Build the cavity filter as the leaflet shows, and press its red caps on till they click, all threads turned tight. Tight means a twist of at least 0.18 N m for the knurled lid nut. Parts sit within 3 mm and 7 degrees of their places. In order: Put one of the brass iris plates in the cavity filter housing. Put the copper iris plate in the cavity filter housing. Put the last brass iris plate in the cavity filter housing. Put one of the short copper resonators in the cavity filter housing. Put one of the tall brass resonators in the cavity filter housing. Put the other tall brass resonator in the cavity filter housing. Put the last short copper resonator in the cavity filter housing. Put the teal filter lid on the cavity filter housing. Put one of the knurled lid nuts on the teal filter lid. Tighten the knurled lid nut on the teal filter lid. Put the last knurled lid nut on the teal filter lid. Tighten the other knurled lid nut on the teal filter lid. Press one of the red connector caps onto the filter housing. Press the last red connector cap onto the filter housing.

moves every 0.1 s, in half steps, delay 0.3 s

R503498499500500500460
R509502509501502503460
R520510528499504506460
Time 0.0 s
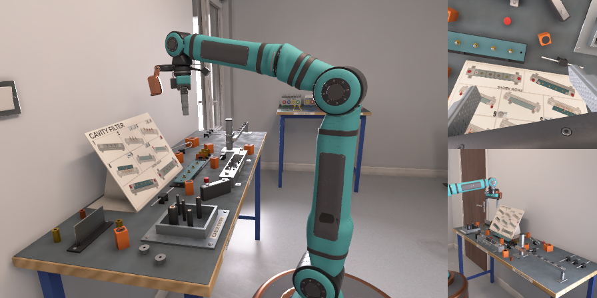C517 R464542508500600500516500401110

R533522555498506513460
R547534584499510520460
R557544605499512524479
R563548615497514528500
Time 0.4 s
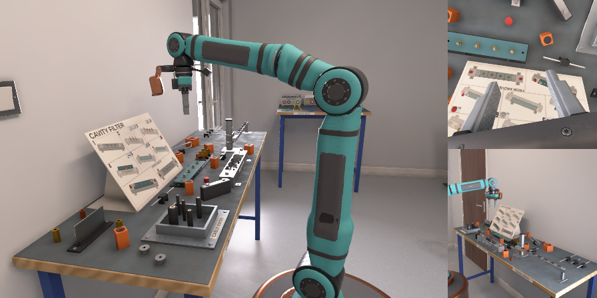C517 R466543512498600499515500401037

R566550618499514529500
R564552622499516529500
R564552622502516528500
R561554623502516528500
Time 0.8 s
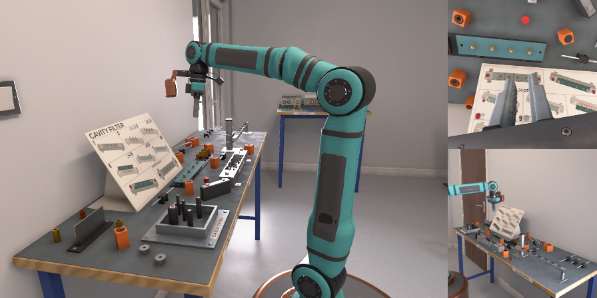C517 R474550528485599498509499400016

R559556622502516528500
R555558622501516530500
R551560620503516530500
R546562617503516530500
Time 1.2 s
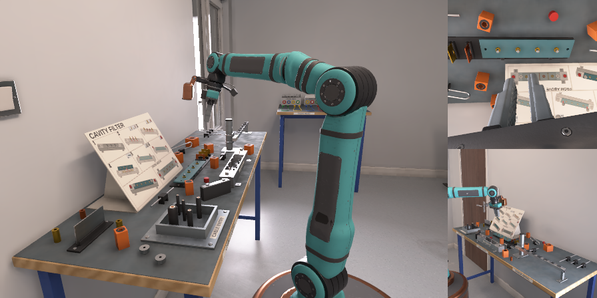C517 R483559547470595499500500400016

R540564616505516530500
R532570615505518530500
R518574610507518530500
R505580601506518532500
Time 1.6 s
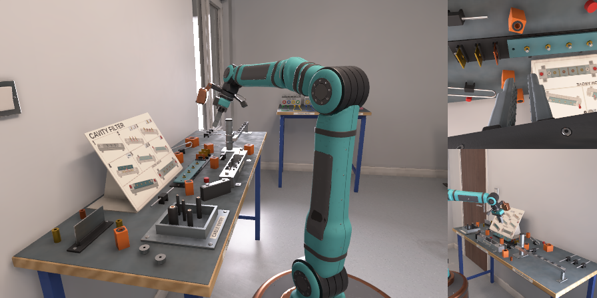C517 R489568565455589503492499400016

R482584585507516530500
R462586566506516528500
R451576545506514523500
R453560526504510518500
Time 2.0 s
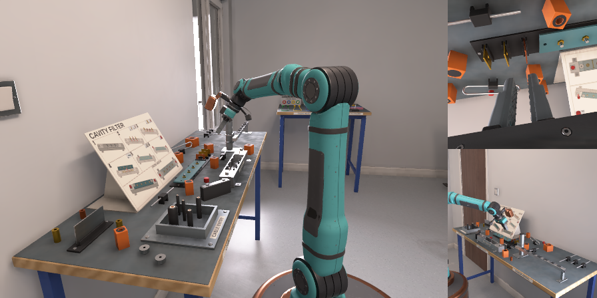C517 R491580581442581510483500401016

R467538512
R479520505
R491506500501502503500
hold
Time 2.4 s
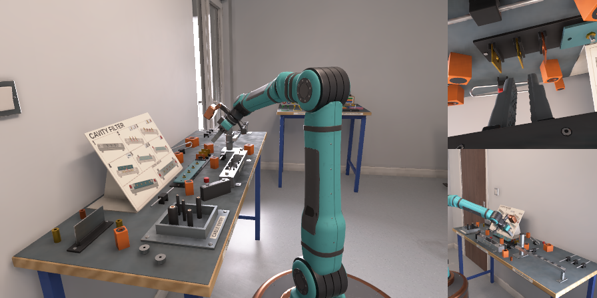C517 R483591587434574515478500403016

R501498498
hold
hold
hold
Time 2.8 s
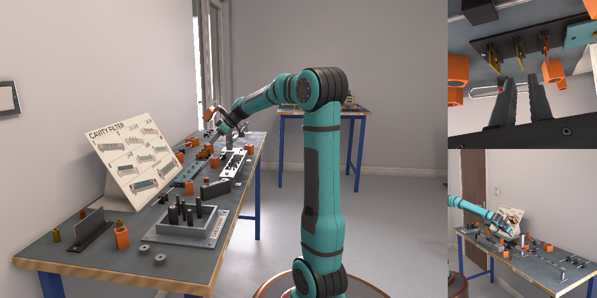C517 R482592588434573516477500403016

hold
R504494497
hold
hold
R504496497
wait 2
R490510502
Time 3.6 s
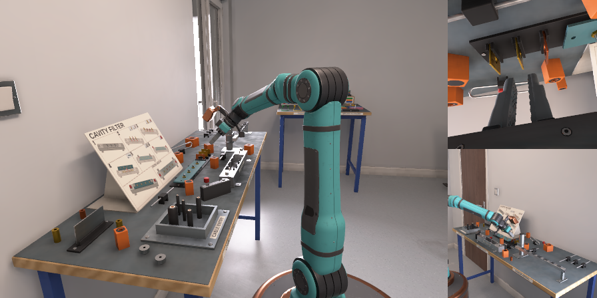C517 R482592587434573516477500403016

R477526506
R461544511
R453554514
R451554513
R456546511
R465536507
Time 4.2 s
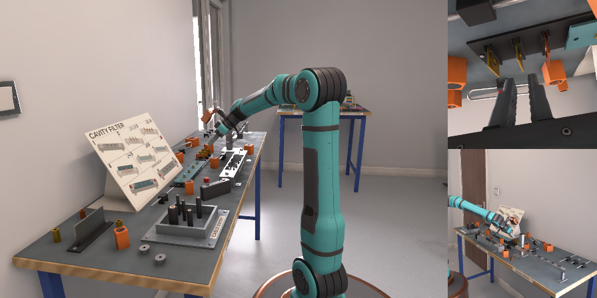C517 R479596588434573516477500403016

R475528505
hold
hold
hold
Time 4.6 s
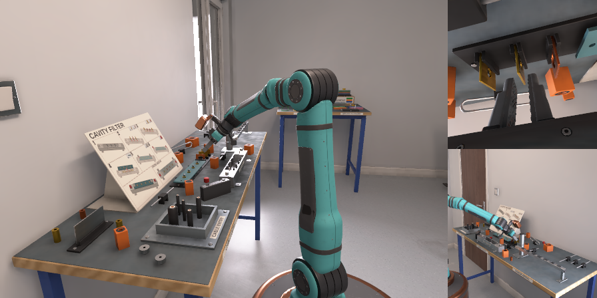C517 R472604590434573516477500403016

hold
R501498498500500500484
hold
hold
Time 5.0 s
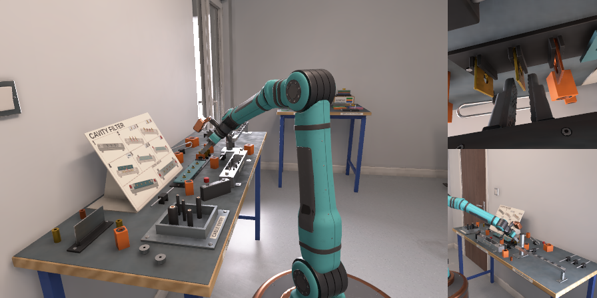C517 R470605591434573516477500403016

hold
R503494499
R503480499
R503460499
R504440496
R509428487
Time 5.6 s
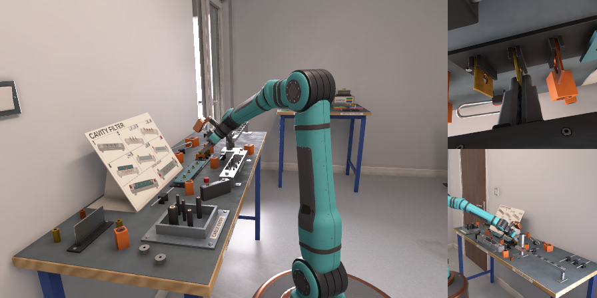C517 R470605591434573516477500403002

R524424461501500498500
R541428431500500496500
R560438403499500493500
R569452385
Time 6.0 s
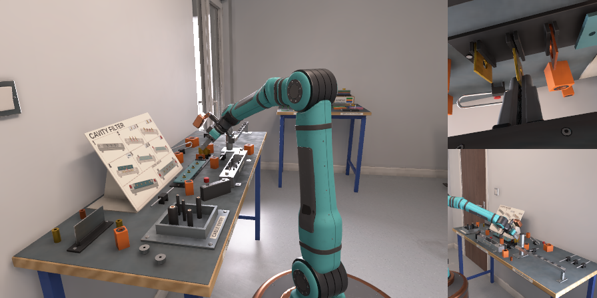C517 R471597590434573516477500403002

R577468375497500492500
R578480372
R579488370497498492500
R579494370497498492500
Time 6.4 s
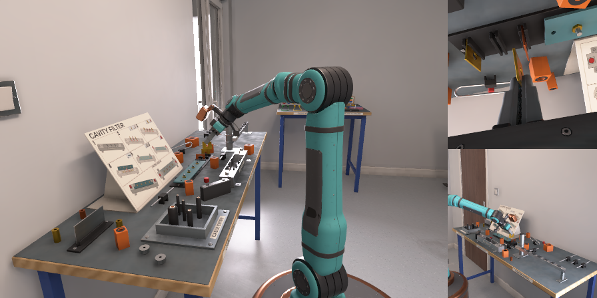C517 R479588576436575516477501403002

R577498369
R577502371496500494500
R573508378496500494500
R568514388497500492500
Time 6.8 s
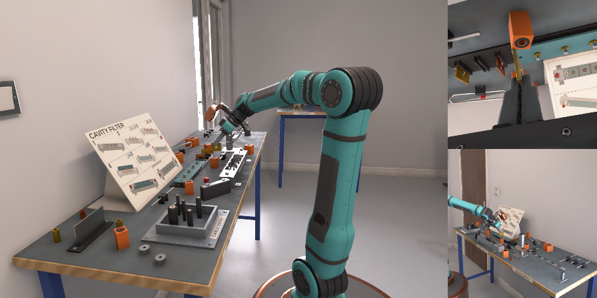C517 R491587557439578515477500403002

R552522414
R537526440
R522520469
R512512486
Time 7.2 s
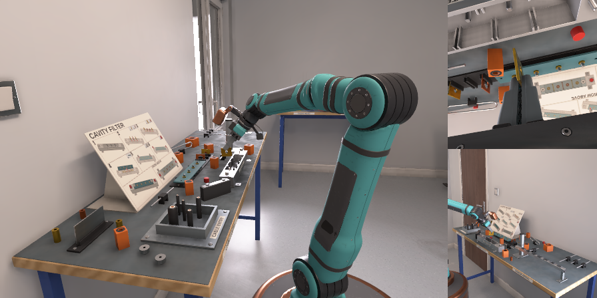C517 R501588539441580514477500403002

hold
hold
hold
hold
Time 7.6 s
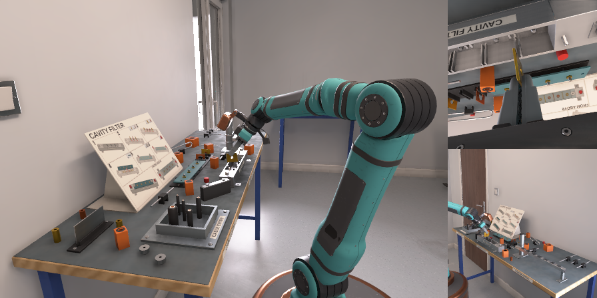C517 R505591533442581514477500403002

hold
hold
R502498501
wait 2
R501508503
R501516503
R499520502
R499516502
R500510500
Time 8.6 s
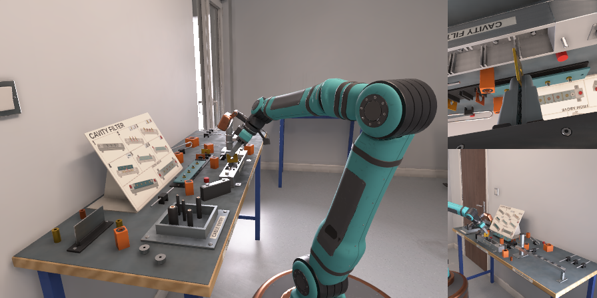C517 R505592533442581513477500403002

R502508501
R500504500
R499504502501500503500
R500502500503500508500
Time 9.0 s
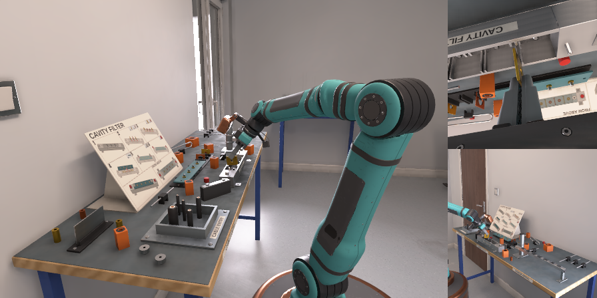C517 R505595533442581513477500403002

R503502499504500513500
R504504500504500518500
R504504500504502518500
R504504500504502515500
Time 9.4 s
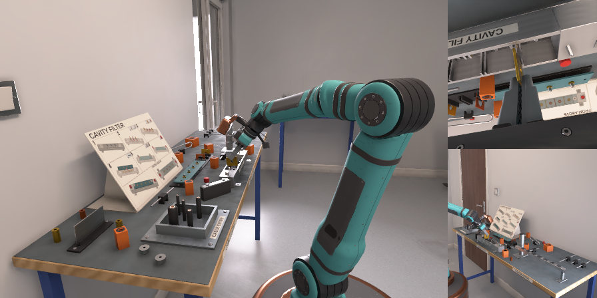C517 R505596533441580514477500403002

hold
hold
hold
hold
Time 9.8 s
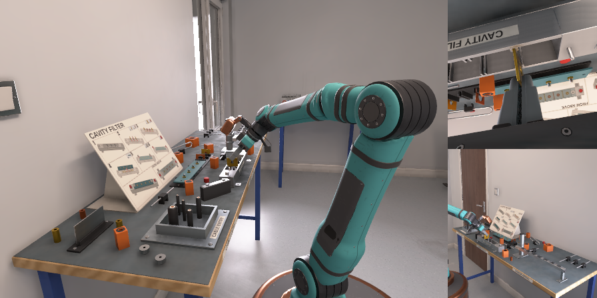C517 R505596533434574516477500403002

hold
R502510501
R502522501500498500500
R502536501
R502544501
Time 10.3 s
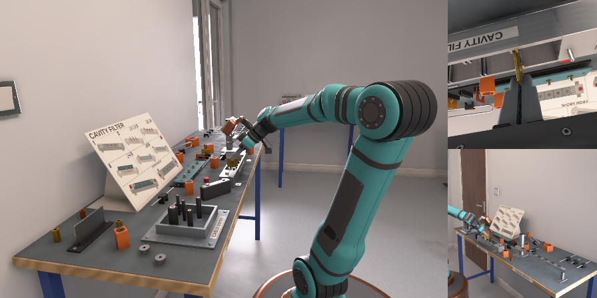C517 R505597533434573516477500403002

R502542501
R502534501
hold
hold
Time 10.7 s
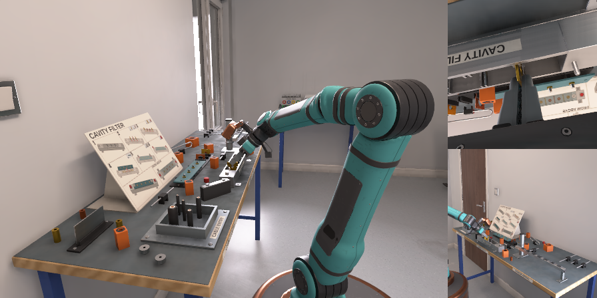C517 R505603533434573516477500403002

R500504500
hold
hold
R502500501500500500510
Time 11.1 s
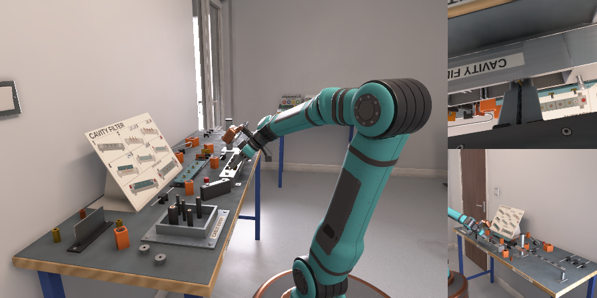C517 R505605533433573516477500403002

R502500501500500500509
hold
hold
R501494498
R501478498
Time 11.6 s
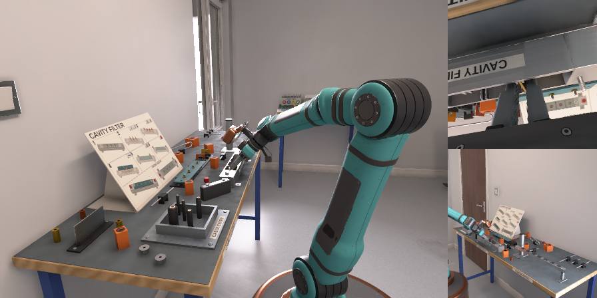C517 R505606533434573516477500403011

R500458500
R498436508
R491424522
R474424556
R457432590
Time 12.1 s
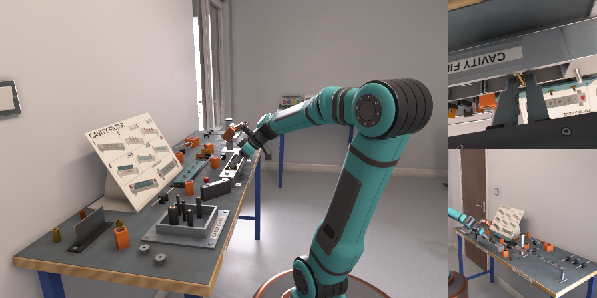C517 R505601533434573516477500403011

R442450619
R432466634
R428482638
R427492640
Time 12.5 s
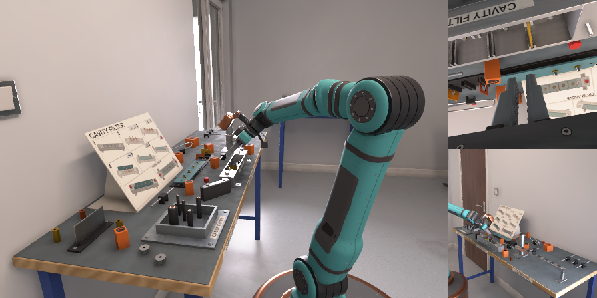C517 R500590544434573516477500403011

R426502633
R429510619
R440518588
R451522556
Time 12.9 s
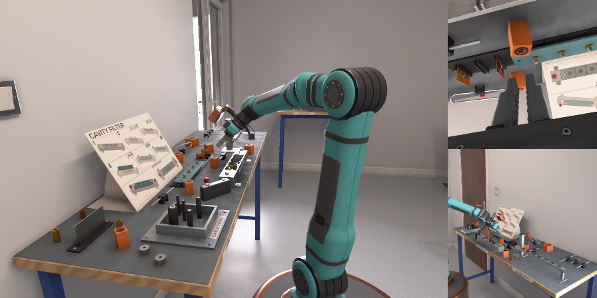C517 R488589565434573515478500403011

R470518528
hold
hold
hold
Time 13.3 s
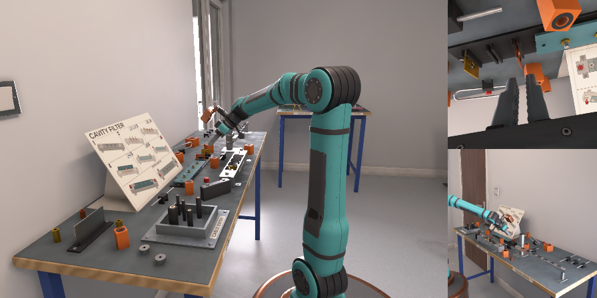C517 R480592577434573515478500403011

hold
R490512502500502500505
R477526506
R461542510
R452552511
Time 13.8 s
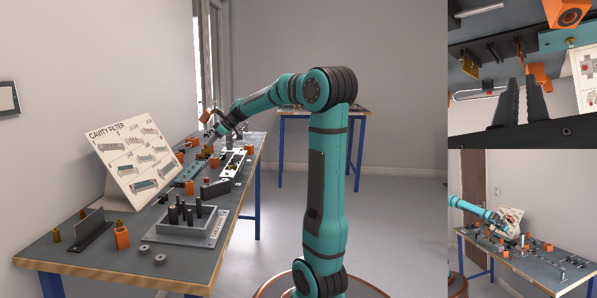C517 R479593577434573516477500403011

R453550510
R458544508
R468536506
R475526505
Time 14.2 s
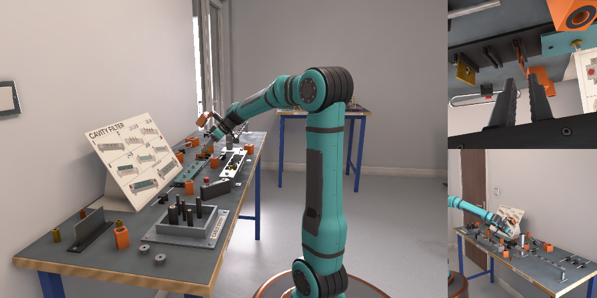C517 R473599579434573516477500403016

hold
R493508501
hold
hold
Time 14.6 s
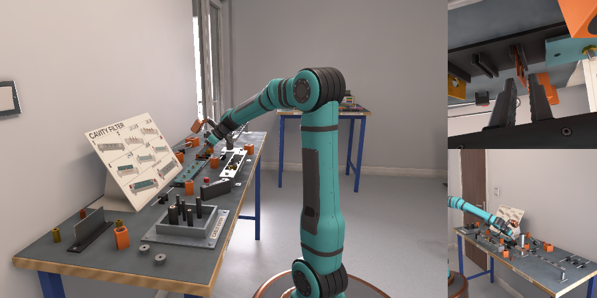C517 R468605580434573516477500403016

hold
R503496499500500500484
hold
hold
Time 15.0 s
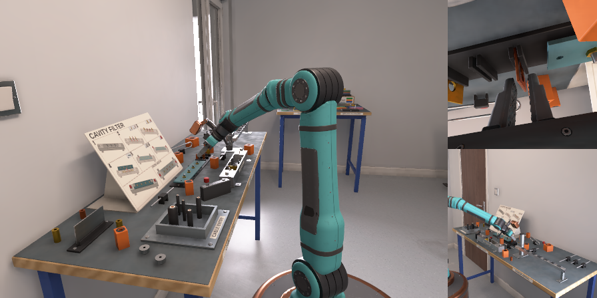C517 R467606580434573516477500403016

hold
R503494499
R503478499
R504456497
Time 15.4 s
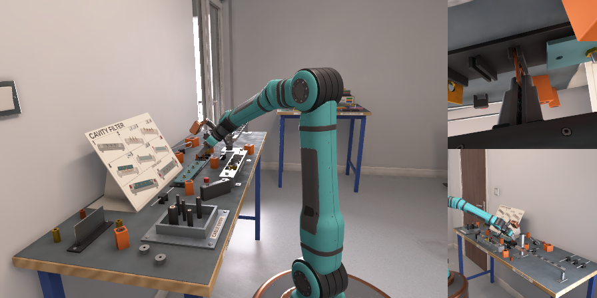C517 R467606580434573516477500403002

R510434494
R522424484501500498500
R549426460500500496500
R578436434499500493500
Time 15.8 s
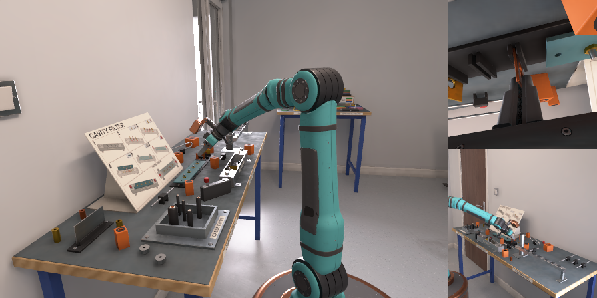C517 R467603580434573516477500403002

R604450414497500492500
R618468403498500490500
R624484397496500489500
R627494396496500489500
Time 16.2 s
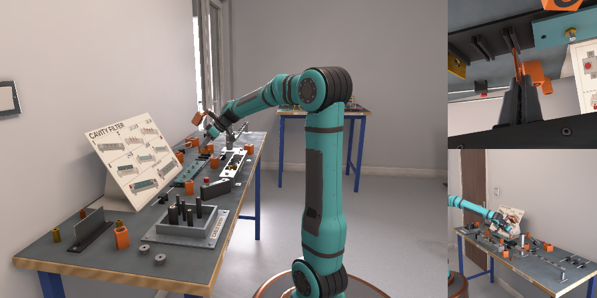C517 R474592574435575516477500403002

R623502399496500489500
R615512406
R589520426497498492500
R563528447
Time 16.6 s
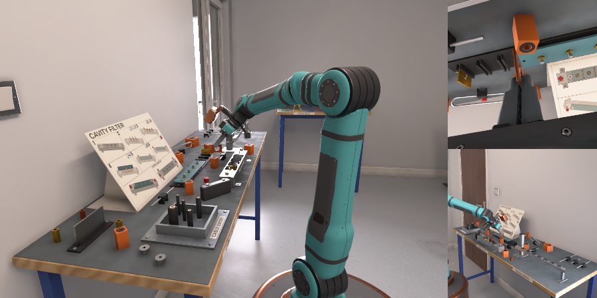C517 R493590559439578515477500403002

R538522470
R519514485499500497500
hold
hold
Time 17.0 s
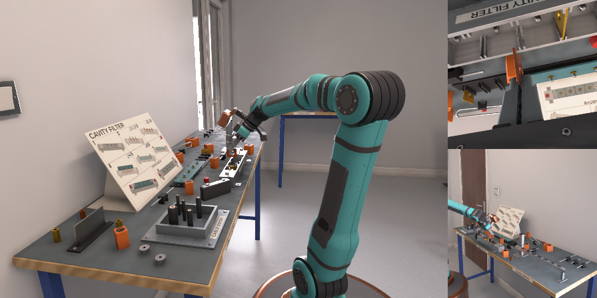C517 R506593548442580514477500403002

hold
hold
R502502501
R502508501
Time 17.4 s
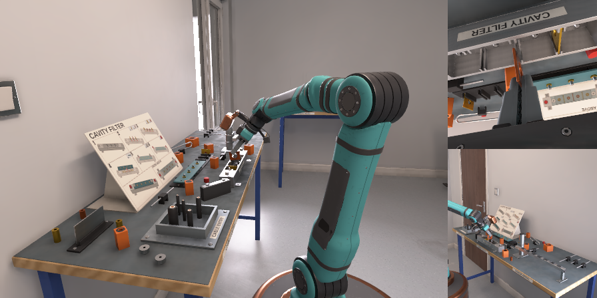C517 R507594547443581514477500403002

R500510500
R500510500
hold
R498504499501500503500
R501502498501500507500
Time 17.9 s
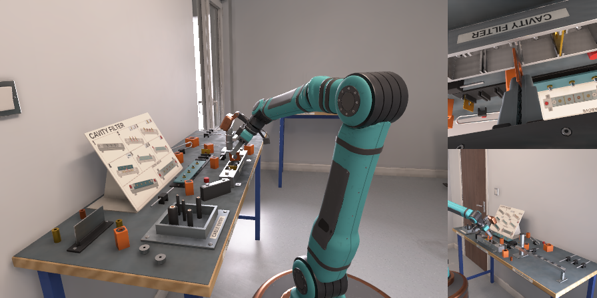C517 R507595547443581514477500403002

R503502499504500515500
R505504498503500520500
R505504498505500521500
hold
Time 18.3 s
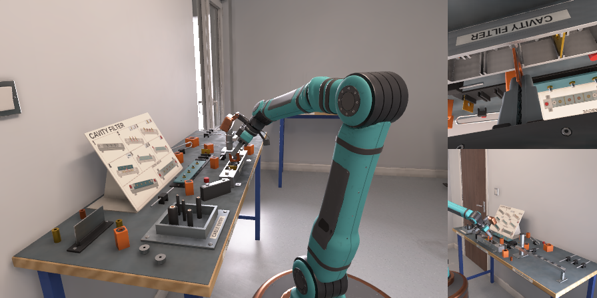C517 R507596547440579514477500403002

hold
R502500501
hold
hold
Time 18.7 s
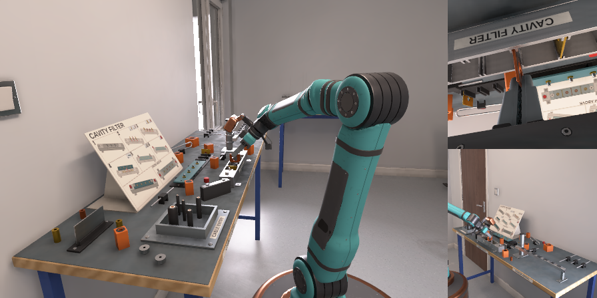C517 R508597547434573516477500403002

hold
R501508498
R503520499
R503536499
R503544499
R503542499
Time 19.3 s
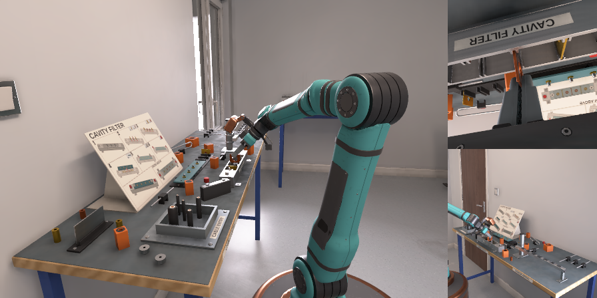C517 R508598547434573516477500403002

R503534499
R501520498
hold
hold
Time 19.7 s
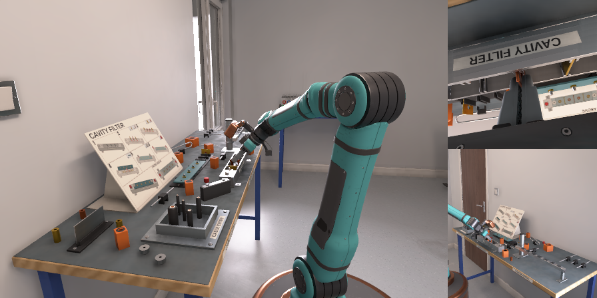C517 R508604547434573516477500403002

hold
hold
R503500499500500500510
R503500499500500500509
hold
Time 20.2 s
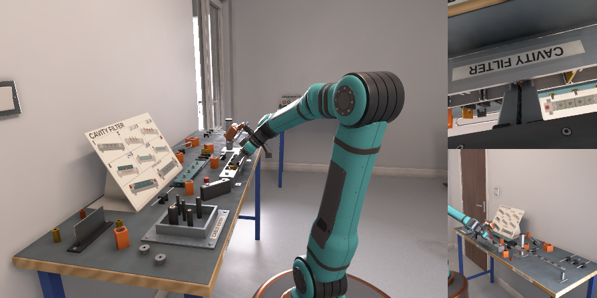C517 R508606547434573516477500403002

hold
R502486501
R502470501
R501448503
R498434508
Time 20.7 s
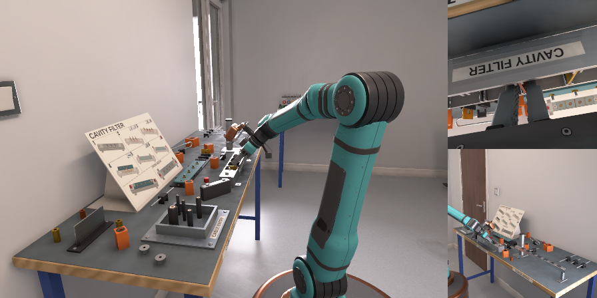C517 R508606547434573516477500403011

R490426529
R477426563
R465436596
R457452621
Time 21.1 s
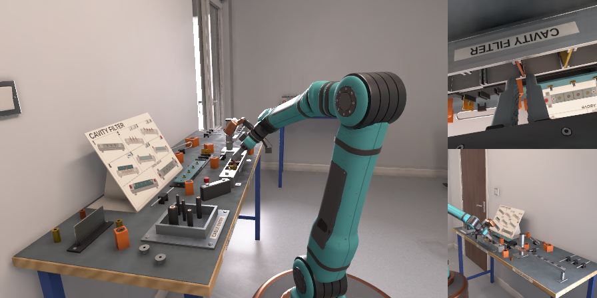C517 R507598548434573516477500403011

R452468635
R450480638
R448488639
R448494638
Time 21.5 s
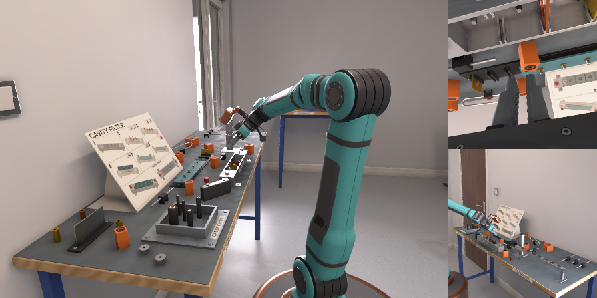C517 R501589564434573516477500403011

R447500632
R445508622
R448516599
R455524567
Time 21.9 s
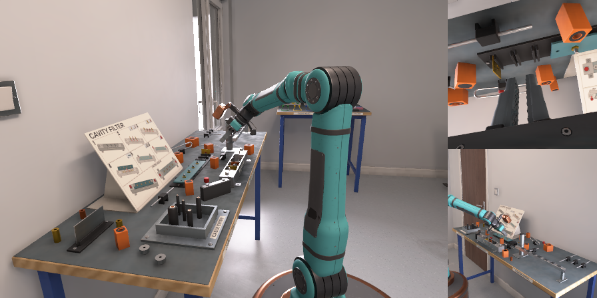C517 R493588585434574515477500403011

R468522537
hold
hold
hold
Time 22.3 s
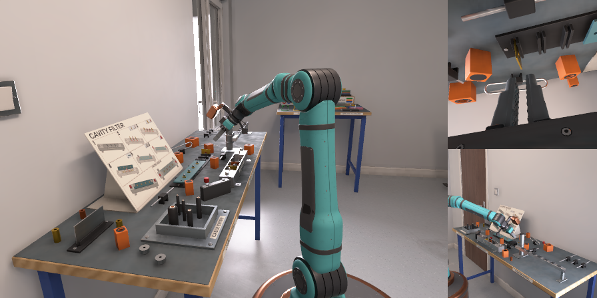C517 R485592598434573515477500403011

hold
R490512502499500502505
R478526504
R462544508
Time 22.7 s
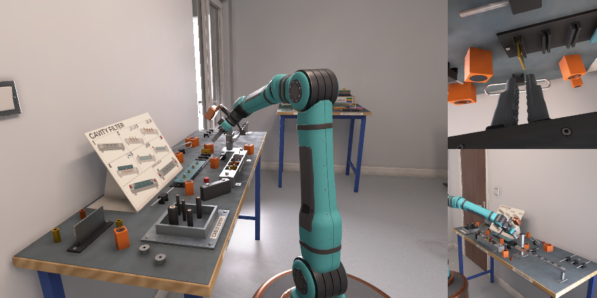C517 R484593599434573516477500403011

R453552510
R453550510
R458544508
R468534506
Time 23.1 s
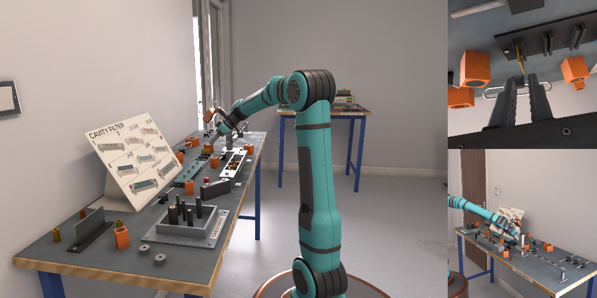C517 R479598600433573515477499403016

R477526506
R487514504
R493506501
hold
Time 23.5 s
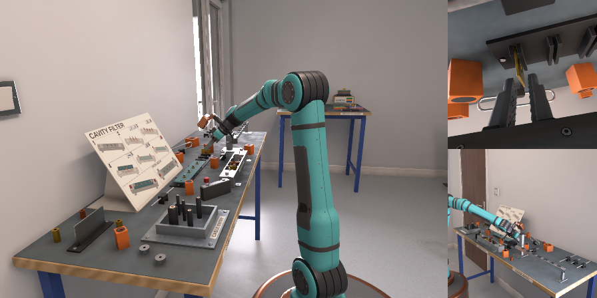C517 R473605602433573515477499403016

hold
hold
hold
hold
hold
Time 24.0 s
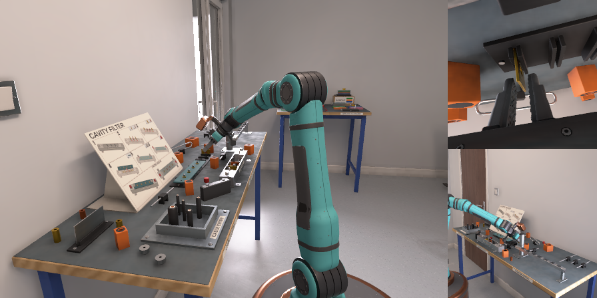C517 R472606602433573515477499403016

R502496496
hold
hold
R503496499500500500484
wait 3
R501488498
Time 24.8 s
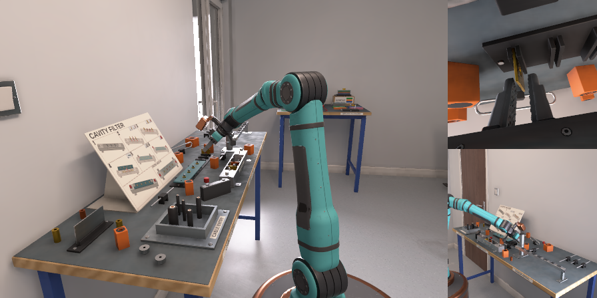C517 R472606602433573515477499403002

R501470498
R504450496
R508434493501500498500
R523430476
R544432453500500496500
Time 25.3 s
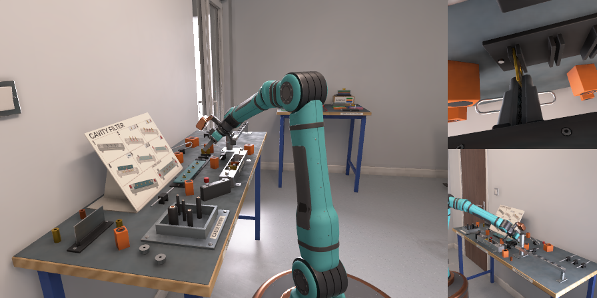C517 R472604602433573515477499403002

R568440427499500493500
R587454407499500493500
R597470397497500492500
R602482390497500492500
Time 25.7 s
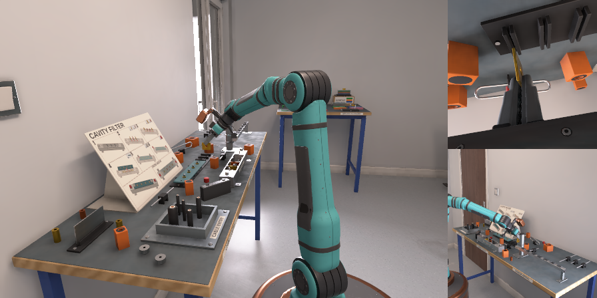C517 R476594598434574515477500403002

R602492388497500492500
R603496389497500492500
R600504391497500492500
R594510398497500492500
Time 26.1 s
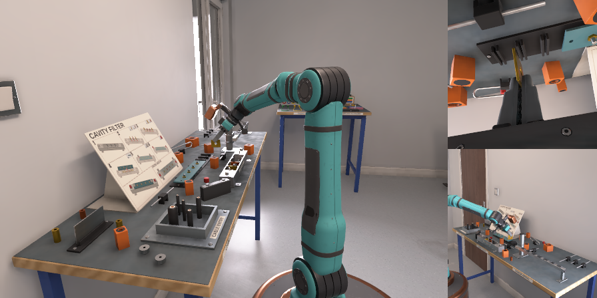C517 R490589583437576515477500403002

R579518414497500492500
R558524438
R537524463498500495500
R519516480
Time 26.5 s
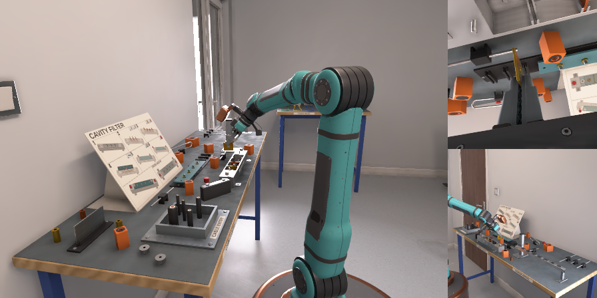C517 R505590567440579514477500403002

hold
hold
R504498497
hold
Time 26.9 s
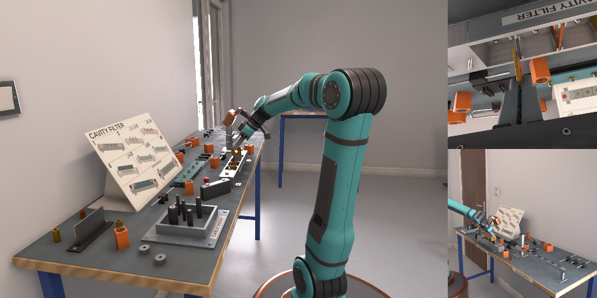C517 R510594561442580514477500403002

hold
R501502498
R501508498
R501510498
R501510498
R500506500502498501500
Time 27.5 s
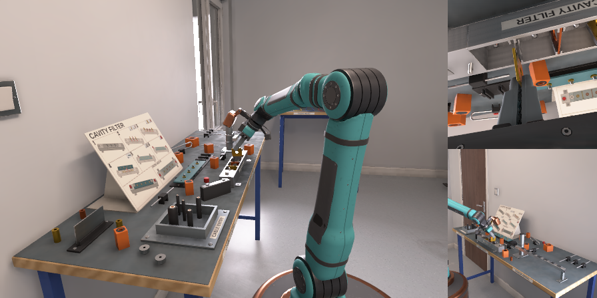C517 R511594561443581514477500403002

R498504499501498503500
R501502498502500510500
R501502498504500515500
R504504497505500521500
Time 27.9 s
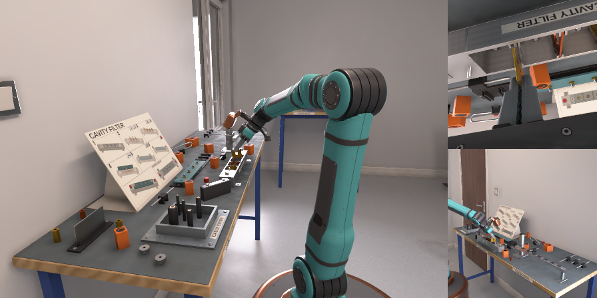C517 R510596561442581514477500403002

R505504498506500519500
hold
hold
R500498500500500504500
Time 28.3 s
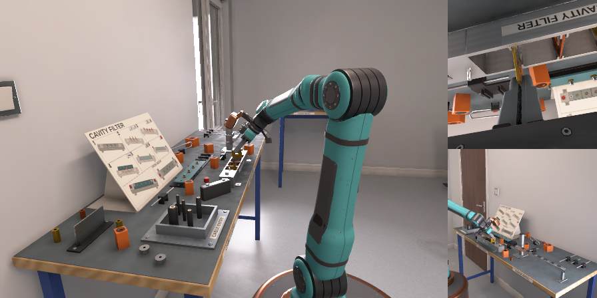C517 R511596561437576515477500403002

R500498500
hold
hold
R501508498
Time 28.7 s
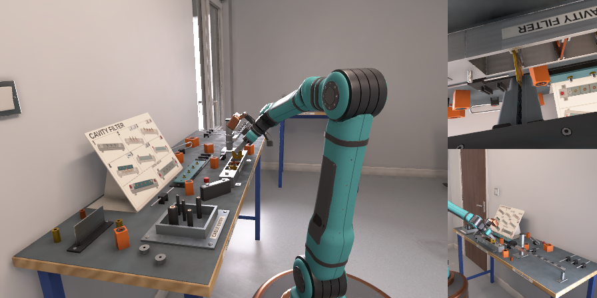C517 R511597561434573516477500403002

R501520498
R501536498
R501544498
R501542498
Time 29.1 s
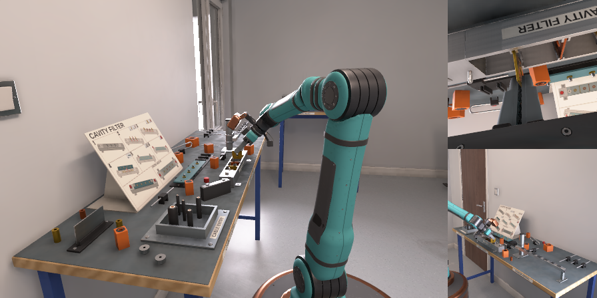C517 R511597561433573515477500403002

R501534498
R501520498
hold
hold
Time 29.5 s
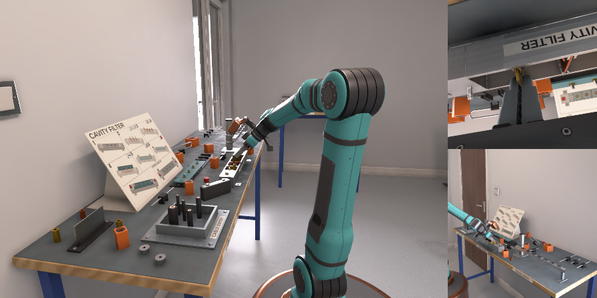C517 R511604561433573516477500403002

hold
R501500498500500500510
R501500498500500500509
hold
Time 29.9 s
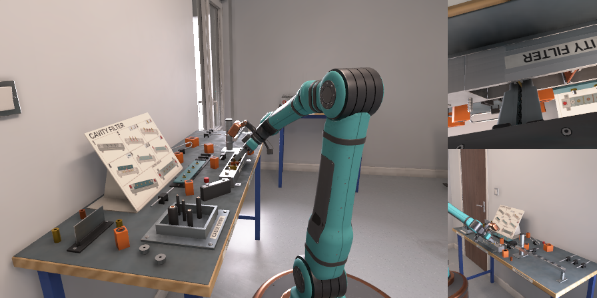C517 R511606560433573516477500403002

hold
R503494499
R503478499
R503460499500502500500
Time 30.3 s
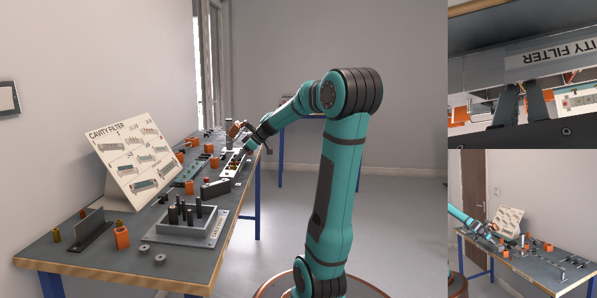C517 R511606560433573516477500403011

R504444504500506500500
R509436513500514500500
R523438539498526499500
R537444564498538499500
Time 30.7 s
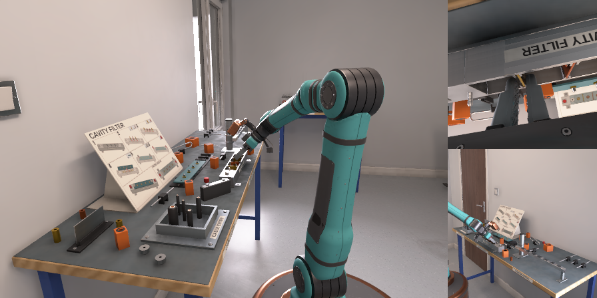C517 R511602561433573516476500403011

R551454591499546497500
R559466608499550497500
R568476622499550497500
R574484629499552497500
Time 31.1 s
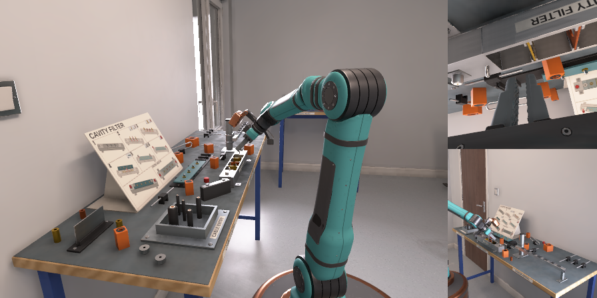C517 R515593568437573526461499408011

R577490635499552497500
R579494636499552497500
R578498638499552497500
R575502634499552497500
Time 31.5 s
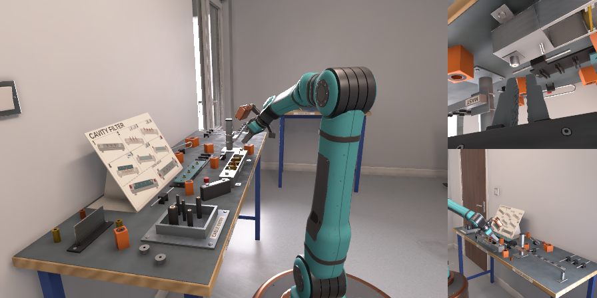C517 R525590587447575540438499421011

R567508628502550496500
R558514617502546496500
R537522590501538498500
R521524564501528498500
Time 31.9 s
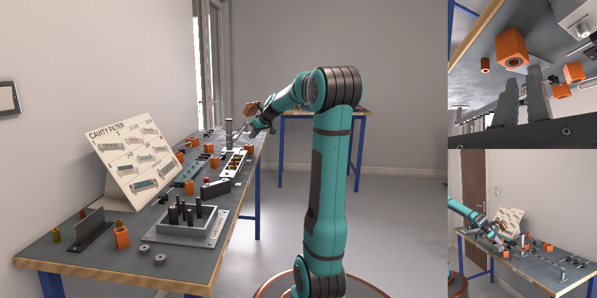C517 R536591608461576552420499440011

R509518536
hold
hold
R502500501500502500500
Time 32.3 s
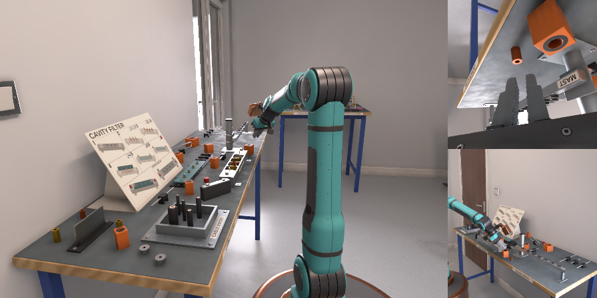C517 R541595620471577557411500455011

hold
hold
hold
R497510510500500500521
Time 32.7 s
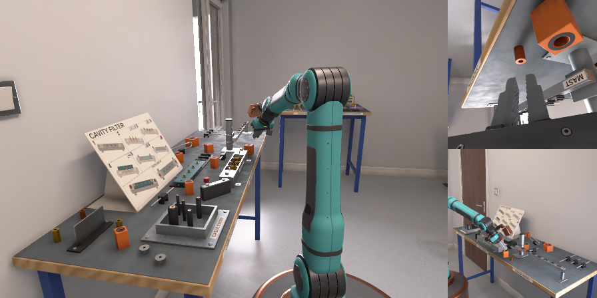C517 R541595621472576558410500456011

R492526521
R486544536
R483556543
R483554543
R486548538
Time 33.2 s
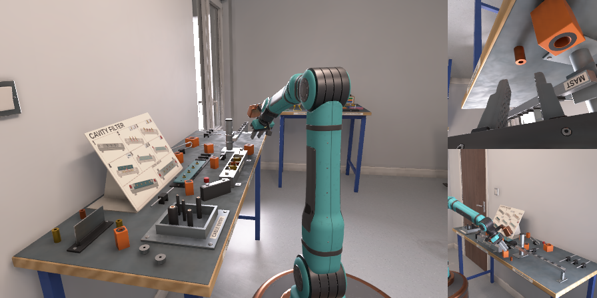C517 R540597623472577558410500456032

R487538529
R492528521
R494518512
hold
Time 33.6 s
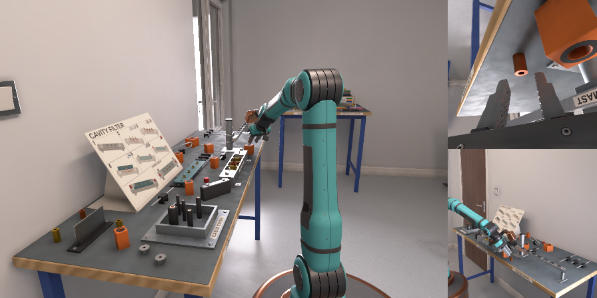C517 R537606629472577558410500456032

hold
hold
hold
R503498499500500500468
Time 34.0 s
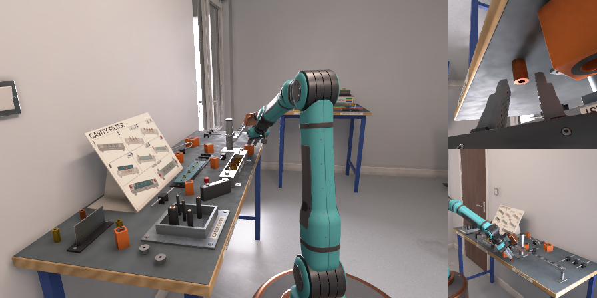C517 R536609632472577558410500456032

hold
hold
hold
R502484496500498500500
R500462496500494500500
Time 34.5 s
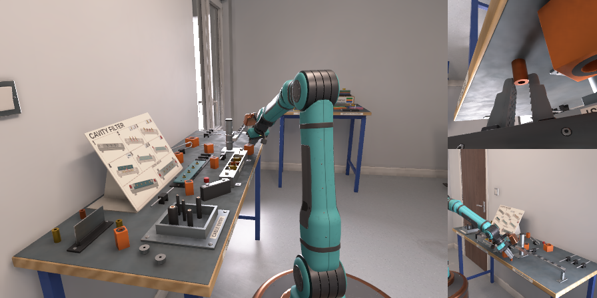C517 R536609632472577558410500456017

R493434479502484501500
R482412451502472501500
R471406416502460501500
R461416386500454500500
R454434365500452500500
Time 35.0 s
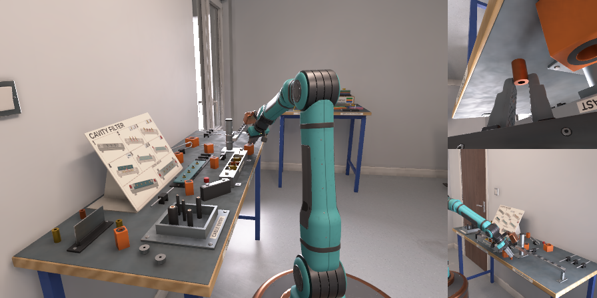C517 R535604631470577557412500453017

R451452352499452502500
R449466344499454502500
R448476341499456502500
R449484340497456501500
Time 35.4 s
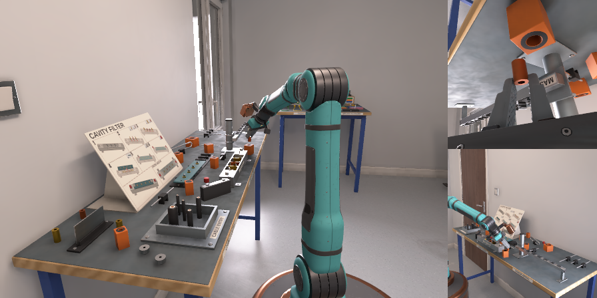C517 R530592614458576549425501434017

R449490340498458499500
R451496341498458499500
R451504341500460500500
R454512347499460502500
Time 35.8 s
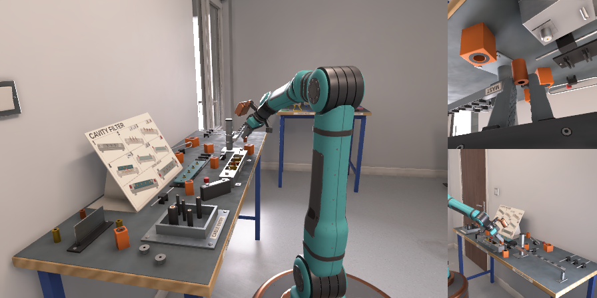C517 R522588591448576538442501419017

R456524357497458501500
R464536381497462501500
R475542416497468501500
R486538448497478501500
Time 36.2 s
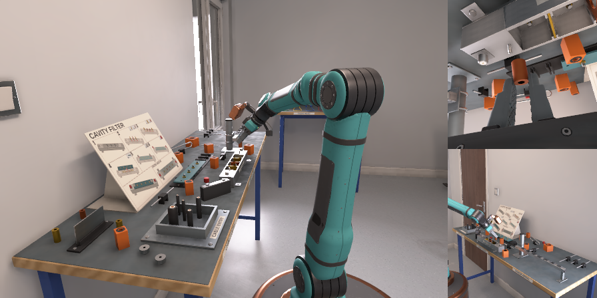C517 R514589567441576527460501408017

R495526475
R499514488500494500500
hold
hold
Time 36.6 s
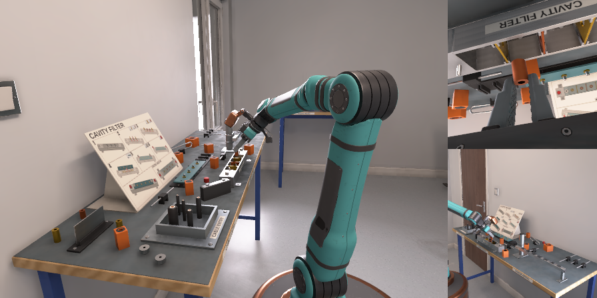C517 R510594554437576516476500403017

hold
hold
R503512499
R503528499
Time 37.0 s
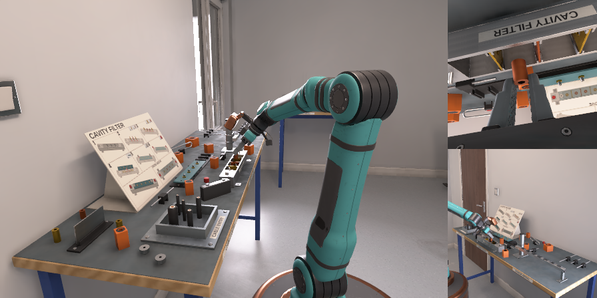C517 R510596554437576515477500403017

R503536499
R503538499
R503530499
R503522499
R503514499
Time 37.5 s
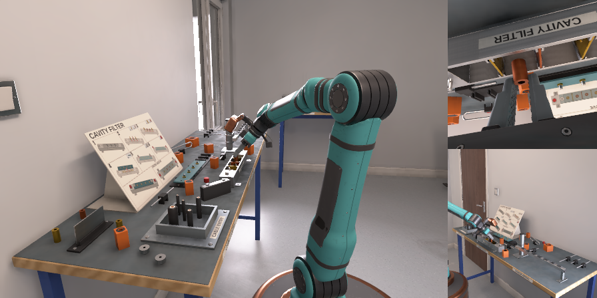C517 R510600554437576515477500403017

hold
hold
hold
hold
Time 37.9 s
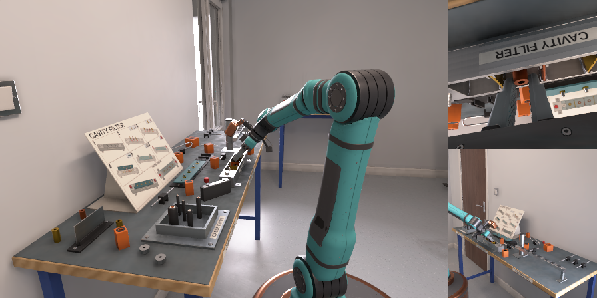C517 R510604554437576515477500403017

R501506498
R501514498
R501518498
R503518499
hold
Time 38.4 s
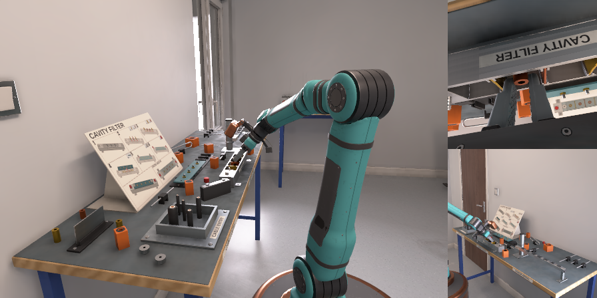C517 R510605554437576515477500403017

hold
hold
hold
hold
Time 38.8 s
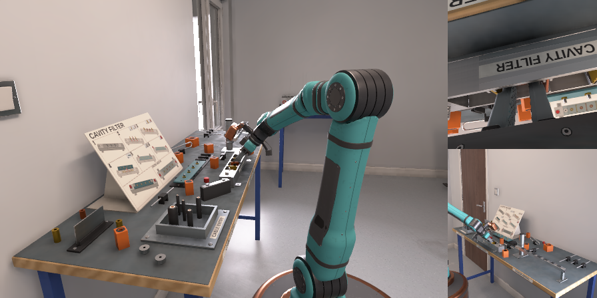C517 R510607554437576515477500403017

R501498498500500500510
R501498498500500500505
hold
R503498499
R503488499
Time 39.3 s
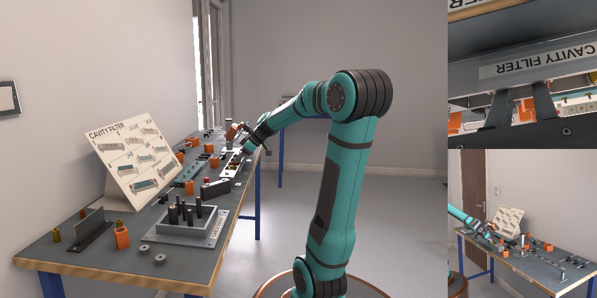C517 R510607554437577515477500403023

R503470499
R502450496
R502434496
R492426480
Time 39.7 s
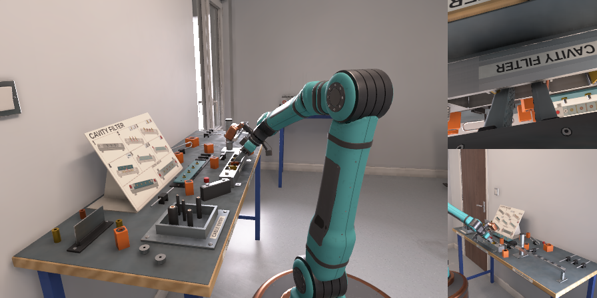C517 R510606554437577515477500403022

R476422454499502502500
R458428423
R441442394501502503500
R433458374
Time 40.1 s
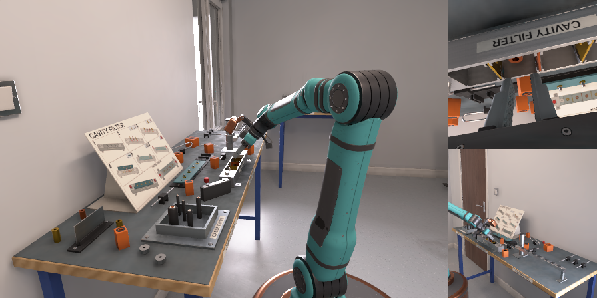C517 R509596552437577515477500403022

R429472366501502503500
R427480365
R427488365
R427494365500502504500
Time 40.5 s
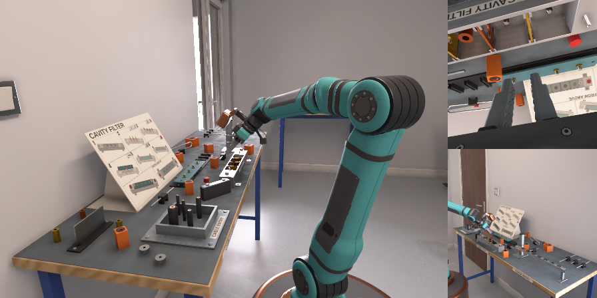C517 R499589535437576516476501403022

R427496365
R428498367
R430496373
R433498376
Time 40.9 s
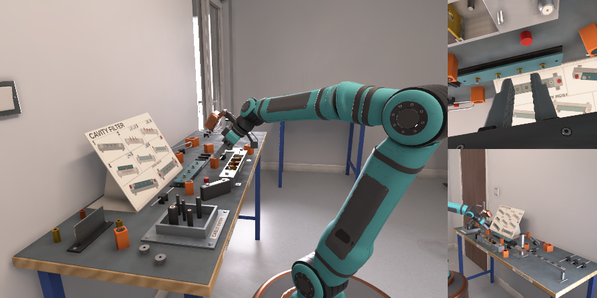C517 R488588514437576517474501403022

R435498380498500504500
R436498383
R433498383
R433498383501500503500
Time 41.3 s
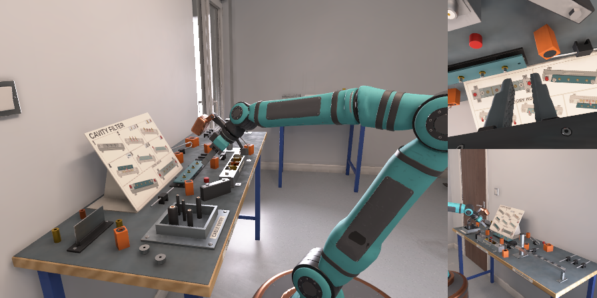C517 R477588495437575518474501403022

R433498381
R432498378501502503500
R429498374
R425498370
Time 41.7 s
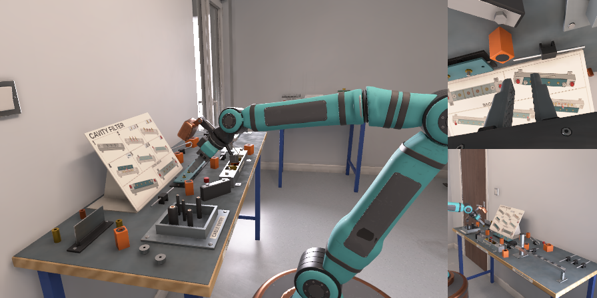C517 R468588478436575519473501404022

R422498366498500504500
R421500364
R421502364498500504500
R420504365
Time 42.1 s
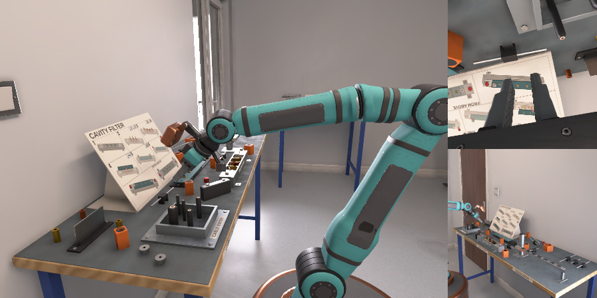C517 R457587459436574520472501404022

R418510374499502502500
R416520386
R419528408
R433534442
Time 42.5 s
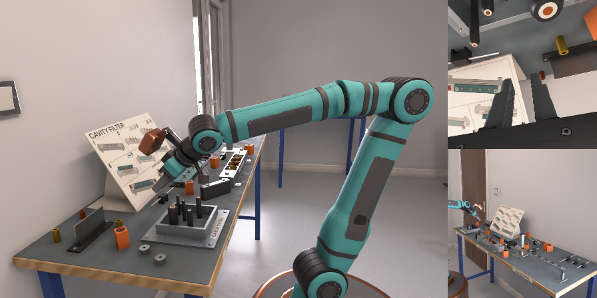C517 R445588438435573520471501404022

R452530471499500502500
R472520493
hold
hold
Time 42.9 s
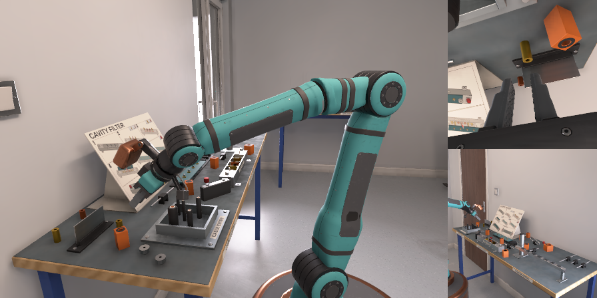C517 R434593427435573520470500404022

hold
hold
hold
hold
R502500501
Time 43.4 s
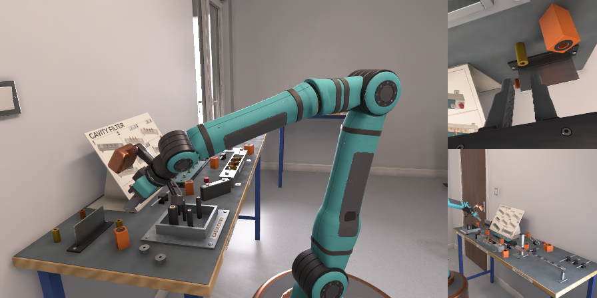C517 R432594427434573520471500404022

hold
hold
R502498501
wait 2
R489510504500500500510
R477524506
R461542511
R451552513
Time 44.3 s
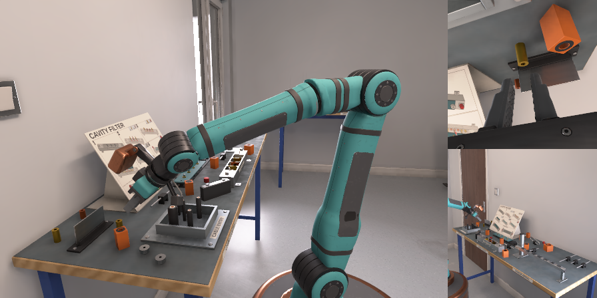C517 R432594427434573520471500404024

R453552514
R458546512
R468536511
R478526509
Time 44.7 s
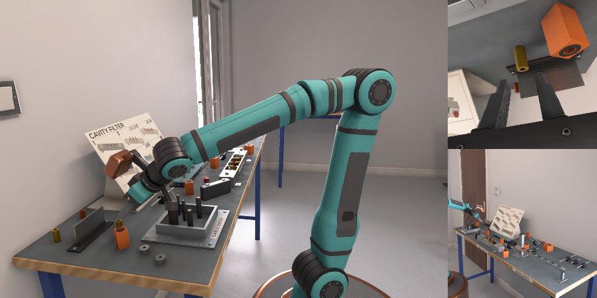C517 R426601429435573520470500404032

R486516506
hold
hold
hold
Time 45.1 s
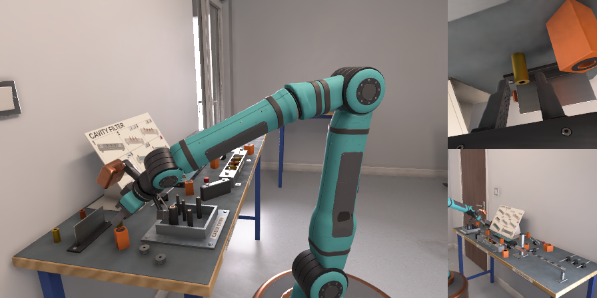C517 R421607430435573520470500404032

hold
R502498501500500500468
hold
hold
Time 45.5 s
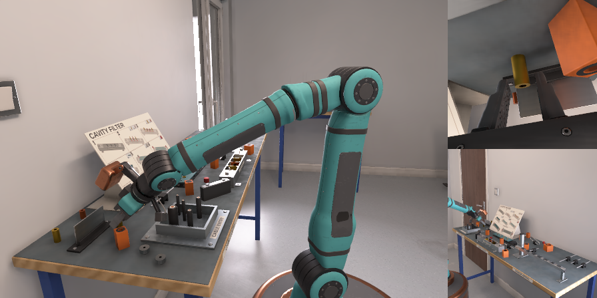C517 R420607430435573520471500404032

hold
R502494501
R504474502
R508450506
R525424526
R546408550500498500500
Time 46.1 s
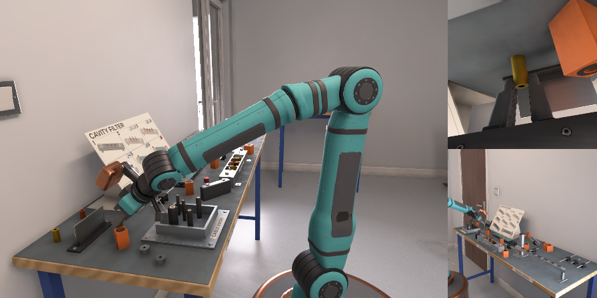C517 R420607431435573520471500404016

R570412578
R585424597
R598442608502498501500
R601458614502498501500
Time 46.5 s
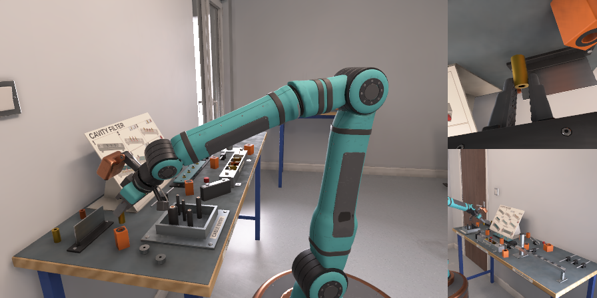C517 R424597435435573520471500404016

R607468617502498501500
R606476619
R608482619500498500500
R608488619
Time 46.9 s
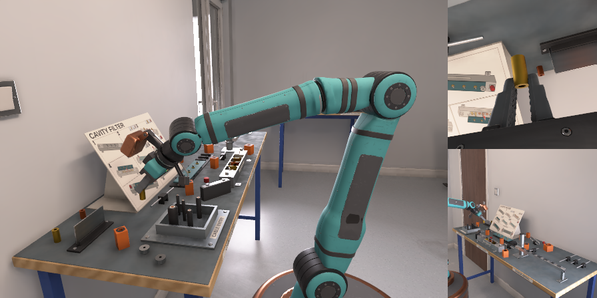C517 R438588451434573519473500404016

R604490618
R601494614
R599496610502498501500
R595498609
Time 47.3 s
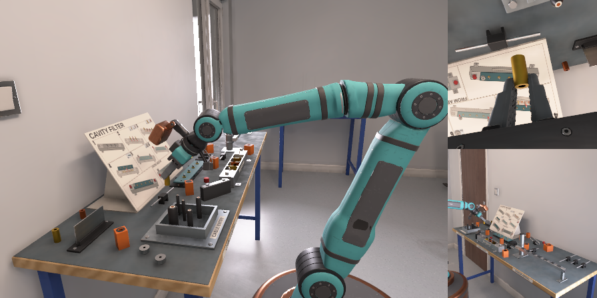C517 R453586469434573517474499403016

R594498606
R593498605
R591500604501500498500
R591502604
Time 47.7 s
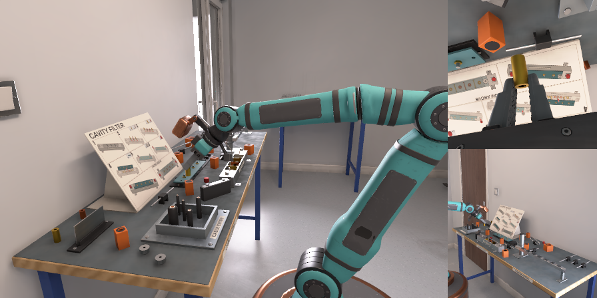C517 R468585486433572517475499403016

R591502604
R592506607501498498500
R593510608
R592522607
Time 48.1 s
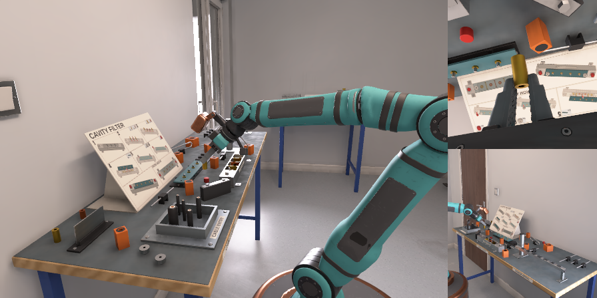C517 R482585501433572516476500403016

R587534602
R572542583
R552548557
R530538533
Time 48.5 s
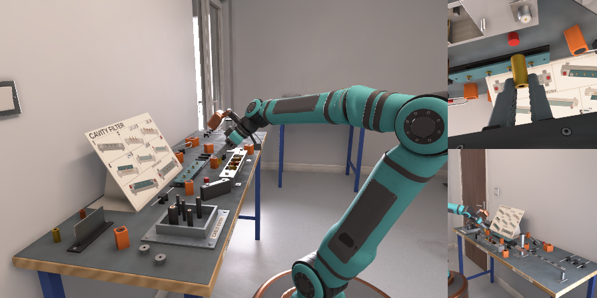C517 R495587517433572516477500403016

hold
R508512506500498500500
R504504502500498500500
hold
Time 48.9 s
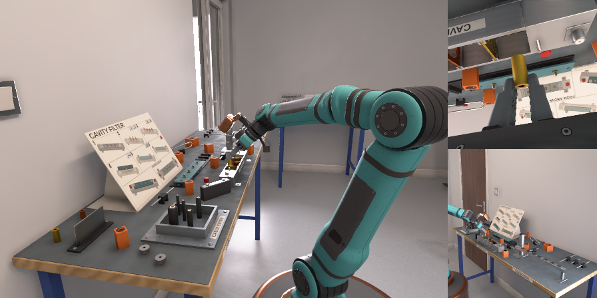C517 R503593526433573516477500403016

hold
R502514501
R502528501
R502538501
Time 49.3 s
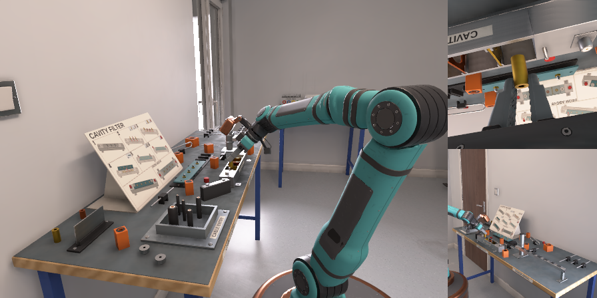C517 R503594526433573516477500403016

R502536501
R502530501
R503524499
hold
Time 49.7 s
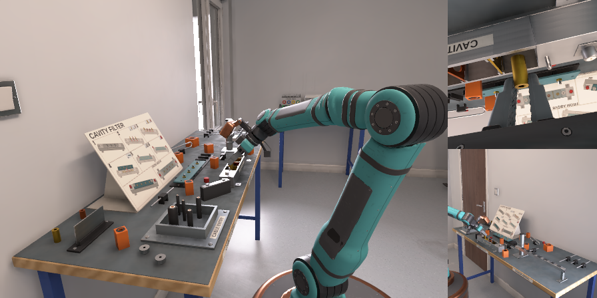C517 R503599527433573516477500403016

hold
hold
hold
R502508501
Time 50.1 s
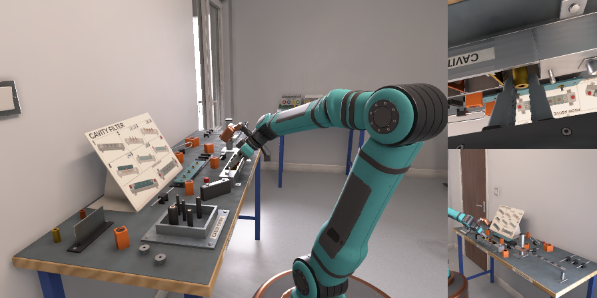C517 R503602526433573516477500403016

R502516501
R502520501
R502518501
R502512501
hold
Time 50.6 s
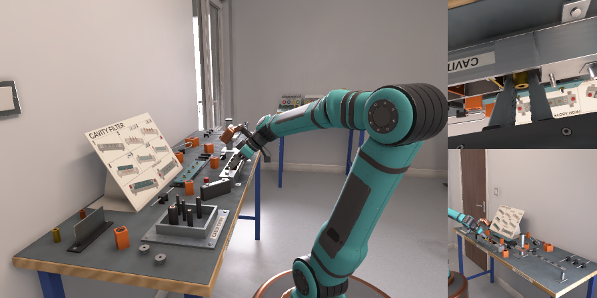C517 R503604527433573516477500403016

hold
hold
R502500501500500500510
R502500501500500500506
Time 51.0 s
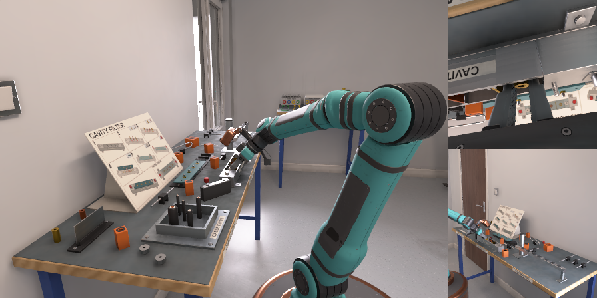C517 R503606527433573516477500403016

hold
hold
R501494498
R501480498
R501460498
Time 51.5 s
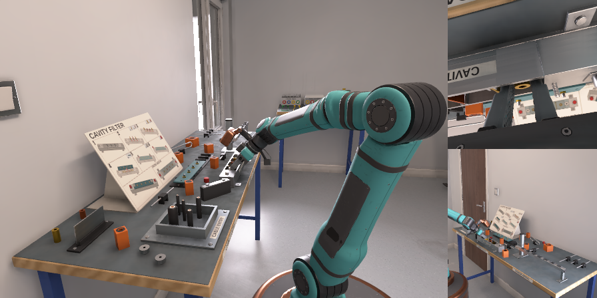C517 R503606527433573516477500403022

R501438498
R495424493
R475414474500502500500
R454416450
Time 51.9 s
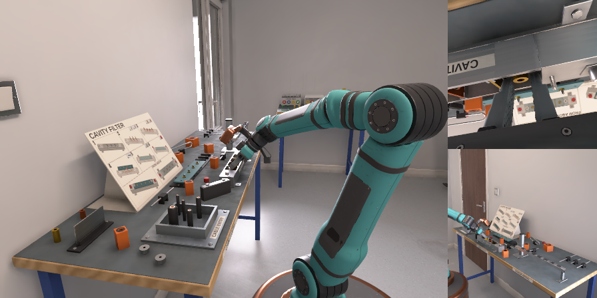C517 R503602526433573516477500403022

R431430427500504500500
R418452414500506500500
R411472406500506500500
R407486404500506500500
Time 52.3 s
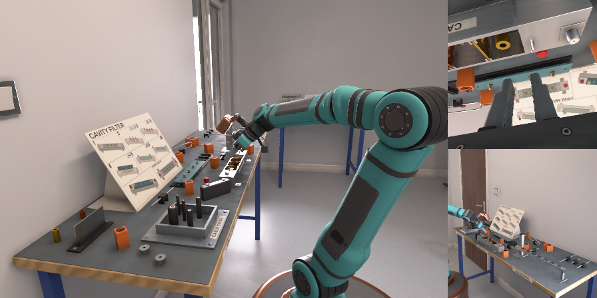C517 R497590521434573516476500403022

R408494402499506502500
R408496402499506502500
R408498402497506501500
R407498404497506501500
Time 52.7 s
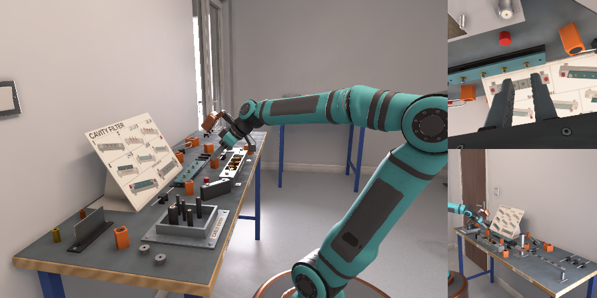C517 R484586507435574519473501404022

R407500404498506499500
R405500400
R402500397500506500500
R398500392
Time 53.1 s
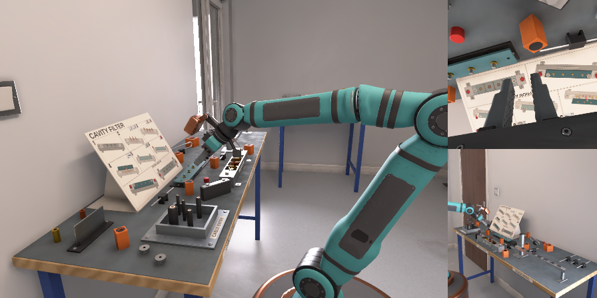C517 R470586492436574521469500405022

R394500390497506501500
R393500388497506501500
R393500388498506499500
R393500388498506499500
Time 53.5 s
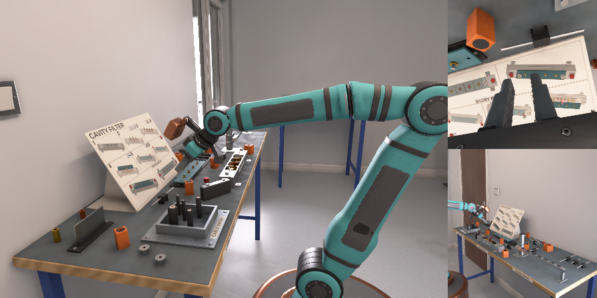C517 R455586476437574523466501406022

R393500388498506499500
R393500388498506499500
R395500389498506499500
R395500389498506499500
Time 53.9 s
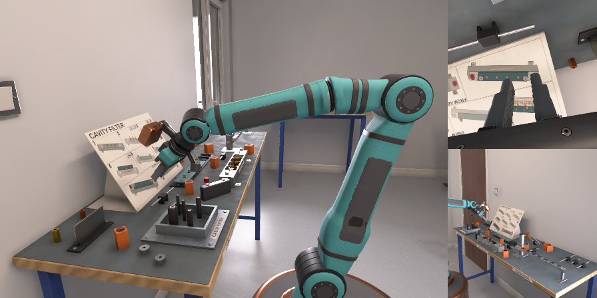C517 R439586459439575525462500407022

R395498389498506499500
R395498389500506500500
R395498389500506500500
R397500390500508500500
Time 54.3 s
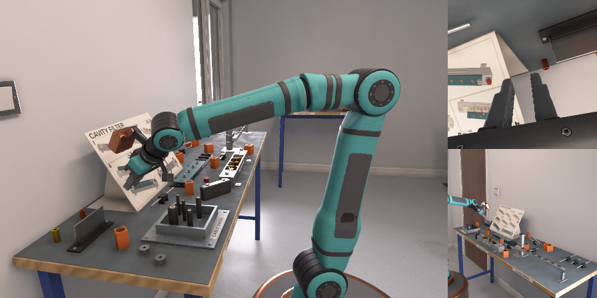C517 R422587443441576527459500409022

R395502393
R395514407498506499500
R399526424497506501500
R416534453
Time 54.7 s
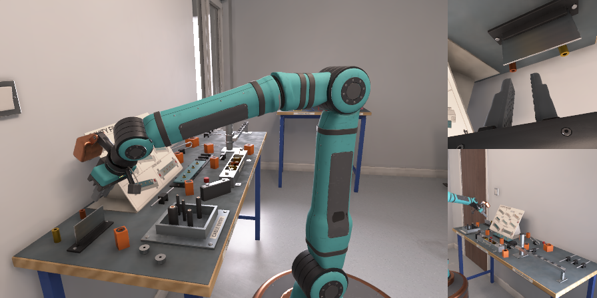C517 R406587426442576529456501410022

R438536480
R464528495
R483514503
hold
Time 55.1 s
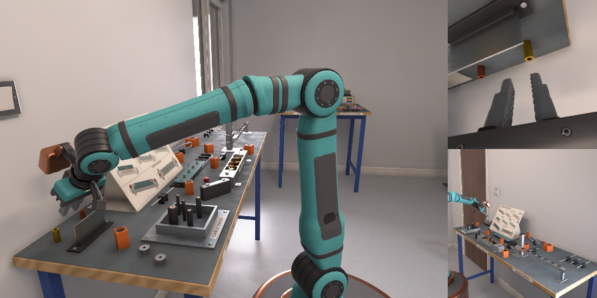C517 R392592416443576530453500412022

hold
hold
R490512506500494500510
R478528512500490500500
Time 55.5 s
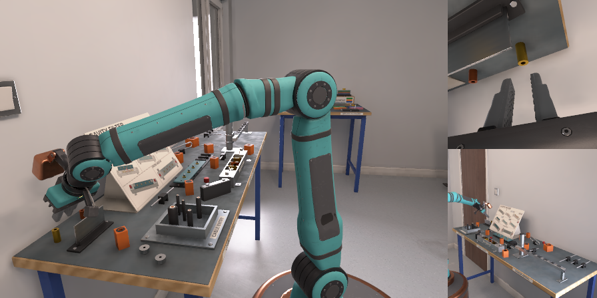C517 R390594416443576530453500412022

R467546517500488500500
R459556520500488500500
R459554520
R464550518
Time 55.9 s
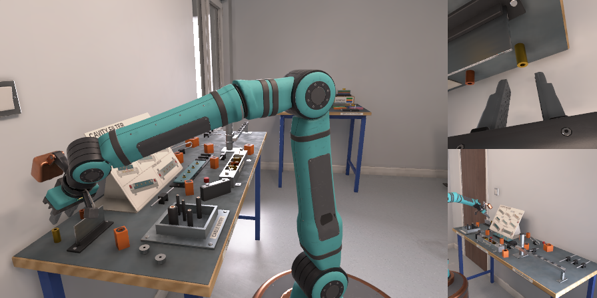C517 R387597418442576528456500410032

R472538515
R480528512
R487518507
hold
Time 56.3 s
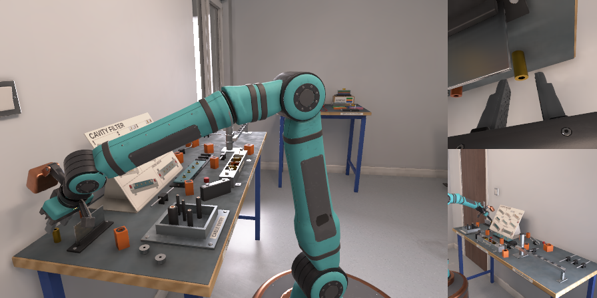C517 R381605420441576526460500409032

hold
hold
hold
R502496501500500500468
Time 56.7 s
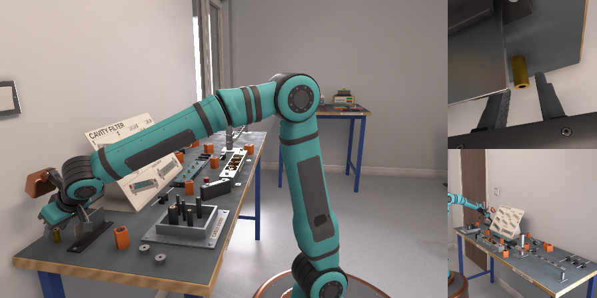C517 R380608421441576526460500408032

hold
hold
hold
R502484501
R504462502
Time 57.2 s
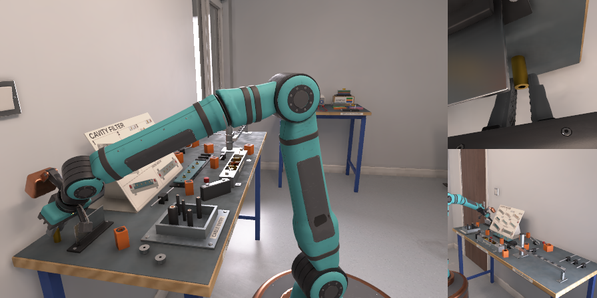C517 R380608421441576526460500408016

R512430508500498500500
R528402521
R553394542500496500500
R579404565500496500500
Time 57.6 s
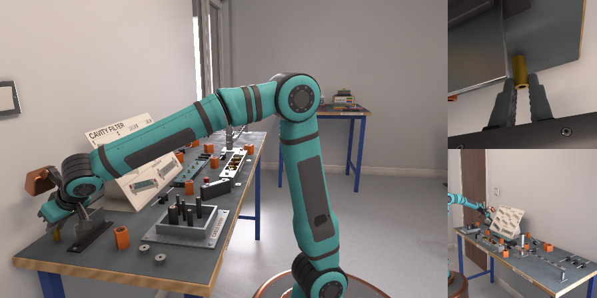C517 R380604422441577526460500408016

R601430585500496500500
R613456595502496501500
R619476601502496501500
R623490602
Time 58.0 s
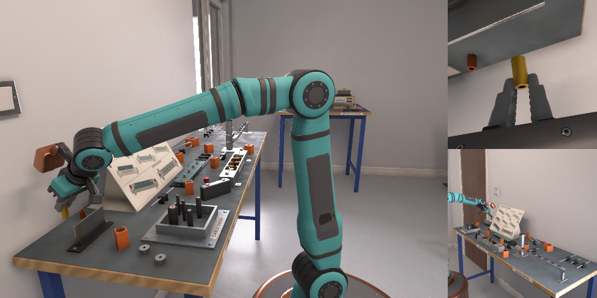C517 R389590429440577524462500408016

R622494604500496500500
R621498606
R620498608501496498500
R620498608
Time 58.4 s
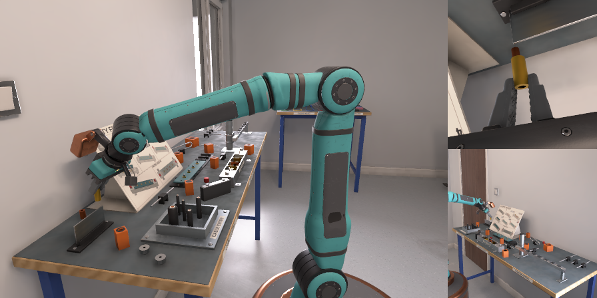C517 R407587445439576523464500407016

R619498610501496498500
R618498611
R616498612500496500500
R615496614
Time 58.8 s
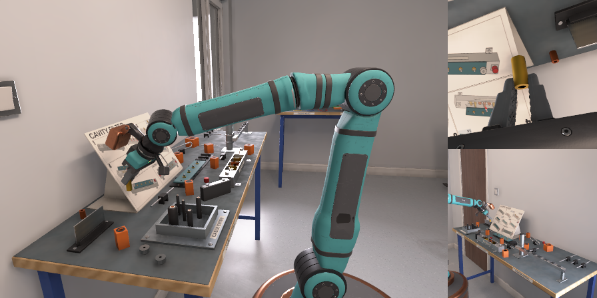C517 R425587462439576522466500406016

R615498614502498501500
R614498616502498501500
R611498617
R610498619501496498500
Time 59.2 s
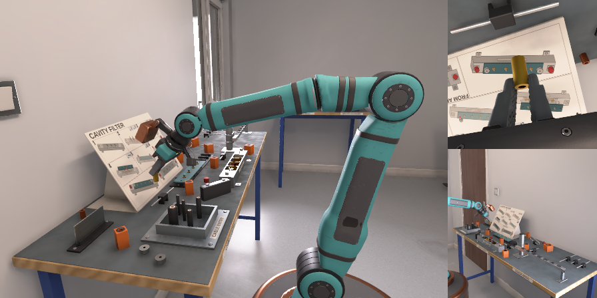C517 R442587479439576520468499405016

R609498620
R609496622501496498500
R606498623
R606498623502498501500
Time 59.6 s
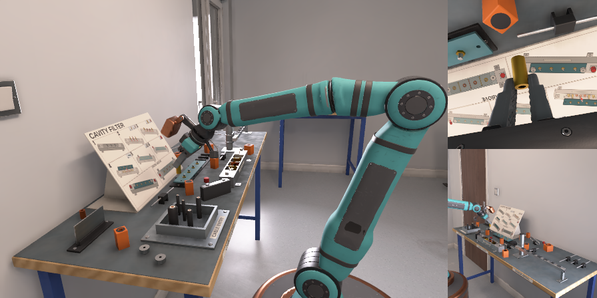C517 R459587497438576519470500405016

R605498625502498501500
R604498627501496498500
R603498628501496498500
R601498629
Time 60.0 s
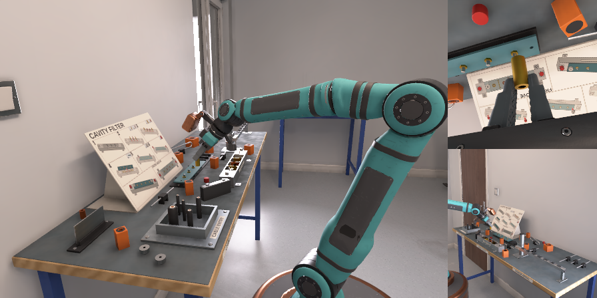C517 R474587515438576518472500404016

R600498631501498498500
R600498631501498498500
R599500633501496498500
R599500633
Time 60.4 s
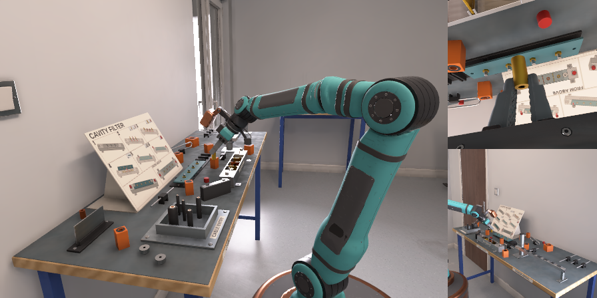C517 R489587535437576517474500404016

R592508627500496500500
R586522618
R570536596500496500500
R550546566
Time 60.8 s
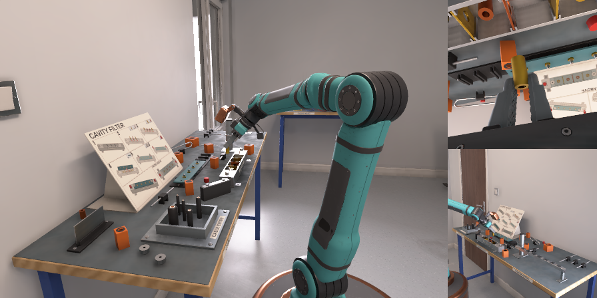C517 R504587554437576516476500403016

R528542537
hold
hold
hold
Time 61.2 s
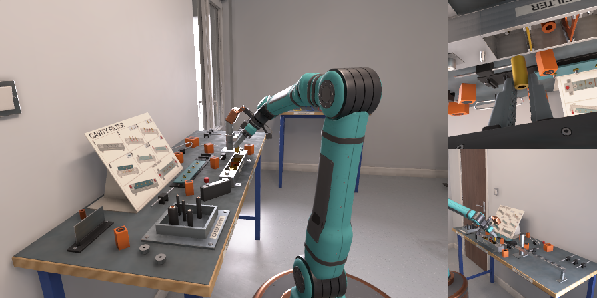C517 R512593567437576515477500403016

hold
hold
hold
hold
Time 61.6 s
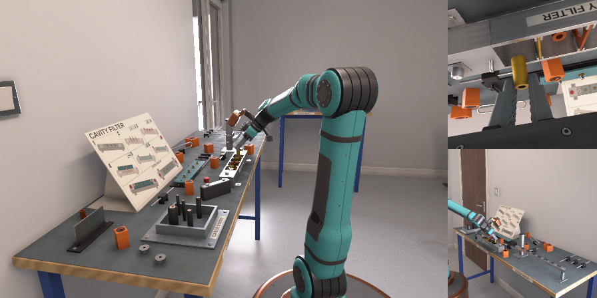C517 R513595568437576515477500403016

hold
R502498496
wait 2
R502512496
R503526499
R503536499
R503534499
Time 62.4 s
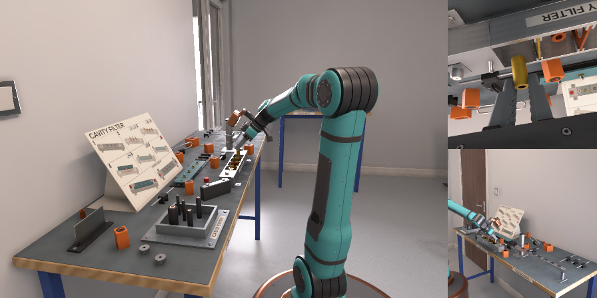C517 R513595567437576515477500403016

R503528499500500500500
R502522496
hold
hold
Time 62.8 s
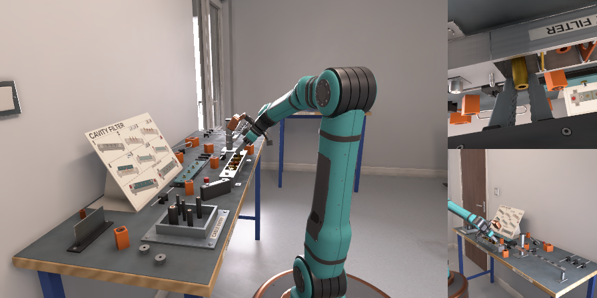C517 R513601568437576515477500403016

hold
hold
R503508499
R503516499
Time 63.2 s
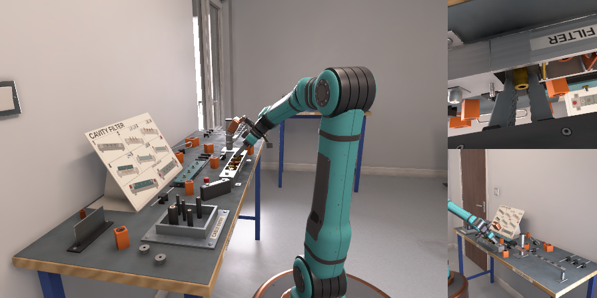C517 R513603567437576515477500403016

R503520499
R503518499
hold
hold
hold
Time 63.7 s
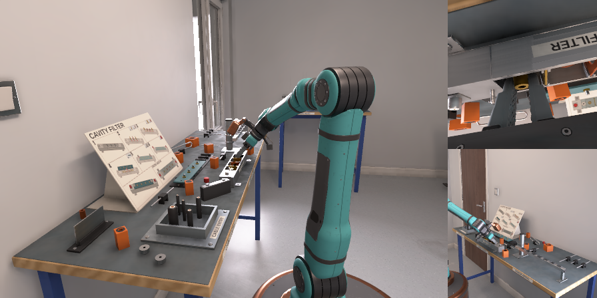C517 R513605567437576515477500403016

hold
R501498498500500500510
R501498498500500500506
hold
hold
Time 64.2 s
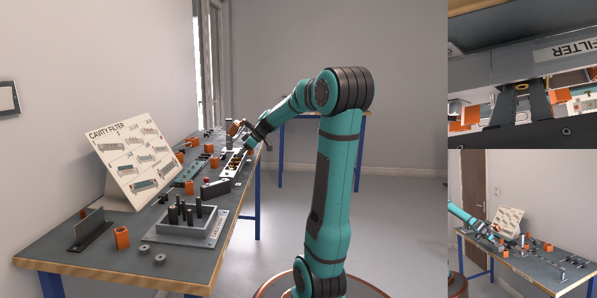C517 R513606567437576515477500403016

R503488499
R503470499
R500446496
R497426492500502500500
R481414475500504500500
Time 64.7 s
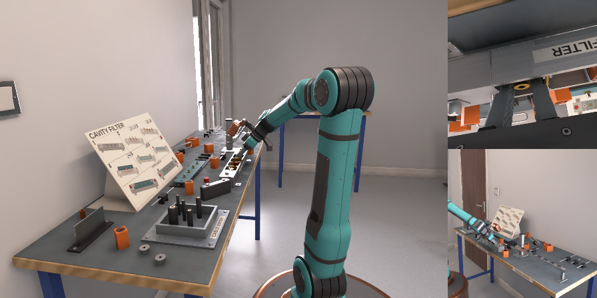C517 R513606567437576515477500403022

R460410451499506502500
R436416423501508503500
R420428401501508503500
R410446390501508503500
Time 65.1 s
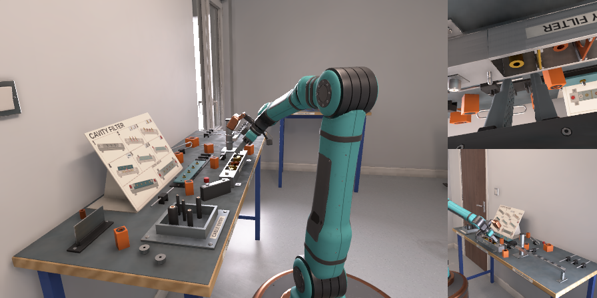C517 R511596566437576515476500403022

R405460382501506503500
R401470381501506503500
R400478378501506503500
R401486376501506503500
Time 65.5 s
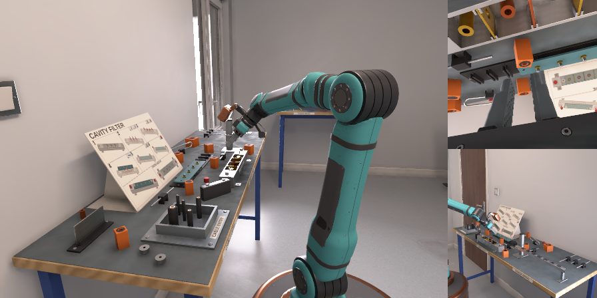C517 R499585552438576518472500404022

R401490376501506503500
R401492376500506504500
R399496377500506504500
R399496377500506504500
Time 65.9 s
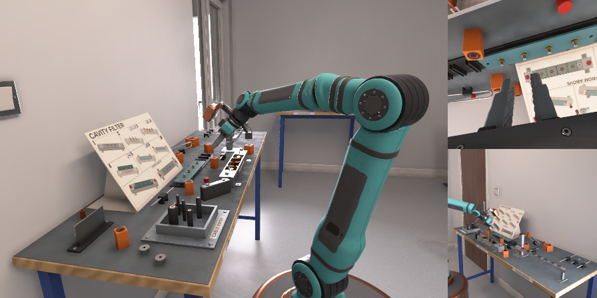C517 R484582533438576521469501405022

R399498377501506503500
R399498377501506503500
R397498376501506503500
R397498376498506504500
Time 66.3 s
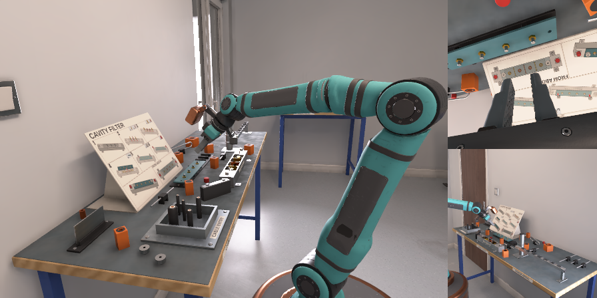C517 R469582515438575524465501406022

R397498376498506504500
R396498378498506504500
R397498376501506503500
R396500378501506503500
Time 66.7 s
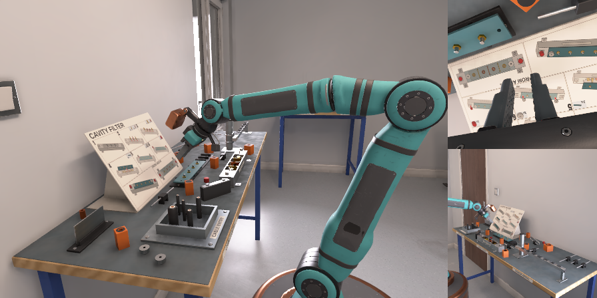C517 R453582496439574527461501408022

R396502378
R397502381499504502500
R396504382499506502500
R396506387499506502500
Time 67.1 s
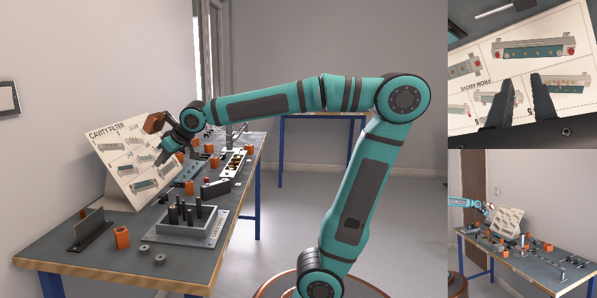C517 R437581478439574529458501409022

R394512390501506503500
R394516399501506503500
R392524407501506503500
R394536426498506504500
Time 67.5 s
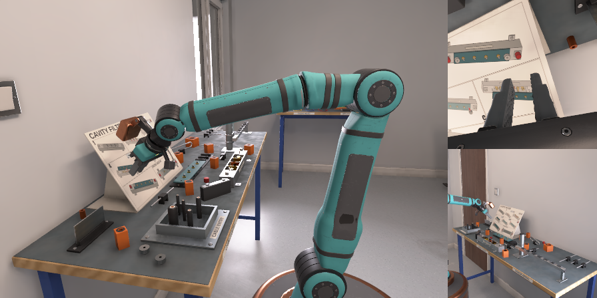C517 R422582460439573531455501411022

R396550452498506504500
R412556480499506502500
R433552500
R457538510
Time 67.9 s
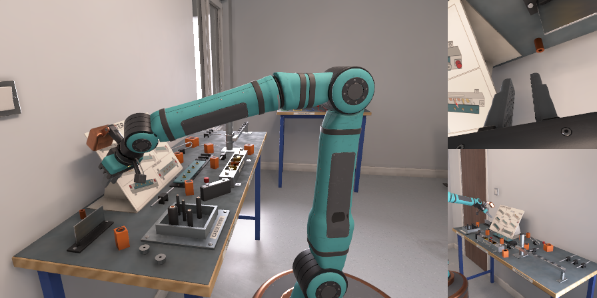C517 R405587447440572534452501412022

R478522509
hold
hold
hold
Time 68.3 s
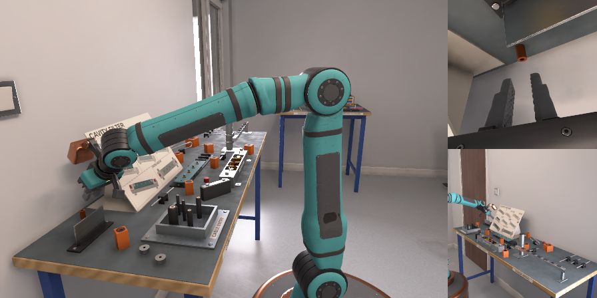C517 R395594446440572535450500413022

hold
R490510506501500503510
R479524514
R464542522
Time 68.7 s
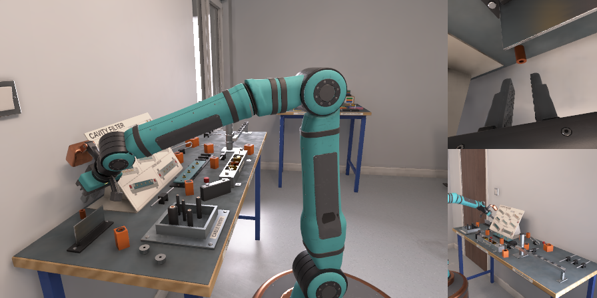C517 R394595446440572535450500413022

R457552528500502500500
R455552527
R461546525
R470536519500500500500
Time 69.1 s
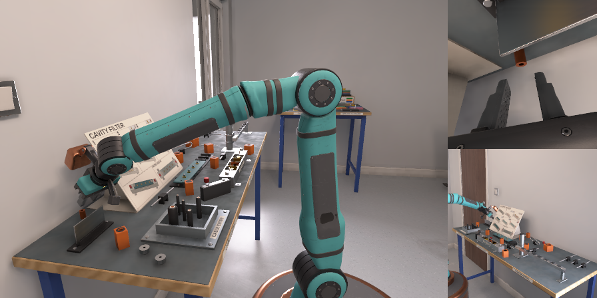C517 R389600449440572535450500413032

R479526514
R487516509
hold
hold
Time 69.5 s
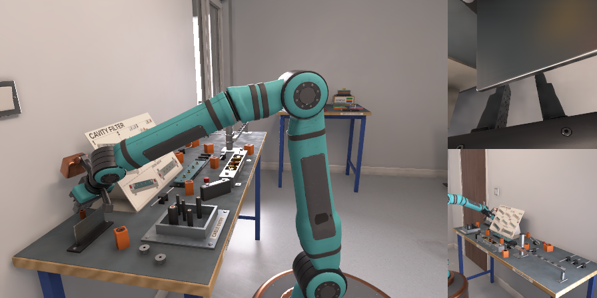C517 R384607452440572535449500414032

hold
hold
R503496499500500500468
hold
hold
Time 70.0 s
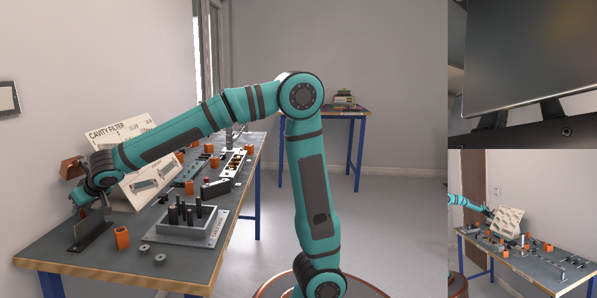C517 R383609453440572535449500414032

hold
R502492501
R504472500
R509444500
R517406497
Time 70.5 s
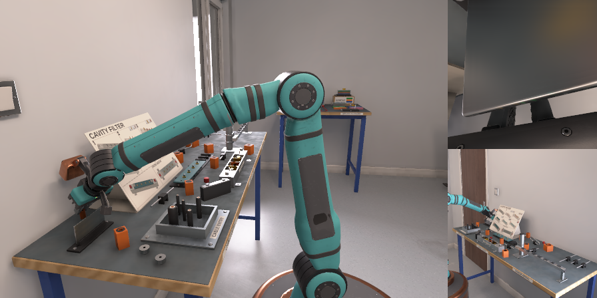C517 R383608453440572535449500414017

R524376497
R530354497
R538346501
R545344505
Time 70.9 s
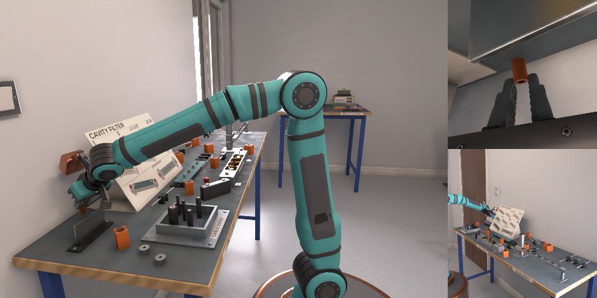C517 R384600453440572535449500414017

R554344509
R565352517500498500500
R580362527500496500500
R598388541500494500500
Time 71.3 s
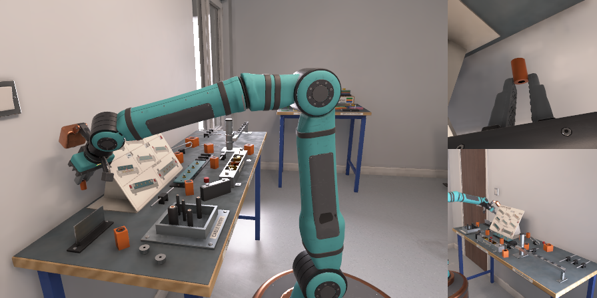C517 R389578453440572535449500414017

R616416554500492500500
R629448565502490501500
R635474575502490501500
R637490580500492500500
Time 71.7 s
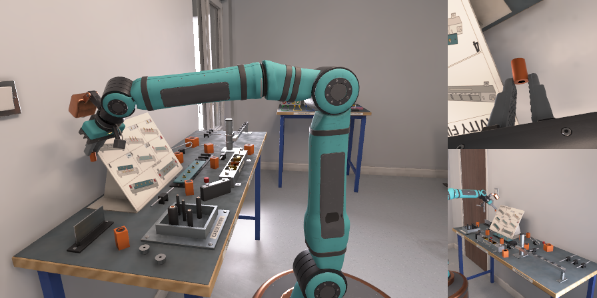C517 R401558457439572534451500413017

R637496583500492500500
R636498585500492500500
R636498589500492500500
R634498590500492500500
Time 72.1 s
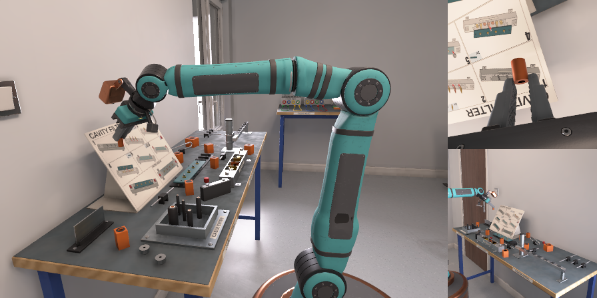C517 R421553469437572531456500410017

R633498592500492500500
R632498594503490499500
R631496595503490499500
R624496596503492499500
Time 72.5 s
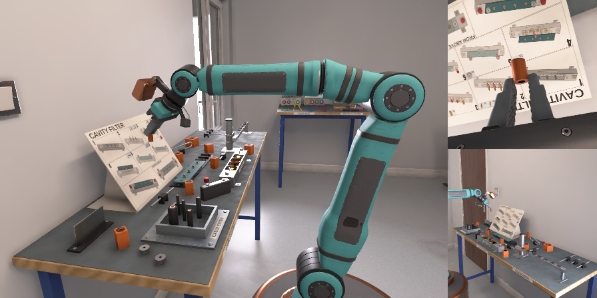C517 R441553482436572527460499408017

R620496594500492500500
R614498594500492500500
R612498593500492500500
R608498593501492498500
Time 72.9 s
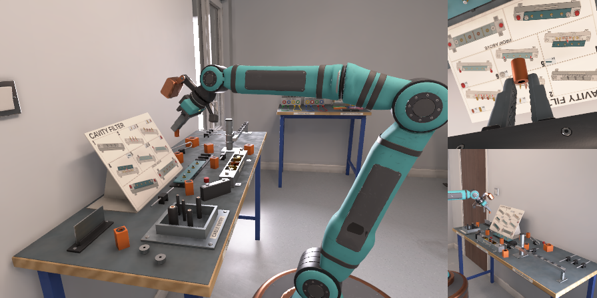C517 R460553497435572524465500406017

R607498594501494498500
R606500596501494498500
R608500602501492498500
R608508602501492498500
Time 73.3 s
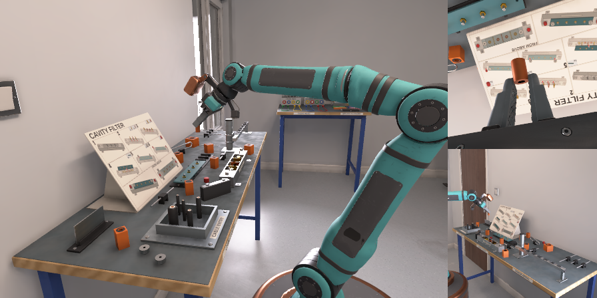C517 R477553511433572521470500405017

R602530599500490500500
R594558590500492500500
R577590575
R559614557499496497500
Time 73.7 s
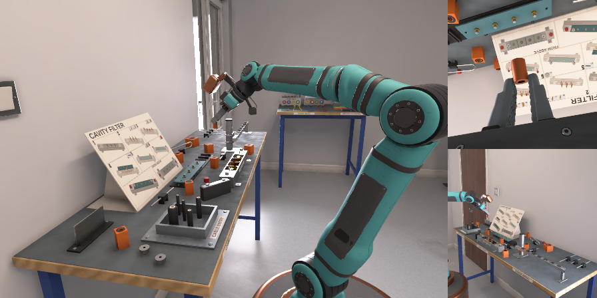C517 R493554526433572518474500404017

R543628540
R529634526
R519634516
R513628509
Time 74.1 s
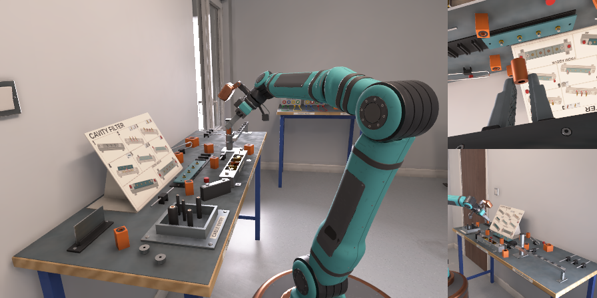C517 R504567537432571516477500403017

R509606505
R505580503
R504548500
hold
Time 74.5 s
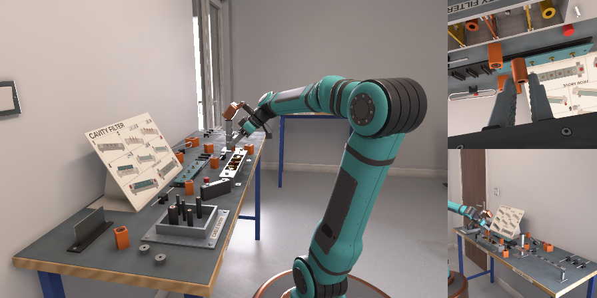C517 R507587540432572516477500403017

hold
hold
R502498501
hold
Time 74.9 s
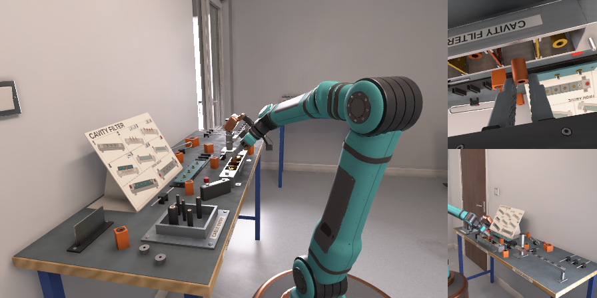C517 R507595540432572516477500403017

hold
R503500499
R503512499
R503528499
R502536501
R502536501
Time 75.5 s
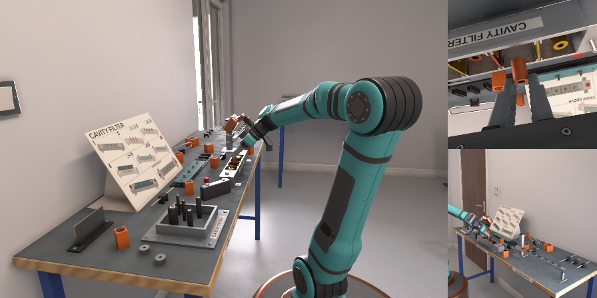C517 R507596540433572516477500403017

R503530499
R503522499
R501514498
hold
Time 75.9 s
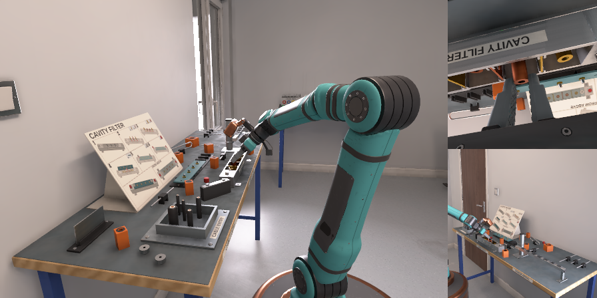C517 R507601540433572516477500403017

hold
R503500499500500500500
hold
hold
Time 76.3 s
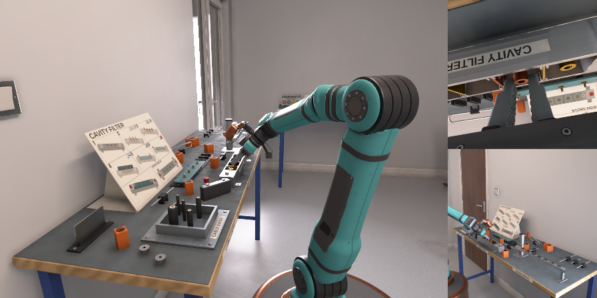C517 R507603540432572516477500403017

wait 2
R503508499
R503516499
R503520499
R503518499
hold
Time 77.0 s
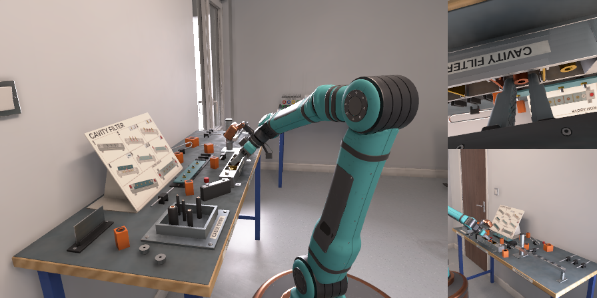C517 R507604540432572516477500403017

hold
hold
hold
R503500499500500500510
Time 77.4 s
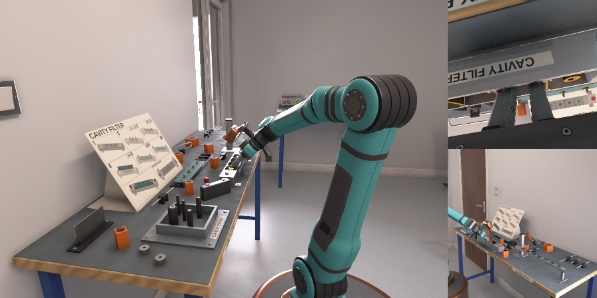C517 R507607540432572516477500403017

R503498499500500500505
R503498499
hold
R503496499
R503478499
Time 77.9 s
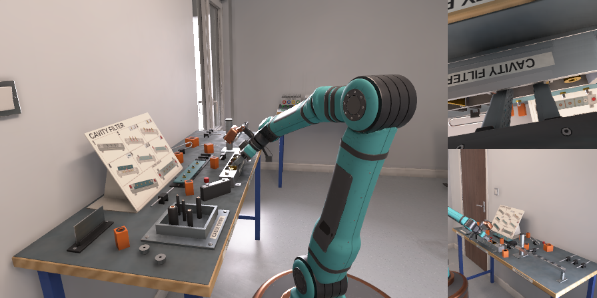C517 R507607540432572516477500403022

R503458499
R500438500
R494426499
R464424495
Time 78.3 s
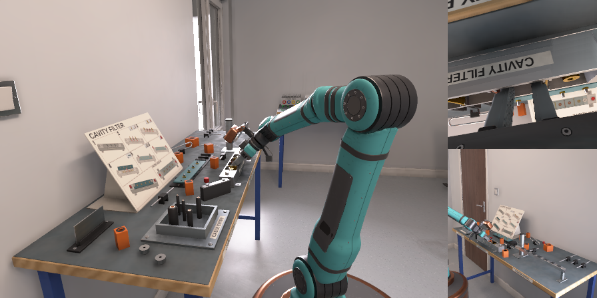C517 R507605540432572516477500403022

R428426491500500500500
R391444485
R366462482498500499500
R357484481
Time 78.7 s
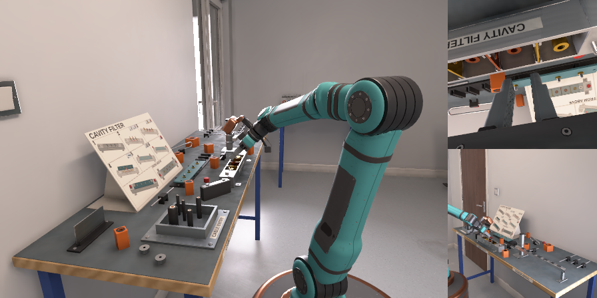C517 R503594539433572516477500403022

R362500484
R388514491
R420522495
R453518499
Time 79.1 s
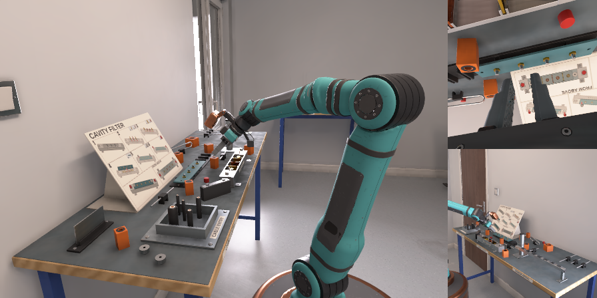C517 R482590537434573516477500403022

hold
hold
R500500500
hold
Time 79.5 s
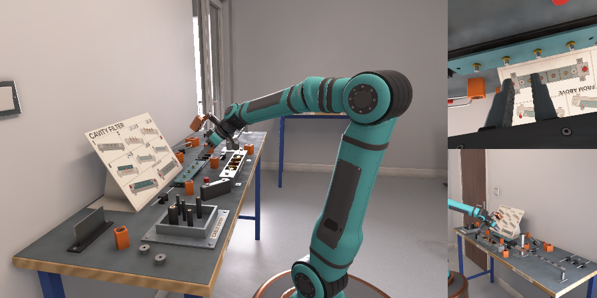C517 R472593536433573516477500403022

hold
hold
R490512502501500498540
R476526503501500498540
R461544507500500500540
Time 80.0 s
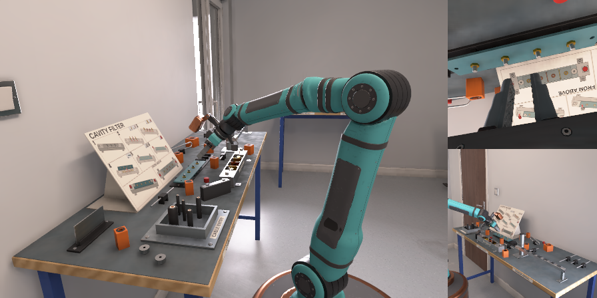C517 R472593537433573516477500403022

R453554510500500500529
R453552510
R460546509
R468534506
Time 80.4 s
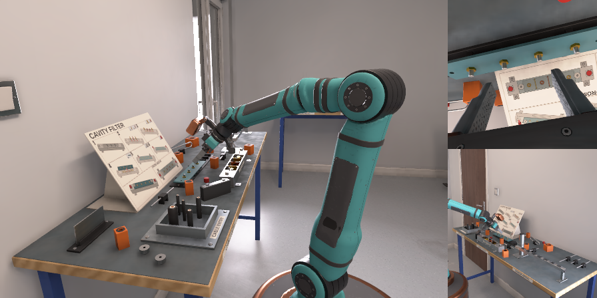C517 R467598538433573516477500403080

R475526505
hold
hold
R498500499
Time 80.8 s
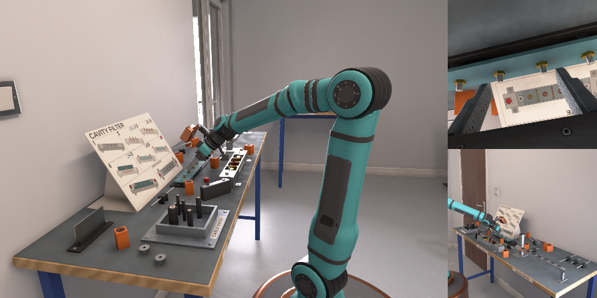C517 R461605539434573516477500403080

hold
hold
R503498499500500500460
R503498499500500500460
R503498499500500500460
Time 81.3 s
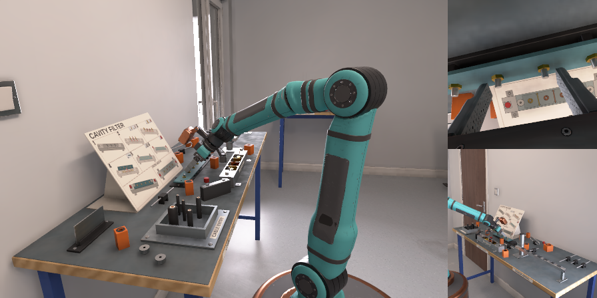C517 R460606539434573516477500403080

R501498498500500500490
R501488498500500500490
R501470498500500500490
R509446500
R524426501
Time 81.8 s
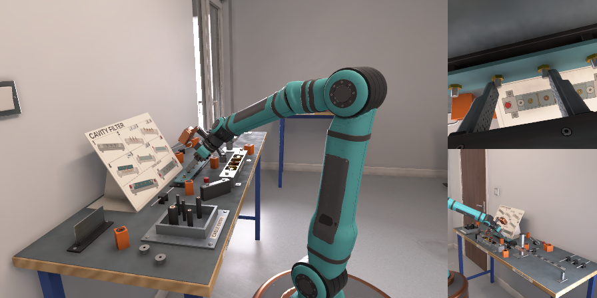C517 R460606539434573516477500403063

R551418506
R587422510
R615438516
R636456519
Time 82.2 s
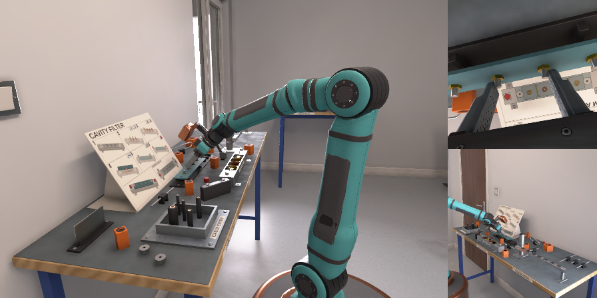C517 R461599539434573515477500403063

R647472520
R650484522
R648496521
R640504519
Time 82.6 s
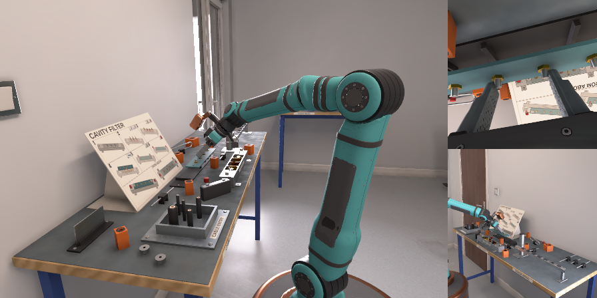C517 R478590542433573515477500403063

R619514518
R586524512
R555524507
hold
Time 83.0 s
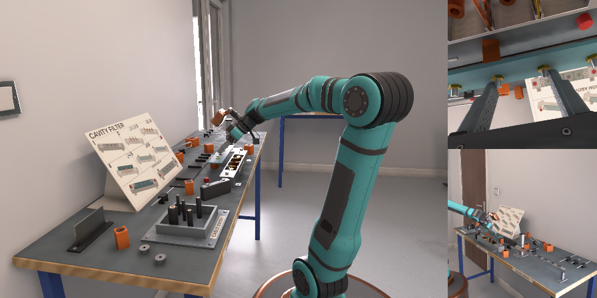C517 R499590545433573516477500403063

R515508501
R507502499
hold
hold
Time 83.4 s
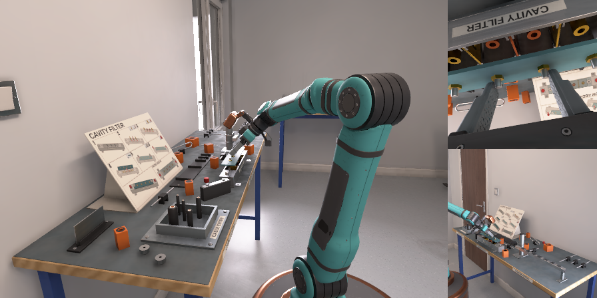C517 R508593547434573516477500403063

hold
R503504499
R503510499
R503514499
R501514498
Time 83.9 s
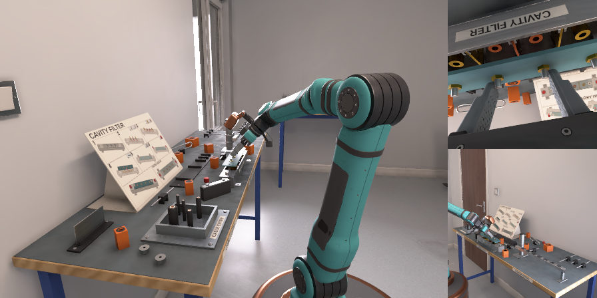C517 R508594547434573516477500403063

hold
hold
hold
R503498499
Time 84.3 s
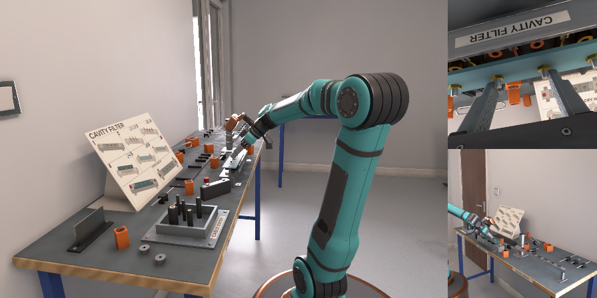C517 R508596547434573516477500403063

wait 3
R503508499
R503516499
R503516499
R503510499
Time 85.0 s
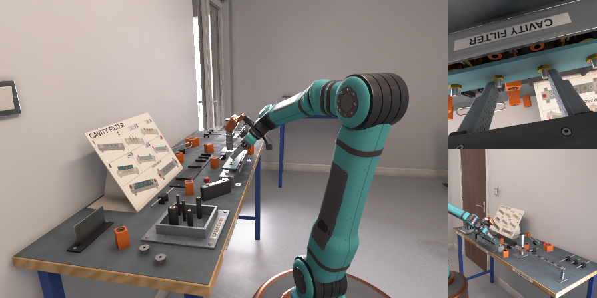C517 R508597547434573516477500403063

hold
hold
R503498499
hold
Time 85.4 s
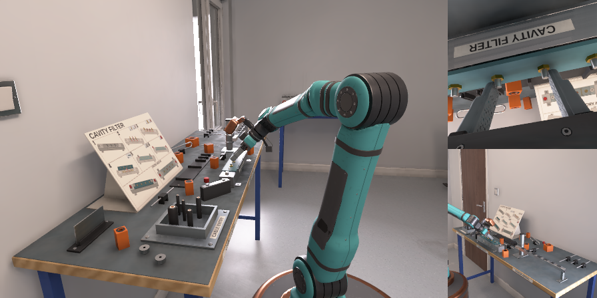C517 R508599547434573516477500403063

R503498499500498500510
R503498499500498500509
hold
hold
R503496499
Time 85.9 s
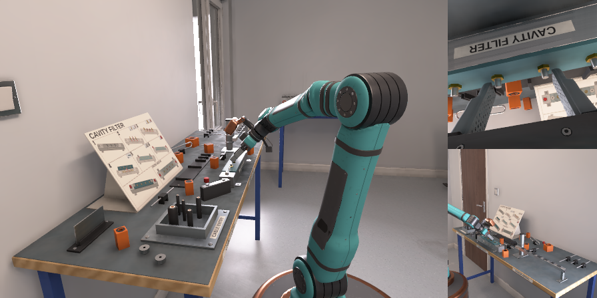C517 R508599547434573515478500403073

R503480499
R500460496
R497444476502498501500
R490438448502494501500
R482446410500492500500
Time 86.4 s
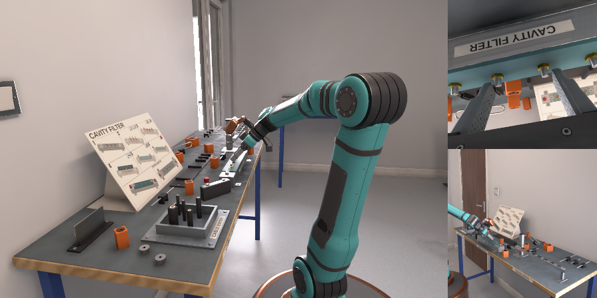C517 R508597547434573515478500402072

R478458379500488500500
R475474359500488500500
R471484349500488500500
R470492346500488500500
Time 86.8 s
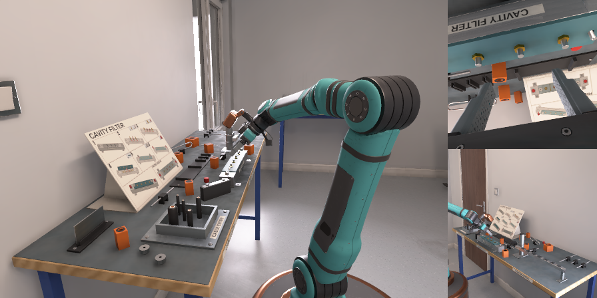C517 R506589536433573513481500402072

R470496346500488500500
R472496347499488502500
R471498349499488502500
R472498351497488501500
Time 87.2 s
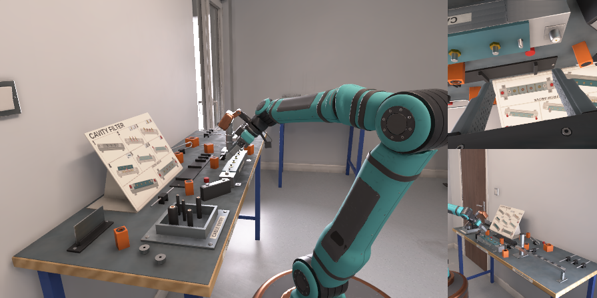C517 R501588513433574509487501401072

R472498356497488501500
R475498364497490501500
R476498374500490500500
R476498383500490500500
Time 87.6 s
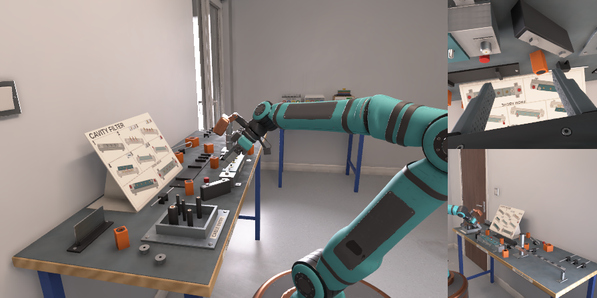C517 R497587490433574505493501400072

R477498390
R478500397497492501500
R480500402497492501500
R479498404497492501500
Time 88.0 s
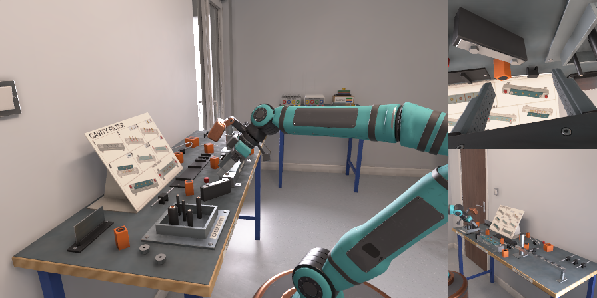C517 R493587472433574503497501400072

R478498406499492502500
R478498406499492502500
R479498409499492502500
R478498406498492499500
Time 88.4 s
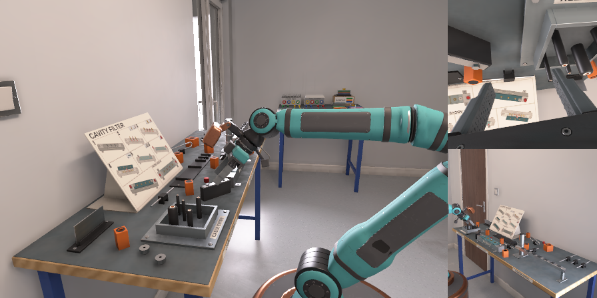C517 R490587457433574500501501400072

R478498406498492499500
R477500403498492499500
R475500402497492501500
R474502400497492501500
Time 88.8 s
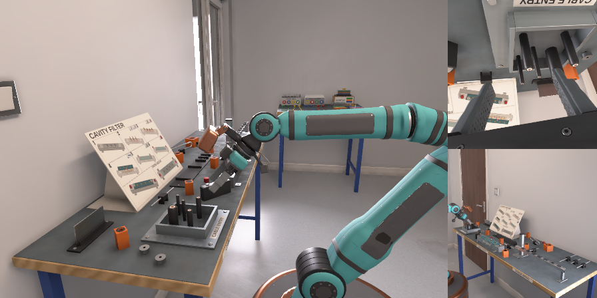C517 R487587443433574498505501400072

R473502394498490499500
R469506384500490500500
R462510376500488500500
R456516370500488500500
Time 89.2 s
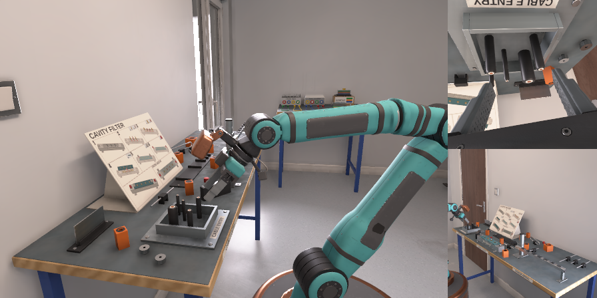C517 R484588428433574495508500400072

R450526372498488499500
R444538384498488499500
R440548405498488499500
R446548434
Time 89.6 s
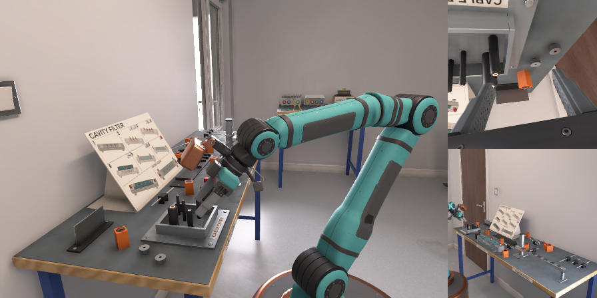C517 R478590410433574491514501401072

R458542463
R475528483500496500500
R488514494
hold
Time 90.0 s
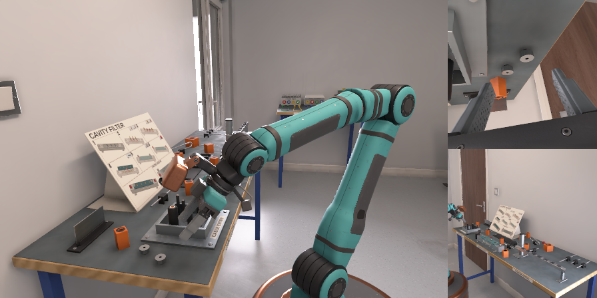C517 R470597398434574488519500402072

hold
hold
hold
hold
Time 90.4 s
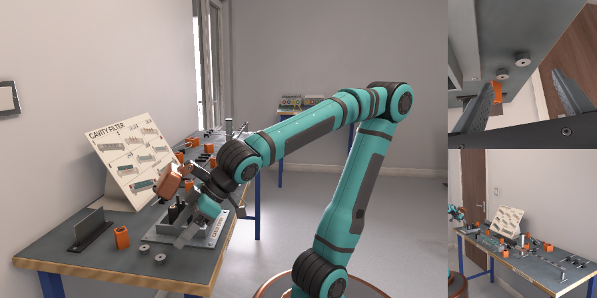C517 R468599397434574487520501402072

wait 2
R489512499500500500470
R476528495
R461546489
R453556487
R452554489
R457548492
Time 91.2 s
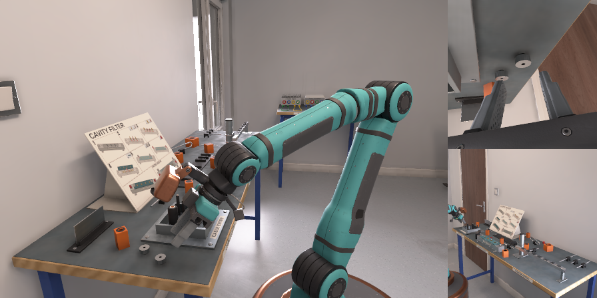C517 R465602396435575487520500402042

R467536494
R476528495
hold
hold
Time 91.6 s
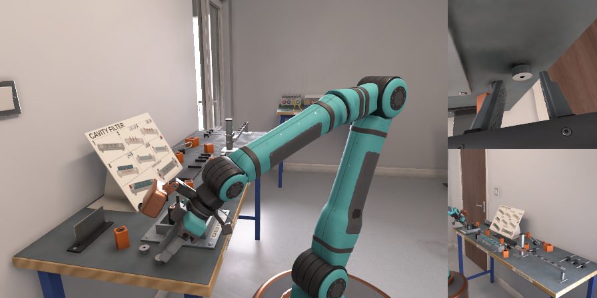C517 R458610395435575487520501402042

hold
hold
R500498500499500502460
R500498500499500502460
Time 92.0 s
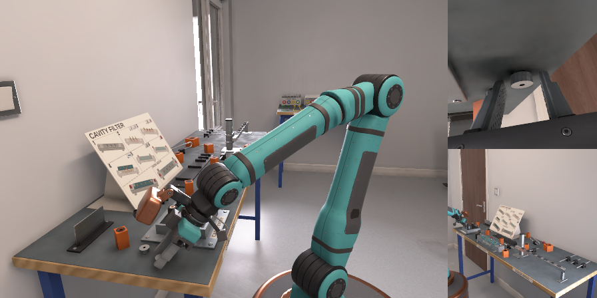C517 R457612394435575487520500402042

R502498501500500500460
R502498501500500500475
R502494501
R502476501500502500500
R504450506500504500500
R512420526500510500500
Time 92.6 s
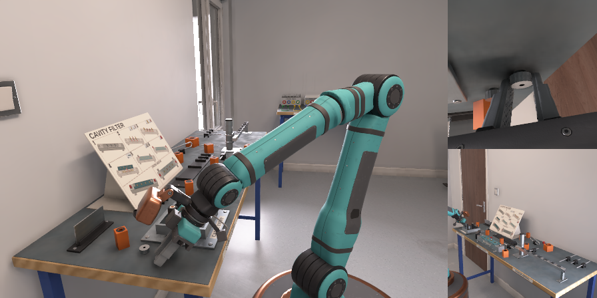C517 R456612394434574487520500402024

R519400550500518500500
R531398581500522500500
R539404605500526500500
R545422624500526500500
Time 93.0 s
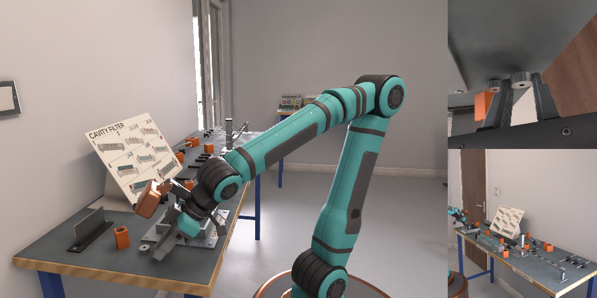C517 R457605396434575489517500401024

R550436635500526500500
R553452643500524500500
R554462646502524501500
R554470646502524501500
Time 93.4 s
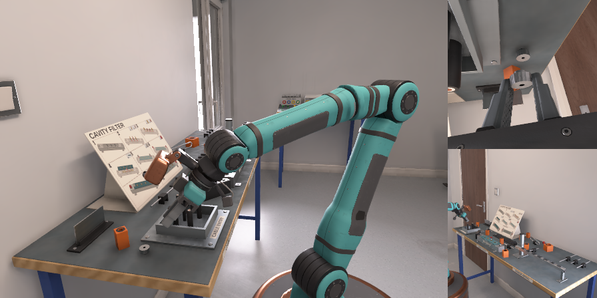C517 R462591411433575497504500400024

R555476644502522501500
R553482639502522501500
R551486633503520499500
R548490627503520499500
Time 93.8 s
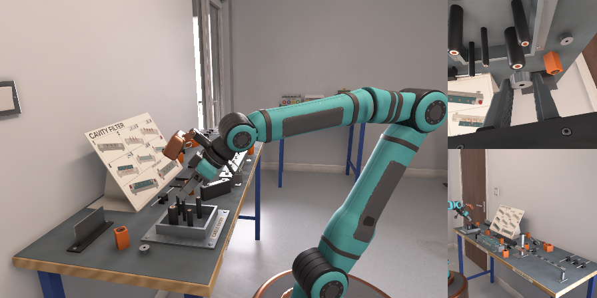C517 R470585433433574504492499400024

R547492625503518499500
R545494624502518501500
R544496621502518501500
R542498620502518501500
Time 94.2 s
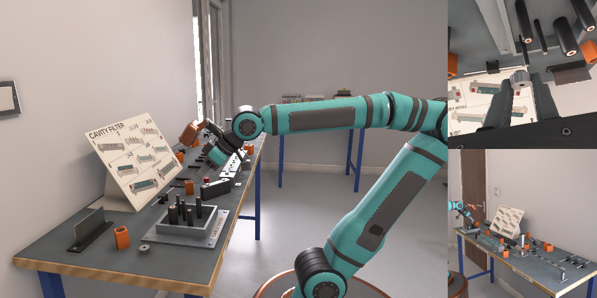C517 R477583453434574511483499402024

R542500620503516499500
R542502620501516498500
R543502623501516498500
R546506626501518498500
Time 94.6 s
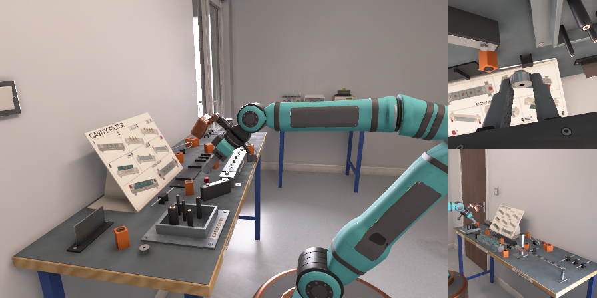C517 R484583471435574517474499403024

R547508629503518499500
R550516633503520499500
R550522635501522498500
R548536632500522500500
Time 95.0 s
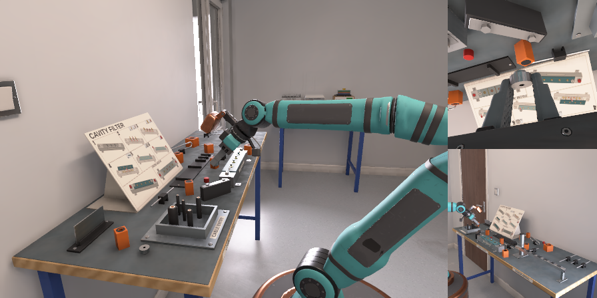C517 R490583489437574522467499406024

R546550622500522500500
R537558595500520500500
R526558565501516498500
R514544534
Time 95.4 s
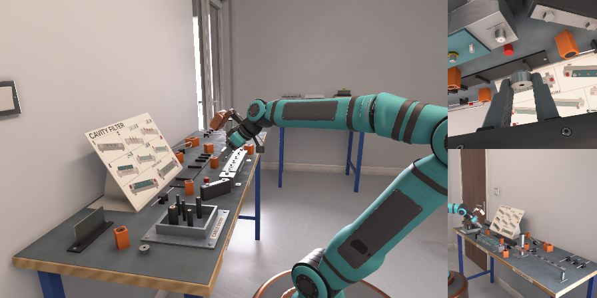C517 R497586508439574528457499410024

R507528517501506498500
hold
hold
hold
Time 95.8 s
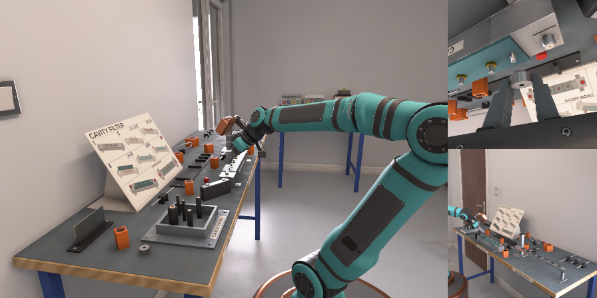C517 R501594518442574533450500413024

hold
R502506501
R502514501
R502520501
R502520501
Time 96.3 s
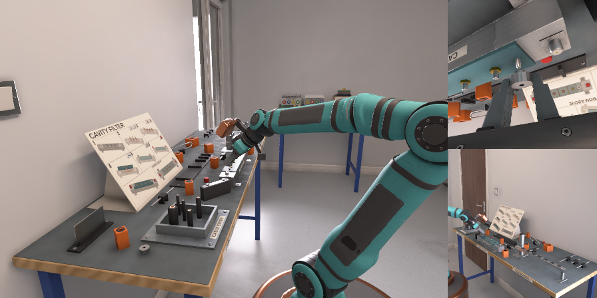C517 R501595519443575534449500414024

hold
hold
hold
R499502502500500500510
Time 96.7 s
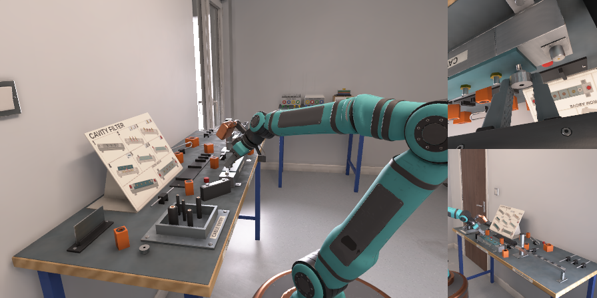C517 R501598519443575534449500414024

R499502502500500500509
hold
hold
R502498501500496500500
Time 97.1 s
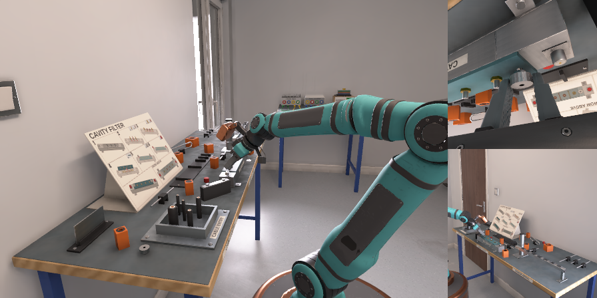C517 R501599519443575534449500414034

R501498498495468488500
R503498495491436478500
R503500495489406463500
R504502496490388457500
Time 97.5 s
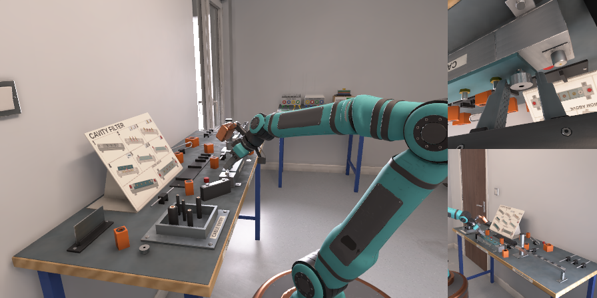C517 R501599518442575532452500412033

R504502496497380453500
R506502496502378452500
R509500496510376454500
R510500498518376455500
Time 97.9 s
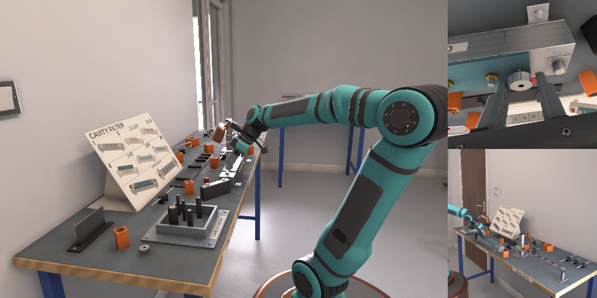C517 R501599518451587501502502400033

R510500498525376459500
R508500502532376463500
R508498502535378471500
R505498503536378478500
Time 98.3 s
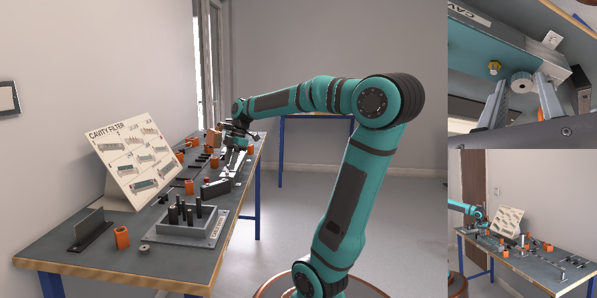C517 R502600517479597485562502422033

R505498503527378487500
R504498502516378495500
R502498501508378497500
R502498501503380499500
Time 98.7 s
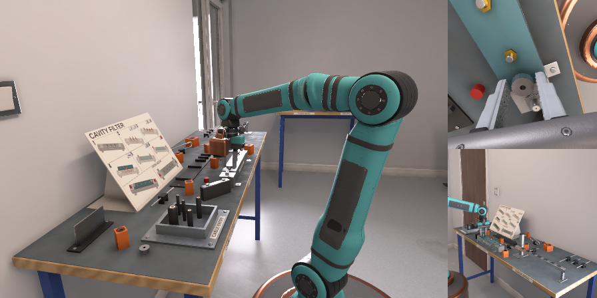C517 R503600517498600497597501476033

R501498498500406500500
R503498499500440500500
hold
hold
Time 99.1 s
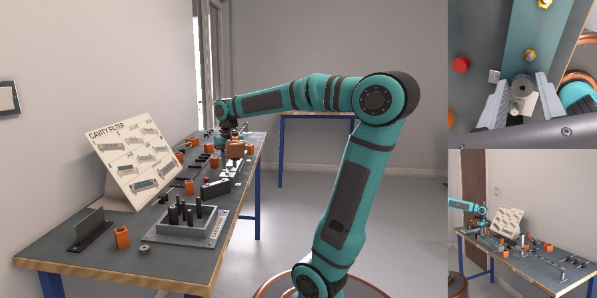C517 R503600518500600500593500536033

hold
hold
R501498498500514500467
R501498498500532500500
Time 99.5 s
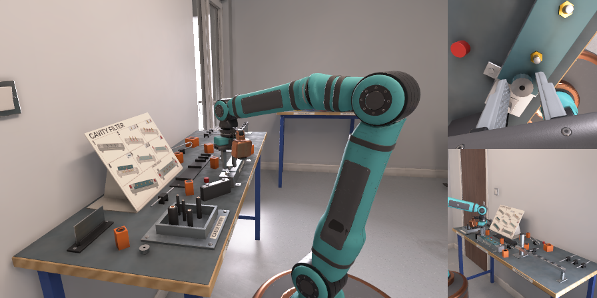C517 R503600518500600500588500548033

R500498500500570500500
R502498501500606500500
R502498501499634502500
R502498501499648502500
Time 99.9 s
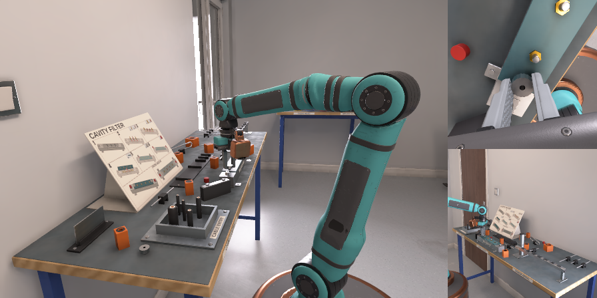C517 R503600518501600500593500536024

R502498501500652500500
R500498500500654500500
R500498500500654500500
R500498500502654501500
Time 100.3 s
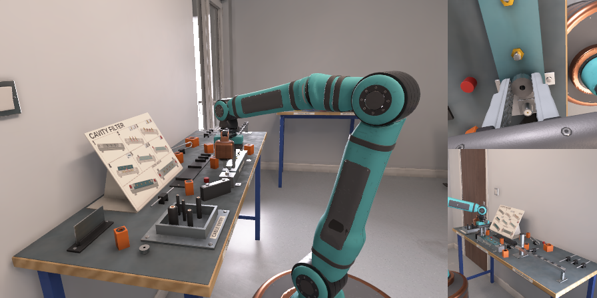C517 R503600518500600499594499465024

R500498500502654501500
R500498500502654501500
R502498501502654501500
R502498501502654501500
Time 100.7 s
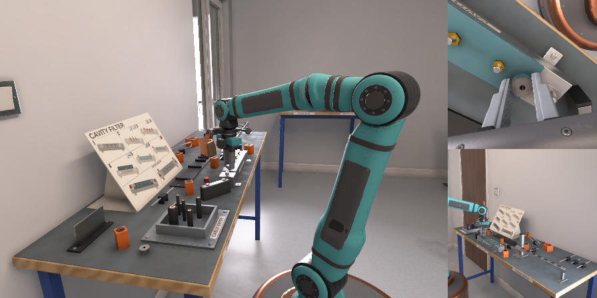C517 R503600518500600500539499408024

R502498501502654501500
R502498501502654501500
R502498501502654501500
R502498501502654501500
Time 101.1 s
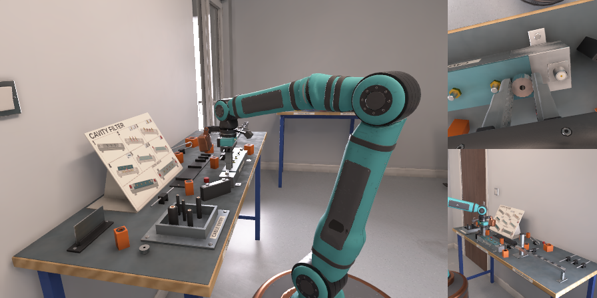C517 R503600518500600500460500408024

R502498501500654500500
R502498501500654500500
R502498501500654500500
R502498501500654500500
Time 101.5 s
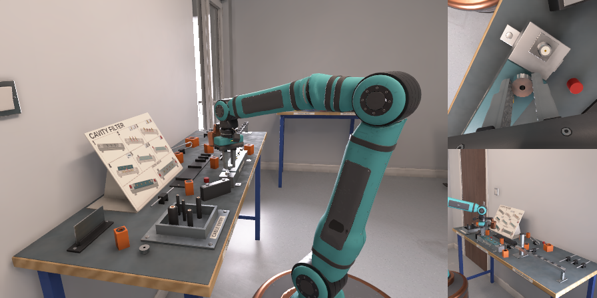C517 R503600518500600500406500466024

R502498501500656500500
R502498501500656500500
R502498501500654500500
R502498501500654500500
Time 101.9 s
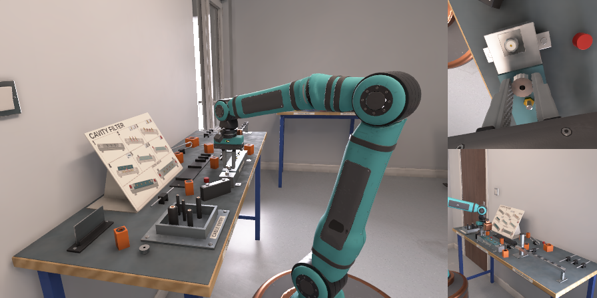C517 R503600518500600500410500545024

R502498501500654500500
R502498501500654500500
R502498501500654500500
R502498501500646500500
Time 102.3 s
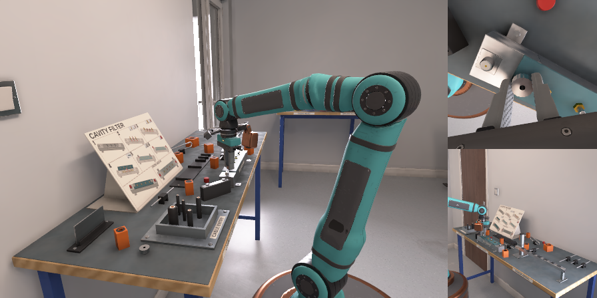C517 R503600518500600500471500596024

R502496501500610500500
R502496501500566500500
hold
hold
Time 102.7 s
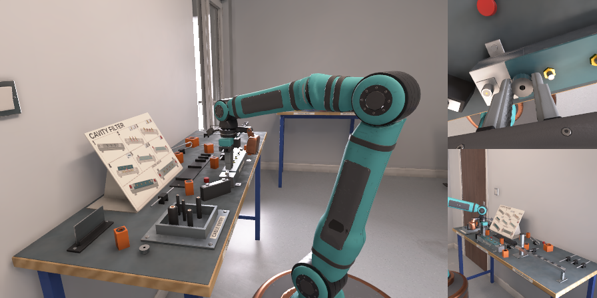C517 R503600518501600500545500589024

hold
hold
R502498501500486500510
R502498501500468500509
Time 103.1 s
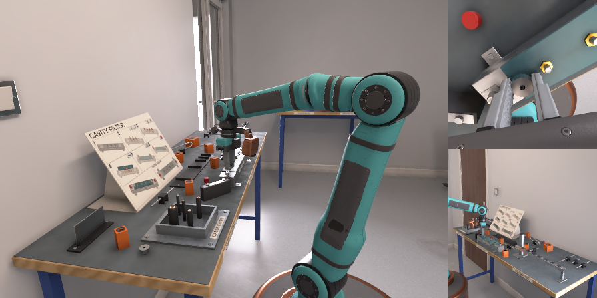C517 R503600518501600500556500583024

R503498499500430500500
R503498499500394500500
R503498499500366500500
R503498499500352500500
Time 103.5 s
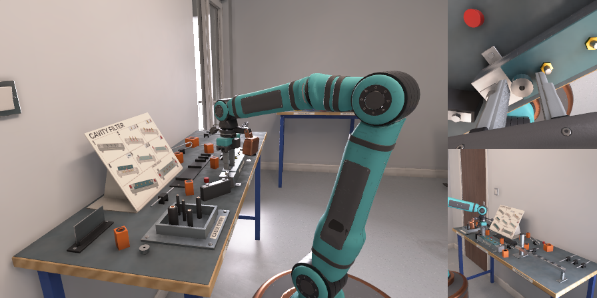C517 R503600518501600500545500589033

R501498498500348500500
R501498498500346500500
R501498498502346501500
R502498501502346501500
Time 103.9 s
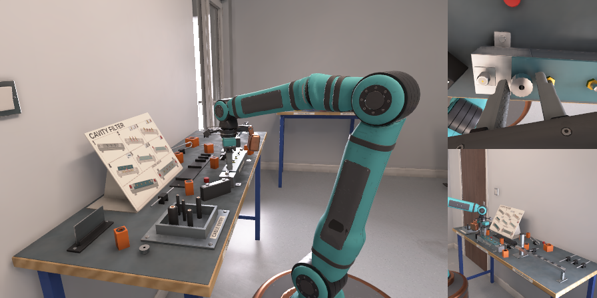C517 R503600518501600500474500597033

R503498499502346501500
R503498499500346500500
R503498499500346500500
R503498499500346500500
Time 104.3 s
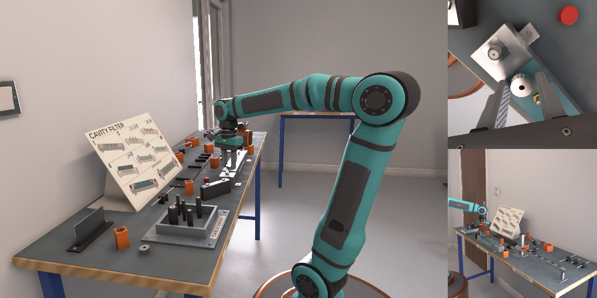C517 R503600518500600500412500548033

R502498501500346500500
R503498499500346500500
R503498499500346500500
R503498499500346500500
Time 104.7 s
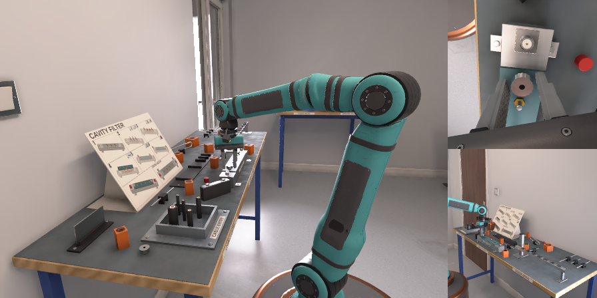C517 R503600518500600500405500469033

R501498498499346502500
R500498500499346502500
R500498500499346502500
R502498501500346500500
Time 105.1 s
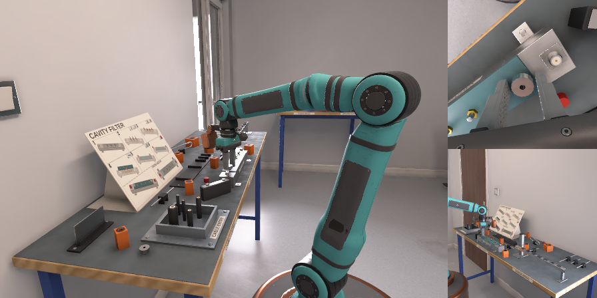C517 R503600518500600500457500410033

R503498499500346500500
R503498499500346500500
R503498499500346500500
R503498499500346500500
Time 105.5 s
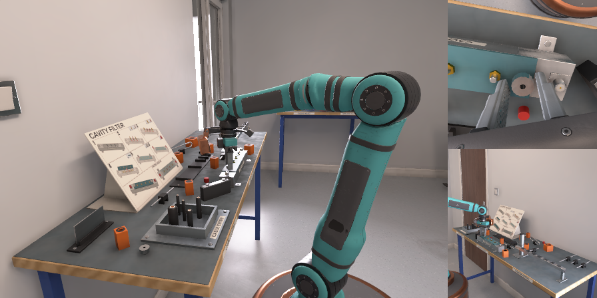C517 R503600518500600500536500407033

R503498499500346500500
R503498499500346500500
R503498499500346500500
R502498501500354500500
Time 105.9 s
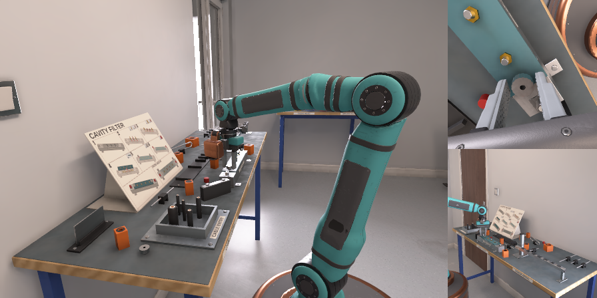C517 R503600518500600500592500462033

R502498501500390500500
hold
hold
R501498498
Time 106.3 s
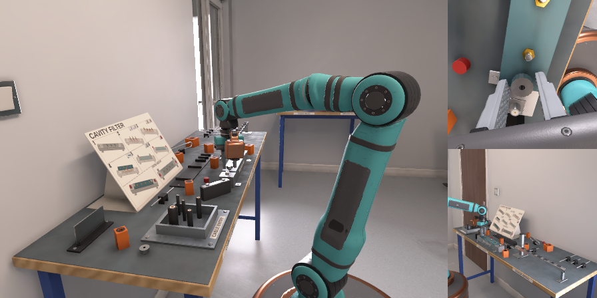C517 R503600518500600499593500536033

hold
hold
R503500499500512500467
R503500499500532500500
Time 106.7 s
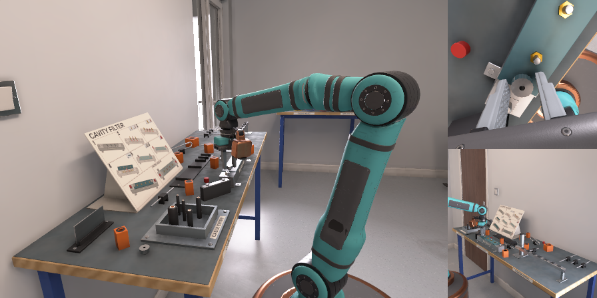C517 R503600518500600499588500547033

R503500499500570500500
R503500499500606500500
R503500499500632500500
R501500498500646500500
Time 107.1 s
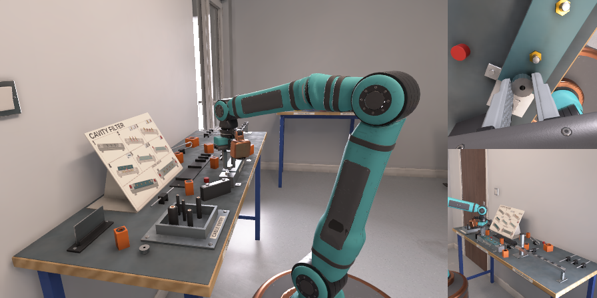C517 R503600518500600499594500535024

R501500498500652500500
R501500498500654500500
R500500500500654500500
R500498500500654500500
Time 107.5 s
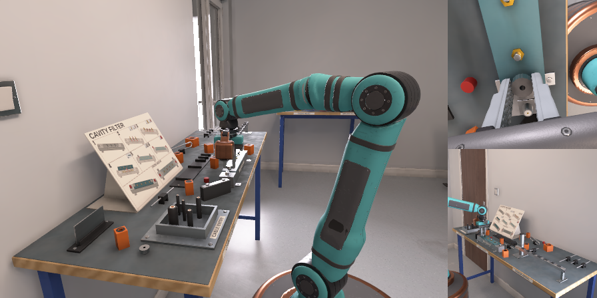C517 R503600518500600500594500465024

R500498500500654500500
R500498500499654502500
R500498500499654502500
R500498500499654502500
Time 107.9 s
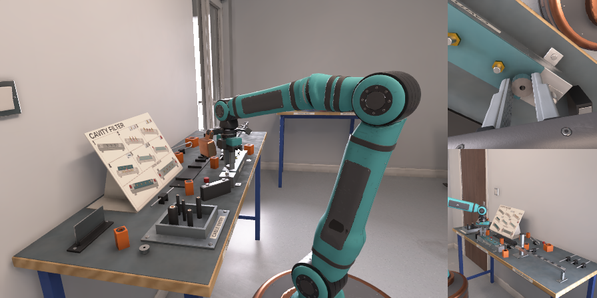C517 R503600518500600500539500408024

R500498500500654500500
R500498500500654500500
R500498500500654500500
R500498500502654501500
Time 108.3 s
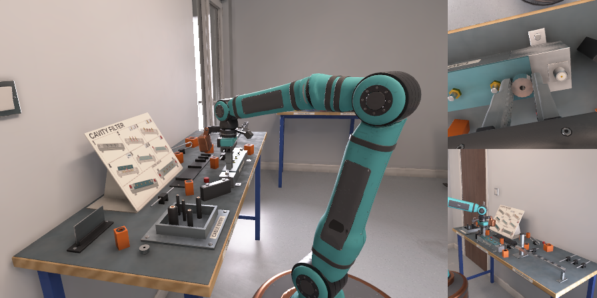C517 R503600518500600500460500408024

R502498501502654501500
R502498501502654501500
R502498501500656500500
R502498501500656500500
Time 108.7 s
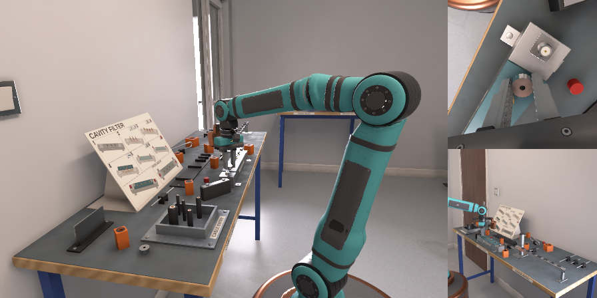C517 R503600517500600500406500466024

R502498501500654500500
R502498501500654500500
R502498501500654500500
R502498501500654500500
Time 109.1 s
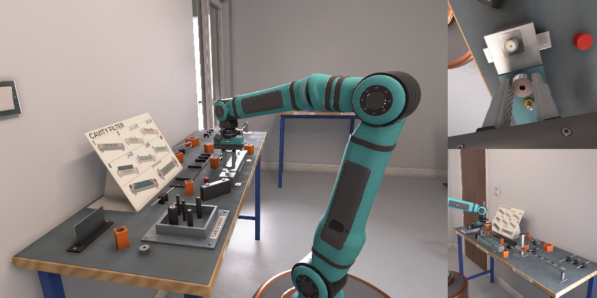C517 R503600517500600500411500545024

R502498501500654500500
R502498501500654500500
R502498501500654500500
R502498501500648500500
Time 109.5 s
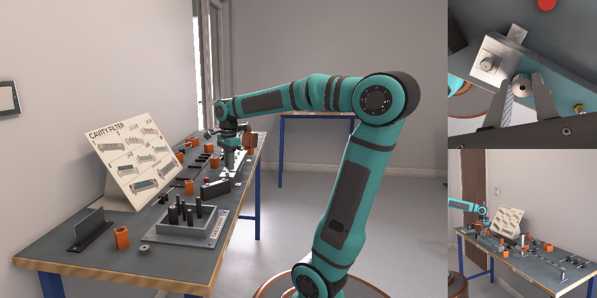C517 R503600518500600500471500596024

R502498501500610500500
R503498499500566500500
hold
hold
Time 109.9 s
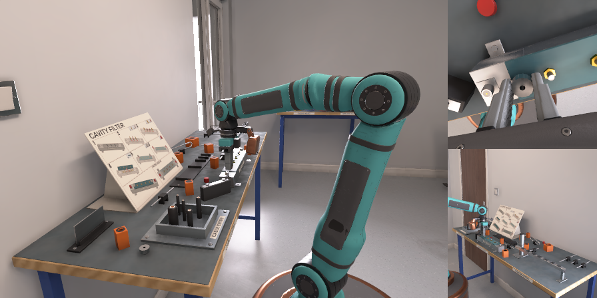C517 R503600518500600500545500589024

hold
hold
R503498499500486500510
R503498499500468500509
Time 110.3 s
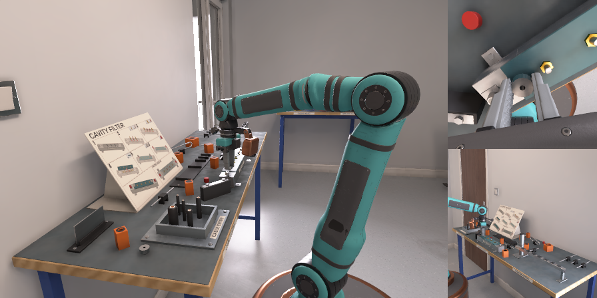C517 R503600518500600500556500583024

R503498499500430500500
R502498501500394500500
R502498501500368500500
R502498501500354500500
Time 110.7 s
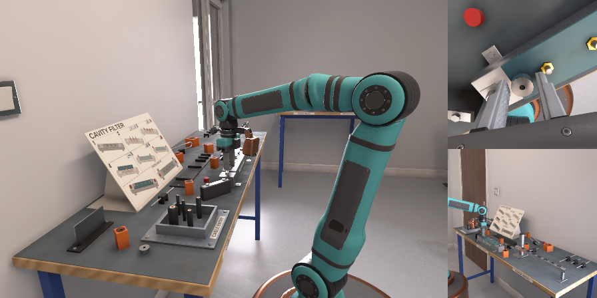C517 R503600518500600500544500590033

R503498499502348501500
R501498498502346501500
R501498498502346501500
R501498498500346500500
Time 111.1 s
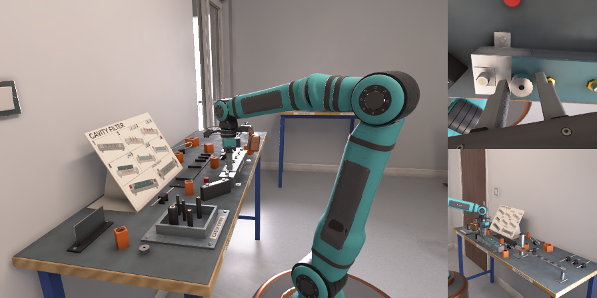C517 R503600518501600500474500597033

R503498499500346500500
R503498499500346500500
R503498499502346501500
R502498501502346501500
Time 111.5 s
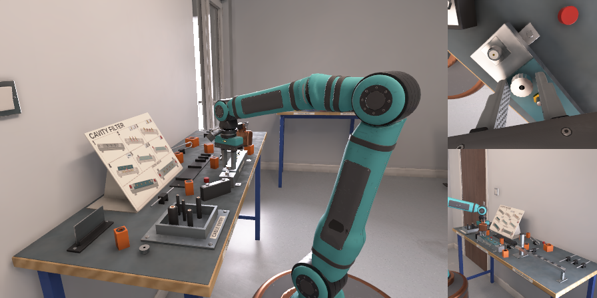C517 R503600518500600500412500548033

R502498501502346501500
R502498501500346500500
R503498499500346500500
R503498499500346500500
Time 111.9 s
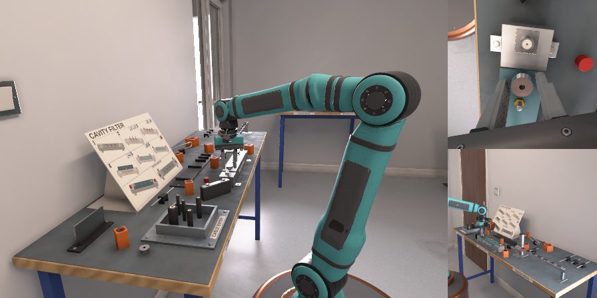C517 R503600518500600501405500469033

R501498498500346500500
R501498498500346500500
R501498498500346500500
R503498499500346500500
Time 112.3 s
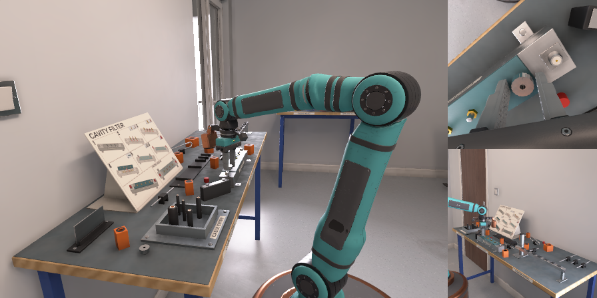C517 R503600518500600500457500410033

R503498499500346500500
R503498499500346500500
R502498501498346499500
R502498501498346499500
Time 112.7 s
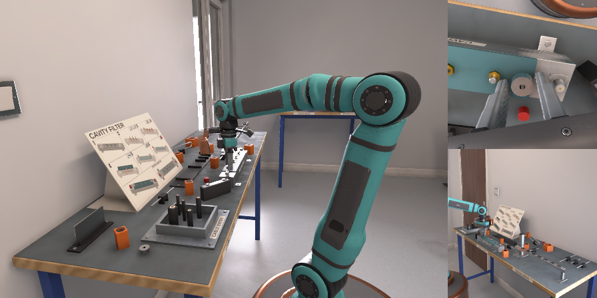C517 R503600518500600500536500407033

R502498501498346499500
R503498499500346500500
R503498499500346500500
R503498499500354500500
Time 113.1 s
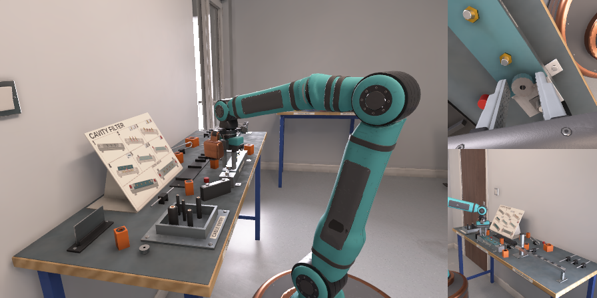C517 R503600518500600499592500461033

R503498499500390500500
hold
hold
hold
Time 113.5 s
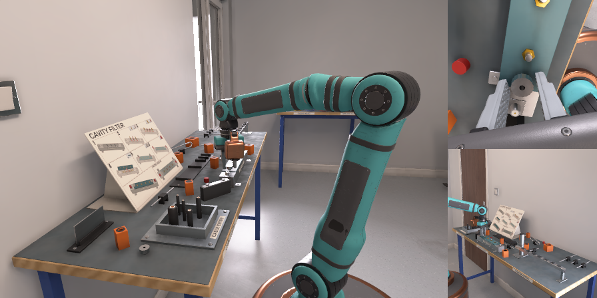C517 R503600518500600499593500536033

hold
hold
R500500500500512500467
R500500500500532500500
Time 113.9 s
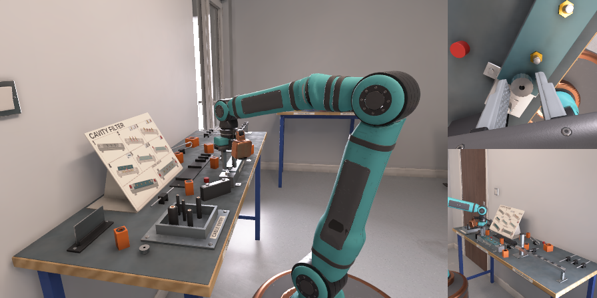C517 R503600518500600499588500547033

R502500501500570500500
R502500501500606500500
R502500501500634500500
R502500501500646500500
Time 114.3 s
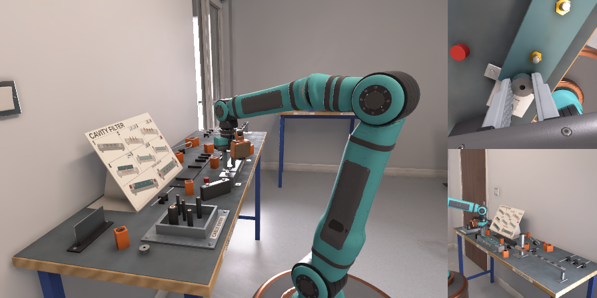C517 R503600518500600499594500535024

R502500501500652500500
R502500501500654500500
R500500500500654500500
R500500500500654500500
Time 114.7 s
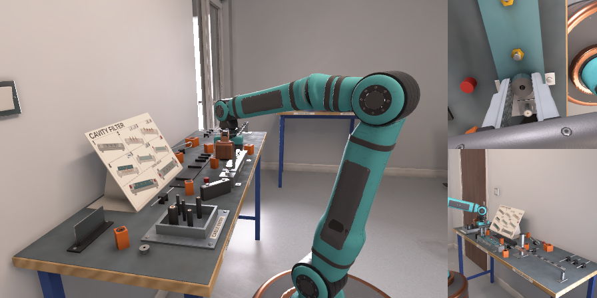C517 R503600518500600499594500465024

R500500500500654500500
R500500500500656500500
R502500501500656500500
R502500501500656500500
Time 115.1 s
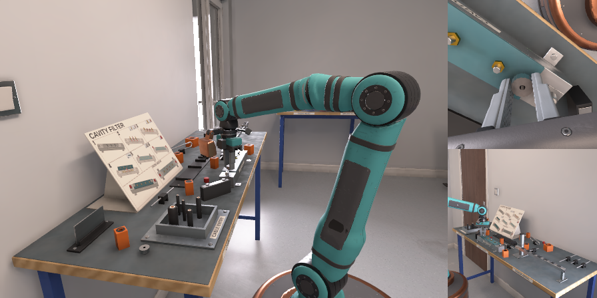C517 R503600518500600499539500408024

R502498501500654500500
R502498501500654500500
R502498501500654500500
R502498501500654500500
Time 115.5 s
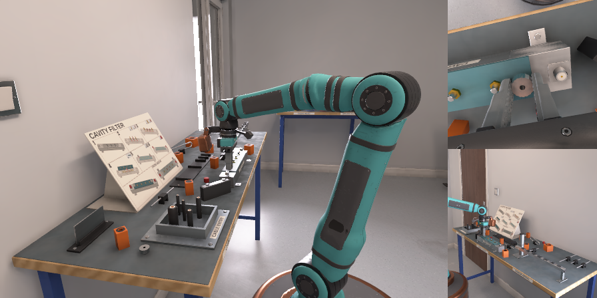C517 R503600518500600500460500408024

R502498501500656500500
R502498501500656500500
R502498501500656500500
R502498501500654500500
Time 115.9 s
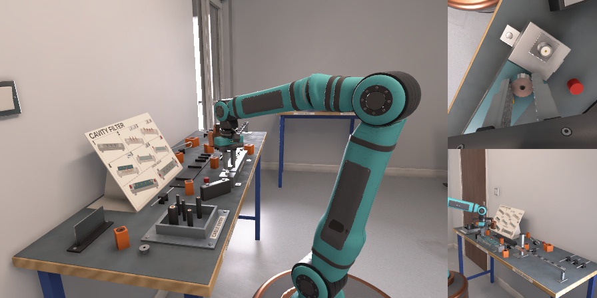C517 R503601518500600500406500465024

R502498501500654500500
R502498501500654500500
R502498501500656500500
R502498501500656500500
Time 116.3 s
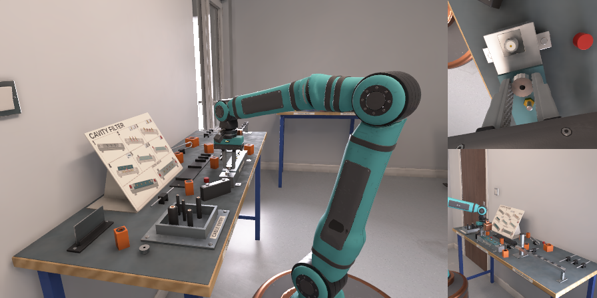C517 R503601518500600500410500544024

R502498501500656500500
R502498501500654500500
R502498501500654500500
R502498501500648500500
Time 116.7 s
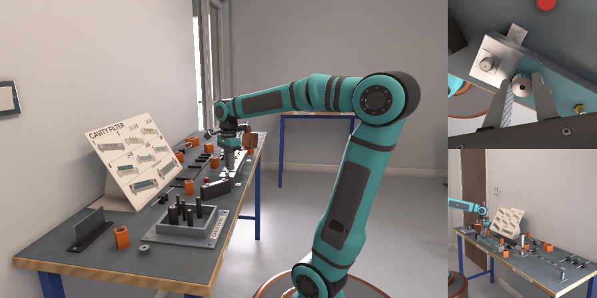C517 R503601518500600500471500596024

R502498501500610500500
R502498501500566500500
hold
hold
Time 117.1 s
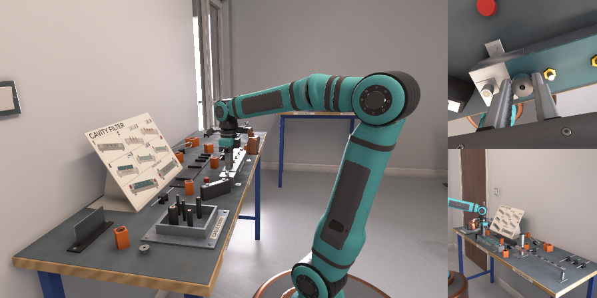C517 R503601518500600500545500589024

hold
hold
R502498501500486500510
R502498501500468500509
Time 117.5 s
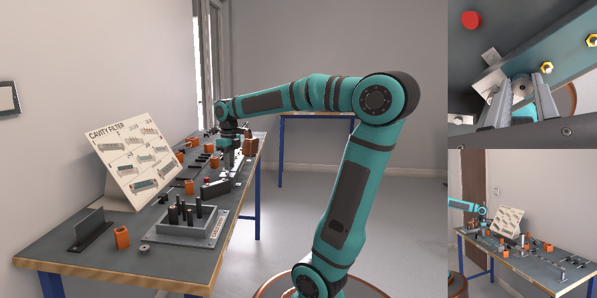C517 R503601518500600500556500583024

R502498501500430500500
R503498499500394500500
R503498499500368500500
R503498499500354500500
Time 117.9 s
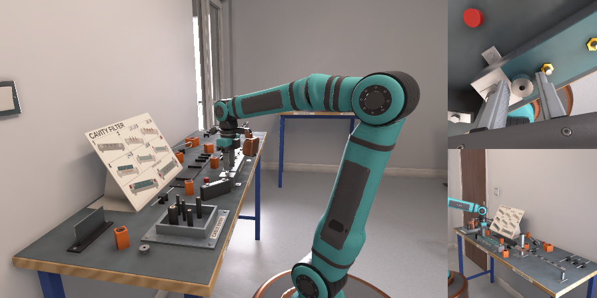C517 R503601518501600500544500590033

R501498498500348500500
R501498498500346500500
R501498498502346501500
R503498499502346501500
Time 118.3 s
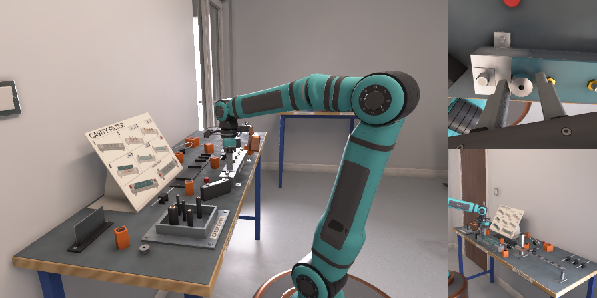C517 R503601518501600500474500597033

R503498499502346501500
R503498499500346500500
R502498501500346500500
R502498501500346500500
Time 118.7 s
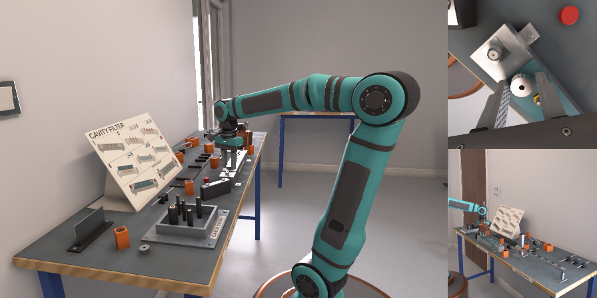C517 R503601518500600500412500548033

R503498499500346500500
R503498499500346500500
R503498499500346500500
R503498499499346502500
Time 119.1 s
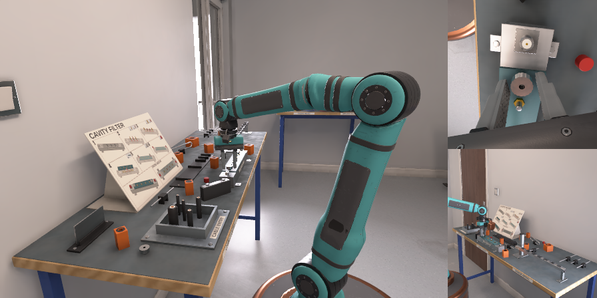C517 R503601518500600500405500469033

R501498498499346502500
R501498498499346502500
R501498498500346500500
R502498501500346500500
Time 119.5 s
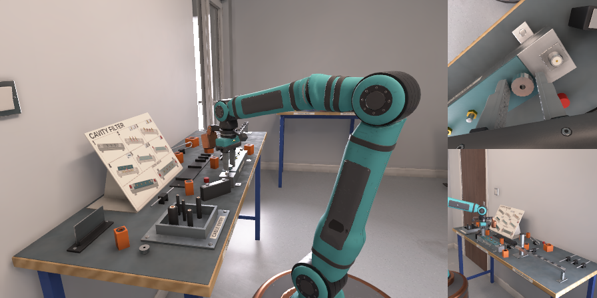C517 R503601518500600500457500410033

R502498501500346500500
R502498501500346500500
R503498499500346500500
R503498499500346500500
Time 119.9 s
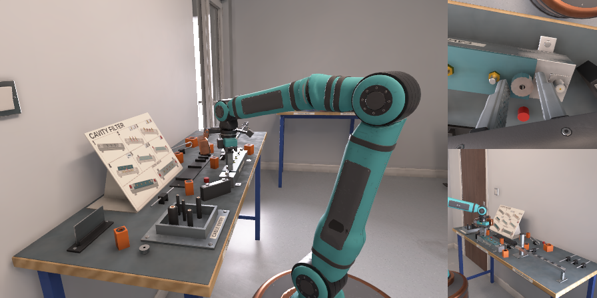C517 R503601518500600500536500407033

R503498499500346500500
R503498499500346500500
R503498499500346500500
R503498499500354500500
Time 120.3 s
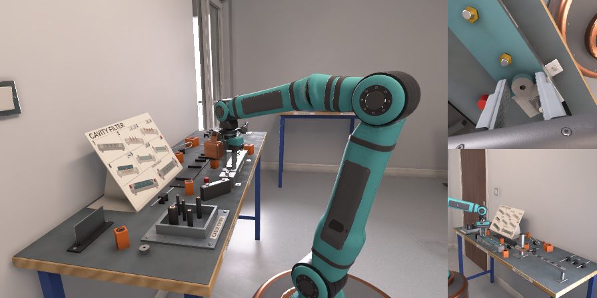C517 R503601518500600500592500461033

R501498498500390500500
hold
hold
R502498501501490498500
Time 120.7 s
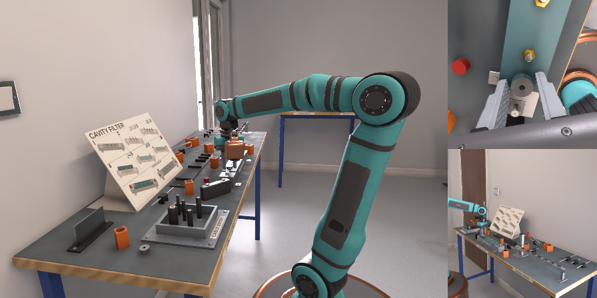C517 R503601518500600499593500536033

hold
hold
hold
R503500499500514500467
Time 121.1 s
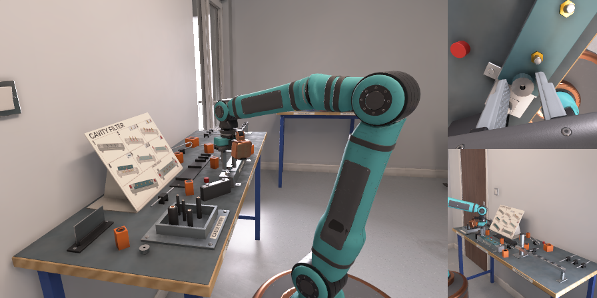C517 R503601518500600500588500548033

R503500499500532500500
R503500499499570502500
R503500499499606502500
R501500498499634502500
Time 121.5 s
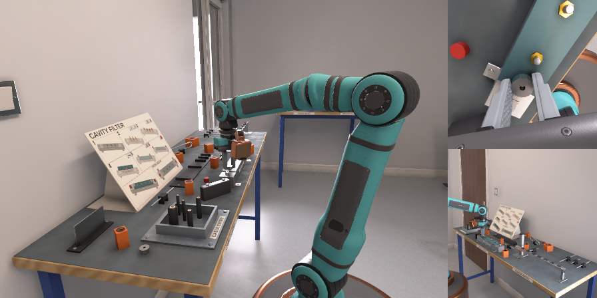C517 R503601518501600500590499543025

R501500498500646500500
R501500498500652500500
R501500498499652502500
R501500498499654502500
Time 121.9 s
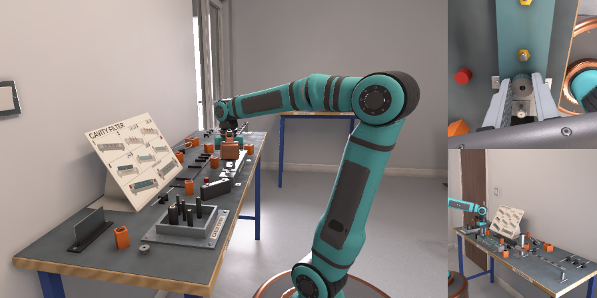C517 R503601518500600500599500484024

R500500500500654500500
R500500500500654500500
R500500500500654500500
R500500500502654501500
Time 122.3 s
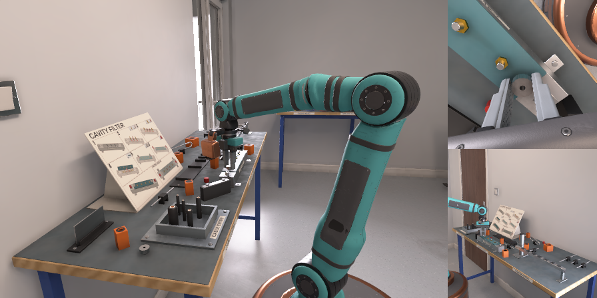C517 R503601518500600499557500418024

R500500500502654501500
R500500500502654501500
R500498500502654501500
R500498500502654501500
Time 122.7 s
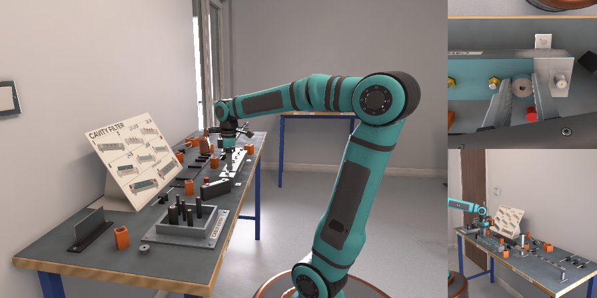C517 R503601518500600500479500402024

R499498502502654501500
R501498503502654501500
R501498503502654501500
R501498503502656501500
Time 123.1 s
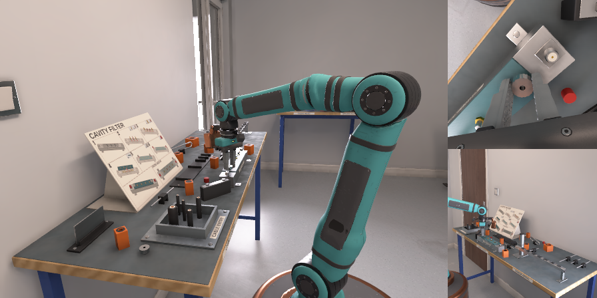C517 R503601517500600500415500447024

R501498503500656500500
R502498501500654500500
R502498501500654500500
R502498501500654500500
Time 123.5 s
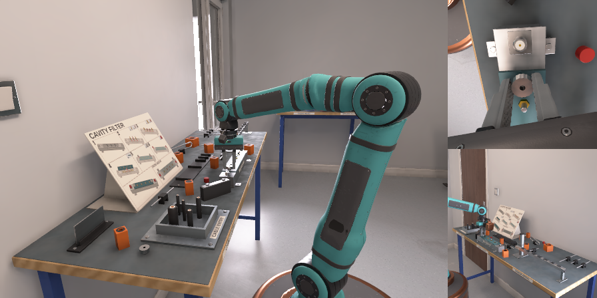C517 R503601517500600500403500526024

R502498501500654500500
R502498501500654500500
R502498501500654500500
R502498501500654500500
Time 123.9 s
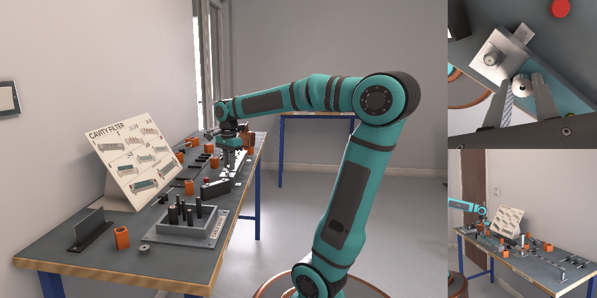C517 R503601517500600500452500588024

R502498501500648500500
R503498499500610500500
hold
R503498499500528500500
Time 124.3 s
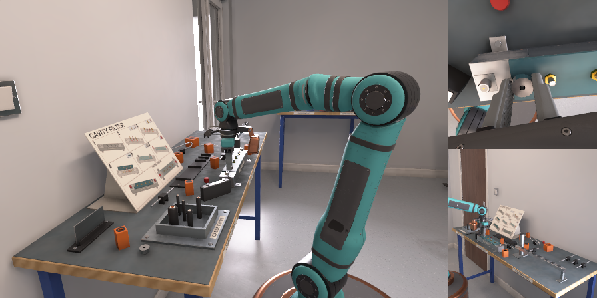C517 R503601518500600500530500595024

hold
hold
hold
R503498499500488500510
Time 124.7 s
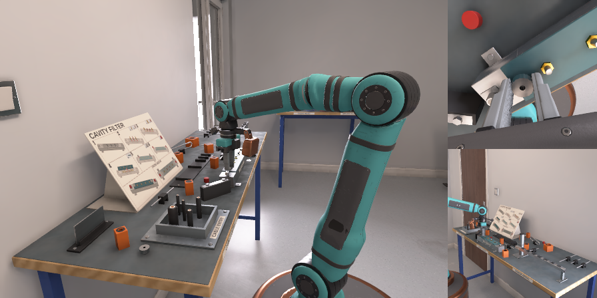C517 R503601518500600500556500583024

R503498499500468500509
R503498499500430500500
R502498501500394500500
R502498501500366500500
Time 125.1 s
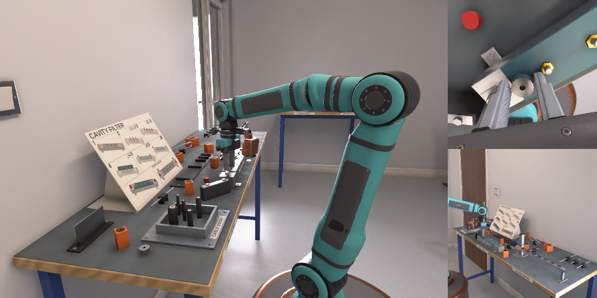C517 R503601518500600500552500586034

R502498501500352500500
R503498499500346500500
R503498499500344500500
R501498498502344501500
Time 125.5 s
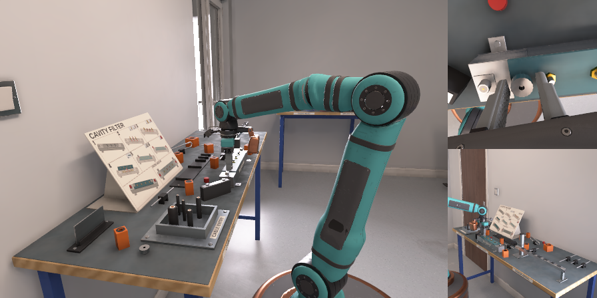C517 R503601518500600500494500600033

R501498498502344501500
R501498498502344501500
R503498499500344500500
R503498499500344500500
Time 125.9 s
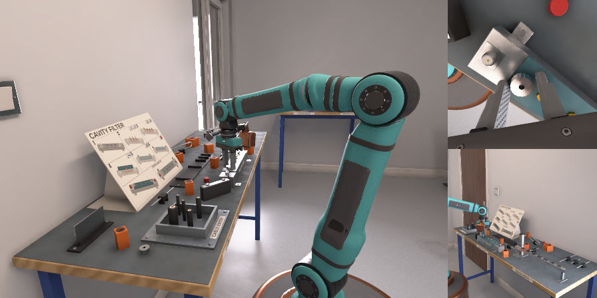C517 R503601518500600500423500563033

R502498501500346500500
R503498499502346501500
R503498499502346501500
R503498499500344500500
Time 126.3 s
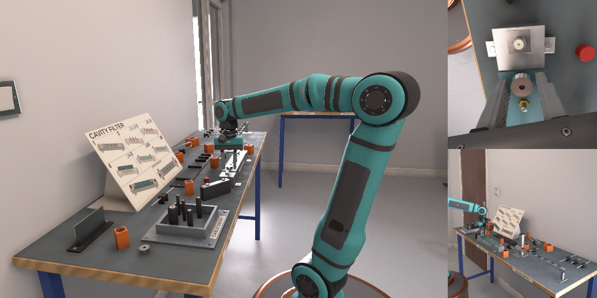C517 R503601518500600500401500487033

R503498499500352500500
R500498500500390500500
R500498500499434502500
hold
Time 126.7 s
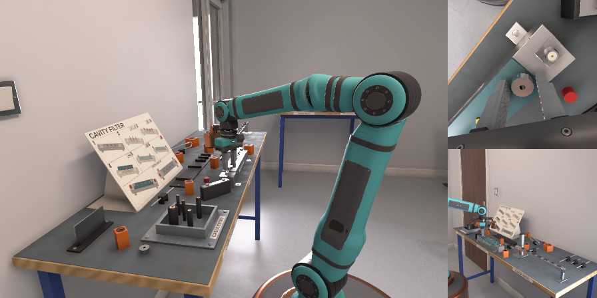C517 R503601518500600500441500419033

R503498499
hold
R503498499
hold
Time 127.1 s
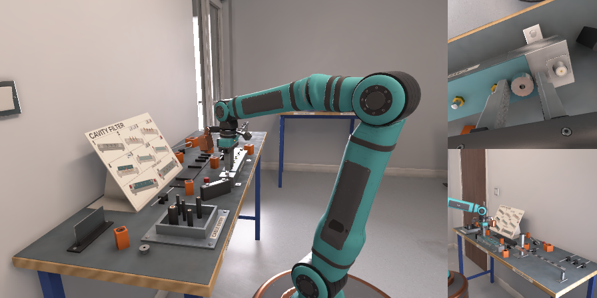C517 R503601518499600500467500406033

R502498501500502500467
R503498499500514500500
R503498499500530500500
R503498499500566500500
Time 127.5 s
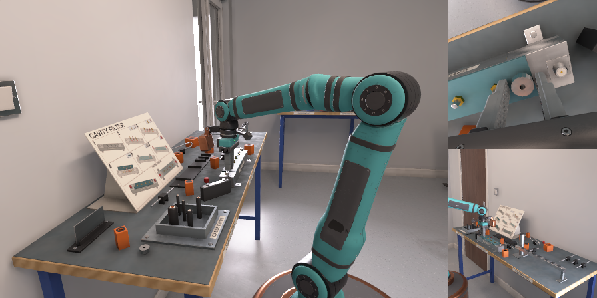C517 R503601518499600500467500406025

R503498499500598500500
R503498499500624500500
R503498499500636500500
R503498499500642500500
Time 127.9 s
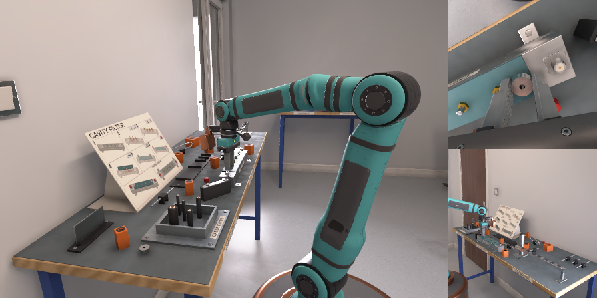C517 R503601518499600500443500418025

R503498499500642500500
R503498499500644500500
R503498499500644500500
R503498499500644500500
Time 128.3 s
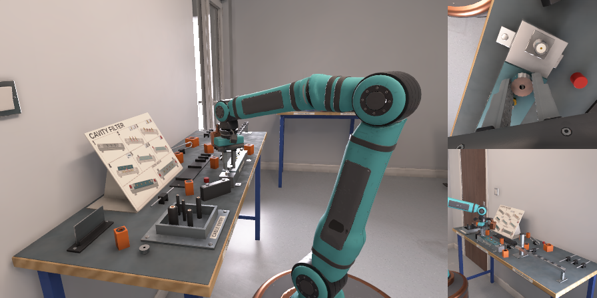C517 R503601518500600501403500476025

R501498498500644500500
R501498498500642500500
R500498500500642500500
R500498500499644502500
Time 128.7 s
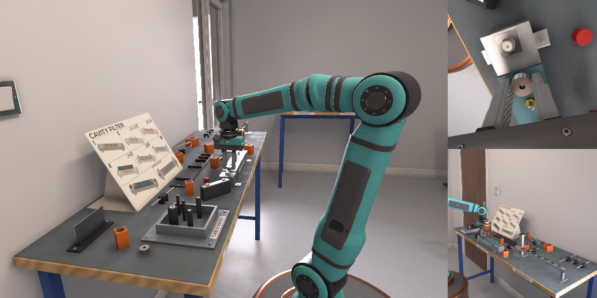C517 R503601518500600501413500549025

R500498500499644502500
R502498501499646502500
R502498501500638500500
R502498501500604500500
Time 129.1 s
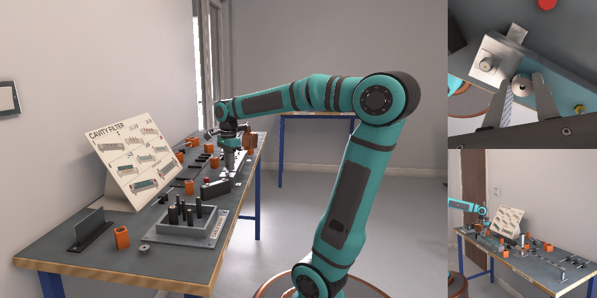C517 R503601518500600500470500595025

R503498499500564500500
hold
hold
hold
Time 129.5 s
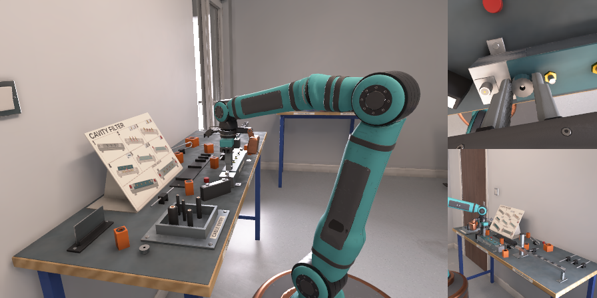C517 R503601518501600500528500596025

hold
R502498501500502500510
R502498501500502500509
hold
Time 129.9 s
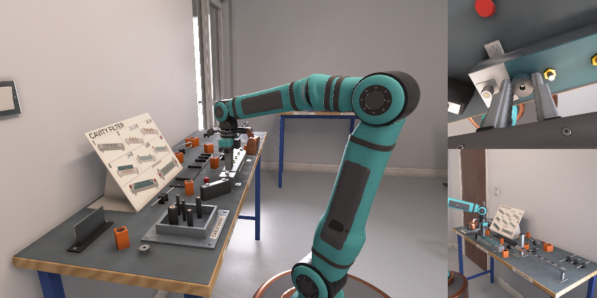C517 R503601518501600500532500595024

hold
R503496499
R503480499
R502462496500496500500
R497446480500476500500
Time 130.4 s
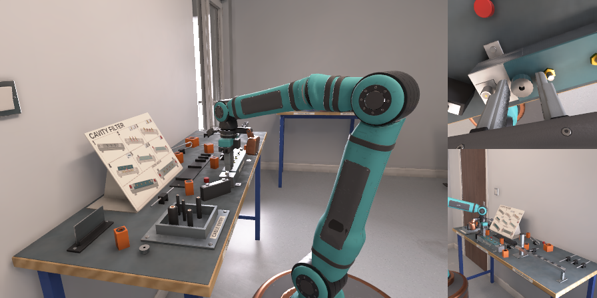C517 R503601518501600500533500594033

R491442460501452498500
R482448426499424497500
R475460395500406496500
R468474372500396496500
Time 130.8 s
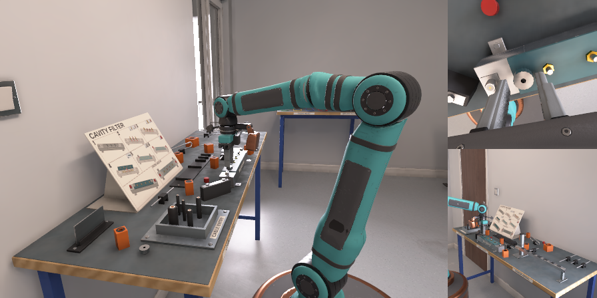C517 R503595516501600500524500597033

R467484362501394494500
R465490357502396492500
R465494357505398491500
R466498359507400490500
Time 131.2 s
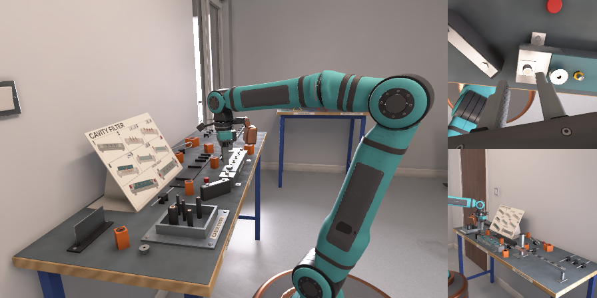C517 R498590499504600502474499597033

R466500364509404491500
R465500370509408491500
R466498373511410492500
R464498376513412493500
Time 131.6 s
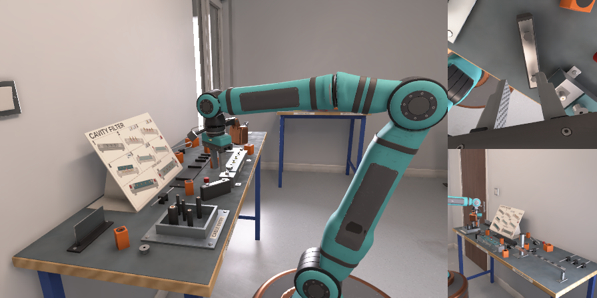C517 R493589478507599508428499570033

R464498376516412495500
R463498378517412497500
R461498377519412498500
R459498376520412501500
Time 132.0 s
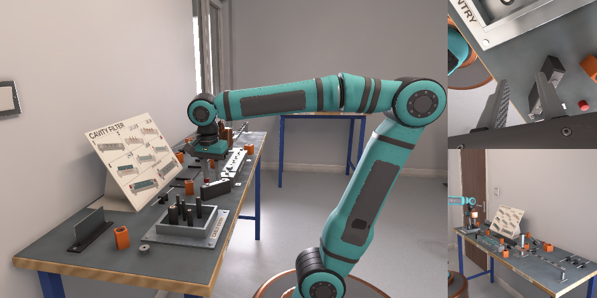C517 R487589459505598518405499530033

R456500375522410505500
R453500371523406507500
R448504368525402513500
R443506368528398516500
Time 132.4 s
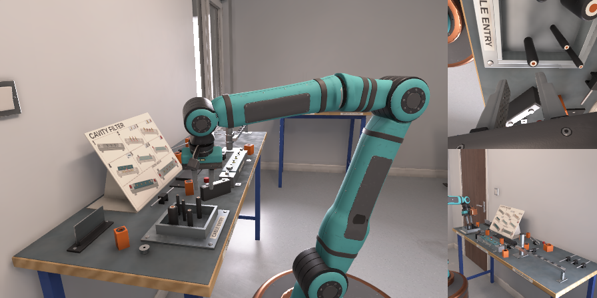C517 R481589440495595529401500484033

R437512367527394522500
R431518371526392529500
R425528386521392533500
R422540407518396536500
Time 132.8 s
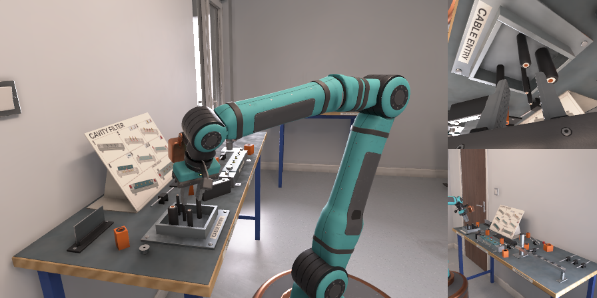C517 R472590421471589534423500436033

R429544437512412533500
R444540465509434527500
R463528484504460518500
R480516495502478510500
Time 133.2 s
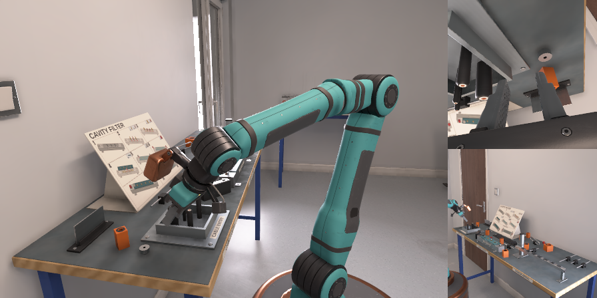C517 R461595405442579520467500406033

hold
hold
hold
hold
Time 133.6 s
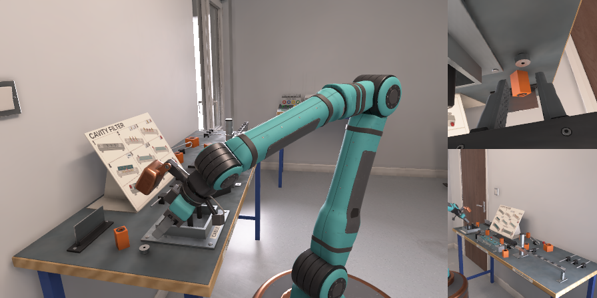C517 R456599403434574511484500401033

R490512502
R476526503
R461544507
R451554509
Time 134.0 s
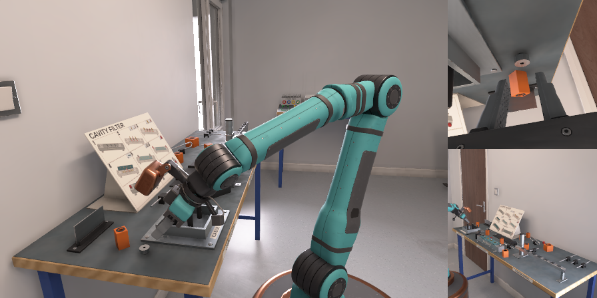C517 R456599403434574510485500401033

R453554510
R458546508
R468536506
R477526506
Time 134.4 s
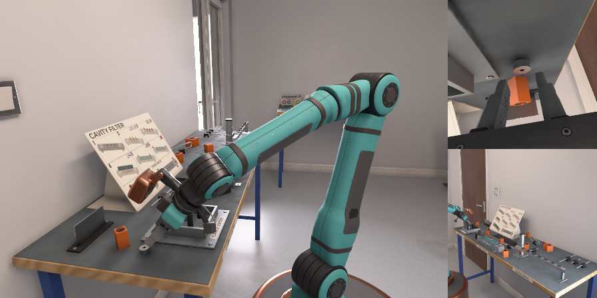C517 R449607404434574510485500401033

R486516502
hold
hold
hold
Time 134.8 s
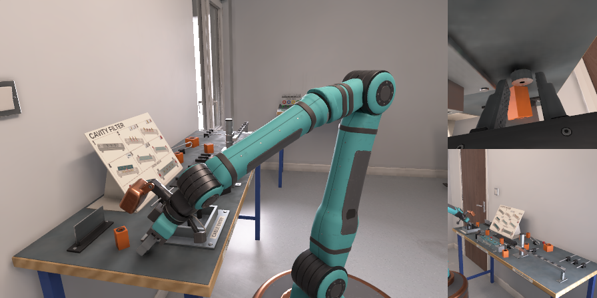C517 R445612405434574510485500401033

hold
R502498501500500500467
hold
hold
hold
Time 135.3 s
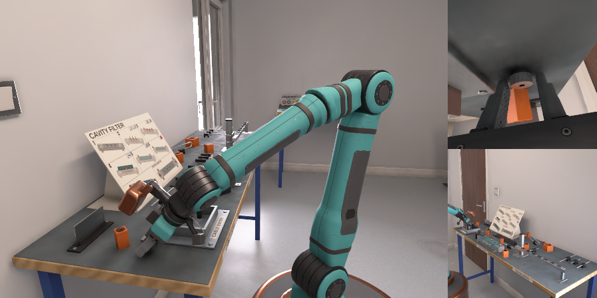C517 R444612405434574510485500401025

R502484501
R503462504500502500500
R506430510500506500500
R514398525500510500500
R529386548500512500500
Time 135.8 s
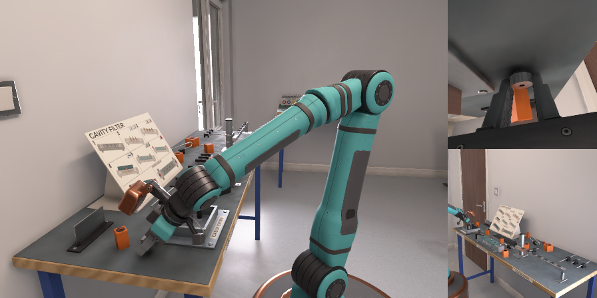C517 R444611405434574510485500401025

R546390577499514502500
R562412603501514503500
R573440622502514501500
R579464632502514501500
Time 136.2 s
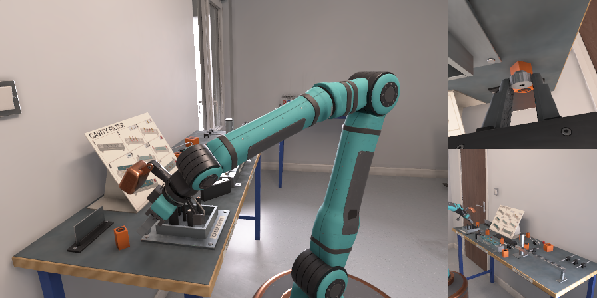C517 R447596411435574514479500402025

R583482638500514500500
R583492641500514500500
R583496643502514501500
R579498641503512499500
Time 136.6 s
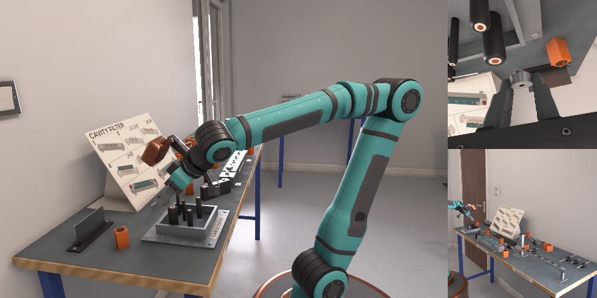C517 R458588430435574518473499404025

R575500636503512499500
R568500631503512499500
R562498625502512501500
R558500621502512501500
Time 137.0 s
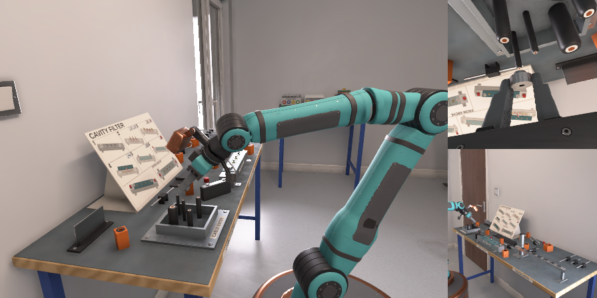C517 R470588451436574522467499406025

R555500617502510501500
R551500616503510499500
R550498615501510498500
R549500616501510498500
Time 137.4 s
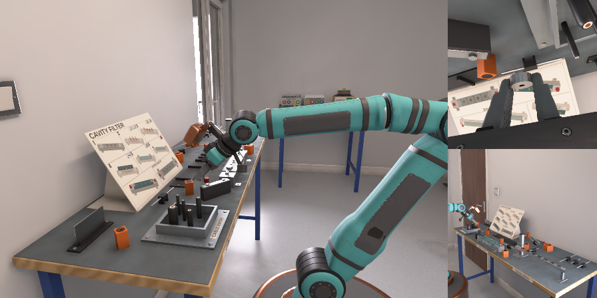C517 R479588469438574525462499408025

R549500616501510498500
R547500620502512501500
R548500623502512501500
R550500628502512501500
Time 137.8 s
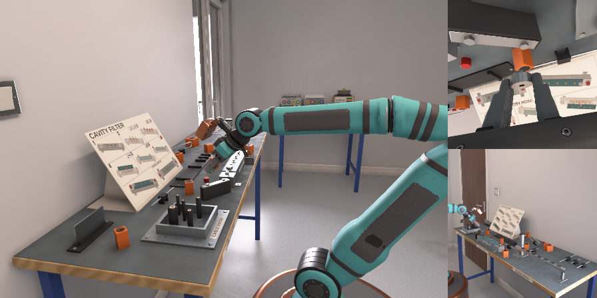C517 R486588486439574528458499409025

R551500638501512498500
R553500648501512498500
R554500655501512498500
R555500658501514498500
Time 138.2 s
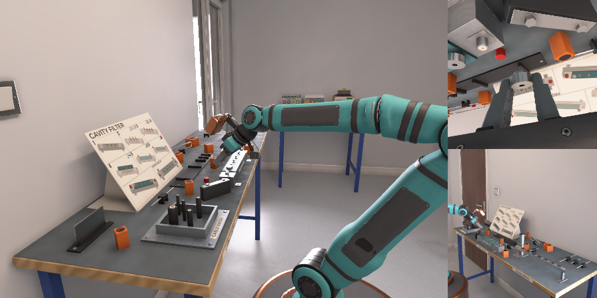C517 R493588505440574531453499412025

R554500659501514498500
R554502659501514498500
R553502661500512500500
R550502662500512500500
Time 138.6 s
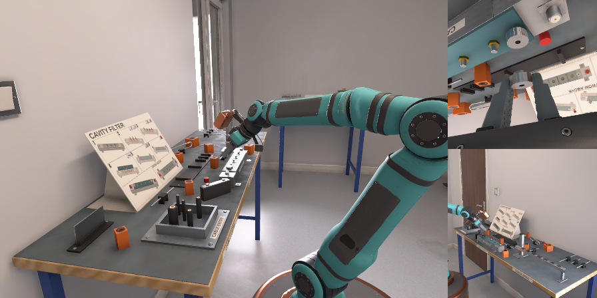C517 R501588527443574535447499415025

R550502662500514500500
R547504660503514499500
R544514652503514499500
R541528637503514499500
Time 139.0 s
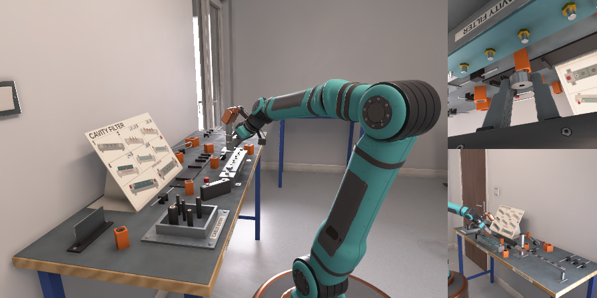C517 R508588551445574538442499418025

R531540603500512500500
R520546566
R512534533
R507520513
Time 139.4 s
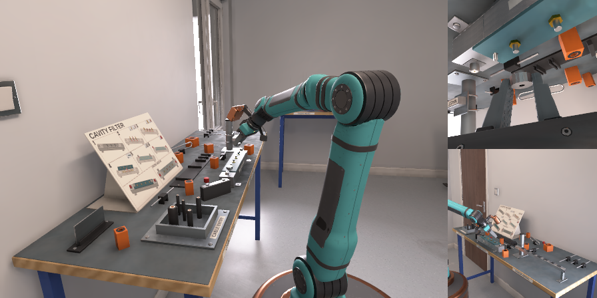C517 R514591573448574542437500422025

hold
hold
hold
hold
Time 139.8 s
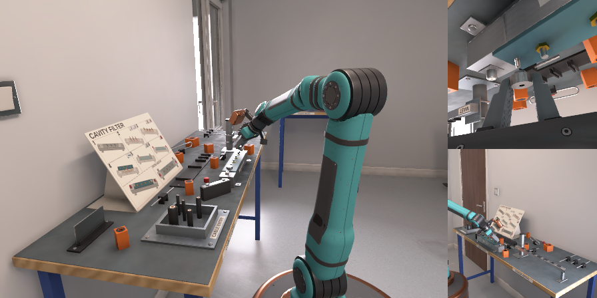C517 R515596577448574543436500424025

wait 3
R502496496
hold
hold
R504504497
R504512497
R504518497
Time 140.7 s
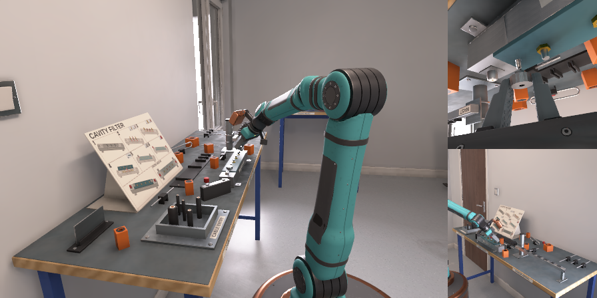C517 R515596577449574543436500424025

R503518499
R503514499
hold
hold
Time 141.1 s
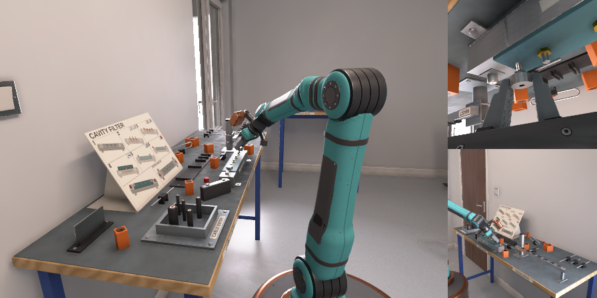C517 R515598577449574543436500424025

hold
R501502498500502500510
R501502498500502500508
hold
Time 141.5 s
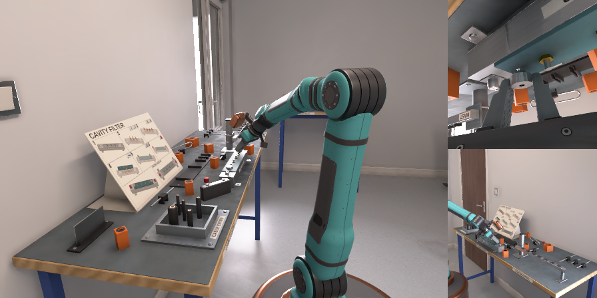C517 R515599577449574543436500424025

hold
R502496496496482494500
R503496495489450481500
R503496495484418470500
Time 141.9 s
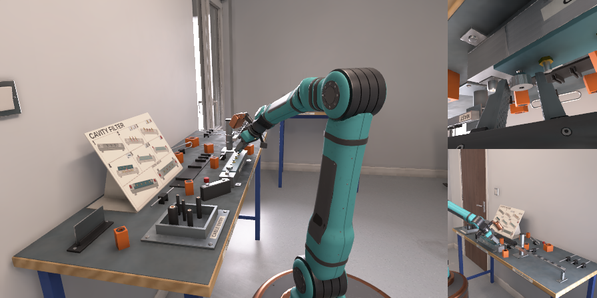C517 R515599577449574543435500424033

R504500493482398460500
R505500491485388454500
R506500492490386453500
R508500493498384452500
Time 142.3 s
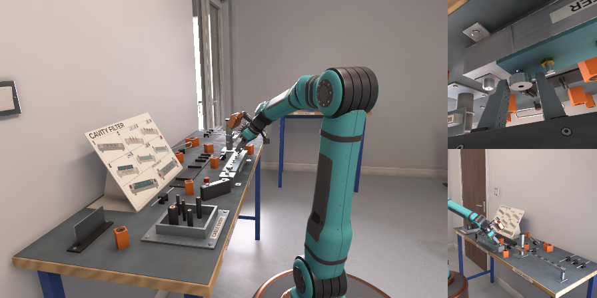C517 R515599576448583522462501407033

R508500493505384451500
R509498496513384453500
R508498497521384454500
R507496499524384461500
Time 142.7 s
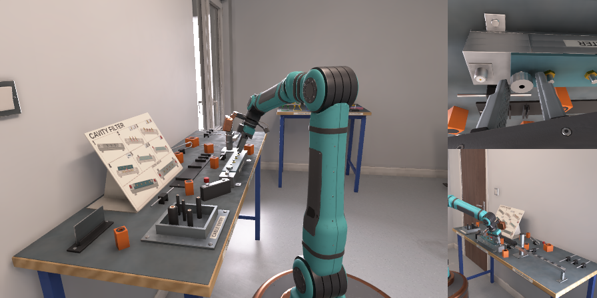C517 R516600575467594494521502402033

R507498499528386467500
R506496501525386477500
R504496500518386487500
R503496499510386494500
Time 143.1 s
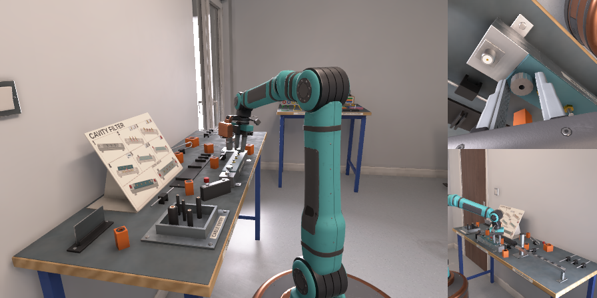C517 R516600575493600494574501433033

R502498501504386497500
R503498499500404500500
R503498499500436500500
hold
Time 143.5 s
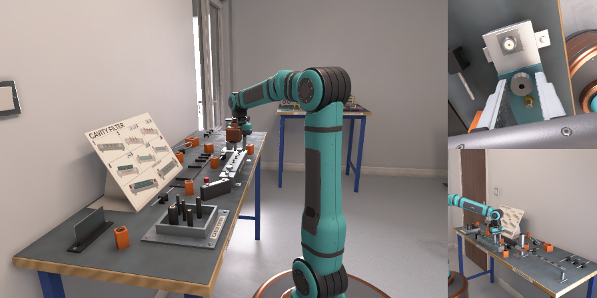C517 R517600575500600500599500487033

hold
R501498498500496500500
hold
hold
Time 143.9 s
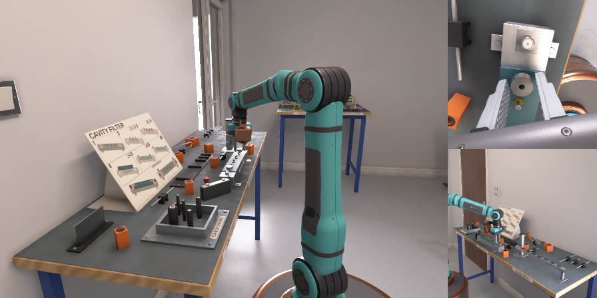C517 R517600575500600500599500514033

hold
R503498499500514500467
R503498499500532500500
R503498499500570500500
R503498499500606500500
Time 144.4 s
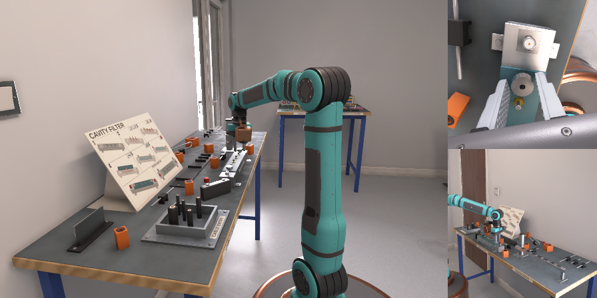C517 R517600575500600500599500514027

R503498499500632500500
R503498499500646500500
R503498499500652500500
R503498499500654500500
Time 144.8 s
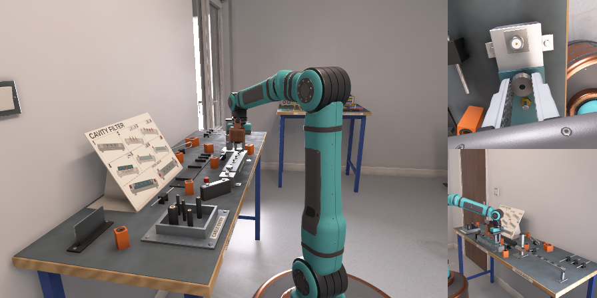C517 R517600575500600500595500469024

R503498499500654500500
R503498499500654500500
R504498497500654500500
R504498497500654500500
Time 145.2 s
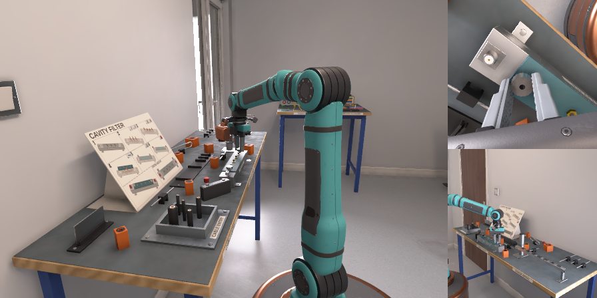C517 R517600575500600500544500410024

R504498497500654500500
R504498497500654500500
R504498497500654500500
R504498497500654500500
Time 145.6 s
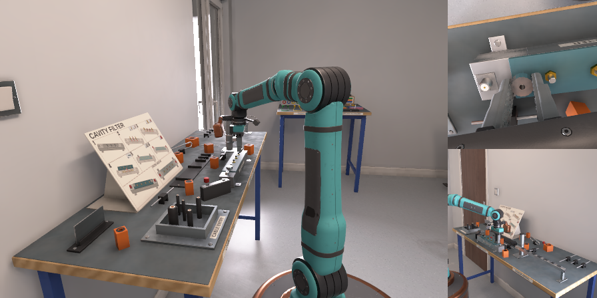C517 R517600576500600500466500406024

R504498497500654500500
R504498497500654500500
R504498497500654500500
R502498496500654500500
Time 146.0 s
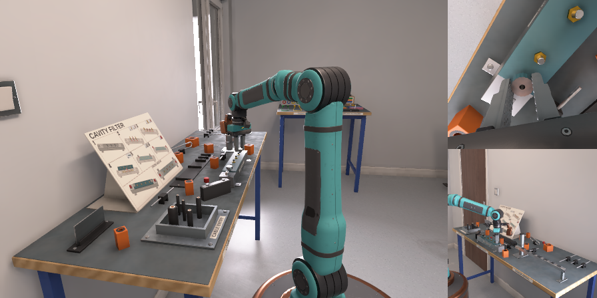C517 R517600576500600500408500460024

R502498496500654500500
R502498496500654500500
R502498496500654500500
R502498496500654500500
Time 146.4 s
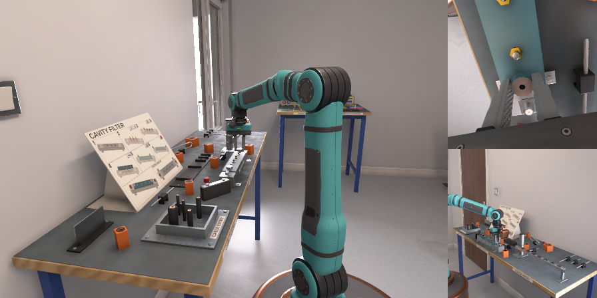C517 R517600576500600500408500539024

R502496496500654500500
R502496496500654500500
R502496496500654500500
R502496496500654500500
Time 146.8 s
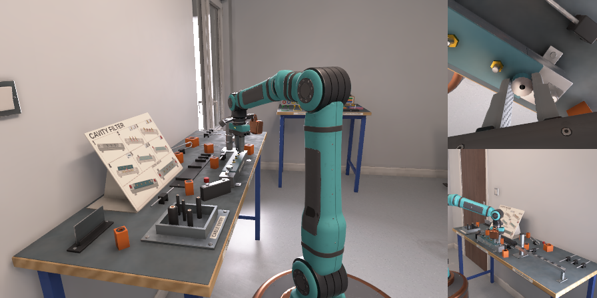C517 R517600576501600500465500594024

R501496498500654500500
R501496498500648500500
R501496498500610500500
R501496498500566500500
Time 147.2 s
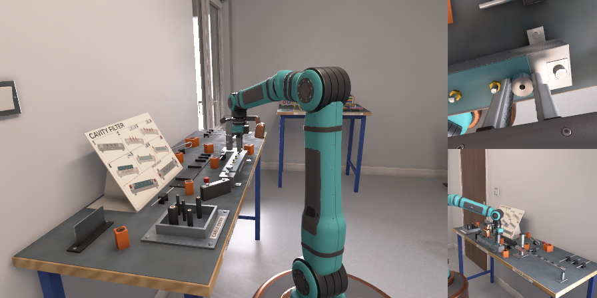C517 R517600575501600500544500590024

hold
hold
hold
hold
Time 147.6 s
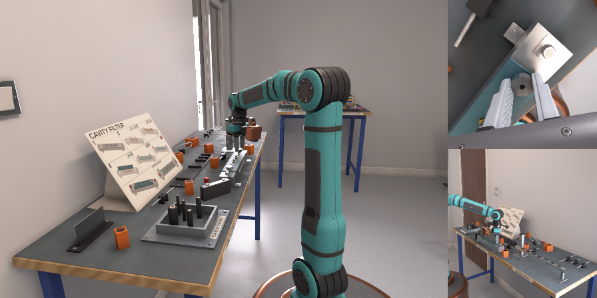C517 R517600575501600499580500560024

R501496498502486501510
R501498498502468501509
R503498499500430500500
R503498499500394500500
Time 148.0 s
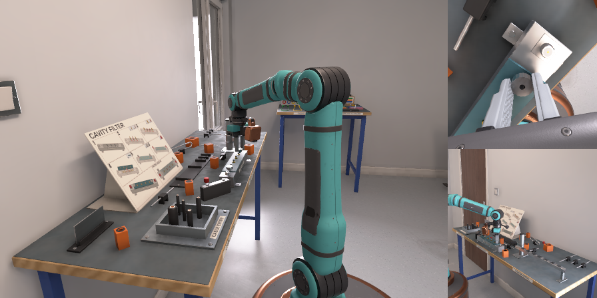C517 R517600575500600499580500560034

R503498499500366500500
R503498499500352500500
R504498497500348500500
R503498499500346500500
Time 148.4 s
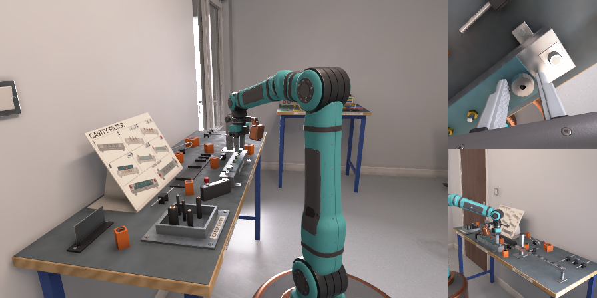C517 R517600575500600500546500589033

R503498499500346500500
R501498498502346501500
R501498498502346501500
R502496496502346501500
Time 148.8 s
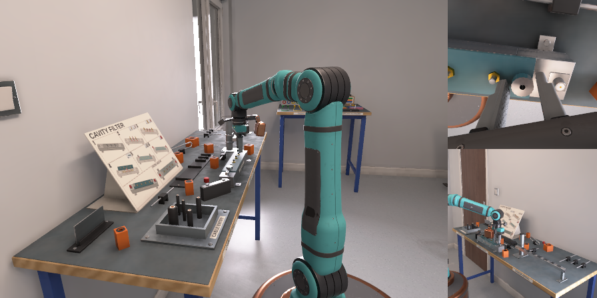C517 R517600576501600499468501595033

R504496497500346500500
R503498499500346500500
R503498499500346500500
R503498499502346501500
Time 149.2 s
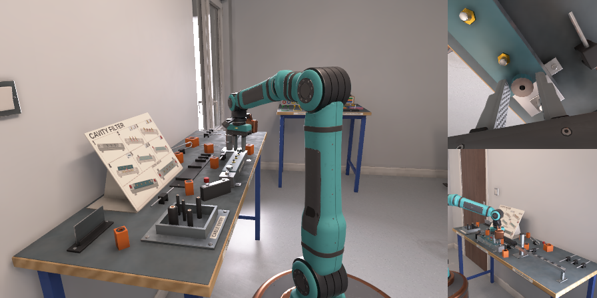C517 R517600575500600500409500542033

R501498498502346501500
R501496498500346500500
R501498498500346500500
R503498499500346500500
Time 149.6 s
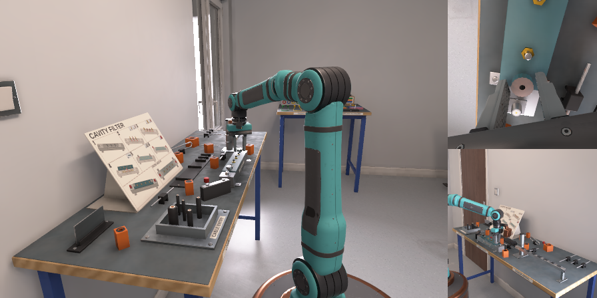C517 R517600575500600501407500463033

R504498497500346500500
R504498497500346500500
R503496499500346500500
R503498499500346500500
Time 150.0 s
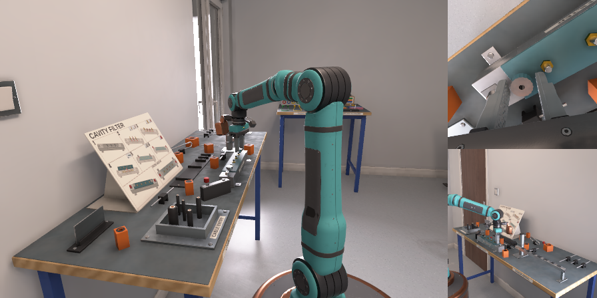C517 R517600575500600501463500407033

R503498499500346500500
R501498498498346499500
R501498498498346499500
R501496498498346499500
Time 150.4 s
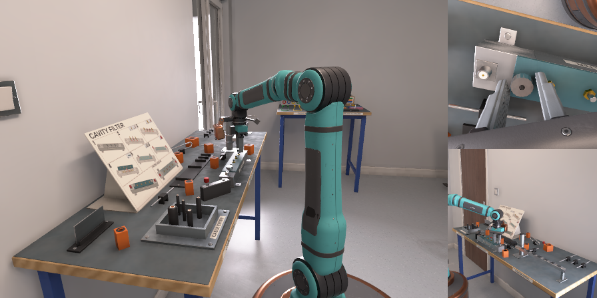C517 R517600575500600500541501409033

R503498499500346500500
R503496499500354500500
R503498499500392500500
R501498498500434500500
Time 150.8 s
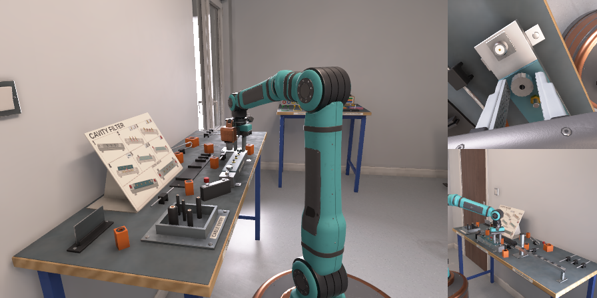C517 R517600575500600499595500467033

R501498498
hold
hold
hold
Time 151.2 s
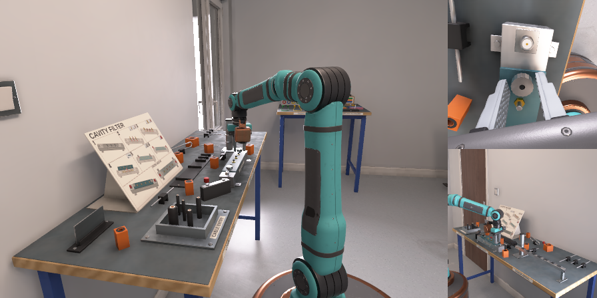C517 R517600575500600499599500514033

hold
R503498499500514500467
R503498499500532500500
R503498499500570500500
R503498499500606500500
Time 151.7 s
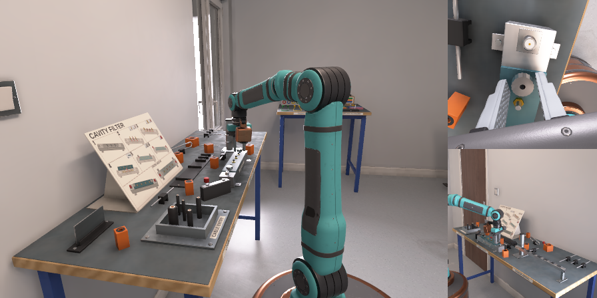C517 R517600575500600499599500514027

R503498499500634500500
R503498499500648500500
R503498499500652500500
R503498499500654500500
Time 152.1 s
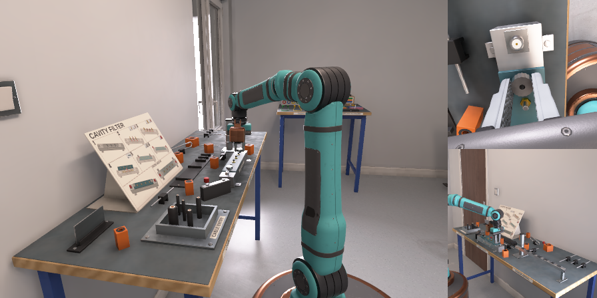C517 R517600575500600499595500470025

R503498499500654500500
R503498499500654500500
R504498497500654500500
R504498497500654500500
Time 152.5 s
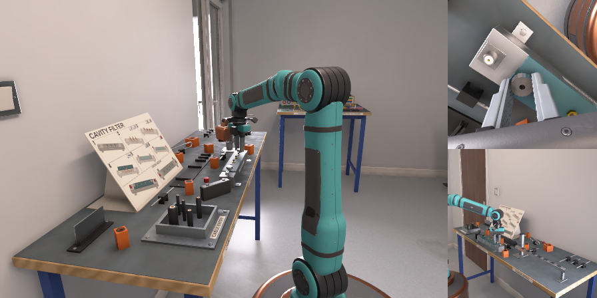C517 R517600575500600500544500410025

R504498497500654500500
R504498497500654500500
R504498497500654500500
R504498497500654500500
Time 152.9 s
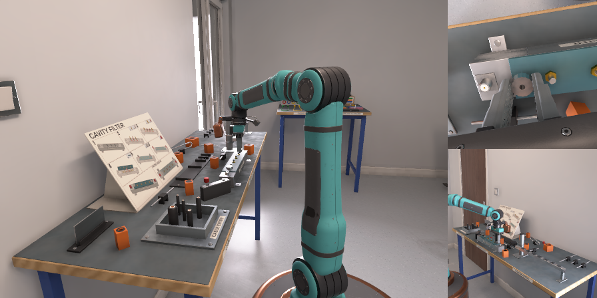C517 R517600576500600500466500406025

R504498497500654500500
R504498497500654500500
R504498497500654500500
R502498496500654500500
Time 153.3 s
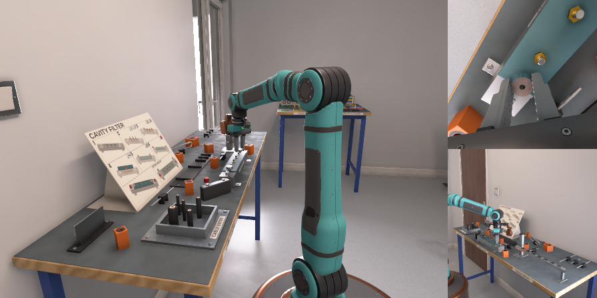C517 R517600576500600500408500460025

R502498496500654500500
R502498496500654500500
R502498496500654500500
R502498496500654500500
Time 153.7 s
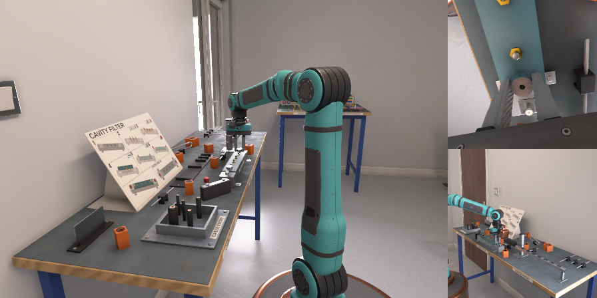C517 R517600576501600500408500539025

R502498496500654500500
R502496496500654500500
R502496496500656500500
R502496496502656501500
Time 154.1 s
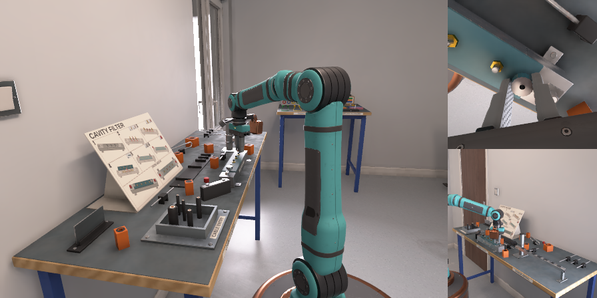C517 R517600576501600500465500594025

R501496498502654501500
R501496498502646501500
R501496498500608500500
R501496498500566500500
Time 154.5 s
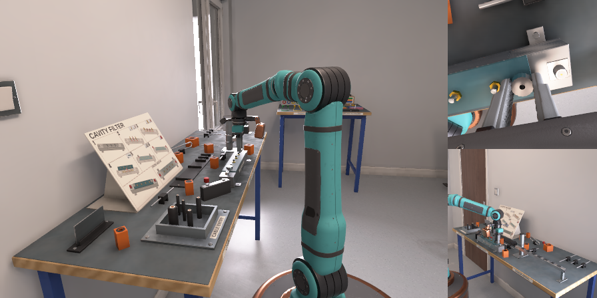C517 R517600575501600500544500590025

hold
hold
hold
hold
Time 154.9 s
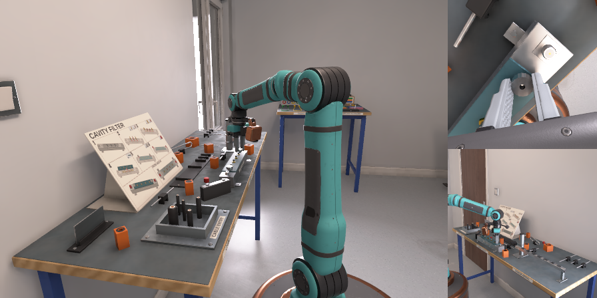C517 R517600575501600499580500560025

R501498498500486500510
R501498498500468500508
R503498499500430500500
R503498499500394500500
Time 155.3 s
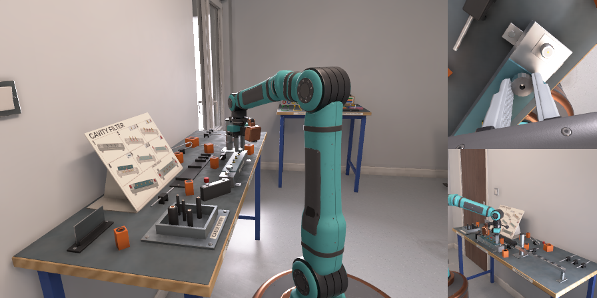C517 R517600575501600499580500559028

R503498499500366500500
R503498499500352500500
R503498499500348500500
R504498497500346500500
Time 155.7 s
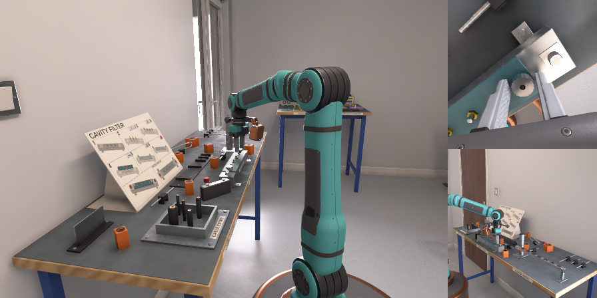C517 R517600575501600499546500589033

R504496497502346501500
R502496496502346501500
R501496498502346501500
R501498498500346500500
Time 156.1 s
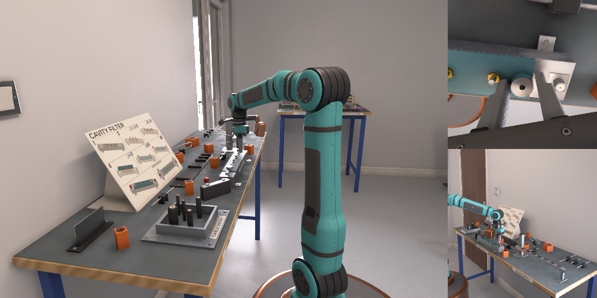C517 R517601575501600500468501595033

R503498499500346500500
R503498499500346500500
R503498499500346500500
R501498498500346500500
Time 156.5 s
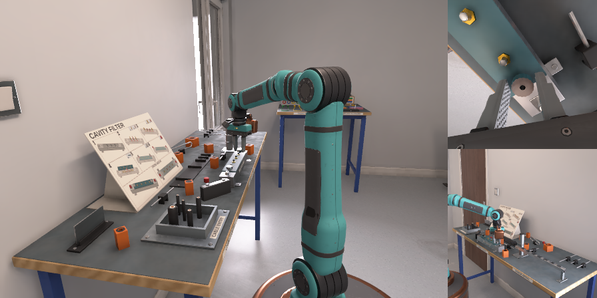C517 R517600575501600500409500542033

R501498498500346500500
R501498498500346500500
R503496499500346500500
R503496499500346500500
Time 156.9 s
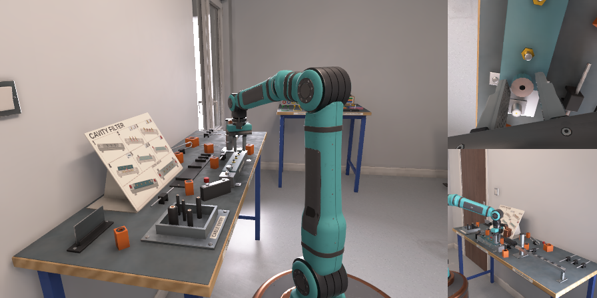C517 R517600575500600500407500463033

R503496499499346502500
R503498499499346502500
R504498497500346500500
R504498497500346500500
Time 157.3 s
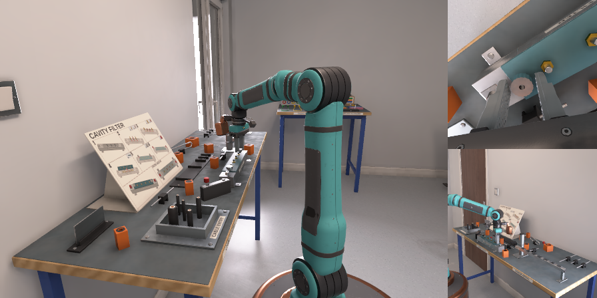C517 R517600575500600500463500407033

R502498496500346500500
R501498498500346500500
R501498498500346500500
R503498499500346500500
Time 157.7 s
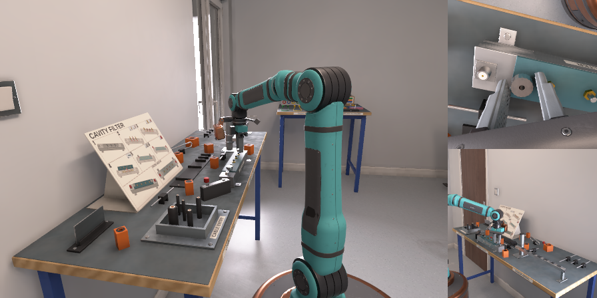C517 R517600575500600500541500409033

R503498499500346500500
R503498499500354500500
R503498499500390500500
hold
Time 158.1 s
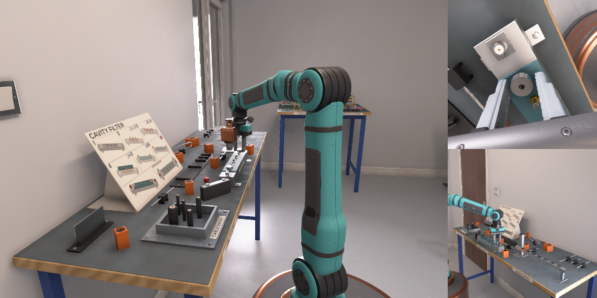C517 R517600575499600500595500467033

hold
R501496498
hold
hold
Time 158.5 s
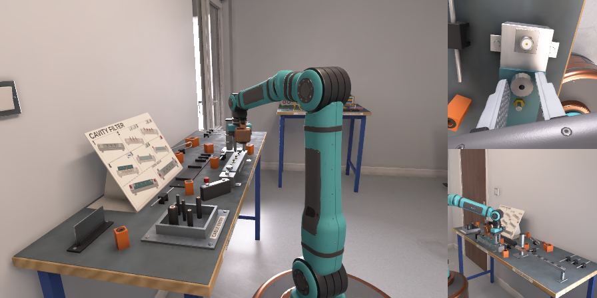C517 R517601575500600499599501514033

R503498499500514500467
R503498499500532500500
R503498499500570500500
R503498499500606500500
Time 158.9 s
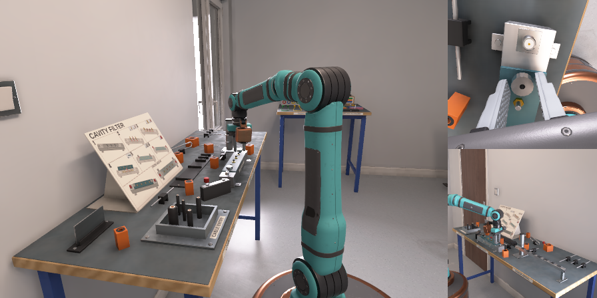C517 R517600575500600499599500514029

R503498499500632500500
R503498499500646500500
R503498499500652500500
R503498499500654500500
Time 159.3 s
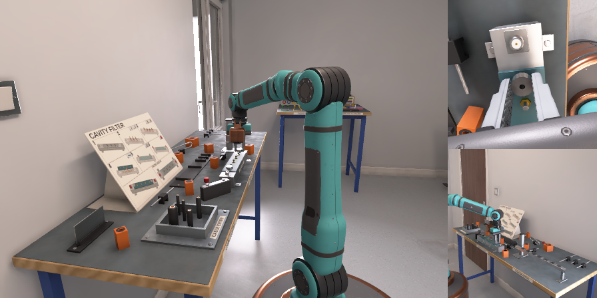C517 R517600575500600500595500469025

R503498499500654500500
R503498499500654500500
R504498497500654500500
R504498497500654500500
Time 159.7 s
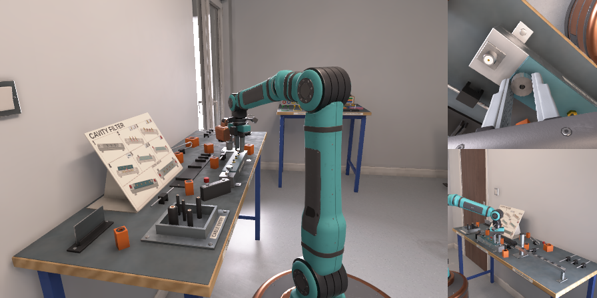C517 R517600575500600500544500410025

R504498497500654500500
R504498497499654502500
R504498497499654502500
R504498497499654502500
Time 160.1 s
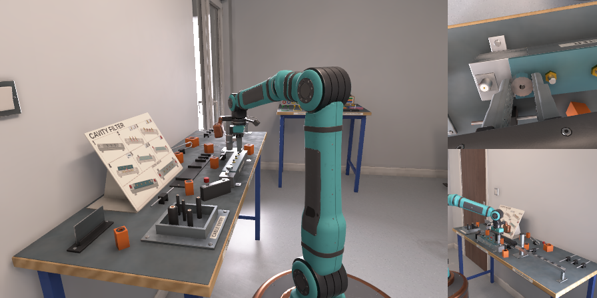C517 R517600576500600500466500406025

R504498497500654500500
R504498497500654500500
R504498497500654500500
R502498496500654500500
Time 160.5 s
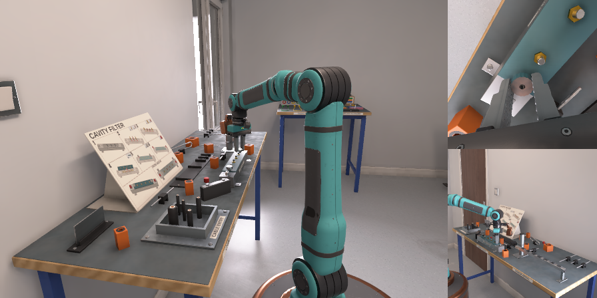C517 R517600576500600501408500460025

R502498496499654502500
R502498496499654502500
R502498496499654502500
R502498496499654502500
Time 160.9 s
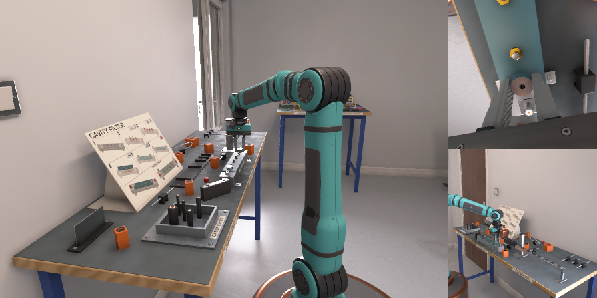C517 R517601576501600501408500539025

R502498496499654502500
R502498496499654502500
R502498496500654500500
R501498498500656500500
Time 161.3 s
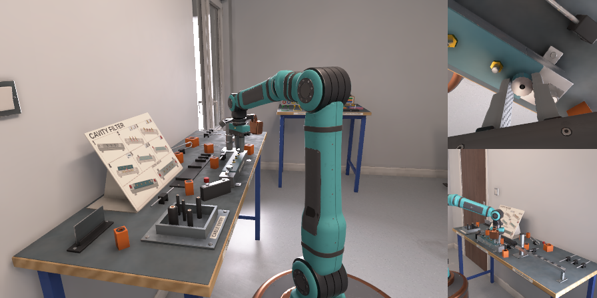C517 R517601576501600500465500594025

R501498498500656500500
R501498498500648500500
R501498498500610500500
hold
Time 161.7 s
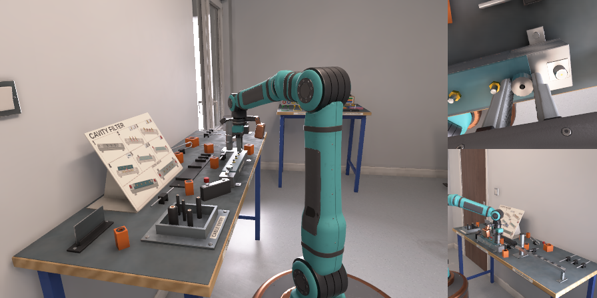C517 R517601575501600500544500590025

hold
hold
hold
hold
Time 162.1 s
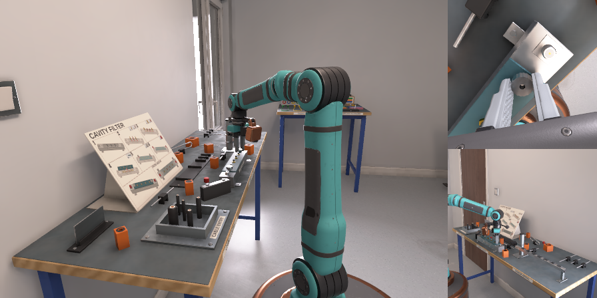C517 R517601575501600499580500560025

R501498498500486500510
R501498498500468500508
R503498499500430500500
R503498499500394500500
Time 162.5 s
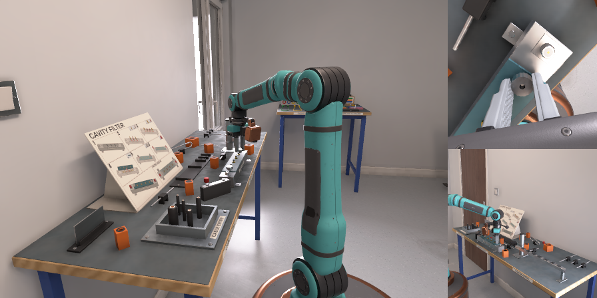C517 R517601575501600499580500560031

R503498499502368501500
R503498499502354501500
R504496497500348500500
R504496497500346500500
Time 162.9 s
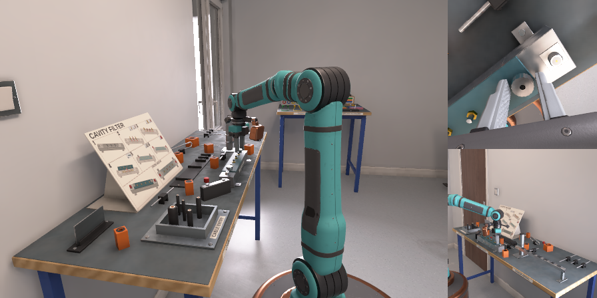C517 R517601575501600499546500589033

R501498498500346500500
R501498498500346500500
R501498498500346500500
R503498499502346501500
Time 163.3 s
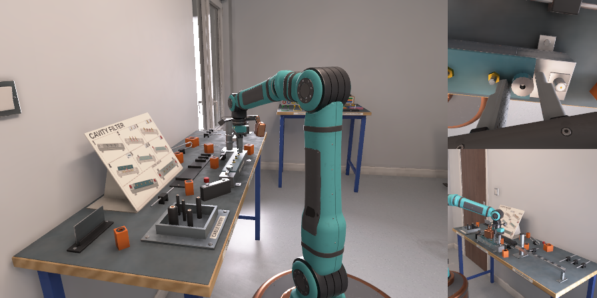C517 R517601575501600500468500595033

R503498499502346501500
R503498499502346501500
R501496498500346500500
R501496498500346500500
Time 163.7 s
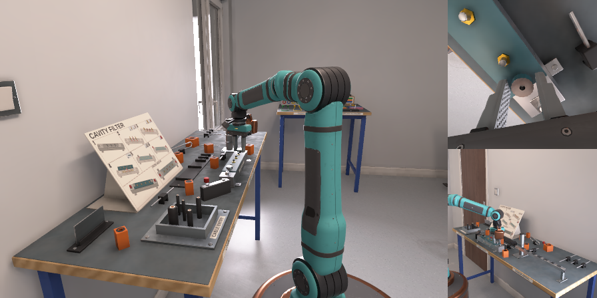C517 R517601575500600500409500542033

R503496499500346500500
R504498497500346500500
R504498497500346500500
R501498498500346500500
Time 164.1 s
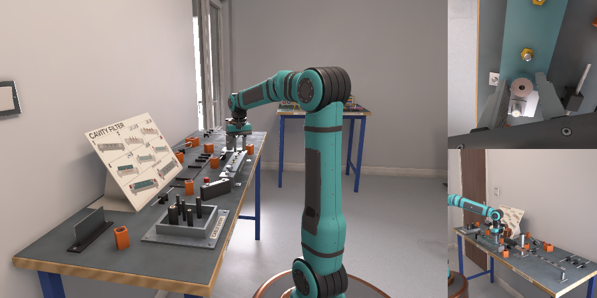C517 R517601575500600500407500463033

R501498498500346500500
R503498499500346500500
R503498499500346500500
R503496499500346500500
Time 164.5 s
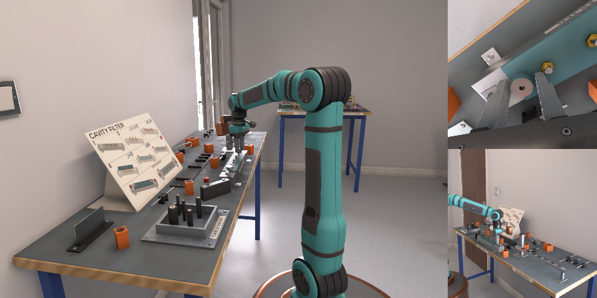C517 R517601575500600500462500407033

R503496499500346500500
R501498498498346499500
R503498499498346499500
R501498498498346499500
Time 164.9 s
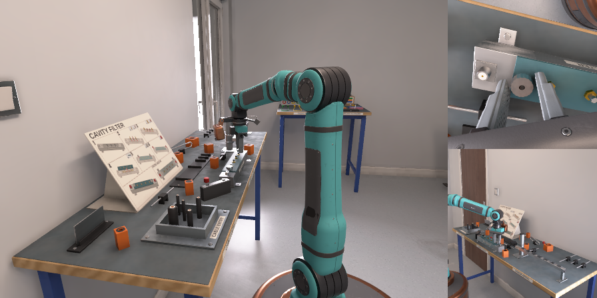C517 R517601575500600500541500409033

R503498499500346500500
R504498497500354500500
R504498497500390500500
hold
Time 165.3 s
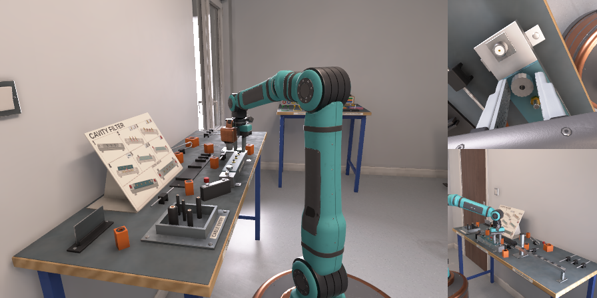C517 R517601575500600500594500467033

hold
R501496498500490500500
hold
hold
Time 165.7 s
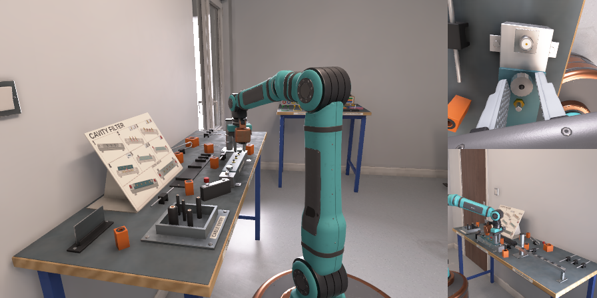C517 R517601575500600499599500514033

hold
R503498499500514500467
R503500499500532500500
R503500499500570500500
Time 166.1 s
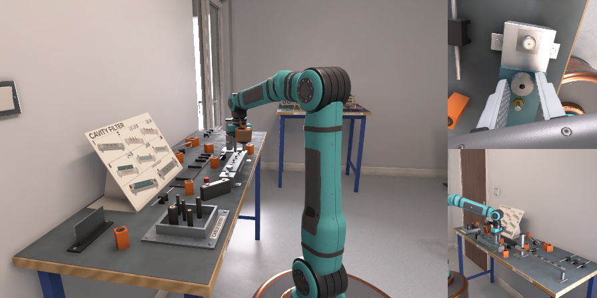C517 R517601575500600499599500515033

R503500499500606500500
R503500499500634500500
R503500499500648500500
R503500499500652500500
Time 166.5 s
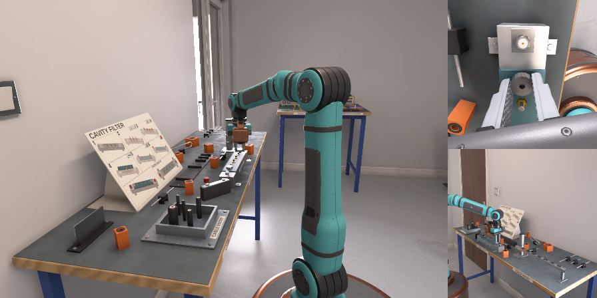C517 R517601575500600499599500487025

R503500499500654500500
R503500499500654500500
R503500499500654500500
R503500499500654500500
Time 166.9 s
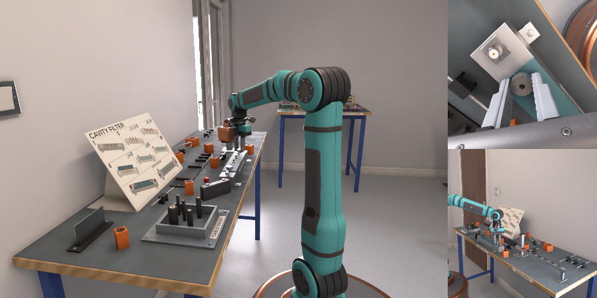C517 R517601575500600500562500421025

R504498497500656500500
R504498497500656500500
R504498497500656500500
R504498497500654500500
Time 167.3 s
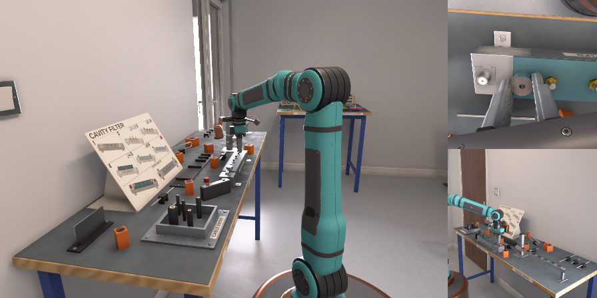C517 R516601576500600500486500401025

R504498497500654500500
R504498497500654500500
R504498497500656500500
R504498497500656500500
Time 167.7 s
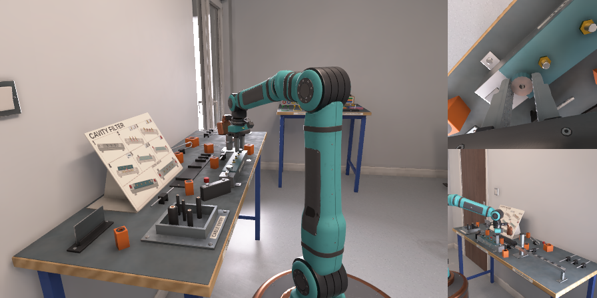C517 R517601576500600500418500442025

R502498496500656500500
R502498496500654500500
R502498496500654500500
R502498496500654500500
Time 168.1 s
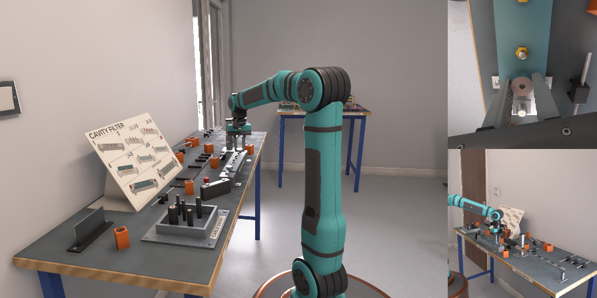C517 R517601576500600500402500520025

R502498496500656500500
R502498496500656500500
R502498496500656500500
R502498496500656500500
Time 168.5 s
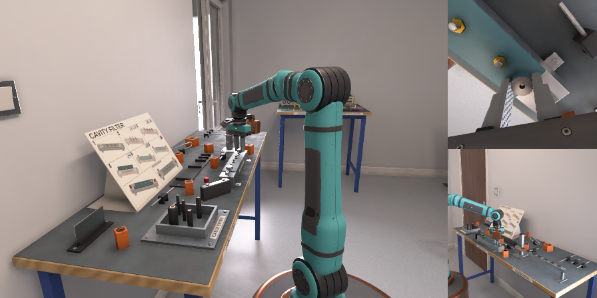C517 R517601576501600500446500584025

R501498498500654500500
R501498498500654500500
R501498498500646500500
R501498498500610500500
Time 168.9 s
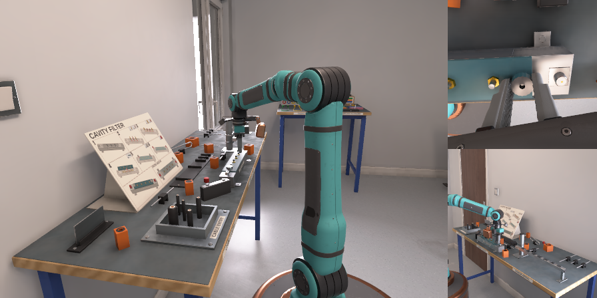C517 R517601575501600500525500597025

R501498498500566500500
hold
hold
hold
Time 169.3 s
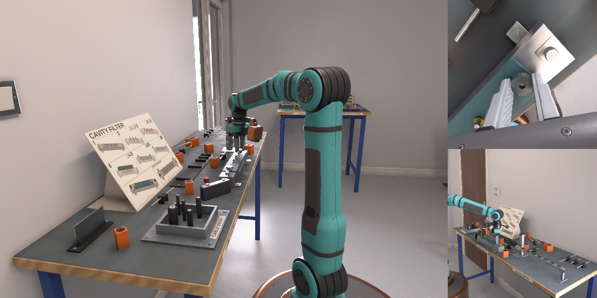C517 R517601575500600499578500563025

hold
R501498498500486500510
R501498498500468500508
R501498498500430500500
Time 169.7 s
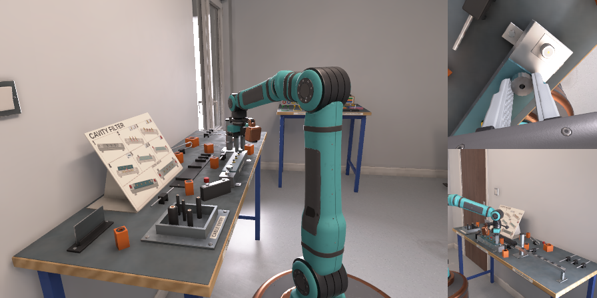C517 R517601575500600499581500559025

R503498499500394500500
R503498499502366501500
R503498499502352501500
R503498499502346501500
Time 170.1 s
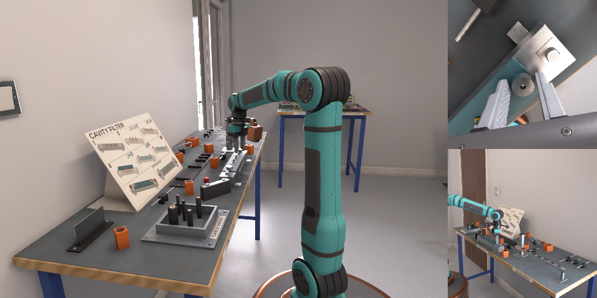C517 R517601575501600499561500579033

R503496499500344500500
R503496499500344500500
R501496498500344500500
R501498498502344501500
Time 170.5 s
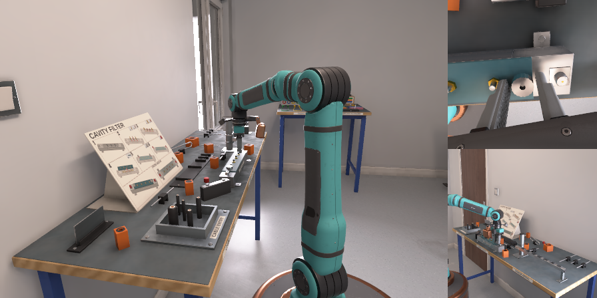C517 R517601575500600500487500599033

R501498498502344501500
R504498497502344501500
R504498497500346500500
R503498499500346500500
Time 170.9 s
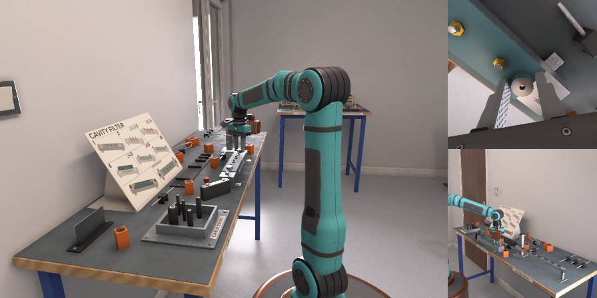C517 R517601575500600500419500558033

R503498499500344500500
R501498498502344501500
R501496498502352501500
R501496498502390501500
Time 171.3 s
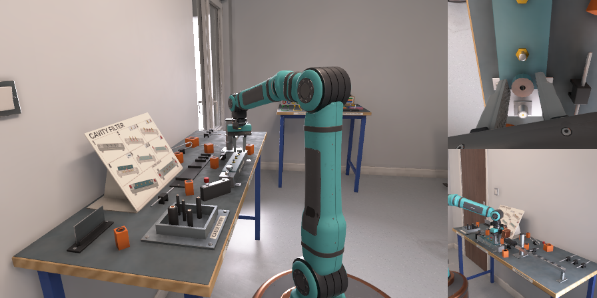C517 R517601575500600500402500481033

R503496499500434500500
R503498499
hold
hold
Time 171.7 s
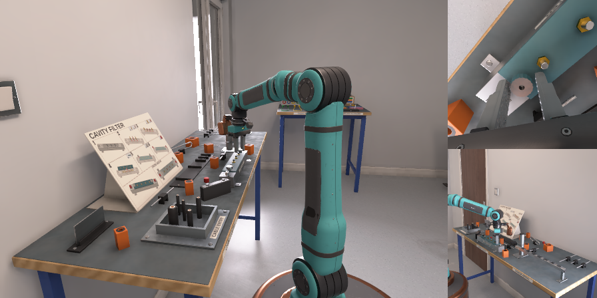C517 R517601575500600501434500425033

hold
R503498499500514500467
R503498499500532500500
R501498498500566500500
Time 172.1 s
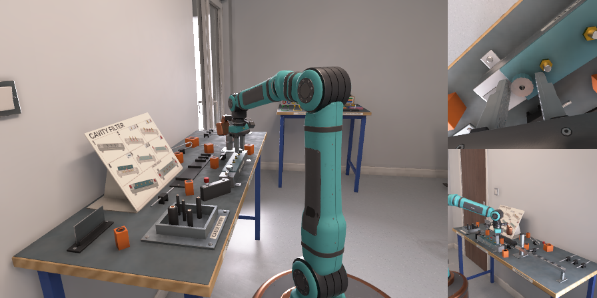C517 R517601575500600500437500422033

R501498498500600500500
R501498498500624500500
R503498499500636500500
R503498499500640500500
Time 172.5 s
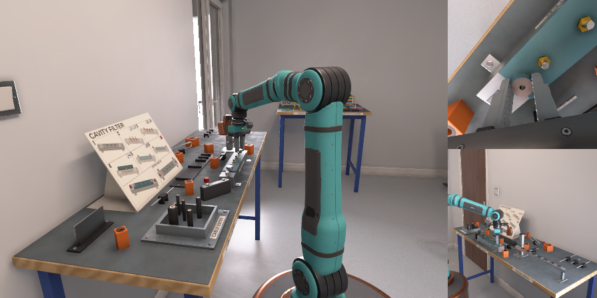C517 R517601575500600500419500441024

R503498499502642501500
R503498499502644501500
R503498499502644501500
R504498497500644500500
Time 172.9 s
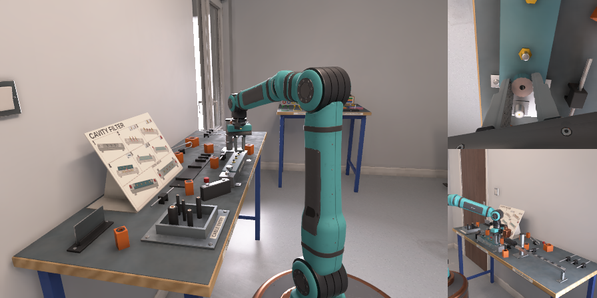C517 R517601575500600500400500510024

R504498497500644500500
R504498497500644500500
R504498497500644500500
R502498496500644500500
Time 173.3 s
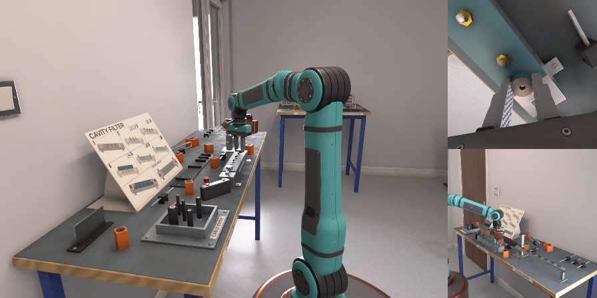C517 R517601575501600500434500576024

R502498496500644500500
R502498496500644500500
R504498497500638500500
R504498497500604500500
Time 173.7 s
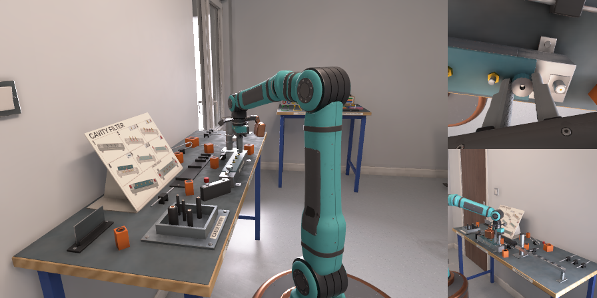C517 R517601575501600500503500600025

hold
R501498498499530502500
hold
hold
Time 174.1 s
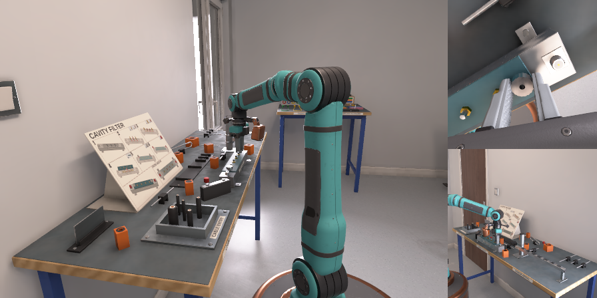C517 R517601575501600500558500581025

hold
R501498498500502500510
R501498498500502500508
hold
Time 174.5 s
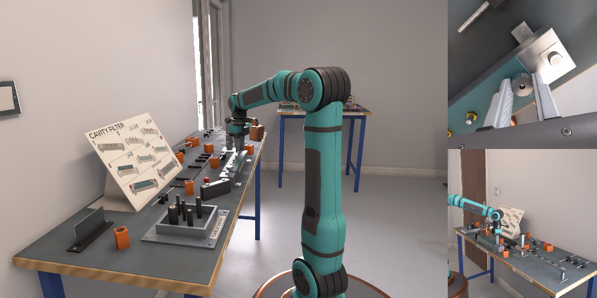C517 R517601575500600500562500579025

hold
R503494499
R503478499
R500460500500496500500
R489448508500472500500
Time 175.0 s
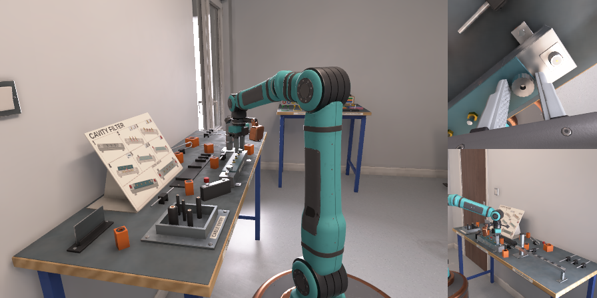C517 R517601575501600499563500578033

R474444520499442497500
R449452539499408497500
R424462558498386495500
R405476573500372491500
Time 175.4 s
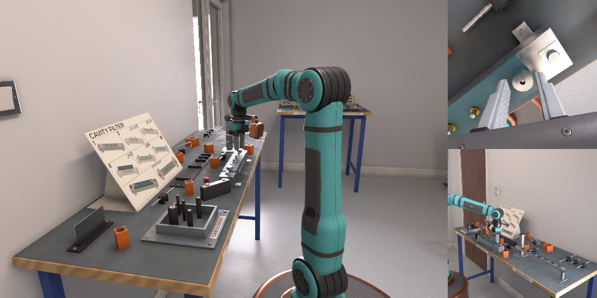C517 R516596576501600499558500582033

R393486583502366487500
R388492589505362485500
R386494593509362482500
R382496595513362479500
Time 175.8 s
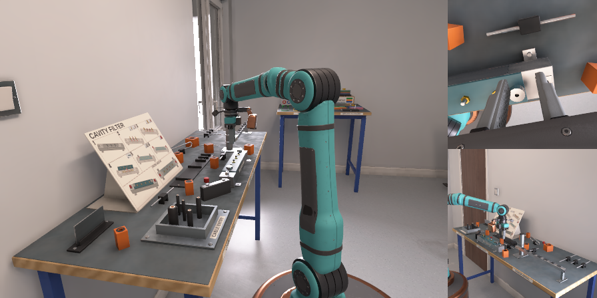C517 R505590585504600500503500600033

R380496596517364480500
R379496598524364483500
R377496597531366487500
R377496597538366492500
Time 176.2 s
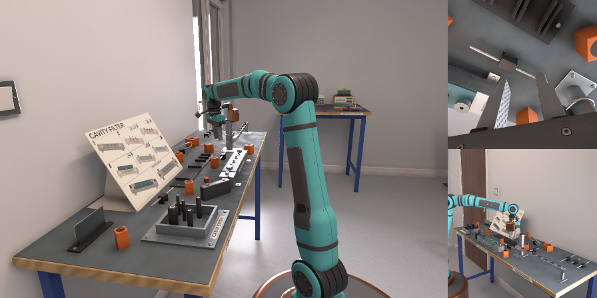C517 R487590599511599510436500577033

R376498594542368497500
R377500588546372503500
R379504580545376509500
R388506567541386521500
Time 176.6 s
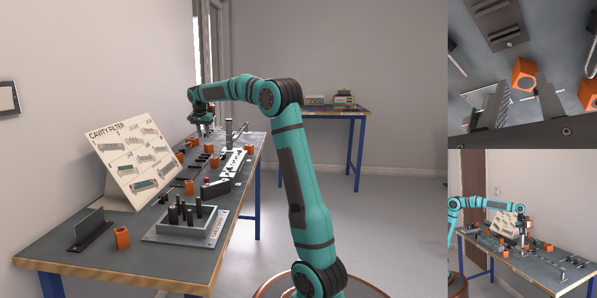C517 R468590614504595530401499516033

R398508556532398530500
R405512546524406537500
R413518535517414542500
R419524526510416547500
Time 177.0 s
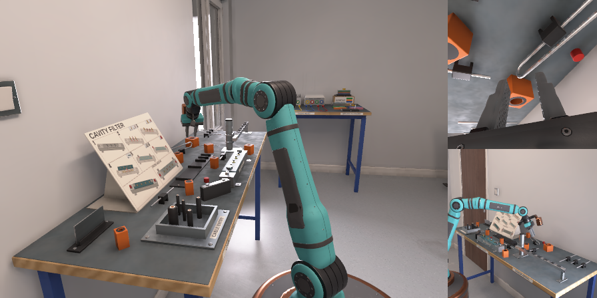C517 R449592625475587542412498453033

R429526516505426547500
R446526509502438541500
R463518502502456532500
hold
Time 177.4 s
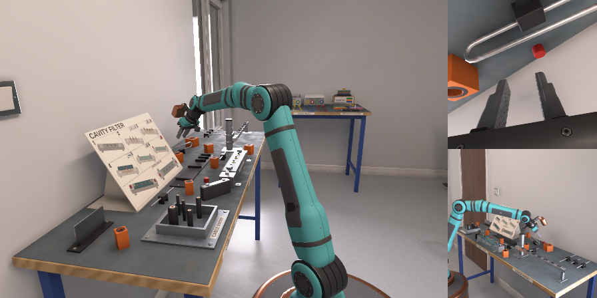C517 R435595631441576529444488418033

R493500496
R499498497
R501498498499498502500
hold
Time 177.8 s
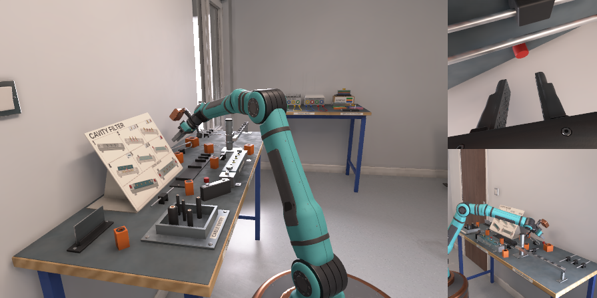C517 R429599631425565514467482407033

hold
hold
R499516497499498497503
R494534495498496495500
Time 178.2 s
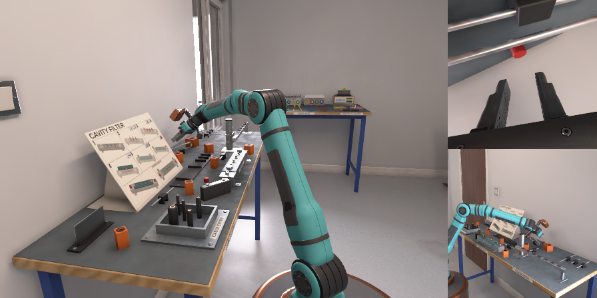C517 R429599631424564512469481407033

R482550495
R470554496497496496500
R467546499499498497500
R466538501
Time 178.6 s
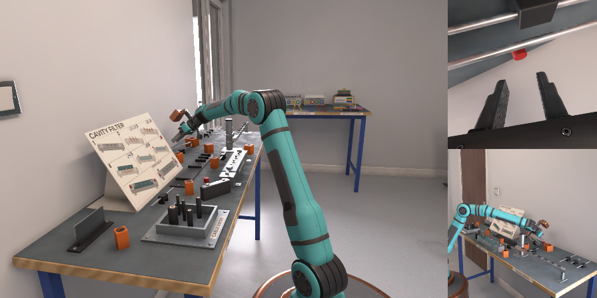C517 R428602631425565511469481407036

R472528502
R479520501
R488510501
R494504499
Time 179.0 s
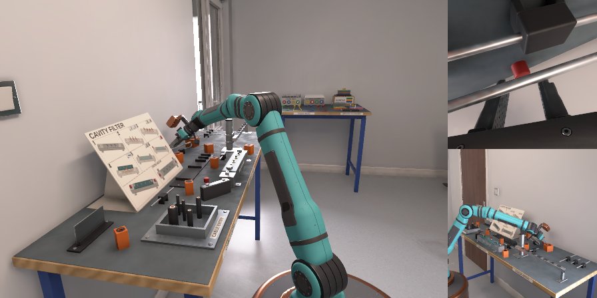C517 R423610631426567510470481407036

R498500499
hold
hold
R503496499500500500464
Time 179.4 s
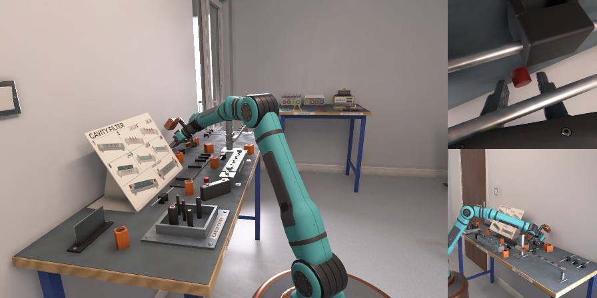C517 R421612631426567510470481407036

hold
hold
hold
R501494498
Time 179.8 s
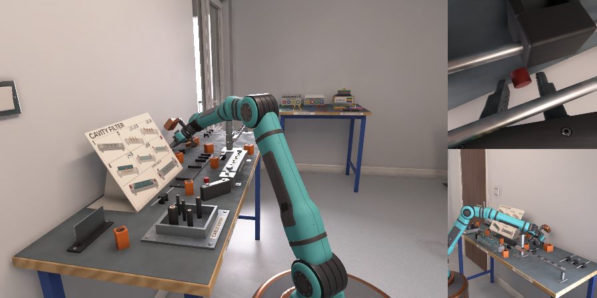C517 R421611631426567510470481406021

R504474497
R512450495502504501500
R538422483503508499500
R566406471506514496500
R599410456508518497500
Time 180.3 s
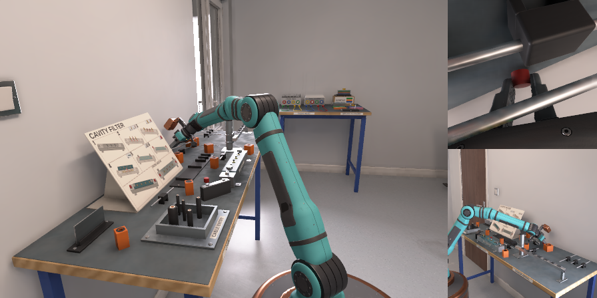C517 R421611631426567510470481407021

R622424445509518496500
R636444439507518495500
R642458435507518495500
R646470433507518495500
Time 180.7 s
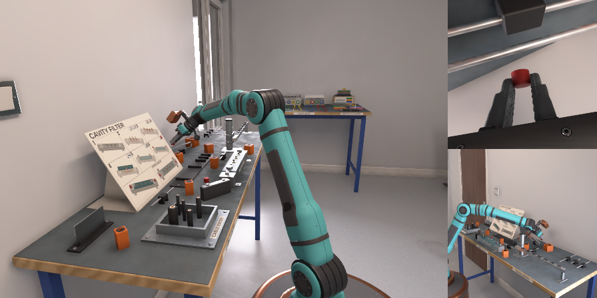C517 R430598627428567517464484408021

R649478432506516496500
R650484430506516496500
R650488430504516496500
R650492430505516494500
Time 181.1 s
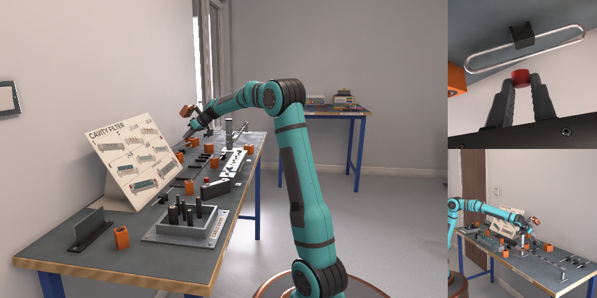C517 R452592618431568526455488412021

R650494430505516494500
R650496430505514494500
R650498430506514496500
R649500432506514496500
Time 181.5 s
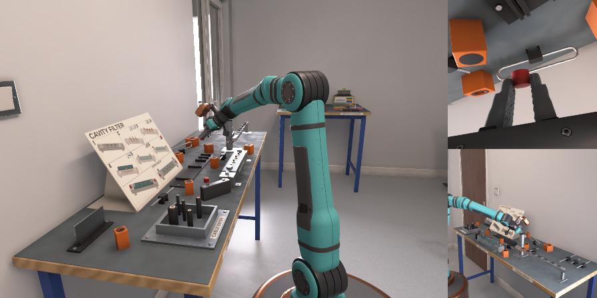C517 R474590608435568534447492415021

R647502431506516496500
R641510434504516496500
R629518440504516496500
R602526453504512496500
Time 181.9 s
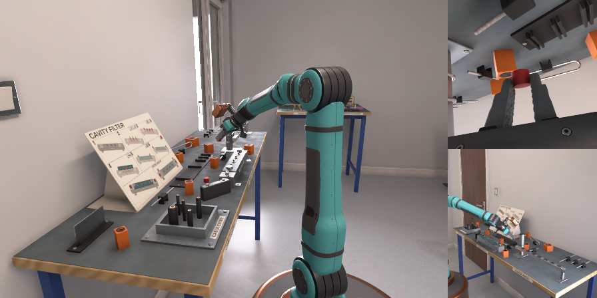C517 R497590598439568541441495419021

R570530468504510496500
R540524482
hold
hold
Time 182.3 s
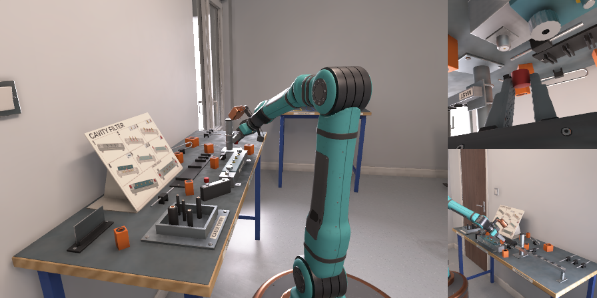C517 R515593589443567547435499424021

hold
hold
hold
R503504499
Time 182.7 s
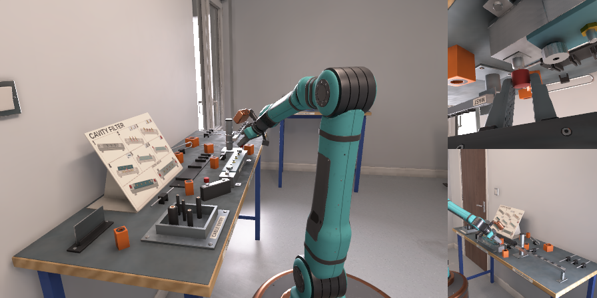C517 R519596588445568549434500425021

R503510499
R503514499
R501512498
R501508498
hold
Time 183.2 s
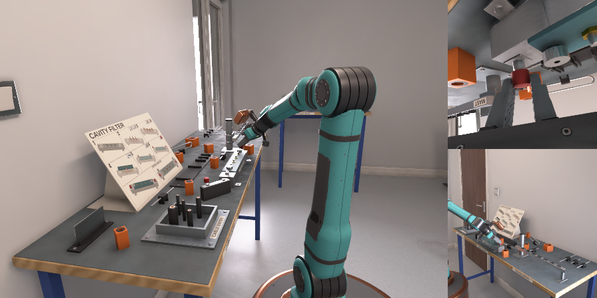C517 R519597588445568549434500425021

hold
hold
hold
R503502499
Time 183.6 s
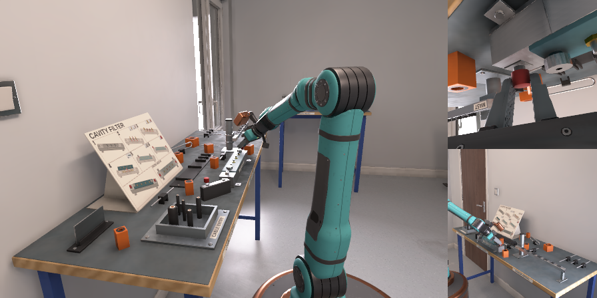C517 R518598588445568549433500425021

R503508499
R503512499
R500516500
R500516500
R497520501
R496522503
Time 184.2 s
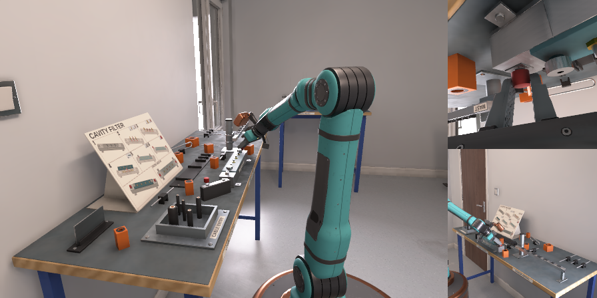C517 R518600588445568549434500425021

R496524503
R496524503496500498500
hold
R499518502
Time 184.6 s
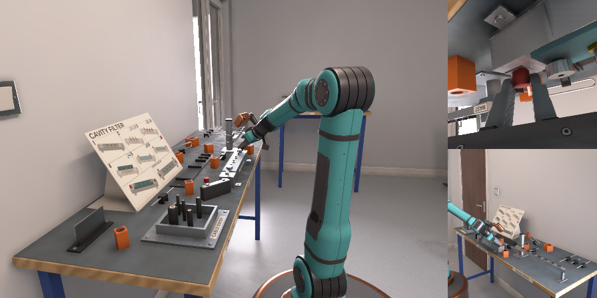C517 R518600588444567550433500425021

R500512500
R501506498
R504504497
R504502497
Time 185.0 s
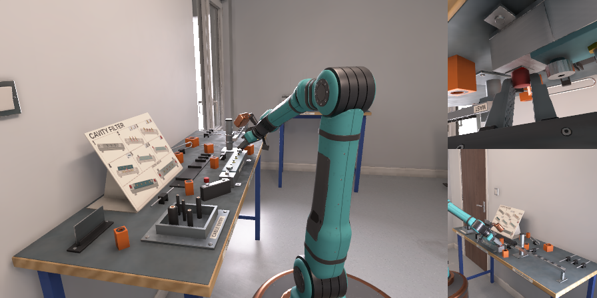C517 R518600588444566550433500425021

hold
hold
R502500496
R502496496
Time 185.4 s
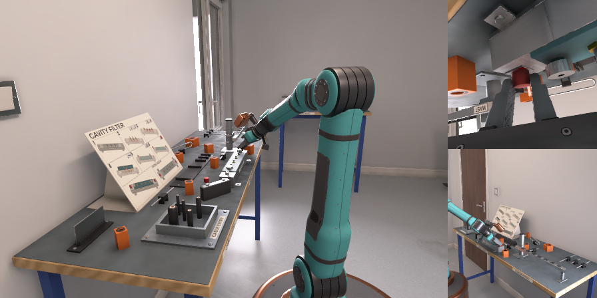C517 R518600588445567549433500425021

hold
R502494496
hold
hold
R504494497500500500510
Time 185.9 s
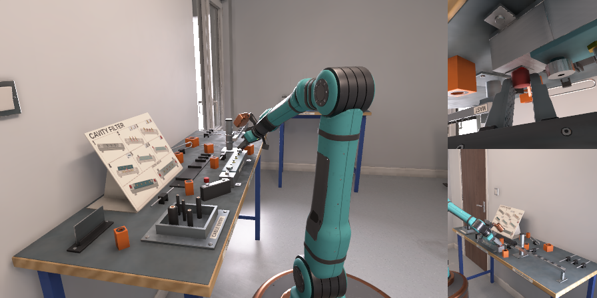C517 R518600588445568549433500426021

hold
hold
hold
R502494501
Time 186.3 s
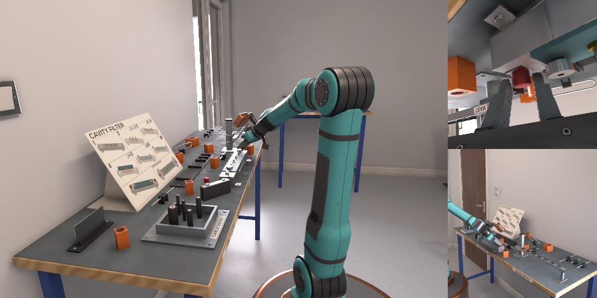C517 R518600588445568549433500426031

R501478498
R500462496
R496448485498498499500
R490444466497496496500
R479452436496492494500
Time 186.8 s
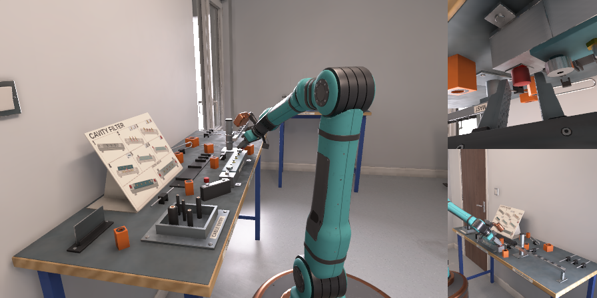C517 R518598588445568549433500426031

R466464402495490493500
R457476377495488493500
R452486364495488493500
R451492358495488493500
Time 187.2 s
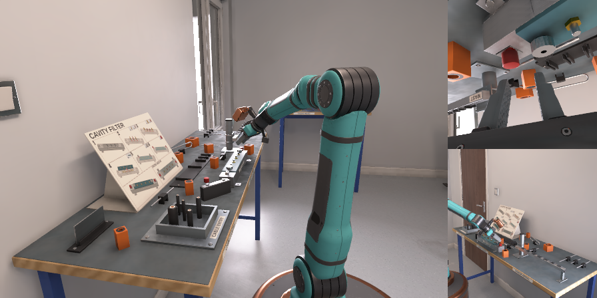C517 R516591582446570547435500424031

R450496356493488492500
R450498356493488492500
R450500356493488492500
R451502358493488492500
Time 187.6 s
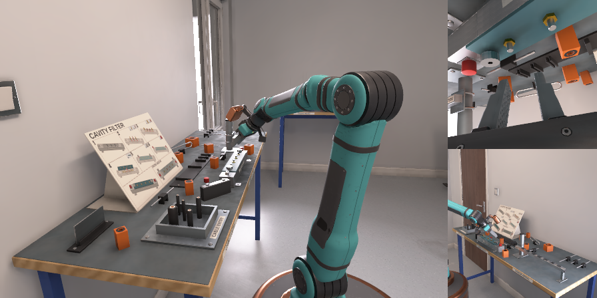C517 R509589562446573542440501420031

R450504360493488492500
R448508364493488492500
R445512369493488492500
R442524383493488492500
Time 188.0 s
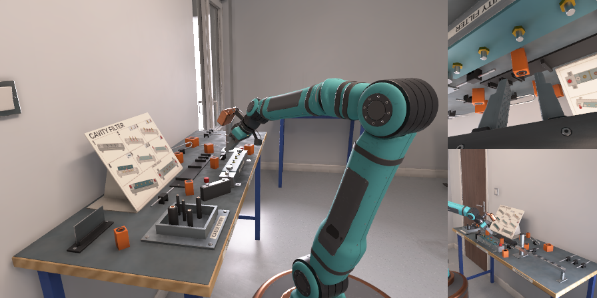C517 R501589540447577536444501417031

R442534401493488492500
R450540434494490495500
R461540467496492496500
R475530487
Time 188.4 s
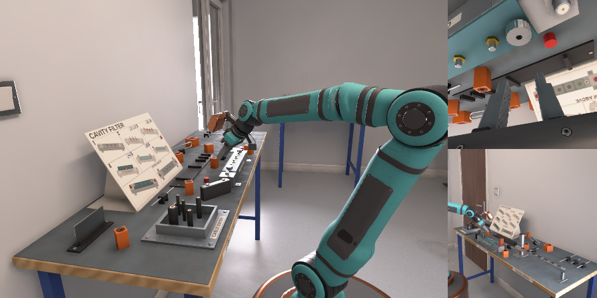C517 R493592521449580531449501414031

hold
hold
hold
hold
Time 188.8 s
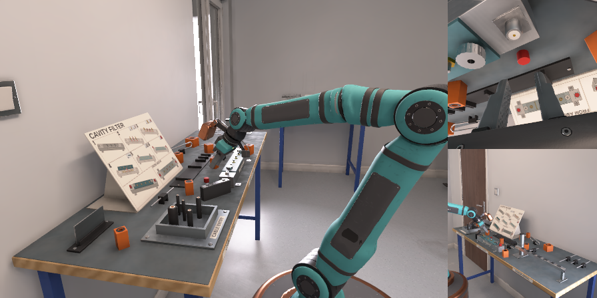C517 R487597515450582527453501412031

hold
hold
R501498503
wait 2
R501498503
hold
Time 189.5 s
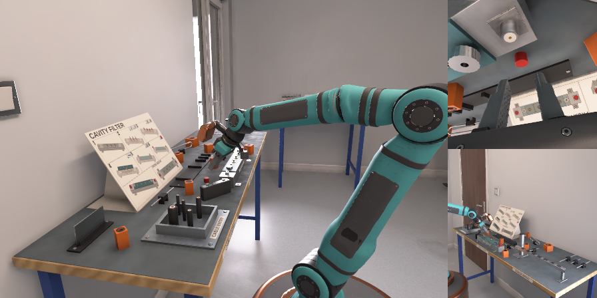C517 R486598515450583527453500412031

hold
R495514506498496499505
R486530511498492499500
R473550518498488499500
R465562520500488500500
R463562520
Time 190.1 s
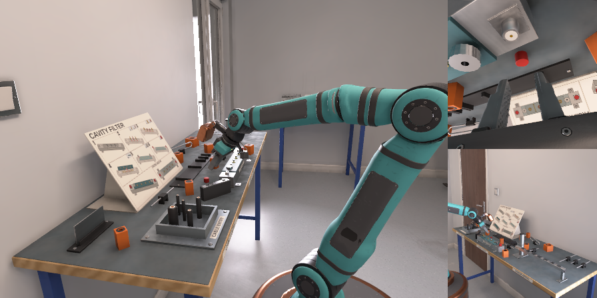C517 R486599515450583526454500411036

R470556516
R476542512
R482530509
R488518505
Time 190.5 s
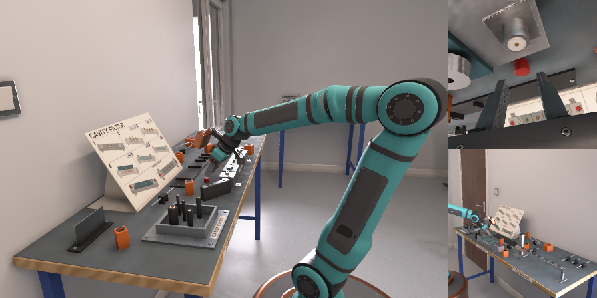C517 R480608518449583523459500409036

hold
R500502500
hold
hold
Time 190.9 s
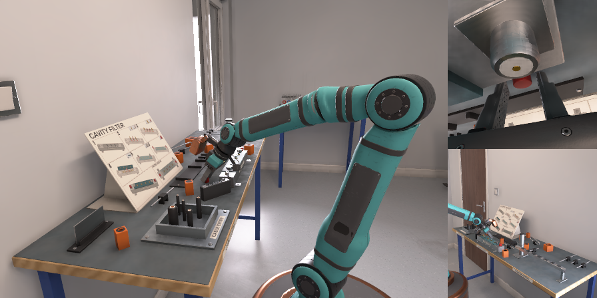C517 R477613520449583523459500409036

hold
R502498501500500500464
hold
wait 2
R503494499
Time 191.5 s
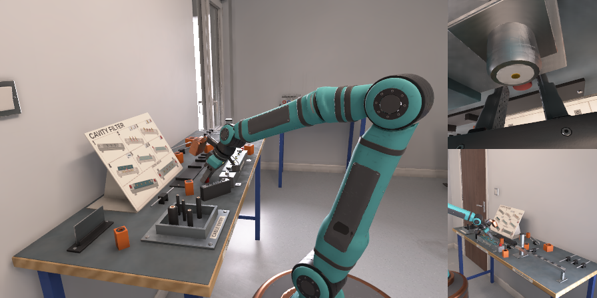C517 R477613520449583523459500409025

R503478499
R505454498
R515424492500502500500
R531402482500504500500
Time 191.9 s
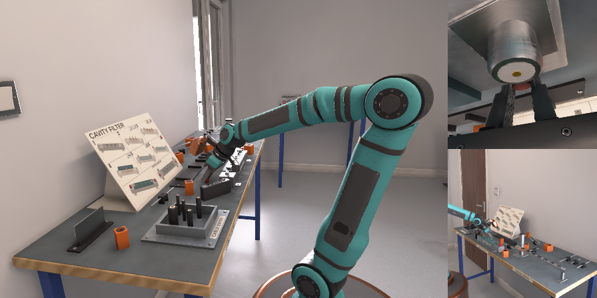C517 R477613520449583523459500409021

R558402464500506500500
R583416450500508500500
R599446442500508500500
R600472441
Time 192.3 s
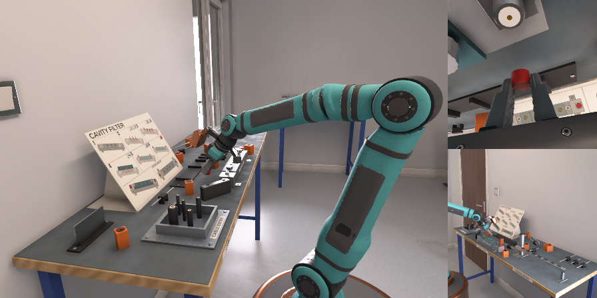C517 R481600518449583523458500409021

R580500453500506500500
R556514468
R531518482
hold
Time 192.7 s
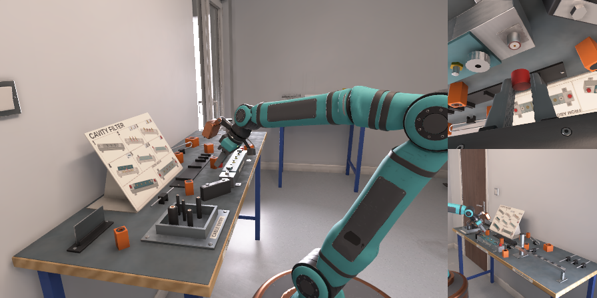C517 R495594509450583526455500411021

hold
hold
hold
R501506503
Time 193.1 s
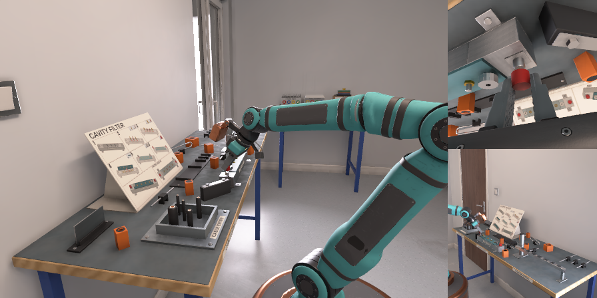C517 R499596507450583526453500411021

R501512503
R500516500
R500516500
hold
hold
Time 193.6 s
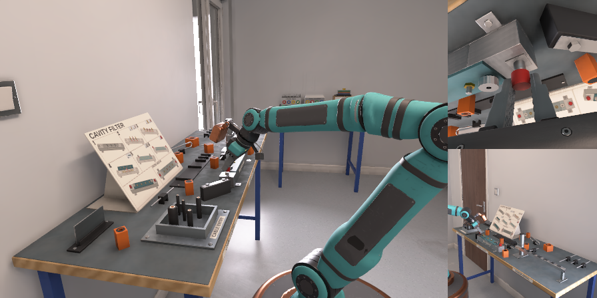C517 R499598507450583526453500412021

hold
hold
hold
R503504499
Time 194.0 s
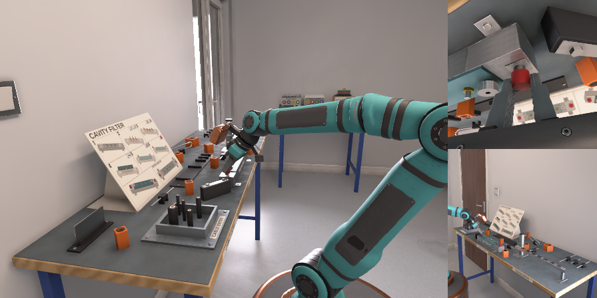C517 R499599507450583526453500412021

R503510499
R502514501
R502518501
R499520502
R499520502
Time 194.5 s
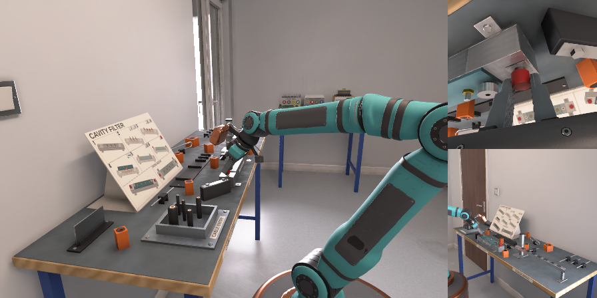C517 R499600507450582526453500412021

R498524504
R496526503
R496528503
R498524504
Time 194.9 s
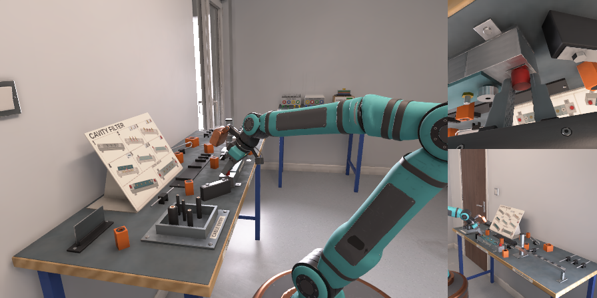C517 R499601507449582527453500411021

R499518502
R502512501
R502506501
R502502501
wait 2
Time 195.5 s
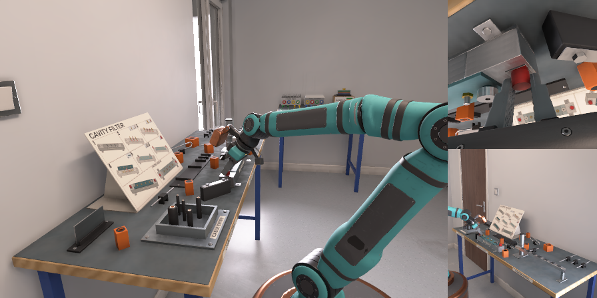C517 R498601507449582527453500412021

hold
R503500499
R503496499
hold
R503494499
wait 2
R503494499500500500510
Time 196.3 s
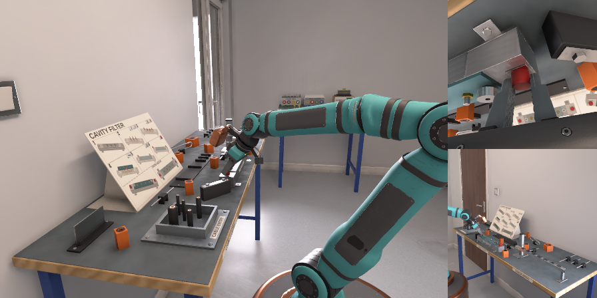C517 R498601507450583526453500412021

hold
hold
hold
R501496503
R501482503
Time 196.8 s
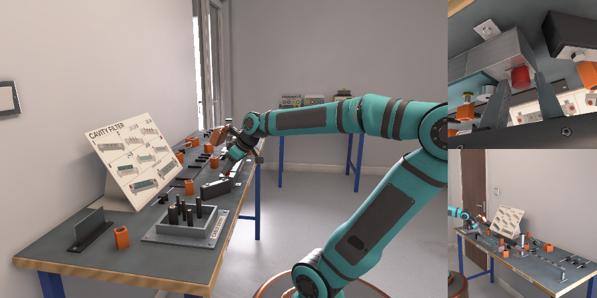C517 R499600507450583526453500412031

R502462501
R505436498
R511416496
R517402493
R520396492
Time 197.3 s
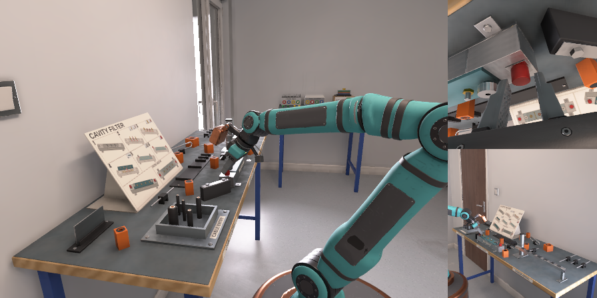C517 R499598507450583526453500412031

R517408493
R513430496
R508456497
hold
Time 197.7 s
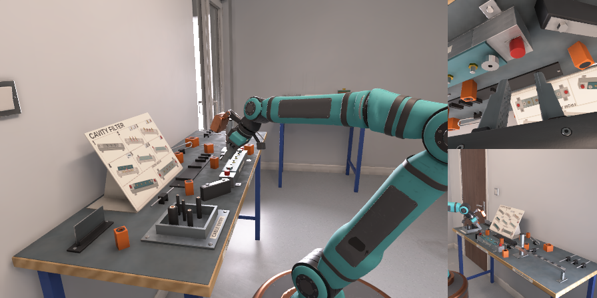C517 R501583506450583526453500412031

hold
hold
hold
hold
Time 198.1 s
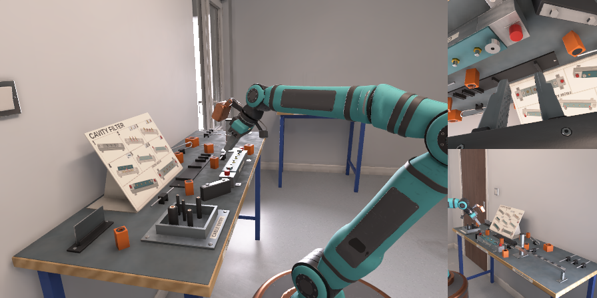C517 R502576505450583526453500412031

hold
hold
hold
hold
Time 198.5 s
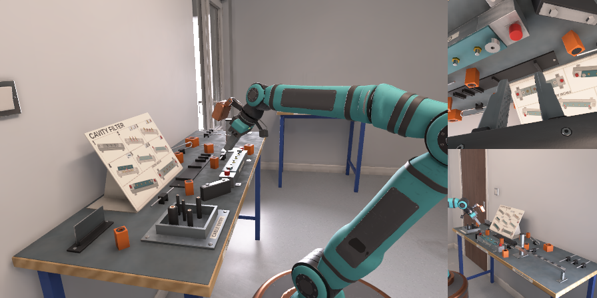C517 R502576505450583526453500412031

hold
hold
hold
hold
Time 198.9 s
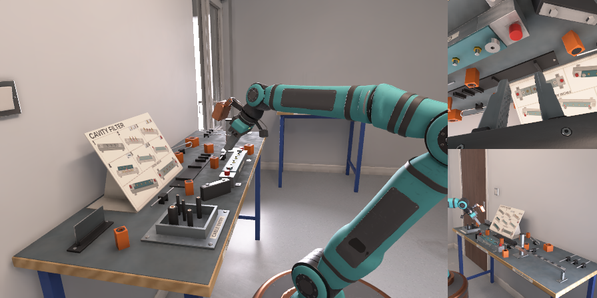C517 R502576505450583526453500412031

done
